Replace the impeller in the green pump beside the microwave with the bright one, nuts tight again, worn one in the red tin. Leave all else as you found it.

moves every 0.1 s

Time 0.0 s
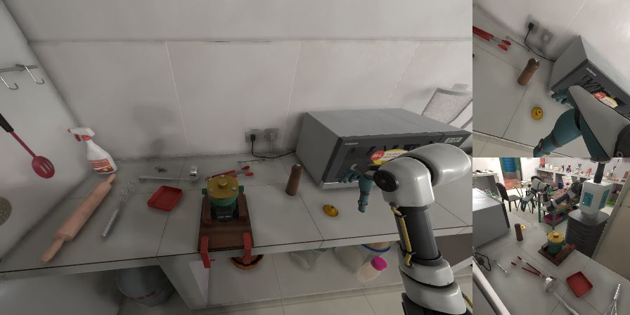C535 R592596335500600500508500600096t515488623i521606624m504606625r487607622l472604602e597610262

R498498499
R498495499
R499489499e502490498
R499480500e500482498
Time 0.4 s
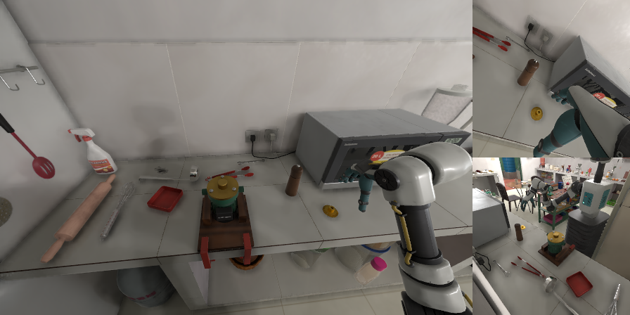C535 R592595335500600500508500600096t515488623i521606624m504606625r487607622l472604602e597611263

R498472499e499475499
R498471499e498475500
R498473499e499476499
R499475500e499476498
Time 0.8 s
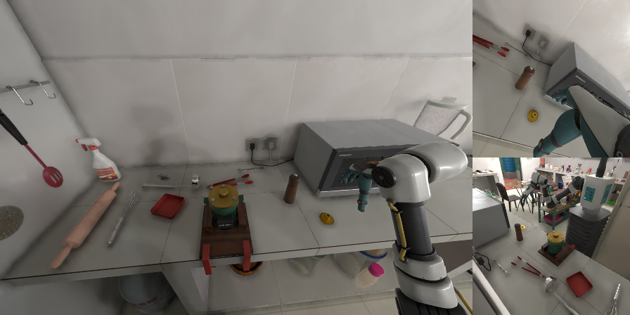C534 R592594338500600500508500600096t515488623i521606624m504606625r487607622l472604602e595611267

R499479500e499478496
R499479500e500478496
R498479500e500479496
R498482500e500480494
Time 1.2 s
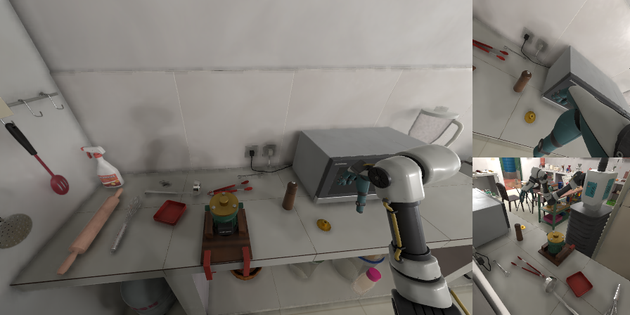C533 R592596339500600500508500600096t515488623i521606624m504606625r487607622l472604602e594612268

R498489500e501486493
hold
hold
hold
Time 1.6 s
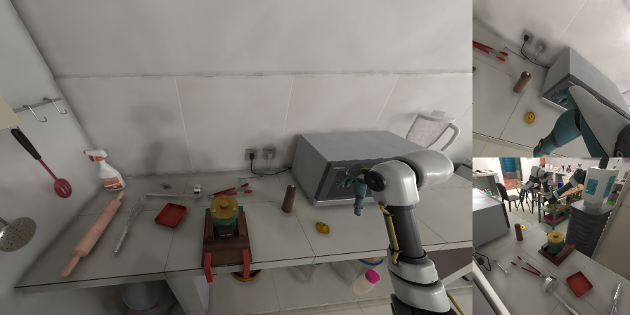C533 R592598340500600500508500600096t515488623i521606624m504606625r487607622l472604602e593612267

hold
hold
R499497501500497502500
R501497503499493505500
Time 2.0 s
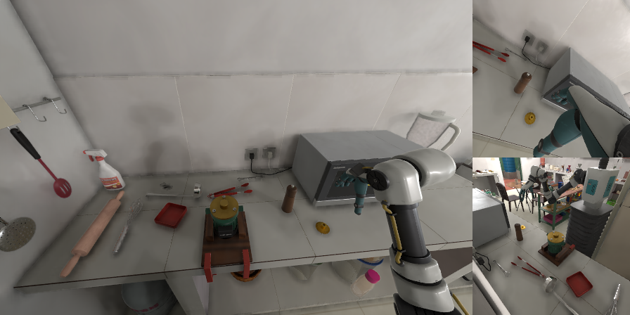C533 R593598340498600500505501600096t515488623i521606624m504606625r487607622l472604602e595611267

R504497506499489507500
R505496511499487509500
R507495519499486510500
R510494527498485511500
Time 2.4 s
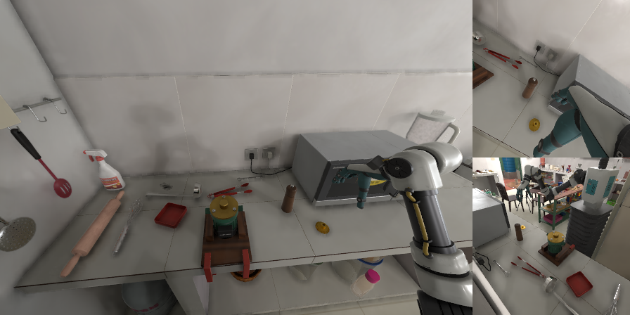C533 R595597346486599495486503599096t515488623i521606624m504606625r487607622l472604602e602604266

R512493535498485510500
R512493540499486509500
R510493538499487509500
R509494531499487508500
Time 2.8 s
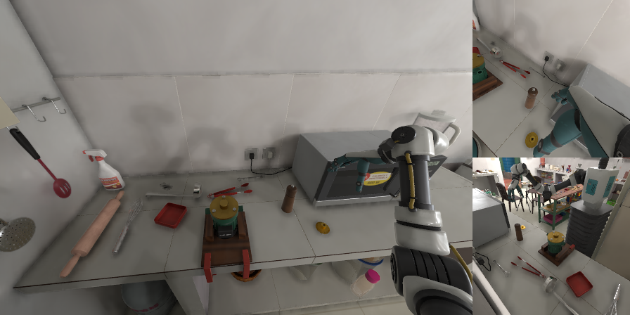C533 R600595361473596489466502594096t515488623i521606624m504606625r487607622l472604602e595594282

R507495522500489506500
R504497514500492504500
R502498506500496502500
hold
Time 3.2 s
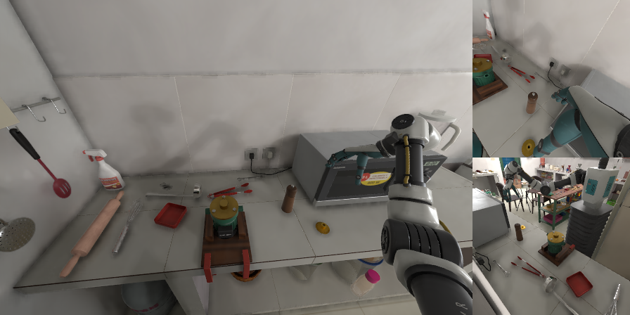C533 R602594366469594485457500590096t515488623i521606624m504606625r487607622l472604602e592583291

hold
hold
hold
R498498499
R497497498
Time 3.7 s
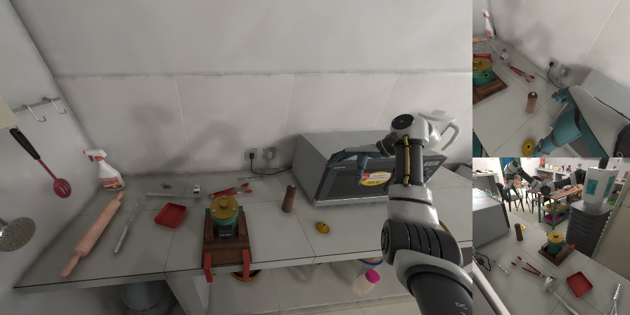C533 R602594366469594486457500590096t515488623i521606624m504606625r487607622l472604602e592583291

hold
hold
hold
B500500501
B500503508
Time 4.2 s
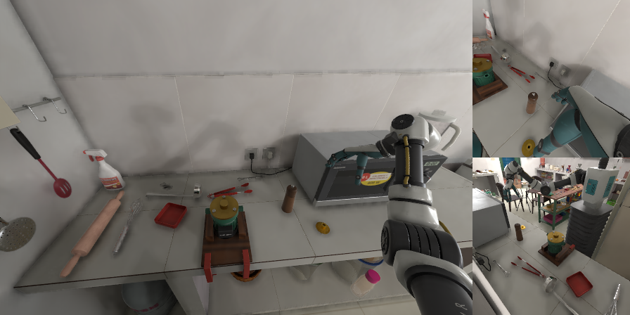C533 R601594366469594485457500590096t515488623i521606624m504606625r487607622l472604602e592584291

R498497499 B500508521
B499514536
B498520549
B498525560
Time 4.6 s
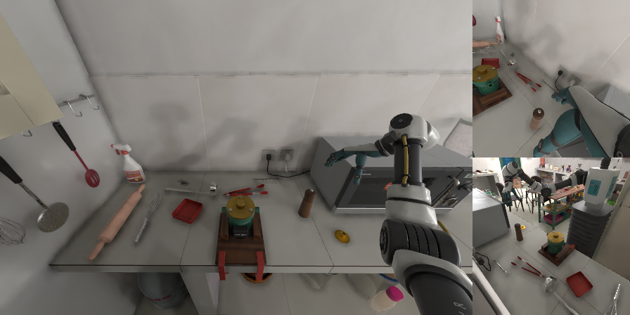C533 R600594366469594486457500590096t515488623i521606624m504606625r487607622l472604602e593584289

B498527568
B497529573
B497529573
B497527570
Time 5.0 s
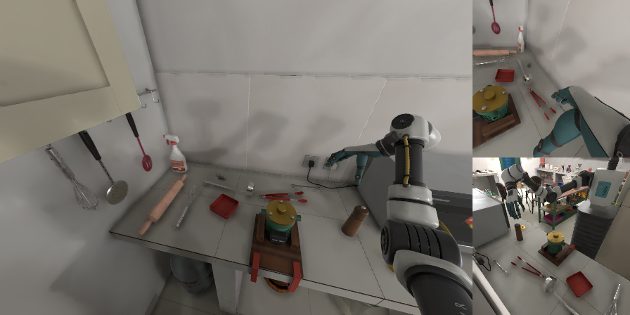C533 R601594366469594485457500590096t515488623i521606624m504606625r487607622l472604602e595583288

B497524563
B498521553
B499516541
B499510527
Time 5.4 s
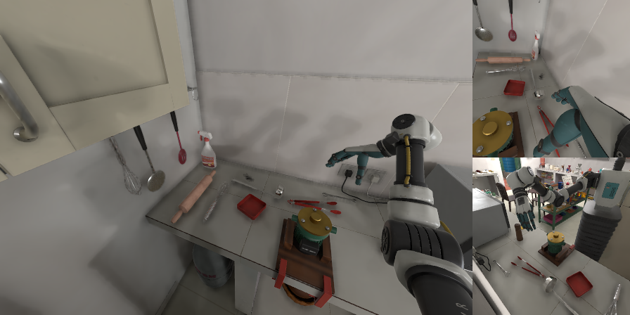C533 R602594366470594485457500590096t515488623i521606624m504606625r487607622l472604602e594583289

B499505513
hold
hold
hold
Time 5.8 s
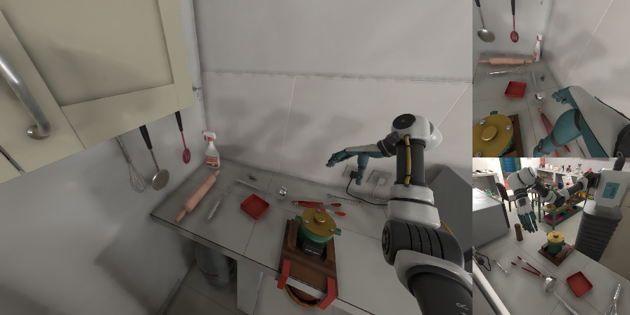C533 R602594366469594486457500590096t515488623i521606624m504606625r487607622l472604602e592583291

hold
hold
hold
hold
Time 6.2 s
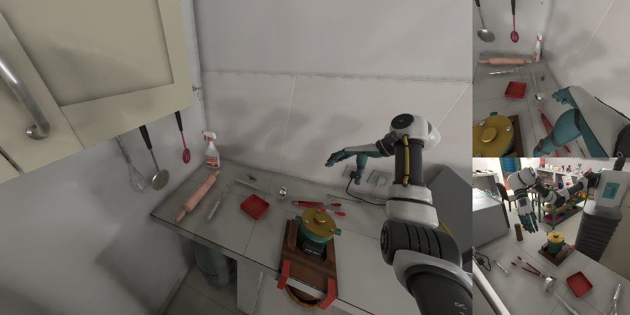C533 R601594366470594485457500590096t515488623i521606624m504606625r487607622l472604602e592583291

hold
hold
R498498499t515509502i501506498m500502500
Rt545536498i502518491m500514497r499507498l499501499
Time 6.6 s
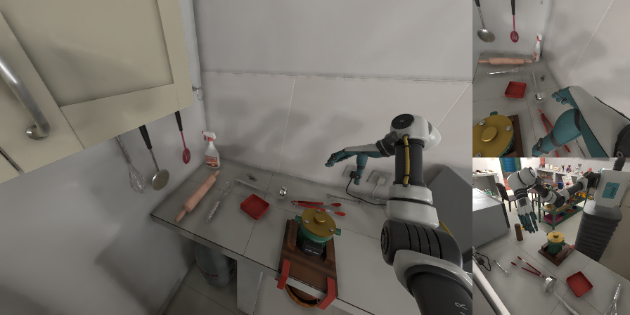C533 R601594366469594485457500590096t523492624i522608623m504608625r487607622l472604602e592583291

Rt559566481i504527484m500523494r498516493l497504498
Rt542587461i505531477m500535485r496531482l493511492
Rt503583453i503520483m500530483r496525485l489519483
Rt480555467r497520484l492513488
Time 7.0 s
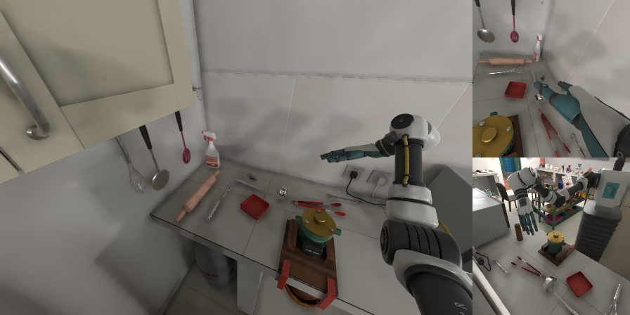C533 R601594366469594485457500590040t574588582i526640601m504646610r483637605l464617592e592583291

Rt480525486i501503497m501509492r499509491
Rt490506499i501498502m501497503l498502497
Rt494494509i502488511m500454521r501481514l499495503
Rt489487515i503483514m500404504r504425518l505461515
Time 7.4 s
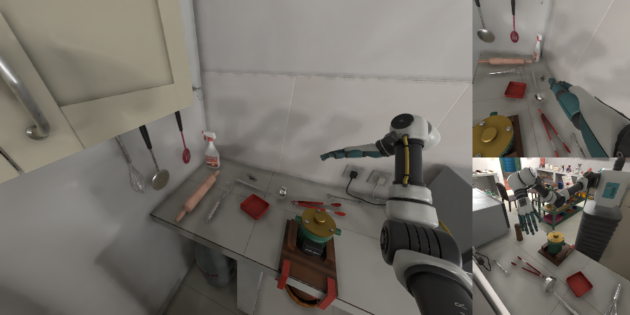C533 R601594366469594485457500590015t556599582i528634607m504623622r483633608l462615594e592583291

Rt481481516i502480514m501400458r507397482l514426496
Rt478483510i501486509m502438438r506420446l516427462
Rt485490504i500489506m501483454r504465446l506458449
Rt492495501i500490505l505490468
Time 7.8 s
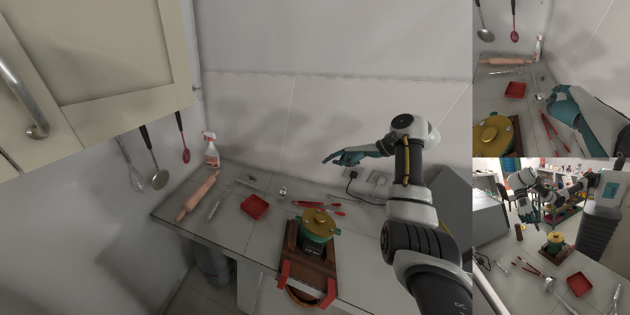C533 R601594366469594485457500590000t534580594i529616619m506540566r490537565l477536561e592583291

Rt498497501m500501496r500500493l504501491
R498499498r500501495l501501496
R497503493500501498500t500499500m500500499
R496509487501502495500t500499500l500500498
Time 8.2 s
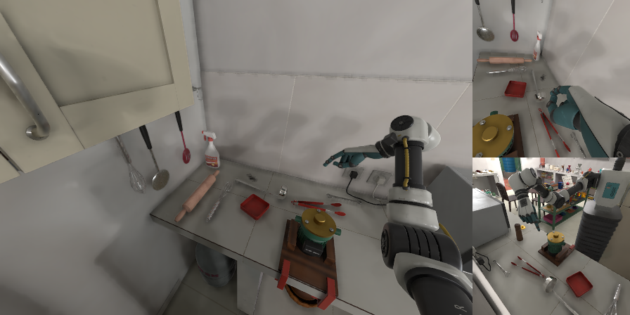C533 R601595365471595486458501591000t532578595i529610622m506540564r490537559l478537555e592585290

R493518477501503492500l500501499
R490526469501504490500
R488531463500505487500
R487533461500505485500
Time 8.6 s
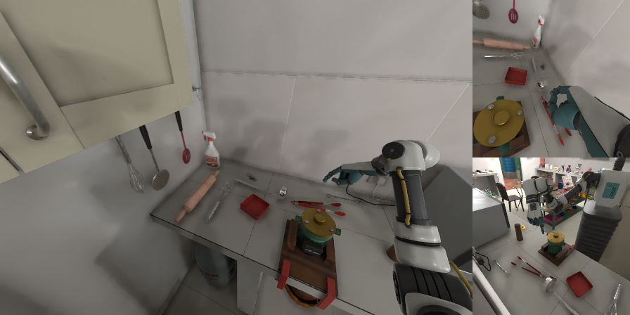C533 R598607353486598488464506593000t532578595i529610622m506540564r490537559l478538554e596601277

R486531463499504485500
R487528467499504486500
R490521475499503490500
R493515482499502493500
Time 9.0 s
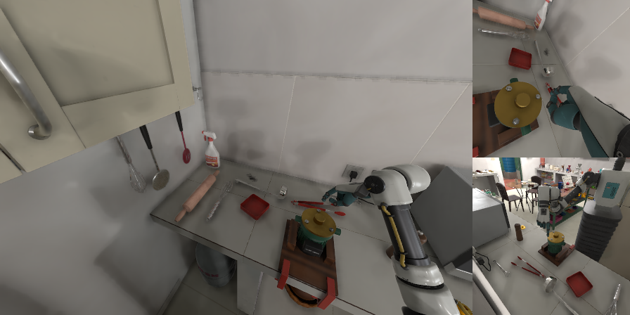C533 R594618341502599488471512595000t532578595i529610622m506540564r490537559l478538554e596613262

R497507490
hold
R499499499
hold
hold
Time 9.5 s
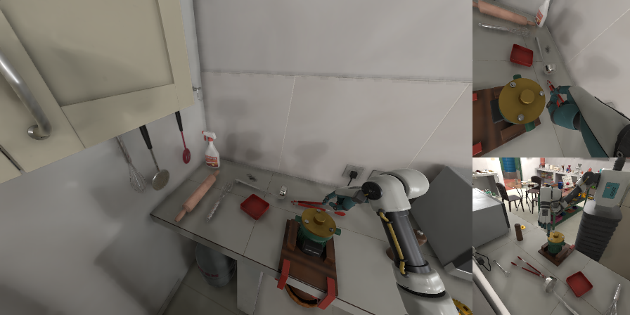C533 R594619339504599487471513595000t532578595i529610622m506540564r490537559l478538554e596615259

R498505500
R498512501
R499516501
R498514499
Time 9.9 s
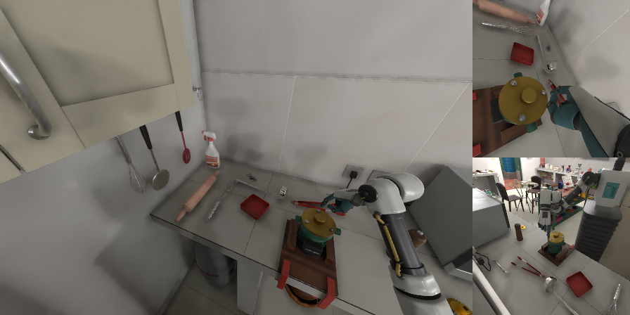C533 R594624340504599487471514595000t532578595i529610622m506540564r490537559l478538554e595617258

R491508492
R483502487
R476498491i500501500
R474498499499499500500i502499500
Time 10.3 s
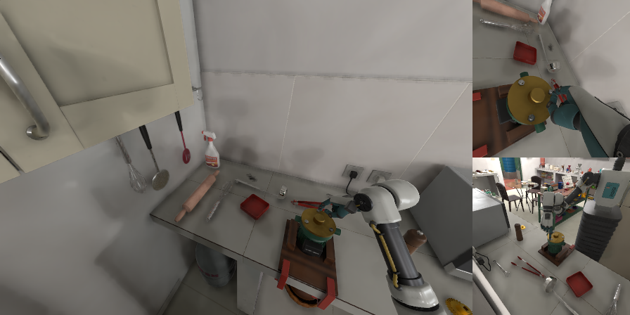C533 R589626337505599488473513595000t532578595i522613620m506540564r490537559l478538554e592620255

R484498509i507498500
R500498513i509494502
R518498508i504496501
R524499499i502498501
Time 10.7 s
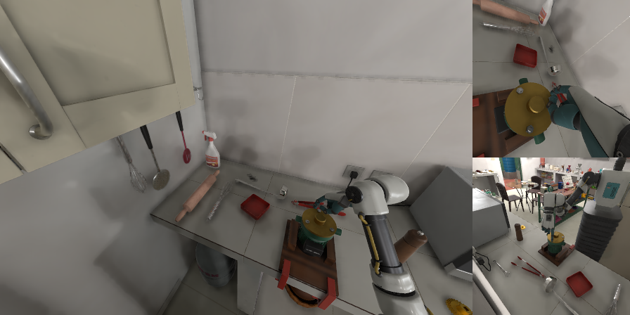C533 R590626341504599486471514595000t532578595i530610621m506540564r490537559l478538554e589620260

R511499489i499500500
R491498484
R476498489
R472498499
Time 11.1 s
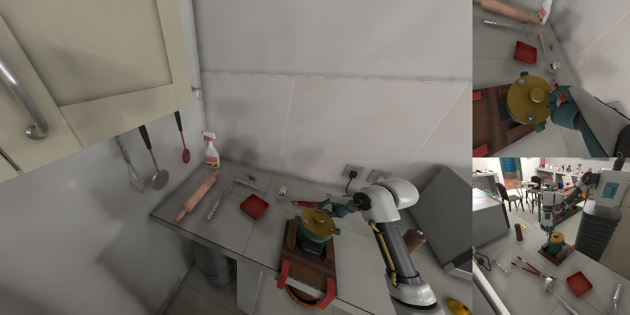C533 R589626337505599487472514595000t532578595i522614619m506540564r490537559l478538554e591620256

R484498509i505496502
R503499513i505495502
R520498508i502498501
R524499499
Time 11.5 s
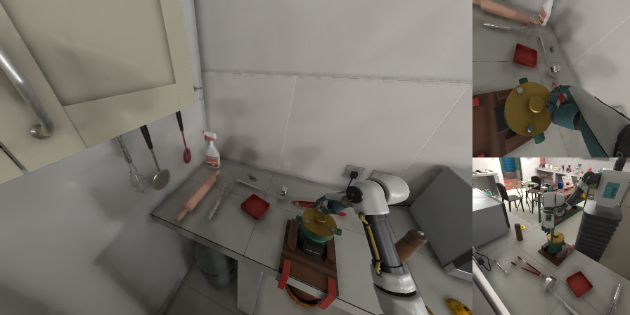C533 R590626341504599486471514595000t532578595i529611621m506540564r490537559l478538554e590620260

R510499489i500499501
R490499484
R475497489
R473498499i502498500
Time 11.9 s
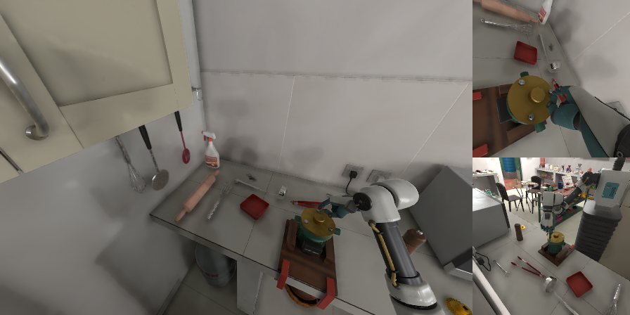C533 R589626337505599487472514595000t532578595i521613620m506540564r490537559l478538554e591620256

R484498510i508498501
R500499513i511496501
R518498508i504496501
R524499498
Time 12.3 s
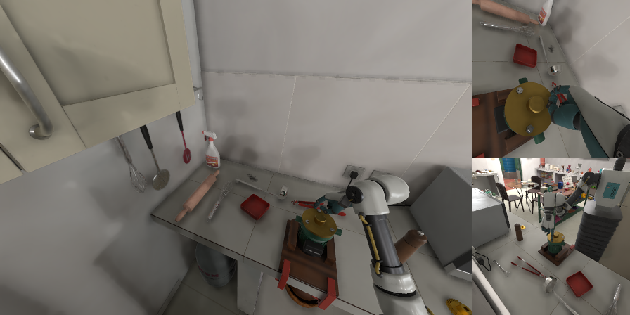C533 R590626341504599486471514595000t532578595i530610621m506540564r490537559l478538554e589620260

R510499489i500499500
R491499484i499501500
R476498490i498500500
R472498499i501498501
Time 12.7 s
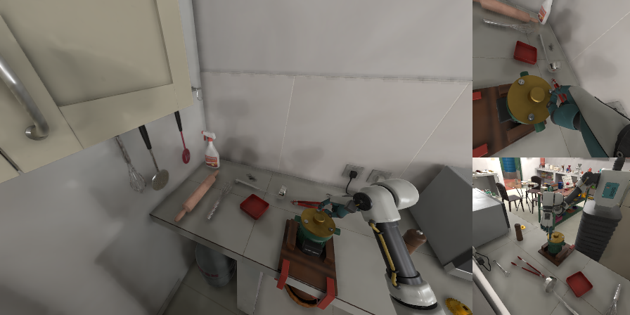C533 R589626337505599487472514595000t532578595i522613620m506540564r490537559l478538554e591620256

R483498509i505497502
R499498513i509496502
R518498508i505496502
R524499499i504497501
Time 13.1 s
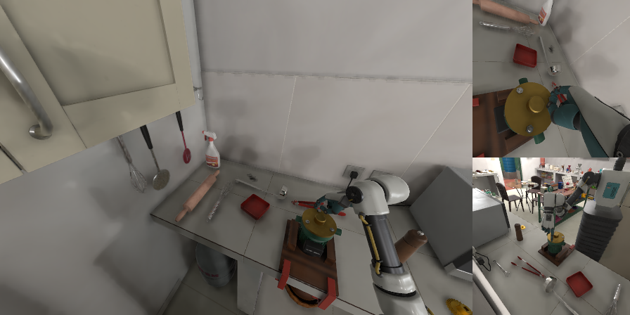C533 R590626341504599486471514595000t532578595i528609622m506540564r490537559l478538554e589620260

R511499489i502500500
R491498484i499501499
R475498490
R471498499
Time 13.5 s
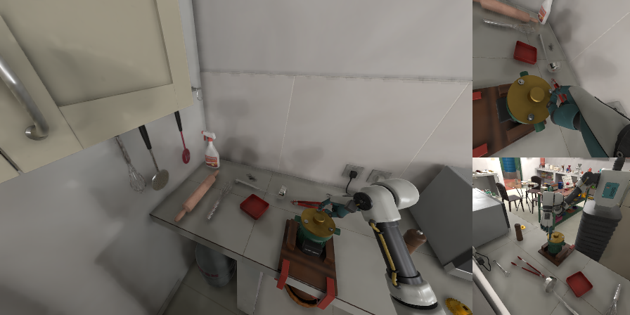C533 R589626337505599487472514595000t532578595i522612620m506540564r490537559l478538554e591620256

R483498509i505497501
R500498513i509496502
R518498507i504497501
R525499498
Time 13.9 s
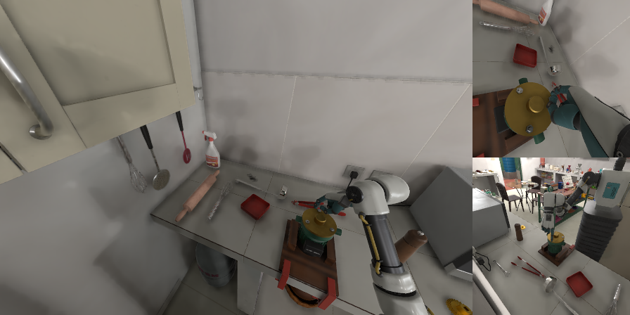C533 R590626340504599486471514595000t532578595i528610621m506540564r490537559l478538554e590620260

R519499495i501500500
Ri499501500
hold
hold
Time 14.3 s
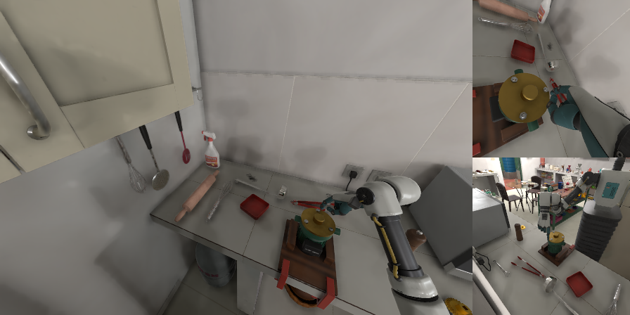C533 R594626340504599486471514595000t532578595i529610621m506540564r490537559l478538554e593617258

hold
hold
hold
R500499500
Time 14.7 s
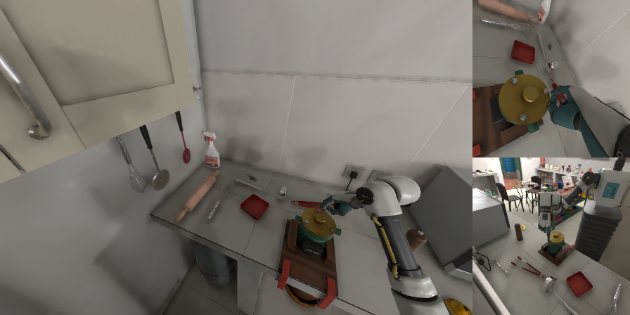C533 R594626340504599487471514595000t532578595i529610621m506540564r490537559l478538554e594617258

R500499500
R499499500
hold
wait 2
R482498493
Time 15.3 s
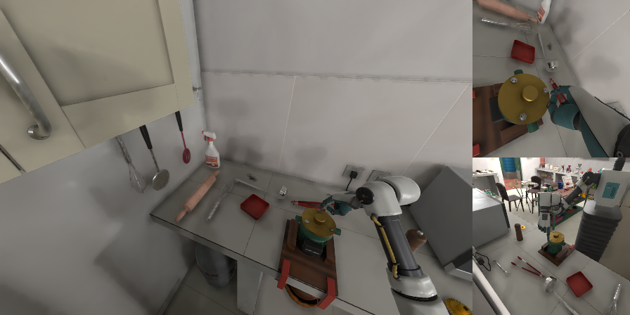C533 R594626340504599487471514595000t532578595i529610621m506540564r490537559l478538554e594617258

R468498490
R477498502
R496499515i504496502
R516498508i502497501
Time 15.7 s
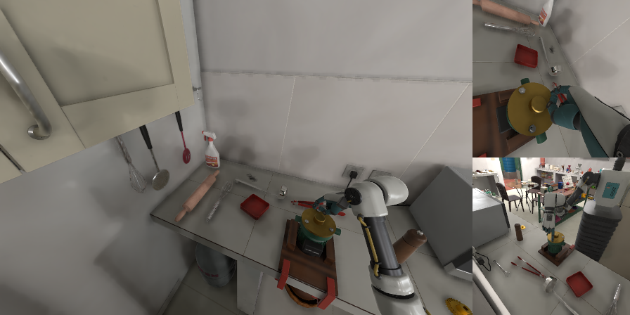C533 R587626341504599487471514595000t532578595i528611621m506540564r490537559l478538554e586621262

R522499491
R502499482
R477498488
R477498506i500499500
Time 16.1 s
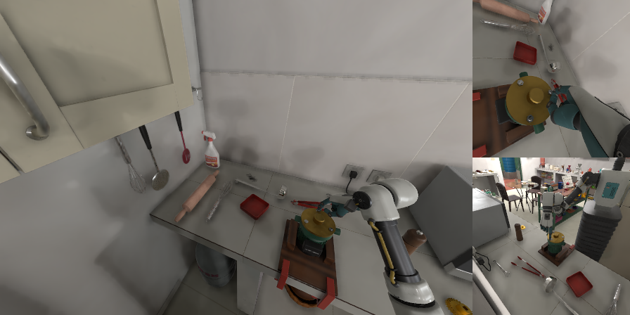C533 R589626338504599487472514595000t532578595i523613620m506540564r490537559l478538554e590620257

R492498518i504496502
R513498508i503496502
R521499490i502499501
R503499482i501500500
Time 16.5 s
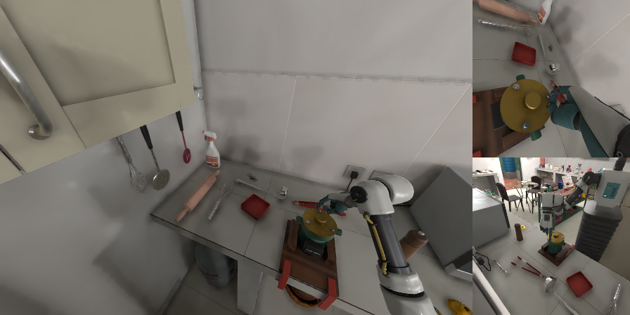C533 R593626339505599486471514595000t532578595i529610622m506540564r490537559l478538554e593619257

R479498488
R478499506i501500500
R492498519i507497501
R510498509
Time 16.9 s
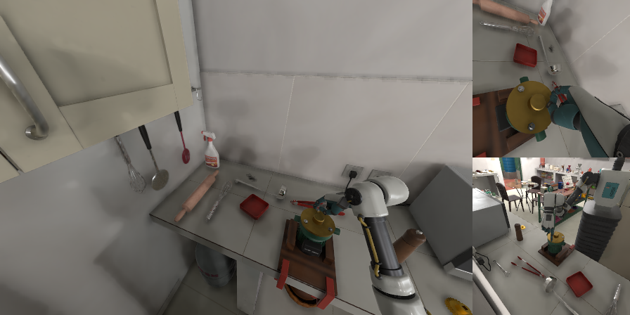C533 R587626341504599487472514595000t532578595i528611621m506540564r490537559l478538554e586621262

R519498491i502497500
R502499482i500499500
R479498488
R478499506
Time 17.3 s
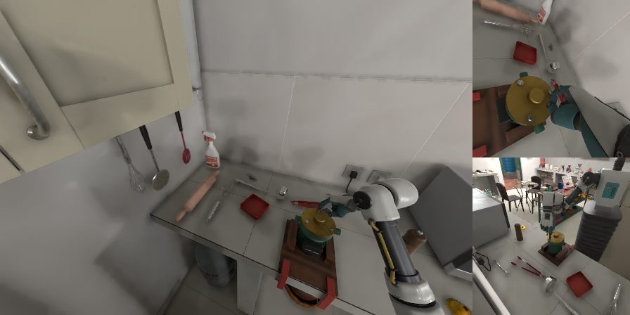C533 R589626337505599487472514595000t532578595i522612620m506540564r490537559l478538554e590620257

R492498519
R510498509
R519498491i503499501
R502499482i501500500
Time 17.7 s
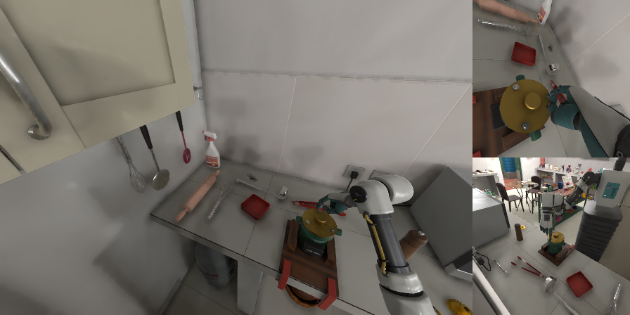C533 R593626339505599486471515595000t532578595i529610621m506540564r490537559l478538554e593619258

R479498487i499500500
R478499506
R492498519
R511498509i506495502
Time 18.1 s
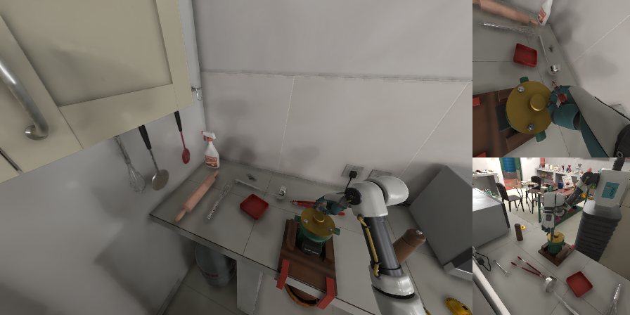C533 R587626341504599487472514595000t532578595i527610621m506540564r490537559l478538554e585621262

R520498491
R502499482i501500500
R479498488
R478499506
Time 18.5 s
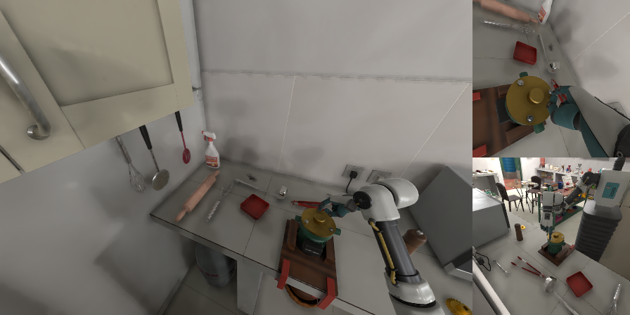C533 R589626337505599487472514595000t532578595i523612620m506540564r490537559l478538554e590620257

R491498519i506498501
R510498509i506495502
R520498491
R503499482i500499500
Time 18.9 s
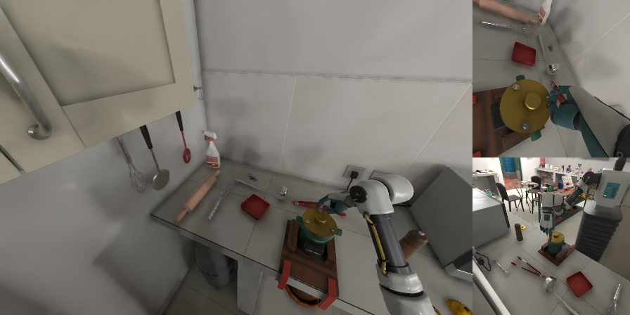C533 R593626339505599486471515595000t532578595i529609622m506540564r490537559l478538554e593618258

R479498487i499501500
R478499506
R491499519
R509498509i508497501
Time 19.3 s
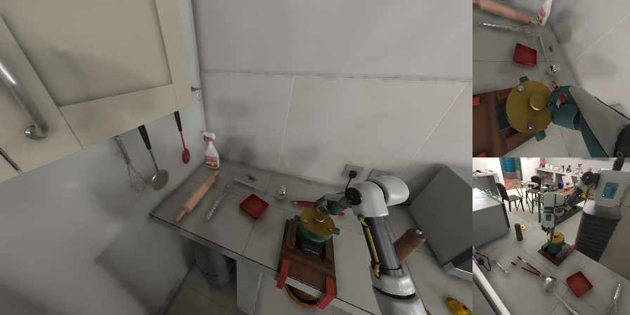C533 R587626341504599487472514595000t532578595i527611621m506540564r490537559l478538554e585621262

R519498491i504498500
R503498482i501499500
R479499488i499500500
R478499506
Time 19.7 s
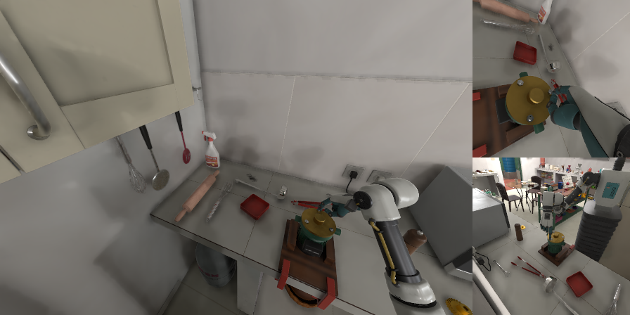C533 R589626337505599487472514595000t532578595i523612620m506540564r490537559l478538554e590620257

R491498520
R510498512i506496502
R521498497
R519499490i501500500
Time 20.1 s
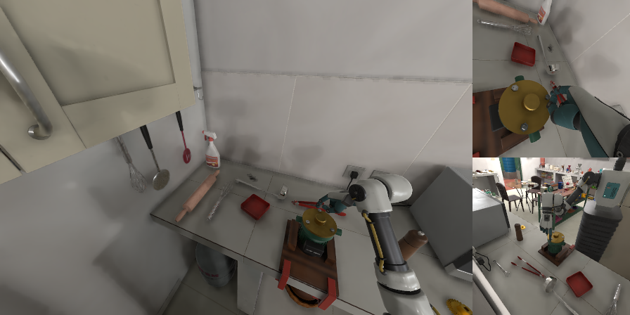C533 R593626341505599486471515595000t532578595i529610622m506540564r490537559l478538554e592619259

hold
R500499498i500500499
hold
hold
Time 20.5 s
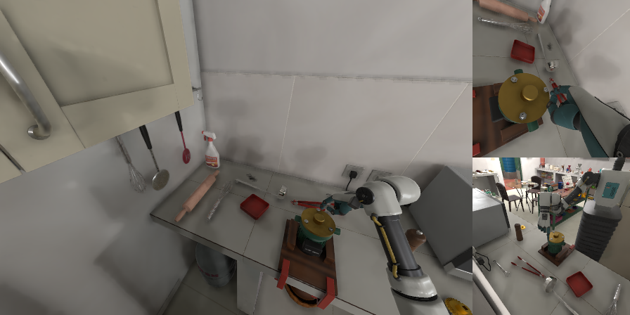C533 R594626340504599487471514595000t532578595i529609621m506540564r490537559l478538554e593617258

R498498500
R497498499
R483498493
R469498490
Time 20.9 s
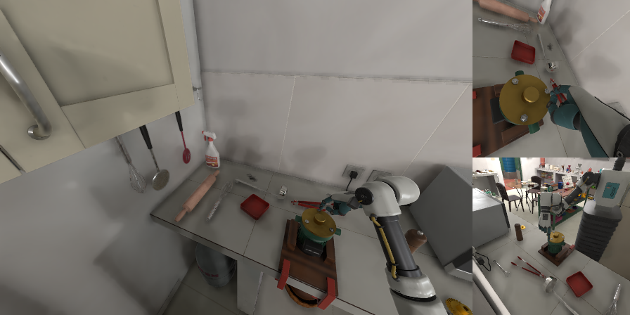C533 R592626339504599487471514595000t532578595i529609621m506540564r490537559l478538554e592619258

R478498502
R496499515i503498501
R516498508i502498501
R522499491i500499501
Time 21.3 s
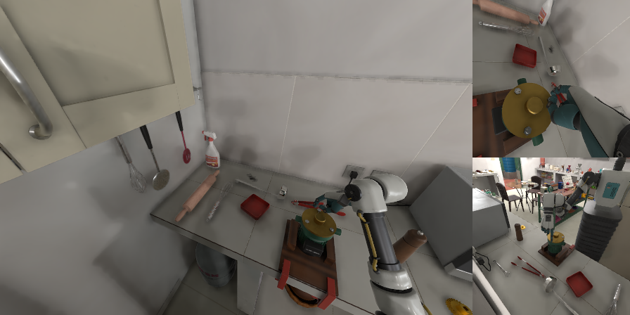C533 R590626341504599486471514595000t532578595i528611621m506540564r490537559l478538554e589620261

R502498482
R478498488
R478498506i501499500
R492498519i505499500
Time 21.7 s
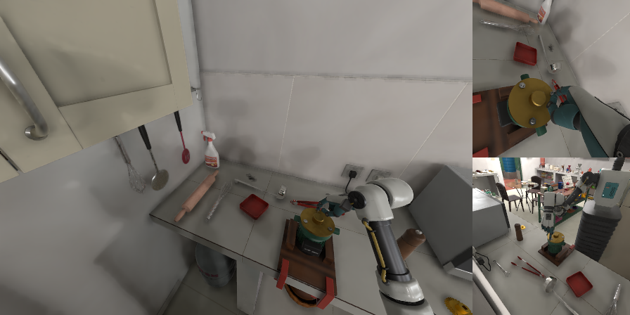C533 R587626339504599487473514595000t532578595i522612620m506540564r490537559l478538554e586621259

R510498509i506498501
R519499491i503500500
R502499482i502500500
R480498487
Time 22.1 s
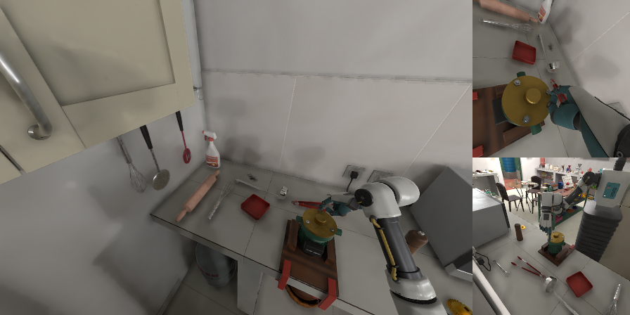C533 R592626338505599487471514595000t532578595i528611621m506540564r490537559l478538554e594618256

R479498506
R492498519
R510498509
R520498491
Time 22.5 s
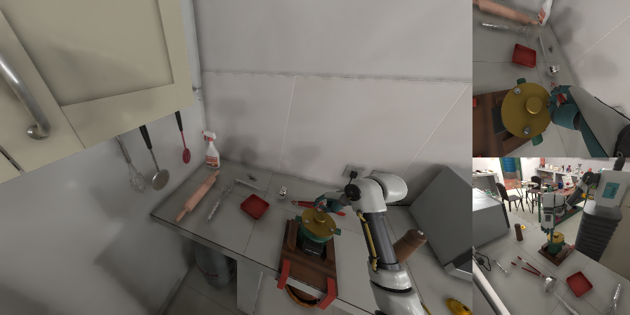C533 R590626341504599486471514595000t532578595i529610621m506540564r490537559l478538554e588620261

R502499482
R479498487
R479499506
R492498519i505497501
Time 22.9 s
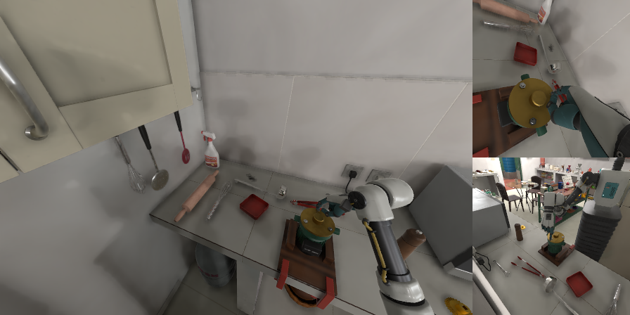C533 R587626339504599487472514595000t532578595i524614620m506540564r490537559l478538554e586621259

R510498509i504496502
R519498491i502498501
R503499482i502500500
R479498488i501500500
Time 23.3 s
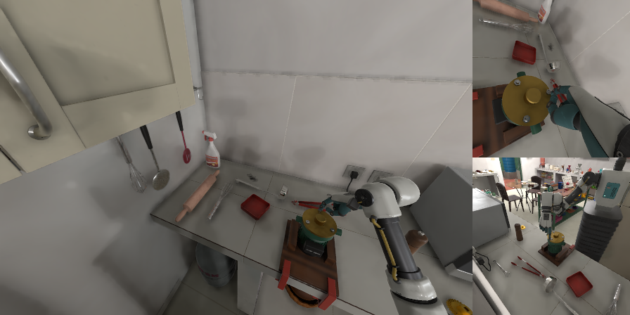C533 R592626338505599487471514595000t532578595i528610621m506540564r490537559l478538554e594618256

R479499506
R492498519
R511497509i505495502
R519498491
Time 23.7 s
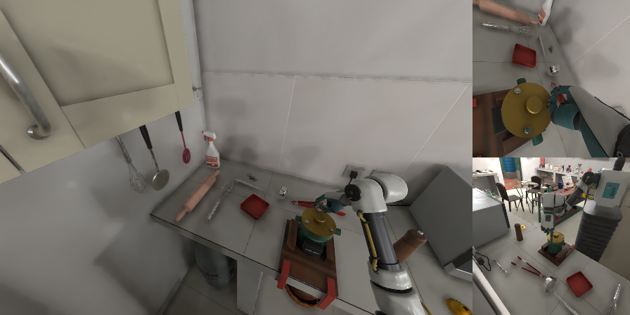C533 R590626341504599486471514595000t532578595i529610621m506540564r490537559l478538554e588620261

R502499482i500499500
R479499488i499501500
R478499506
R492498519
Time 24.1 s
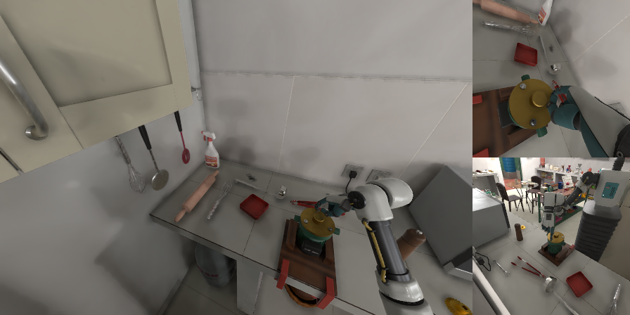C533 R586626339504599487472514595000t532578595i526614620m506540564r490537559l478538554e586621259

R513497509500499500500i503495502
R521498491
R502499482i500499500
R478498487
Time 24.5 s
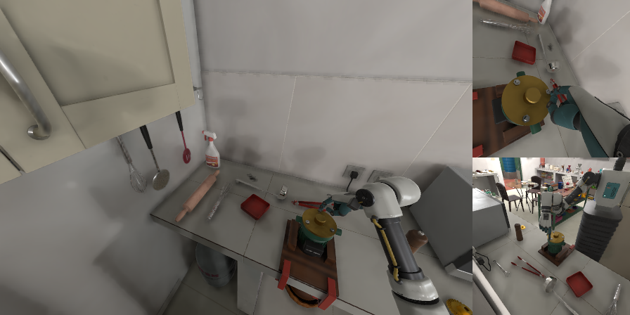C533 R592626338504599487471514595000t532578595i528609622m506540564r490537559l478538554e594618256

R478499506i500501499
R492498520
R511498510i506496501
R520498491
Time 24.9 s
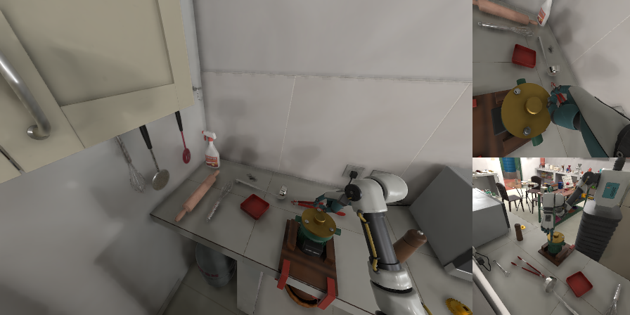C533 R590626342504599487471514595000t532578595i528610621m506540564r490537559l478538554e588620261

R503499481
R479498487
R478498506i500499501
R491498520i506498501
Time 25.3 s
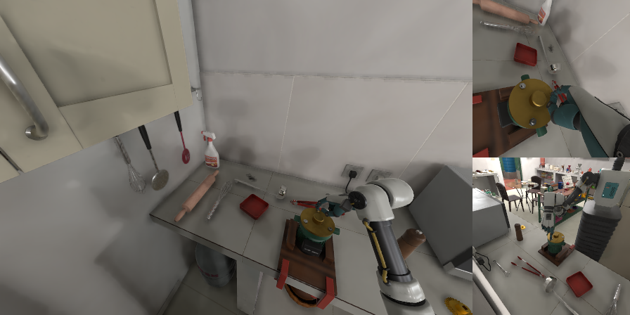C533 R586626339504599487472513595000t532578595i526613620m506540564r490537559l478538554e586621259

R511498512i503497502
R523498497i501500500
R520499490
hold
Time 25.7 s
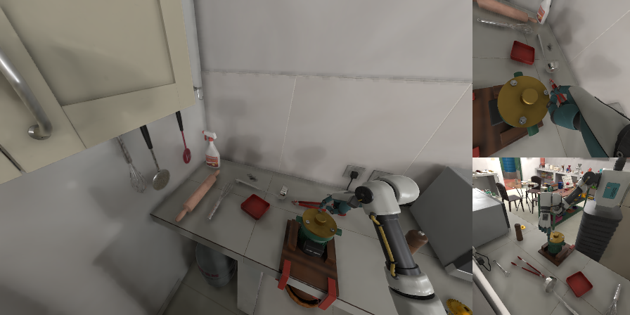C533 R595626340504599487471514595000t532578595i529610621m506540564r490537559l478538554e594617258

hold
hold
hold
hold
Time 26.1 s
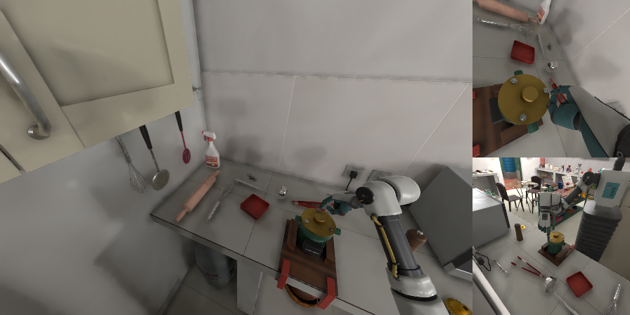C533 R594626340504599487471514595000t532578595i529610621m506540564r490537559l478538554e594617258

R500493499500499500500
R499487498500497500500
R494484499501493499500
R486486499501490499500
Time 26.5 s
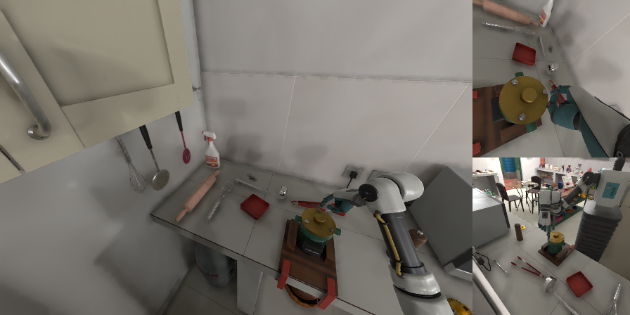C533 R593622340505599487467514593000t532578595i529610621m506540564r490537559l478538554e595616259

R475493494500487500500
R468502488500484500500
R471507482500484500500
R480507481499486500500
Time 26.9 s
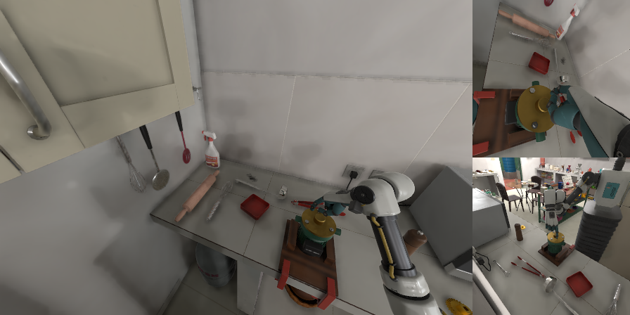C533 R583623336508599489449513585000t532578595i529610621m506540564r490537559l478538554e591619259

R490508485499490501500
R495509492500494501500
R493506489
R488501483
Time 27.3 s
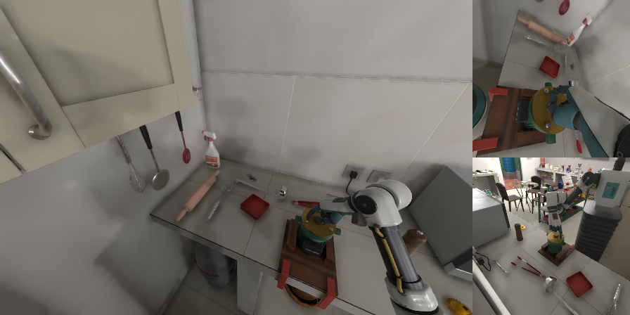C533 R580626331508599490440513579000t532578595i529610621m506540564r490537559l478538554e593620254

R480499484
R476499491499500500500
R482498504i506498501
R494498513i510497502
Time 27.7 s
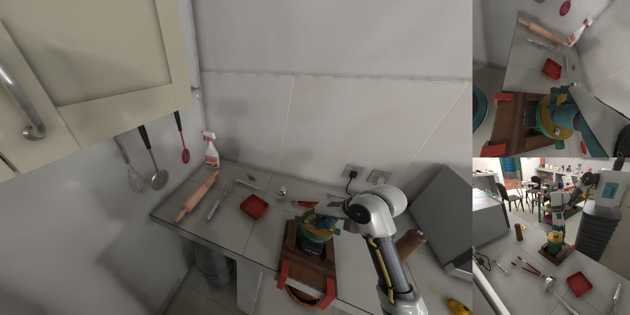C533 R573626328508599489442513580000t532578595i525613620m506540564r490537559l478538554e586624253

R512498515i505496502
R522499508i504498501
R515499493i502499500
R499499482i500500499
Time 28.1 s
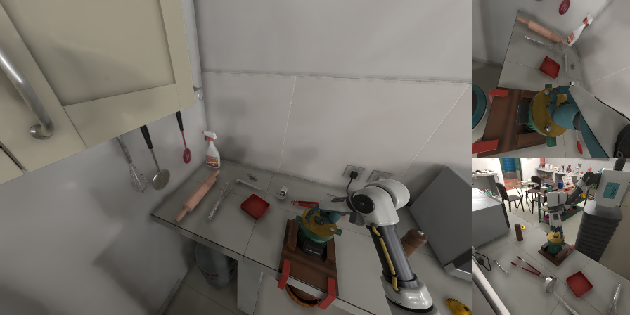C533 R580626331508599489441514579000t532578595i531610622m506540564r490537559l478538554e593620254

R481499483i499500500
R473499491
R479499504i507498501
R492499513i513502499
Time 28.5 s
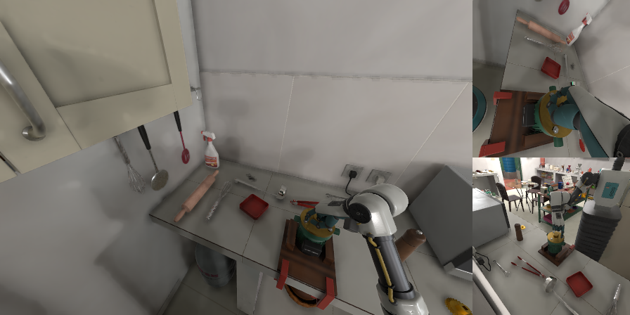C533 R574626329508599490443513581000t532578595i519609621m506540564r490537559l478538554e586624254

R508499513i513500500
R520499507i506500500
R514499493i500501500
R499499482i499500500
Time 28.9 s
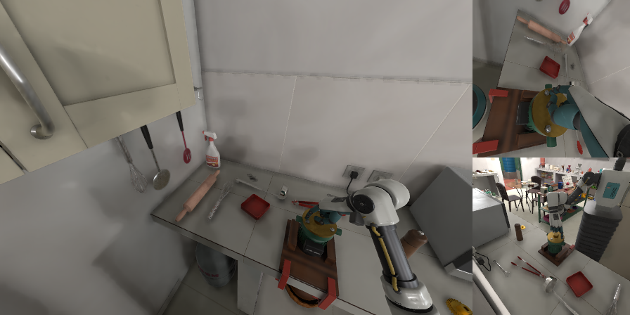C533 R580626331508599489441514579000t532578595i532611621m506540564r490537559l478538554e593620254

R482499483i498499500
R474498491i501496501
R480498503i504494502
R496498513i505494502
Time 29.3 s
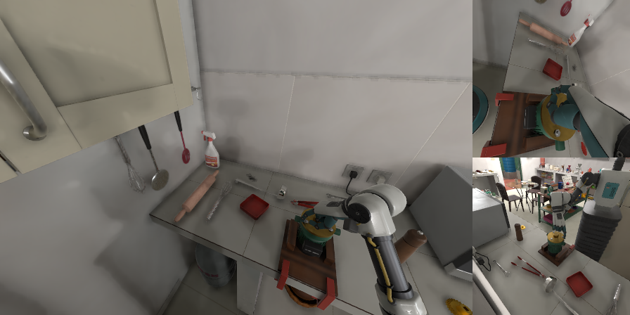C533 R573626328508599489441514580000t532578595i528611620m506540564r490537559l478538554e586624254

R514498515i502497501
R522499508i501500501
R513499493
R497499482
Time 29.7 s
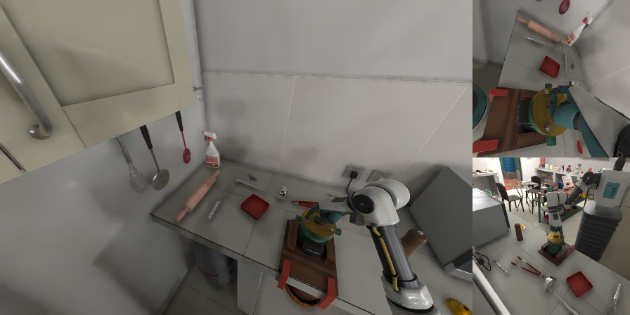C533 R580626331508599489441514579000t532578595i529611621m506540564r490537559l478538554e592620254

R481499483
R474498491i502499500
R480499504
R493499514i513500500
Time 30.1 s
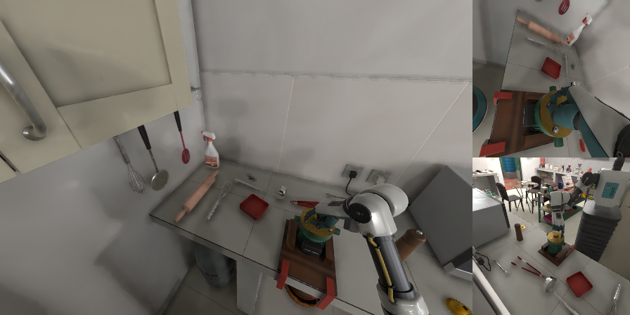C533 R574626328508599489443513581000t532578595i520612621m506540564r490537559l478538554e586624254

R510498512i512497501
R522498507i505498500
R519499502i500500499
R508499500i498501500
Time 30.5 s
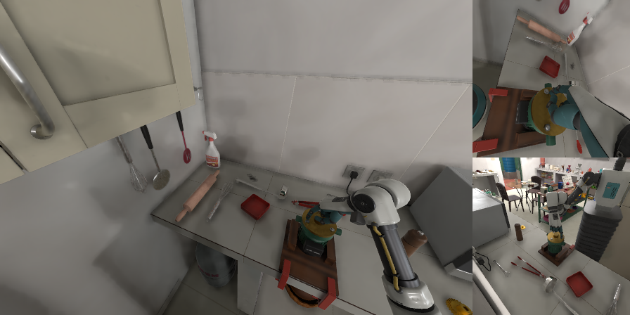C533 R581626332508599489441514579000t532578595i532609621m506540564r490537559l478538554e593620255

Ri497501500
Ri498499501
Ri499500500
Ri499500500
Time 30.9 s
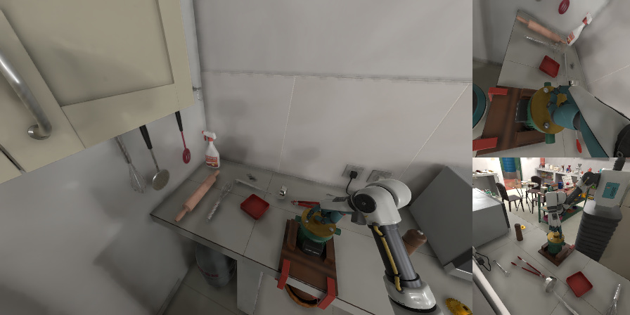C533 R581626332508599489441514579000t532578595i529609622m506540564r490537559l478538554e592620255

hold
R499499500
hold
R498499500
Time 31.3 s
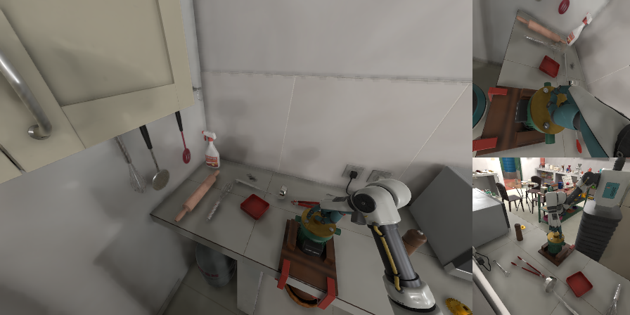C533 R581626332508599489441514579000t532578595i528610621m506540564r490537559l478538554e592620255

Ri501500500
hold
hold
R485499487
R473498479
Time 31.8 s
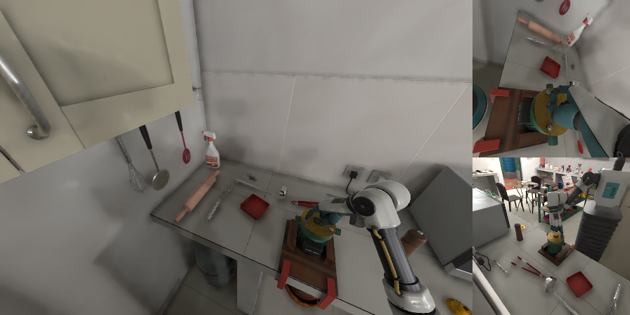C533 R578626329509599489441514580000t532578595i526611621m506540564r490537559l478538554e591621254

R478498495
R491499514i505496502
R511498514
R522499499
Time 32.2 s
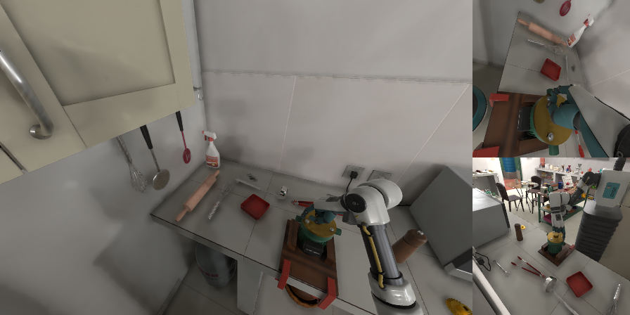C533 R578626332509599489441514579000t532578595i529610621m506540564r490537559l478538554e587623258

R508499484
R483499481
R477498498i501499500
R486498516i508497501
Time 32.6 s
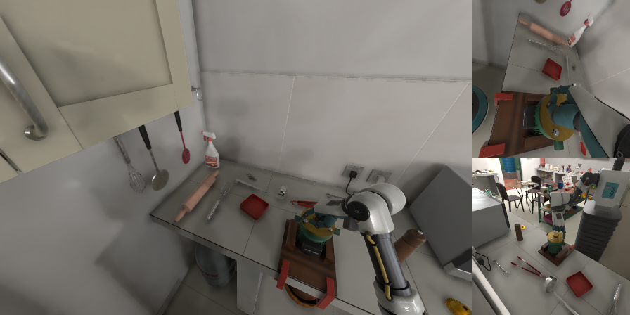C533 R574626330508599489441513580000t532578595i527612621m506540564r490537559l478538554e587624254

R508498513i503495502
R522499498
R509499484
R485498481
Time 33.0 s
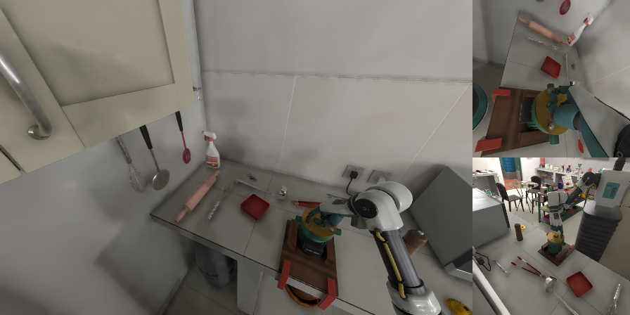C533 R578626329508599489441514580000t532578595i525612621m506540564r490537559l478538554e593620253

R478498499i501499500
R486498516i506498501
R504498513i506496501
R519498498i503498500
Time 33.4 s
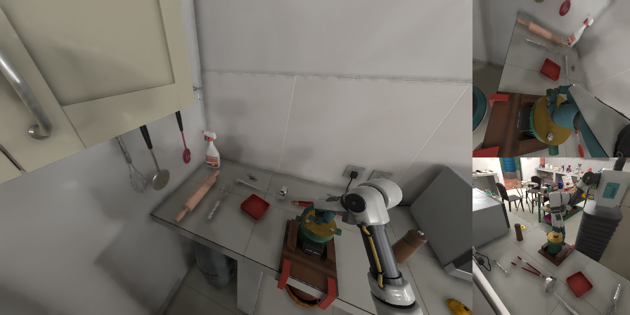C533 R577626332509599489441514579000t532578595i528610621m506540564r490537559l478538554e587623258

R508499483i502499500
R485499481i501500500
R478499499
R486498516
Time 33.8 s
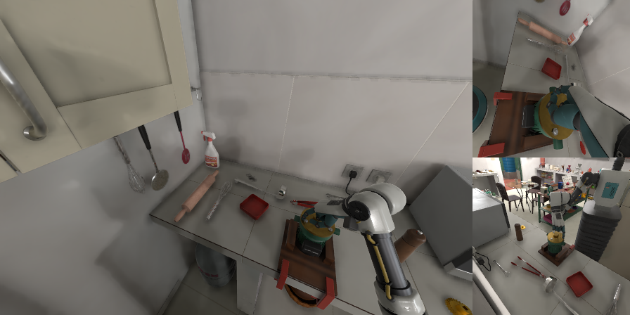C533 R574626330508599489442514580000t532578595i527612620m506540564r490537559l478538554e586624254

R506498513i507496502
R520498499i502499501
R508499484i500500501
R485499481i499500500
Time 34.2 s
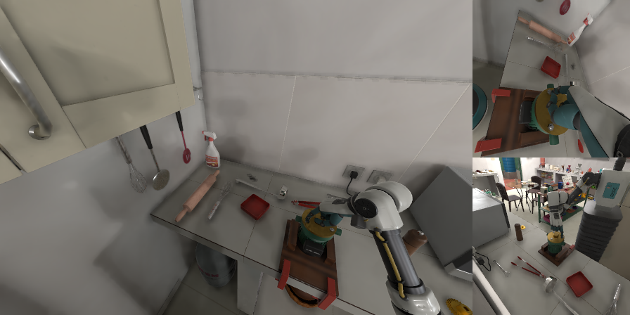C533 R578626329509599489441514580000t532578595i525613621m506540564r490537559l478538554e593620253

R478499498i500498500
R486499515
R507498513i504494502
R521498499
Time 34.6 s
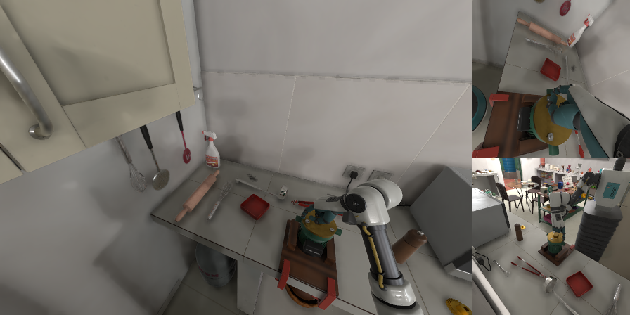C533 R578626332509599489441514579000t532578595i529609621m506540564r490537559l478538554e587623258

R508499484i501500500
R484499481i500501500
R478499499
R486498516i505496502
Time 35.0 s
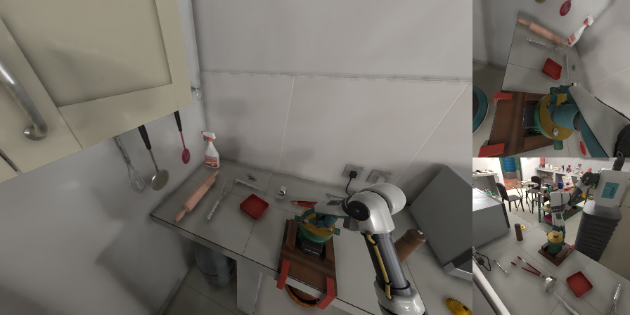C533 R574626330508599489441513580000t532578595i527612621m506540564r490537559l478538554e587624254

R507497513i503495502
R521498498i502497501
R508499483i501499500
R484499481
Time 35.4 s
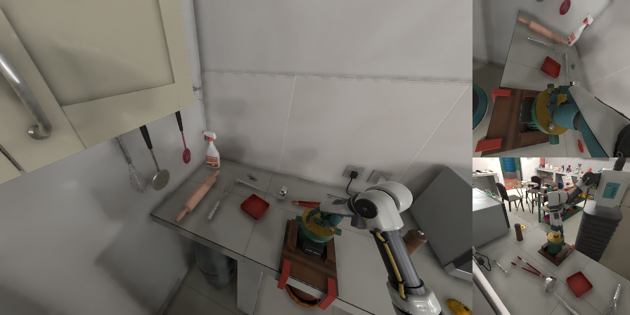C533 R578626329508599489441514580000t532578595i525612621m506540564r490537559l478538554e593620253

R478499499i501499500
R486498516i505497501
R506497512i504496502
R520498498i503498501
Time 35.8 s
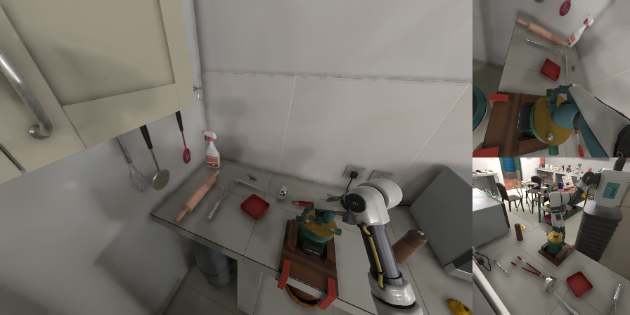C533 R578626332509599489441514579000t532578595i527610621m506540564r490537559l478538554e587623258

R508499484i502499500
R485499481i501500500
R478499499
R485498516i505497501
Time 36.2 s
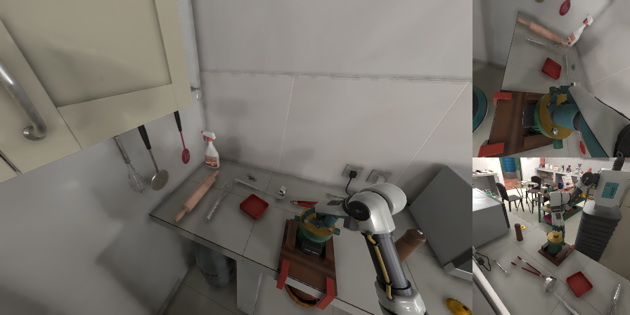C533 R574626330508599489442514580000t532578595i526612621m506540564r490537559l478538554e587623254

R504498515i505495502
R520498505i503498501
R521499497i502500500
R510499497
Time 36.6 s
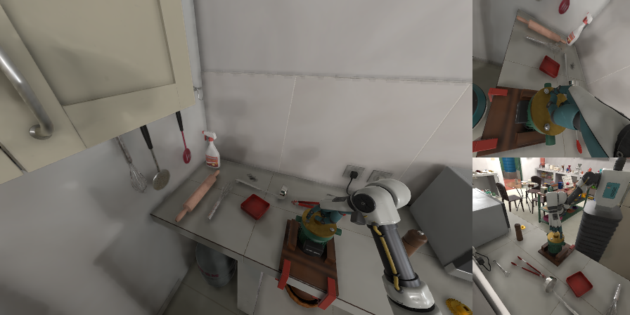C533 R581626332508599489441514579000t532578595i530610621m506540564r490537559l478538554e592620256

Ri499500500
Ri499500500
hold
hold
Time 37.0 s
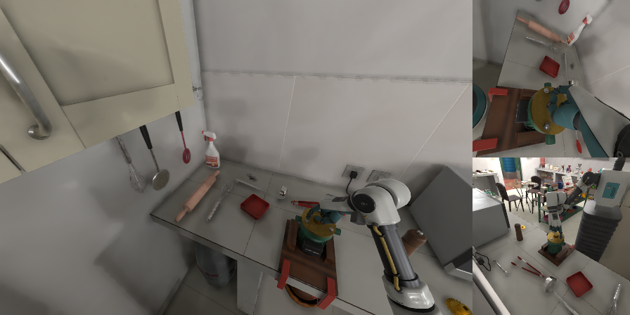C533 R581626332508599489441514579000t532578595i529610621m506540564r490537559l478538554e592620255

R486498488
R475499480
R478499494
R491499514i503496502
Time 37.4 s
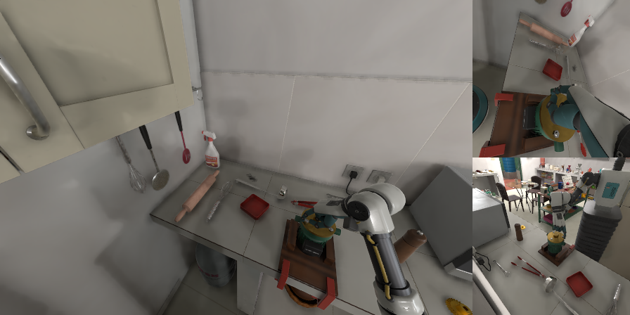C533 R574626330508599489441514580000t532578595i528611621m506540564r490537559l478538554e587624255

R511498514i502497501
R522498499i501499500
R507499484i501500500
R484498481
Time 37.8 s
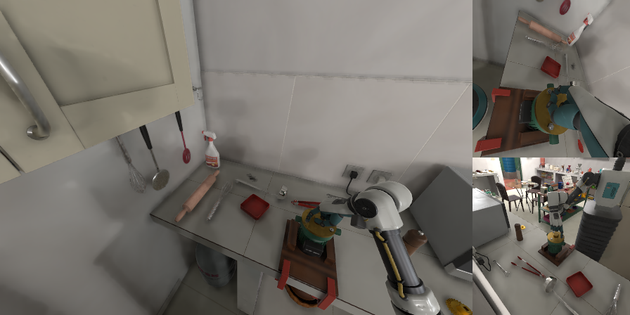C533 R578626329508599489441514580000t532578595i524611621m506540564r490537559l478538554e592620253

R478498498
R486498516i508498501
R506498513i508496502
R520498498i502499500
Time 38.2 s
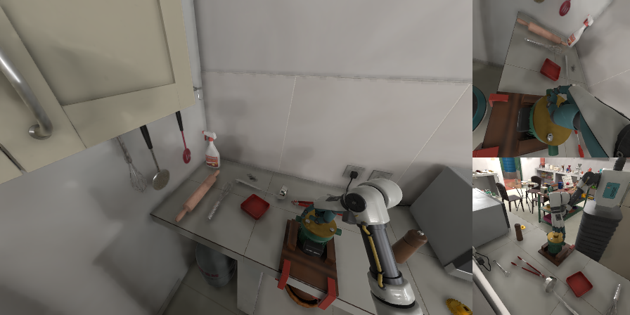C533 R578626332509599489441514579000t532578595i530610622m506540564r490537559l478538554e587623258

R508499483i500499500
R485499481i499500500
R479499499
R486498516i505496502
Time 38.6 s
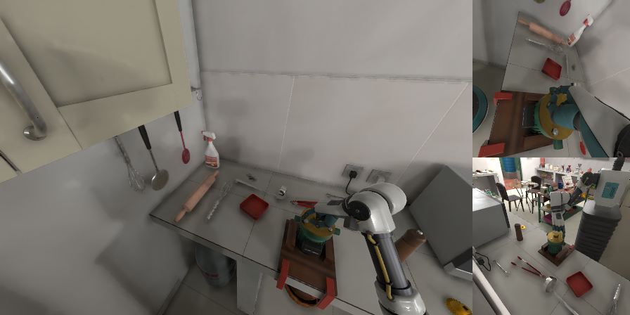C533 R574626330508599489441514580000t532578595i527612621m506540564r490537559l478538554e587623254

R506498513i503495502
R520498498i501499500
R508499483
R485499481
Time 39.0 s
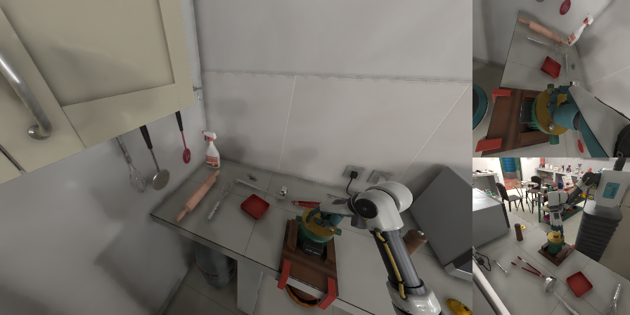C533 R578626329509599489441514580000t532578595i525611621m506540564r490537559l478538554e593620253

R479499499
R486498516i505497501
R507497514i503495502
R521498499
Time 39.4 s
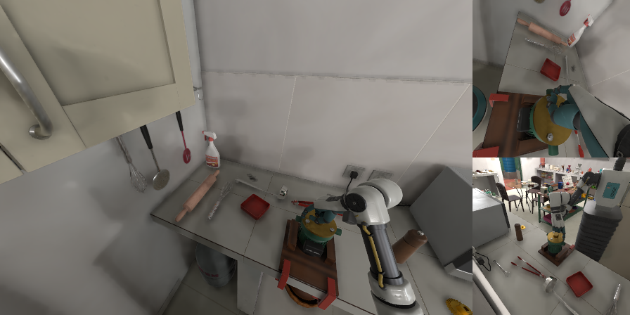C533 R578625332509599489441514579000t532578595i528610621m506540564r490537559l478538554e587623258

R508499484
R484499481
R478499499i501500500
R486499516
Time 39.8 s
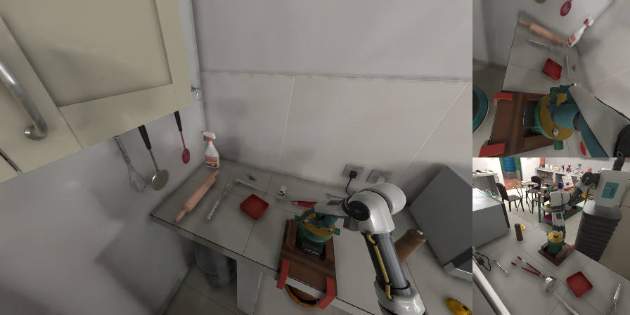C533 R574626330508599489441514580000t532578595i528612621m506540564r490537559l478538554e587624254

R508497514i503495502
R521498499i500499500
R508499483
R484499480
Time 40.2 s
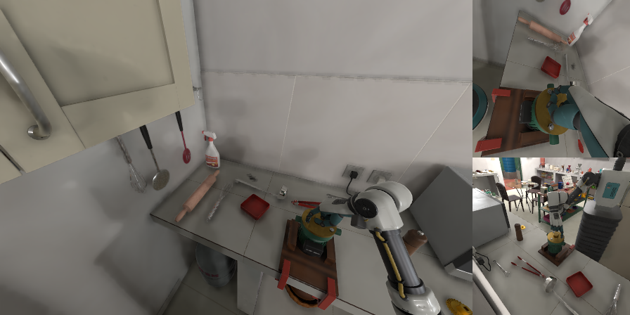C533 R578626329509599489441514580000t532578595i525611621m506540564r490537559l478538554e593620253

R478498499
R486498517i505498501
R507497514i504495503
R521498498i501499501
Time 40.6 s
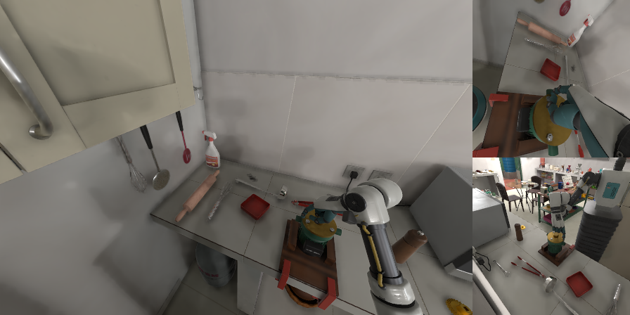C533 R578625332509599489441514579000t532578595i529611621m506540564r490537559l478538554e587623258

R508499483
R484499481
R478499499
R486498516i505497501
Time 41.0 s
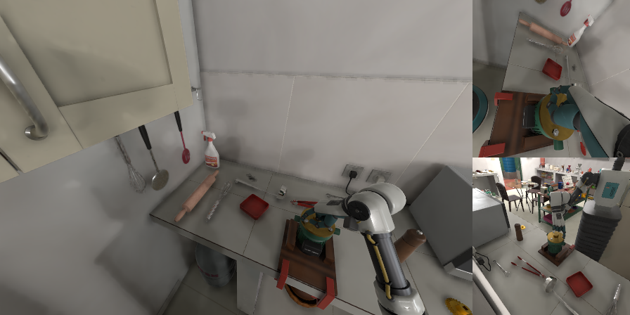C533 R574626330508599489441514580000t532578595i528612621m506540564r490537559l478538554e587624255

R508498514i503495502
R522498499i501499500
R508499484
R484498481
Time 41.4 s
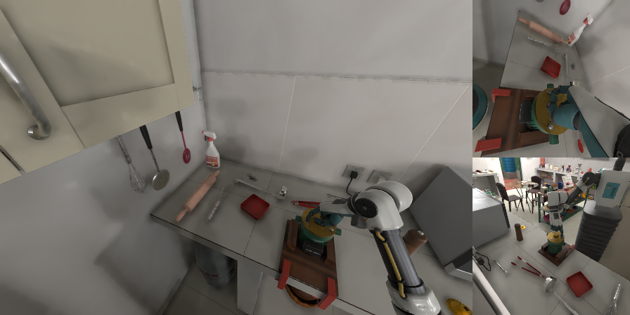C533 R578626329508599489441514580000t532578595i525611621m506540564r490537559l478538554e593620253

R478499498
R485498516i505498501
R505498516i503495502
R521498505i501498501
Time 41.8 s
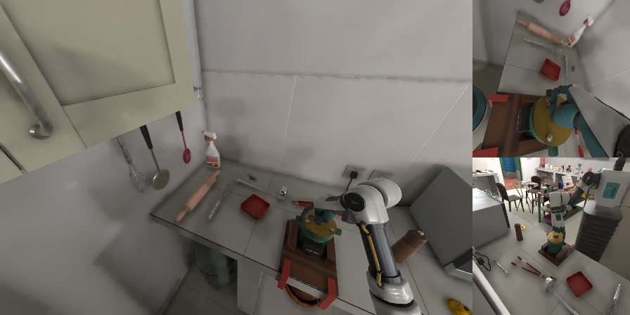C533 R577626333509599489441514579000t532578595i528610621m506540564r490537559l478538554e586623259

R521499497i501500500
R510499497
hold
hold
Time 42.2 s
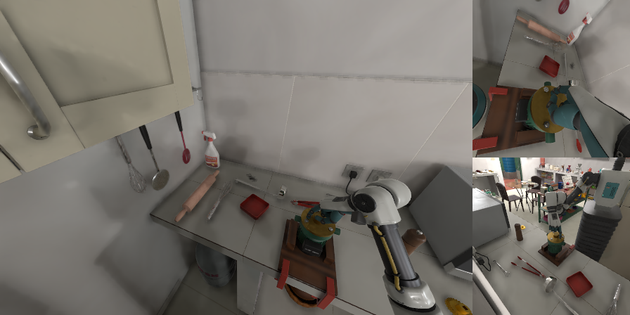C533 R581626332508599489441514579000t532578595i529610621m506540564r490537559l478538554e592620256

hold
R498498500
hold
R500493499500499500500
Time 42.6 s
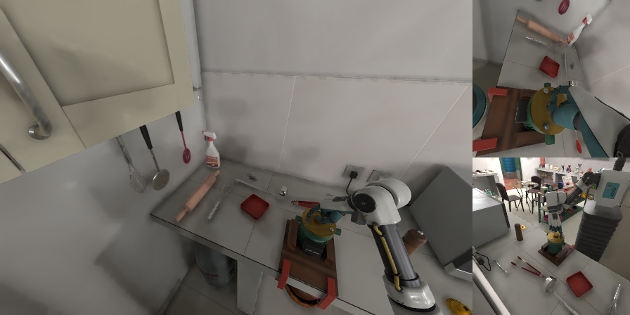C533 R581626332508599489440514579000t532578595i529610621m506540564r490537559l478538554e592620256

R500488499500497500500
R501482499501493500500
R505481499501490501500
R516483498501487501500
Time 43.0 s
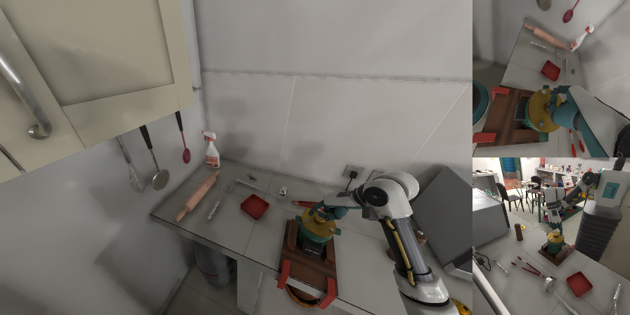C533 R583619332509599491432513572000t532578595i529610621m506540564r490537559l478538554e597616257

R527488498501486501500
R535495497500485501500
R536502498500484500500
R529511498499485499500
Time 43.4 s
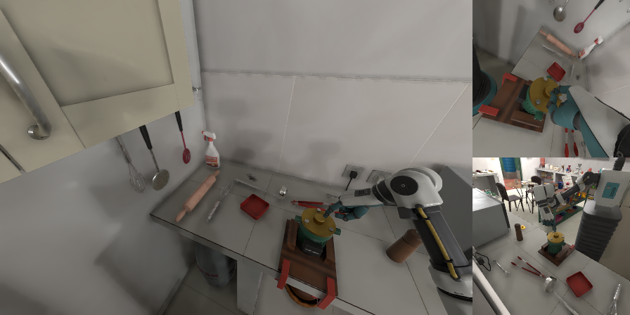C533 R596619332510599493418512556000t532578595i529610621m506540564r490537559l478538554e607605254

R518516499499487498500
R507517500500491499500
R501514498500495499500
R499508488
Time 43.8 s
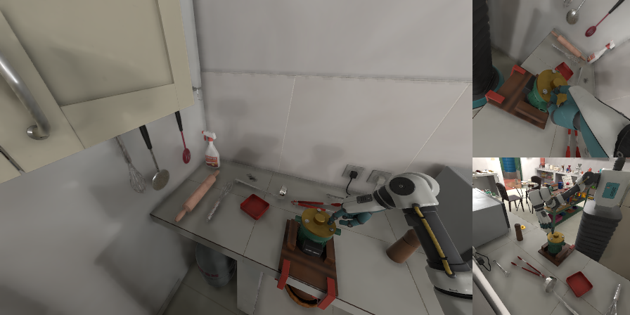C533 R600626331512599494412514546000t532578595i529610621m506540564r490537559l478538554e606606254

R497502479
R490499477
R482499482i502497501
R484499497i505495502
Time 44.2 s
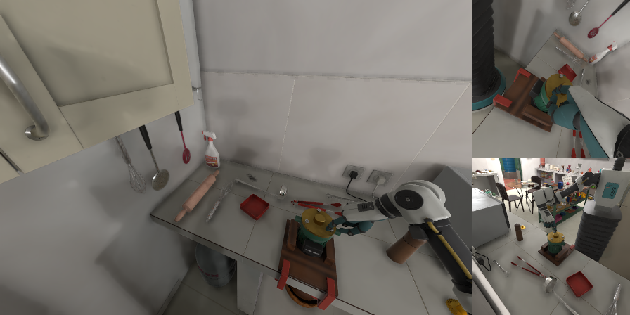C533 R596626324512599494413514547000t532578595i527612620m506540564r490537559l478538554e612603244

R493499513i503494502
R505498522i503497501
R514499517i502499501
R513499500i500501500
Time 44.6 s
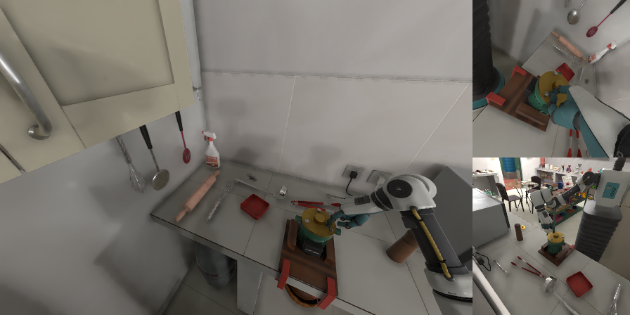C533 R599626330512599493412514546000t532578595i530610621m506540564r490537559l478538554e606607253

R505499483i499501500
R492498476
R482498480
R483499496i504495502
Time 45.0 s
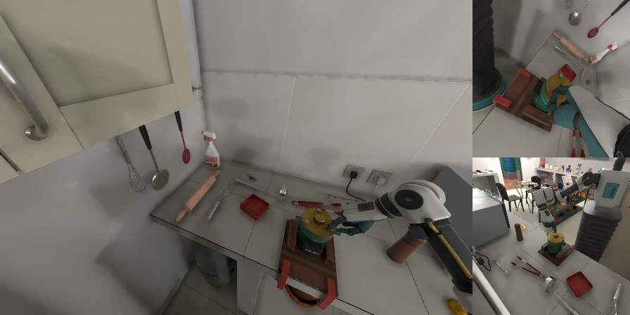C533 R596626324512599494413514547000t532578595i528613620m506540564r490537559l478538554e612603245

R493499513i503493503
R506498522i502497501
R514499518
R513499500i501500500
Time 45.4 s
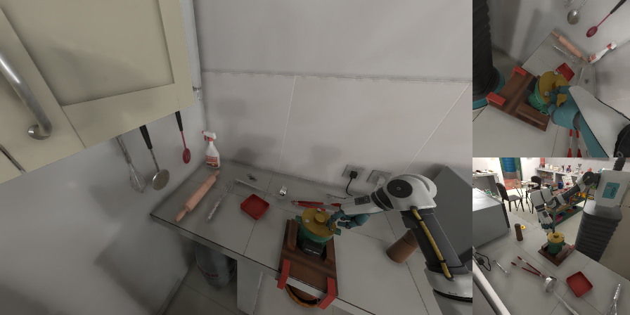C533 R599626331512599493412514546000t532578595i530609622m506540564r490537559l478538554e606607253

R504499483
R492498476i499500500
R482498480i501499500
R484499496
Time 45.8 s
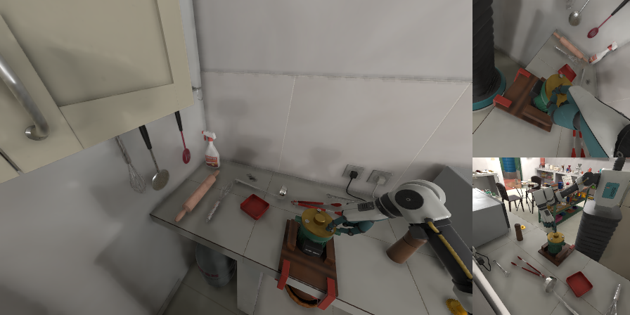C533 R596626324512599494413514547000t532578595i528612620m506540564r490537559l478538554e612603245

R493499513i503494502
R505499522i501498501
R514499518
R513499500
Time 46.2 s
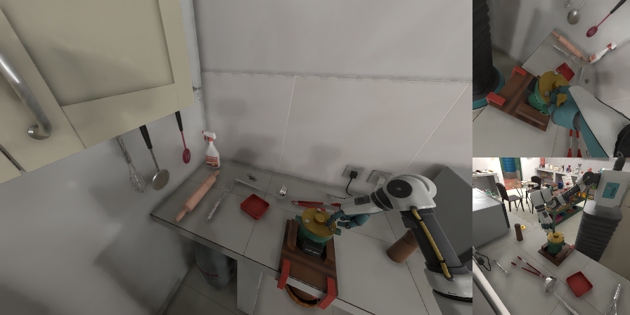C533 R599626331512599493412514546000t532578595i529610621m506540564r490537559l478538554e606607253

R505498483
R492498476
R482498480
R483499496i504495502
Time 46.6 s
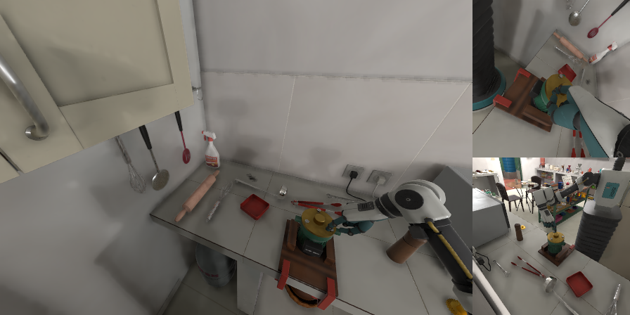C533 R596626324512599494413514547000t532578595i528612621m506540564r490537559l478538554e612603245

R493499513i503494502
R506499522
R516499518i501500500
R514499510
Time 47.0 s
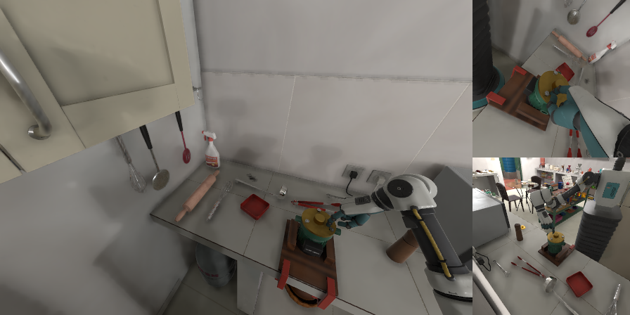C533 R600626331512599493413514546000t532578595i529610621m506540564r490537559l478538554e606607253

hold
hold
hold
hold
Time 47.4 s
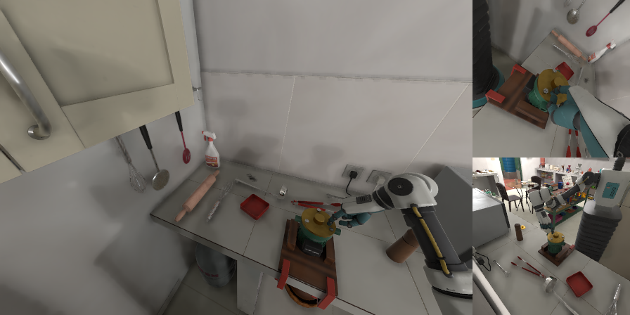C533 R600626331512599494412514546000t532578595i529610621m506540564r490537559l478538554e606607255

R492499483
R485499471
R483498485i500499500
R487498508i502496502
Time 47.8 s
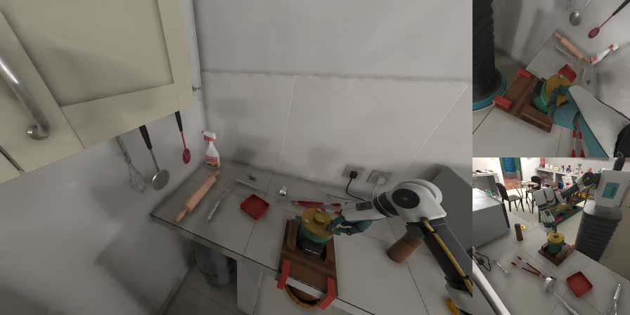C533 R595626326512599494413514547000t532578595i528611621m506540564r490537559l478538554e611604247

R504498518i501496501
R519499511i501499500
R512499490i501500500
R492499476
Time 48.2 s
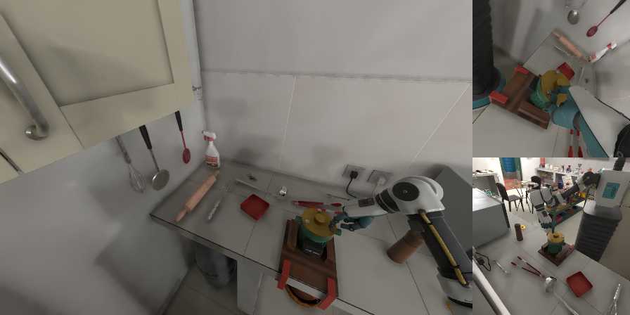C533 R599626327512599494413514547000t532578595i525611621m506540564r490537559l478538554e609605249

R481498488
R483498509i503496502
R502498518i503495502
R519499510i501499500
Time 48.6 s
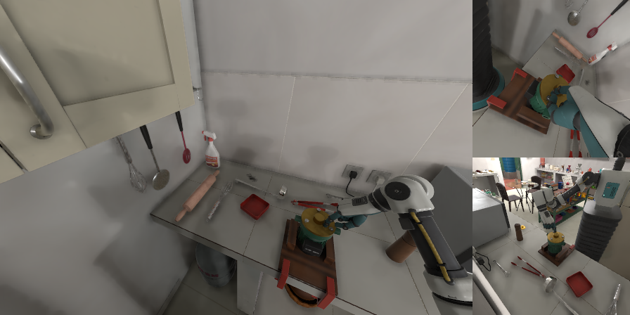C533 R598626330512599493413514547000t532578595i529610622m506540564r490537559l478538554e606608253

R512499489
R492499476
R481498489
R483498508i505496502
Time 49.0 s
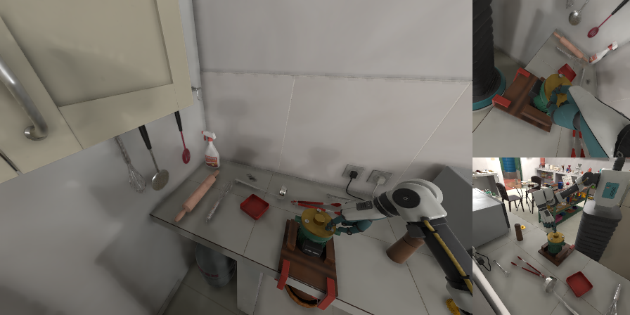C533 R595626326512599494413514547000t532578595i528612621m506540564r490537559l478538554e610604246

R502498517i504495502
R518499510i501499500
R511499490
R492499476
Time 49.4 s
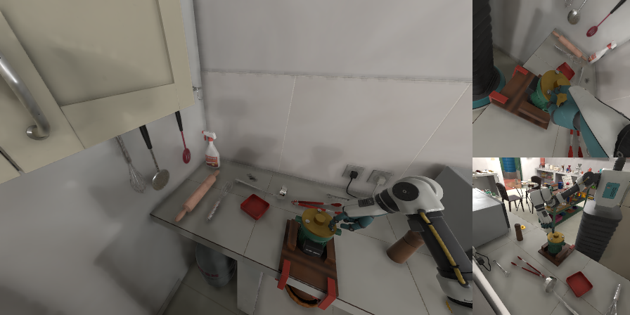C533 R599626327512599494413514547000t532578595i526613620m506540564r490537559l478538554e609605250

R481498488
R484498508i503497502
R502498518i501496502
R519499510
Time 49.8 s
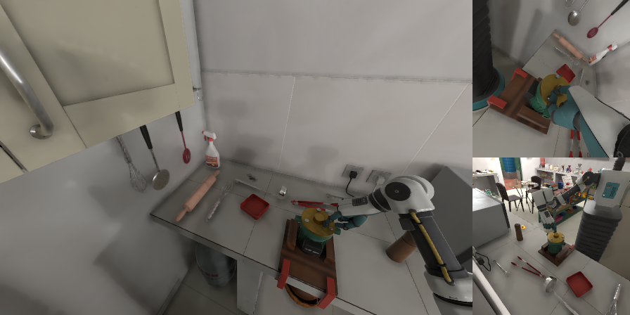C533 R597626330512599494413514547000t532578595i529611621m506540564r490537559l478538554e606608253

R512499490
R493499476
R481498489
R483498508i505497501
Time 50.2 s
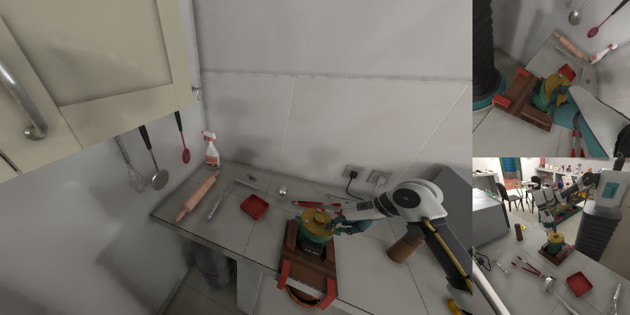C533 R595626326512599494413514547000t532578595i528611621m506540564r490537559l478538554e610604246

R501498517i503495502
R518498510
R512499490i501500500
R493499476
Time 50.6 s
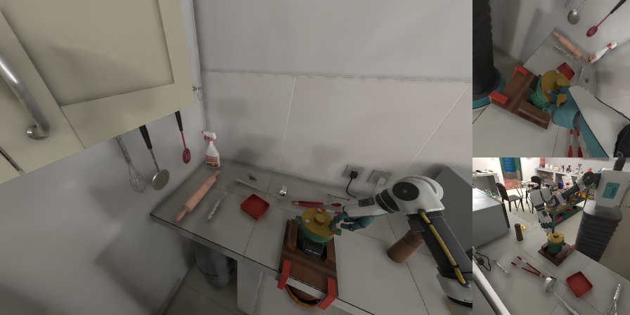C533 R600626327512599494413514547000t532578595i525611621m506540564r490537559l478538554e609605250

R481499488
R483498508i503496502
R502498517i503495502
R518498510
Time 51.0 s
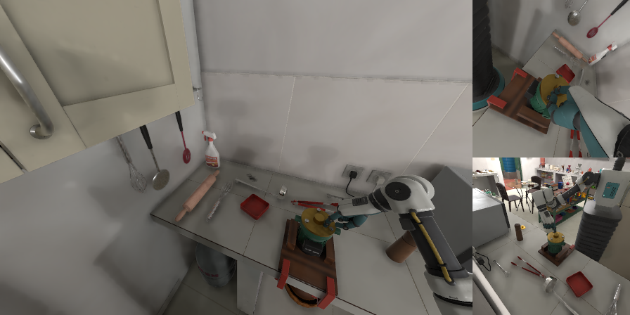C533 R598626330512599493413514547000t532578595i528610621m506540564r490537559l478538554e606608253

R512499490i501499500
R492499476
R481499488
R483498508
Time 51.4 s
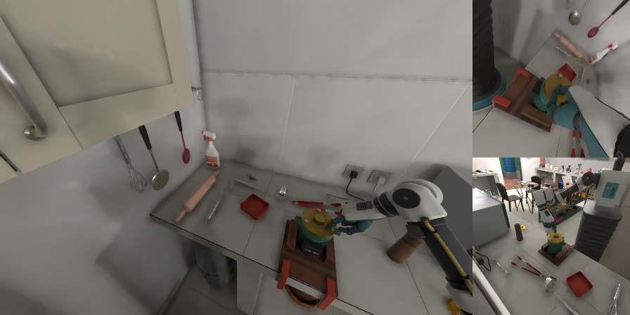C533 R595626326512599494413514547000t532578595i527611621m506540564r490537559l478538554e610604246

R502498517
R518498510i502499501
R511499489i501500500
R492499476i500501500
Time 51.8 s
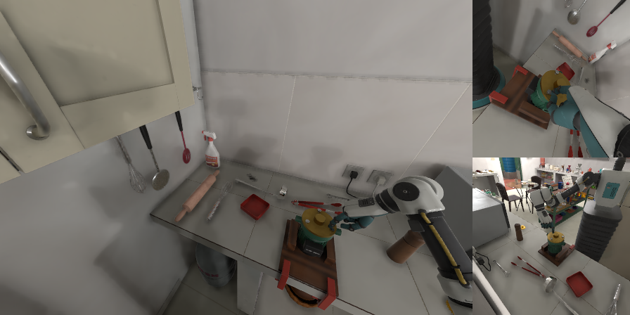C533 R599626327512599494413514547000t532578595i526613620m506540564r490537559l478538554e609605249

R481499489i501499500
R484498509i502495502
R500498520i502495502
R516498516i500499500
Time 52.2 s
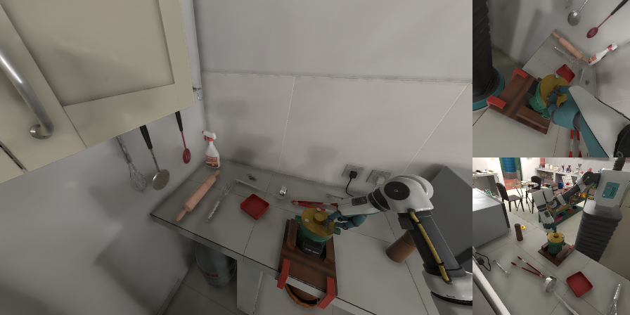C533 R597626330512599494413514547000t532578595i529610622m506540564r490537559l478538554e606608254

R517499507
R508499501
hold
hold
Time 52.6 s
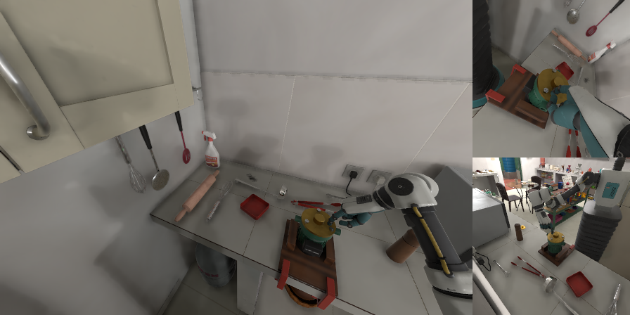C533 R600626331512599494412514546000t532578595i529610621m506540564r490537559l478538554e606607255

hold
hold
R492498483
R485498471
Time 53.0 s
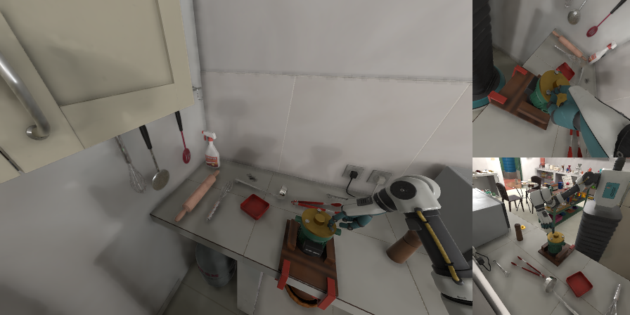C533 R599626327513599494413514547000t532578595i526611621m506540564r490537559l478538554e608606251

R483498486
R486499508i503497501
R504498518i502497501
R519499510i501499501
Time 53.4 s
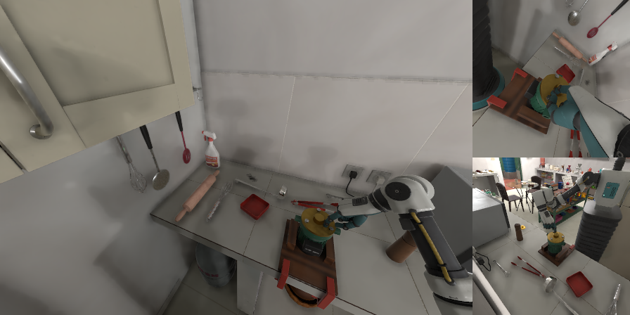C533 R597626330512599494413514547000t532578595i528610621m506540564r490537559l478538554e606608253

R512499490
R492499476
R481498489
R484498509i503496502
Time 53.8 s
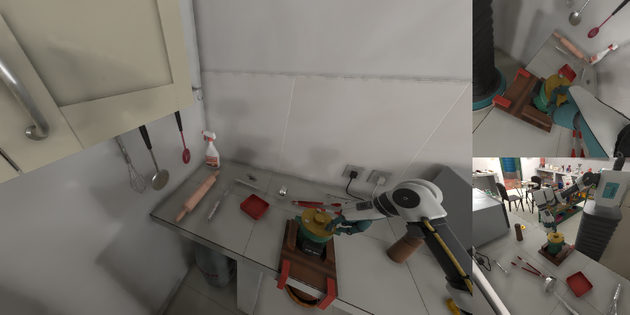C533 R595626326512599494413514547000t532578595i528611621m506540564r490537559l478538554e610604247

R503498518i502495502
R519499510i501499500
R512499489
R492498476
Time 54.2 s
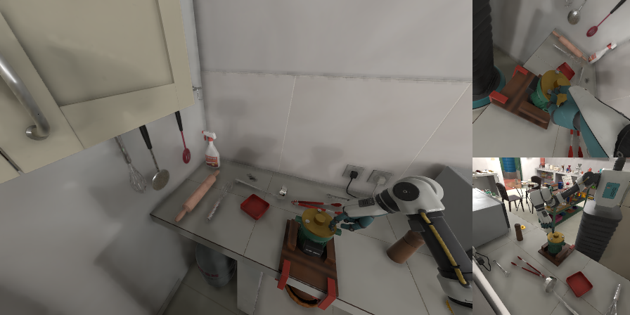C533 R599626327512599494413514547000t532578595i525611621m506540564r490537559l478538554e609605249

R481498489
R482498508i505498501
R501498516i503495502
R518498509i501499500
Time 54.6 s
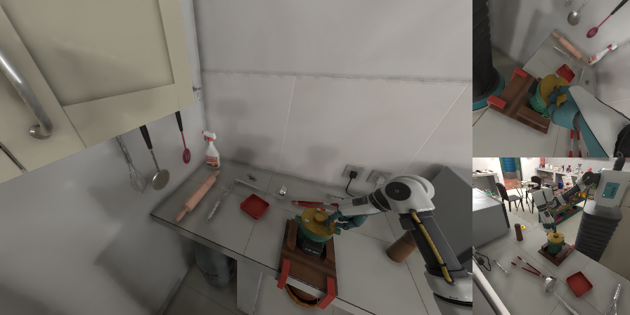C533 R598626330512599493413514547000t532578595i528610621m506540564r490537559l478538554e606608253

R512499490
R492499477
R481499489
R484498509i503497502
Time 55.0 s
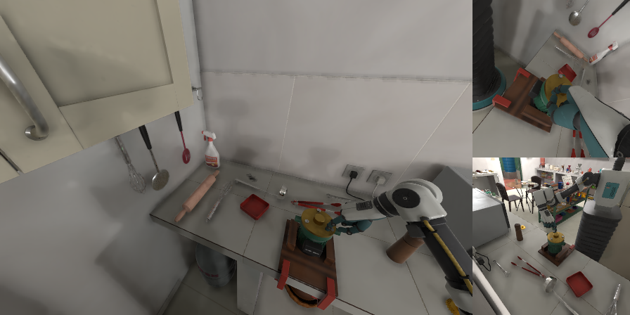C533 R595626326512599494413514547000t532578595i528611620m506540564r490537559l478538554e610604247

R502498517i502496502
R518498510
R512499489i501499500
R493499476
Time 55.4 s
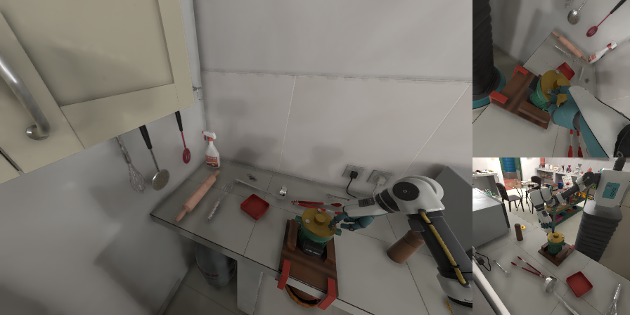C533 R600626327512599494413514547000t532578595i525612621m506540564r490537559l478538554e609605250

R481499488
R483498509i503496502
R502498517i503495502
R518498510i501499501
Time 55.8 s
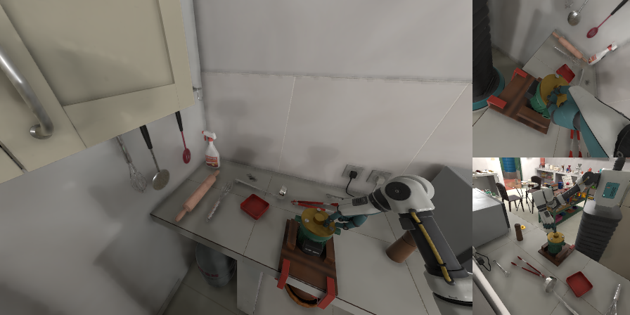C533 R598626330512599493413514547000t532578595i528610621m506540564r490537559l478538554e606608253

R512499490i501499500
R492499476
R481498488
R483498508
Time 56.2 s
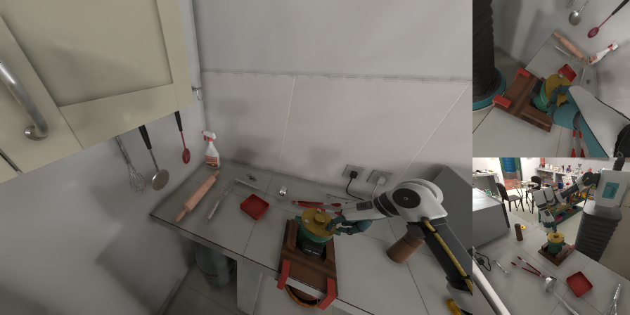C533 R595626326512599494413514547000t532578595i528611621m506540564r490537559l478538554e611604246

R502498517i503496502
R518499510
R512499490
R493499477
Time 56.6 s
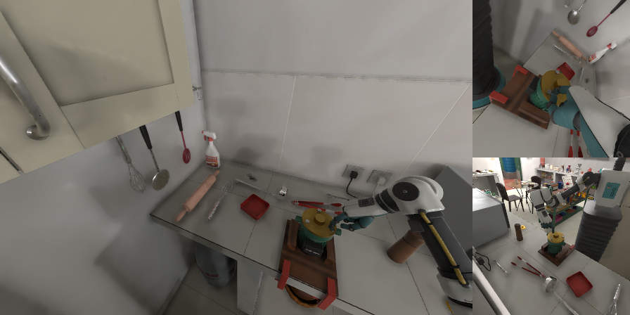C533 R599626327512599494413514547000t532578595i526612621m506540564r490537559l478538554e609605250

R481498489
R483498508i505496501
R502498518i501496501
R519499510i500499500
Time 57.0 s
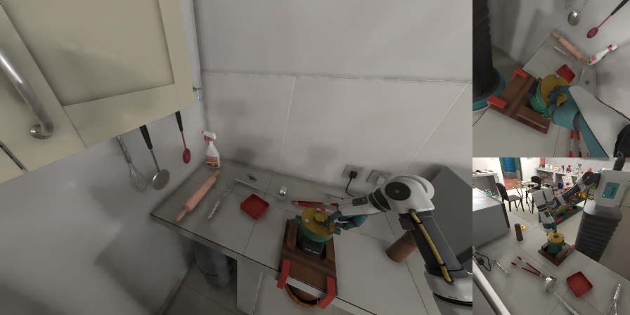C533 R598626330512599493413514547000t532578595i529609621m506540564r490537559l478538554e606608253

R512499490
R492498476i499500500
R481498489
R483498509i505496502
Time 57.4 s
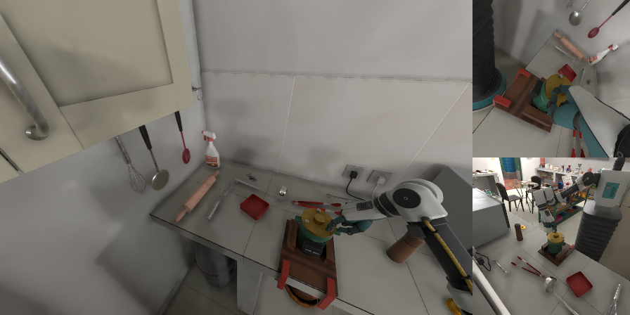C533 R595626326512599494413514547000t532578595i528611621m506540564r490537559l478538554e611604246

R500498520i502496502
R516499516i501499500
R518499507
hold
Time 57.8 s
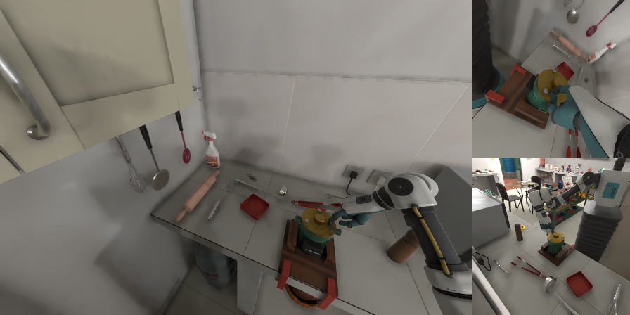C533 R600626331512599493413514546000t532578595i529609621m506540564r490537559l478538554e606607254

Ri499501500
hold
hold
hold
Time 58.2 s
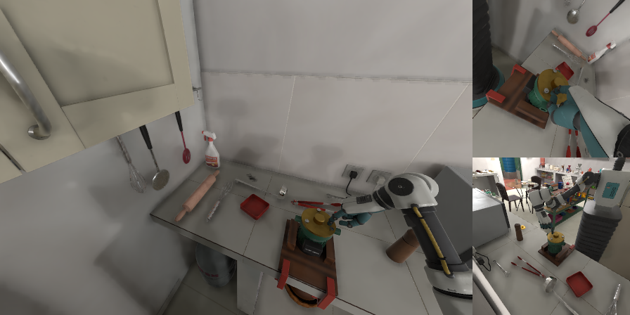C533 R600626331512599494413514546000t532578595i529610621m506540564r490537559l478538554e606607255

R492499484
R485499472
R482498485
R487498509i502495502
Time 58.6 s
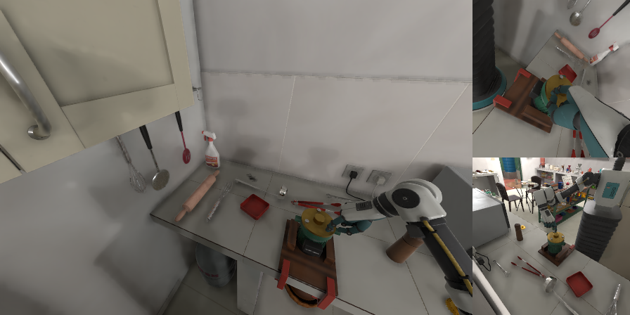C533 R595626326513599494413514547000t532578595i528611621m506540564r490537559l478538554e611604247

R504498519
R519499511
R512499490
R492498476
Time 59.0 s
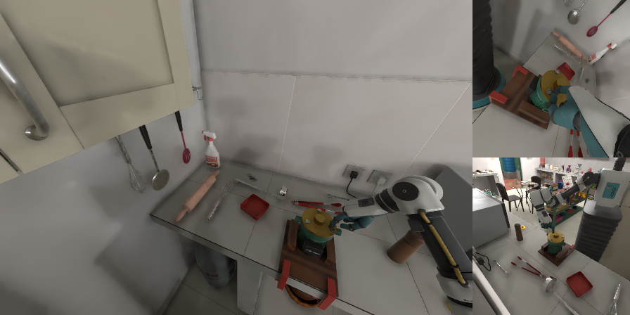C533 R599626327512599494413514547000t532578595i526611621m506540564r490537559l478538554e609605250

R481498488
R484498509i502495502
R503498519i501497501
R519499510
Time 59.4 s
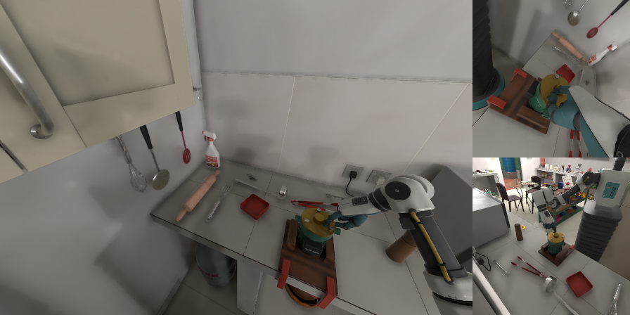C533 R598626330512599493413514547000t532578595i528609621m506540564r490537559l478538554e606608253

R512499490i501500500
R492499476
R481498489
R483498509
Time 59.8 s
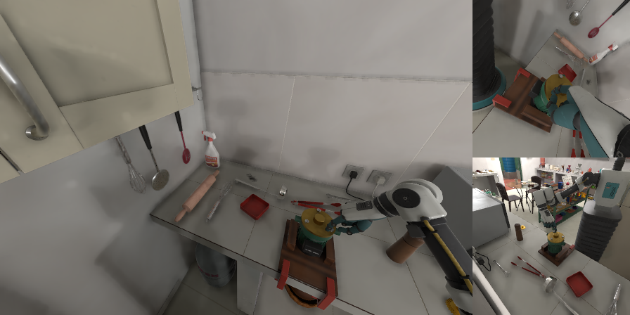C533 R595626326512599494413514547000t532578595i528611621m506540564r490537559l478538554e610604247

R502498518
R519499510
R513499490
R493498476
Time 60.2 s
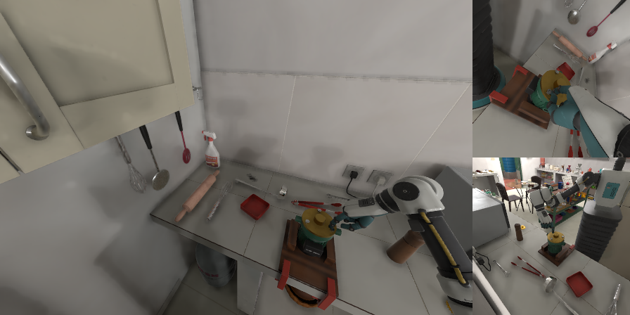C533 R599626327512599494413514547000t532578595i526611621m506540564r490537559l478538554e609605250

R480498489
R483498509i505495502
R502498518i501496502
R519499510i500499500
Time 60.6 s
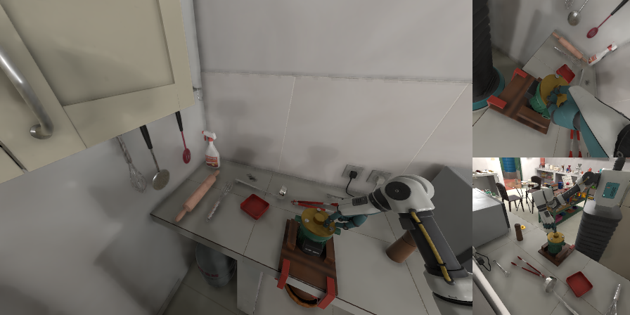C533 R598626330512599493413514547000t532578595i529610622m506540564r490537559l478538554e606608253

R512499490
R492499476
R481498489
R483498509i505497502
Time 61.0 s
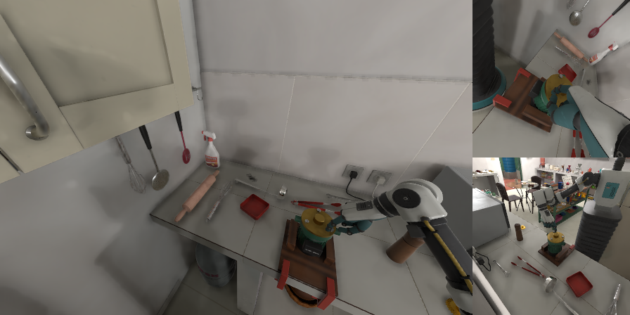C533 R595626326512599494413514547000t532578595i528611621m506540564r490537559l478538554e611604247

R500498520i502496502
R516499516i500499501
R518499508
Ri499500500
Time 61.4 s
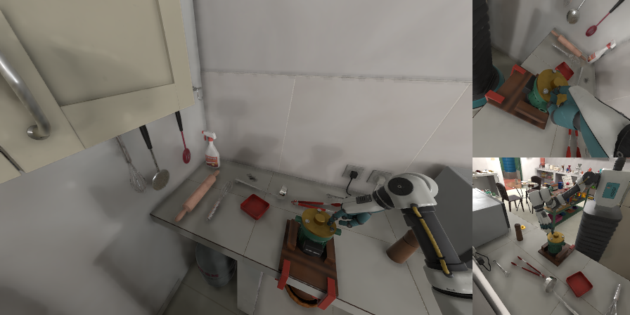C533 R600626331512599493412514546000t532578595i529610622m506540564r490537559l478538554e606607254

Ri500501499
hold
R498498499i500499500
Ri500499500
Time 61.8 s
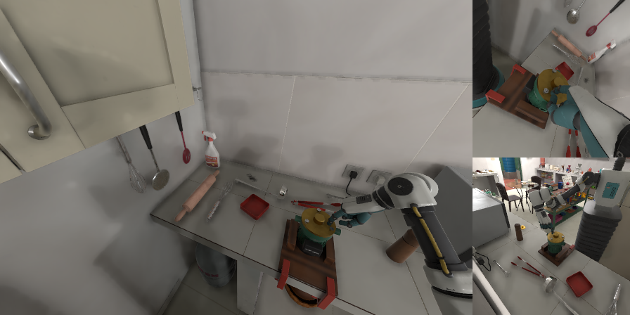C533 R600626331512599494413514546000t532578595i529610621m506540564r490537559l478538554e606607255

R499497500
R499492499
R499486499
R499481499
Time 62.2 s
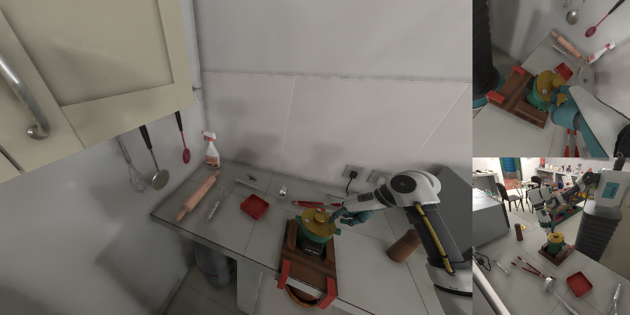C533 R600623331512599494412514546000t532578595i529609621m506540564r490537559l478538554e606606255

R499479500
R499481499
R499484499
hold
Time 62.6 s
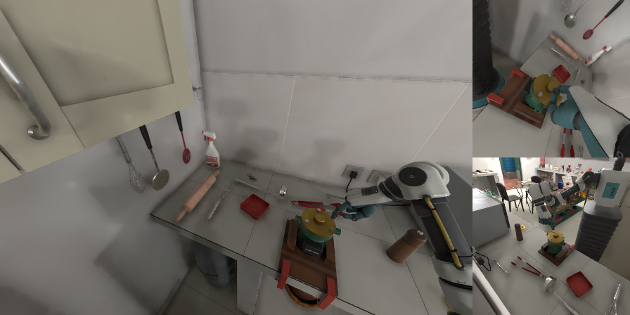C533 R600616331512599494413514546000t532578595i529609621m506540564r490537559l478538554e608603257

hold
R498498500
hold
hold
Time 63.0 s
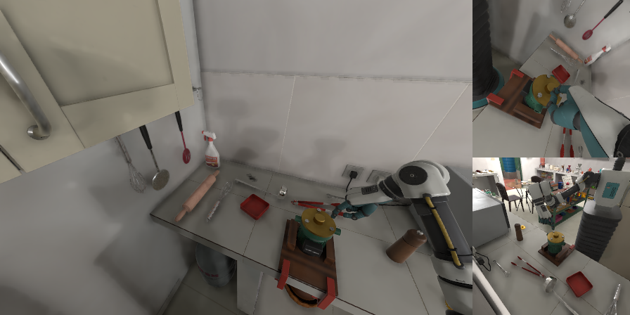C533 R600616331512599494413514546000t532578595i529609621m506540564r490537559l478538554e608603258

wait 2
Rt500494508i499500501m500499504
Rt497472524i498499502m499500522r500501501l500500501
Rt491443531i496497503m500526553r500500502l501500502
Rt487427522i496496502m501559555r500501505l501501503
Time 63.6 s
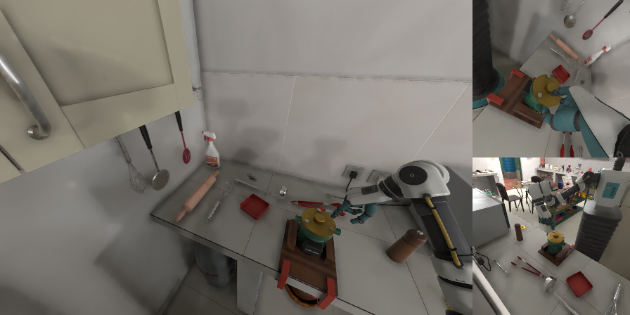C533 R600616331512599494413514546022t528541623i526609623m505547603r490538560l478538555e607603258

Rt485435506m501559537r500501504l501500502
Rt490460497m501541510l501500502
Rm500520500r500501501
R499498499t498494498r500501501l500500501
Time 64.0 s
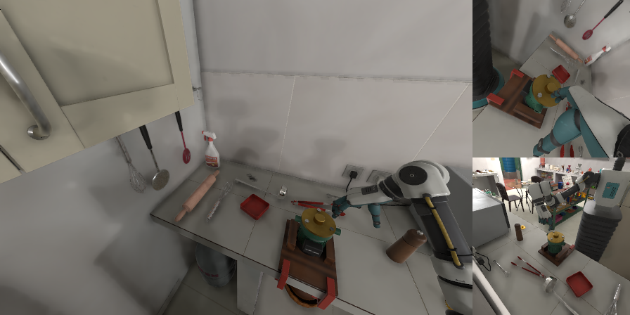C533 R600616331512599493413514546096t516489623i524606624m506603626r490539564l479538558e607603258

Rr500501501
Rt500507501i500494502m500495500r500501502l500501502
R498499500500504501500t500516501i500483501m500488500
R497499500501508502500t500516501i500484501m500488500
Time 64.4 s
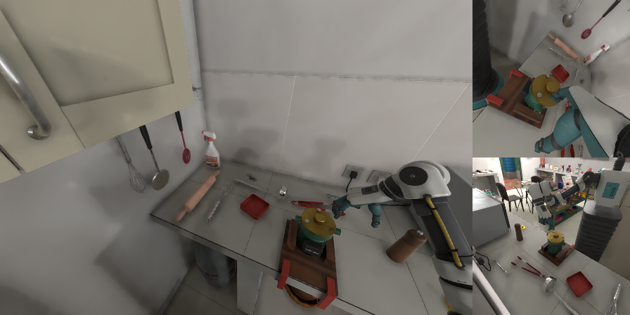C533 R600616331511599493414513549082t515499624i524594626m506598625r491540566l479539560e608603257

R495499501501513503500t500512500i500489500m500488500
R495499501501516504500t500513500i500488500m500488500
R494500502502519505500t500513500i500488500m500488500
R494500501502519505500t500507500i500489500m500488500
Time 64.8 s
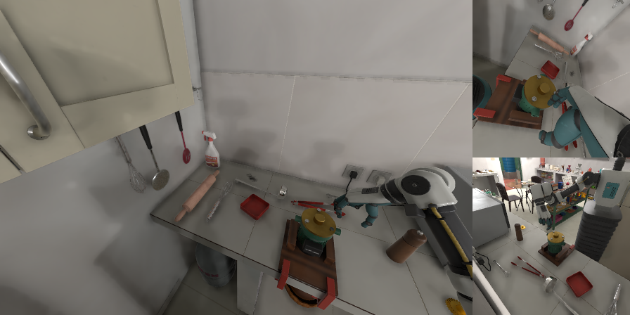C533 R598616332504600493427507568052t515515624i524579625m506583625r491540566l479539560e611602251

R493500501502518505500t500504500m500495500
R493500502501518505500t500502500m500495500
R493501502501519505500i500498500m500498500
R493501502501519504500t501513498i499493499m500493498r500501498l500500498
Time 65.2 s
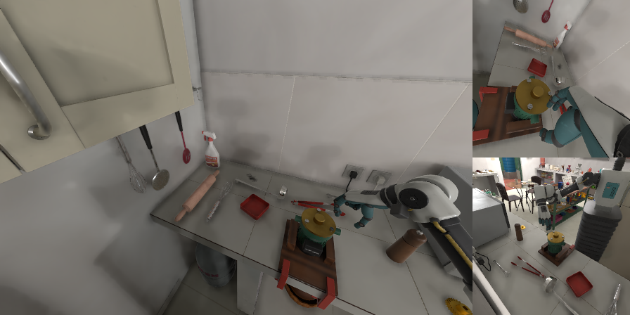C533 R595617333495600495447502585044t515517624i524575626m506577625r491540566l479539560e614600244

R493501502502518504500t500503500i500498500m500498500r499500500l500500499
R493501502502518505500t500499500i500502500l500500501
R493500502502519505500t499494501r500500501l500500501
R492500502501519505500
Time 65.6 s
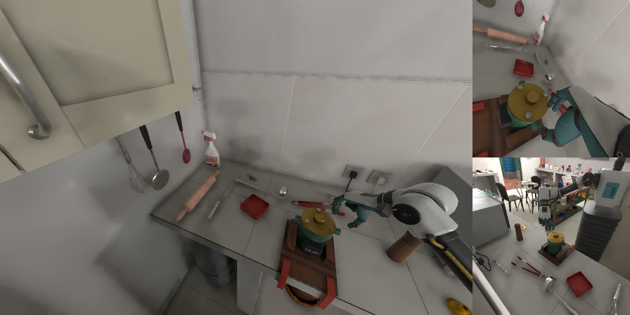C533 R593618334488599500471497596042t515519624i524575625m506575625r490540566l479539560e616598238

R491500502501518504500
R491501503501518504500
R491501503502519505500
R491501502502519505500
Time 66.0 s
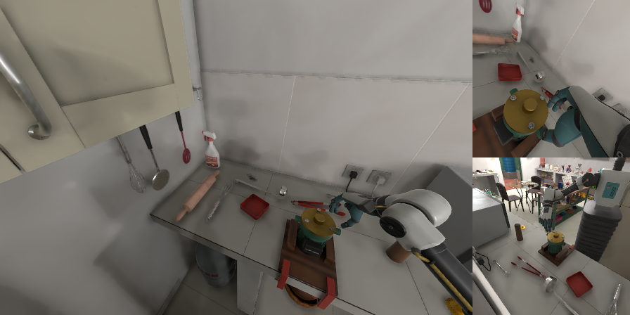C533 R590619335482598506498494600043t515518625i524576625m506575625r490540566l479539560e614603235

R490501502501519504500
R490501502501518504500
R490500503501518504500
R490500502501519504500
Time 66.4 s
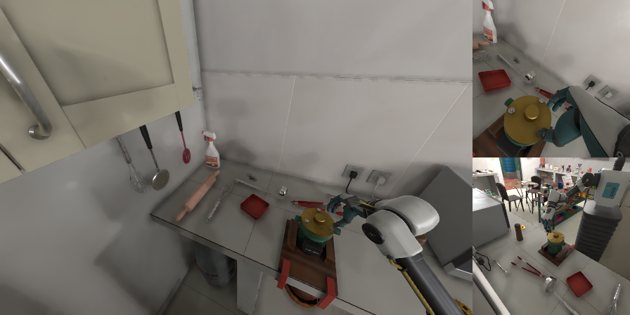C533 R586619337478597513524493597043t515518625i524576625m506575625r490540566l479539560e604614238

R490500503501519504500
R490501502501518504500
R490501502501518504500
R490501502501518504500
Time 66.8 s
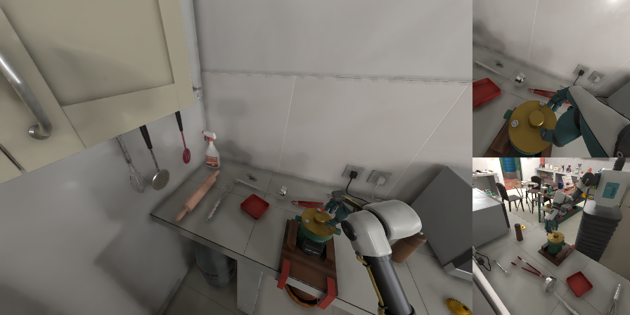C533 R583620338476595520549494587043t515518625i524576625m506575625r490540566l479539560e587627244

R491500502502518504500
R491501502501519504500
R491501501501519504500
R491501501501518504500
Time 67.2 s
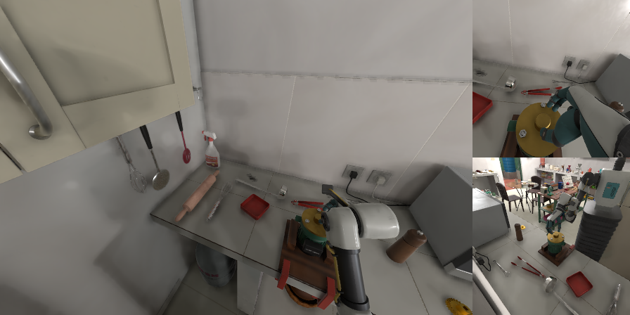C533 R580621339476593529570496571043t515518625i524576625m506575625r490540566l479539560e566634252

R493502500501518504500
R494502500501518504500
R496502500501516504500
R497504500501513503500
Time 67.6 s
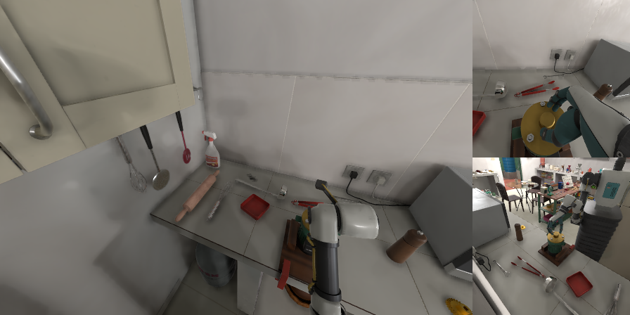C533 R578622339478591536585500552043t515518625i524576625m506575625r490540566l479539560e551636255

R499507500501508501500
R499511499
R499509499
hold
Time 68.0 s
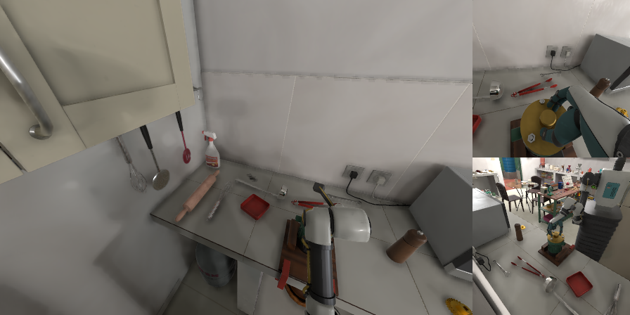C533 R578626339480591537588500548043t515518625i524576625m506575625r490540566l479539560e547636253

hold
Rt500506500i500495500m500495500
hold
Rt500506500i500495500
Rt500501500i500495500m500495500
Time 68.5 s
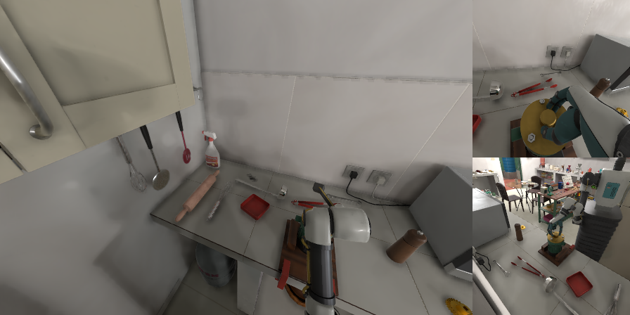C533 R578626339480591537588500548034t515522625i524571625m506571625r490540566l479539560e547637253

Ri500495500m500495500
Ri500495500m500495500
Ri499500500m500495500
Ri500501500m500495500
Rt501513497i499494498m500496498r500500499l500500499
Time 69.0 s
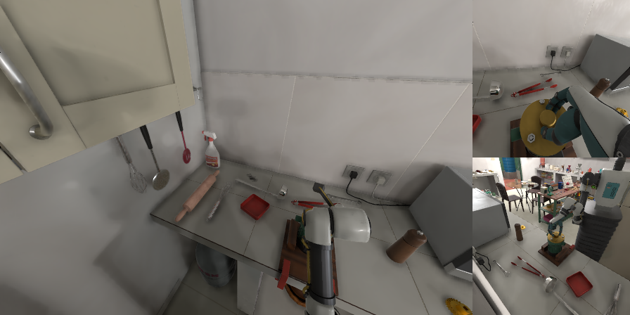C533 R578626339480591537588500548032t515521625i524569626m507566626r490540566l479539560e547637253

Rt502526493i499487497m499491496r500500497l501500497
Rt503531490i498485496m499488495
Rt502524493i498488497m499490496r500500497
Rt503525492i498488496r500500497l501500497
Rt503528491i498486496m500488495
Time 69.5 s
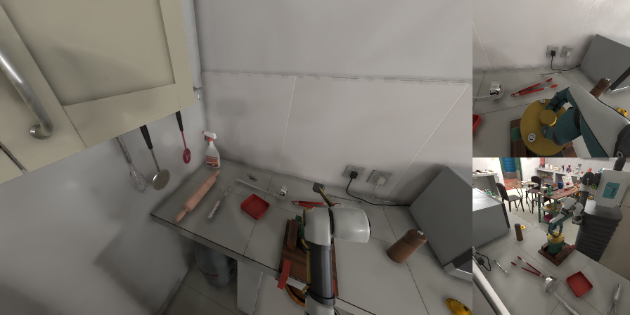C533 R578626339480591537588500548028t514523624i523567625m506566625r490540562l479539556e547637253

Rt504531489i498484495m500486494r500500497
Rt504533488r500500497l500500498
R499498500t503526492i499487496m499489496l500500498
R498496500t503523494i499488497m499490497r499501497l500500498
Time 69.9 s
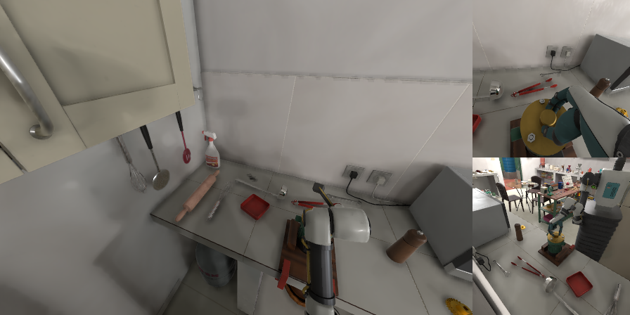C533 R578626339480591537588500548028t514524624i524567625m506566625r491540559l479539553e547637253

R498494500t503523493l500501498
R499493500t504525493m500489496
R499493500t504528491i497485495m500488494r500501499
R499493500t504530490i497483495m500486494r500502499l500501499
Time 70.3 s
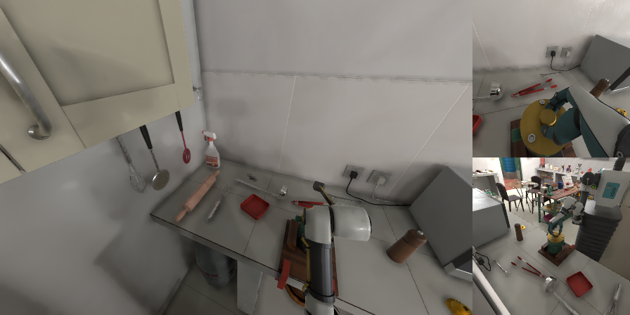C533 R578625339480591537588500548028t515524624i524567626m506566625r490541557l479540551e547636254

Rt504532488i497482494m500485493
R499495499t504532489l500501500
R499495499l500501500
hold
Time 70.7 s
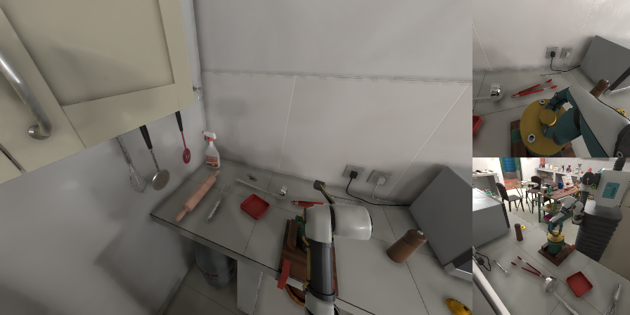C533 R578624339480591537588500548028t514524624i524567626m507566625r490543556l478542551e547636255

R498497499
hold
hold
hold
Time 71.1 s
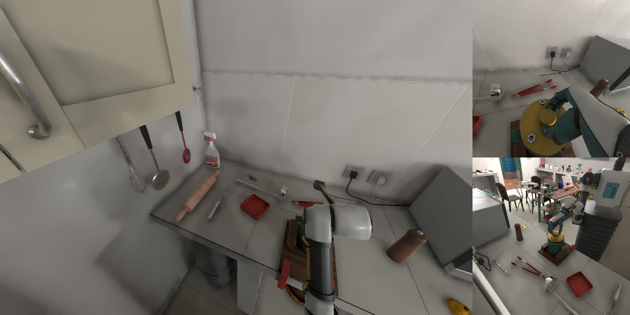C533 R578624339480591537588500548028t515524624i524567626m507566625r490543556l478542551e547636255

R498497498
R498497498500500499500
R499496498
R499496499
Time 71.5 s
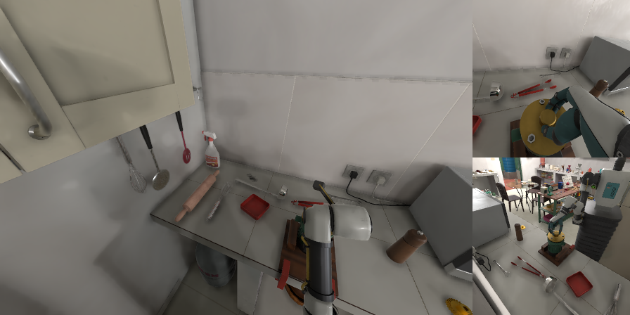C533 R578623339481591537588499548028t514524624i524567626m507566625r490543556l478542551e546636255

R499495499
hold
R499496499
R499496499
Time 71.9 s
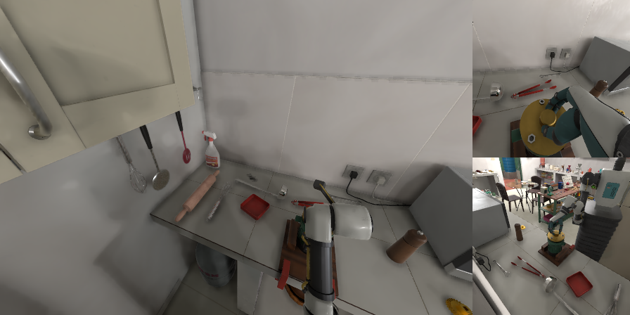C533 R578623339481591537588499548028t514524624i524567626m507566625r490543556l478542551e547636255

R499495499
Rt505532488
R498496499
R498496499
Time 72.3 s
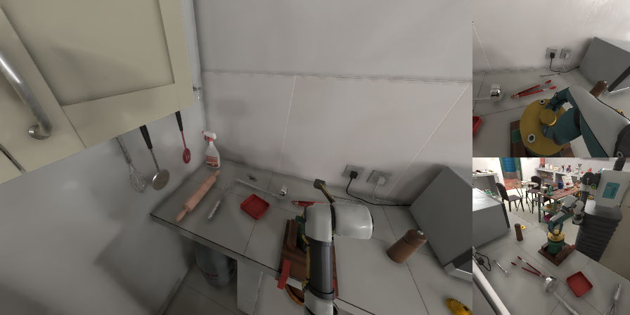C533 R578622339481591537588499548027t515524624i524567626m507566625r490543556l478542551e547636256

R498495499
R499495499
hold
R499496499
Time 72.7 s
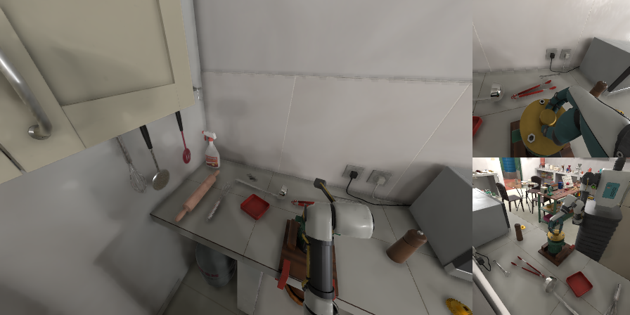C533 R578621339481591537588499548027t515524624i524567626m507566625r490543556l478542551e547635256

R499495499
R499493499
R499492499
R498492499
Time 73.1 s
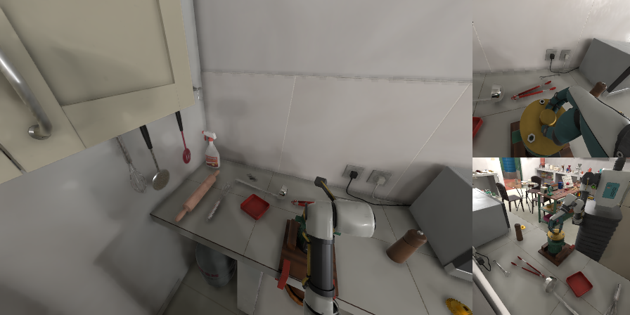C533 R578620339481591537588499548027t515524624i524567626m507566625r490543556l478542551e547635257

R498492499
R498492499
R499493499
hold
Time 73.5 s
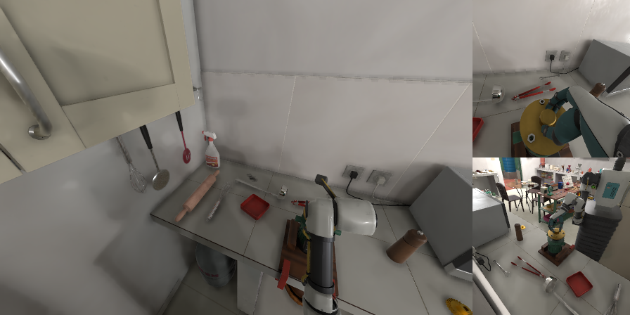C533 R578618339481591537588499548027t515524624i524567626m507566625r490543556l478542551e547634259

hold
hold
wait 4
R505495498
R513492497
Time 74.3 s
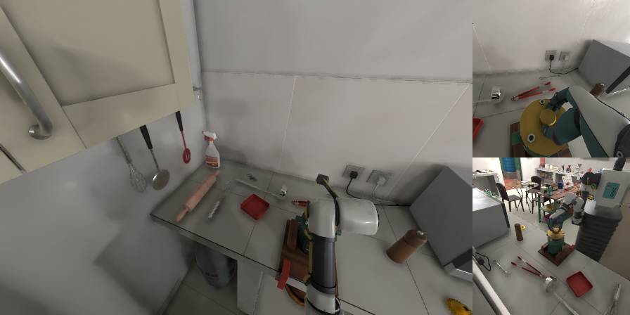C533 R580617338481591537588499548027t515524624i524567626m507566625r490543556l478542551e549634259

R523489497
R530487497
R536487496499500500500
R539488496t505532489
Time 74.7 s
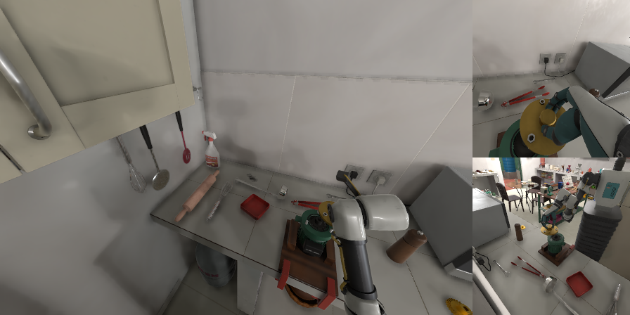C533 R593614337481591536588500548027t515524624i524567626m507566625r490543556l478542551e571631256

R541493495
R540500495
R537509495
R534517495
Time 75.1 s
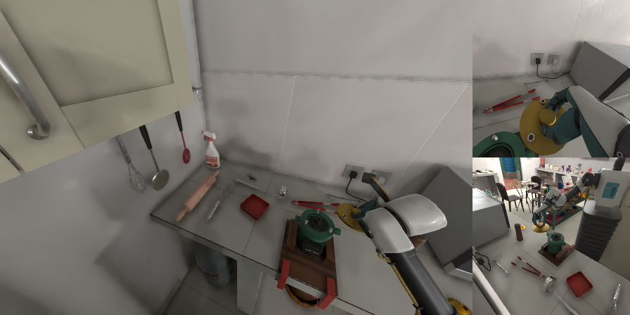C533 R609616336480591536588500548028t516524624i524567626m507566625r490543556l478542551e601617240

R529525496
R526530497
R522534498500500499500
R518536499
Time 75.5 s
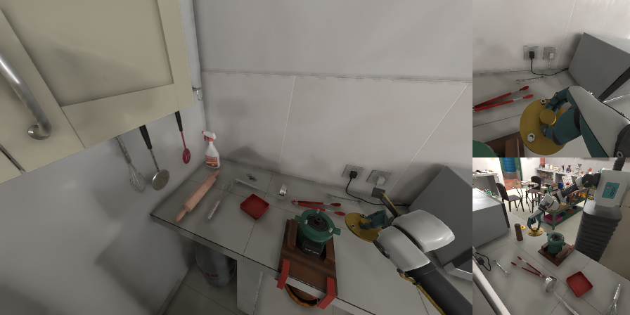C533 R620630335481591536588500548028t516524624i524567626m507566625r490543556l478542551e612606227

R515538499
R513539498
R510539498
R508539498
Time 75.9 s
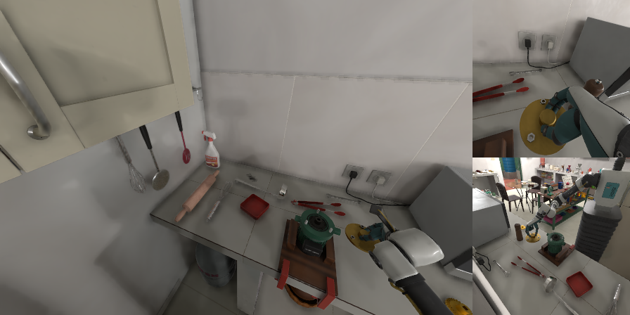C533 R625647334481591536588500548028t516524624i524567626m507566625r490543556l478542551e606613224

R506537499
R504535499
R502527500500499499500
R500520499
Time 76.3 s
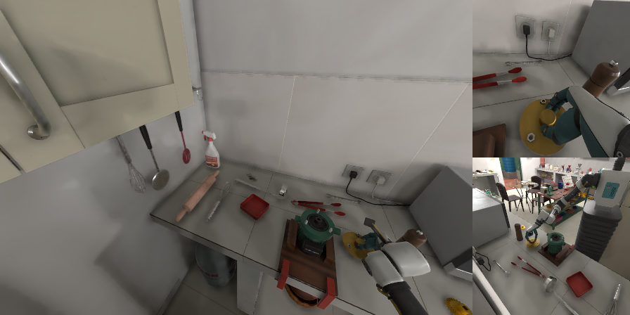C533 R627660334481592535587499549028t516524624i524567626m507566625r490543556l478542551e599620225

R499512499
R499509499
R499506500
R499506500
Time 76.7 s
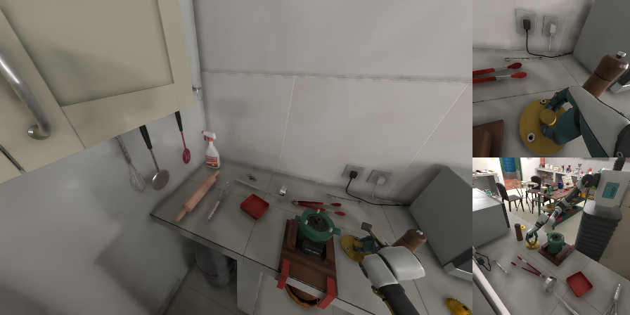C533 R627665334481592535587499549028t516524624i524567626m507566625r490543556l478542551e596623225

hold
R499501499
hold
hold
R499500499t502517496i498491497m499493497
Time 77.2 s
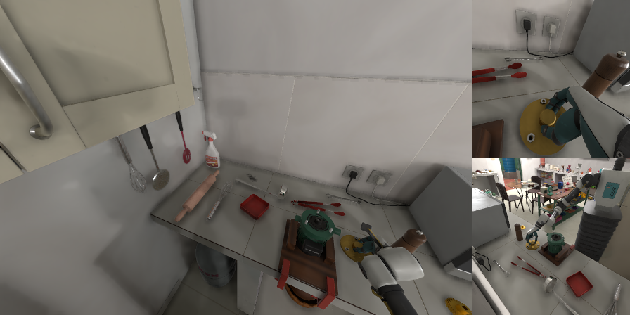C533 R627665334482591536587498549028t516524624i524567625m507566625r490543556l478542551e595623225

R498498499t499500500i500500501m500499500
Rt500498500i500502500m500502500
Rt500496500i500504500m501504500
Rt500496500i500504500m500505500
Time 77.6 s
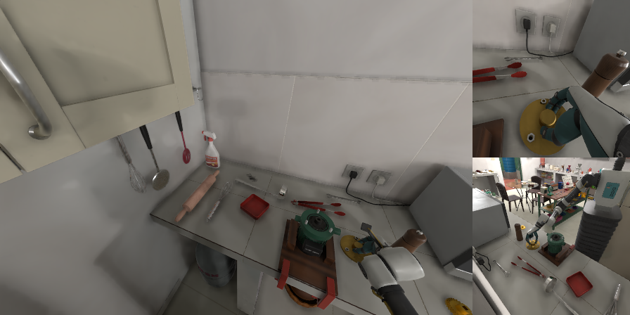C533 R627665334481592535587499549034t516520625i524570626m507569625r490543556l478542551e595623225

R499497501i500503500
R499490501t500499500r500500503l500499503
R499483500t500502499r500499504
R499480500500497500500t500503500r500497505l501498506
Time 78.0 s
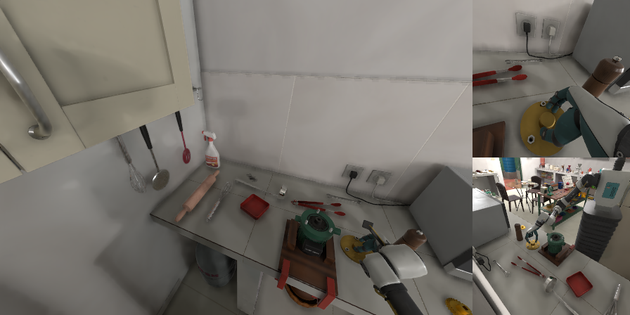C533 R627661334481592535587499549038t516519624i524572626m507572625r490542559l478541553e597622225

R498480501499492499500i499500500r500498505l500499503
R496475502499487498500r500500504l500500503
R493468503499483498500r500501503l500500502
R489464504499481498500r500500502
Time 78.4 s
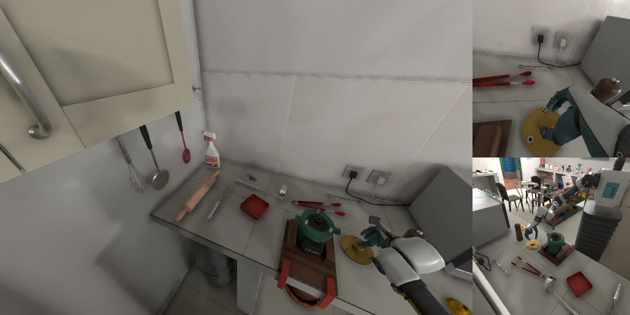C533 R625651335477593530576498565036t516521625i523572626m507572625r490541564l478540558e606613223

R485463505498481497500r500500502
R480462506498481497500l501500501
R477462507499481497500r500500501
R474464507499481498500
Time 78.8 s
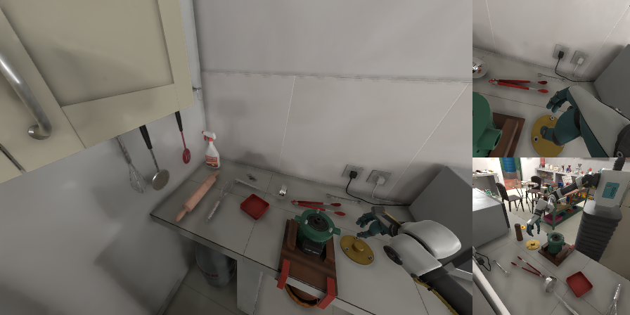C533 R617636337474594522556496583036t516521625i523572626m507572625r490541566l479540559e616600224

R472467507499481498500l500499501
R469469507499480497500
R468473506499481497500
R466477506499481497500
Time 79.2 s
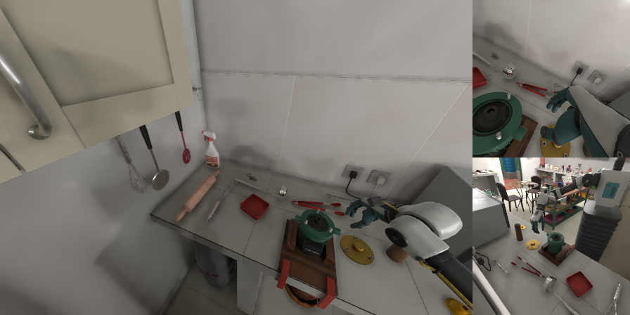C533 R605625339473595513531496595036t516521625i523572626m507572625r490541566l478539559e617598229

R465481505499481497500
R465485504499481497500
R466489503499481497500
R468494503499481497500
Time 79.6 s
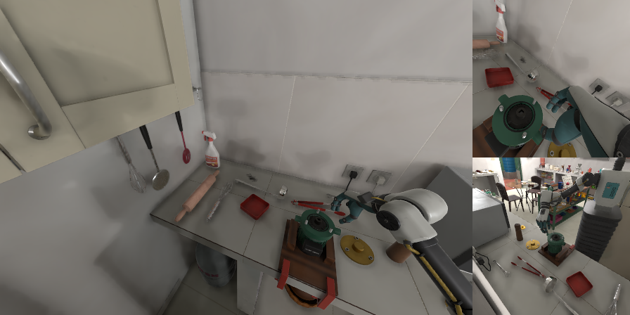C533 R592620340475597505505496600036t516521625i523572626m507572625r490541566l478539559e611607239

R469497502499481497500
R472501501499481497500
R476503501499481497500
R480506500499481497500
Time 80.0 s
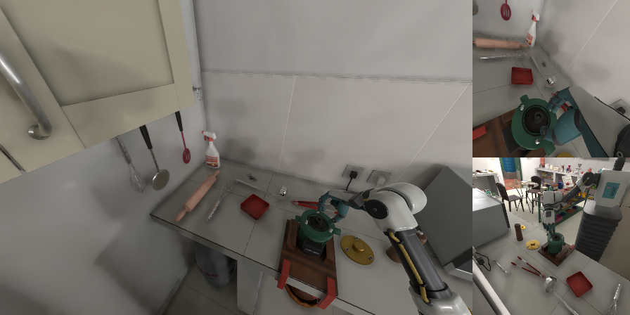C533 R581621340479598497477498597036t516521625i523572626m507572625r490541566l478539559e601615249

R484508500500481497500
R489509500500483497500
R494508500499485497500
R497509500499491498500
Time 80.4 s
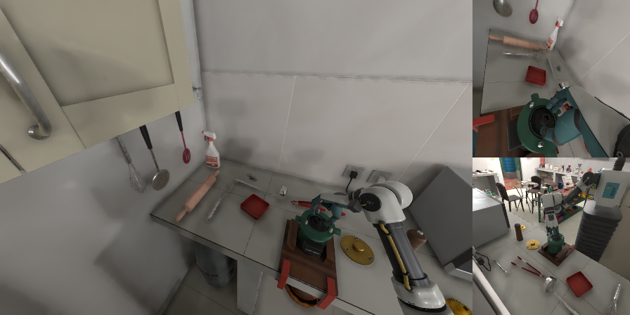C533 R578625340484598492456500590036t516521625i523572626m507572625r490541566l478539559e596618254

R498511499
R499508499
hold
hold
hold
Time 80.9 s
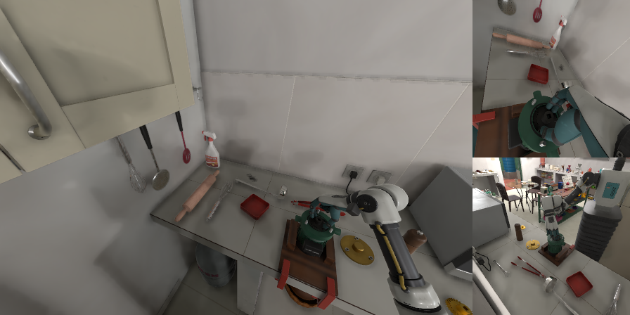C533 R578628340485598492455501589036t516521625i523572626m507572625r490541566l478539559e594619254

Rt499506500i500494500m500496501
hold
Ri500494500m500495500
Rt500505500i500494500m500494500
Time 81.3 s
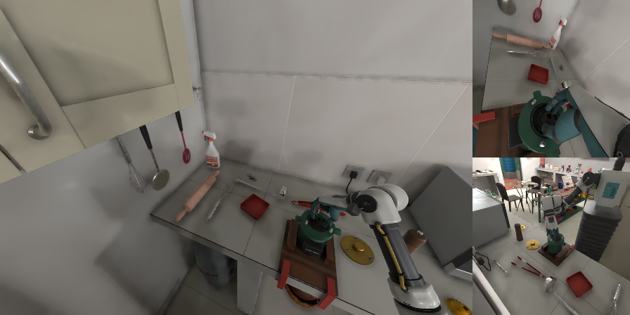C533 R578628340485598492455501589025t515527625i523566626m507567626r490541566l478539559e594619254

Rt500505500i500494500m500494500
Rt500505500i500493500m500494500
R499499499t500505499i500499499m500494499
Rt500502499i500497499m500498499
Rt501514496i499491497m499494497r500500499l500500499
Rt502524491i498485495m499489494r500500497l501500497
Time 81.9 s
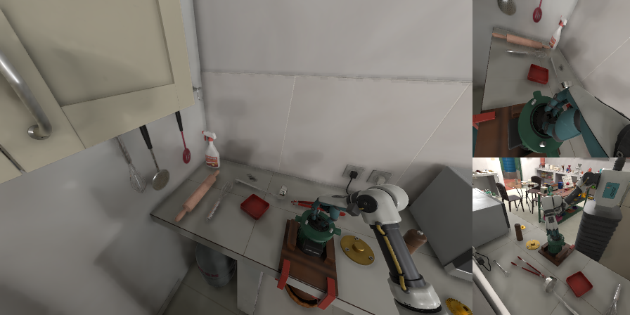C533 R578628340485598492455500589017t515531624i524562626m507562626r490541566l478539559e594619253

Rt503526491i497484495m499488495
Rr500500497l501501497
Rt503524491r500500497l501501497
hold
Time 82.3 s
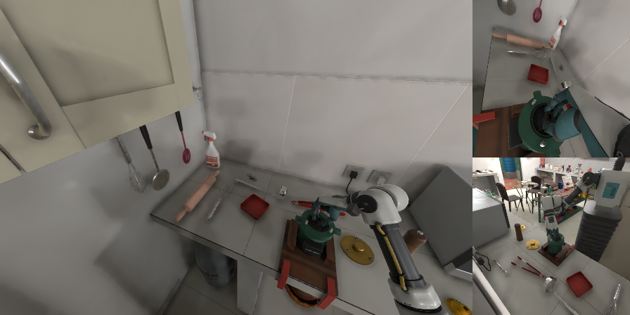C533 R578628340485598492455500589014t515532624i524562626m506561625r490541562l479540556e594619253

Rr500500497l500500498
Rr500500497l500500498
hold
Rr500501497l500501498
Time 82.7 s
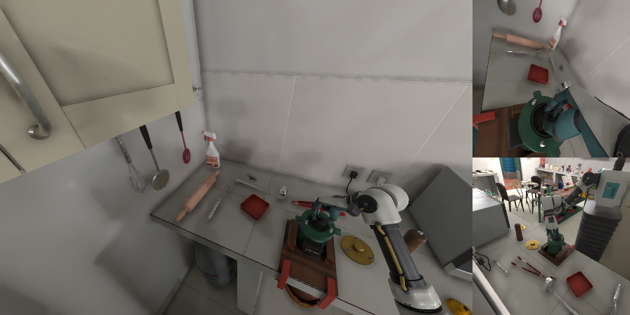C533 R578628340485598492455500589014t515532624i524562626m506561625r490540558l479540553e594619253

R499497500
R499495500
R499493500t503526490i497484494m499488494r499501499l500501499
R498491499t504529488i497482493m499486493
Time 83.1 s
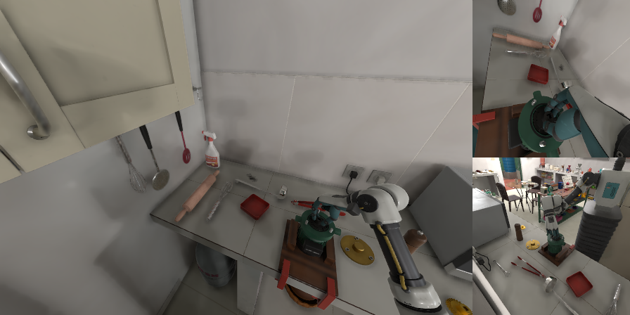C533 R578628340485598491455501589014t514532624i524562626m505561625r490542556l478541551e594619254

R498487499t504532486i497480492m500485492r499501499
R498484499t505533484i496479491m500484492r500501499
R498481499
R498479499t506533485
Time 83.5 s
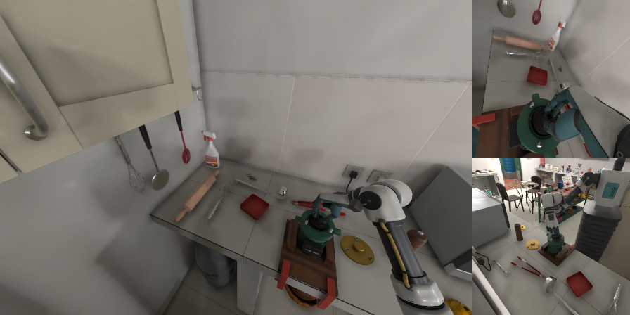C533 R577623339485598492455500589013t514533624i524562626m506560625r490543556l478542551e595618254

R499480499
R499486499t506529487i497481492m500486493r500501500
R499492500t505525490i498483493m500489494
Rt505528488i497481492m500487493
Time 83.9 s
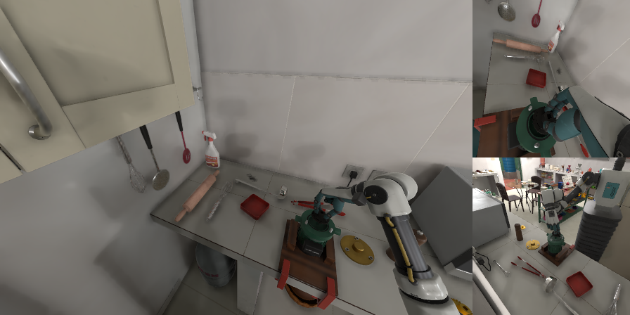C533 R578618340485598492455500589014t515532624i524562626m506560625r490543556l478542551e597615257

Rt505531486i496480492m500486493
Rt505533485i496479492m500485493
Ri497479491
R496496502t504527489i497482493m499488494
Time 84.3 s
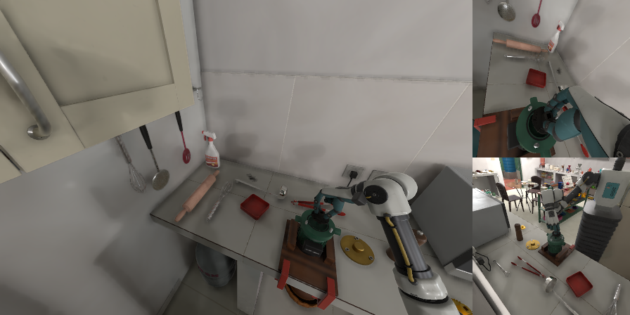C533 R578618340485598492455501589013t515533624i525561626m507560625r490543556l478542551e596615257

R492492507t503523491i496484494m499489495
R485488516t503520493i496486495m499491496
R478487526t503518494i498487495m500492496
R471490534t503516495i498488496m500493497
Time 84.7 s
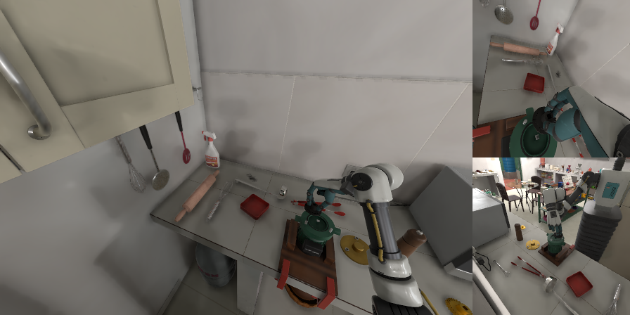C533 R571615348484598492455500589014t514532624i524561626m506560625r490543556l478542551e586617268

R466497538t503515495m500494497
R465505538i497489496
R465513537t502514496m500495498
R467519535
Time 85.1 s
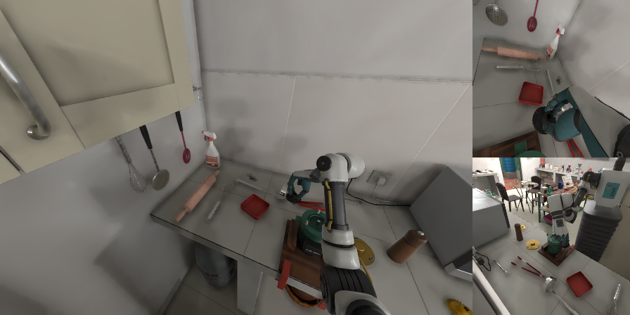C533 R558618363484598491455501589015t515531624i524561626m506560625r490543556l478542551e564616283

R468524533501499500500
R468527531i498490497m500496498
R468529529501499499500t503514496
R467531527501499499500
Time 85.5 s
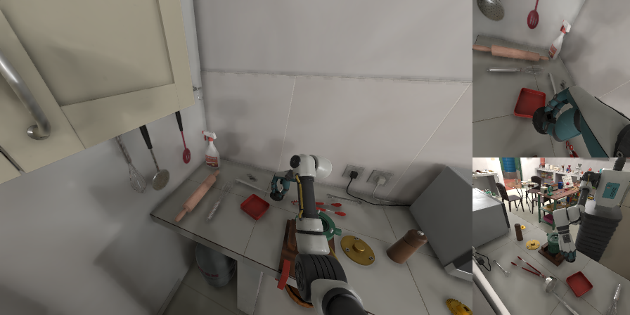C533 R545630376485598491453501588015t515531624i524562626m506560625r490543556l478542551e550613289

R466531526501498500500
R466531523501498500500t502514496
R466528520501498500500
R471523515501498500500
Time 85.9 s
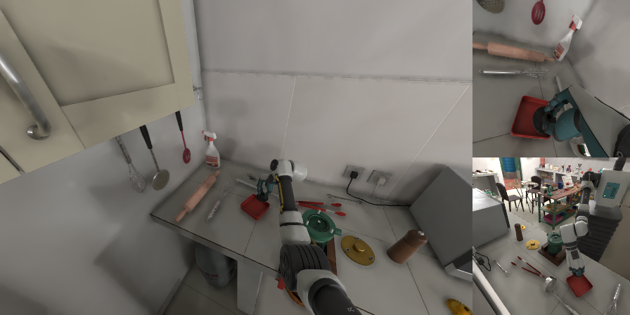C533 R532643385485598490450501586015t515531624i524562626m506560625r490543556l478542551e541608293

R478516511
R486509506501499500500
R494503502
hold
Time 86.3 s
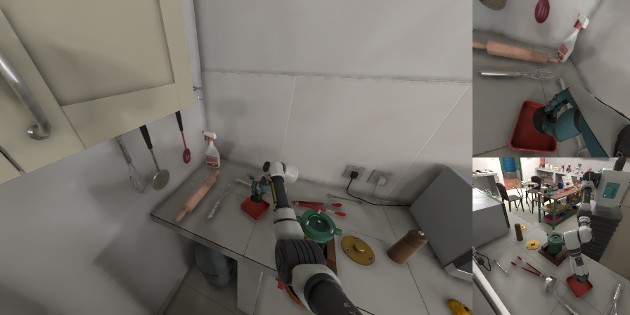C533 R527647388485598490448501586015t515531624i524562626m506560625r490543556l478542551e538605295

hold
hold
R498505501
R497513502
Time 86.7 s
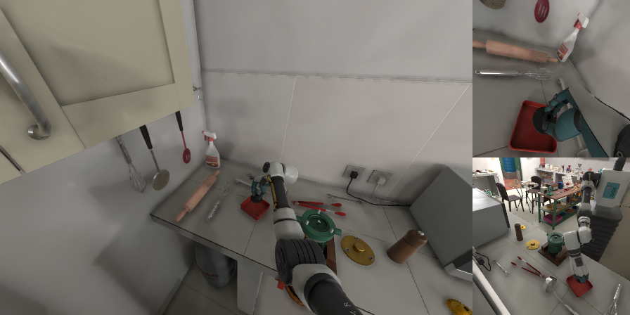C533 R527649388485598491448500586015t515531624i524562626m506560625r490543556l478542551e538605295

R497520503
R498522502
R499524501
R499524499m500497499
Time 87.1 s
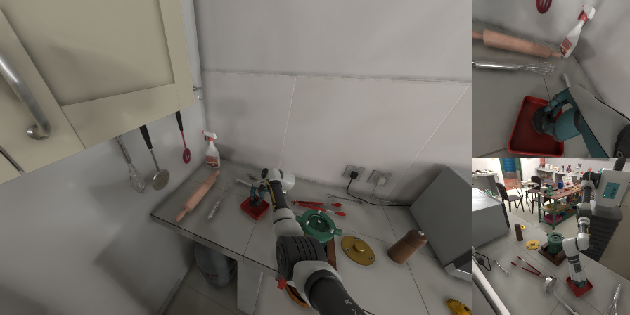C533 R526659389485598490448501586015t515531624i524562626m506560625r490543556l478542551e539603296

R499520499
R499515499
R500508499
hold
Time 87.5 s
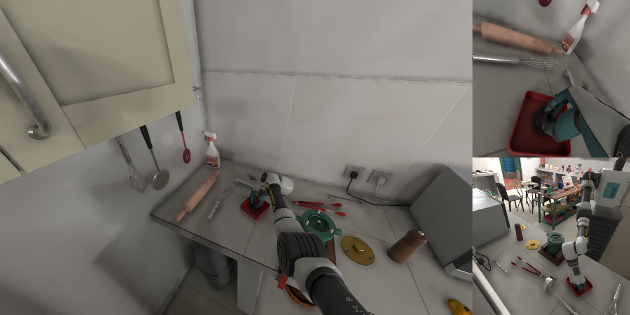C533 R526664390485598491448500586015t515531624i524562626m506560625r490543556l478542551e539602297

hold
R499500498t501510497i499492497m500497499
R499499499t500503499i499497499m500499500
R499498499t500499500i500501500m500501500
Rt500497500i500503500m500504500
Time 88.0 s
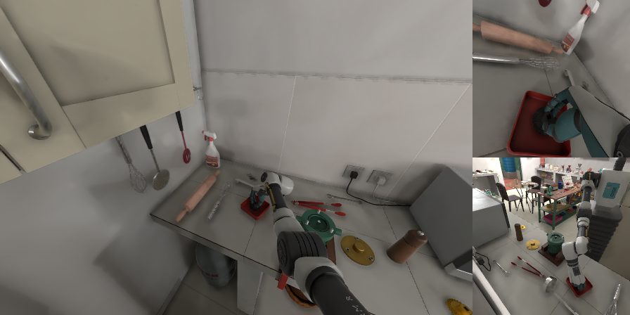C533 R526664390485598491448500586017t515530624i524562626m506560625r490543556l478542551e539601298

Rt500495500i500505500m500506500
R498497498t500489500i500512499m500513500r500498503l500499504
R499487499501501500500t500493500i499509499m500509500r500499503l500499503
R501475499501503500500r500498506l501498506
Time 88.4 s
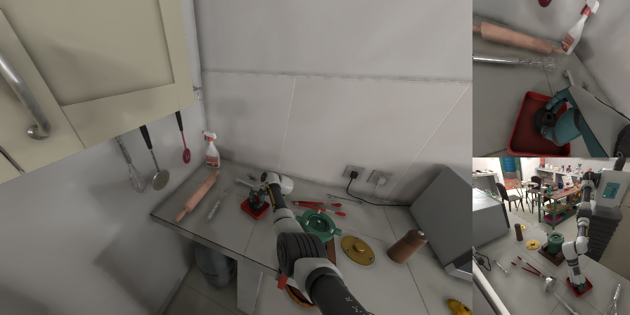C533 R526663390485598491449500586036t515521624i524572625m506572625r490542558l478541553e539602297

R510463499502509502500i500501500r500499503l500500503
R519456499503514504500i500499500l500500503
R528452498504519505500r500500502l500500502
R531449497504521505500
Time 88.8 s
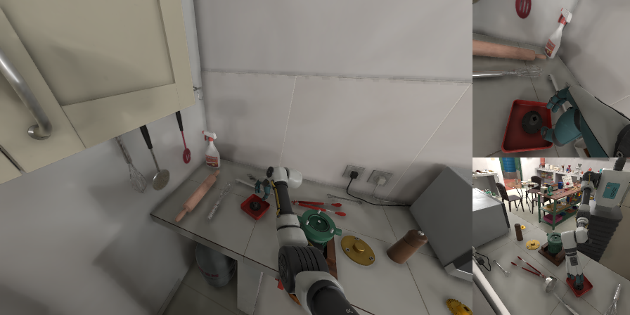C533 R533647390480598498465494594037t515521624i524573625m506573625r490541562l478540557e541610291

R534448495505523504500r500500502
R536449493505523503500r500500502l500500501
R538452488504523502500r500500502
R539454485503523502500
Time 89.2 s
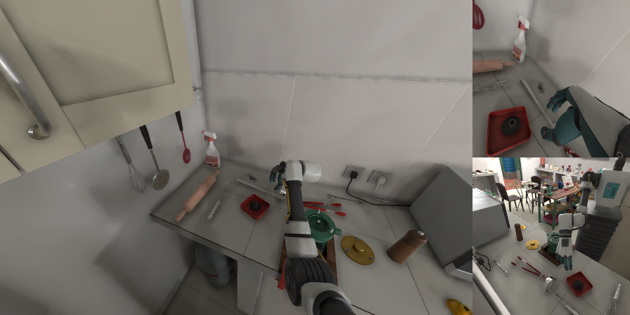C533 R548627388476596512497487599037t515521624i523572625m506573625r490541564l478540559e544615287

R540458481501524501500r500499501l501499501
R541462478501524500500r500499501
R543469475500524500500
R543475472499524500500
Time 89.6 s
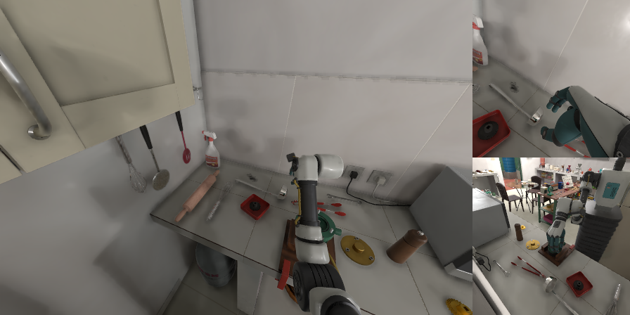C533 R565612380481596522531485594037t515521624i523572625m506573625r490540566l479539560e549617285

R543481471498524500500
R543486470498524500500
R543491470499524500500
R543494471500524500500
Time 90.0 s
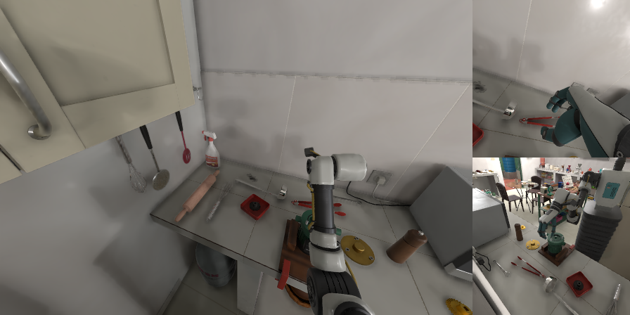C533 R584606368488596526561487578037t515521624i523572625m506573625r490540566l479539560e558619282

R543496471501524499500
R543497471501524499500
R543497471502524498500
R545496470502524497500
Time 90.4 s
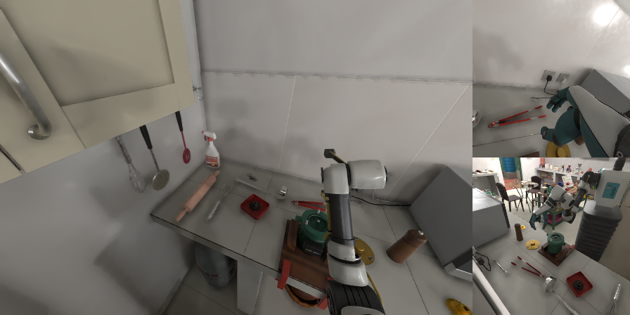C533 R602605357499595530583484553037t515521624i523572625m506573625r490540566l479539560e568621276

R547496469503524496500
R548496468503524496500
R550497466502524496500
R550498464501523496500
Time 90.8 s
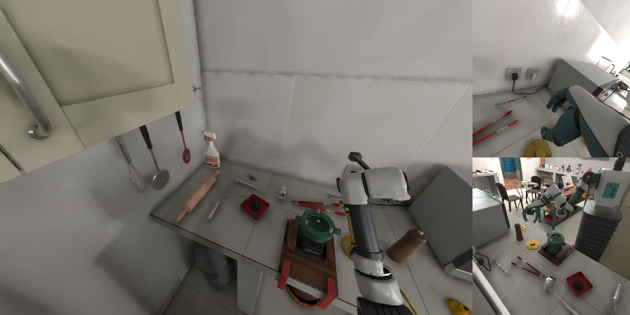C533 R623604344514594532595479522037t515521624i523572625m506573625r490540566l479539560e582621267

R551500462501524497500
R551503461501524497500
R551507459501524498500
R549511458501524499500
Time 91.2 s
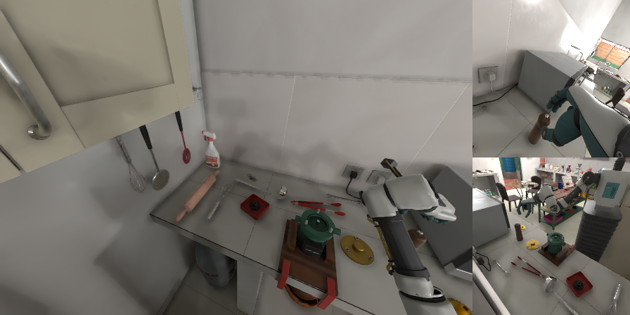C533 R645606329527593526596475489037t515521624i523572625m506573625r490540566l479539560e598615254

R548517457502524500500
R545523457502524501500
R540530458502524503500
R535536459503524504500
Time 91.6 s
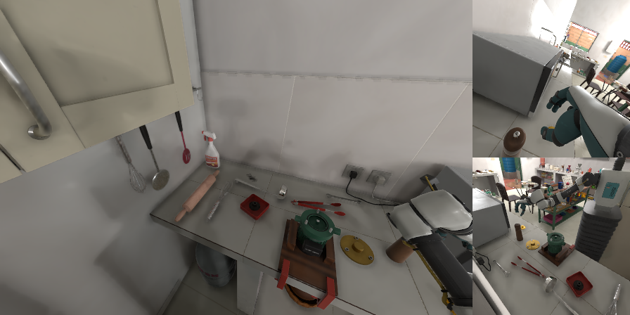C533 R664616311533593518587478457037t515521624i523572625m506573625r490540566l479539560e612605238

R529544462505523505500
R525550464506522506500
R518553468507521506500
R512553472507519506500
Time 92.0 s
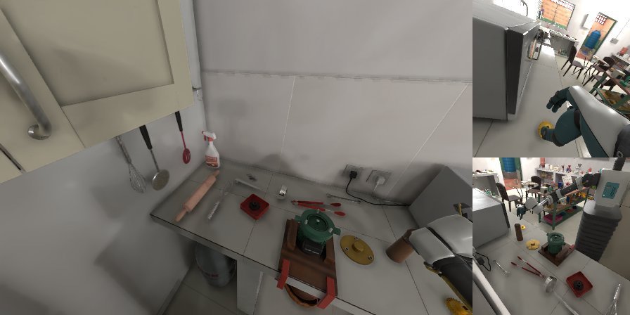C533 R675637296531594516571489430037t515521624i523572625m506573625r490540566l479539560e615601230

R506547479506515505500
R503539485506512504500
R501527490504509502500
R499516494503505501500
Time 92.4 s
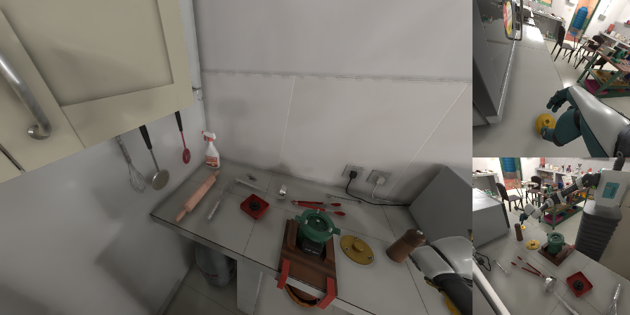C533 R677654289528594518557498418037t515521624i523572625m506573625r490540566l479539560e612606229

R499506497
R499501499500501501500
R499498500
R498498500500500500500
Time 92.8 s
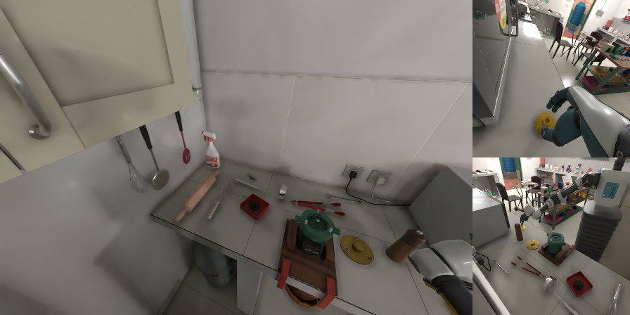C533 R677656289528594519555500417037t515521624i523572625m506573625r490540566l479539560e611607229

hold
hold
hold
hold
R499498501
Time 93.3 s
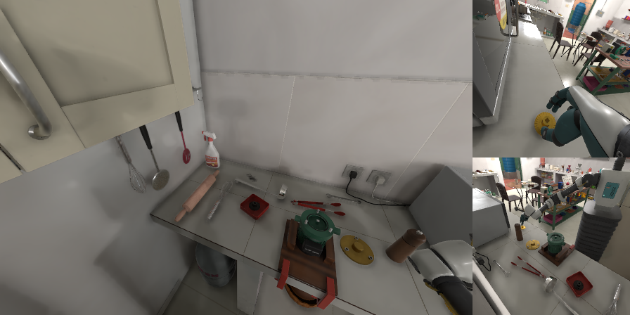C533 R677656288528594519556500417037t515521624i523572625m506573625r490540566l479539560e612606228

hold
R499498501
hold
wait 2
R500503497
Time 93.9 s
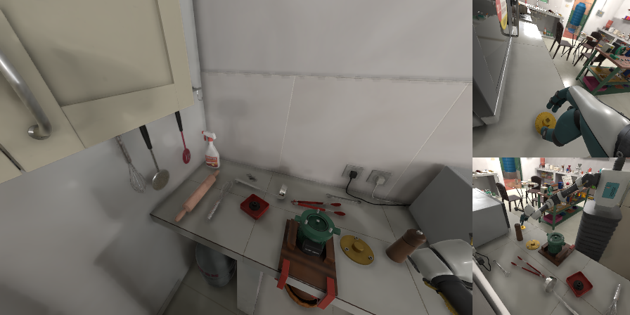C533 R677656289528594519556500417037t515521624i523572625m506573625r490540566l479539560e611607229

R501509494
R500514494
R500515496
R499515499
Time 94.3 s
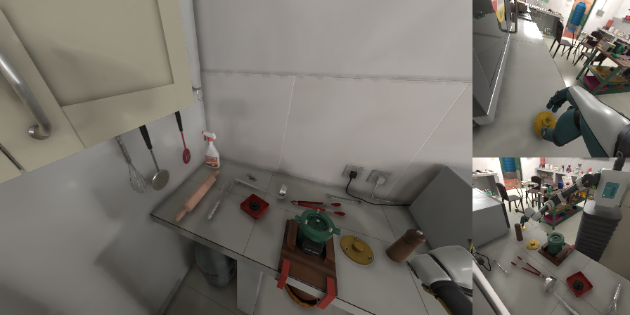C533 R678661287528594519556500417037t515521624i523572625m506573625r490540566l479539560e610609229

R499513500
R498507500
hold
hold
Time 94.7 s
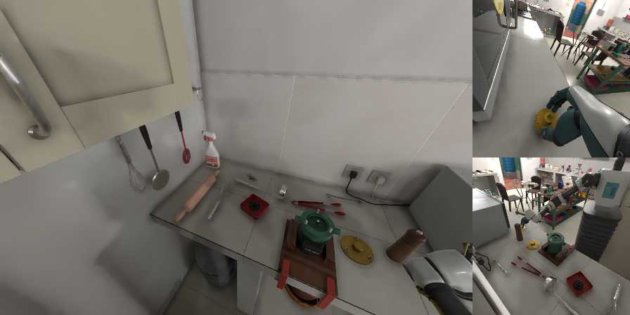C533 R677665287528594519556500417037t515521624i523572625m506573625r490540566l479539560e608611230

hold
Rt500505500i500496500m500496500
hold
Rt500505500i500496500m500495500
Rt500504500i500496500m500496500
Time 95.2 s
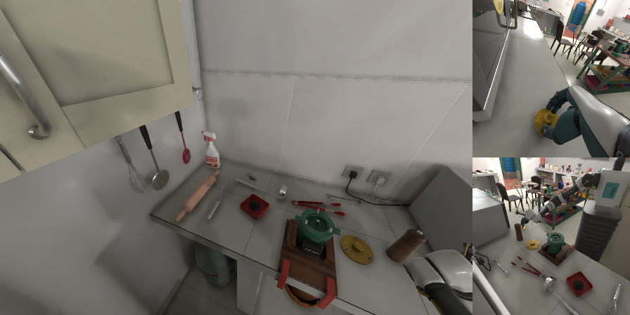C533 R677665287528594519556500417029t515525624i523569625m506569625r490540566l479539560e608611230

Rt500504500i500496500m500496500
Rt500504500i500496500m500496500
Rt500504500i500496500m500495500
Rt500504500i500496500m500496500
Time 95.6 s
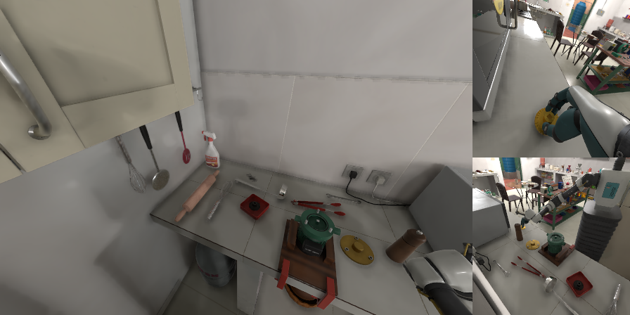C533 R677665287528594519556500417020t515529624i523564625m506564625r490540566l479539560e608611230

Rt500499500i500496500m500501500
Rt500499500i500496500m500501500
Rt500506499i500499500m500497499
Rt501514497i499497499m500494498r500501498l500500498
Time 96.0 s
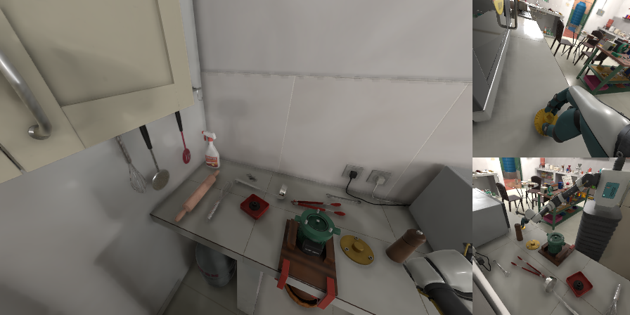C533 R677665287528594519556500417019t515528625i524561626m506563625r490540566l479539560e608611230

Rt501513497i499498499r500500497l501500497
Rt501512496i499496498m500494498
Rt501512496i499495498r500500497l501501497
Rr500500497
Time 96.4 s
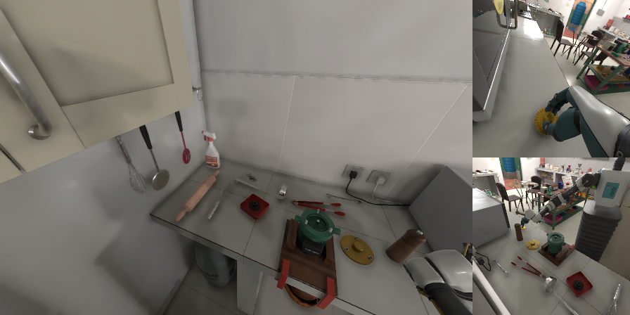C533 R677665287528594519556500417016t515531624i523562625m507563625r490540563l479539557e608611230

R499498500l500500498
Rm499493498r500500497l500500498
Rt501513496i499494498l500500498
Rr500501497l500501498
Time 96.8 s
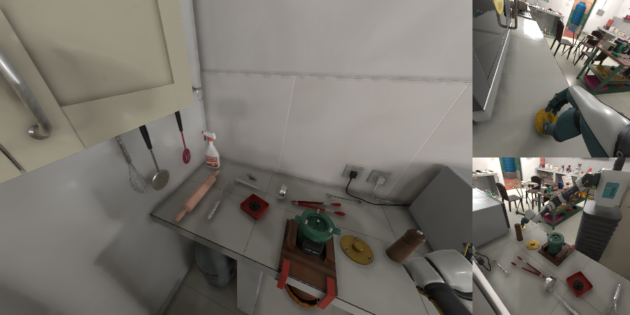C533 R677665287528594519556500417016t515531624i523562625m506562625r491540559l479540553e608611230

Rt501514496m500493497l500501498
R499497500
R499489500r499501499l500501499
R499478501t501515495r499501499l500501499
R501464506500498499500t501516495i499493498
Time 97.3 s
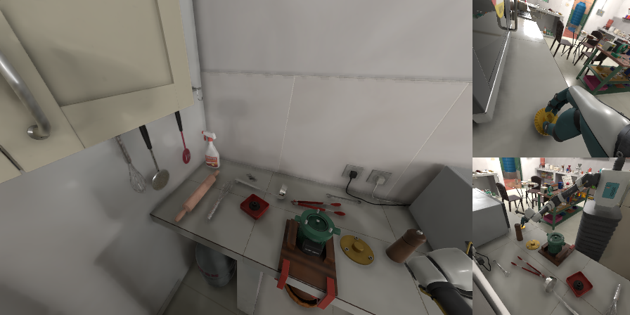C533 R677662287528594519556500417016t515531624i523562625m506562625r490541557l478541552e609609229

R502455512500496500500t501517495m500492497r500501499
R502447519500494500500
R500444523500492500500r500501499
R497443526500489500500
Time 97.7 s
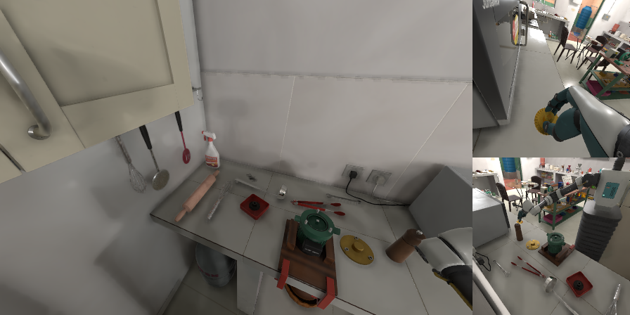C533 R678642294527594521562500421016t515532624i523562625m506562625r490542556l478541551e616600230

R494444527500487500500
R491446529500485500500
R488449530500483500500
R484453531500481500500
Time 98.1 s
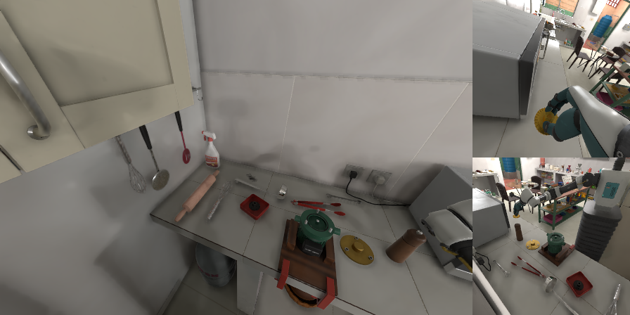C533 R675621306522594526577500436016t515532624i523562625m506563625r490543556l478542551e619594235

R481458530500480500500
R478464529500479500500
R477469528501479500500
R475475526501479500500
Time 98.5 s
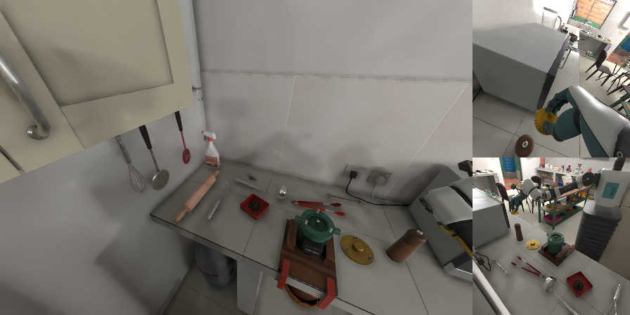C533 R667607318513594531592500461016t515532624i523562625m506563625r490543556l478542551e618593240

R473479525500479500500
R471483523500479500500
R469485523501479500500
R468490521501479500500
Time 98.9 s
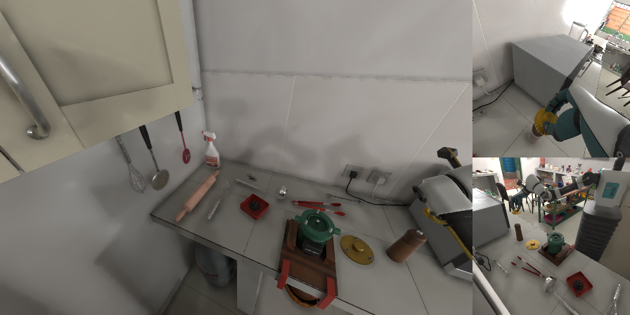C533 R656600328504594534599500489016t515532624i523562625m506563625r490543556l478542551e616595244

R466493520500480500500
R464497519500479500500
R462499517500479500500
R459503515500479500500
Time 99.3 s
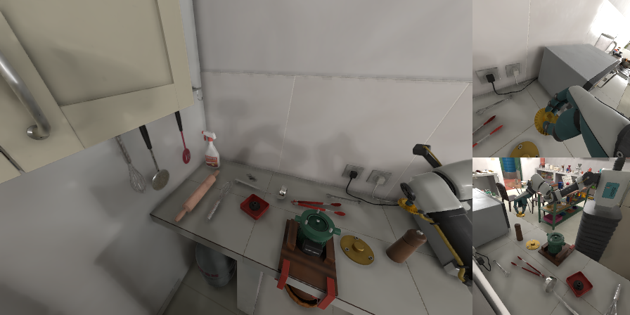C533 R641599336494594533598500519016t515532624i523562625m506563625r490543556l478542551e614599247

R457506513501480500500
R455511510501480500500
R453514508500479500500
R456515505500479500500
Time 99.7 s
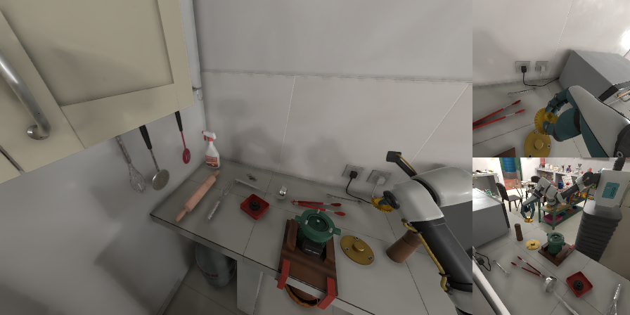C533 R624604340485594530589500546016t515532624i523562625m506563625r490543556l478542551e609606247

R459514504500479501500
R468509503500479501500
R475503503500479500500t501516495m499491496
R482498504500479500500
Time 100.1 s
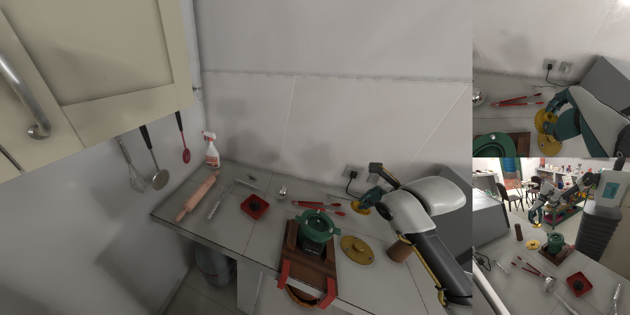C533 R610609341476594524571500570016t515532624i523562625m506563625r490543556l478542551e609607244

R484496505500479500500
R484496505500480500500
R483497504501479500500
R480499503501479501500
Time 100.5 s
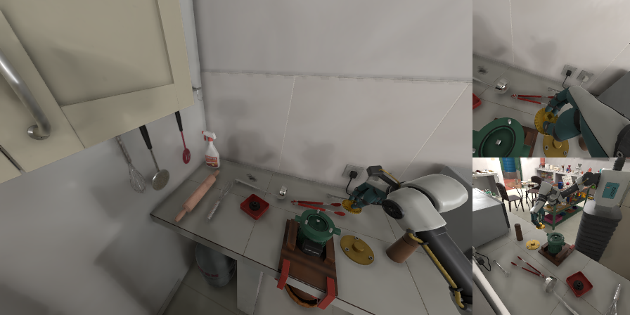C533 R603609343471594516548500588016t515532624i523562625m506562625r490543556l478542551e612604243

R478502501500480500500
R474505500500480500500
R471508499500480500500
R468511497500480500500
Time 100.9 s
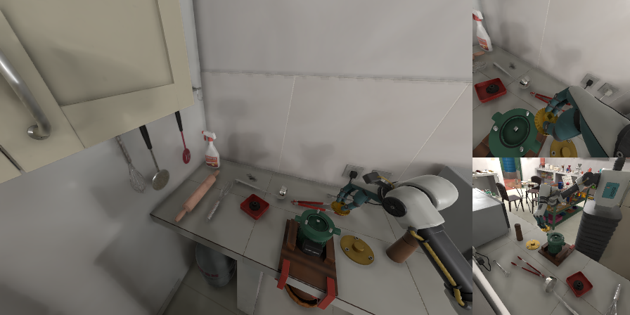C533 R593611343467594507521500598016t515532624i523562625m506562625r490543556l478542551e610606245

R467513496500480500500
R469514495500483500500
R473512495500486500500
R480508496500490500500
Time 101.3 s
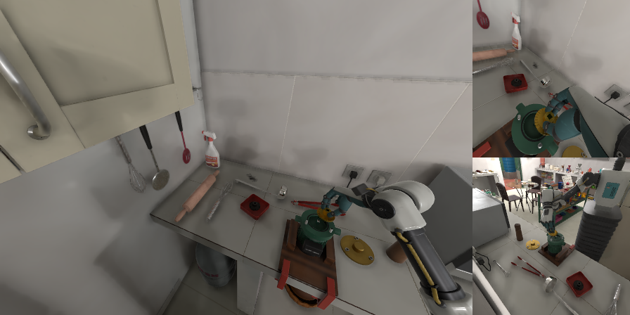C533 R582617341466594499496500600016t515532624i523562625m506562625r490543556l478542551e604613247

R486505497500494500500
R493502498500497500500
hold
hold
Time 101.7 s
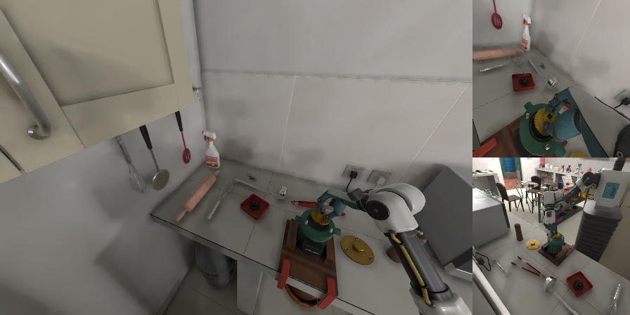C533 R578619340466594497490500600016t515532624i523562625m506562625r490543556l478542551e601615248

hold
hold
R498499499
R497501499500499500500t500515495
R497502499500498500500
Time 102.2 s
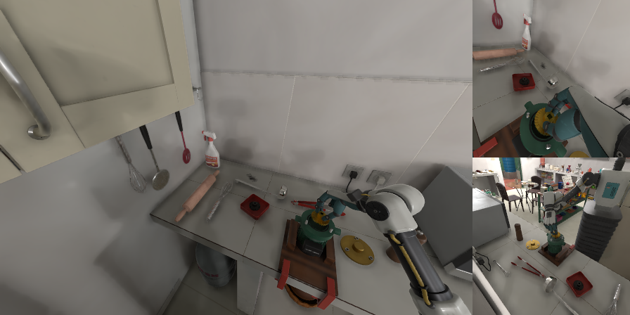C533 R578620340466594496489500599016t515532624i523562625m506562625r490543556l478542551e601615248

R498503499500498499500
R498503499
R498503499500499500500
R499503499
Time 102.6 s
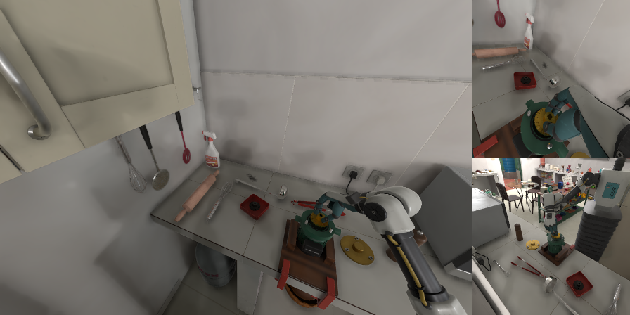C533 R578622339467594496487500599016t514531624i523562625m506562625r490543556l478542551e600616247

R499504499
R499504500
R498504500
R499504500
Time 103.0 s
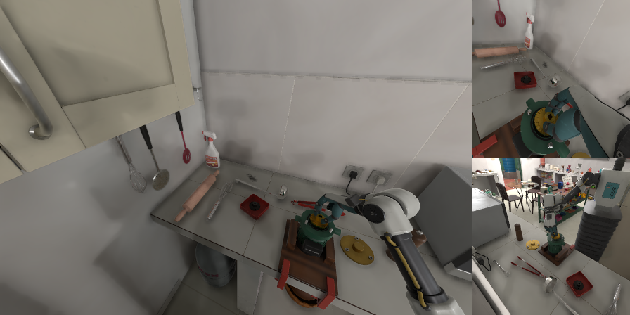C533 R578624340467594496487500599015t514531624i523562625m506562625r490543556l478542551e600617247

R499507500
R499508500
R499509499
R499511499
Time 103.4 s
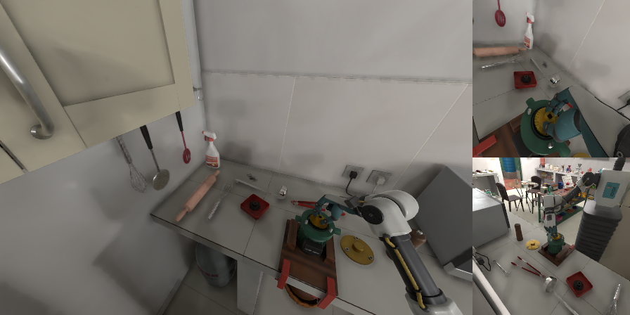C533 R578625340467594497487499599015t515531624i523562625m506562624r490543556l478542551e600617247

R499512500
R499513499
R499514499t502517495m500493498
R498515499
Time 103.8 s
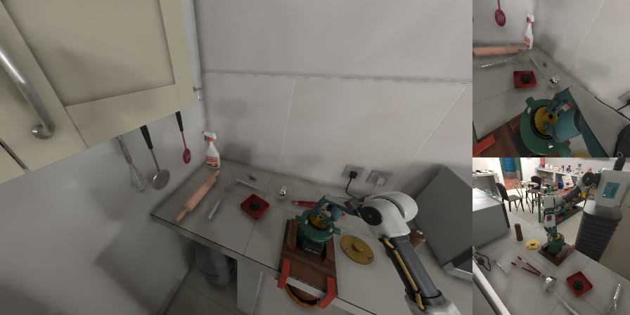C533 R578626340467594497487498599015t515532624i523561625m506562624r490543556l478542551e600618247

R499499502500500500500
R499498501499500500500
hold
hold
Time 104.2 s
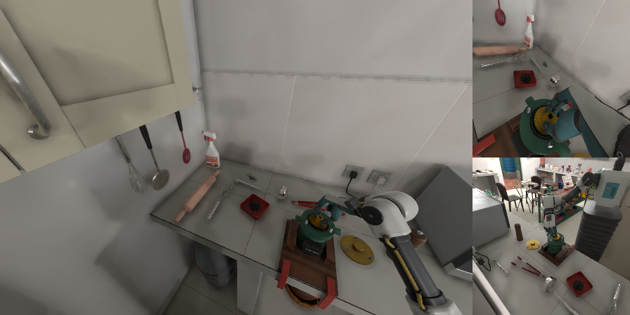C533 R578626340467594497487499599015t515532624i523562625m506562625r490543556l478542551e599617246

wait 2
R498499500499501500500
R498501499
R498503499499500500500
R498505499
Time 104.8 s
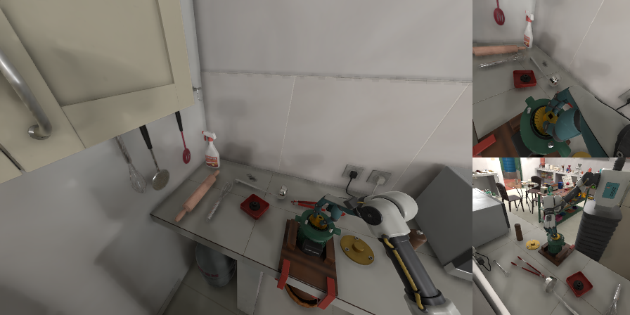C533 R578626340467594496488500599015t515532624i523562625m506562625r490543556l478542551e599618246

R498507499
R498509499
R498511499
R498513500
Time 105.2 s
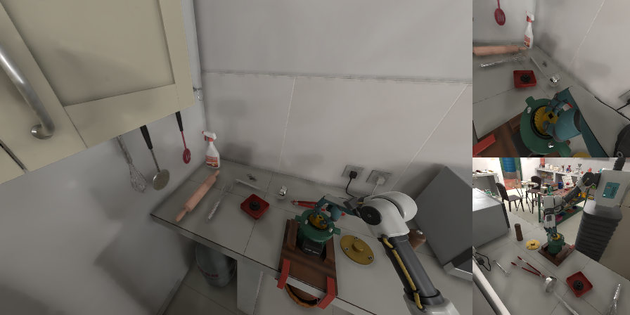C533 R578627340467594497487499599015t515532624i523562625m506562624r490543556l478542551e599618247

R498515500
R498517500
R498518500
R498520500
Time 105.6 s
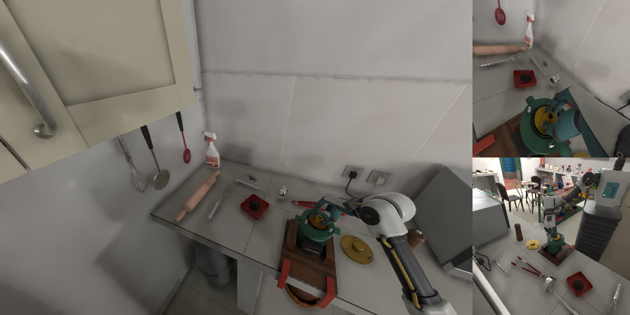C533 R578628341467594497487498599015t515532624i523562625m506562624r490543556l478542551e598619247

R498520500
hold
R499517499
hold
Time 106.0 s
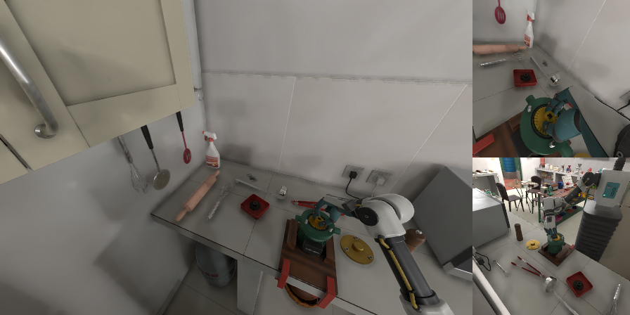C533 R579629341468595497487498599015t516531624i523561625m506561623r490543556l478542551e598619247

hold
R499512499
R499508499
R498504499
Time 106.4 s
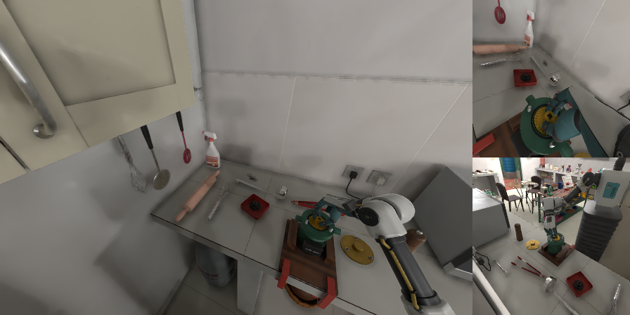C533 R578629340467594497487499599015t516531624i523561625m506561623r490543556l478542551e598619246

R498500499
R498497499
R498496499
hold
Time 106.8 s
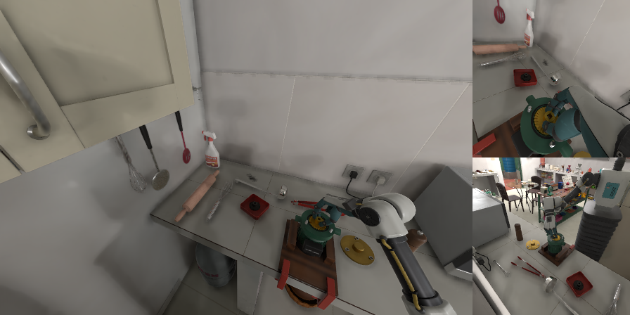C533 R578628339467594496487500599015t516532624i523562625m505562624r490543556l478542551e598619246

hold
hold
hold
R498496499
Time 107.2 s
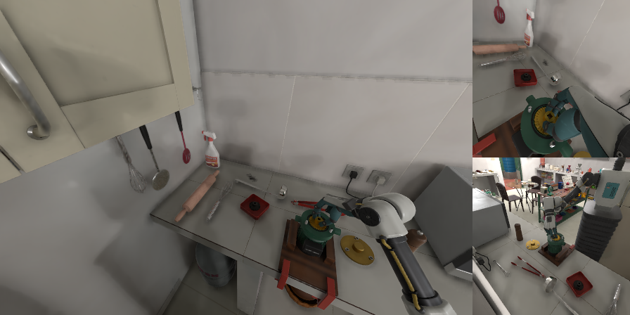C533 R578628339467594496487500599015t515532624i523562625m506562624r490543556l478542551e598619246

hold
Rt502516495m500491497
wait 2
R498499499
R498502498
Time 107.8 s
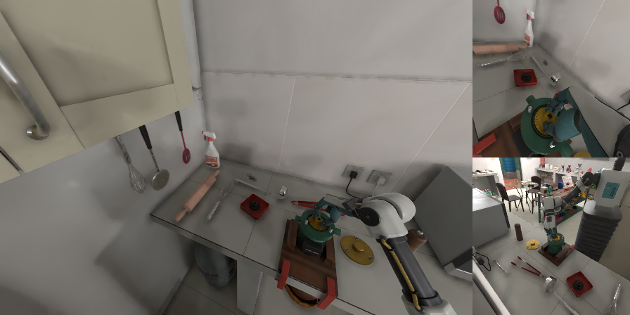C533 R577628339467594496487500599015t515531624i523562625m506562625r490543556l478542551e598619245

R499505498
R499508498
R499510498
R499512498
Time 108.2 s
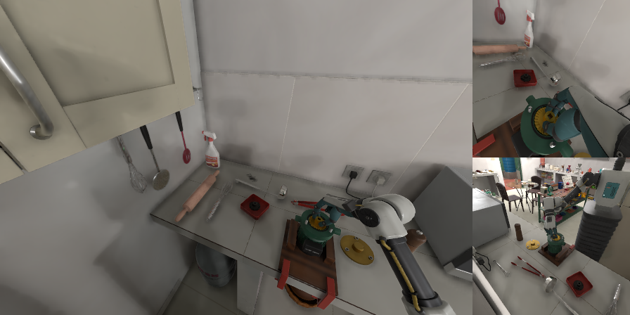C533 R578628340467594497487499599015t515532624i523562625m506562624r490543556l478542551e598619246

R499514499
R499516499m500493499
R499517498
R499518498
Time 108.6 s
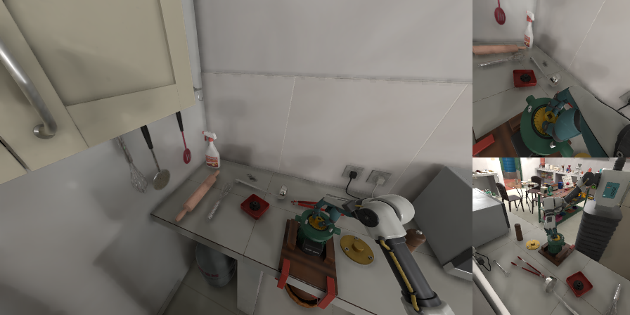C533 R578629341467595498487498599015t516531624i523561625m506561623r490543556l478542551e598619246

R499519498
R499520498
hold
R499520498
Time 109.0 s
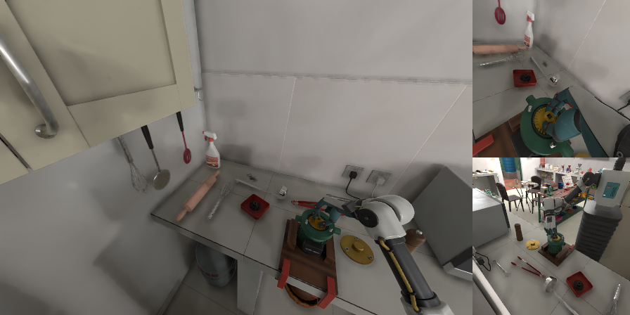C533 R579629341468595498487497599015t516531624i523561625m506561623r490543556l478542551e598619247

hold
hold
R499514499t500509498i500497499m500497500
R499508499t499500500i500499500m500499500
R498504499t500498500i500502500m500502500
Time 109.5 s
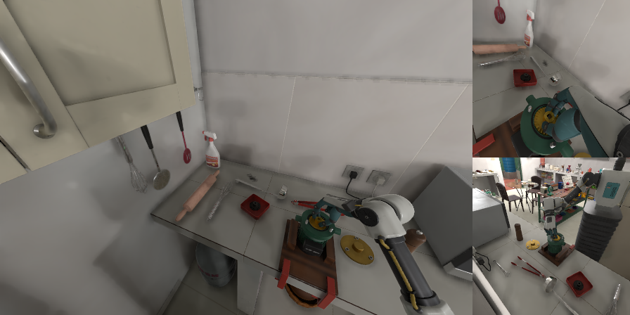C533 R578629340467594497487499599017t516530624i524562625m506561623r490543556l478542551e598619246

R498500499t500496500i500504500m500504501
R498497499t500491500i500509500m500510502r500499502l500499501
R498495499t499491500i500509500m500513502r500497503l501497503
R498488499t499495500i500506500m500513502r500498506l500498505
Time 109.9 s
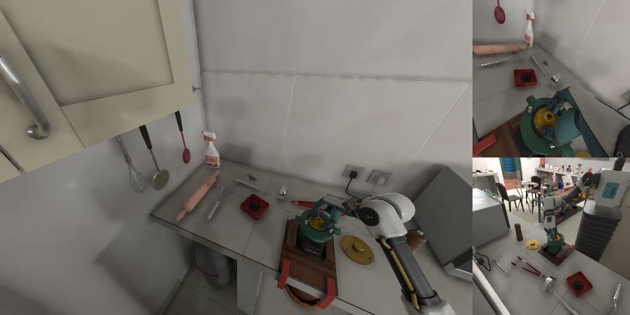C533 R577628339467594496487500599035t516521624i524571625m506572624r490540558l479539553e598619246

R500481499m500503501r500499504l500499503
R508477501502500499500r500500503l500500502
R518479503503500497500m500497500r500500502l500501503
R533485504503500495500r500500502
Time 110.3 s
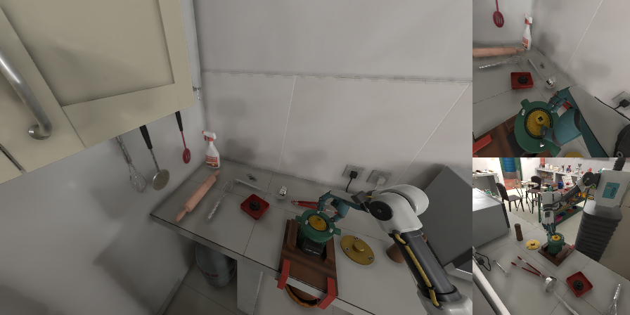C533 R583620340470595498487498599036t516521624i524572625m506573625r490540562l478539557e604613246

R545495505503500494500r500500502
R552506504503501492500r500500502l501500501
R551516503502502491500r500500502
R548525501502503489500r500500502
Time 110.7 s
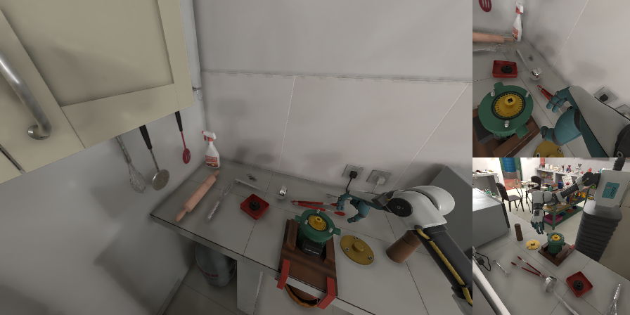C533 R604624342480598502489496599036t516521624i524572625m506573625r490540565l479540559e612604242

R544531500501503487500l500499501
R540535498501503486500
R537538496500503486500
R535541494500504485500
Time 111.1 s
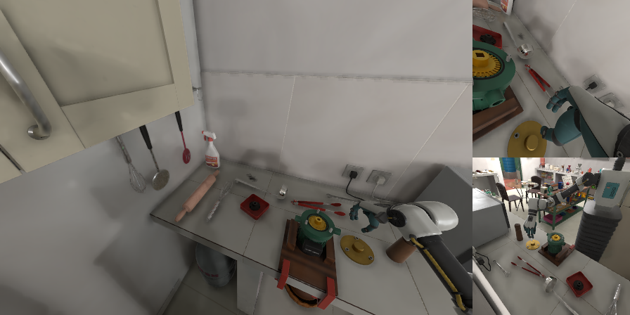C533 R622639341499600503492497600036t516521624i524572625m506573625r490540566l478539559e611606239

R533543493500504484500
R530540493499504484500
R527534492499504486500
R521524493499503489500
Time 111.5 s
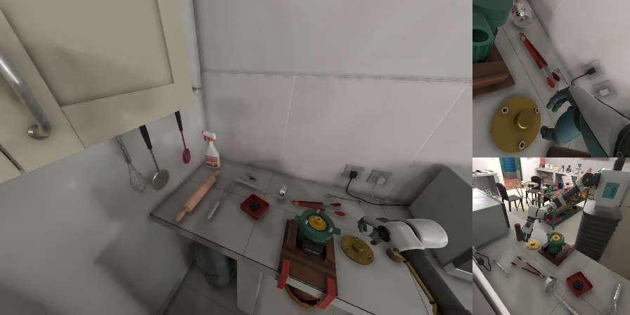C533 R635655338519598501497500600036t516521624i524572625m506573625r490540566l478539559e605613238

R515516494500502492500
R507506497
hold
R499498500
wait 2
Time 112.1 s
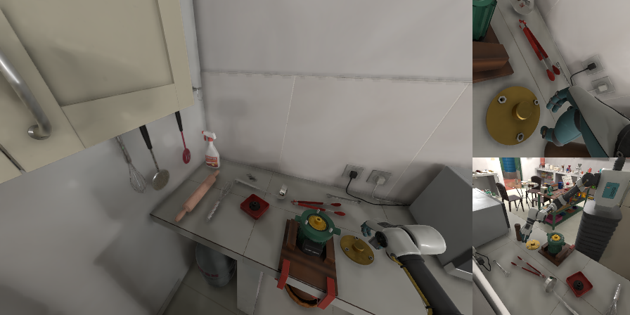C533 R638658337524597501499500600036t516521624i524572625m506573625r490540566l478539559e604615237

hold
hold
R499499500
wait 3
R499505500
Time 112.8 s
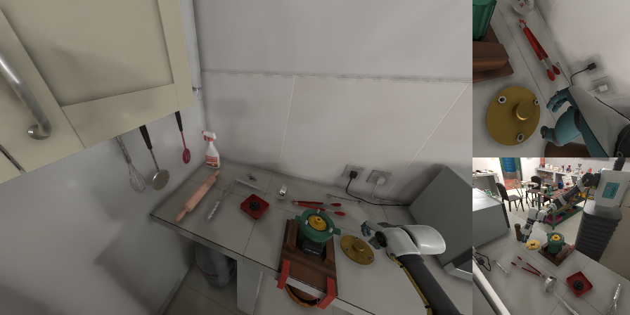C533 R638658337524597501499500600036t516521624i524572625m506573625r490540566l478539559e604615237

R499513499
R499517499
R499515499
R497509501
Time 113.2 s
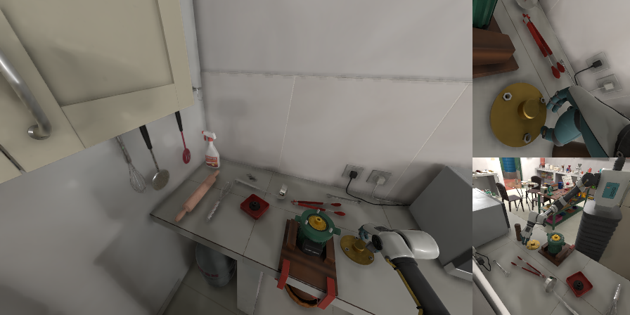C533 R638665337524597501499500600036t516521624i524572625m506573625r490540566l478539559e601618238

hold
R496499501
hold
R496498500
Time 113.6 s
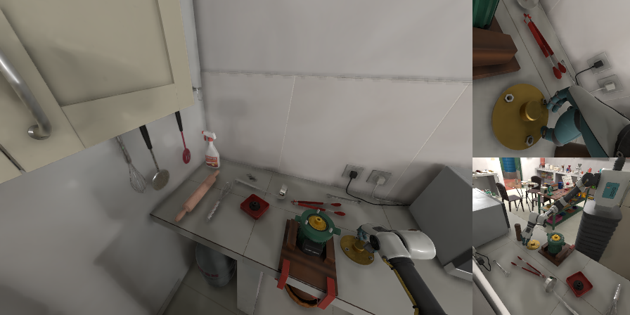C533 R637666338524597501499500600036t516521624i524572625m506573625r490540566l478539559e600619238

R496498501
R496498501
R497498501
hold
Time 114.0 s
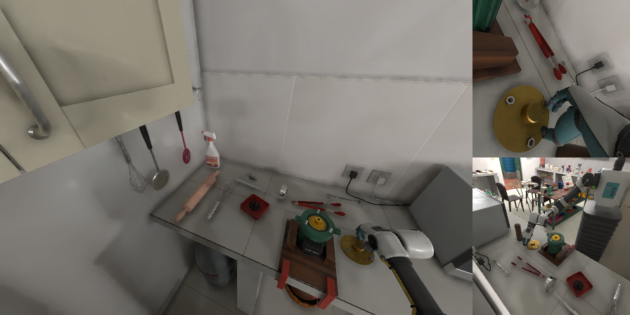C533 R636666338524597501499500600036t516521624i524572625m506573625r490540566l478539559e599619239

hold
hold
R498498500
R497498500
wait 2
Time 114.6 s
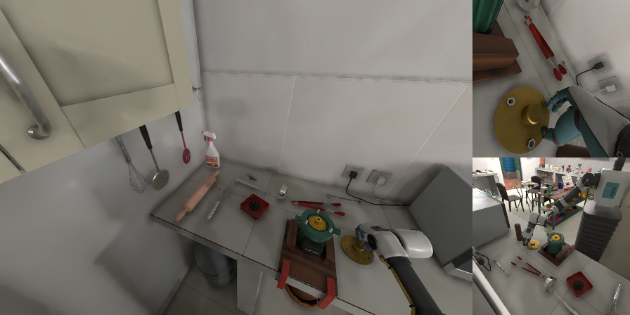C533 R636665338524597501499500600036t516521624i524572625m506573625r490540566l478539559e599619239

hold
hold
R501498499
R502497499
R502494498
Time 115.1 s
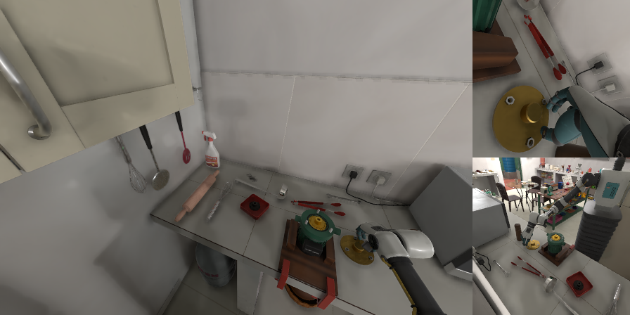C533 R637665338524597501499500600036t516521624i524572625m506573625r490540566l478539559e599619239

R501491498
R500489499
R499489500
R499491500
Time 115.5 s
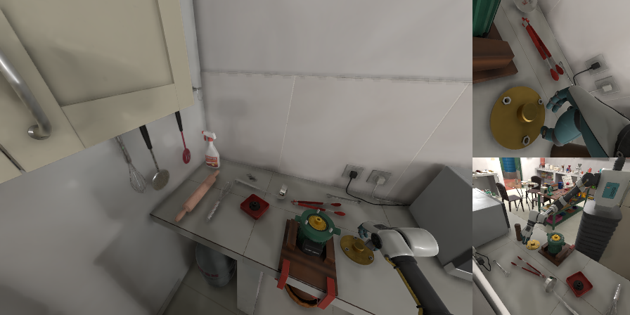C533 R637662338524597501499500600036t516521624i524572625m506573625r490540566l478539559e601618238

hold
hold
hold
R497497499499498502500t499497500i500504500m500503500
R494495498499496505500
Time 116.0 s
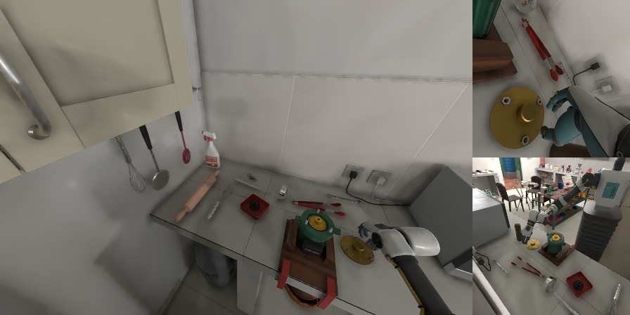C533 R637661337523597500498500600037t515521624i524572625m506573625r490540566l478539559e602617238

R491493497499493509500
R487493495499491512500
R485494495499490512500t500499500
R484498495499491511500
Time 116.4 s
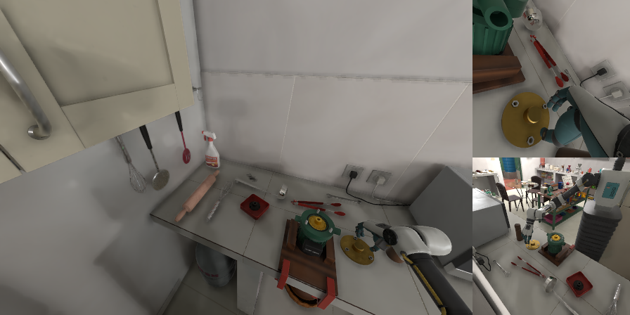C533 R632659336509600501486500599042t515518624i524576625m506576625r490540566l478539559e607612236

R485504496499494508500
R487509496499496505500
R492512497499498503500
R496512498
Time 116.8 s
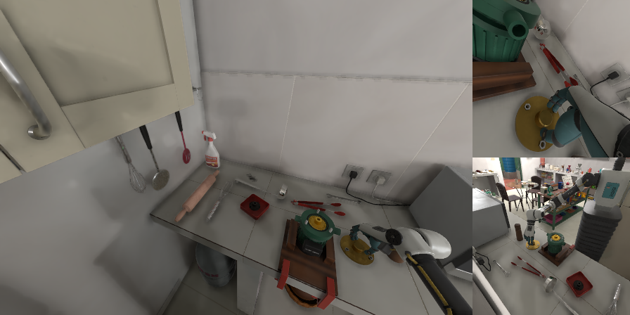C533 R627663335500600500480500598043t515518624i524576625m506576625r490540566l478539559e607612236

R498507500
hold
R499499500
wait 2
Rt500505500i500496500m500495500
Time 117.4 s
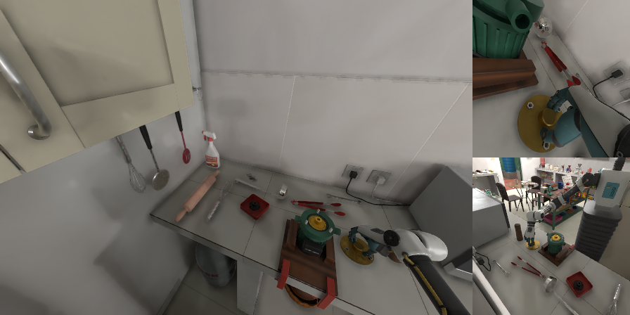C533 R627665335500600500480500598043t515518624i524576625m506576625r490540566l478539559e606613237

hold
Rt500505500i500496500
Rt500504500i500496500m500495500
Rt500499500i500496500
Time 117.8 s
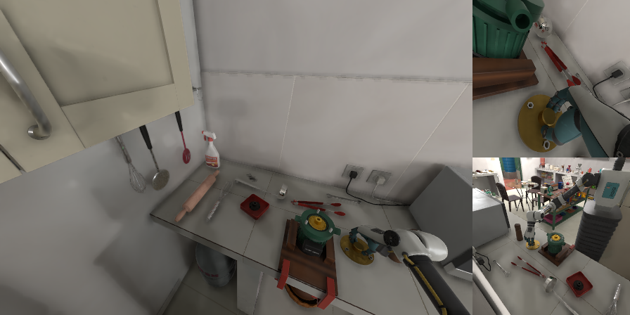C533 R627665335500600500480500598033t515523625i524571625m506570625r490540566l478539559e606613237

Rt500499500i500496500m500495500
Ri500501500m500495500
Rm500495500
Rt501506499i500498500m500498499
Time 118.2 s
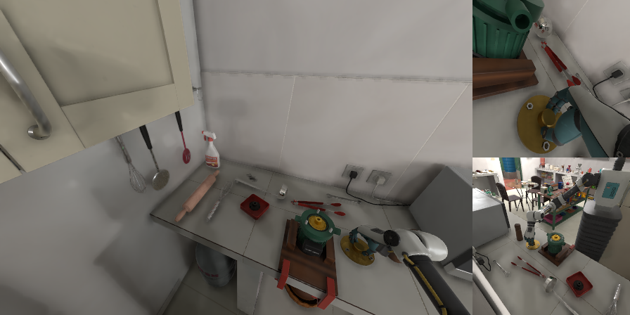C533 R627665335500600500480500598033t515521625i524571625m506565626r490540566l478539559e606613237

Rt501517496i499491498m500495497r500501498l501501498
Rt502521495i499490498m500493497r500500497
Rt501520495i499491498m500491497l501501497
Rt502522494i499489497m500490496r500500497
Rr500500497l500500498
Rt502523494i498488497m500489496r500500497l500500498
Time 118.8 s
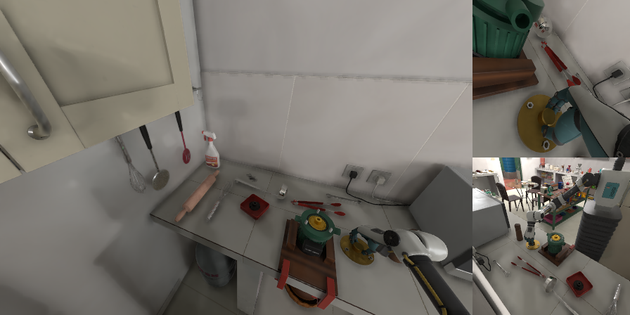C533 R627665335500600500480500598028t515524624i524568625m506565625r490540562l479540556e606613237

Rr500500497l500500498
hold
Rr500501497l500501498
hold
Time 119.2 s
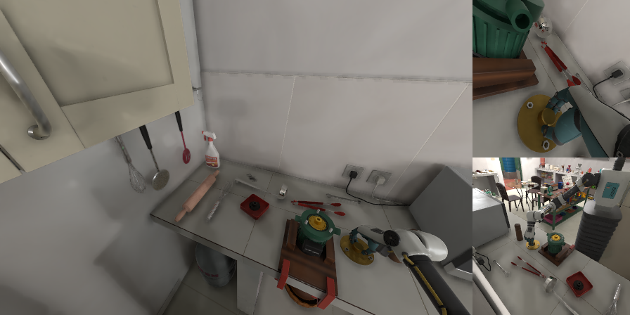C533 R627665335500600500480500598028t515524624i524568625m507565625r490540559l479540554e606613237

R499497500
R499494500r499501499l500501498
R499490500
R499487500t502524493i498487497m499488495r500501499
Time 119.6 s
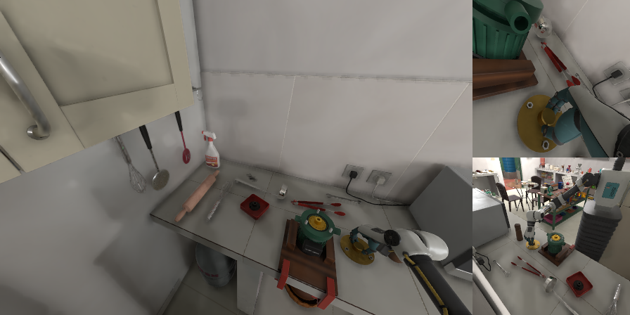C533 R627664335500600500480500598028t515524624i524568625m507565625r490541557l478542551e606612236

R498485499t503527491i498485496m499487494r500501499
R498485499t503530489i498484495m499485493
R499486499t503532488i498483494r500501499
Rt503531489
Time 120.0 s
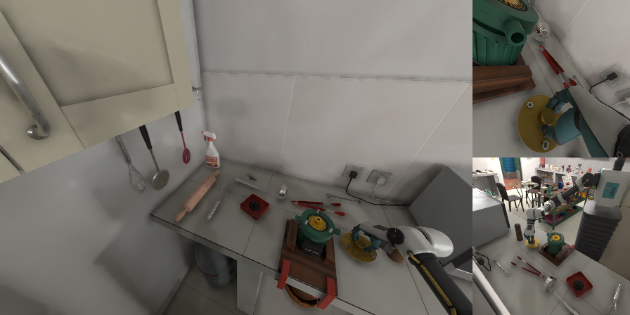C533 R626660335500600500480500598026t515525624i525568625m506565625r490542556l478542551e608610235

Ri497483495
R499497499
hold
hold
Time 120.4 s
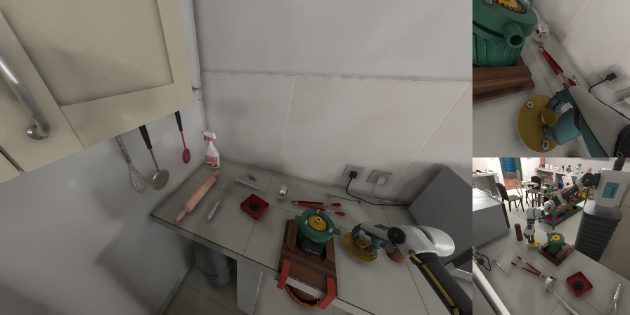C533 R627659334500600500480500598027t515525624i524568625m506564625r490543556l478542551e609610235

R499495500500500501500
R499494500500500502500
R499492500500500502500
R499491499500500502500
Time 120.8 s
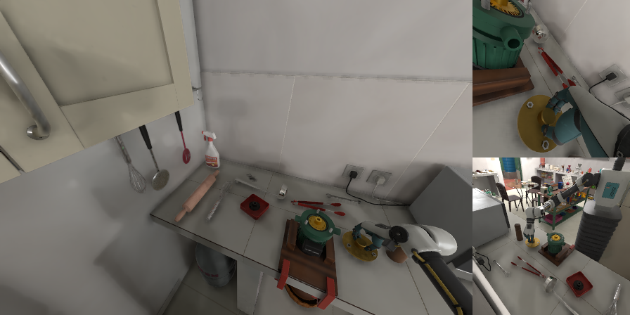C533 R627658334498600499480500598027t515525624i524568625m506564625r490543556l478542551e609609235

R498487500
R496483500
R494478501
R492473501
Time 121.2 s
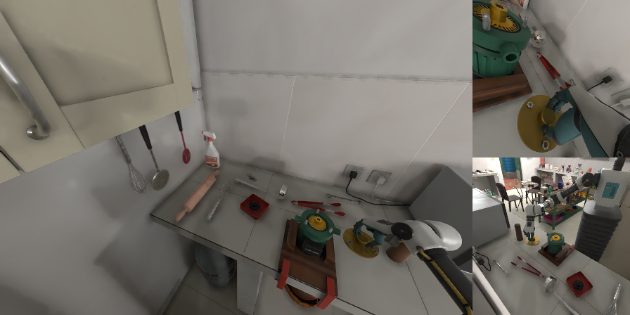C533 R625651335497600500480500598027t515525624i524568625m506564625r490543556l478542551e611606235

R491467501
R489463501
R487461502500499500500
R485461502
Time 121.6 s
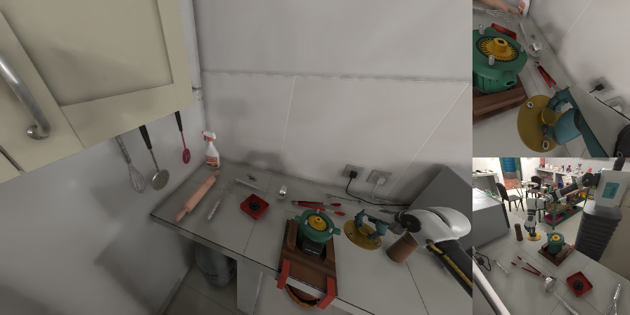C533 R621638336497600499479500598027t515525624i524568625m506564625r490543556l478542551e616600234

R484461502
R482462503
R478464503500499500500
R474467504
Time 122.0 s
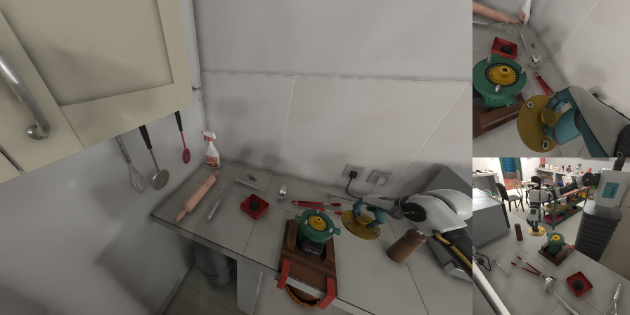C533 R614623337497600499478500598027t515525624i524568625m506564625r490543556l478542551e618596236

R470472504500499501500
R467477504
R463482504500499500500
R462487503
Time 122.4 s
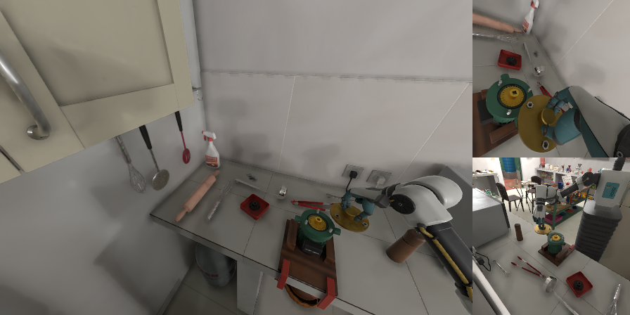C533 R600616339497600500477500597026t515525624i524568625m506564625r490543556l478542551e613602243

R461491503
R461494502
R462497502
R465500501500499500500
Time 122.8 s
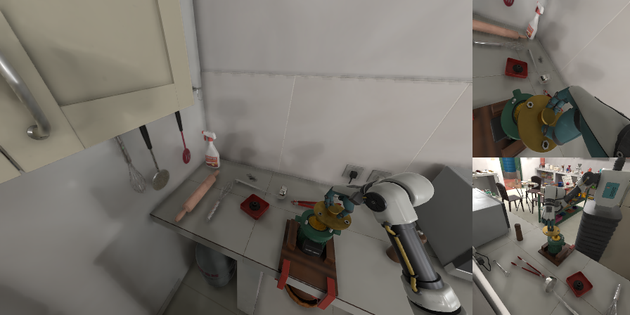C533 R585615340497600500477500597026t515525624i524568625m506564625r490543556l478542551e599615254

R472502500
R479505499
R488507499
R494508499
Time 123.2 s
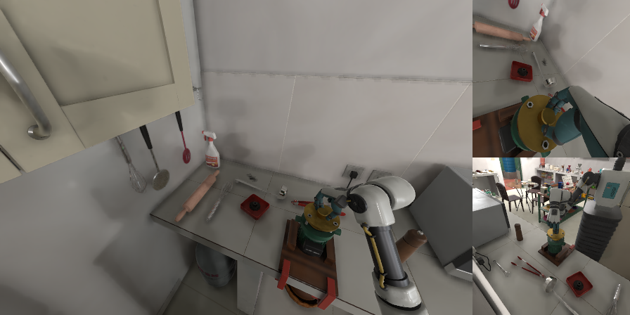C533 R579618340497600500476500597026t515525624i524568625m506564625r490543556l478542551e587622258

R498505499
hold
R498497500500500500500
hold
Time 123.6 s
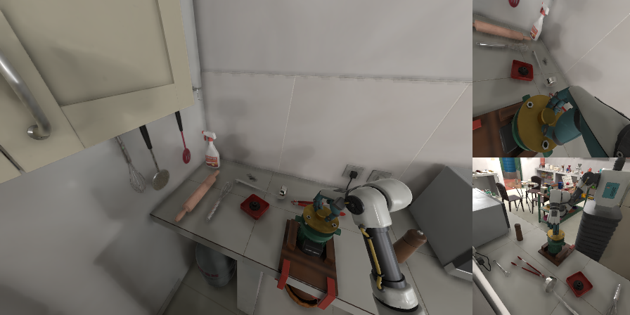C533 R578619340497600499476500597026t515525624i524568625m506564625r490543556l478542551e586623257

hold
R499498499
R499499499
R499499499
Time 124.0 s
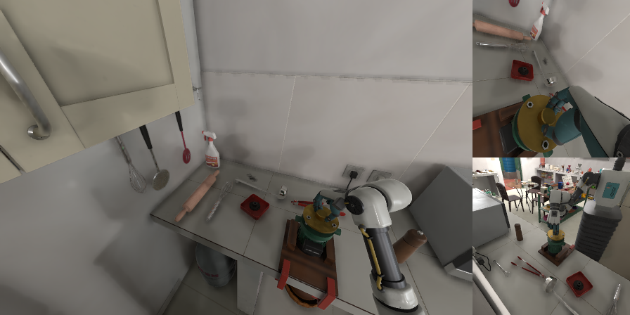C533 R578620340497600499476500597026t515525624i524568625m506564625r490543556l478542551e586623257

R498499499500500501500i497482494
R498499499
R499500499
R499500499500499500500
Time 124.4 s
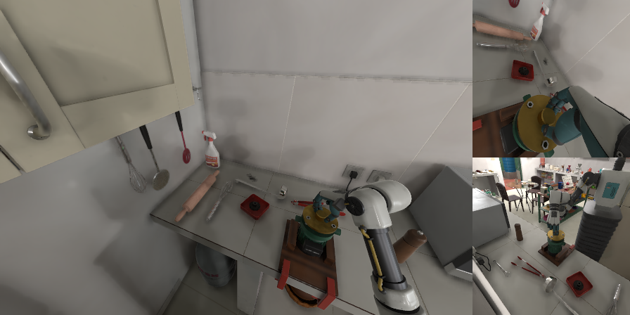C533 R578621340496600499476500597027t515525624i524568625m506564625r490543556l478542551e586623256

hold
R498499499
R498500500
R498500500
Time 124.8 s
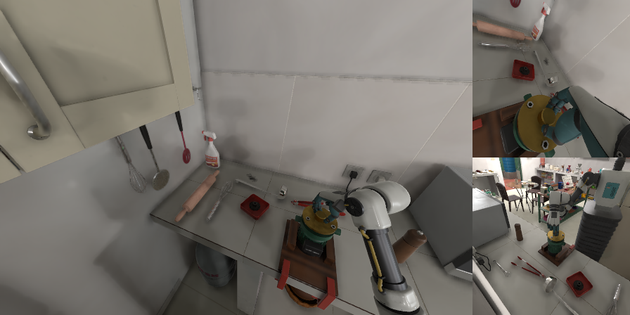C533 R578622340496600499475500597026t515525624i524568625m506564625r490543556l478542551e586624256

R499499499
R499499499
hold
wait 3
R498497499
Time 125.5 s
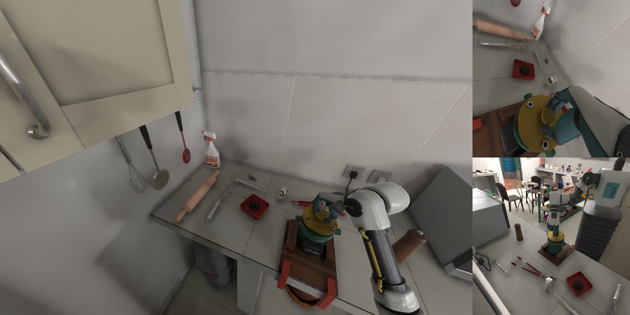C533 R578622340496600499475500597027t515525624i524568625m506564625r490543556l478542551e586624256

R498498499
R498499499t502530489m500486494
R498499499
R498499499
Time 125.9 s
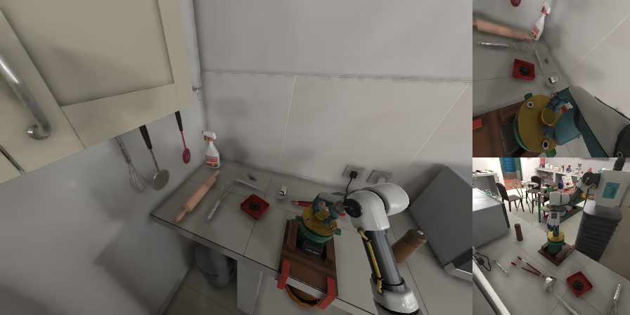C533 R578623340496600499475500597026t514525624i524568625m506564625r490543556l478542551e586624255

R498499499
R499500499
R499500499
R499500499
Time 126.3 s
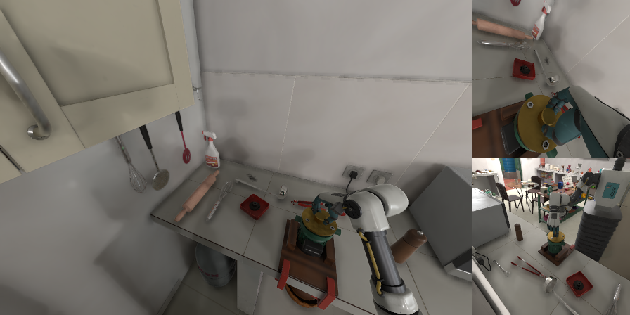C533 R578624340496600499475500597026t514525624i524568625m506565625r490543556l478542551e586624255

R498499500
R498500500
R498501499
R499501499
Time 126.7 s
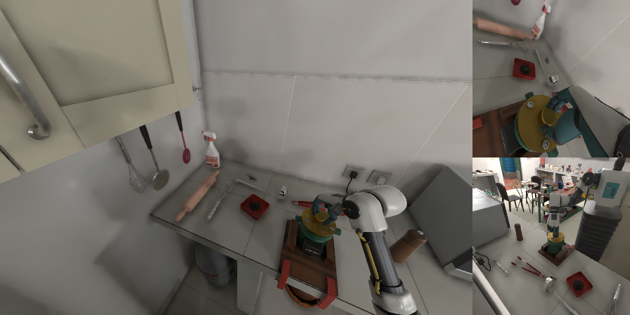C533 R578625340496600499475500597026t514525624i524568625m506565625r490543556l478542551e585625254

R499500499
R499500499
R498500499
hold
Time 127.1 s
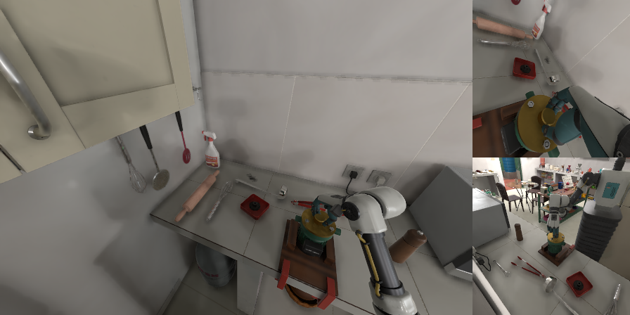C533 R578626340496600499475499597026t514525624i524568625m506564625r490543556l478542551e585625254

hold
Rt501516496i499491497m500493497
R499498500t501500500i500499500m500499500
Rt500498500i500502500m500502500
Rt500496500i500504500m500504500
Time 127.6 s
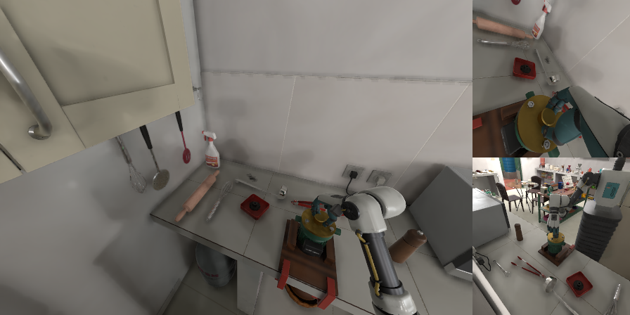C533 R578626340496600499475500597030t514523624i524569625m506565625r490543556l478542551e585625254

Rt500491500i500510500m500512500r500499502l500499501
R499497499t500491500i500510500m500513500r500497503l501497503
R499491499t501495500i500505500m500508500r500498506l500499504
R500485500500499499500r500499504l500499503
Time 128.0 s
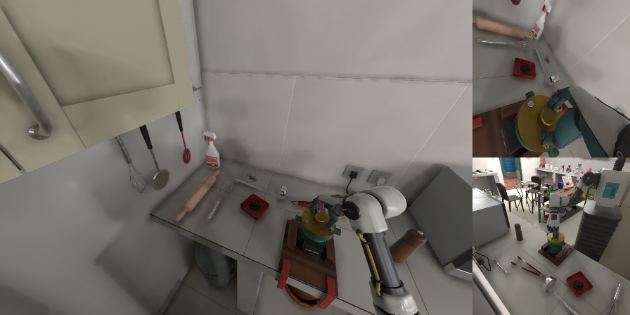C533 R578625340496600499475500597049t514514624i524579625m506578625r490540559l479540553e586625254

R506484501498499498500t501501500m501500500r500500503l500501504
R515487501496499497500t500501500i500499500r500500502l501499504
R525489501494498496500t500501500r500500502l501499504
R532488501493497496500r500500502
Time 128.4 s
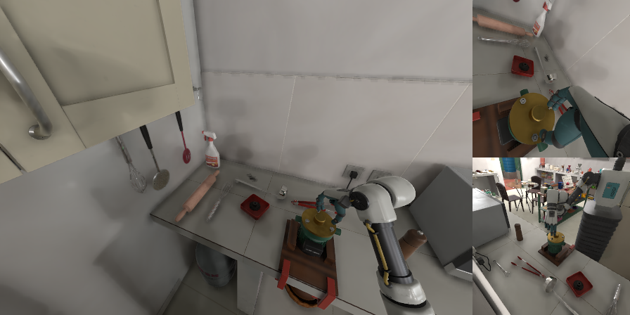C533 R585620340500600494473506596048t515515624i524578625m507578625r490540563l479539558e591620258

R529489500493498496500r500500502
R522492500495499497500r500500502
R510496499497499498500r500500502
hold
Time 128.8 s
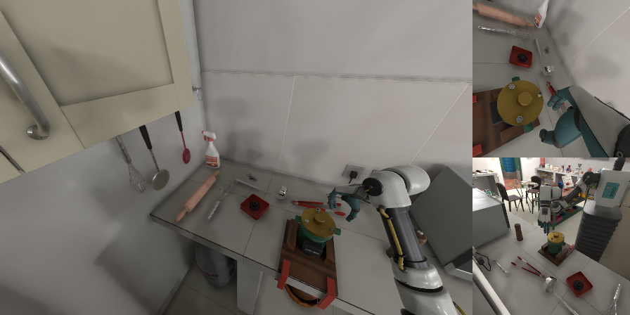C533 R594617340504599487472514595048t515515624i524578625m507578625r490540565l479539559e595614261

hold
hold
hold
Rt504502501i500504500
Rt529517498i501519499m500512503r500499505l500500502
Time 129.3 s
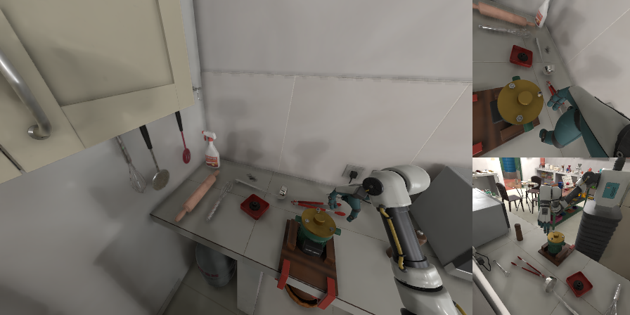C533 R594617340504599486471514595048t516516624i524579625m507578625r490540566l479539559e596614262

Rt550539486i502541491m499539500r498509535l500500514
Rt549559468i503556475m498560488r493551554l492521540
Rt521567456i502545474m498559476r492596531l482563537
Rt492555461i501524482m498537477r494595497l481579513
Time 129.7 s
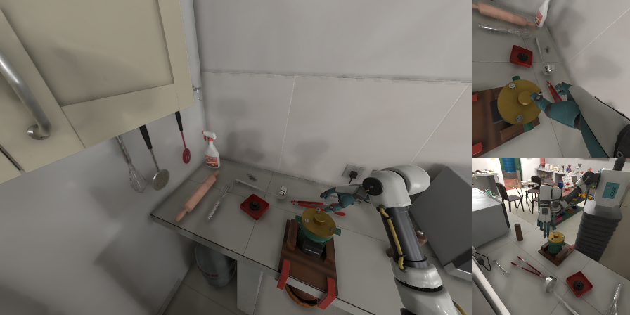C533 R594617340504599486471514595049t574572597i527635606m505636617r484586621l473558600e596614261

Rt485531478i500509491r498558477l487563487
Rt489511493i500501498m500503497r500518486l495527484
Rt494498506i501493507m500480515r501495504l499506494
Rt493488514i502481516m500422519r503452522l502483511
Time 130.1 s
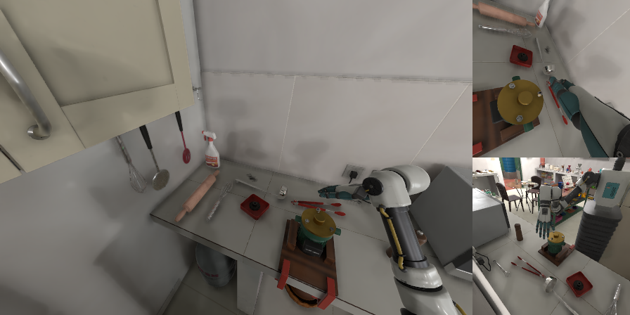C533 R594617340504599486471514595028t558602577i527641600m504647608r482641601l459620588e596614261

Rt485482517i502475519m501393482r506406501l512438512
Rt479482512m501415445r507407455l518419480
Rt482488507i501489506m501463446r505445438l515439455
Rt490496500i500491504r502487456l509477458
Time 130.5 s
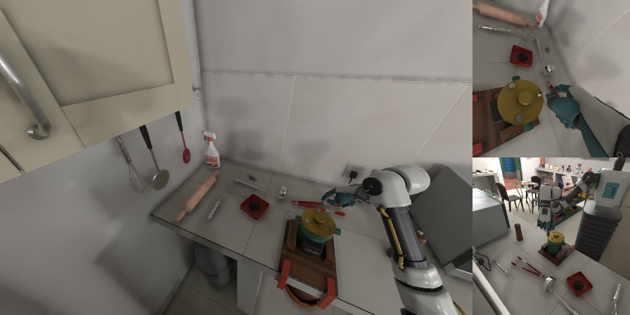C533 R594617340504599486471514595000t536582594i529616618m505540574r490537573l475538576e596614261

Rt497498499m500500493l503499482
Rt499497501m500501494r500500497l501501495
R496500499l500501496
R489503497t500497501l500501497
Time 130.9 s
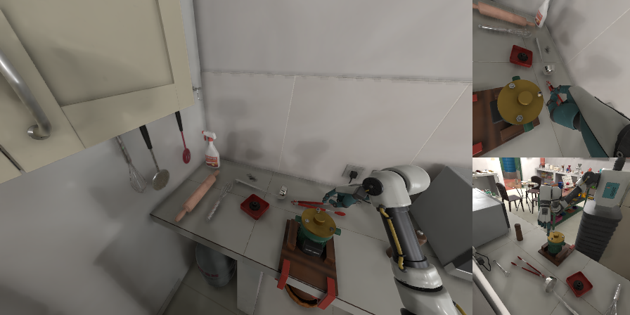C533 R594617340504599486471514595000t533579594i529610621m505540564r490537559l478537556e595614261

R483506494t499499500
R479507493
R482507494
R489509497
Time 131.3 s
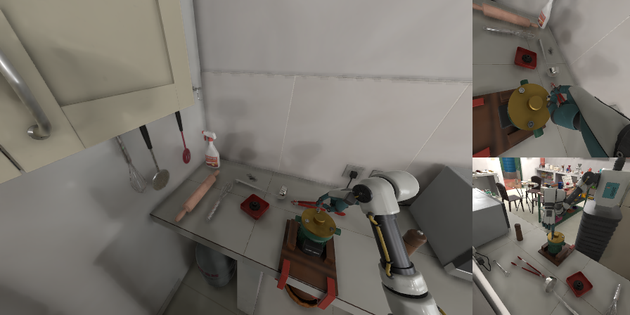C533 R587621338504599487472514595000t532578594i529610621m505541564r490537559l478538555e590619261

R496507499
hold
hold
R499499499
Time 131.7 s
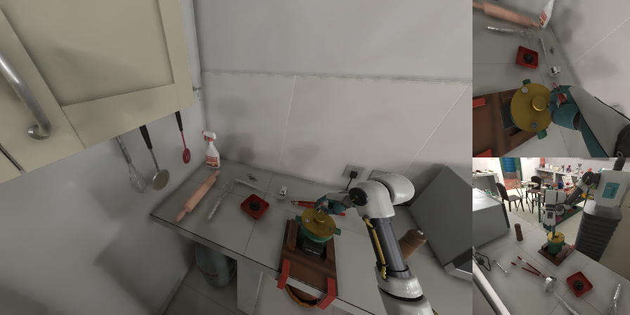C533 R587623337504599486471514595000t532578594i529610621m505541564r490537559l478538555e589620260

hold
hold
R500498499
R502498499
R504499499
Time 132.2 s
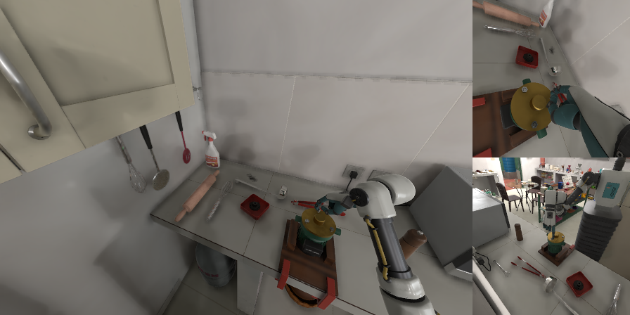C533 R587623337504599486471514595000t532578594i529610621m505541564r490537559l478538555e590620259

R504499498
R503499498
R503498498
R503498499
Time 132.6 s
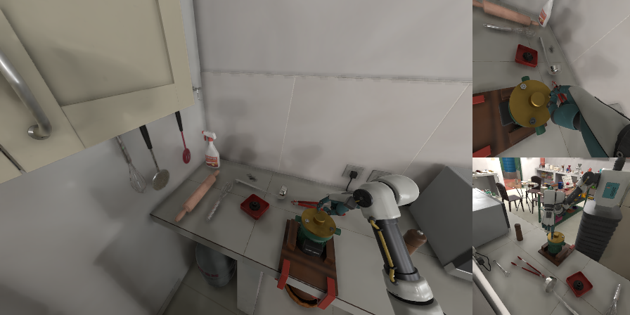C533 R589623337504599486471514595000t532578594i529610621m505541564r490537559l478538555e592619258

R504498499
R506496502
R508493505
R508491508
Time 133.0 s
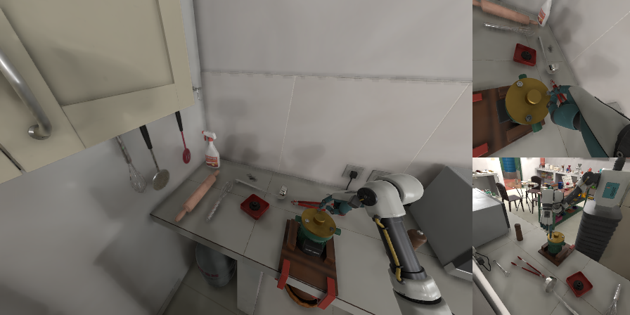C533 R592622338504599486471514595000t532578594i529610621m505541564r490537559l478538555e595617258

R507491507
R504494504
R501497501
hold
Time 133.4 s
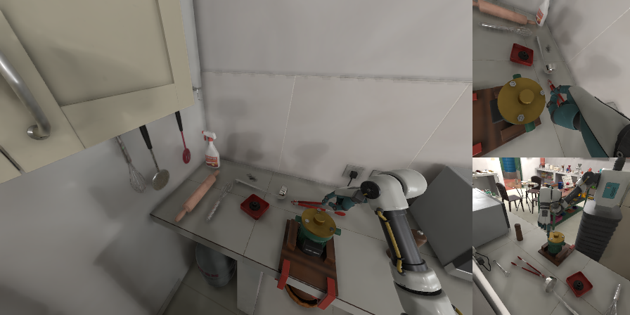C533 R594620340504599486471514595000t532578594i529610621m505541564r490537559l478538555e595615260

hold
R499504499
R499510499
R499513499
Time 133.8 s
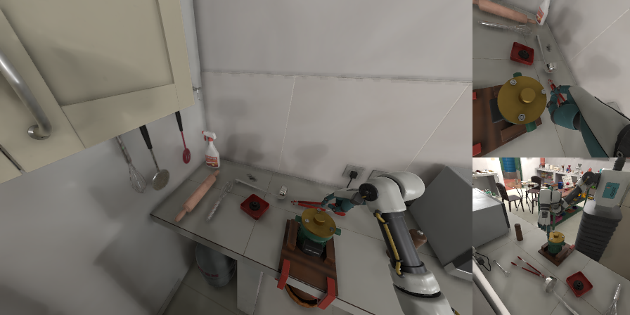C533 R594623340504599486471514595000t532578594i529610621m505541564r490537559l478538555e595616259

R497511501
R486506506
R475501508
R475498495
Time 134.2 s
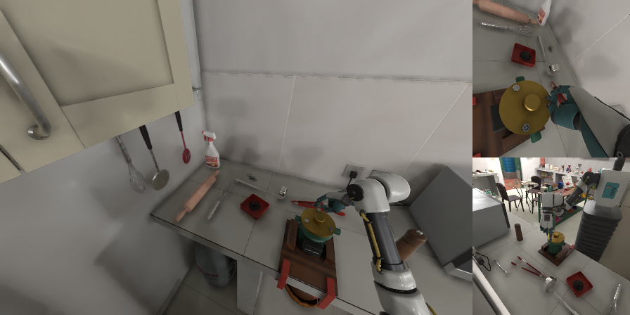C533 R588626342504599487471514595000t532578594i529610621m505541564r490537559l478538555e588620262

R486498479
R509499484
R525498501501500500500
R513499516
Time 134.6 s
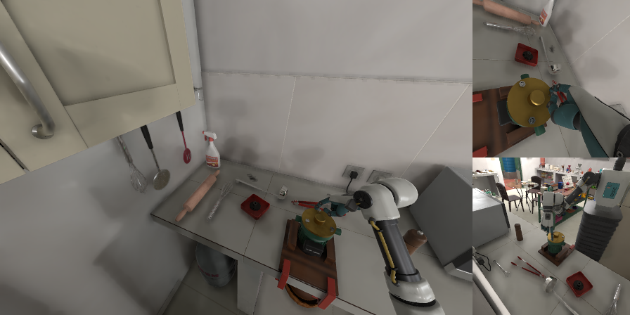C533 R592626339504599487471513595000t532578595i534616618m505541564r490537559l478538555e593619257

R492499517i493497502
R479499499i497496502
R484497481i499499501
R507497485
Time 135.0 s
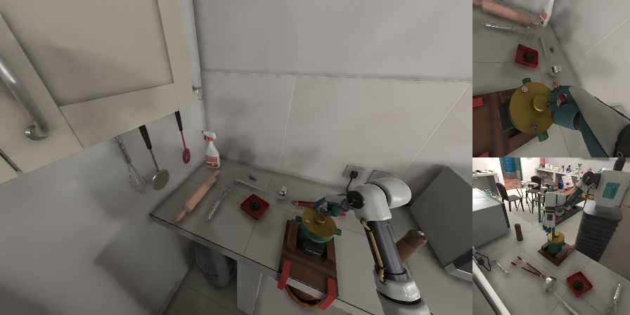C533 R587626337504599487471513595000t532578595i529611621m505541564r490537559l478538555e589621258

R524498501
R513499515i499498501
R491500516i496493503
R479499499i499497501
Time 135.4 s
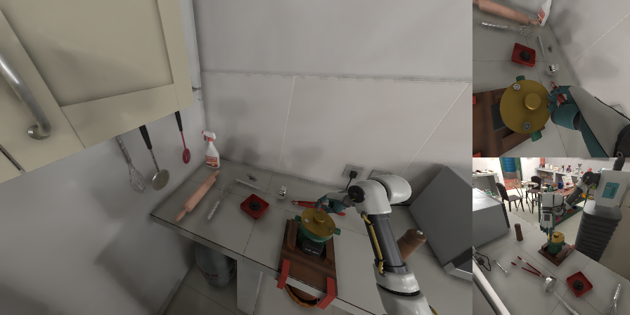C533 R588626342504599487471513595000t532578595i529610622m505541564r490537559l478538555e588620261

R484498481
R507498485
R524498502
R514498516
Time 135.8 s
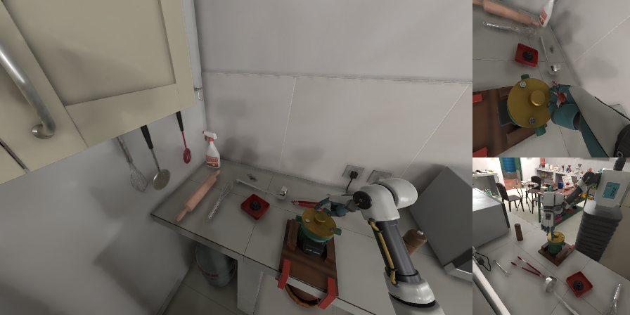C533 R592626339504599488471513595000t532578595i534616619m505541563r490537559l478538555e593619257

R494499517i495496502
R480500499i497496502
R484498481i499499500
R507497485
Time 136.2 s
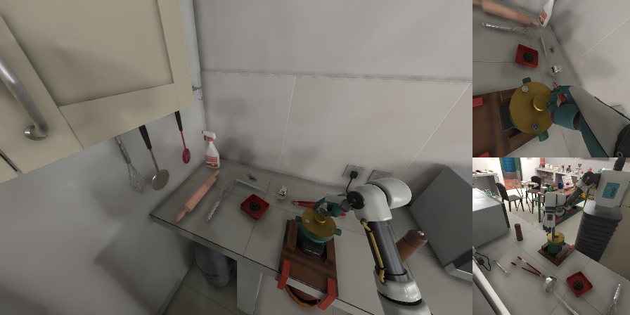C533 R587626337504599487471513595000t532578595i529610621m505541563r490537559l478538555e589621257

R524498502
R513499516
R491500516i496496502
R479499499i499497501
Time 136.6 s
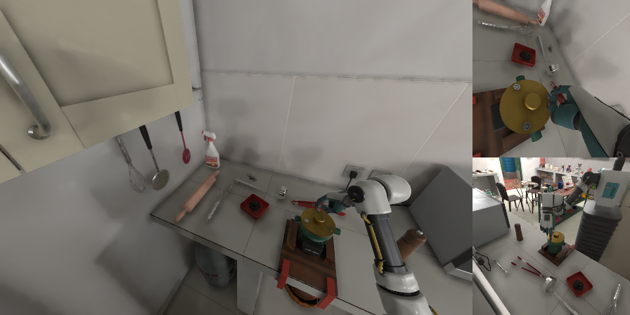C533 R588626342504599487471513595000t532578595i529611621m505541564r490537559l478538555e588620261

R484497481i500499501
R507497485i500499501
R524498502
R514499516
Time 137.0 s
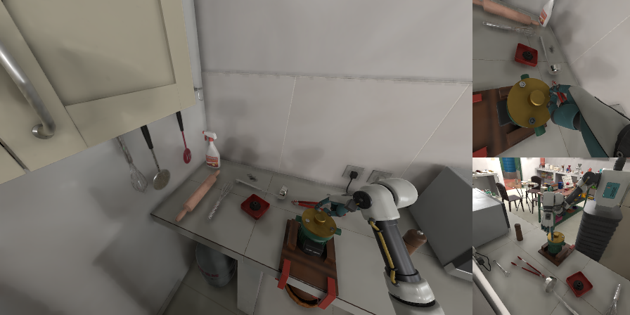C533 R592626339504599488471513595000t532578595i534615619m505541563r490537559l478538555e593619257

R493500517i495496502
R480500499i497496501
R484498481i499499500
R507497484
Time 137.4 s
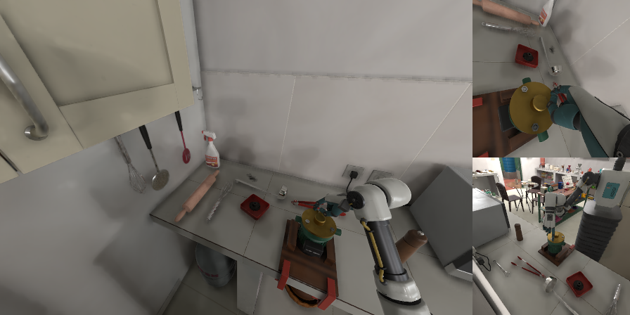C533 R587626337504599487471513595000t532578595i529611621m505541563r490537559l478538555e588621257

R524498501
R513499516
R492500517i496492504
R479499499i499497501
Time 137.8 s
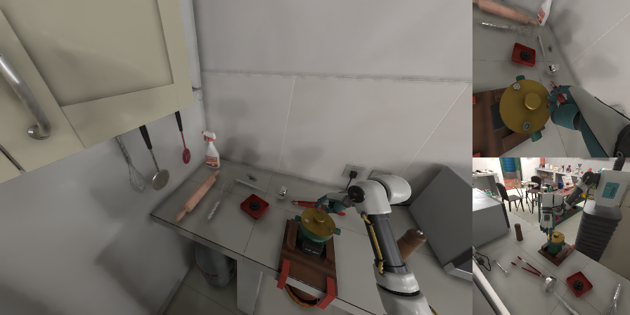C533 R588626342504599487471513595000t532578595i529610621m505541564r490537559l478538555e588620261

R484497481
R507497486
R527498503
R527499510i498499501
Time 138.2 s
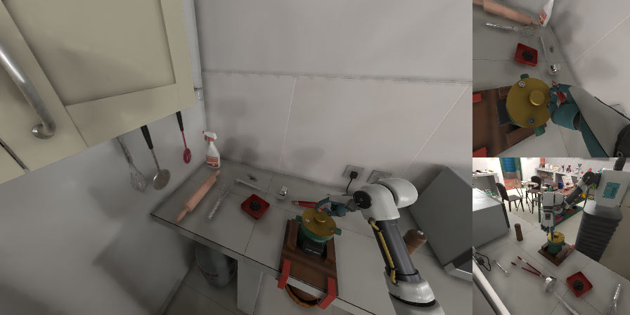C533 R593626339504599488471513595000t532578595i533615619m505541563r490537559l478538555e594619257

R516499507i493498502
Ri498497502
Ri500499500
hold
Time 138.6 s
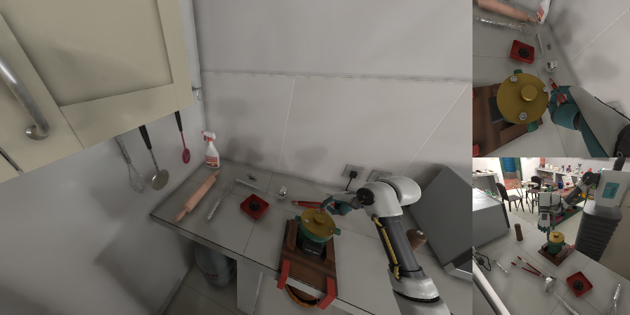C533 R594626340504599487471514595000t532578595i529610621m505541563r490537559l478538555e594617257

hold
hold
hold
R499499499
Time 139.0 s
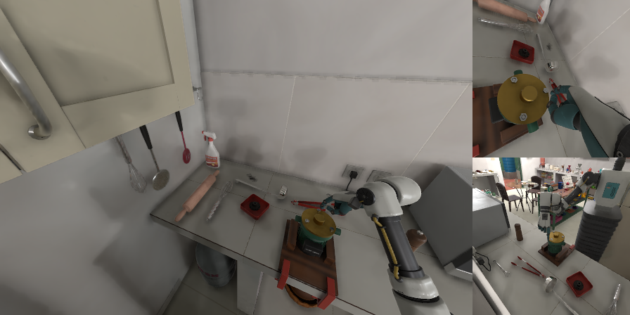C533 R594626340504599487471513595000t532578595i529610621m505541563r490537559l478538555e594617257

hold
hold
hold
R486498506
R475498509
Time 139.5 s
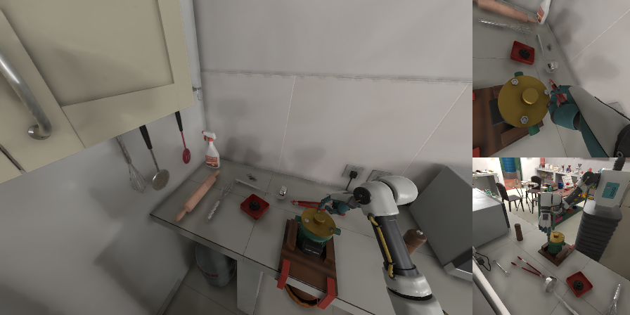C533 R591626341504599487471513595000t532578595i529610621m505541563r490537559l478538555e592618259

R473498496
R484498480
R509499485
R525499501
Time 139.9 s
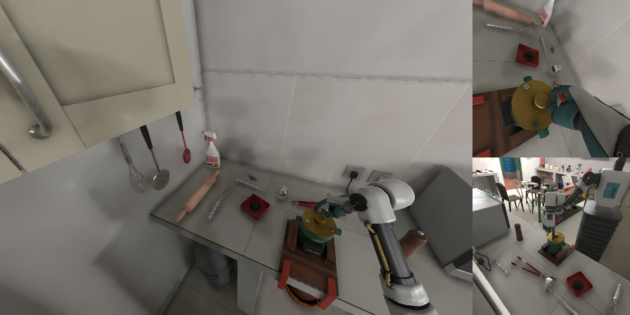C533 R589626337504599488471513595000t532578595i533614619m505541563r490537559l478538555e591621256

R513499515
R491499516i496493504
R478499499i498497502
R484497481
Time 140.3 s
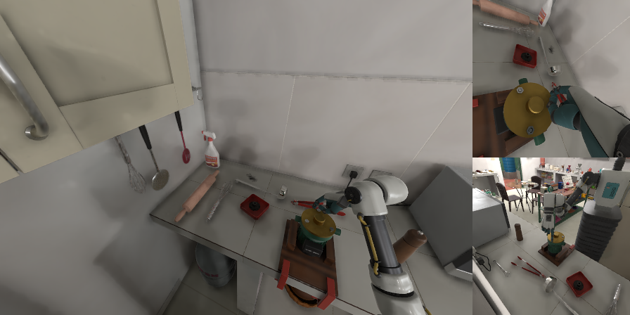C533 R587626339504599487471513595000t532578595i529611621m505541563r490537559l478538555e586621260

R507497485i499500500
R524498501i501500500
R513499515
R493500517i496496502
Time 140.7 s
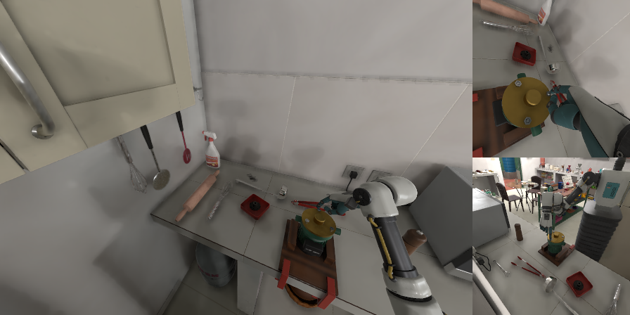C533 R591626341504599487471513595000t532578595i530612621m505541563r490537559l478538555e592619259

R479500500i497495501
R484498482i499498500
R507497484
R524498501
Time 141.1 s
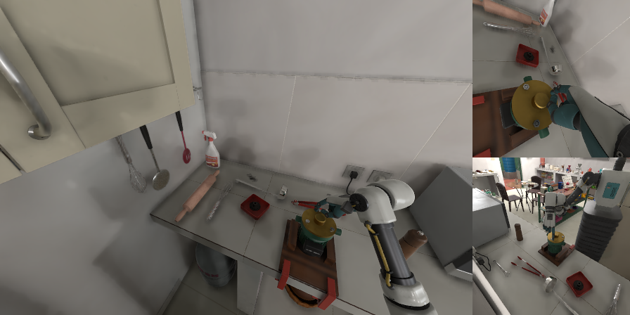C533 R589626337504599488471513595000t532578595i533613619m505541563r490537559l478538555e591621256

R513499515
R492499517i493494503
R479499499i497496502
R485498482i499499501
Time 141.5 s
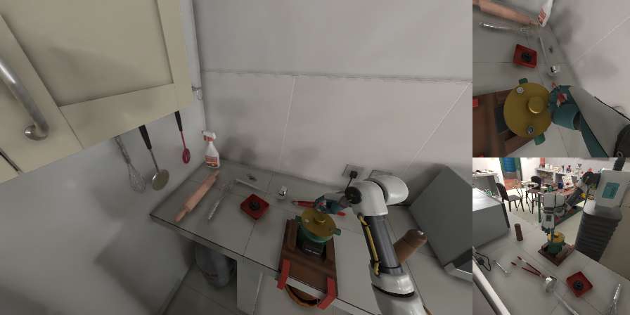C533 R587626339504599487471513595000t532578595i528610621m505541563r490537559l478538555e586621260

R507498485
R524498501i501500500
R513498515
R493499517i494496502
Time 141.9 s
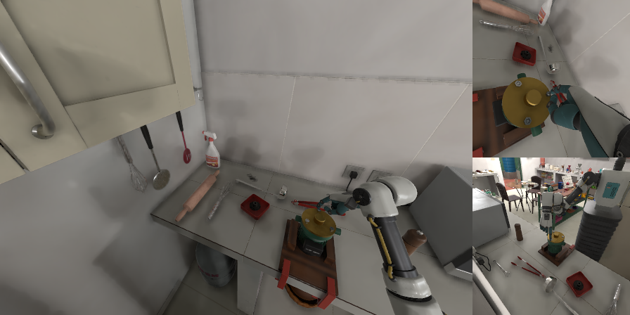C533 R591626341504599487471513595000t532578595i530612621m505541563r490537559l478538555e592619259

R480500500499501500500i497496502
R484498482i499499501
R507497485i500499500
R524498501
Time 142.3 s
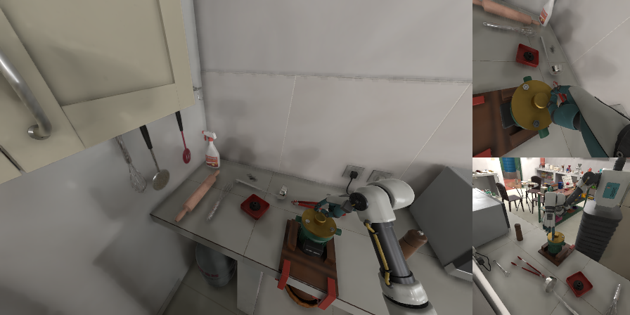C533 R589626337504599487471514595000t532578595i532615619m505541563r490537559l478538555e591621257

R513499515i499498501
R491500516i497495502
R478499499i499497501
R484498481i500499500
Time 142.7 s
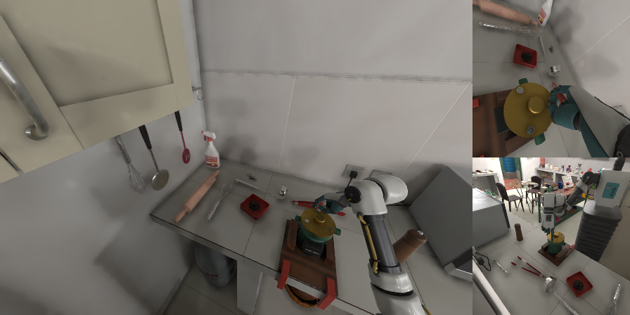C533 R586626339504599487472514595000t532578595i529610621m505541563r490537559l478538555e586621261

R507498485
R525498501
R513498516
R493499518i495496502
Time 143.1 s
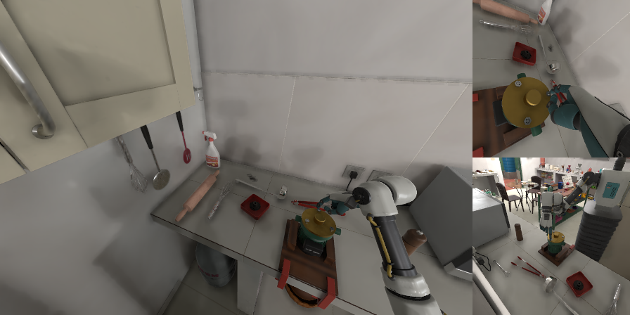C533 R591626341504599487471514595000t532578595i530612620m505541563r490537559l478538555e592619259

R479500499i496495502
R485498481i499499501
R507497485
R524498501
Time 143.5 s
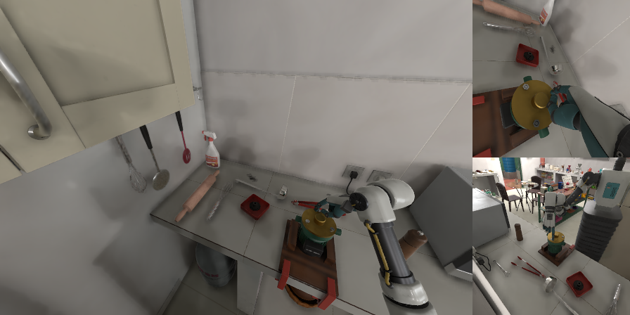C533 R589626337504599487471514595000t532578595i533614620m505541563r490537559l478538555e591621257

R513499515
R492500516i496493503
R479499499i498497501
R484497482
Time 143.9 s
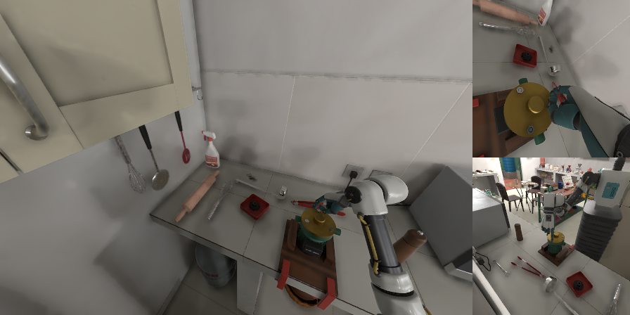C533 R587626339504599487472514595000t532578595i529610621m505541563r490537559l478538555e586621260

R507498487
R527499503
R527499510
Ri494496502
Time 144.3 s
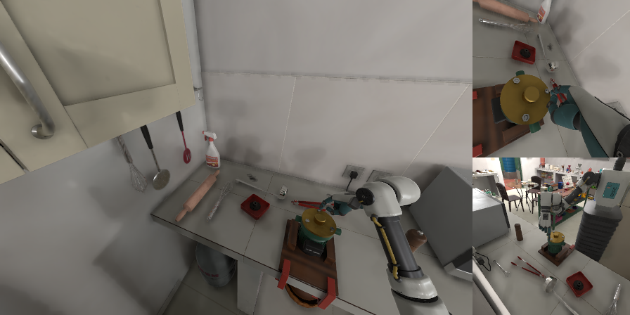C533 R594626340504599486471514595000t532578595i529610621m505541563r490537559l478538555e594618258

Ri498498501
Ri500499500
hold
Ri501500500
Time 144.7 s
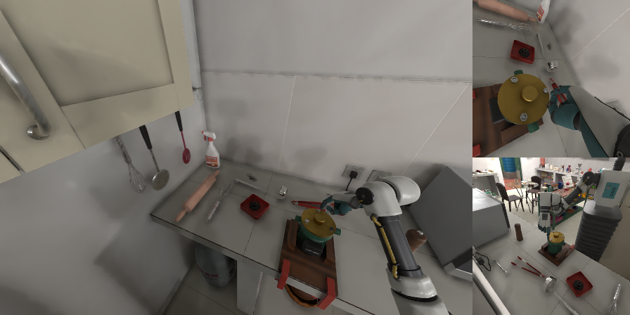C533 R594626340504599486472514595000t532578595i528609621m505541563r490537559l478538555e594618258

R497498501
R487499506
R476499508
R475498495
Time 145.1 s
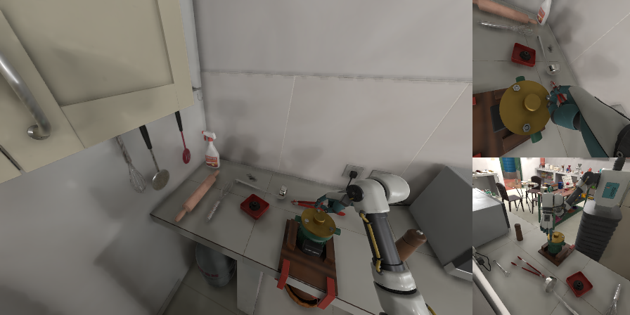C533 R588626342504599487472514595000t532578595i529610621m505541563r490537559l478538555e587620262

R485497480
R509498484
R525499501
R513499515500500500500
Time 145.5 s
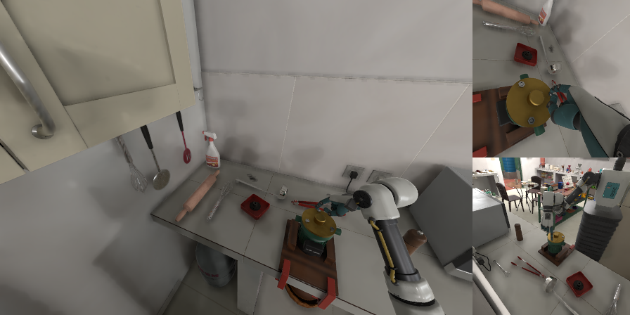C533 R592626339504599487471514595000t532578595i531614620m505541563r490537559l478538555e593619257

R491500516i496496502
R478499499i498497501
R484498482i499499500
R507498485
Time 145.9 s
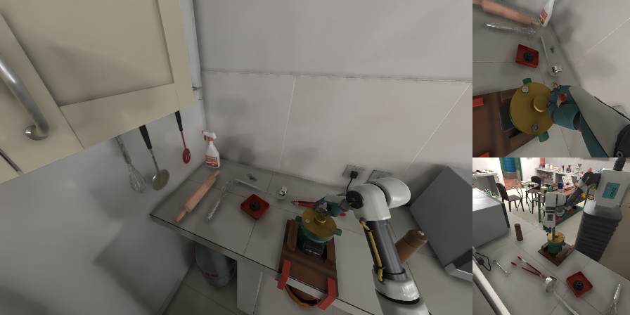C533 R587626337505599487471514595000t532578595i528610621m505541563r490537559l478538555e588622258

R524498502
R514499515
R492500516i496494503
R479500499i499498501
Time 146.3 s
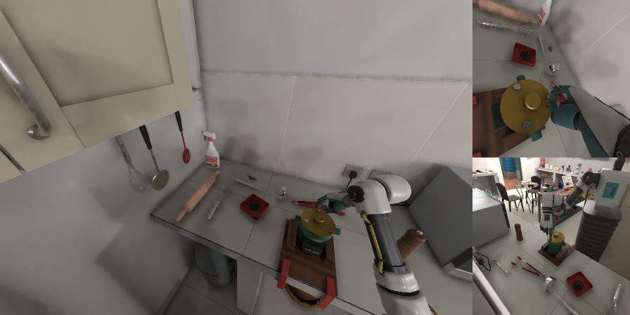C533 R588626341504599487471514595000t532578595i529610621m505541563r490537559l478538555e588620261

R483498482
R507498485
R524498501
R514499515
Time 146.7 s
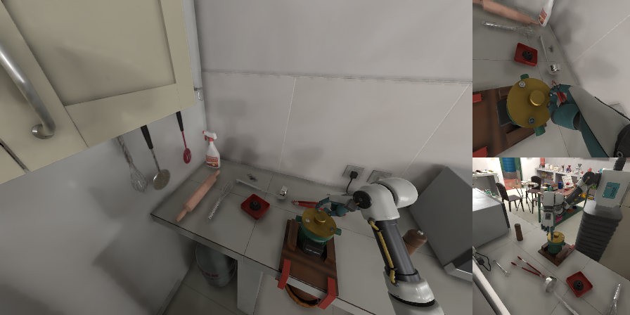C533 R592625339504599487471513595000t532578595i531614619m505541563r490537559l478538555e593619257

R492500516i497496502
R479499500i499498501
R484497482
R507498485
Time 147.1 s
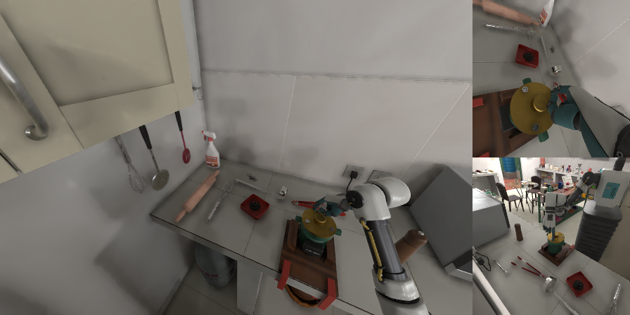C533 R587626337505599487471514595000t532578595i529610621m505541563r490537559l478538555e588622258

R524498501
R514499515
R492500517i494496502
R479500500i498497501
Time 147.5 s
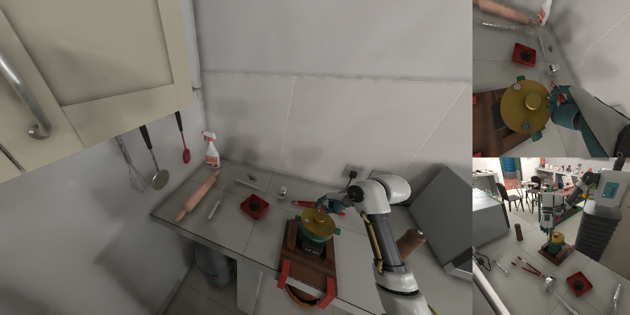C533 R588626342504599487471514595000t532578595i529611621m505541563r490537559l478538555e588620261

R484498482i500499500
R507497485
R524498501
R513499515i499498501
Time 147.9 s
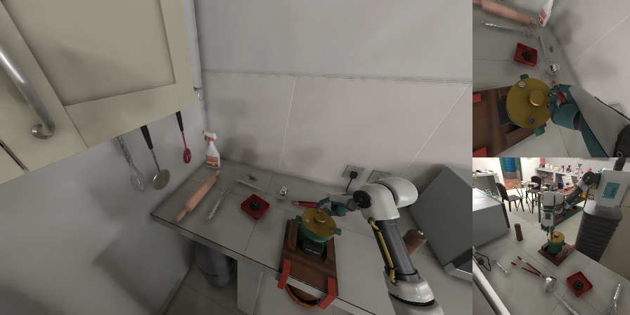C533 R592625339504599487471513595000t532578595i531613619m505541563r490537559l478538555e593619257

R492501516
R479500499
R484498482
R507497485
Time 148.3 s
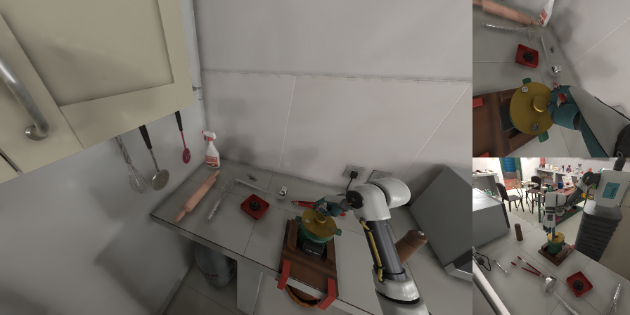C533 R587626337504599487471514595000t532578595i529610621m505541563r490537559l478538555e588622258

R524498501
R513499515i499498501
R491501516i497496502
R478499500i499498501
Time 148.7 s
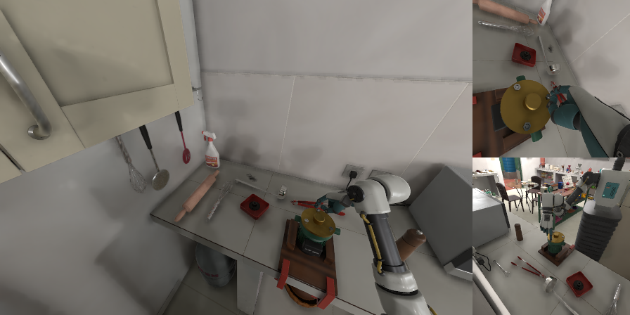C533 R588626342504599487471514595000t532578595i529610621m505541563r490537559l478538555e587620261

R484497481
R508498485
R525499501
R514499516
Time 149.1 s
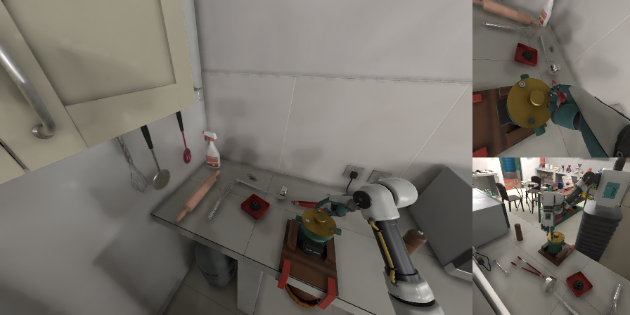C533 R592626339504599487471513595000t532578595i531614619m505541563r490537559l478538555e593619257

R492500517i496496502
R479499499i498497501
R484498481i500499500
R507498486
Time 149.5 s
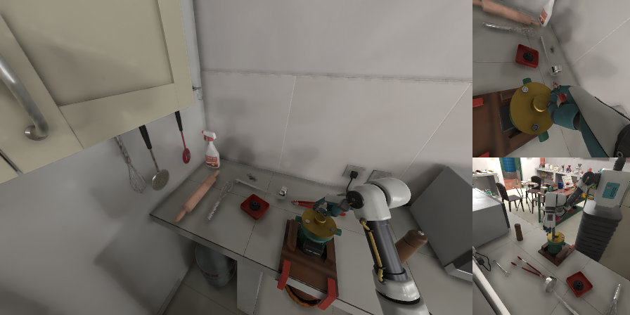C533 R587626337504599487471514595000t532578595i529610621m505541563r490537559l478538555e588622258

R527498503
R527498510
Ri497497502
Ri499499501
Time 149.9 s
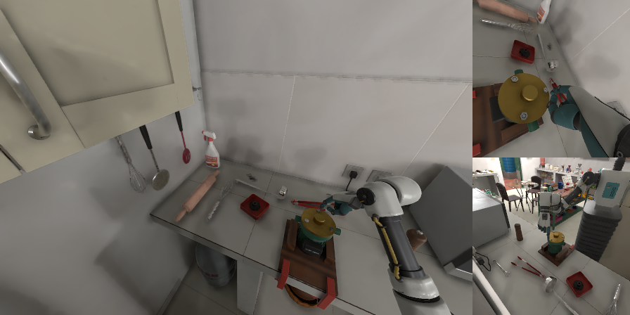C533 R594626339504599487471514595000t532578595i530611621m505541563r490537559l478538555e594617257

hold
hold
R498498500
R497499500
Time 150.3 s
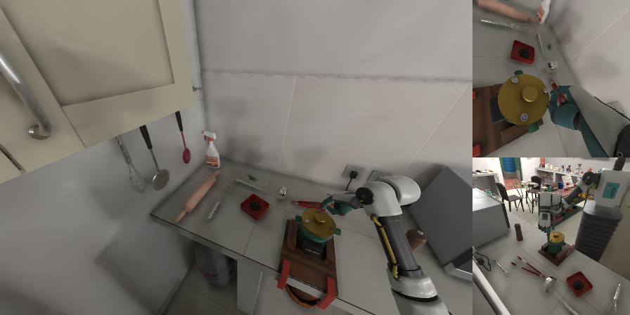C533 R594626340504599487471514595000t532578595i529610622m505541563r490537559l478538555e594617258

R488499503
R478499504
R475498497
R480498487
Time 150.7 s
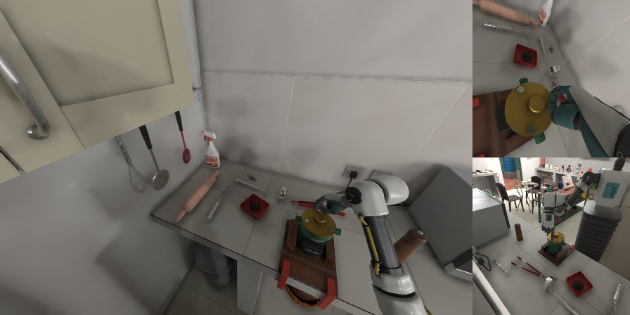C533 R587626339504599487471514595000t532578595i529610621m505541563r490537559l478538555e587621260

R498498485
R515499490
R523499503
R520499513
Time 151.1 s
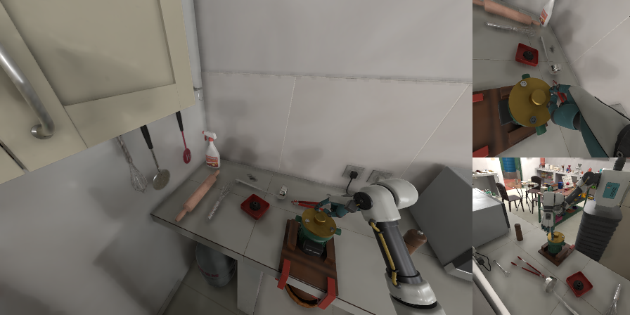C533 R591626338504599488470513595000t532578595i534616619m505541563r490537559l478538555e594619256

R505499514i492496502
R485500509i496495502
R475498497i499498500
R478497487i501499500
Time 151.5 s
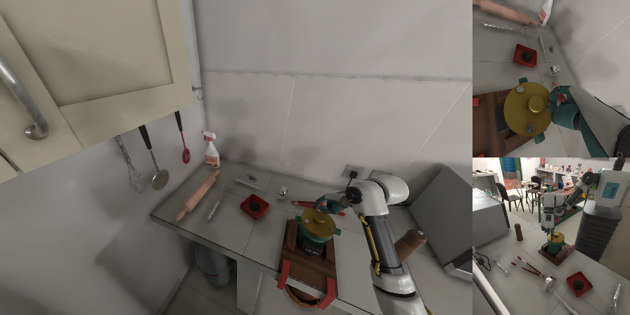C533 R587626339504599487471514595000t532578595i528609621m505541563r490537559l478538555e587621260

R497498484
R515499490i501501500
R524499502
R523499511
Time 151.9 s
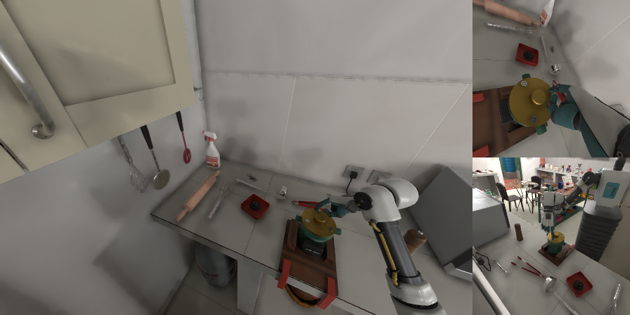C533 R592625338504599488470513595000t532578595i535615619m505541563r490537559l478538555e594619256

R517500511i494496502
Ri495495502
R499498501i498499501
Ri499500500
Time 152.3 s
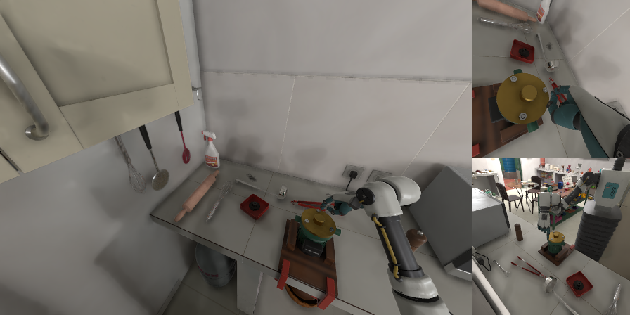C533 R594626340504599487471514595000t532578595i528610621m505541563r490537559l478538555e594617257

R497497499
hold
R499497500
R499493500500499500500
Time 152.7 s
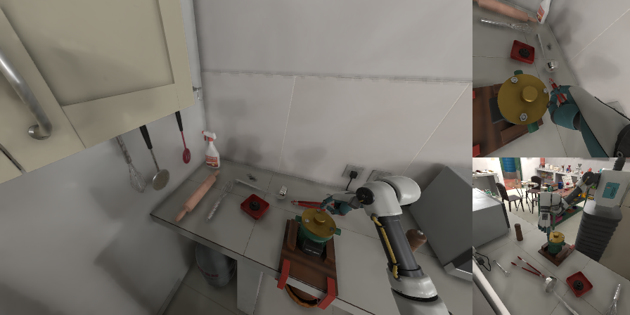C533 R594626340504599487471514595000t532578595i529610621m505541563r490537559l478538555e594617258

R498488500500497500500
R493485500500493500500
R486486499501490499500
R475492494501486500500
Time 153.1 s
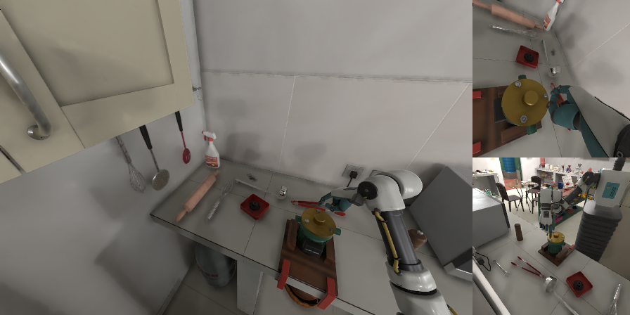C533 R591621340506599488461513591000t532578595i529610621m505541563r490537559l478538555e594616260

R469500487500484500500
R472505482499484500500
R479507481499486500500
R489508486500491500500
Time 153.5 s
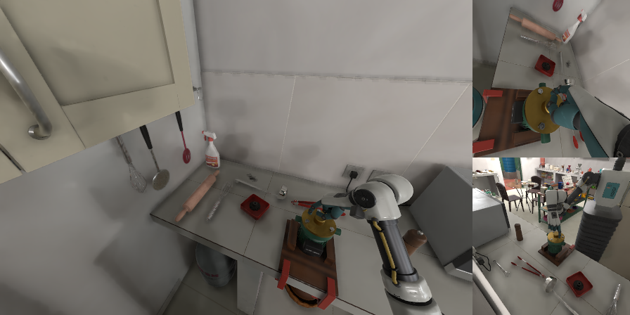C533 R581623333509599489443514581000t532578595i529610621m505541563r490537559l478538555e592619258

R493509493500495501500
R484505500
R474501501
R478498488
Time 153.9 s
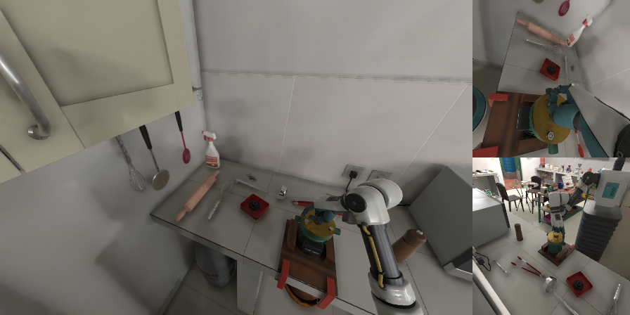C533 R574626332508599489441513580000t532578595i529610621m505541563r490537559l478538555e585623258

R493499476
R513499488
R522499510
R506498520500500500500
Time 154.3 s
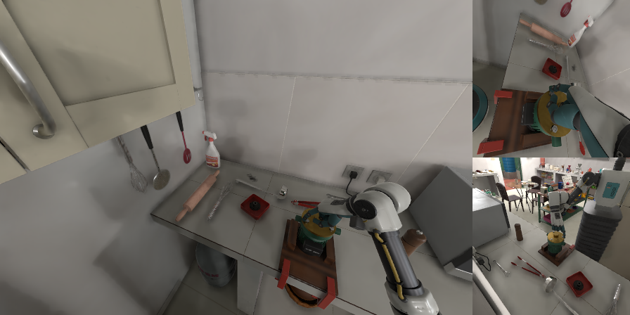C533 R579626331508599490440513579000t532578595i534616618m505541563r490537559l478538555e593621254

R486498514i493497502
R481499494i497495502
R493498478i499498501
R512498488
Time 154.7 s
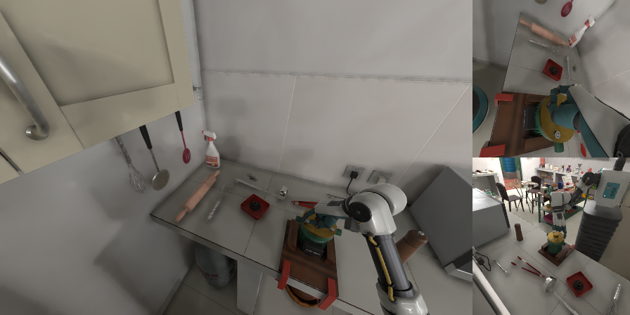C533 R575626327509599489441514579000t532578595i529611621m505541563r490537559l478538555e589623253

R521498509
R506499519
R486500513
R480500493
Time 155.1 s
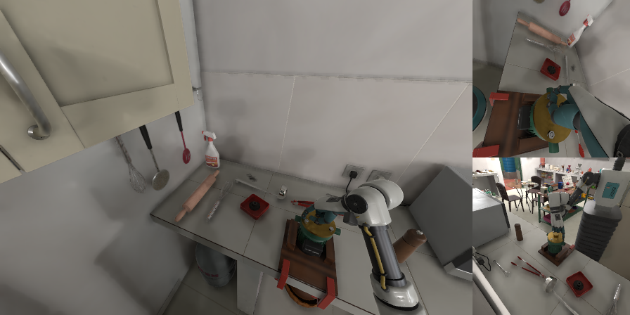C533 R574626332508599489441513579000t532578595i528610621m505541563r490537559l478538555e586623257

R492498478
R512498488
R521498510
R506499520i499498501
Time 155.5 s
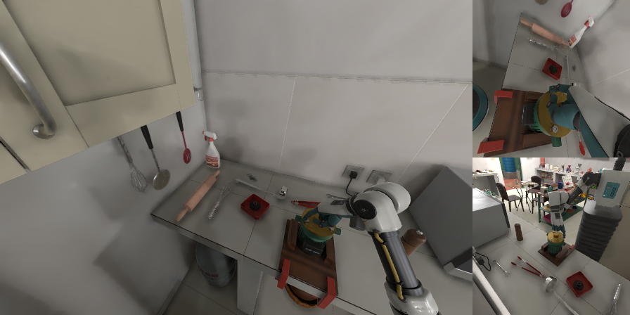C533 R579626331508599490440513579000t532578595i535616618m505541563r490537559l478538555e593621254

R487499515i495496502
R482500494i496495502
R493498478i498499500
R512498488i499500500
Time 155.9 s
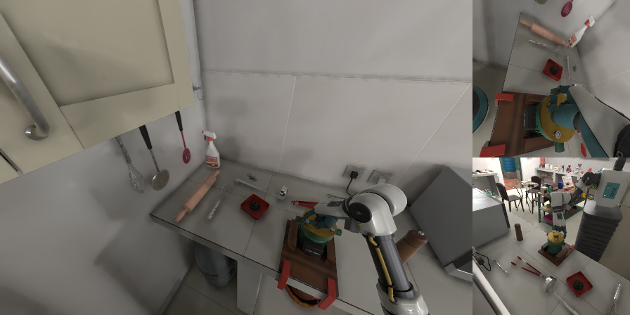C533 R575626327509599489441514579000t532578595i529611621m505541563r490537559l478538555e589623253

R521498510
R505498520
R486499513i496495503
R481500493i498496502
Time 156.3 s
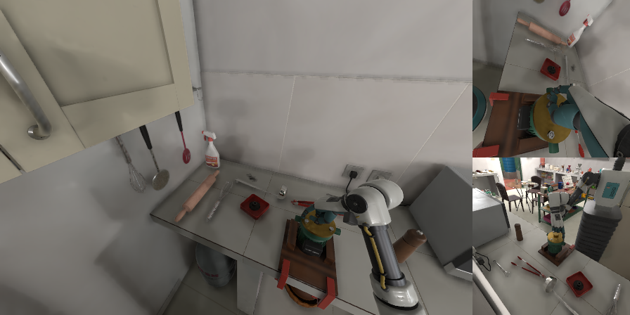C533 R575626332508599489441513579000t532578595i529611621m505541563r490537559l478538555e586623257

R492498478i499498501
R511498488
R521498510i500499500
R506499520
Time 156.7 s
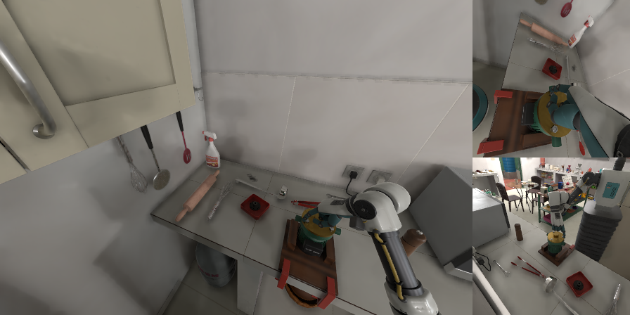C533 R579626331508599490440513579000t532578595i534616618m505541563r490537559l478538555e593621254

R487499515i493495502
R482500494i497495502
R493498478i499499501
R511498489
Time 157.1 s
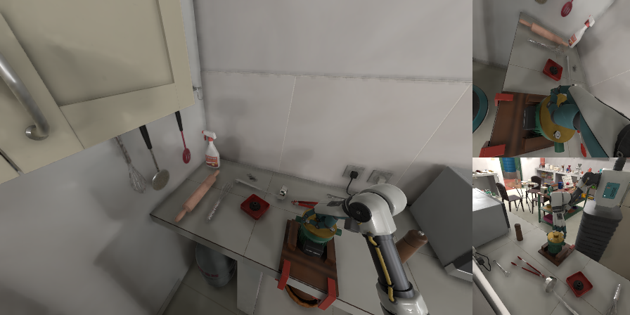C533 R575626327509599489441514579000t532578595i528611621m505541563r490537559l478538555e589623253

R523498512
R520499519i499498501
Ri496492503
Ri499498501
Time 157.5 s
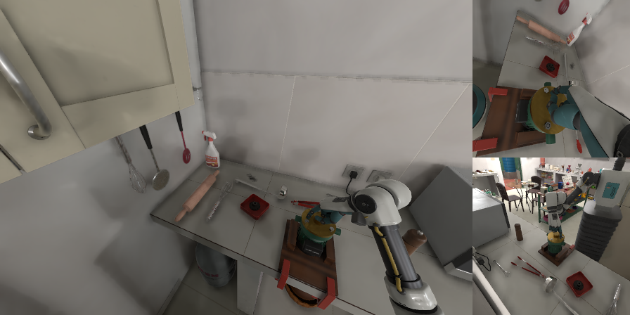C533 R581626332508599489441513579000t532578595i529610621m505541563r490537559l478538555e592620255

Ri499499500
Ri499499500
R491498501
R478499503
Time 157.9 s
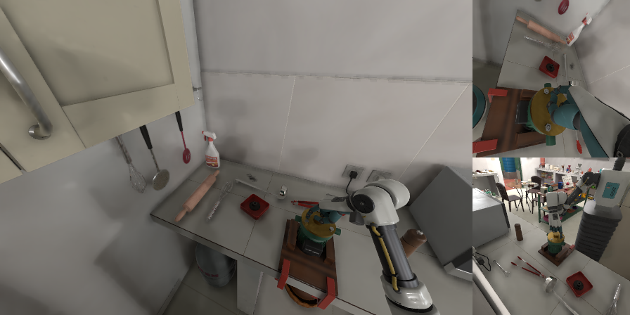C533 R579626333508599489441513580000t532578595i528609621m505541563r490537559l478538555e591621256

R475499495
R485498479
R504498480
R520499500i501501500
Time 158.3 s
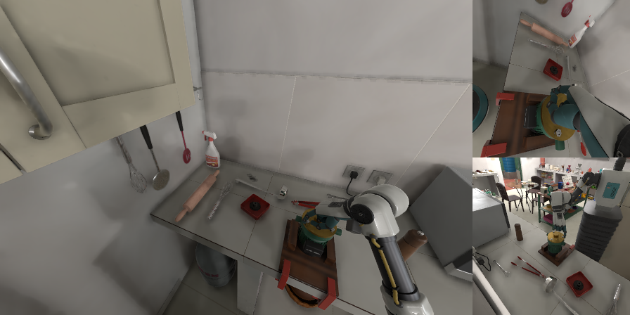C533 R576626327508599490441513579000t532578595i530612620m505541563r490537559l478538555e591623252

R516499517
R495498519i497497502
R482499504i496495502
R485499483i498498501
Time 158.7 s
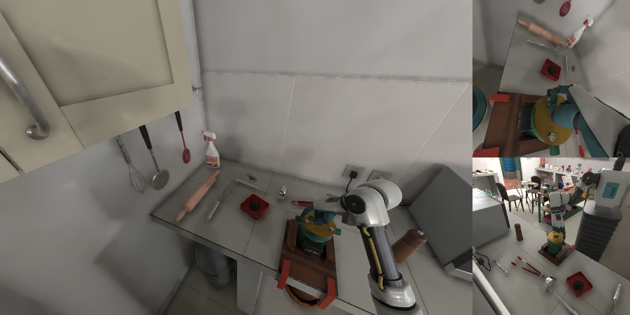C533 R574626331508599489441513579000t532578595i530611621m505541563r490537559l478538555e585623257

R502498480
R519498499
R515499516
R494499519i496494502
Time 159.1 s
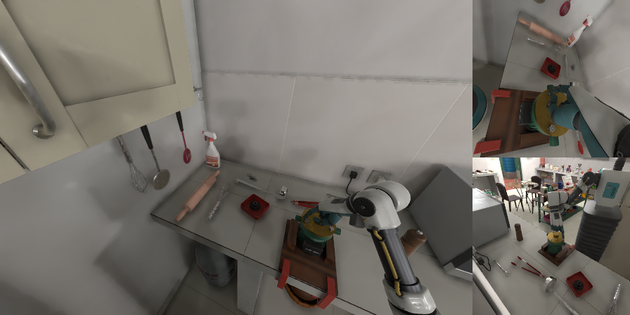C533 R579626332508599489441513579000t532578595i530613620m505541563r490537559l478538555e592621255

R481500504i496493503
R485499483i499498501
R502498480
R519498499
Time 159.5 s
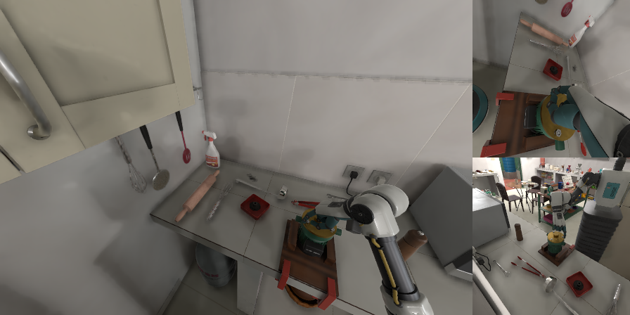C533 R576626327508599490441513579000t532578595i530613621m505541563r490537559l478538555e591623252

R516499516i500498500
R495499519i497496502
R481500504i496494502
R485498483i499498501
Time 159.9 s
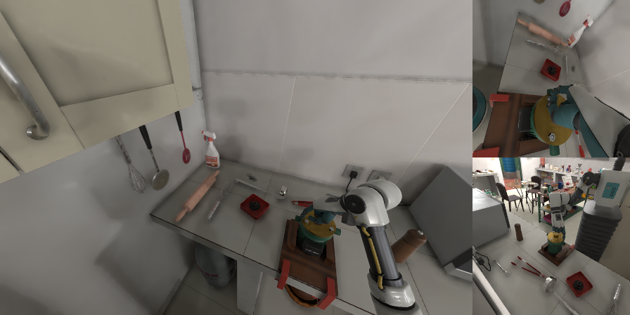C533 R574626331508599489441513579000t532578595i528610621m505541563r490537559l478538555e585624257

R502498480
R519498499
R515499516
R495499518i496495502
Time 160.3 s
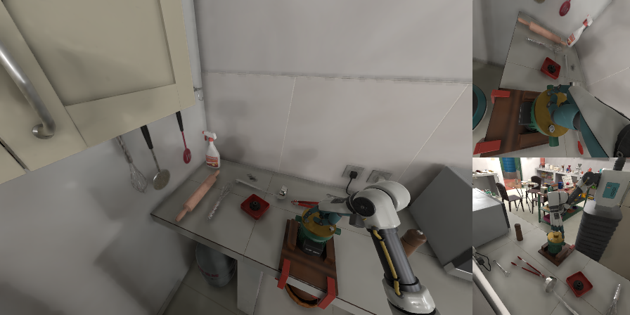C533 R579626332508599489441513579000t532578595i529612621m505541563r490537559l478538555e592621255

R481500503i497494503
R485498482
R502498481i500499500
R519499500i501500500
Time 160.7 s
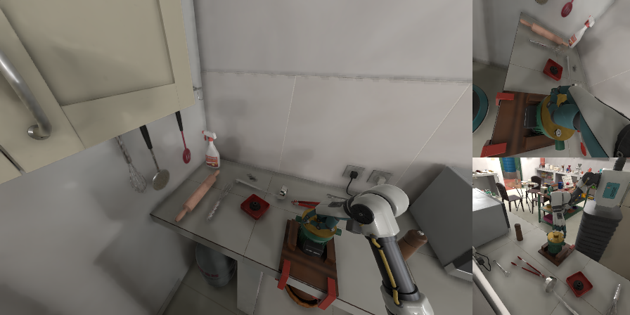C533 R576626327508599489441513579000t532578595i530612621m505541563r490537559l478538555e591623252

R515499516
R495498519i497495502
R482499504i496494503
R486499483i498498501
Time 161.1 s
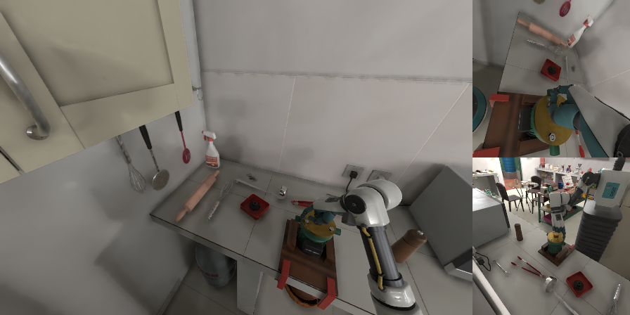C533 R574626331508599489441513579000t532578595i529610622m505541563r490537559l478538555e585624257

R502498480
R519498499i499499500
R515499516i499500500
R495499519i496494502
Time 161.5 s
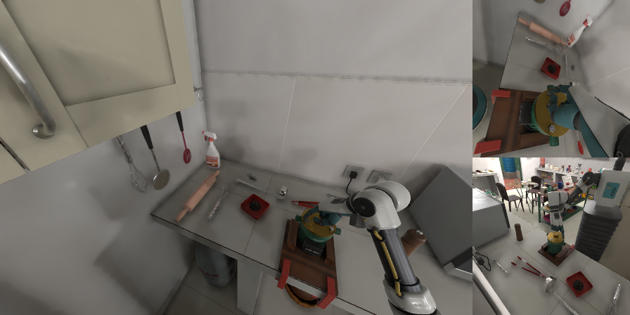C533 R579626332508599489441513579000t532578595i529613620m505541563r490537559l478538555e592621255

R481500504i496493503
R485499483i500498501
R502498481
R519498499
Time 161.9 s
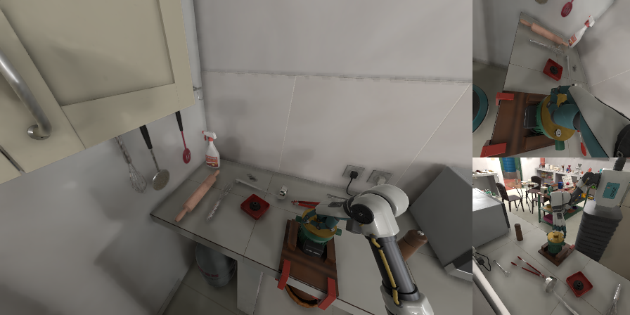C533 R576626327508599490441513579000t532578595i530612621m505541563r490537559l478538555e591623252

R515499516i500499500
R495499519i496495502
R482500504i496492503
R485499483i499498501
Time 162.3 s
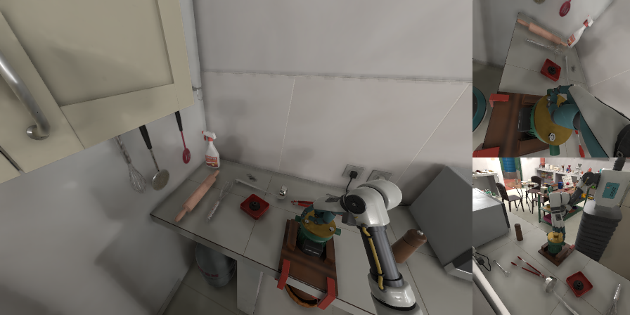C533 R574626331508599489441513579000t532578595i529609622m505541563r490537559l478538555e585623257

R502498481i499499500
R519498502i499500500
R523499517
R515499515i496495502
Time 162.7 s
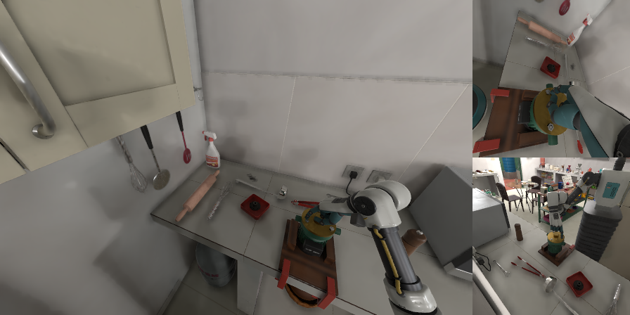C533 R581626332508599489441513579000t532578595i529611621m505541563r490537559l478538555e593620255

Ri498496502
R499498501i500499501
hold
R496498500
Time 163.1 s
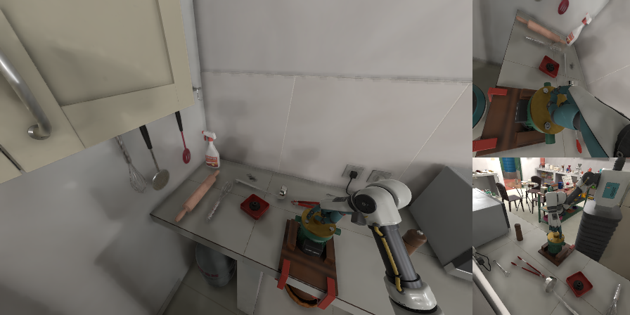C533 R581626332508599489441513579000t532578595i529610622m505541563r490537559l478538555e593620255

R485499502
R474499501i500501499
R478499488
R493499476
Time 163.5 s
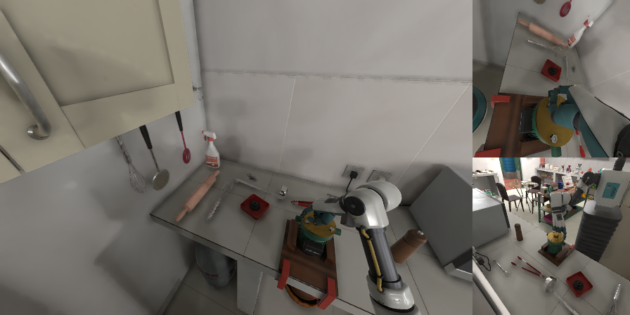C533 R574626330508599489441513580000t532578595i528610621m505541563r490537559l478538555e585624257

R513498488
R522498510
R506499520i498498501
R486500514499501499500i496493503
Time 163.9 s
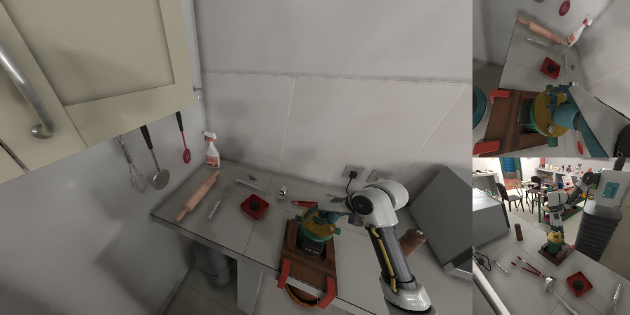C533 R577626332508599489441513579000t532578595i529611621m505541563r490537559l478538555e590621256

R480500493i498496502
R492498478
R512498488
R522498509
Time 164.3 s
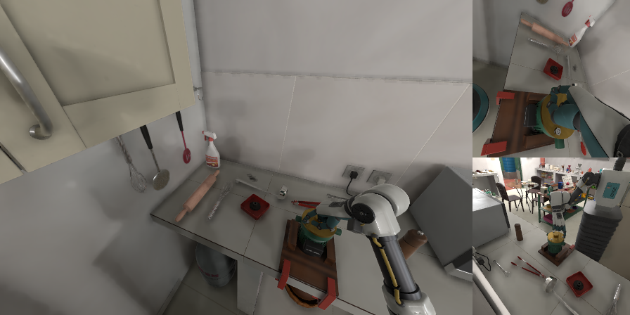C533 R577626328509599489440514579000t532578595i533614620m505541563r490537559l478538555e591622253

R507499519
R486499514i496495503
R481500494i498495502
R492499478i499499500
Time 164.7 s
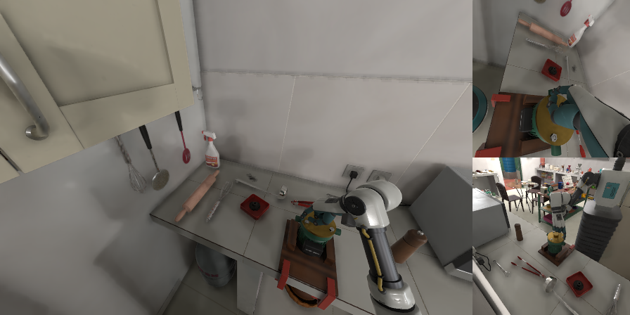C533 R574626329508599489441514579000t532578595i529610622m505541563r490537559l478538555e585624256

R511498489
R521498510
R506499520i498497501
R487500514i493495502
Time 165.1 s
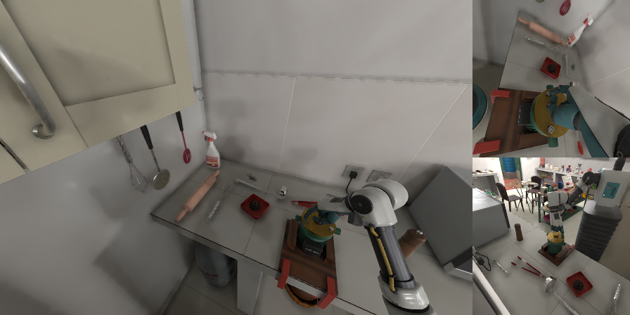C533 R577626332508599489440514579000t532578595i528610621m505541563r490537559l478538555e590621256

R481500493i498496502
R492498478i500499501
R511498488
R521498509i501498500
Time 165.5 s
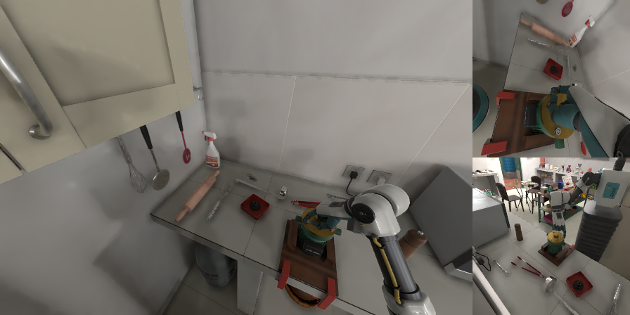C533 R577626328509599489440514579000t532578595i533614620m505541563r490537559l478538555e591622252

R507499519i499497501
R487500514i496494503
R481500494i498495502
R492498479i499498501
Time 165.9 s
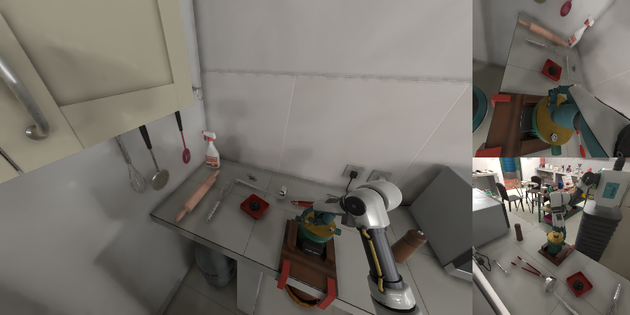C533 R574626329508599489441514579000t532578595i529609622m505541563r490537559l478538555e585624256

R511498489i499499500
R521499509
R507499519
R487500514i495495502
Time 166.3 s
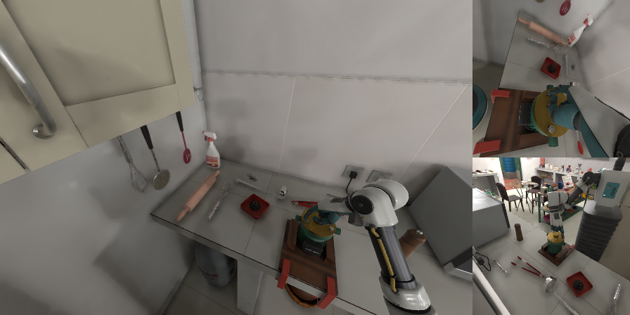C533 R577626332508599489440514579000t532578595i529610621m505541563r490537559l478538555e590621256

R481500494i497495502
R492498478i499499501
R511498488i499498501
R521498509i500499501
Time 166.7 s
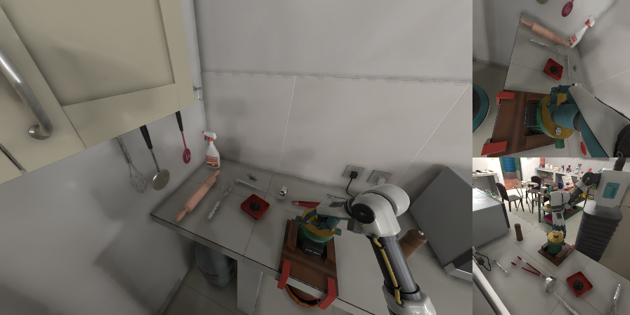C533 R577626328508599489440514579000t532578595i533614620m505541563r490537559l478538555e591622252

R506499520
R487500514i494494503
R481500494i498495502
R493499478i500499500
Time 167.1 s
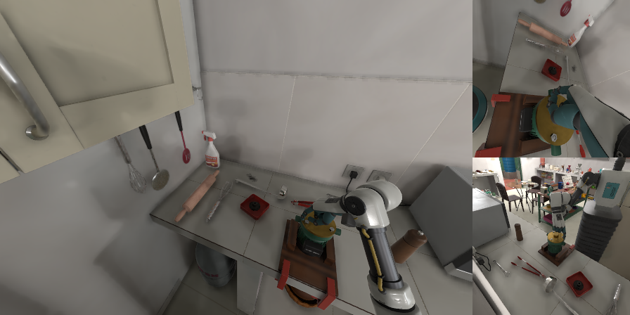C533 R574626329508599489441514579000t532578595i527609622m505541563r490537559l478538555e585624256

R511499489
R521498509
R506498519
R487499513i494494503
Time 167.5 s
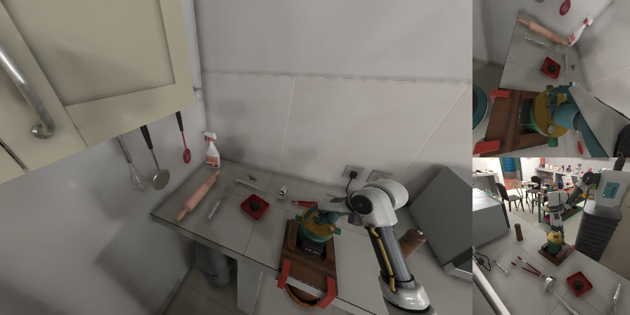C533 R577626332508599489441514579000t532578595i529610621m505541563r490537559l478538555e590621256

R481500493i498496502
R492499478i500499500
R511498491
R523498512i501499500
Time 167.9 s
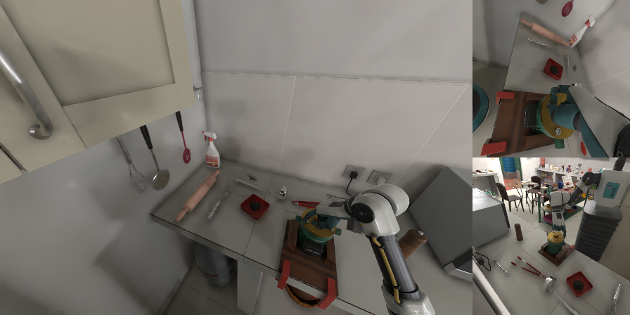C533 R577626329508599489440514579000t532578595i532614619m505541563r490537559l478538555e591622253

R520499519
R510501511i497495502
Ri499498501
hold
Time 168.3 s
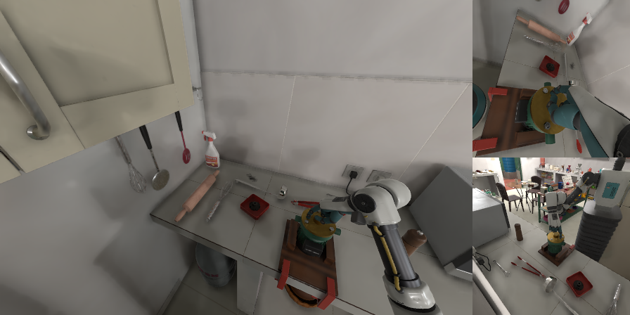C533 R581626332508599489441514579000t532578595i529610621m505541563r490537559l478538555e592620255

hold
R487498499
R477498497
R476499489
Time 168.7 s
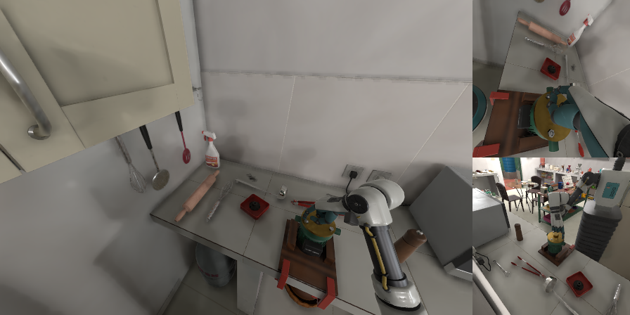C533 R575626332508599489441514579000t532578595i528609622m505541563r490537559l478538555e587623257

R485499482
R503499486i500501500
R518498497
R520499511i501501500
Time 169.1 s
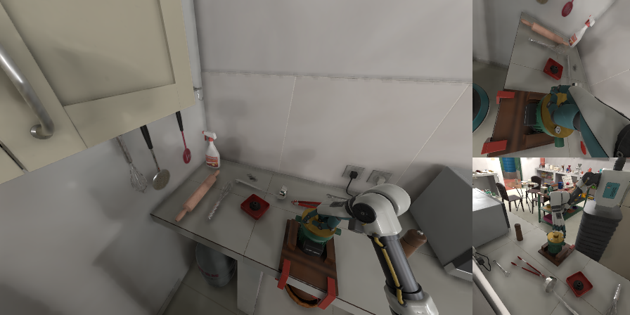C533 R577626328508599489440514579000t532578595i533616619m505541563r490537559l478538555e592622252

R514499519i497496501
R499500515i496492503
R483500504i497494502
R477498489i499499501
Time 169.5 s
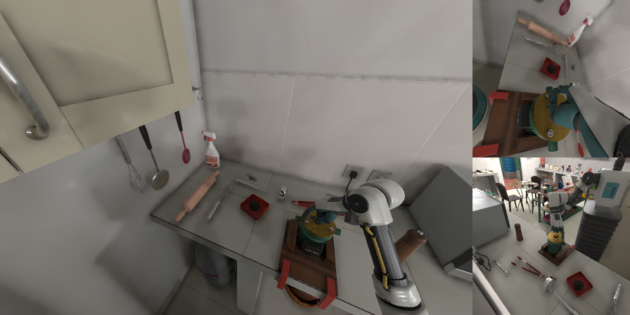C533 R575626332508599489441514579000t532578595i528609621m505541563r490537559l478538555e587622257

R483498480
R501499484
R517499497i501500500
R521499512i501501499
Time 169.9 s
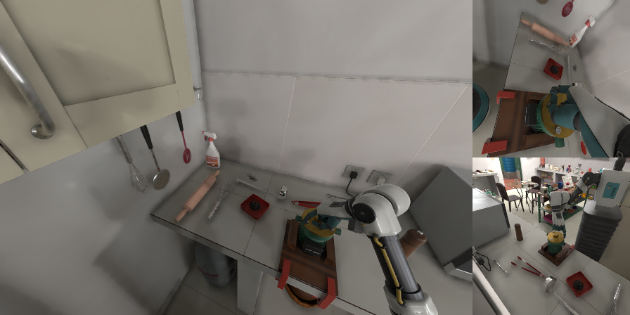C533 R577626328508599489440514579000t532578595i534615619m505541563r490537559l478538555e592622252

R515499520i497497501
R499500515i494494503
R482500503i497495502
R477498488i499498501
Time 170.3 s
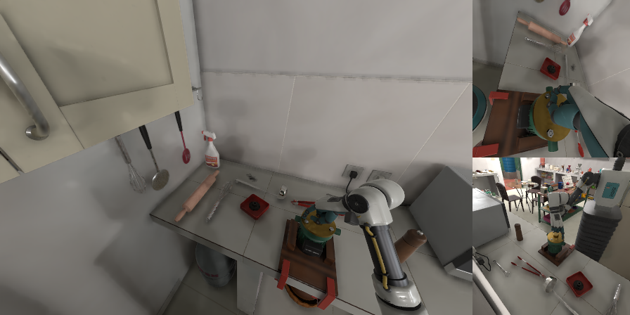C533 R575626332508599489441514579000t532578595i528610621m505541563r490537559l478538555e587622257

R484498480
R501498485
R517498497i501500500
R521499511i501501499
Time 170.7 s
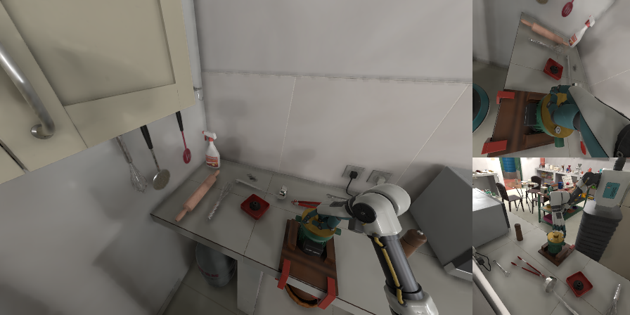C533 R577626328508599489440514579000t532578595i535614619m505541563r490537559l478538555e592622252

R517500519i497498501
R510501515i495496502
R503500507i496495502
Ri498498501
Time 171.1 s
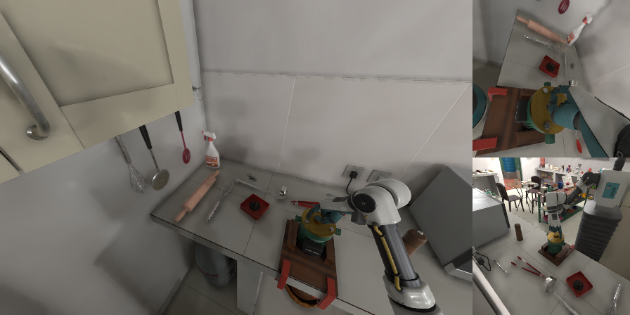C533 R581626332508599489441514579000t532578595i529611621m505541563r490537559l478538555e592620255

Ri498498501
hold
R498496499i500498501
R499492500500498500500
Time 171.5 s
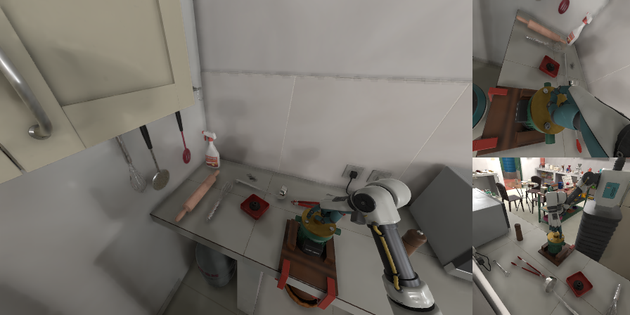C533 R581625332509599489441514579000t532578595i528609622m505541563r490537559l478538555e592620256

R500486500501495500500i501499500
R502482500501491500500i501501499
R510482499501488500500
R521483498501486501500
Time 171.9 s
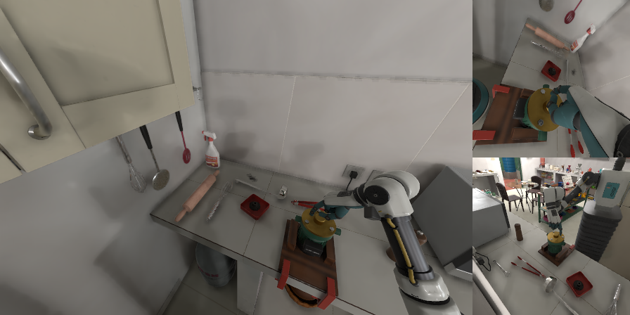C533 R584619332510599491430513571000t532578595i529610621m505541563r490537559l478538555e597615257

R532489497501485501500
R538496497500484500500
R534505497499485499500
R524513498499486499500
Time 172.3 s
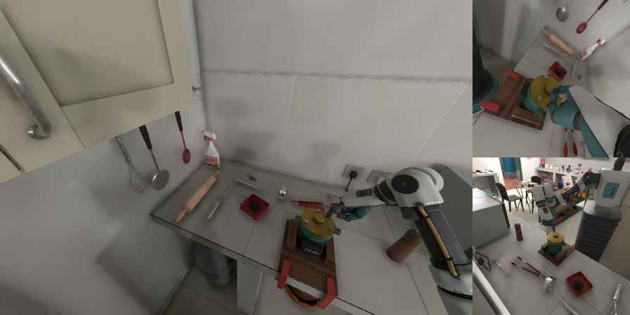C533 R598619332511599493417513554000t532578595i529610621m505541563r490537559l478538555e607605255

R512517499499490499500
R503517499500494499500
R493512497500497499500
R479504492
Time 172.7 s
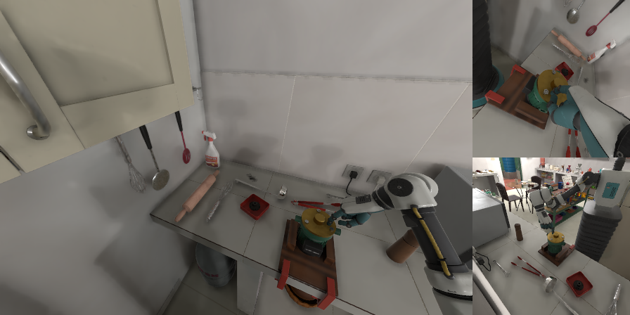C533 R599626331513599494413514547000t532578595i529610621m505541563r490537559l478538555e606607254

R480500484
R496498475
R512498484
R518498509
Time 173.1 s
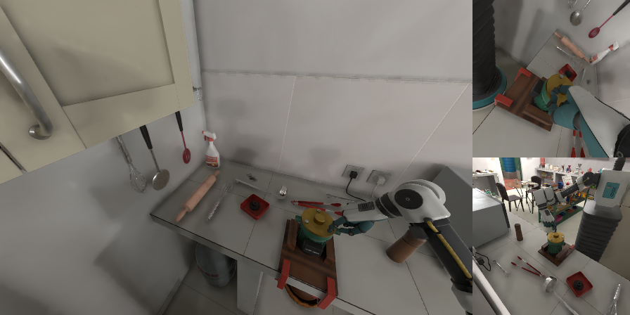C533 R598626325513599494413514547000t532578595i531613619m505541563r490537559l478538555e612603246

R505499522
R486499515i497497502
R483500496i496496502
R496499477i498497501
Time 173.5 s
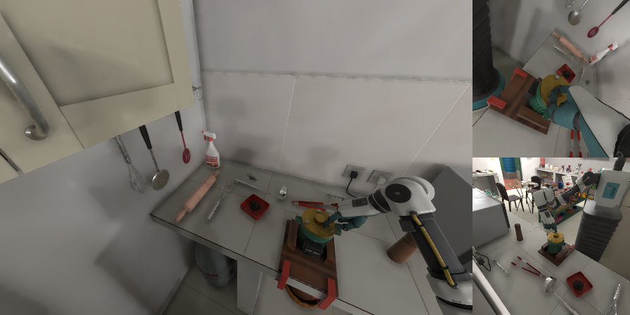C533 R595626327513599494413514547000t532578595i529612620m505541563r490537559l478538555e607608250

R511497482
R517498508
R505499522
R485498516i496493504
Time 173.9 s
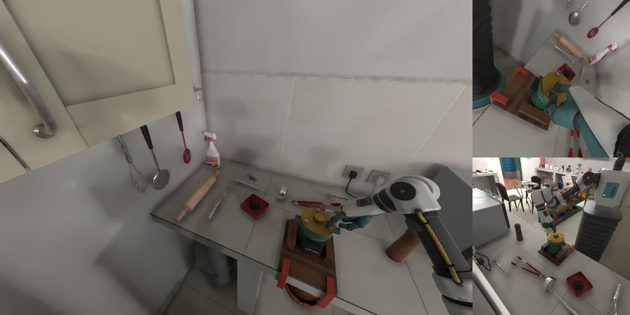C533 R598626330513599494412514546000t532578595i531613620m505541563r490537559l478538555e608606252

R483499497i494492504
R497500479i499498501
R512499483i499500500
R517498507
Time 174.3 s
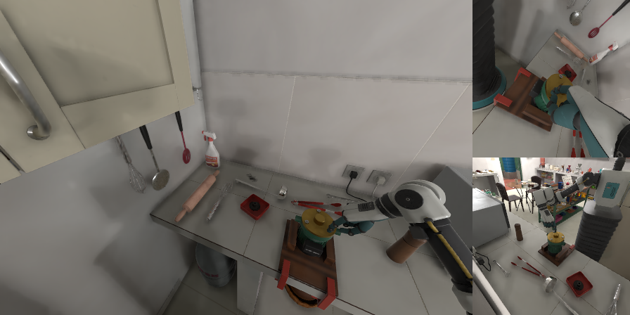C533 R598626325513599494413514547000t532578595i530614620m505541563r490537559l478538555e612603245

R505499521i500497501
R486499516
R483500497i496494503
R496499478i499498501
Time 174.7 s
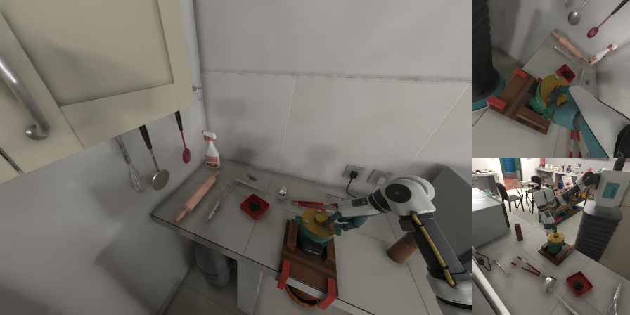C533 R595626327513599494413514547000t532578595i528610621m505541563r490537559l478538555e607608251

R511498482
R517498507
R506499521
R486499516i496493503
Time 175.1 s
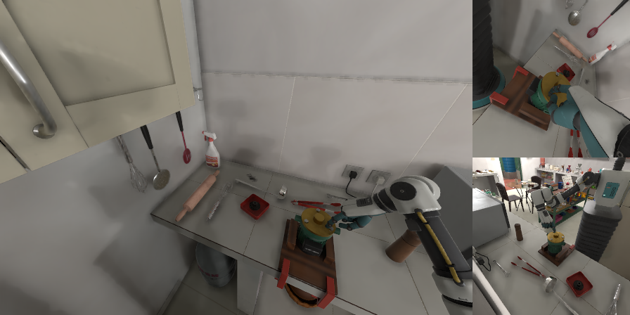C533 R599626330512599494413514546000t532578595i531612620m505541563r490537559l478538555e608606252

R483500497i496494503
R497499478i498498501
R512499482i499499500
R517498506i500498500
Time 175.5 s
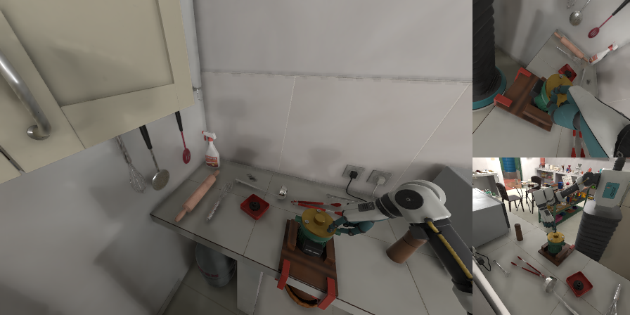C533 R598626325513599494413514547000t532578595i530614620m505541563r490537559l478538555e612603245

R505499521
R486499516i496494502
R483500497i495491504
R497499478i498498501
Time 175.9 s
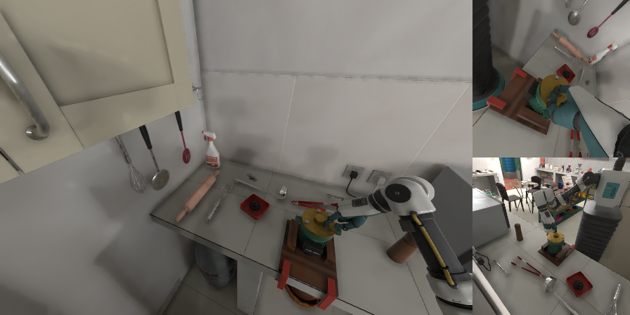C533 R595626327513599494413514547000t532578595i528610621m505541563r490537559l478538555e607608251

R511498483
R517499509i500498501
R512499525i500496502
R506499522i496495503
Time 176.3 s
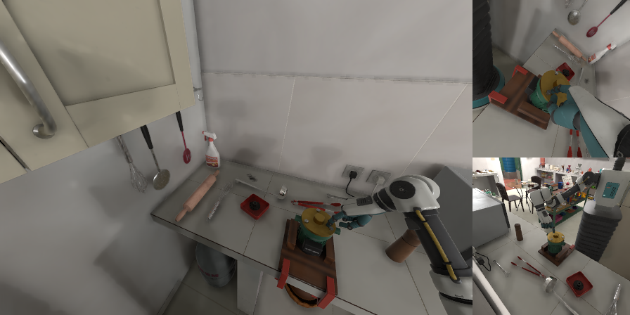C533 R600626331512599494413514547000t532578595i529611621m505541563r490537559l478538555e608606253

Ri497493503
Ri499498501
hold
R497499497
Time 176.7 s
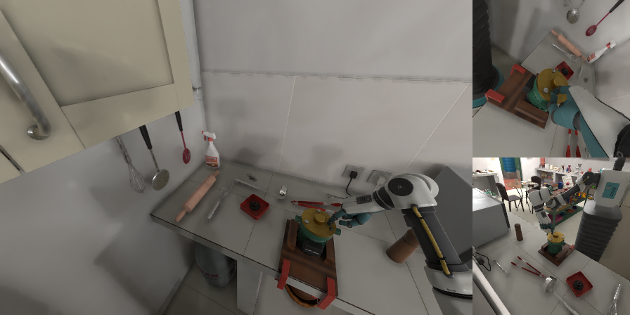C533 R600626331512599494413514547000t532578595i528611621m505541563r490537559l478538555e606607255

R486499494
R478499489
R487500478i502499500
R504500474
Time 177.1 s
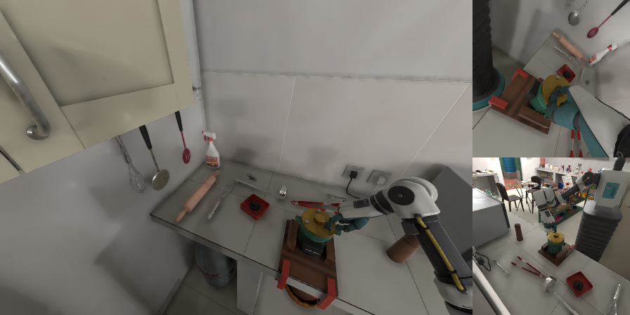C533 R596626326513599494413514547000t532578595i527610622m505541563r490537559l478538555e609606249

R515499494i502500499
R514499518i501498500
R495499521
R481498509i493497502
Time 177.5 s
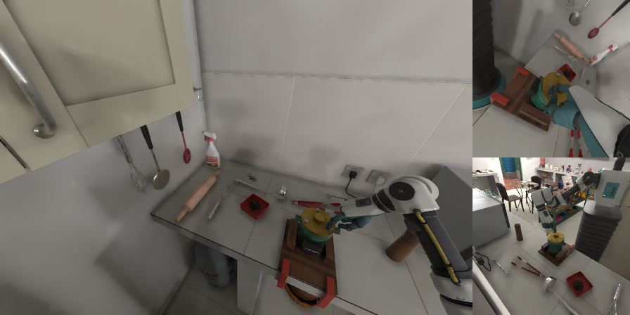C533 R597626329513599494412514546000t532578595i533611620m505541563r490537559l478538555e608607253

R489499490i493496502
R505499478i497498501
R516499494i497498501
R514498517
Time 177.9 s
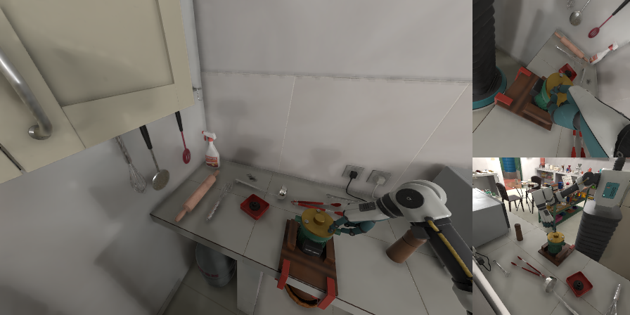C533 R599626326512599494412514546000t532578595i534613619m505541563r490537559l478538555e612603246

R496498520i496497502
R482498509i491496503
R489500488i494494503
R505499477i499498501
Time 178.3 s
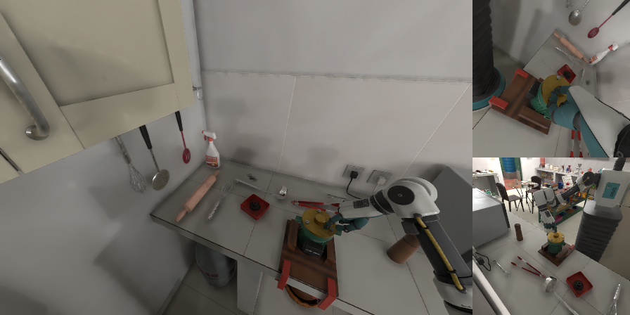C533 R596626325513599494413514547000t532578595i527611621m505541563r490537559l478538555e609607248

R516499493
R514499517
R496499520i498495502
R482499508
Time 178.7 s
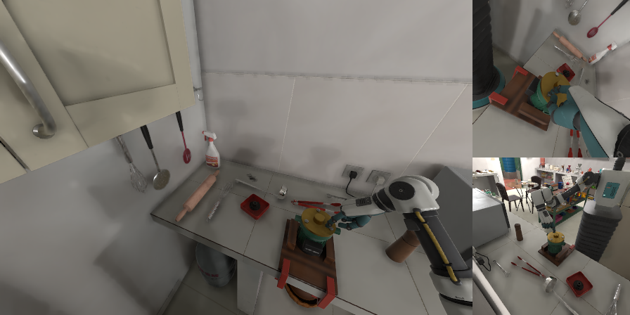C533 R598626329513599494413514546000t532578595i529611621m505541563r490537559l478538555e608606253

R489500487i496493502
R505499477i499497501
R516499493
R514499517i501497501
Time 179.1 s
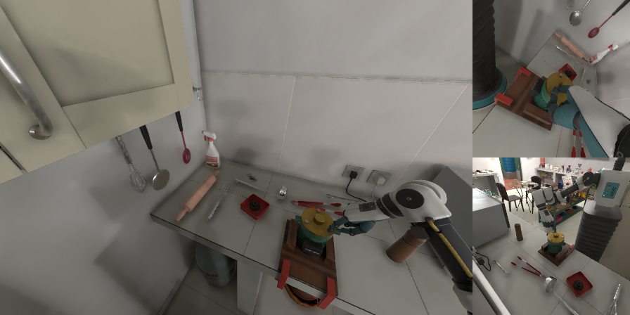C533 R599626326512599494412514546000t532578595i534614619m505541563r490537559l478538555e612603246

R496498520i498493503
R482498508i493493503
R489500487i495492503
R505499477i498499500
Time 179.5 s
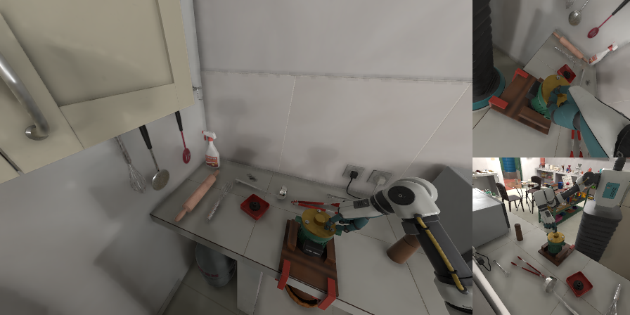C533 R596626325513599494413514547000t532578595i528609621m505541563r490537559l478538555e609606248

R516499493
R514499517i500498501
R496499521i498496502
R482498509i493496503
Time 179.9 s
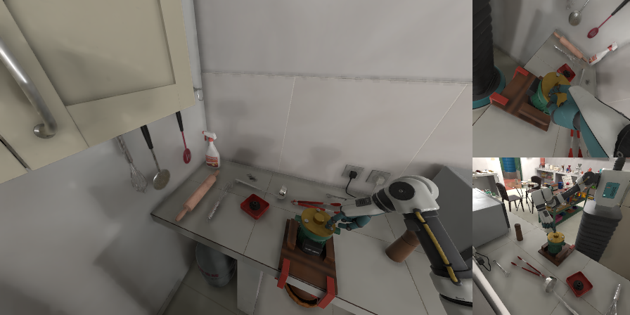C533 R598626329513599494412514546000t532578595i530611621m505541563r490537559l478538555e608607253

R490500489i495494503
R505499478i498498501
R516499493i498498500
R514499516
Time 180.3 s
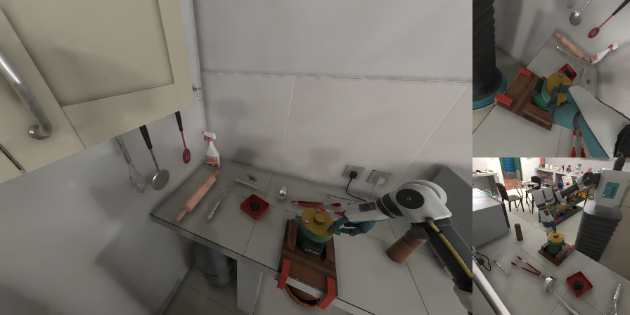C533 R599626326512599494412514546000t532578595i533615619m505541563r490537559l478538555e612603246

R496499521
R482498509i491491504
R489500487i496493503
R505499476i500498501
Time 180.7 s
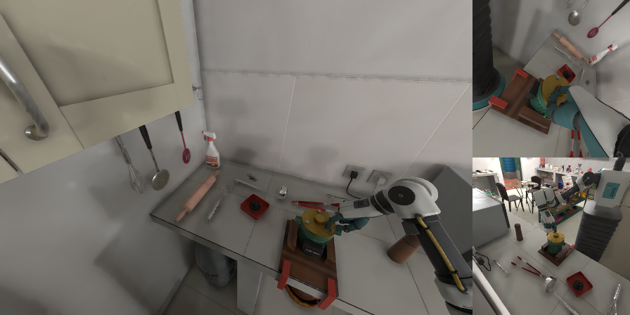C533 R596626325513599494413514547000t532578595i526609621m505541563r490537559l478538555e609606248

R516499493i502500500
R514499517i502498501
R496499521i499495502
R482498509i494495503
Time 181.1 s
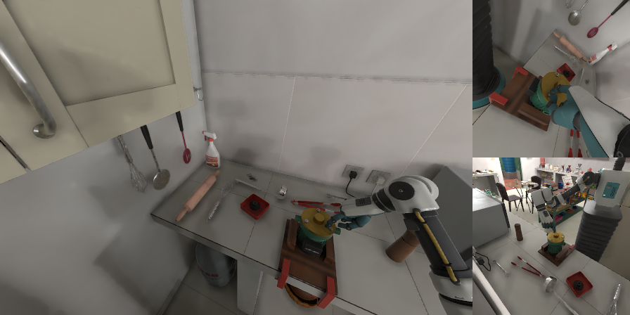C533 R598626329513599494413514546000t532578595i530611621m505541563r490537559l478538555e608607253

R489500488i496493503
R505499477i498498501
R516499494
R515499519
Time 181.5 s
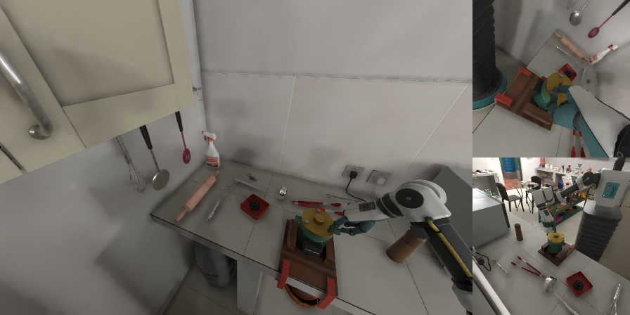C533 R599626326512599494412514546000t532578595i534614619m505541563r490537559l478538555e612603246

R509499526i497495502
Ri491494503
Ri496494502
Ri499498501
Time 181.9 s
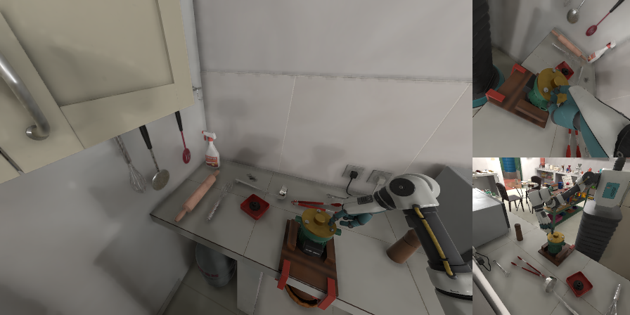C533 R601626331512599494413514547000t532578595i529610621m505541563r490537559l478538555e607606254

Ri499498501
R497498498
R486498496
R476499491
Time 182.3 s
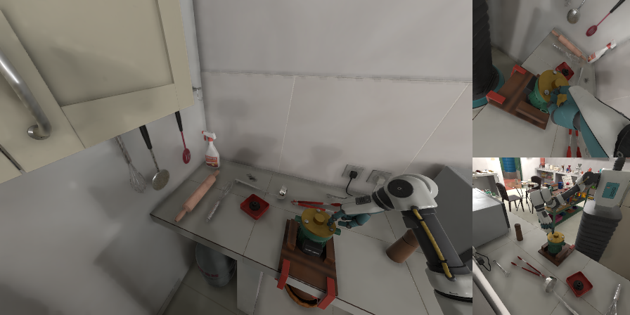C533 R598626330513599494413514547000t532578595i528609622m505541563r490537559l478538555e606607254

R484499481
R502499474i501500500
R515499492
R516499517i501499500
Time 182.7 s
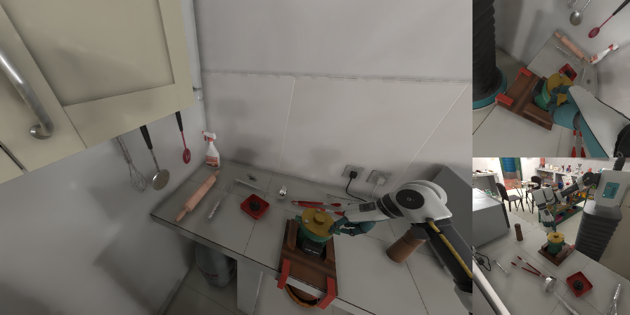C533 R599626326513599494413514546000t532578595i534611621m505541563r490537559l478538555e613602246

R498499522
R481498511i491497501
R488499493i488496502
R504499479i496499501
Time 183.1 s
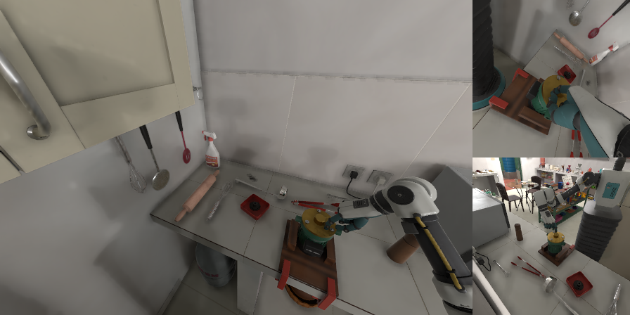C533 R596626326513599494413514546000t532578595i528610621m505541563r490537559l478538555e608607249

R516498492i499499501
R515498515500501500500i501498501
R498499521
R482500510i495494503
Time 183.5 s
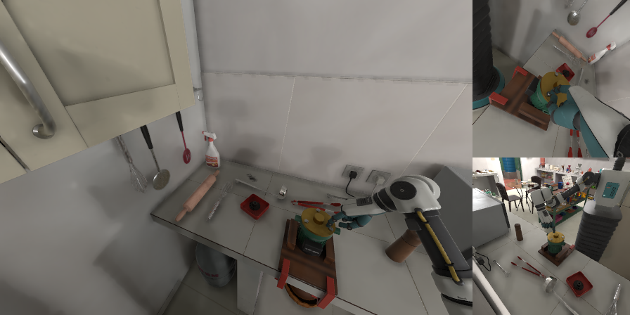C533 R598626330512599494413514547000t532578595i529611621m505541563r490537559l478538555e608606252

R486501489i497494502
R503498476i499499501
R515498491
R515498516
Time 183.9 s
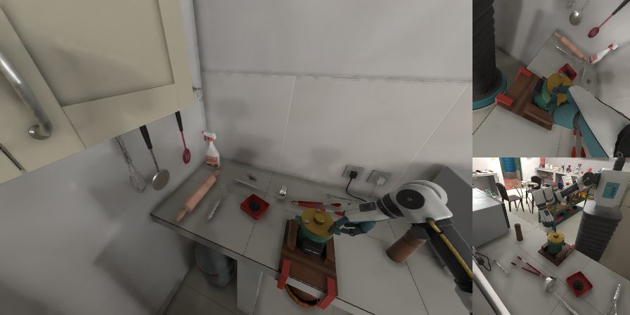C533 R599626326512599494413514547000t532578595i533613620m505541563r490537559l478538555e613602245

R498499522i498495502
R482499510i493495502
R487501489i495496502
R503499477i498499500
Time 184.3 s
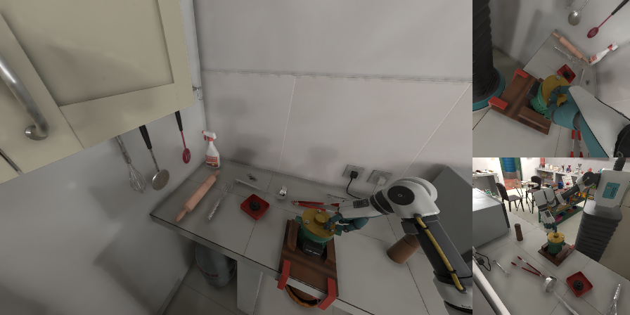C533 R596626325513599494413514547000t532578595i527611621m505541563r490537559l478538555e608607248

R516498491
R516498516i501498500
R498498521i499494502
R482500509i496490504
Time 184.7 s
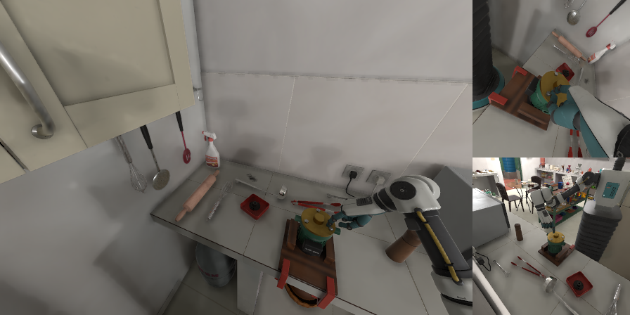C533 R598626329512599494413514547000t532578595i528610621m505541563r490537559l478538555e608606252

R486500488
R503498476i500499501
R515499491
R516499516i501500500
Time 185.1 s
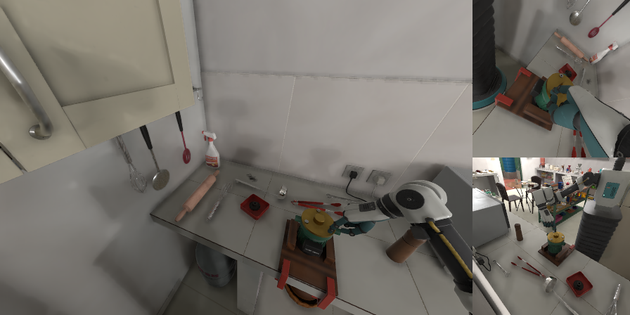C533 R599626326512599494413514547000t532578595i533614620m505541563r490537559l478538555e613602246

R498499522
R483499510i494495503
R487500489i497495502
R503498476i499498501
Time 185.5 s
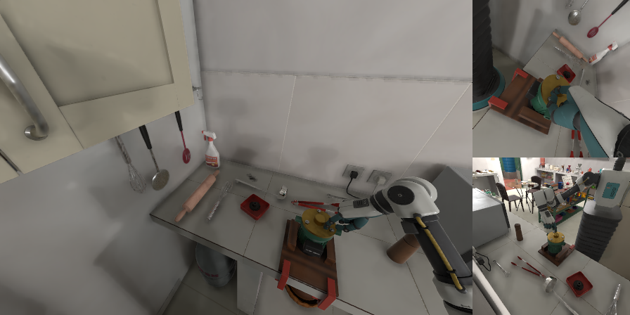C533 R596626326513599493413514547000t532578595i528611621m505541563r490537559l478538555e608607249

R515498491i500498500
R516498516
R498499522
R482500510i494493503
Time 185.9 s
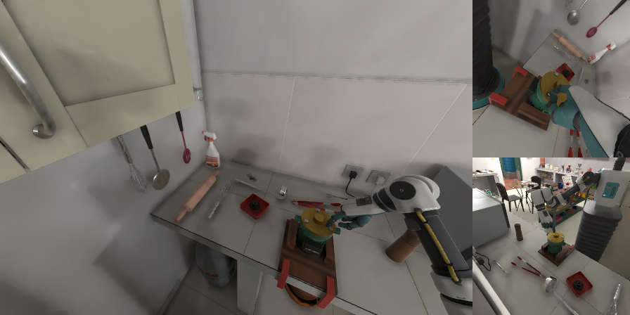C533 R598626330512599494413514547000t532578595i529610621m505541563r490537559l478538555e608606252

R487501489i497496502
R503498476i499498501
R516498491i500499501
R516498515i501498501
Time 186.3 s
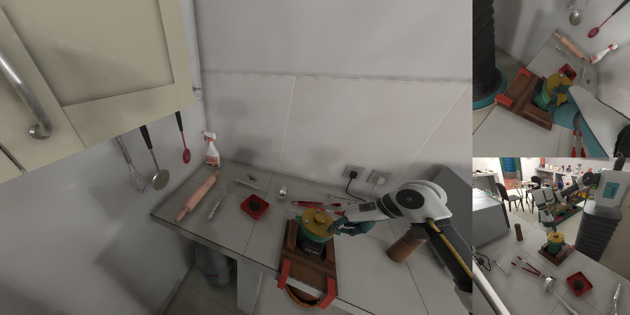C533 R599626326512599494413514547000t532578595i532615619m505541563r490537559l478538555e613602246

R498499521
R482500509i496494503
R487500489i498494502
R503498476i499499501
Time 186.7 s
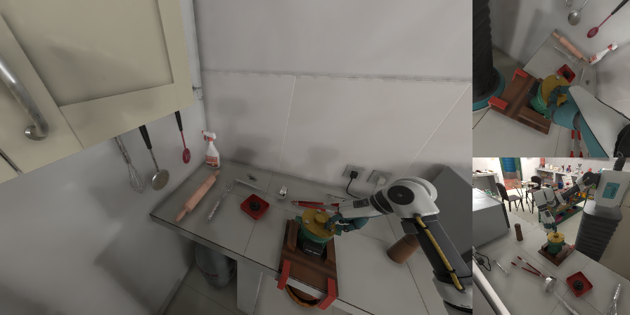C533 R596626326513599494413514547000t532578595i528610621m505541563r490537559l478538555e608607249

R515498492
R516499519
R510499527i498497501
R505500517i496493503
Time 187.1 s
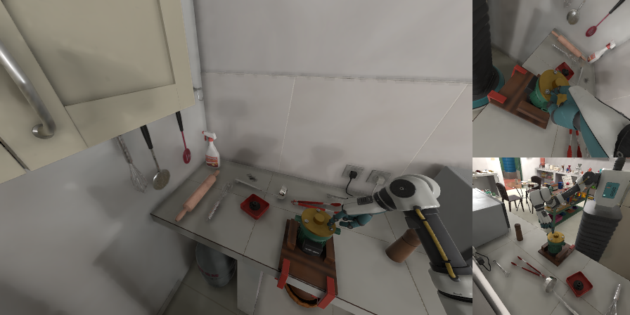C533 R601626331512599494413514547000t532578595i529611621m505541563r490537559l478538555e607606254

Ri499496501
Ri499498500
hold
R494498496
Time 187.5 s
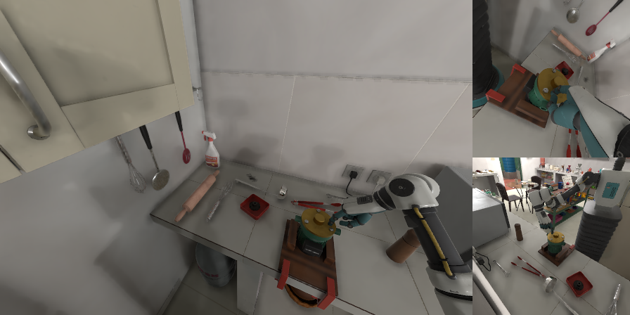C533 R601626331512599494413514547000t532578595i528609621m505541563r490537559l478538555e606606254

R484498492
R482498485i500499501
R488498478
R500498481i501500500
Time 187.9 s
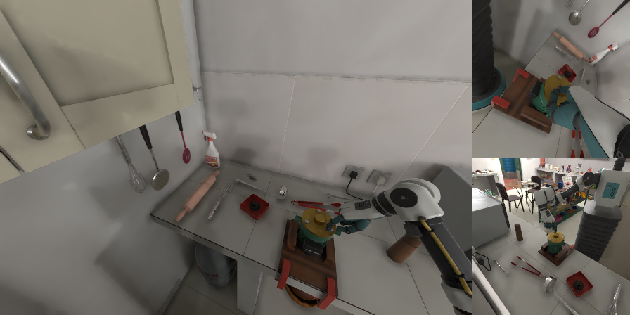C533 R596626324513599494413514547000t532578595i528609622m505541563r490537559l478538555e610605247

R512499494
R516499511
R509499524
R498499523i495498501
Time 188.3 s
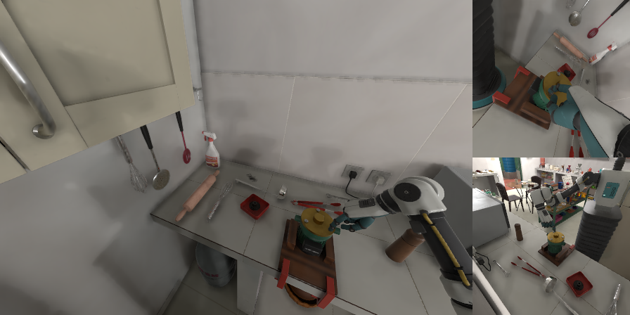C533 R600625329512599494412513546000t532578595i538613619m505541563r490537559l478538555e610605251

R488500510i490499502
R485501492i493498502
R490499478i498499501
R500498478i500499500
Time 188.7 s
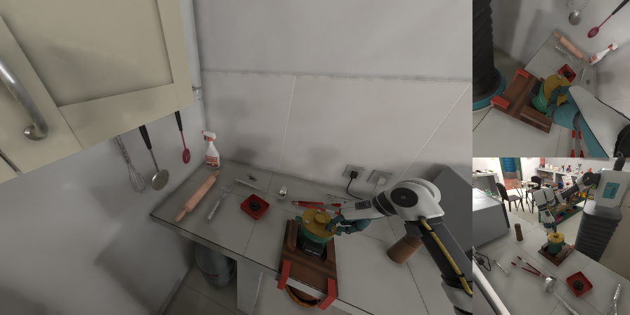C533 R596626324513599494413514547000t532578595i527611621m505541563r490537559l478538555e610605247

R511498493i502499500
R514498511i502499500
R509499524i500498500
R499499523i497496501
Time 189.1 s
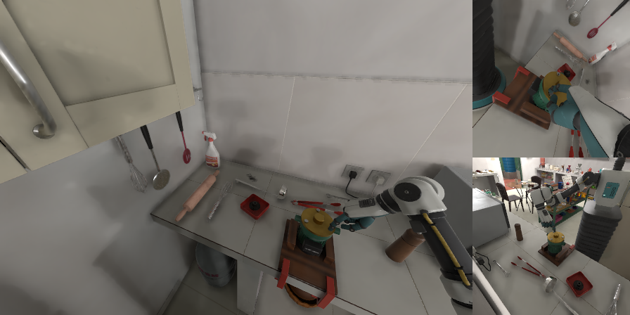C533 R600625329512599494412513546000t532578595i537614619m505541563r490537559l478538555e610605251

R488501509i492496502
R484501491i495497502
R489499477
R499498479
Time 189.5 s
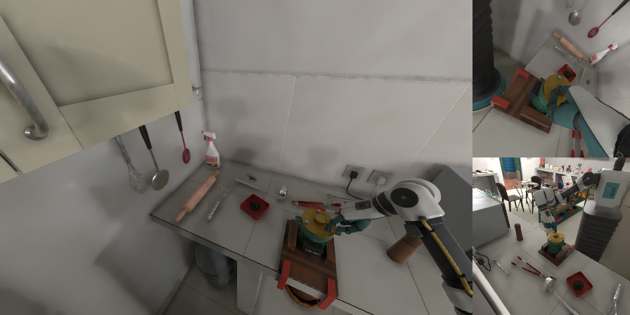C533 R596626324513599494413514547000t532578595i528610621m505541563r490537559l478538555e610605247

R511498493
R515498511
R510499523
R505499525i496497501
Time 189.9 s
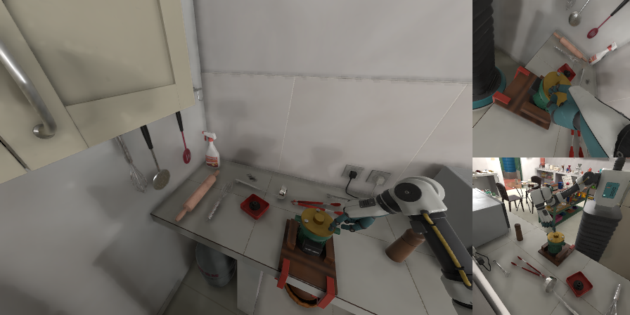C533 R600625329512599494412513546000t532578595i538613619m505541563r490537559l478538555e610604251

R503501518i490497502
Ri493495502
Ri498499501
hold
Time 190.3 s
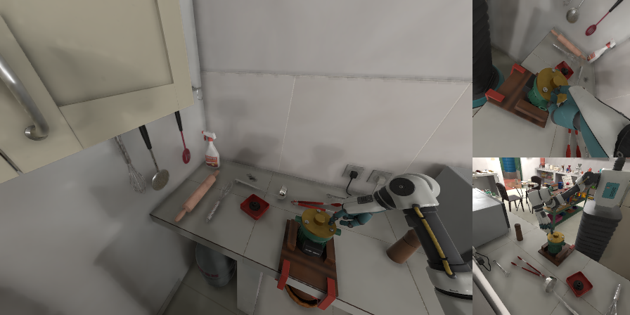C533 R601626331512599493413514547000t532578595i528610621m505541563r490537559l478538555e606606254

hold
Ri501500500
R498496499
R499491500
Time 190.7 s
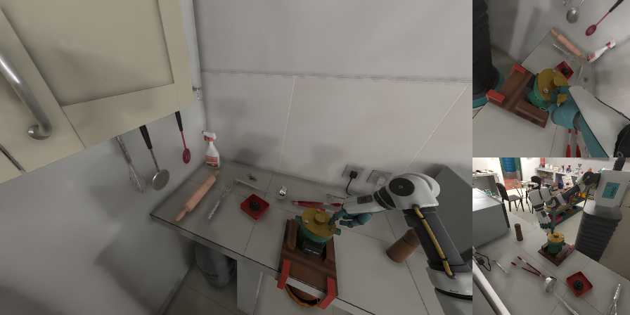C533 R601625331513599494413514547000t532578595i528610622m505541563r490537559l478538555e606606254

R499484500
R499480499
R498479499
R498482499
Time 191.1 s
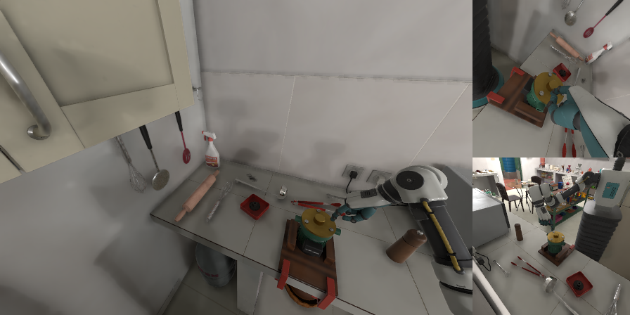C533 R601618331513599494413514547000t532578595i529610622m505541563r490537559l478538555e608604256

R498486500
hold
hold
R499499499
hold
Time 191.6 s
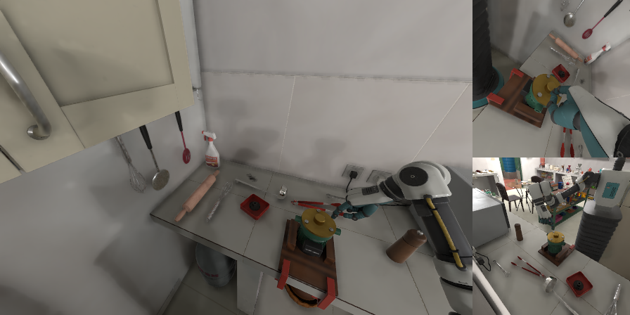C533 R601616331513599493413514547000t532578595i529610622m505541563r490537559l478538555e608603257

R499498499
Rt500495506i498500500m500500501
Rt498473523i494499501m500500503r500501501
Rt491444532i490497502m501501507r500501503l501500501
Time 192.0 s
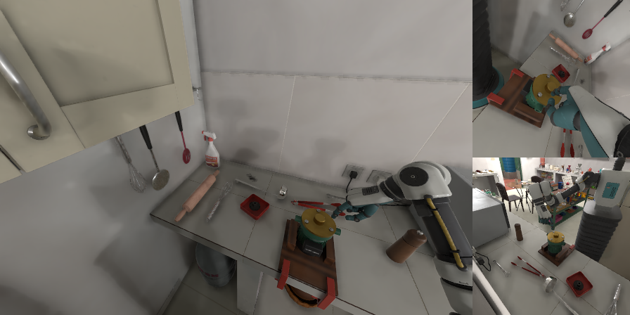C533 R601616331513599494413514547000t532565609i525610622m505540565r490538559l478538555e608603257

Rt488428524i491496502m501501507l501501503
Rt485435508i492496501m501503508r500502505
Rt490458497l501500502
Rr500501503l500500502
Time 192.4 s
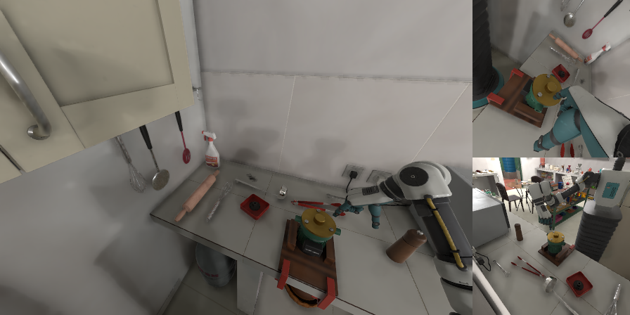C533 R601616331513599494413514547067t516492624i515605624m506543574r490540564l479538558e608603257

Rt498492498
Rr500500501
Rt499502500i500497501
R498499501t499514501i500482498
R496500502501500501500t500514501i500482497
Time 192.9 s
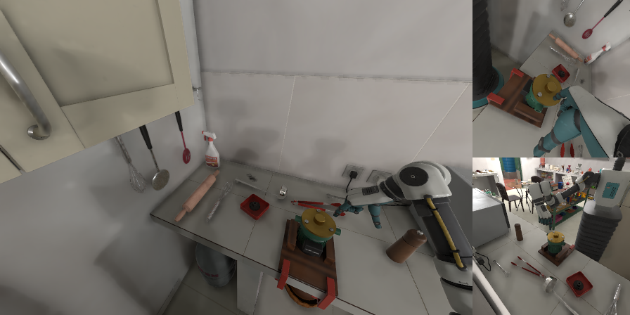C533 R601616331513599494413514547066t515491623i515599625m506544575r490540566l478538559e608603257

R494502505502500502500t500512501i500485492
R493503506502500503500i501487485
R491505508502500504500t500502499i501489487
R489506510503500504500t500500497i501490491
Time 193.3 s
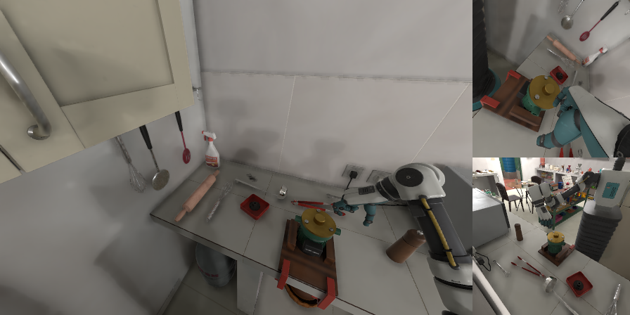C533 R598618334509600496413509548042t515504625i516577610m506544575r490540566l478538559e606604258

R487507513503500504500t500504494i501491498
R485507515502500504500t501510487i501495500
R483507517502500503500t501512483i501495500
R482507517502500502500t501510487i501495500
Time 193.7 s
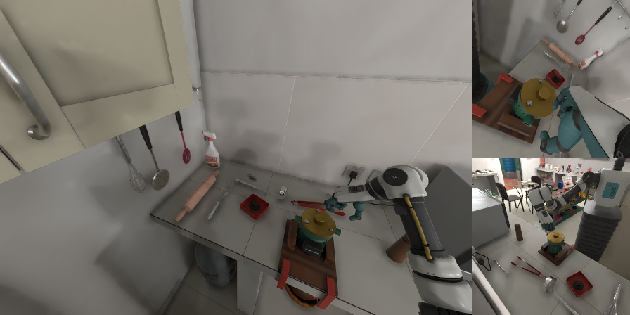C533 R592621340503600499412503548028t516514613i517569608m506544575r490540566l478538559e600608263

R482506516502500502500t500509493
R483505516501499502500t501510498
R485505515t500503499i500498499m500500499
R486504513t500498500i499500500m499500500
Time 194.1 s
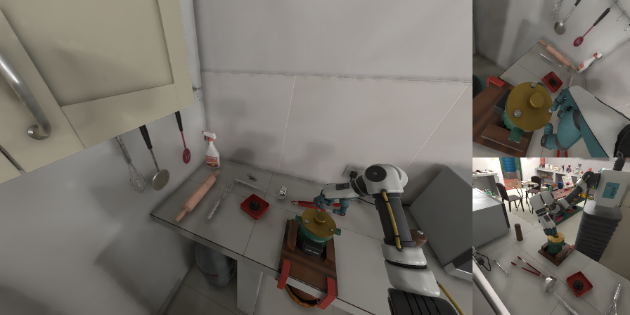C533 R586624347500600500412500547015t517524606i518565608m507544574r490540566l478538559e592611270

R488505510500499500500t501502500
R490505507i500501500
R493505504500499500500
R497505501t500504500i500499500
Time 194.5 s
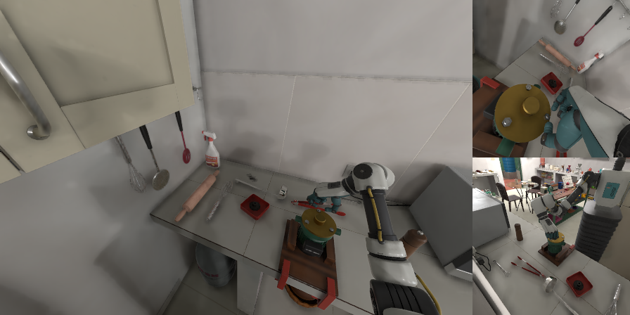C533 R582627351500600500411500546014t518526606i518565607m506543574r490540566l478538559e587613273

R499505500t500506498i501493498m501500498r500501499l501501499
R499506499t500501500i500499500m501500500r500501500l501501500
R498505499t500500501i500501500r500500501
R498505499t500499501m500500501l500500501
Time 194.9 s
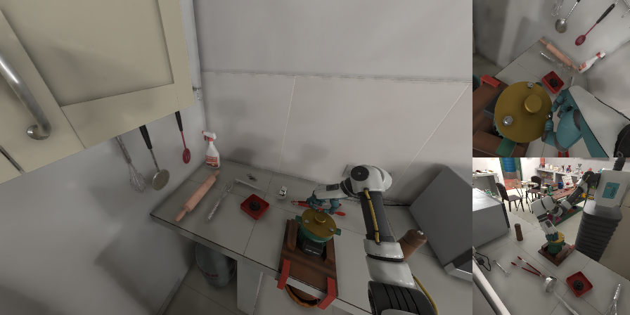C533 R582630351500600500411500546010t518529606i518563607m507543574r490540565l479539559e586614273

R499503499
hold
hold
R499498499
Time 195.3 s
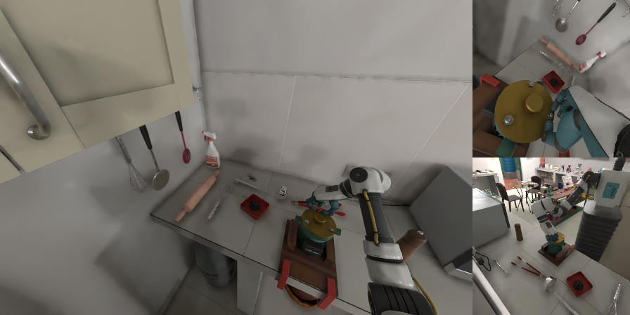C533 R582631351500600500411500546010t518529606i518565607m506543574r490540566l479539559e586614273

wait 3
R499498499
hold
hold
Rt500505500i500496501
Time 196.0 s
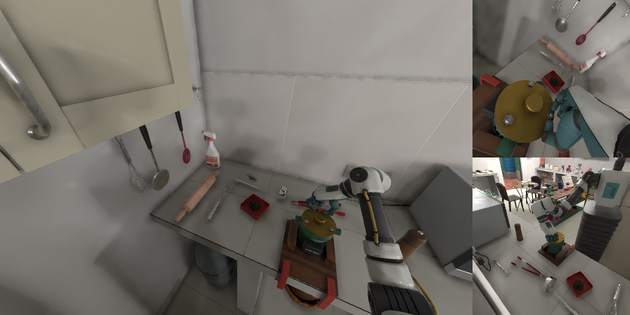C533 R582631351500600500411500546010t518529606i518565607m506543574r490540566l479539560e586614273

hold
Ri500495500
Rt500502500i500499500
hold
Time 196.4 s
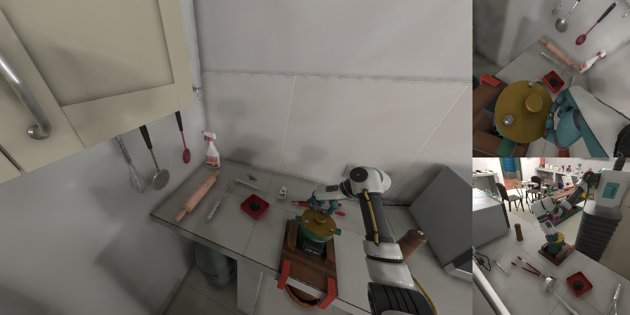C533 R583631351500600500411500546004t518534607i518561608m506543574r490540566l479539560e586614273

Rt500502500i500501500
Rt500503497i501494497m500500499r500500499
Rt502511493i503486492m500500497r500500497l500500498
Rt503518488i505479487l501500497
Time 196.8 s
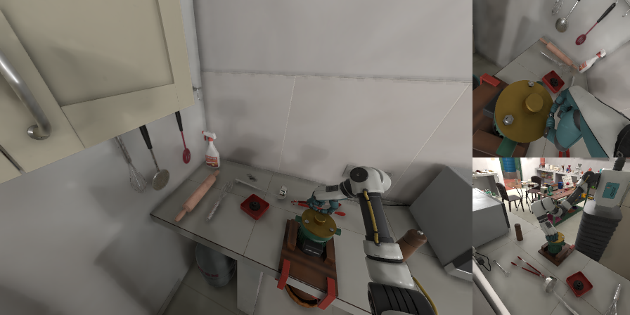C533 R582631351500600500411500546002t518535605i518560607m506543573r490540565l479539559e586614273

Rt503518489i504480487m500500497r500500497
Rt502520488i504479486m500500497r500500497l501501497
Rm500500497r500500497
Rm500500497r500500497l500500498
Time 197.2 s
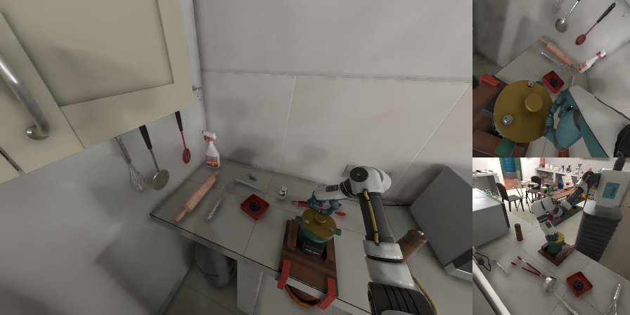C533 R583631351500600500411500546001t519536606i518559608m507543569r490540561l479540555e586614273

Rm500500497r500500497l500500498
hold
Ri505479485m500500497r500501497l500501498
R499499498500508500500
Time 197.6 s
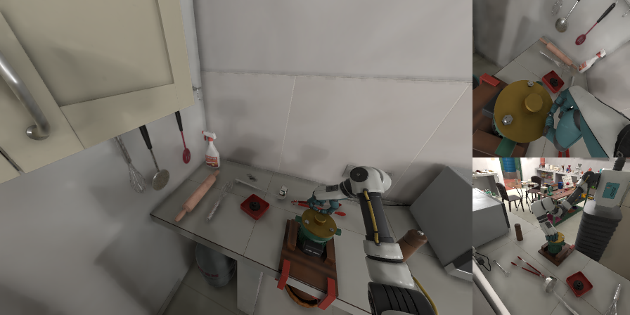C533 R583631351500600500411500546001t519536606i518559608m507543566r490540558l479540553e586614273

R499499498500520500500
R500499497500527500500m500501498r499501499l500501499
R500499498500530500500
R500499498500530499500
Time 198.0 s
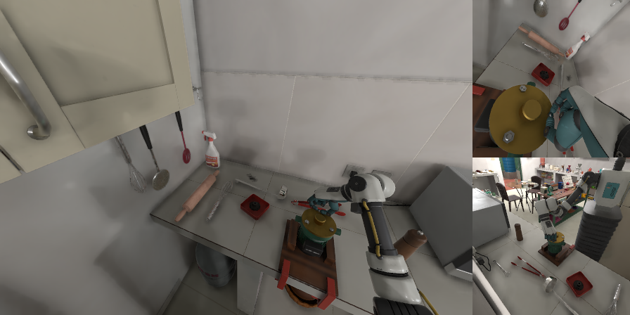C533 R583631351500600500430500572001t518536606i518560608m507544563r490541557l478541552e587618266

R500499498500530499500r500502499l500500499
R500500499500530500500
R500500499500530500500
R500499498500522500500
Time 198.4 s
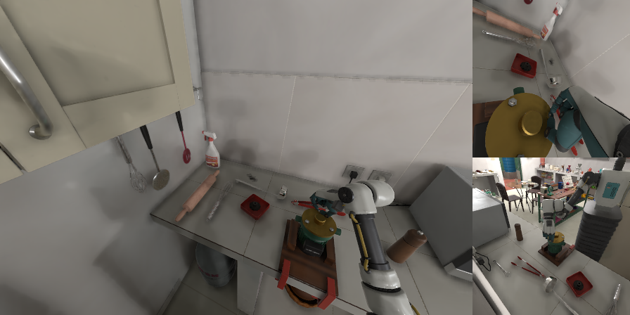C533 R583631351500600500465500594002t516535606i518559608m507544563r490543556l478541551e582624262

R499499499500511500500
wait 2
Rt503514492i503485491
Rt501503498i501496498
Rt500498500i500501500
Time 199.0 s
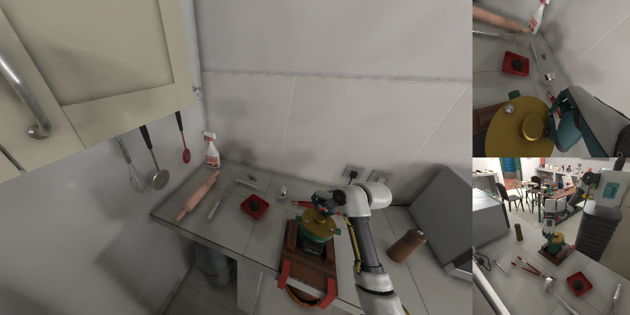C533 R583631351500600500475500597002t516535606i519559608m507544563r490543556l478541551e579625262

Rt500496501i499504500
Rt500494501i499505500
Ri499504500
Rt500498499i499503500m500500501r500500501l500500501
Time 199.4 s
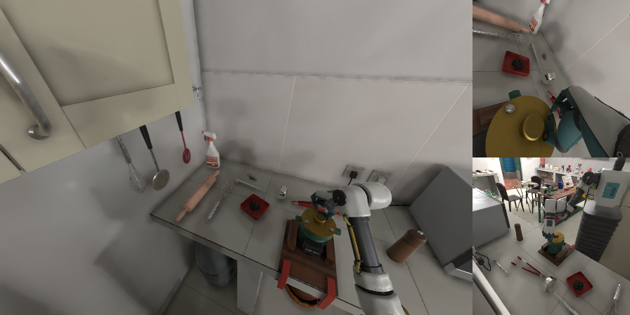C533 R583631351500600500474500597010t516530607i518564608m507544563r490543556l478541551e579625262

Rm500499504r500498502l501499502
Rt501500500m500499506r500498504l501499504
Rm500500506l501497504
Rt501500500m500500506l500499505
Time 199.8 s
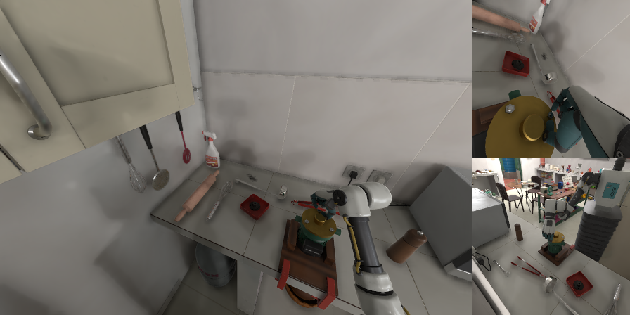C533 R583631351500600500474500597010t516530607i517565608m507544569r490541560l479539555e579625262

Rt501500500i500499500m500500505r500499505
Rl500501503
Rm500500502r500500504l501500502
Rr500500502
Rr500500502
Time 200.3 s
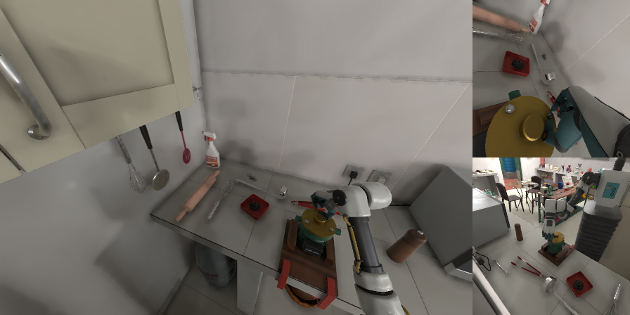C533 R583631351500600500474500597009t517530606i517564608m507543574r490540565l479539559e579625262

R499499499500497499500l500500501
R499499499500492499500
R499498499500483500500
R498498500500474500500
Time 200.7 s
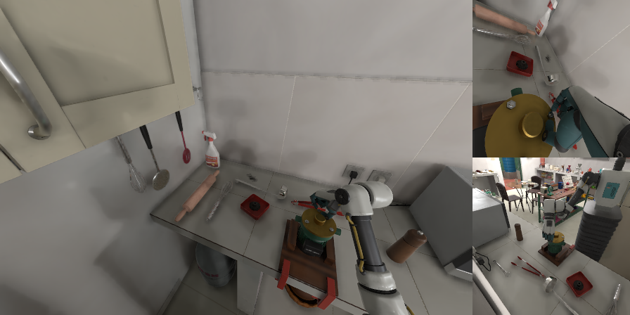C533 R583631351501600500464500593009t517530606i517565608m507543574r490540566l479539560e582623262

R497498500500467500500i500500499
R496499499500463500500
R495498498500462501500
R493498497500464501500i500498499
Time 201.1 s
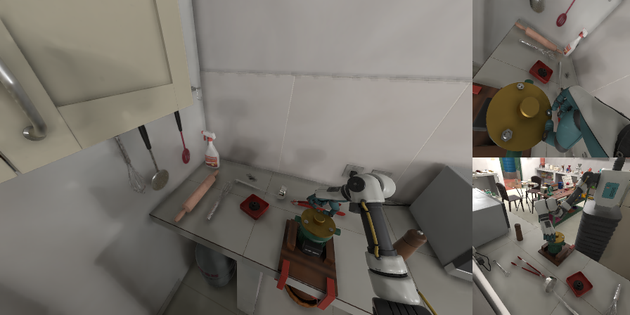C533 R583631351501600500425501566010t517530606i517566608m507543574r490540566l479539560e586617267

R492498496500471501500
R491498494500479500500
R492498492500487500500i500498498
hold
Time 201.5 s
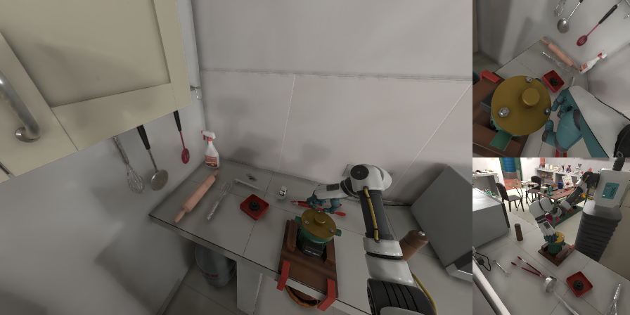C533 R583631351500600501409500542010t517529606i517565608m507543574r490540566l479539560e584613272

hold
Ri501498498
hold
hold
Ri501498497
hold
Ri501497497
Ri501497497
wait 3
Ri501497496
hold
hold
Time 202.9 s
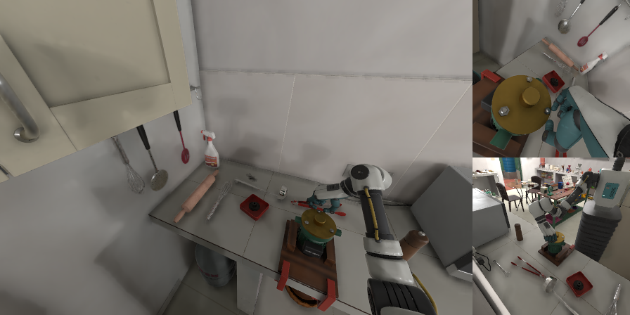C533 R583631351500600501409500542010t517530606i517565608m507543574r490540566l479539560e584613272

Ri501496496
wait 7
Ri501495496
hold
hold
hold
R494498492
R496498495
R498496497
R499494498
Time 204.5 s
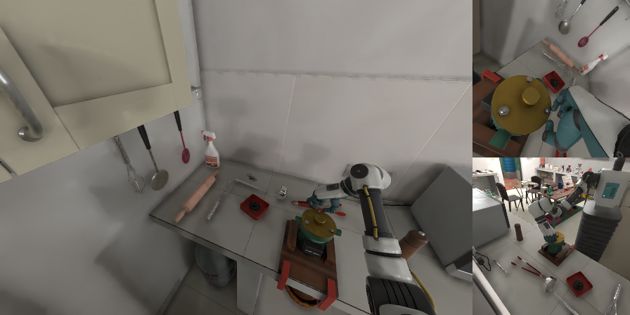C533 R583631352500600500408500540008t517530606i518562606m507543574r490540566l479539560e585612274

R499493499i500499500
R500494500i499503503
R498496499
R496498496
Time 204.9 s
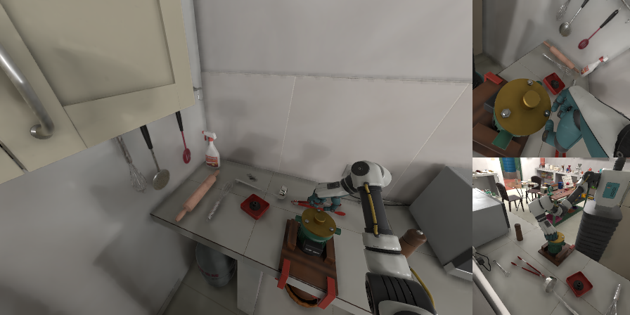C533 R584629353500600501408500539009t517530606i518563607m507543574r490540566l479539560e586611277

R495500494i500501501
R495502495
R497503497
R498504498
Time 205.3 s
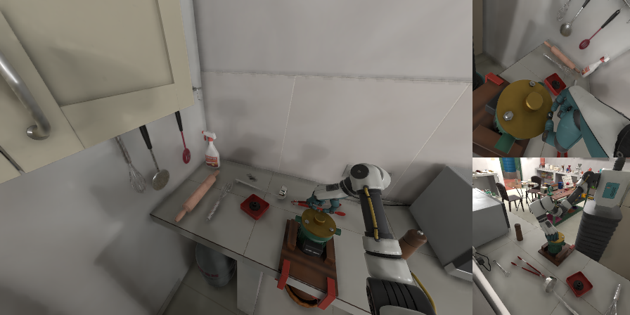C533 R583630351500600501408500539009t517530606i518564608m507543574r490540566l479539560e585613274

hold
hold
hold
Rt500505500i500495500
hold
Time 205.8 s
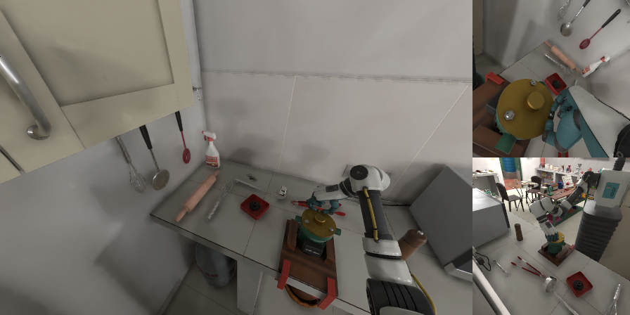C533 R583631351500600501408500539008t517530607i518563608m507543574r490540566l479539560e585613274

Ri500495500
Ri500500499
R499499499t500501500i500501500
Rt501500498i501496498
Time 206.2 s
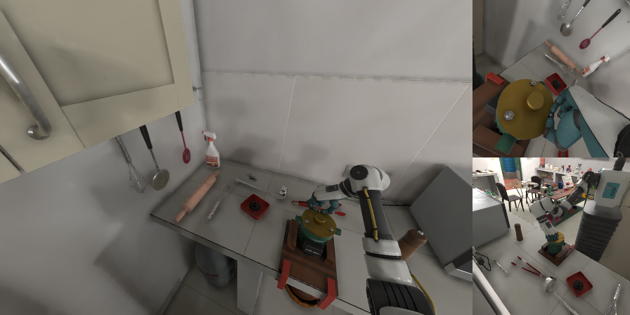C533 R583631351500600500408500539003t517535607i518561608m507543574r490540566l479539560e585613274

Rt502509494i503487494m500500498r500500498l500500498
Rt502517489i504480488m500500497r500500497l501500497
Rt502519489i504480487m500500497
Rt502520488i503479486m500500497r500500497l501501497
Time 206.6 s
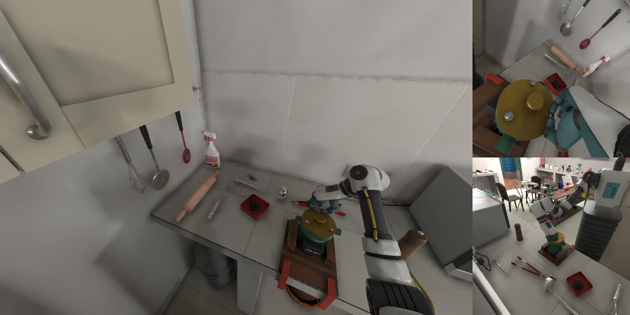C533 R583631351500600500408500539001t517535605i519559608m507543571r490540563l479539557e585613274

Ri504479486m500500497r500500497
Rt504520487m500500497l500500498
Rm500500497r500500497l500500498
hold
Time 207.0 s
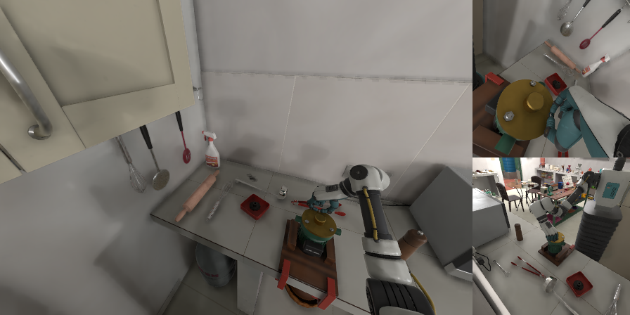C533 R583631351500600500408500539001t517536606i518559608m507544567r490540560l479540554e586613274

R500499499500507500500m500500497r500501497l500501498
R500499499500519500500
R500499499500528500500i505478485m500500497r500501498l500501498
R500499499500532500500
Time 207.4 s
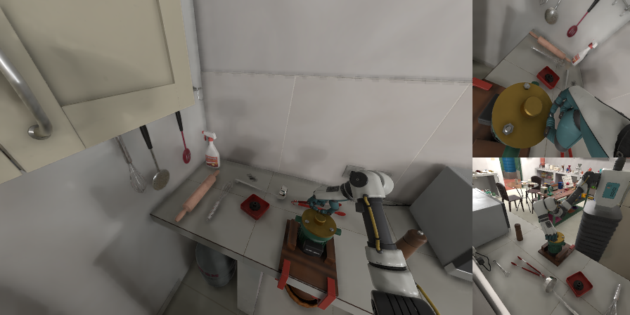C533 R583631351500600500422500563001t517536606i518559608m507544564r490541557l478541552e587616270

R500499499500533500500
R500499499500533500500m500502499r499501499l500501499
R500499499500532500500
R500499499500533499500
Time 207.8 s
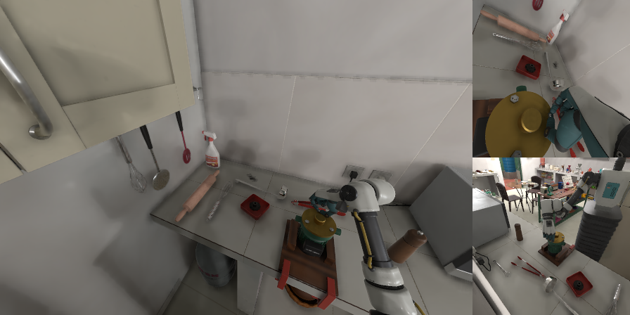C533 R583631351500600500458500591002t517536606i518559608m507545563r490542556l478542551e584622263

R500499498500526499500r500502499
R499499498500514500500
hold
hold
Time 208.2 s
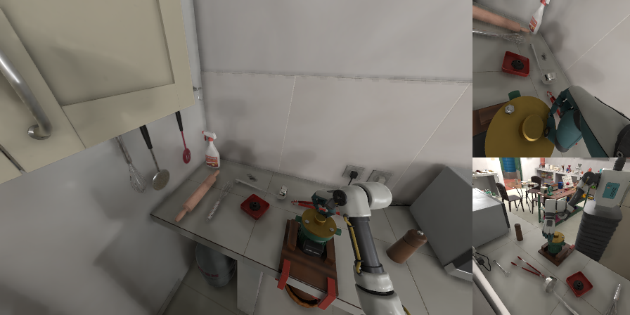C533 R583631351500600500475500597002t517536606i518559608m507546563r490543556l478542551e580625262

Rt504516491i504483489
Rt501506497i501494497
Rt500499500i500501500
Rt500496501i500503500
Rt500494501i499505500
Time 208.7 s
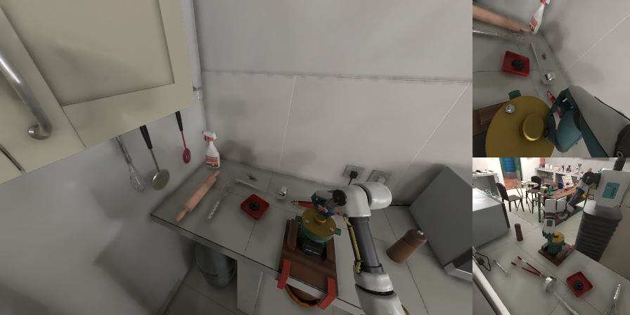C533 R583631350500600500475500597005t516534606i518560608m507546563r490543556l478542551e579625262

Rt500493502i499506499m500499505r500498504l501498503
Rt501497500i499506500m500498507l500499503
Ri500503499m500498507r500498507l500499504
Rt501500499i500499500m500499507r500500504l500499502
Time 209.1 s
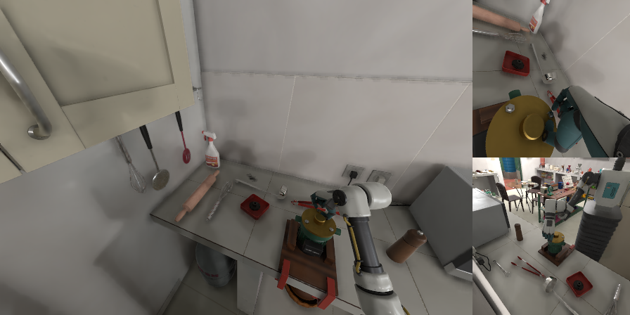C533 R583631350500600500475500597010t517529607i517566608m507543570r490541561l478541555e579625262

Rr500500502l501497504
Rr500500502l501498503
Rr500500502l501499503
Rr500500502
Rr500500502
Rm499500501l500501501
Rr500499501
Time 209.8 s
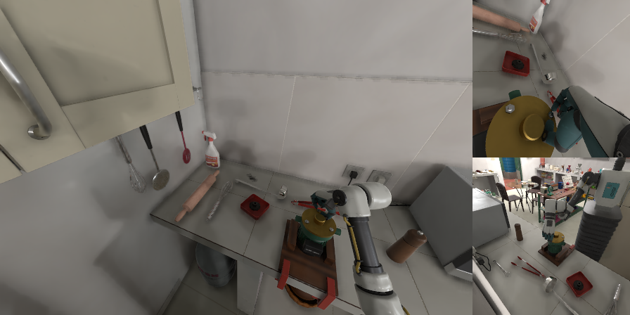C533 R583631350500600500475500597010t517529606i518564608m507543574r490541565l479539559e579625262

R499494500
R499487499
R498483499500496500500
R496483498500491500500
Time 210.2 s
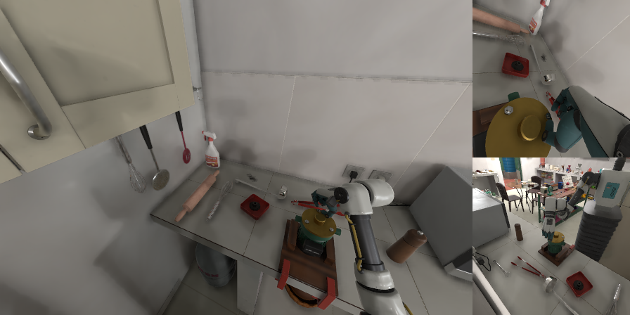C533 R583628350500600500473500596009t517529606i518564608m506543574r490540566l479539559e580624263

R490485495500486500500
R482488490499482500500
R475491485499480500500
R470495482499480500500
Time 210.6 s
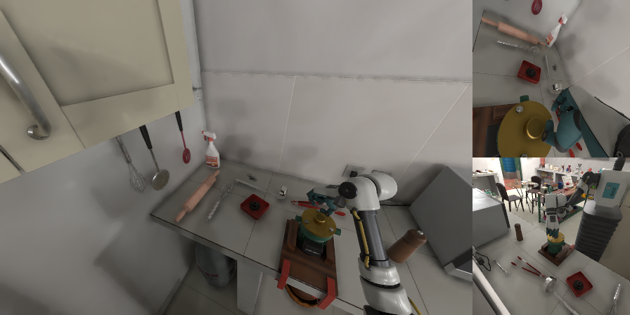C533 R577623347500600499451501587009t517529606i518564608m506543574r490540566l479539559e582622265

R471499481500480500500
R476502483500480501500
R484505486500480501500
R491506490500480500500
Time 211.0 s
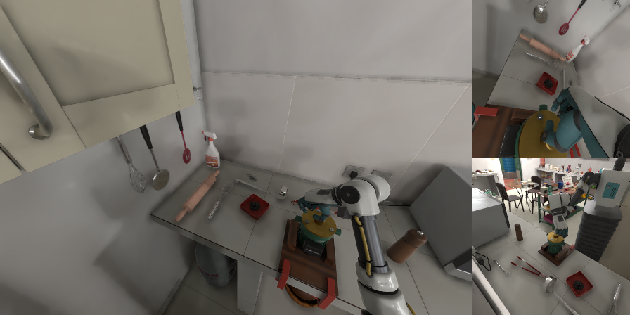C533 R568624341500600499429501570009t517529606i518564608m506543574r490540566l479539559e581623263

R495507493501481500500
R497507497501484500500
R498509498500490500500
R498512499500495500500
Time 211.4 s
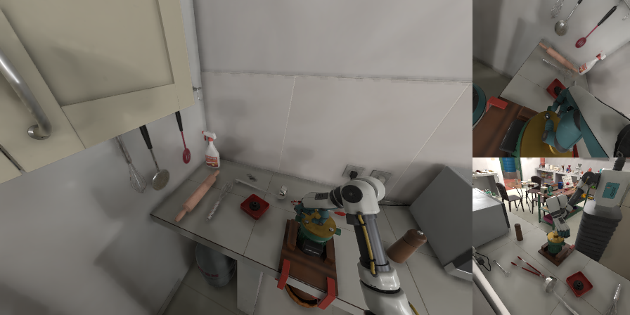C533 R566628339501600500415501553009t517529606i518564608m506543574r490540566l479539559e581623263

R498511499
hold
hold
hold
Rt499505500i500495500
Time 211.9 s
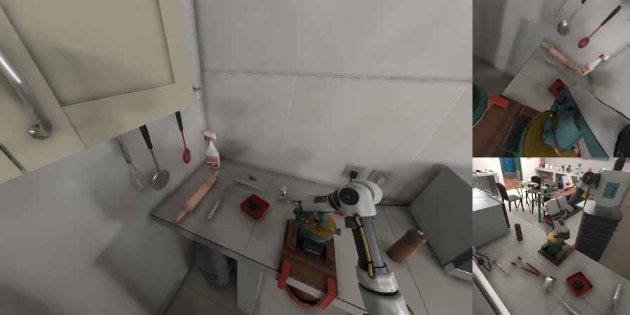C533 R566631339501600500414500552010t518529606i518564608m506543574r490540566l479539559e581624262

R499499500
Ri500495500
Ri500500499
Rt499502500
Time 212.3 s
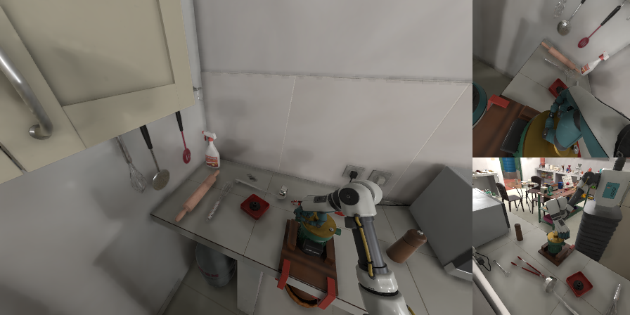C533 R566631339501600500414500552004t518533606i518562608m506543574r490540566l479539559e581624262

Rt499499500i500499499
Rt500506496i502490496m500500498r500500499l500500499
Rt501514491i504483491m501500497r500500497l500500497
Rt502520488i505479487m501500497
Rt502519489m500500497r500500497
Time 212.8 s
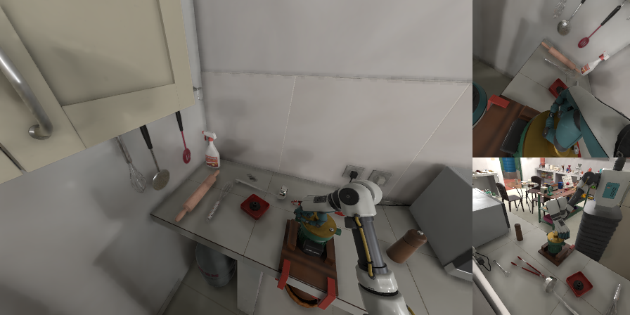C533 R566631339501600500414500552002t519535605i518560607m507543571r490540563l479539557e581624262

Rt502520488i505479486m500500497r500500497l501501498
Rm500500497l501501498
Ri505478485m500500497r500500497l501501498
Rm500500497r500500497l500500498
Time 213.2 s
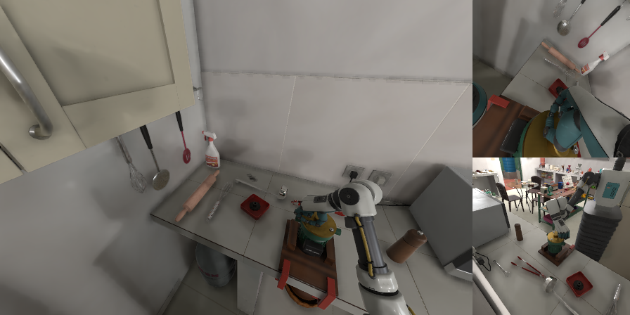C533 R566631339501600500414500552002t519535606i518560608m507543568r490540560l479540555e581624262

hold
R500500500500502500500m500500497r500501498l500500498
R500500499500514500500
R500500499500526500500
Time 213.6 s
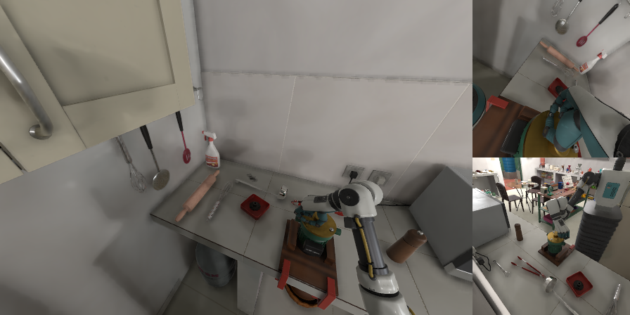C533 R567631339500600500418500557002t519535606i518560608m507543564r490541558l479540552e581625261

R500500499500533500500m500501499r499501499l500501499
R500500499500535500500
R500500499500536500500
R500500499500535500500m500501499r500501499l500501499
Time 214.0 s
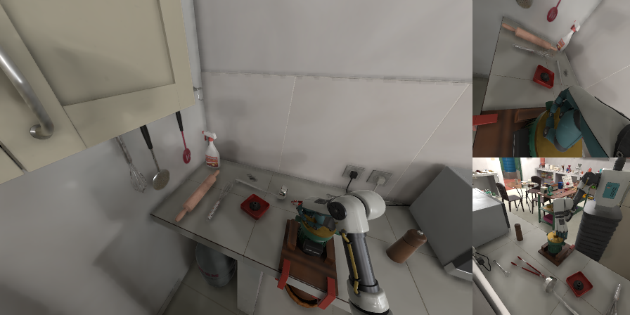C533 R567631339500600500453500588002t518535606i518560608m507544563r490541557l478541552e573631256

R500500499500535500500
R500499499499534500500
R499499499499522499500
hold
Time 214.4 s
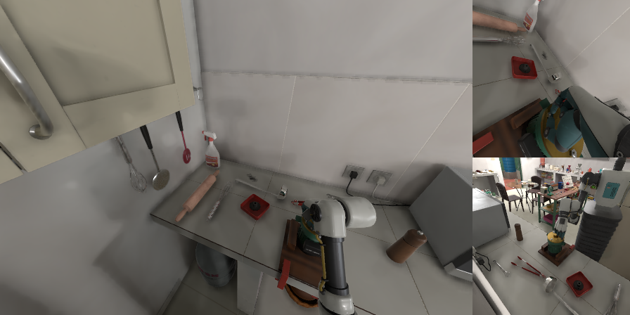C533 R567631338500600500494500600002t517535606i518558608m506545563r490542556l478542551e556634257

Rt504518488i504482487r500501499
R499500499500500500500t504520487i504480486
hold
Rt502511494i502489494
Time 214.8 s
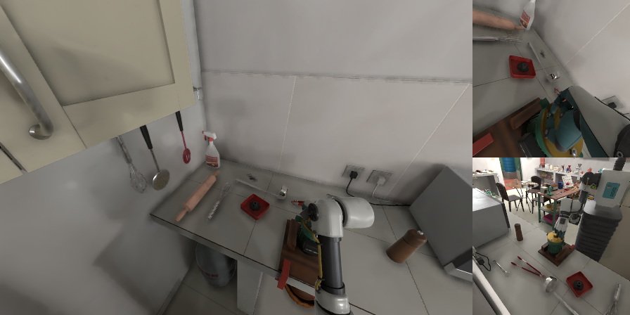C533 R567631338500600500495500600002t517535606i519558608m506545563r490543555l478542551e555634258

Rt499500500i500499500r500499500
Rt500497500i500502500
Rt500495500i499504500
Rt500495502i499505500
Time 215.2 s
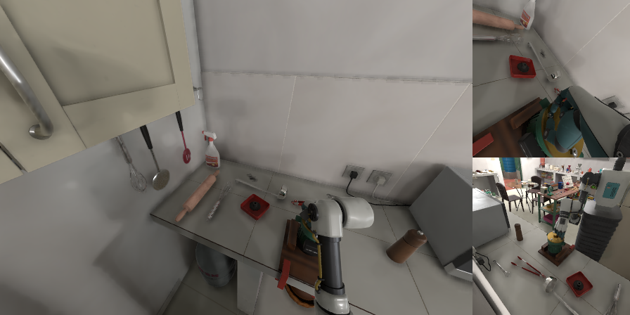C533 R567631338500600500495500600006t517532606i518561608m506545563r490542556l478542551e554634257

Rt500497500
R499498500
Ri500502500
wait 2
Ri500499500
Ri500499500
Ri499500500m500499503r500500503l500498502
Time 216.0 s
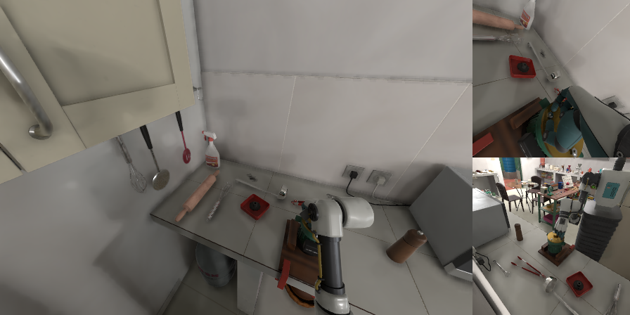C533 R567631338500600500495500600009t517530606i518564608m506545563r490542556l478542551e554634257

Ri500501500m500499506r500499503l500499503
Rt501500500i500501500r500499507l501498506
R499497499m500500506
R499491499m500500506l500500503
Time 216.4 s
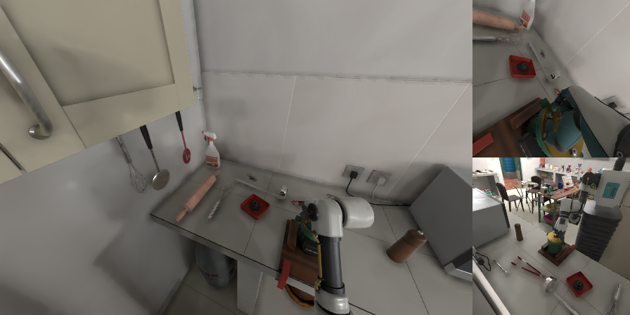C533 R567631338500600500495500600009t517530606i518565608m506544569r490541562l479540556e554634258

R500484499500501500500r500500502l500500502
R505482497500504502500m500500503r500500502l500500502
R512483495501507504500r500500502
R524487489501511506500r500500502
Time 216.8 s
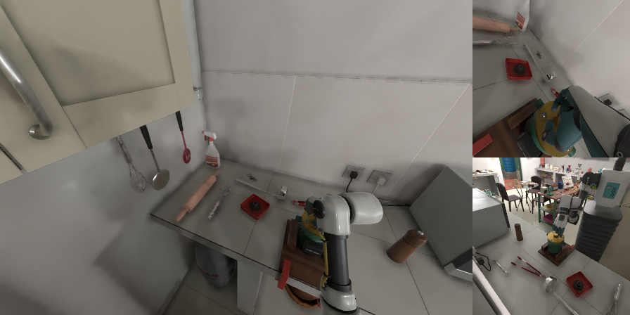C533 R570625337497600500500500600009t518530606i518565608m507544574r490541565l478540558e560633259

R534490485501515507500
R536498483501516508500l501499501
R531506485501516508500
R519512490501513507500
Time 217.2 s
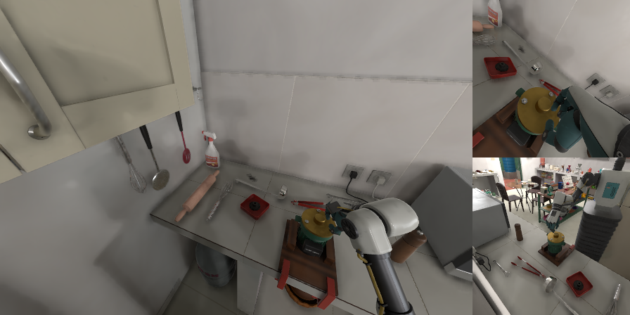C533 R583625332487599503521500598009t518530606i518565608m507544574r490541566l479539560e589626243

R507513495501509505500
R500514499
R499513501500502500500
R499508501
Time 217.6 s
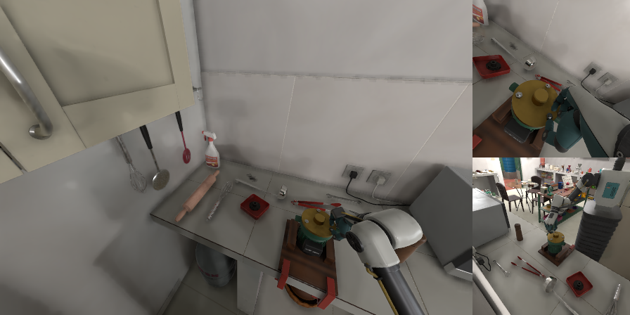C533 R585630330483598505529500596009t518530606i518565608m507544574r490541566l479539560e592625236

hold
hold
hold
hold
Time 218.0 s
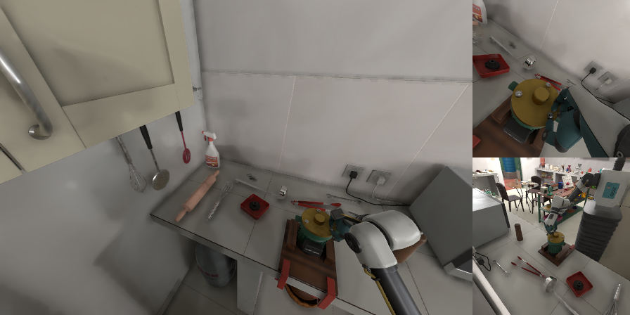C533 R585631330483598505530500595009t518530606i518565608m507544574r490541566l479539560e592626236

hold
hold
R498499502
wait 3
Rt500504500i500495500
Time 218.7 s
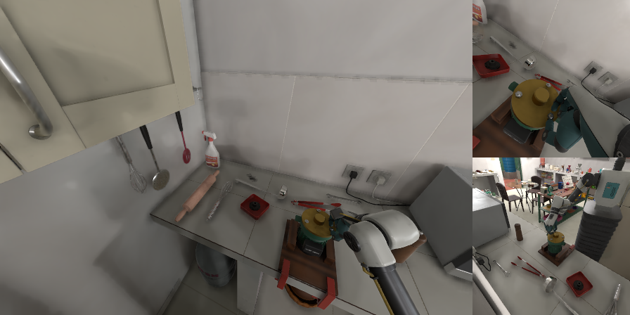C533 R585631331483599505530500596009t518530606i518565608m507544574r490541566l479539560e591626237

hold
Rt500504500
Rt500498500i501495500
Ri501495500
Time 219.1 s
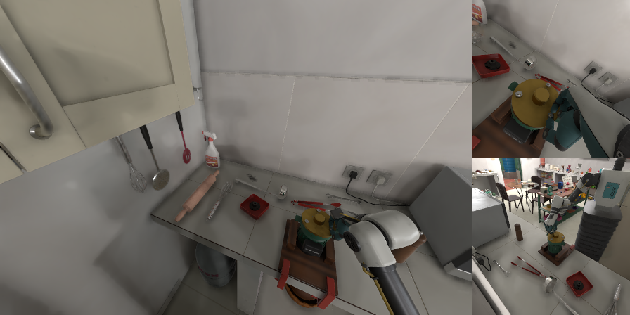C533 R585631331483598505530500596004t518532606i518559608m507544574r490541566l479539560e591626237

hold
Rt500503499i500497498
Rt501513495i502490494m500500498r500500498l500500498
Rt502520489i503484488m500500497r500500497l500500497
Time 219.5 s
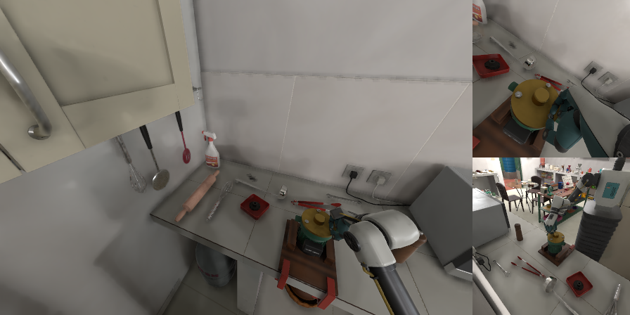C533 R585632331483599505530500595003t518532606i519556607m507544574r490541566l479539559e591626237

Rt503521488i504481486m500500497l501500497
Rt503522487i504479485m500500497r500500497l501500497
Rt502518490i503482488m500500497r500500497
Rm500500497l500500498
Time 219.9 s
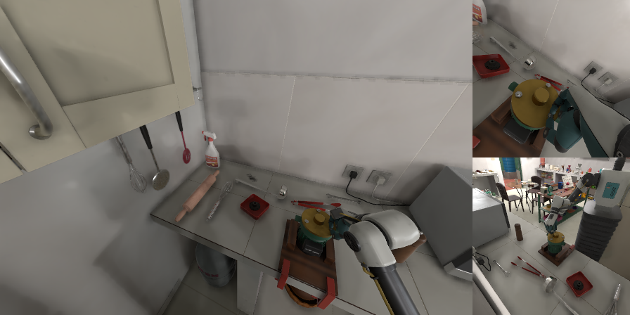C533 R585631331483598505530500596002t518533607i518557608m507544569r490541562l479539556e591626237

Rt502520488i504480486m500500497r500500497l500500498
Rt503522486i505479484m500500497l500500498
R498500501500501500500m500500497r500501497l500501498
R498500501500508500500m500500497l500501498
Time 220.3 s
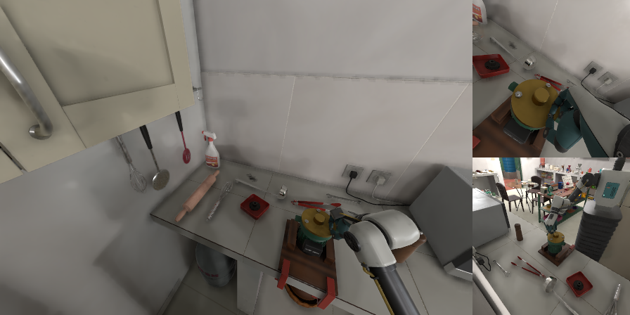C533 R585631331483598505530500595002t518533607i519557608m507544566r491541559l479539553e591626237

R498500500500515500500r499501498
R498500500500519500500
R498500501500520500500m500501499r499501499l500501499
R498500501500520500500
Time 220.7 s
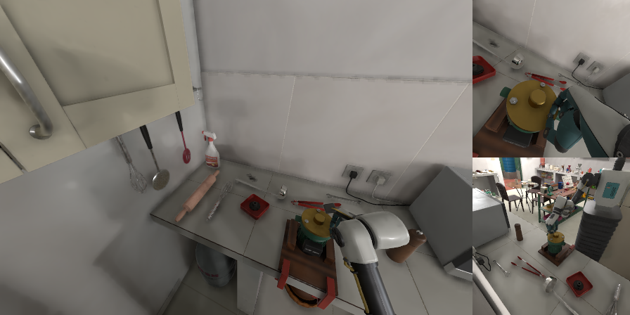C533 R585631331485598509551500586002t517534607i519557608m507544564r490541557l479540552e577633242

R498500501500520500500
R498500501500520500500
R498500501499521500500
R498500501499520499500
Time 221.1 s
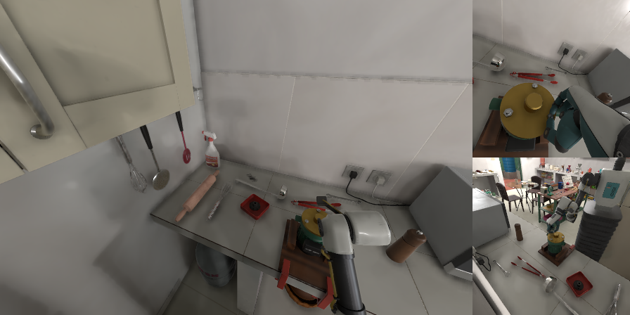C533 R585631331487598513573500569002t517534607i519557608m507545563r490542557l478541551e562636249

R498500501499520499500
R498500501500520500500
R498500501500521500500
R498500501500521500500
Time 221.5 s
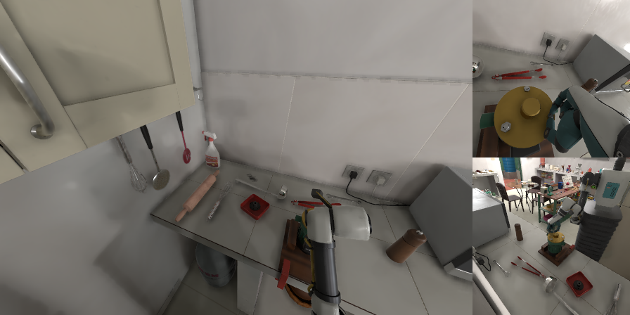C533 R585631331492598516589500546002t516534607i519557609m507545563r490542557l478541551e550636254

R497500502500521500500
R498500502500520500500
R498500502499519500500
R499499501500493500500
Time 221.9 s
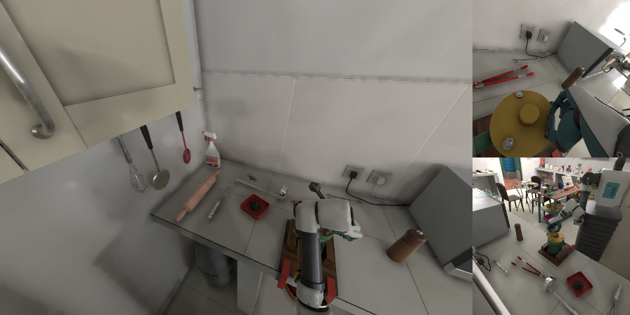C533 R585631331496598517598500521002t516534607i518557609m507545563r490542557l478541551e543635259

hold
hold
hold
hold
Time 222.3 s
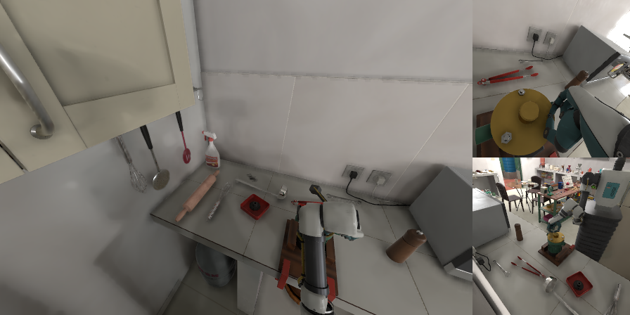C533 R585631330494598517595500532002t517534607i518557609m507545563r490542557l478541551e546636256

Rt502512494i503488493
Rt501500500i500499500
Rt500498500i500502500
Rt500495501i500504500
Rt500493501i499509499m500499503r500500502l500499502
Rt500493501i499507499m500500506r500500504l501498503
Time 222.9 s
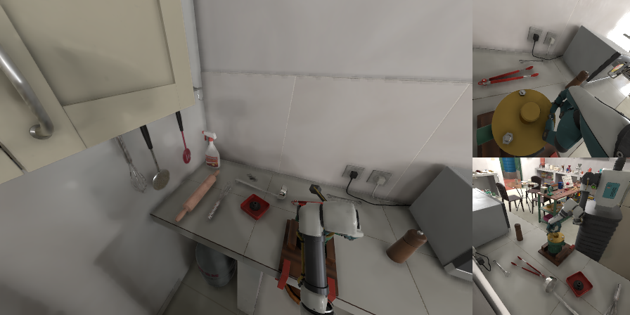C533 R585631330494598517595500532008t517530607i518561609m507544564r490542557l478541551e546635256

Rt500495500i499504499m500500506r500499503l500499505
Rt500497499m500500506r500498506
Ri500499500m500499505r500499505l500500502
Rt500501499m500499504r500499505l501500502
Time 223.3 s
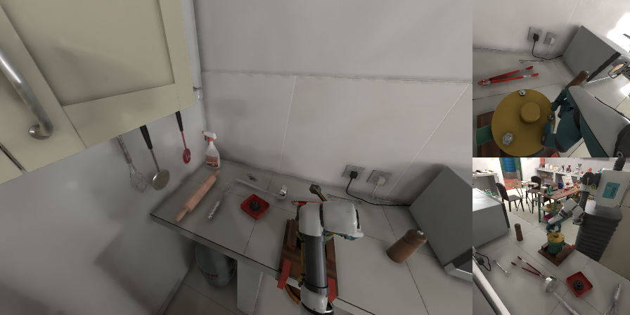C533 R585631330494598517595500532015t517525606i517565608m507544571r490540563l478540556e546635256

Rt500504500r500500502
Rr500500501l500500502
Rt500503500r500500501l500500502
Rm500500501
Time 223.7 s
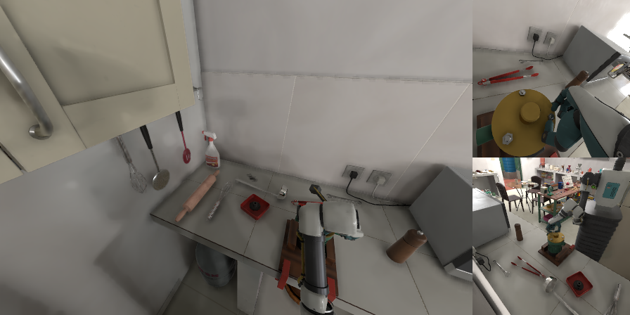C533 R585631330494598517595500532010t517529606i518564608m507543574r490540566l478539559e546635256

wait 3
R499498499
hold
hold
R499499499
hold
hold
R499497499500499500500
R499495499500496500500
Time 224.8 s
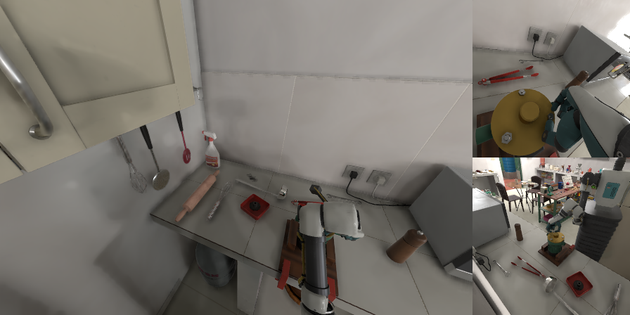C533 R585631330494598517594500533010t517529606i518564608m507543574r490540566l478539559e546636256

R499495500500493500500
R499496500500490499500
R499497500500486499500
R499498500500483500500
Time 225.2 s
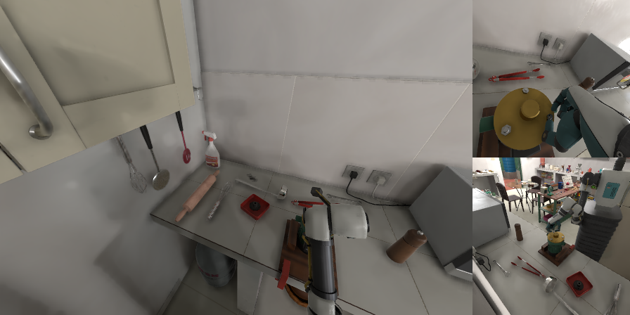C533 R585630330492598516588500548010t517529606i518564608m507543574r490540566l478539559e550636254

R500498500500481500500
R500499500500479500500
R499499500500477500500
R499498501500475500500
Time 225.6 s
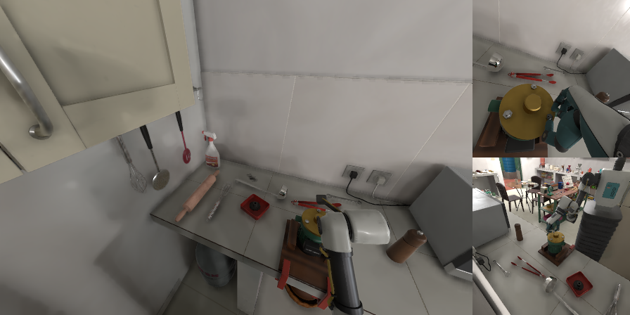C533 R585630330487598512569500573010t517529606i518564608m507543574r490540566l478539559e562636249

R499498501500475500500
R499498500500475500500
R498499500500476500500
R498499501500478500500
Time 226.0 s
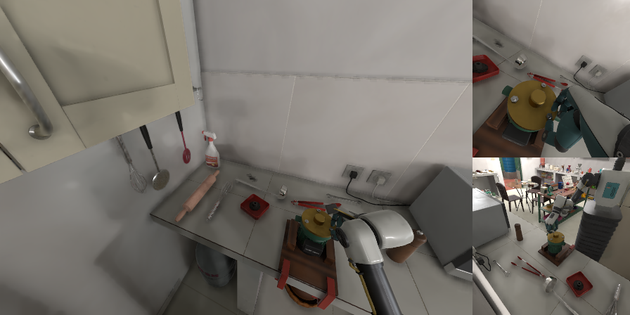C533 R585630330485599506540500592010t517529606i518564608m507543574r490540566l478539559e582630240

R498499501500480501500
R498499501501482501500
R499499501501484500500
R499500501500487500500
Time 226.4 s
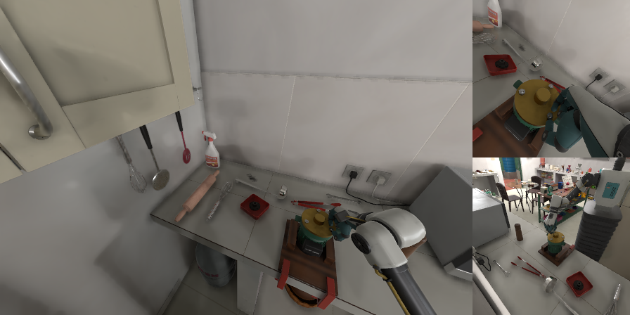C533 R585630330484599503516500599010t517529606i518564608m507543574r490540566l478539559e597621235

R499501501500492500500
R498502501500495500500
R498501501
hold
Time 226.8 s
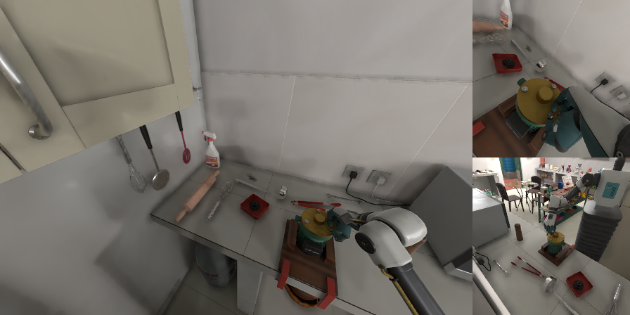C533 R585631331483599501509500600009t517529606i518564608m507543574r490540566l478539559e601619234

hold
hold
hold
R499499501
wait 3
Rt500504500i501495500
hold
Rt500504500i501495500
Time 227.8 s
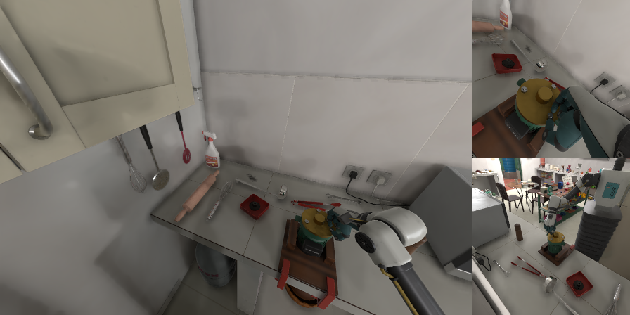C533 R585631331483599502509500600005t517532606i518561608m507543574r490540566l478539559e600619234

Rt500499500i500495500
Rt500498500i500495500
Ri500495500
Rt501507497i502493496m500500499r500500499l501500499
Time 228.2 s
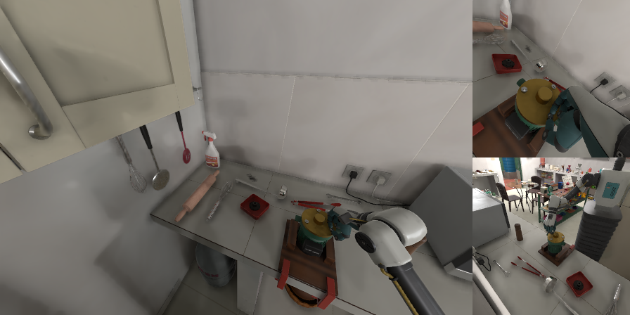C533 R585631331483599502509500600004t517531606i518557608m507543574r490540566l478539559e600619234

R498500500t502517492i503487490m500500497r500500497l501500498
Rt503523487i505482485l501500497
Rm500500497r500500497
Rt503522487i505479485m500500497r500500497l501500498
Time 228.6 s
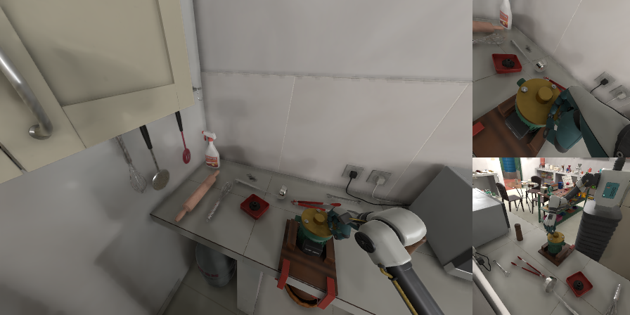C533 R585631331483599502509500600002t517533606i518557608m507543571r490540563l479539556e600619234

Rm500500497r500500497l501500498
Ri505478484m500500497r500500497l500500498
hold
Rt503522486m500500497r500501497l500500498
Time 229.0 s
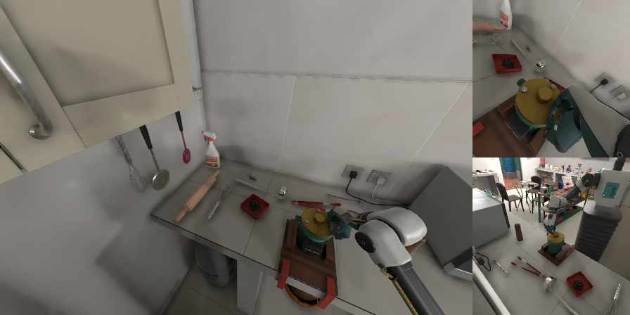C533 R585631331483599502509500600001t517534607i519557609m507543568r490540560l479540554e600619234

R498500501500501500500
R498500500500508500500m500500497r500501498l500501498
R498500500500515500500
R498500500500519500500m500501498r500501498l500501499
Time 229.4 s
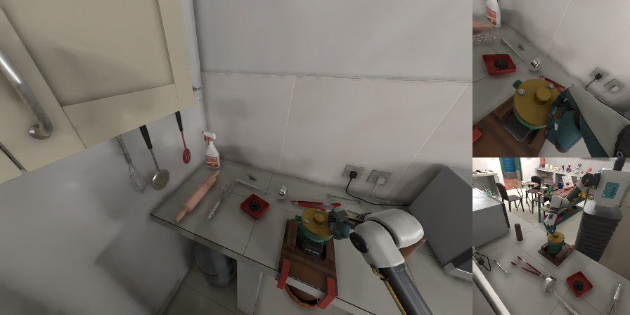C533 R585631331483599504522500597001t516534607i519557609m507543564r490541558l478540552e596622235

R498500500500520500500
R499500500500520500500
R499500500500520500500i505478483m500501499r500501499l500501499
R499500500500521500500
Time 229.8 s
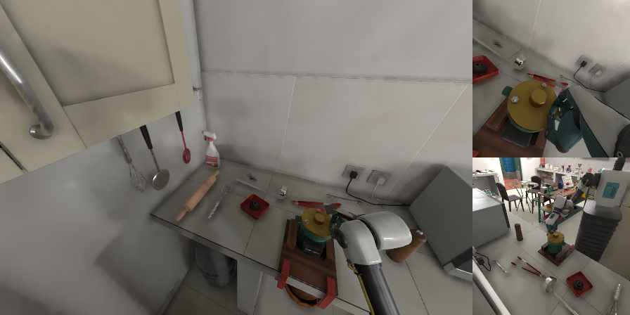C533 R585631331485598509548499588002t515534607i519557609m507545563r490542556l478541551e582631240

R498501500499521500500
R498501501499521500500
R499499501500498500500
hold
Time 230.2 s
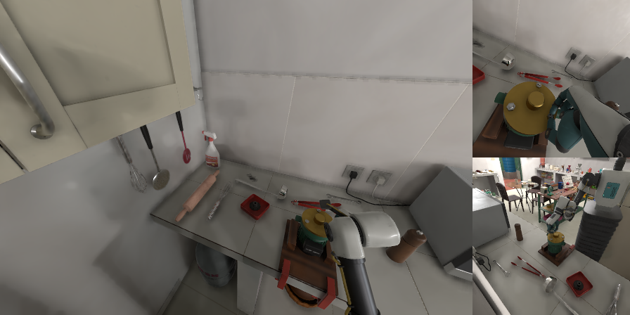C533 R586631331486598510556500583002t515534607i518557609m507545563r490542556l478542551e571635244

hold
hold
hold
Rt504518489i504482486r499501500
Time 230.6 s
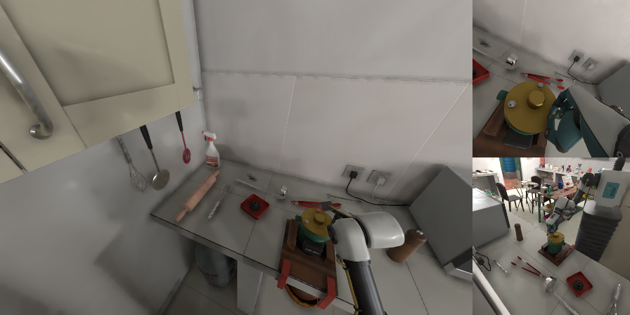C533 R585631331485598510555500583002t516534607i519557609m507545563r490542556l478542551e574634243

Rt502507497i502492496r500501500
Rt500499500i500501500r500499500
Rt500497501i499503500r500499500
Rt500495501i499505500
Rt501493500i499509499m500499505r500499502l500499501
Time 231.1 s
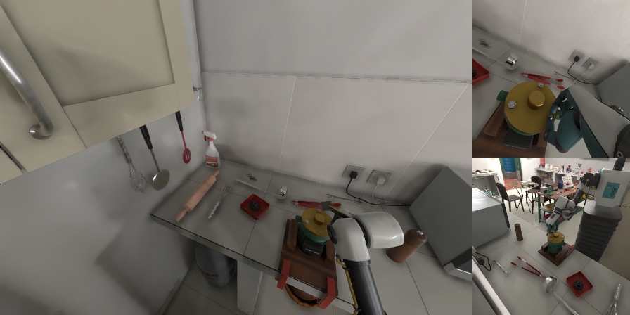C533 R585631331485598510555500583007t516530607i518560609m507545563r490542556l478542551e574634243

Rt501493500i499506499m500498507r500499506l501498505
Rt501495499m500499508r500499505l500499504
Rt501498499i500500499m499500506l500499503
Rt501501499m499500504r500501504l501498503
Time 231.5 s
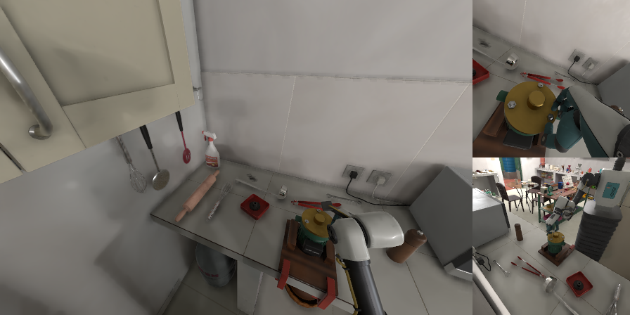C533 R585631331485598510555500583015t517525606i518565608m506543572r490540561l478540555e574634243

Rt501504500m500500503l501498503
Rt500504500m500500502
Rr500500502l500500502
hold
Rt500501500r500499501l500501501
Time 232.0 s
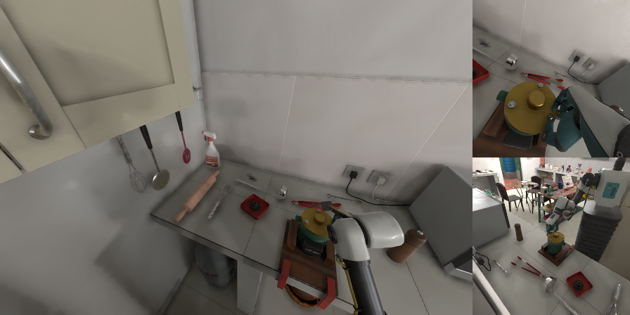C533 R585631331485598510555500583010t517529606i518565607m506543574r490541566l479538559e574634243

Rr500499501l500501501
R499497500500499500500
R498495500500497500500
R499494500500494500500
R499496500500491500500
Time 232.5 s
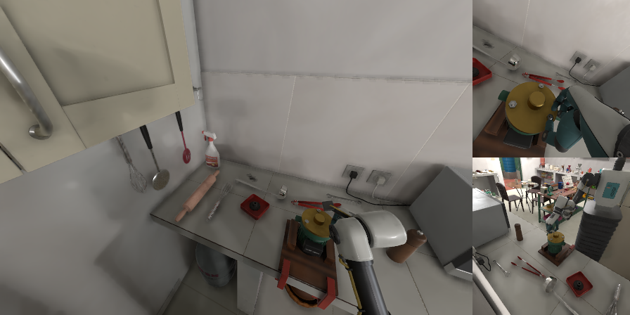C533 R585630331485598509552500586010t517530606i518565607m506543574r490540566l478539560e577633242

R499499500500488499500
R498499500500486500500
R498499500500486500500
R498499500500487500500
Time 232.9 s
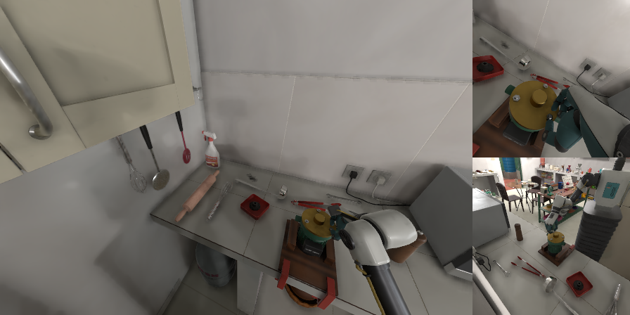C533 R585630331484598506535500594010t517530606i518565607m506543574r490540566l478539560e588628238

R498500501500489500500
R498502501500492500500
R499503501500495500500
R499502500
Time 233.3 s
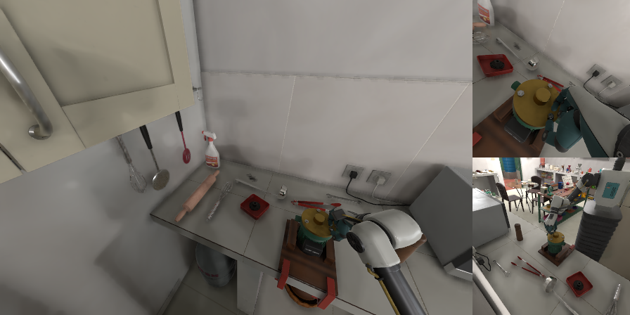C533 R585631331483599504524500597010t517530606i518565607m506543574r490540566l478539560e594624236

hold
hold
hold
Rt500504500i500495500
hold
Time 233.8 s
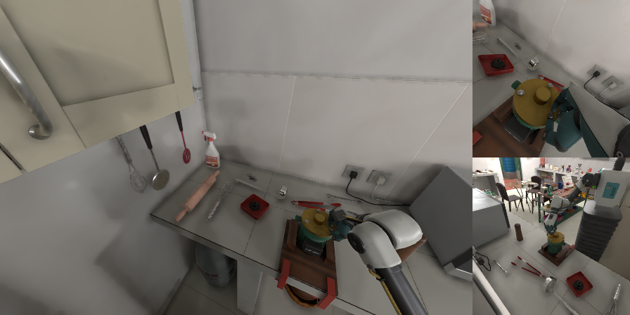C533 R585631331483598504523500597007t517531606i518563608m506543574r490540566l478539560e594624235

hold
Rt500498500i500495500
hold
Ri500495500
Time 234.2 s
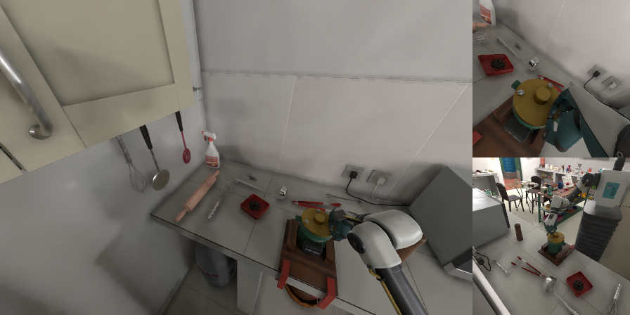C533 R585631331483598504523500597005t517531606i518558608m506543574r490540566l478539560e594624235

Rt500503499i500497499
Rt501512495i502490494m500500498r500500497l501500498
Rt503520490i504484488m500500497
Rt503521488i504482486m500500497r500500497l501500497
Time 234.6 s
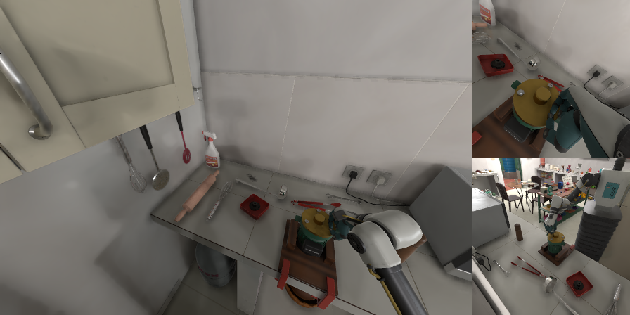C533 R585631331483598504523500597002t517533606i518557608m506543572r490540564l479539558e594624235

Rt503521487i505479485m500500497r500500497l501500497
Rt503522487m500500497r500500497
Rm500500497r500500497l500500498
Rm500500497r500500497l500500498
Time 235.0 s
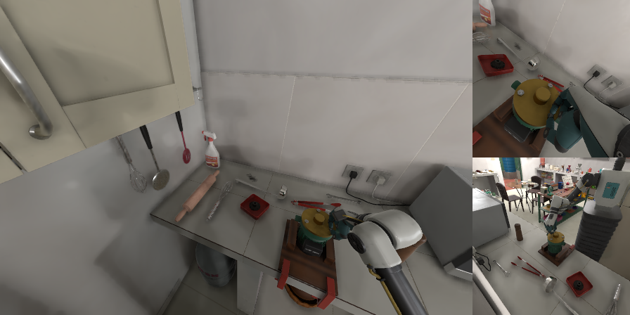C533 R585631331483598504524500597002t517534606i518557608m506543568r491540561l479539555e594624236

hold
Rm500500497r500501497l500501498
R498500500500506500500
R498500500500513500500m500500497l500501498
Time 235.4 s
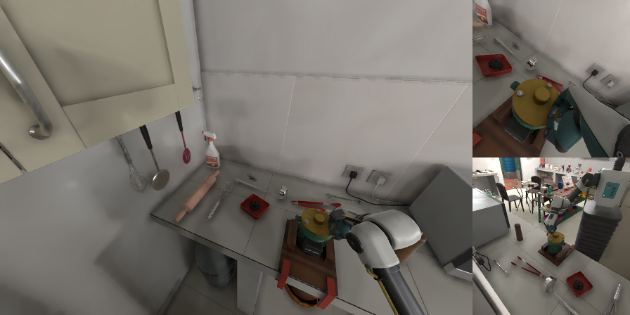C533 R585631331483598505529500596002t517534606i518557608m506543565r491541558l479540553e593625236

R498500501500518500500m500501498r499501499
R498500501500519499500
R498500501500519499500
R499500500500519500500m500501499r500501499l500501499
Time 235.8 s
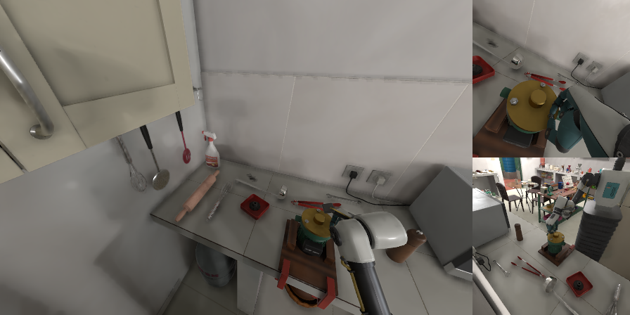C533 R585631331486599509552500585002t514534606i519557608m506544563r490541557l479541551e577633242

R499500500500520500500
R499500500499520500500
R499500500499519500500
R499500500500519500500
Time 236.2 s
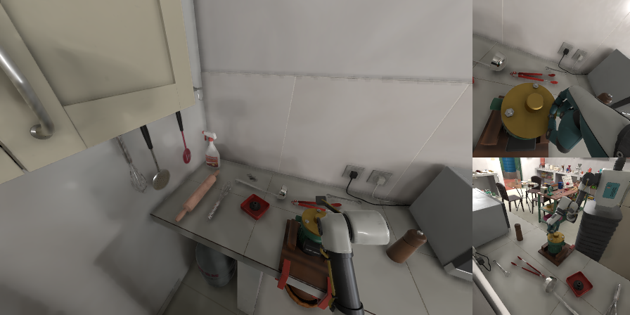C533 R585631331488598513572500569002t513534606i519558609m506545563r490542556l478541551e563636248

R499500500500515500500
R499499500500497500500
Rt510521486r500501500
hold
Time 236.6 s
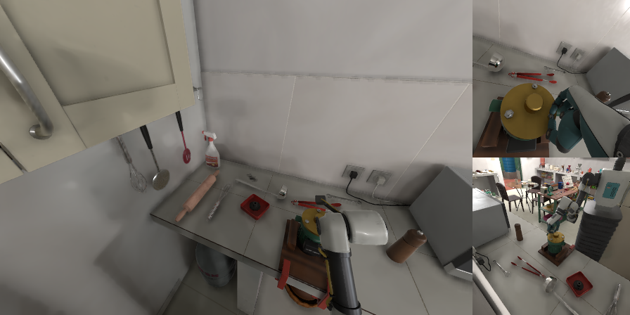C533 R585631331488598513572500569002t513534606i519557609m506545563r490542556l478541551e561636248

hold
hold
Rt507517490i503483488
Rt503506497i501494496
Rt500499500i500501500
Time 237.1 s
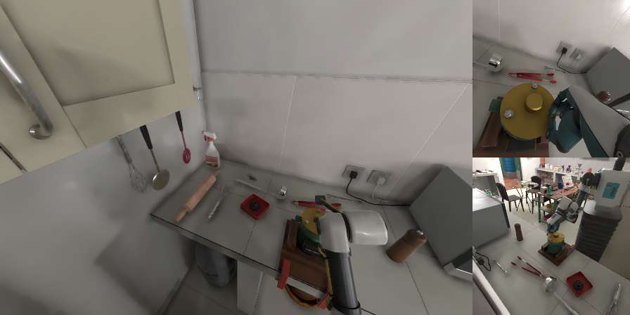C533 R585631331488598513572500569002t513534607i519557609m506545563r490543556l478541551e561636248

Rt499496501i499503500
Rt500494501i499505500
Rt502493500i499508499m500499505r500498503l500499503
Rt504494500i499505499m500498507r500498506
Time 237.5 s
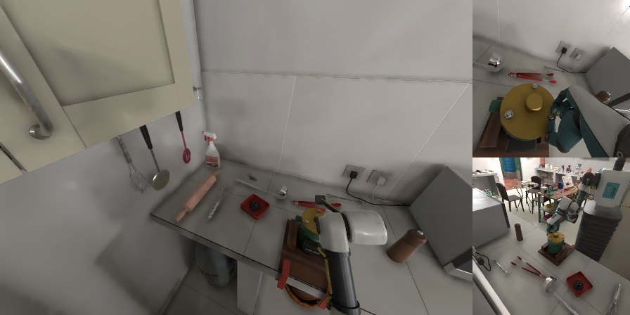C533 R585631331488598513573500569010t513529607i518562609m506545563r490542557l478541551e561636248

Rt505496499m500499508r500499505l501498506
Rt503501500m500500506r500499503l500499503
Rt501503500m500500505r500500502
R499498500i500499500r500500502l500500502
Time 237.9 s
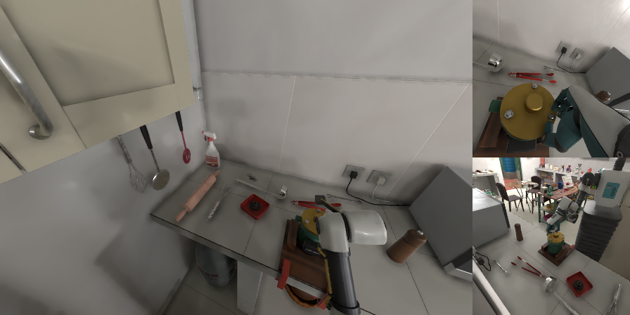C533 R585631331488598513573500569012t518527607i517565608m506544572r490541562l478539556e561636249

Rt500502500r500500502
Rr500500502
Rr500500502l501500502
hold
Rr500500502
R499495500
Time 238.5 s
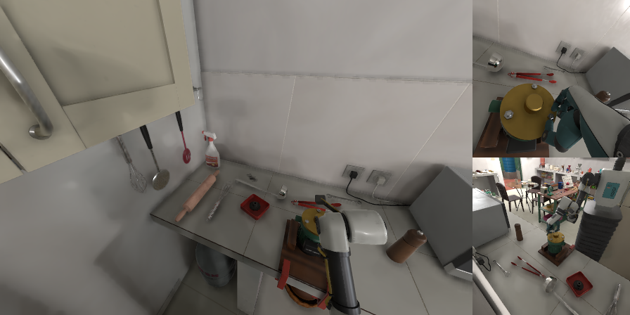C533 R585631331488598513573500569010t518529607i518564608m506543574r490541566l479539559e561636249

R499488500
R498485500500497499500
R498489500500493499500
R499494500500488499500
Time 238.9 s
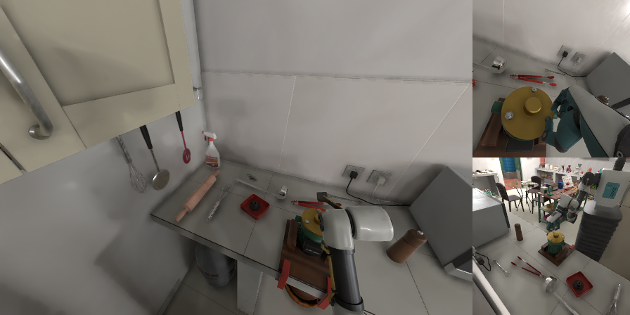C533 R585627331488599512568499573010t518529607i518564608m506543574r490541566l479539559e563635251

R499495500500484498500
R498494500500481498500
R497494500501480498500
R496495501501480498500
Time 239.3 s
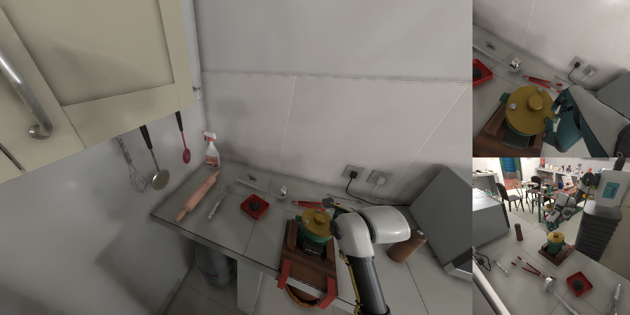C533 R585625331488599509547497588010t518529607i518564608m506543574r490541566l479539559e575633246

R495495501501481498500
R495495501500481498500
R494496502500481498500
R493496502500481498500
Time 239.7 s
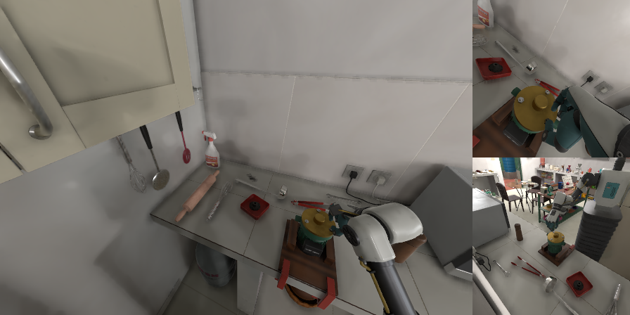C533 R583624331489599506521496598010t518529607i518564608m506543574r490541566l479539559e588627242

R493496503501481498500
R493496503501480498500
R492496504501480498500
R490497504500481498500
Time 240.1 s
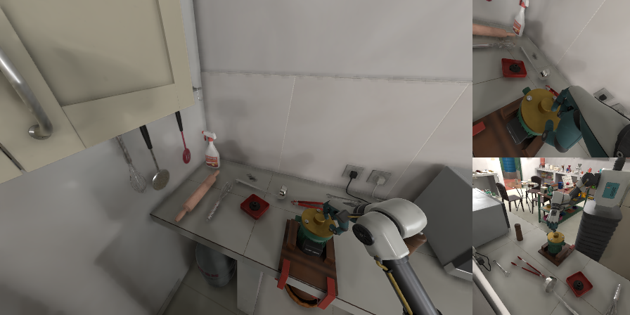C533 R580623332491600504493495600010t518529607i518564608m506543574r490541566l479539559e596621241

R488498505500481498500
R487499505500481498500
R486499506501480498500
R485500506501481498500
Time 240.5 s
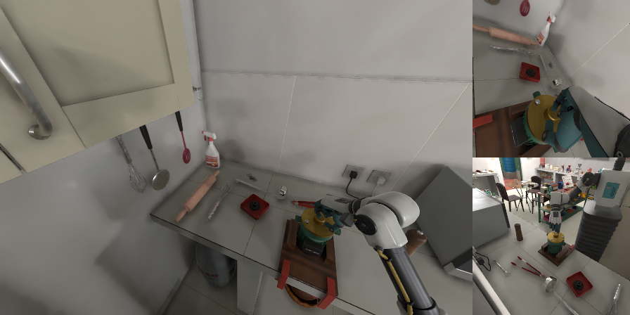C533 R576623334493600502466495594010t518529607i518564608m506543574r490541566l479539559e596621245

R485500506501481498500
R485502507500481498500
R485502507500481498500
R485503506500481498500
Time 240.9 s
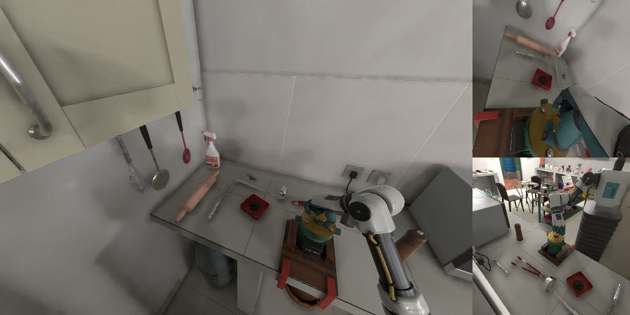C533 R570625337496600501442497582010t518529607i518564608m506543574r490541566l479539559e589623253

R487503505500481497500
R490504505500480497500
R492503504500480498500
R494504502500482498500
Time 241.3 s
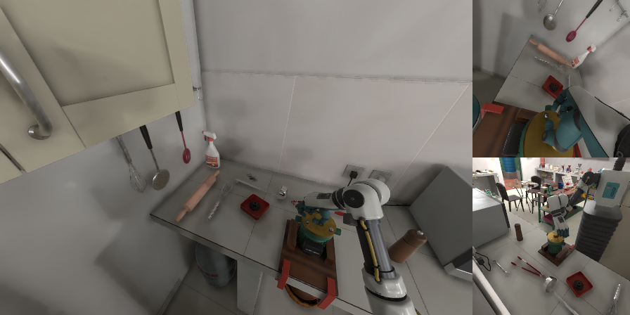C533 R567627339499600500422499562010t518529607i518564608m506543574r490541566l479539559e583623260

R496504501500486498500
R498507500500490499500
R499510499
R499510499
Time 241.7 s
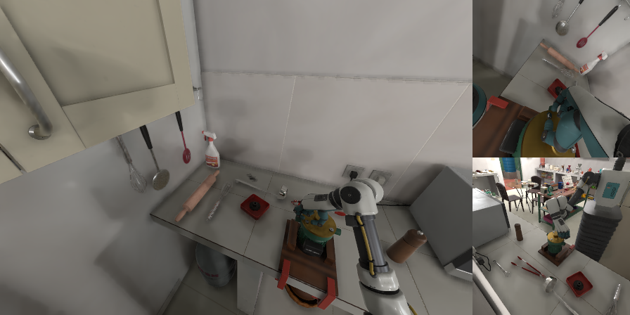C533 R567630339500600500415500553010t519529606i518564608m506543574r490541566l479539559e581623263

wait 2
Rt498500500
hold
Rt499505500i501495500
hold
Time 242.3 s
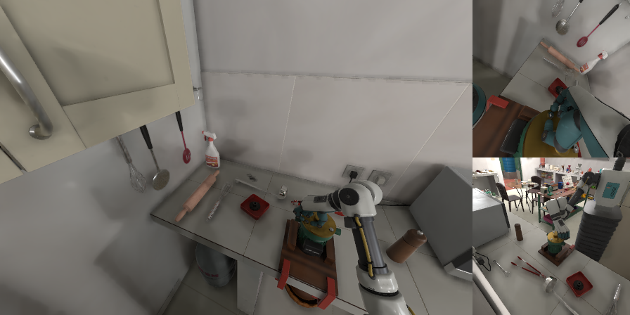C533 R567631339500600500415500553009t518530607i518564608m506543574r490541566l479539559e581624262

Ri501495500
Ri500500499
hold
Rt499502499
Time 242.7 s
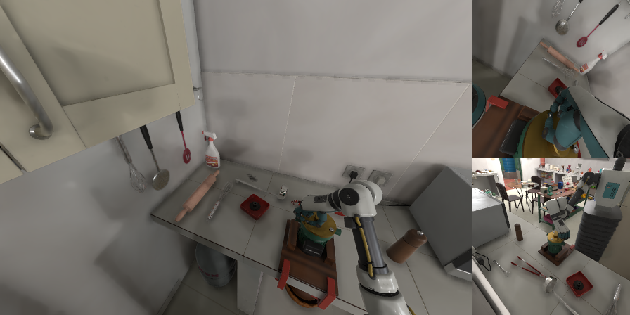C533 R567631339500600500415500553005t519533607i518563608m506543574r490541566l479539559e581624262

Rt499502498i501494498r500500499
Rt500510494i502486493m500500497r500500497l500500498
Rt501517489i504479488
Rt502519488i505478486m500500497r500500497l501500497
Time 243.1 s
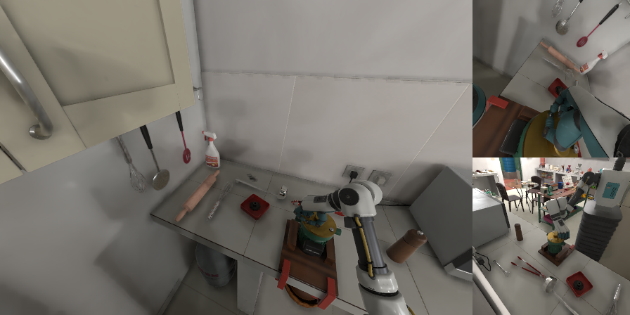C533 R567631339500600500415500553001t519535605i518559607m506543572r490541564l479539558e581624262

Rt501520488m500500497r500500497
Ri504480488m500500497l501500498
Rm500500497r500500497l500500498
Ri504480487m500500497l500500498
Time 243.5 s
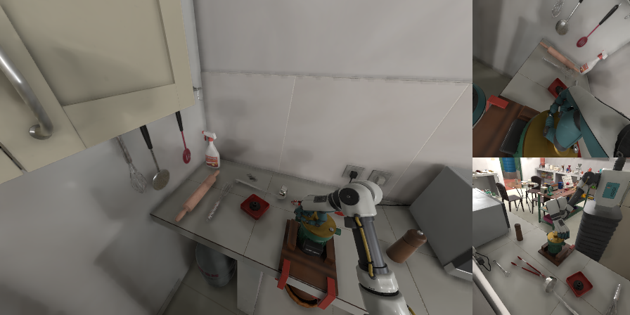C533 R567631339500600500415500553001t519536606i519559608m506543568r491541561l479539555e581624262

Ri504480486m500500497r499500497l500500498
hold
R499500500500507500500m500500497r500501497l500501498
R499500499500520500500
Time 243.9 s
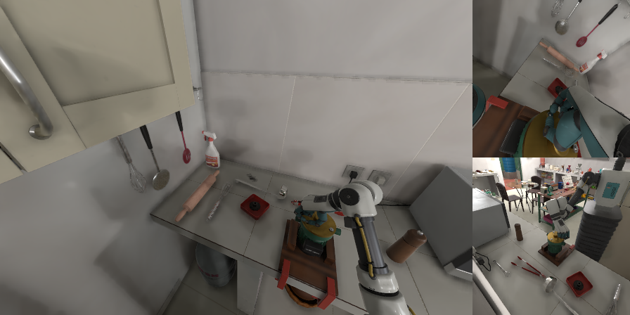C533 R567631339500600500417500556001t519536606i519559608m506543565r490540558l479540553e581624262

R500500499500530500500
R500500499500535500500t502519486m500501499r499501499l500501499
R500500500500535500500
R500500500500535500500
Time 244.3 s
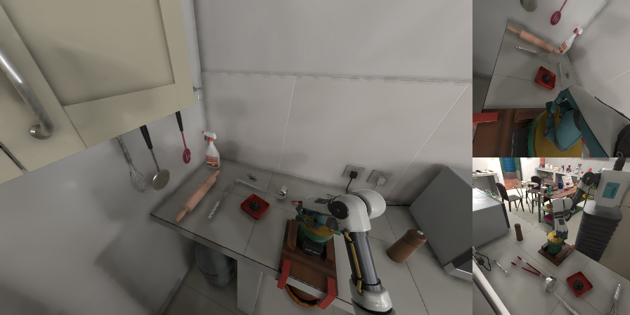C533 R567631339500600501449499586001t518535606i519559608m506544563r490542557l478541551e574630256

R500500500499536499500m500501500r500501499l500501499
R500500499499536499500
R499500499500528500500
R499500500500515500500
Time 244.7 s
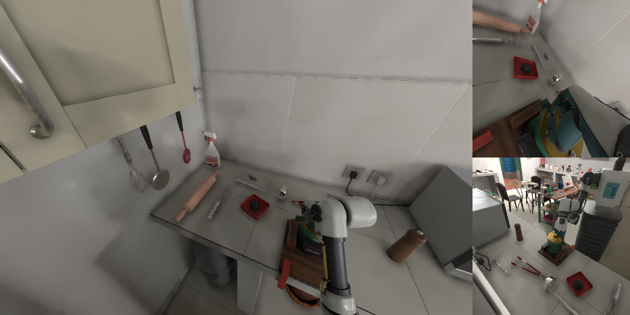C533 R567631339500600500492500600002t515535606i519559608m506545563r490543556l478542551e557634257

R499500500
Rt507521486
hold
Rt505516491i503485490
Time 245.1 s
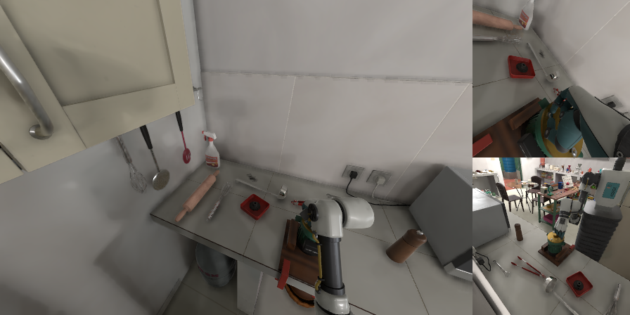C533 R567631339500600500496500600002t516535606i519559608m506545563r490543556l478542551e554635257

Rt501506497i501494497
Rt499499500i500501500
Rt499496501i500503500
Rt500495500i500506500
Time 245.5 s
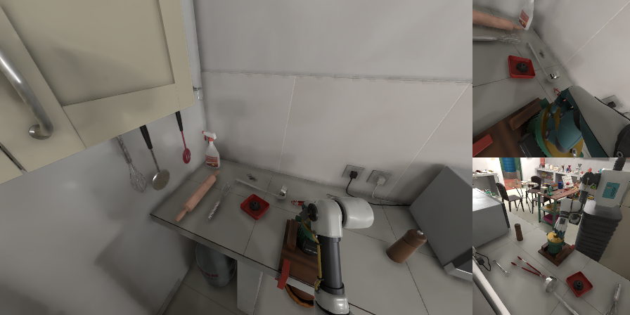C533 R567631339500600500496500600005t515533606i518560607m506545563r490543556l478542551e554635257

Rt500495501
Rt501498499m500500501
Rt500499500
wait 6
R499498499
hold
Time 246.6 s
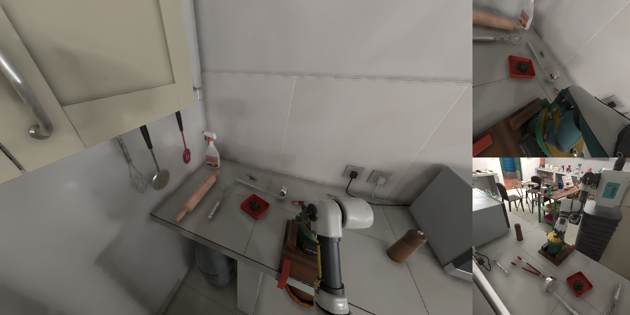C533 R567631339500600500496500600011t515529606i519564607m506545564r490543556l478542551e554635257

hold
Rt501500500i499500500m500499504r500497503l500499501
Rt502500500m500498507r500498506l501498505
Rm500498508r500499505l501497505
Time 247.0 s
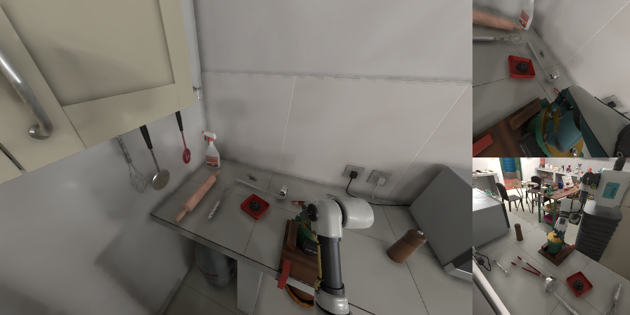C533 R567631338500600500496500600010t516529606i518564607m506544567r490540558l478541552e554635257

R499498499m500500506r500500503l501498506
R499496499500498500500r500500502
R499495500500495500500r500500502l500500504
R499495500500491500500m500500501r500500502l500500502
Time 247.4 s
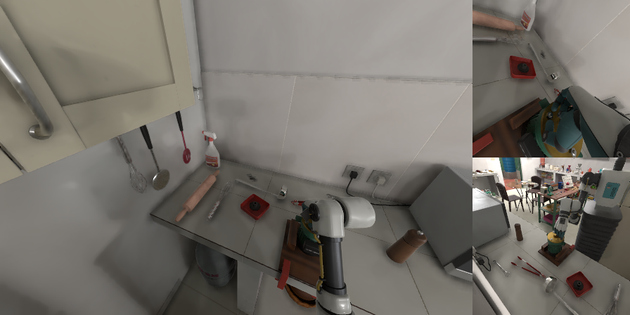C533 R567631338500600500493500600010t517529606i518564607m506544573r490540563l479539558e556634257

R498497500500487500500r500500502
R498498500500484500500r500500502
R499498500500482500500r500500502
R499498500500480500500
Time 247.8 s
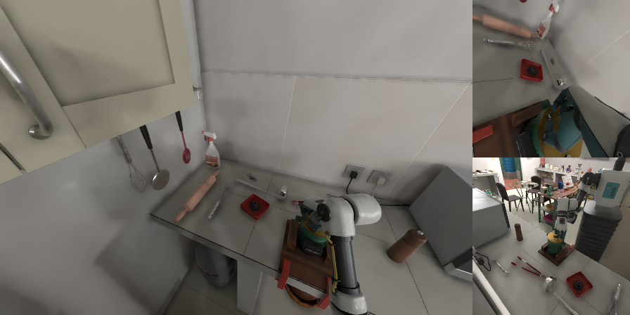C533 R567630339500600500472500596010t517529606i518564607m506543574r490540565l478539559e565633257

R499498500501479500500r500500501
R498499500501479500500
R498499500500480500500
R498498500500481500500
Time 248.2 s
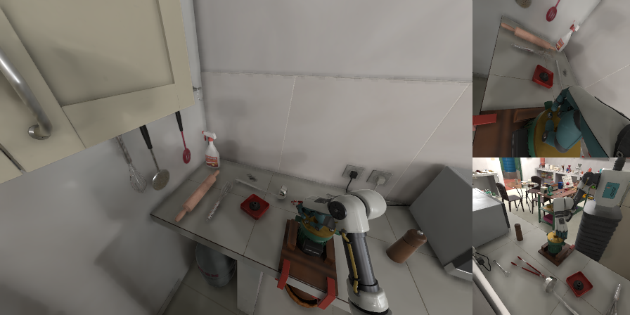C533 R567630339501600500446500584010t517529606i518564607m506543574r490540566l478539559e575629257

R499498500500483500500
R499499500500485501500
R498501500500489501500
R499503499500493500500
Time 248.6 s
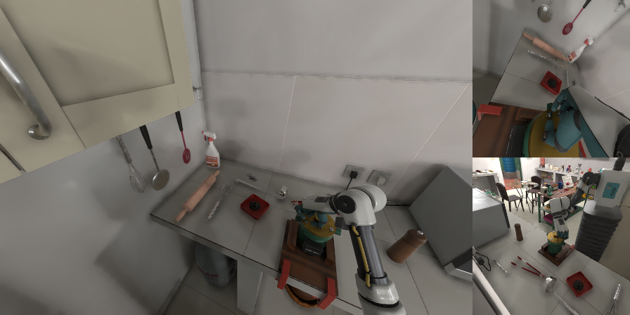C533 R567631339500600500429500570010t517529606i518564607m506543574r490540566l478539559e580626259

R499502499500496500500
hold
hold
hold
Rt500505500i500496500
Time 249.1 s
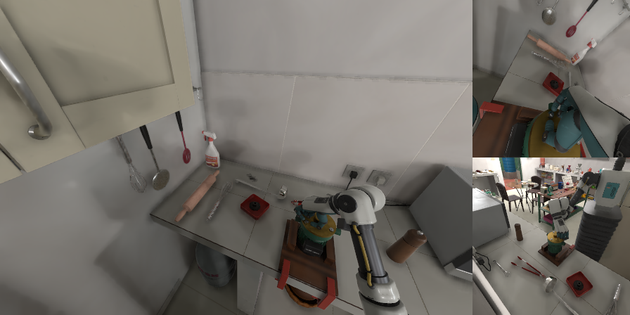C533 R567631339500600500426500568010t517529606i518564607m506543574r490540566l478539559e580626258

hold
Ri500495500
Ri500502500
hold
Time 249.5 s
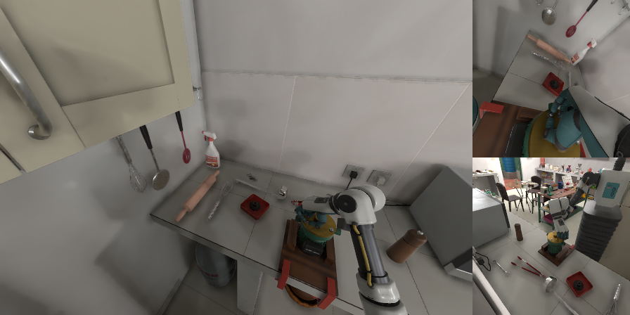C533 R567631339500600500427500568004t517534606i518562608m506543574r490540566l478539559e580626258

Rt500498500i500499500
Rt501505496i501490496m500500499r500500499l500500499
Rt502514492i503483491m500500497r500500497l501500497
Rt503520488i504480487
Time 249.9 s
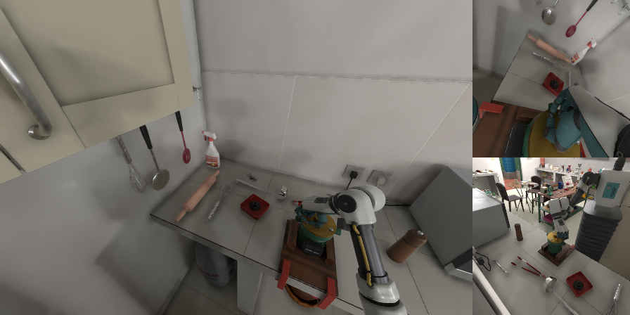C533 R567631339500600500427500568001t518536605i520559607m506544572r490540564l479539557e580626258

Rm500500497r500500497
Ri502480487m500500497r500500497l501501497
Ri503479486m500500497
Rt504518488m500500497r500500497
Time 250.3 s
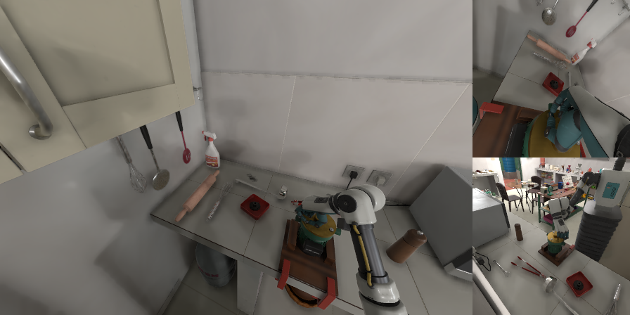C533 R567631339500600500426500568000t516536605i518560608m507544568r490540561l479540554e580626259

Rm500500497r500501497l500500498
hold
R499500499500502499500t504519488m500500497r500501497l500500498
R499499499500510499500
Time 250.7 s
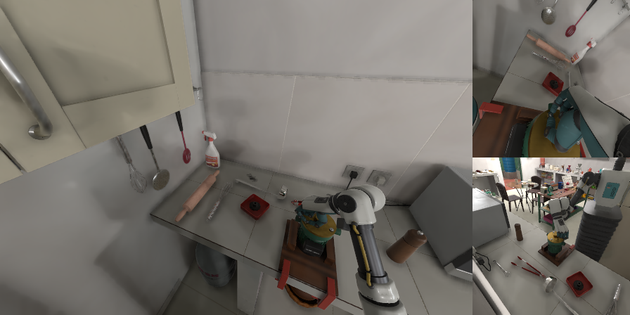C533 R567631339500600500428500569001t517536605i518559608m507544565r490541557l479540552e580626259

R499500499500518500500
R500500499500523500500m500501498r499501499l500501499
R500500499500525500500
R499500499500526500500
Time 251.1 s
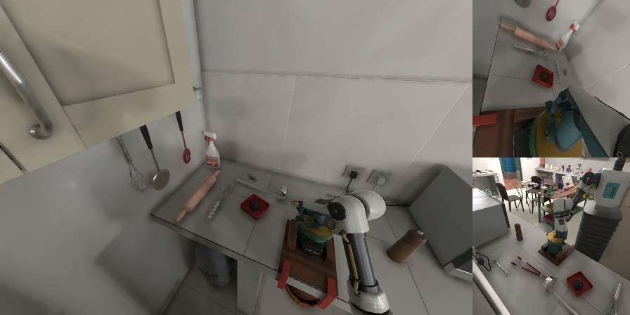C533 R567631339500600500453500588001t516536605i518559608m507545563r490542556l479541551e575630256

R499500499500524500500
R499500499500516499500
hold
hold
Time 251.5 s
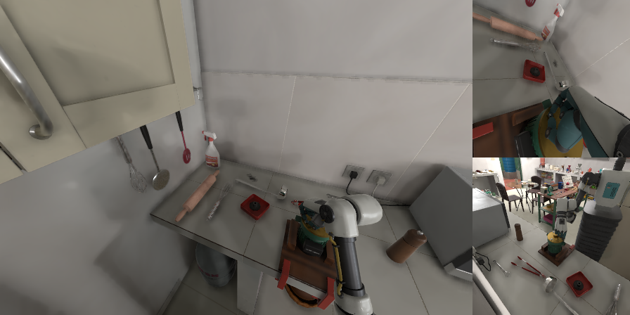C533 R567631339500600500469500595001t515536605i518559608m507545563r490542556l478541551e566633256

R499500499500501500500
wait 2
Rt503510495i502488494
Rt499500500i500499500
R499500500t500498500i500502500
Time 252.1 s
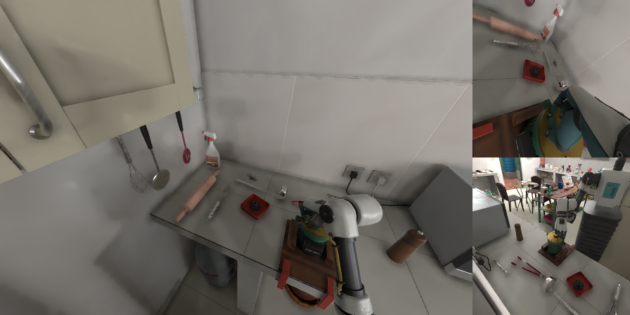C533 R567631339500600501470500595002t515535606i518559608m507545563r490542556l478541551e566633256

Rt500495501i500504500
Rt500495500i499505500
hold
hold
Ri500502501
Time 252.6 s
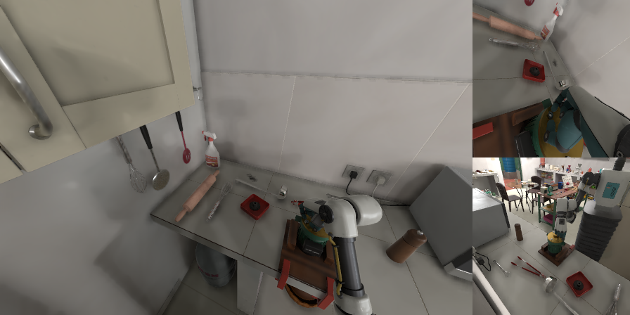C533 R567631339500600500470500595009t515530605i518564608m507545563r490542556l478541551e566633256

Ri500502501
hold
hold
Ri500502501
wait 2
R499492499t500489501i498515500m500499505r500499504l500499503
R500484500499500500500t499483509i497526509m500498507
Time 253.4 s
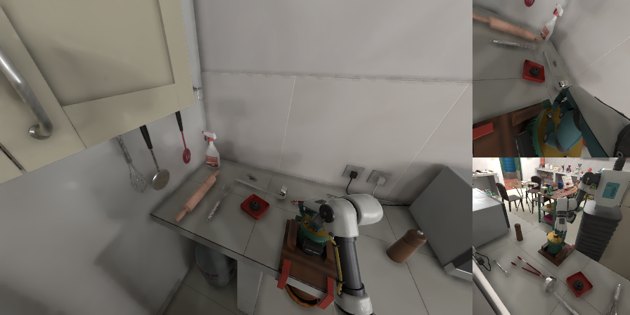C533 R567630339500600500470500595018t514525606i517573609m507544565r490541558l478540553e566633256

R506479500498500502500t498482511i497519509m500499509r500499507l500499506
R514479501497500505500t499487509i499508507m500500506
R527480500497500508500t499493504m500501504r500500504
R536480499496500509500i500498501m500501502l501500502
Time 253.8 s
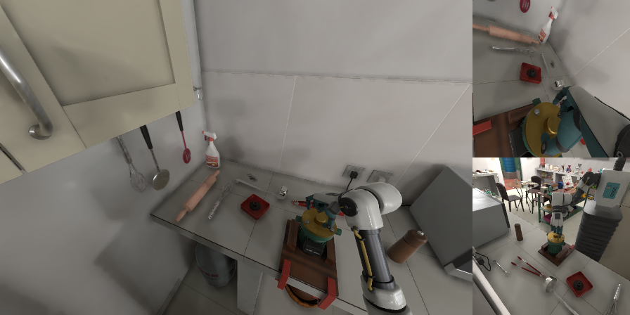C533 R575622339493600496470501595041t513509617i515586618m507543573r490541564l478540557e582626257

R541478496496500511500t501499501m500500502r500500502
R542475495496500512500t502499500
R543472493496500513500l500500501
R543471493497500514500
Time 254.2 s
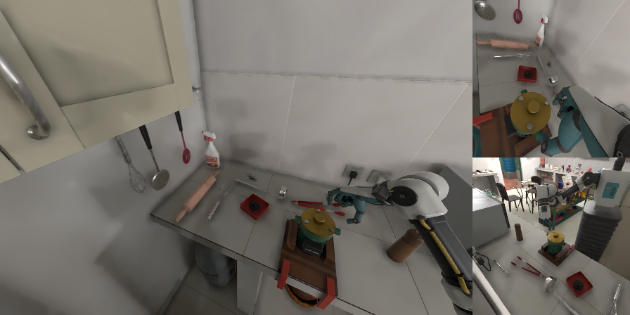C533 R591612336476597490469502595042t515508617i515586618m507543574r490541566l479539559e610604249

R541471492497501513500
R537475492498501512500
R529481492498500509500
R521486494499500506500
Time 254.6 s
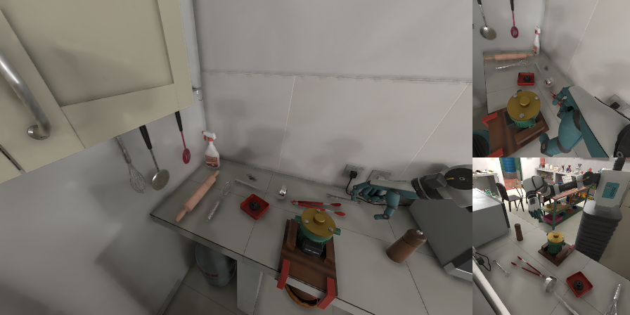C533 R605603333462592487470501595042t515508617i515586618m507543574r490541566l478539559e621587242

R510492496499500503500
hold
hold
R498499500500500500500
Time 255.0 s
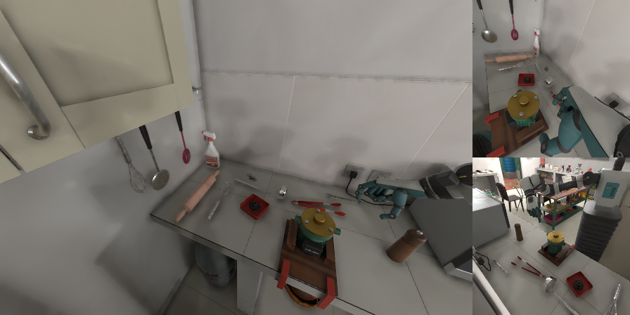C533 R607602333460591487470501595042t515508617i515586618m507543574r490541566l478539559e622584242

hold
hold
hold
hold
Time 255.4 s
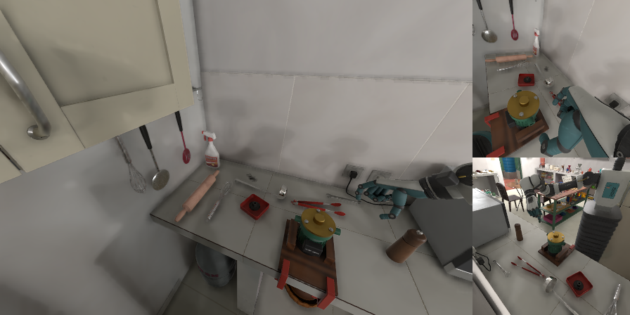C533 R607602333460591487470501595042t515508617i515586618m507543574r490541566l478539559e622585242

hold
hold
hold
hold
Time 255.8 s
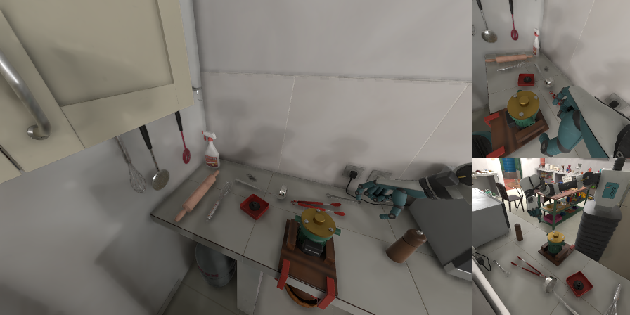C533 R607602333460591487470501595042t515508617i515586618m507543574r490541566l478539559e622585242

done
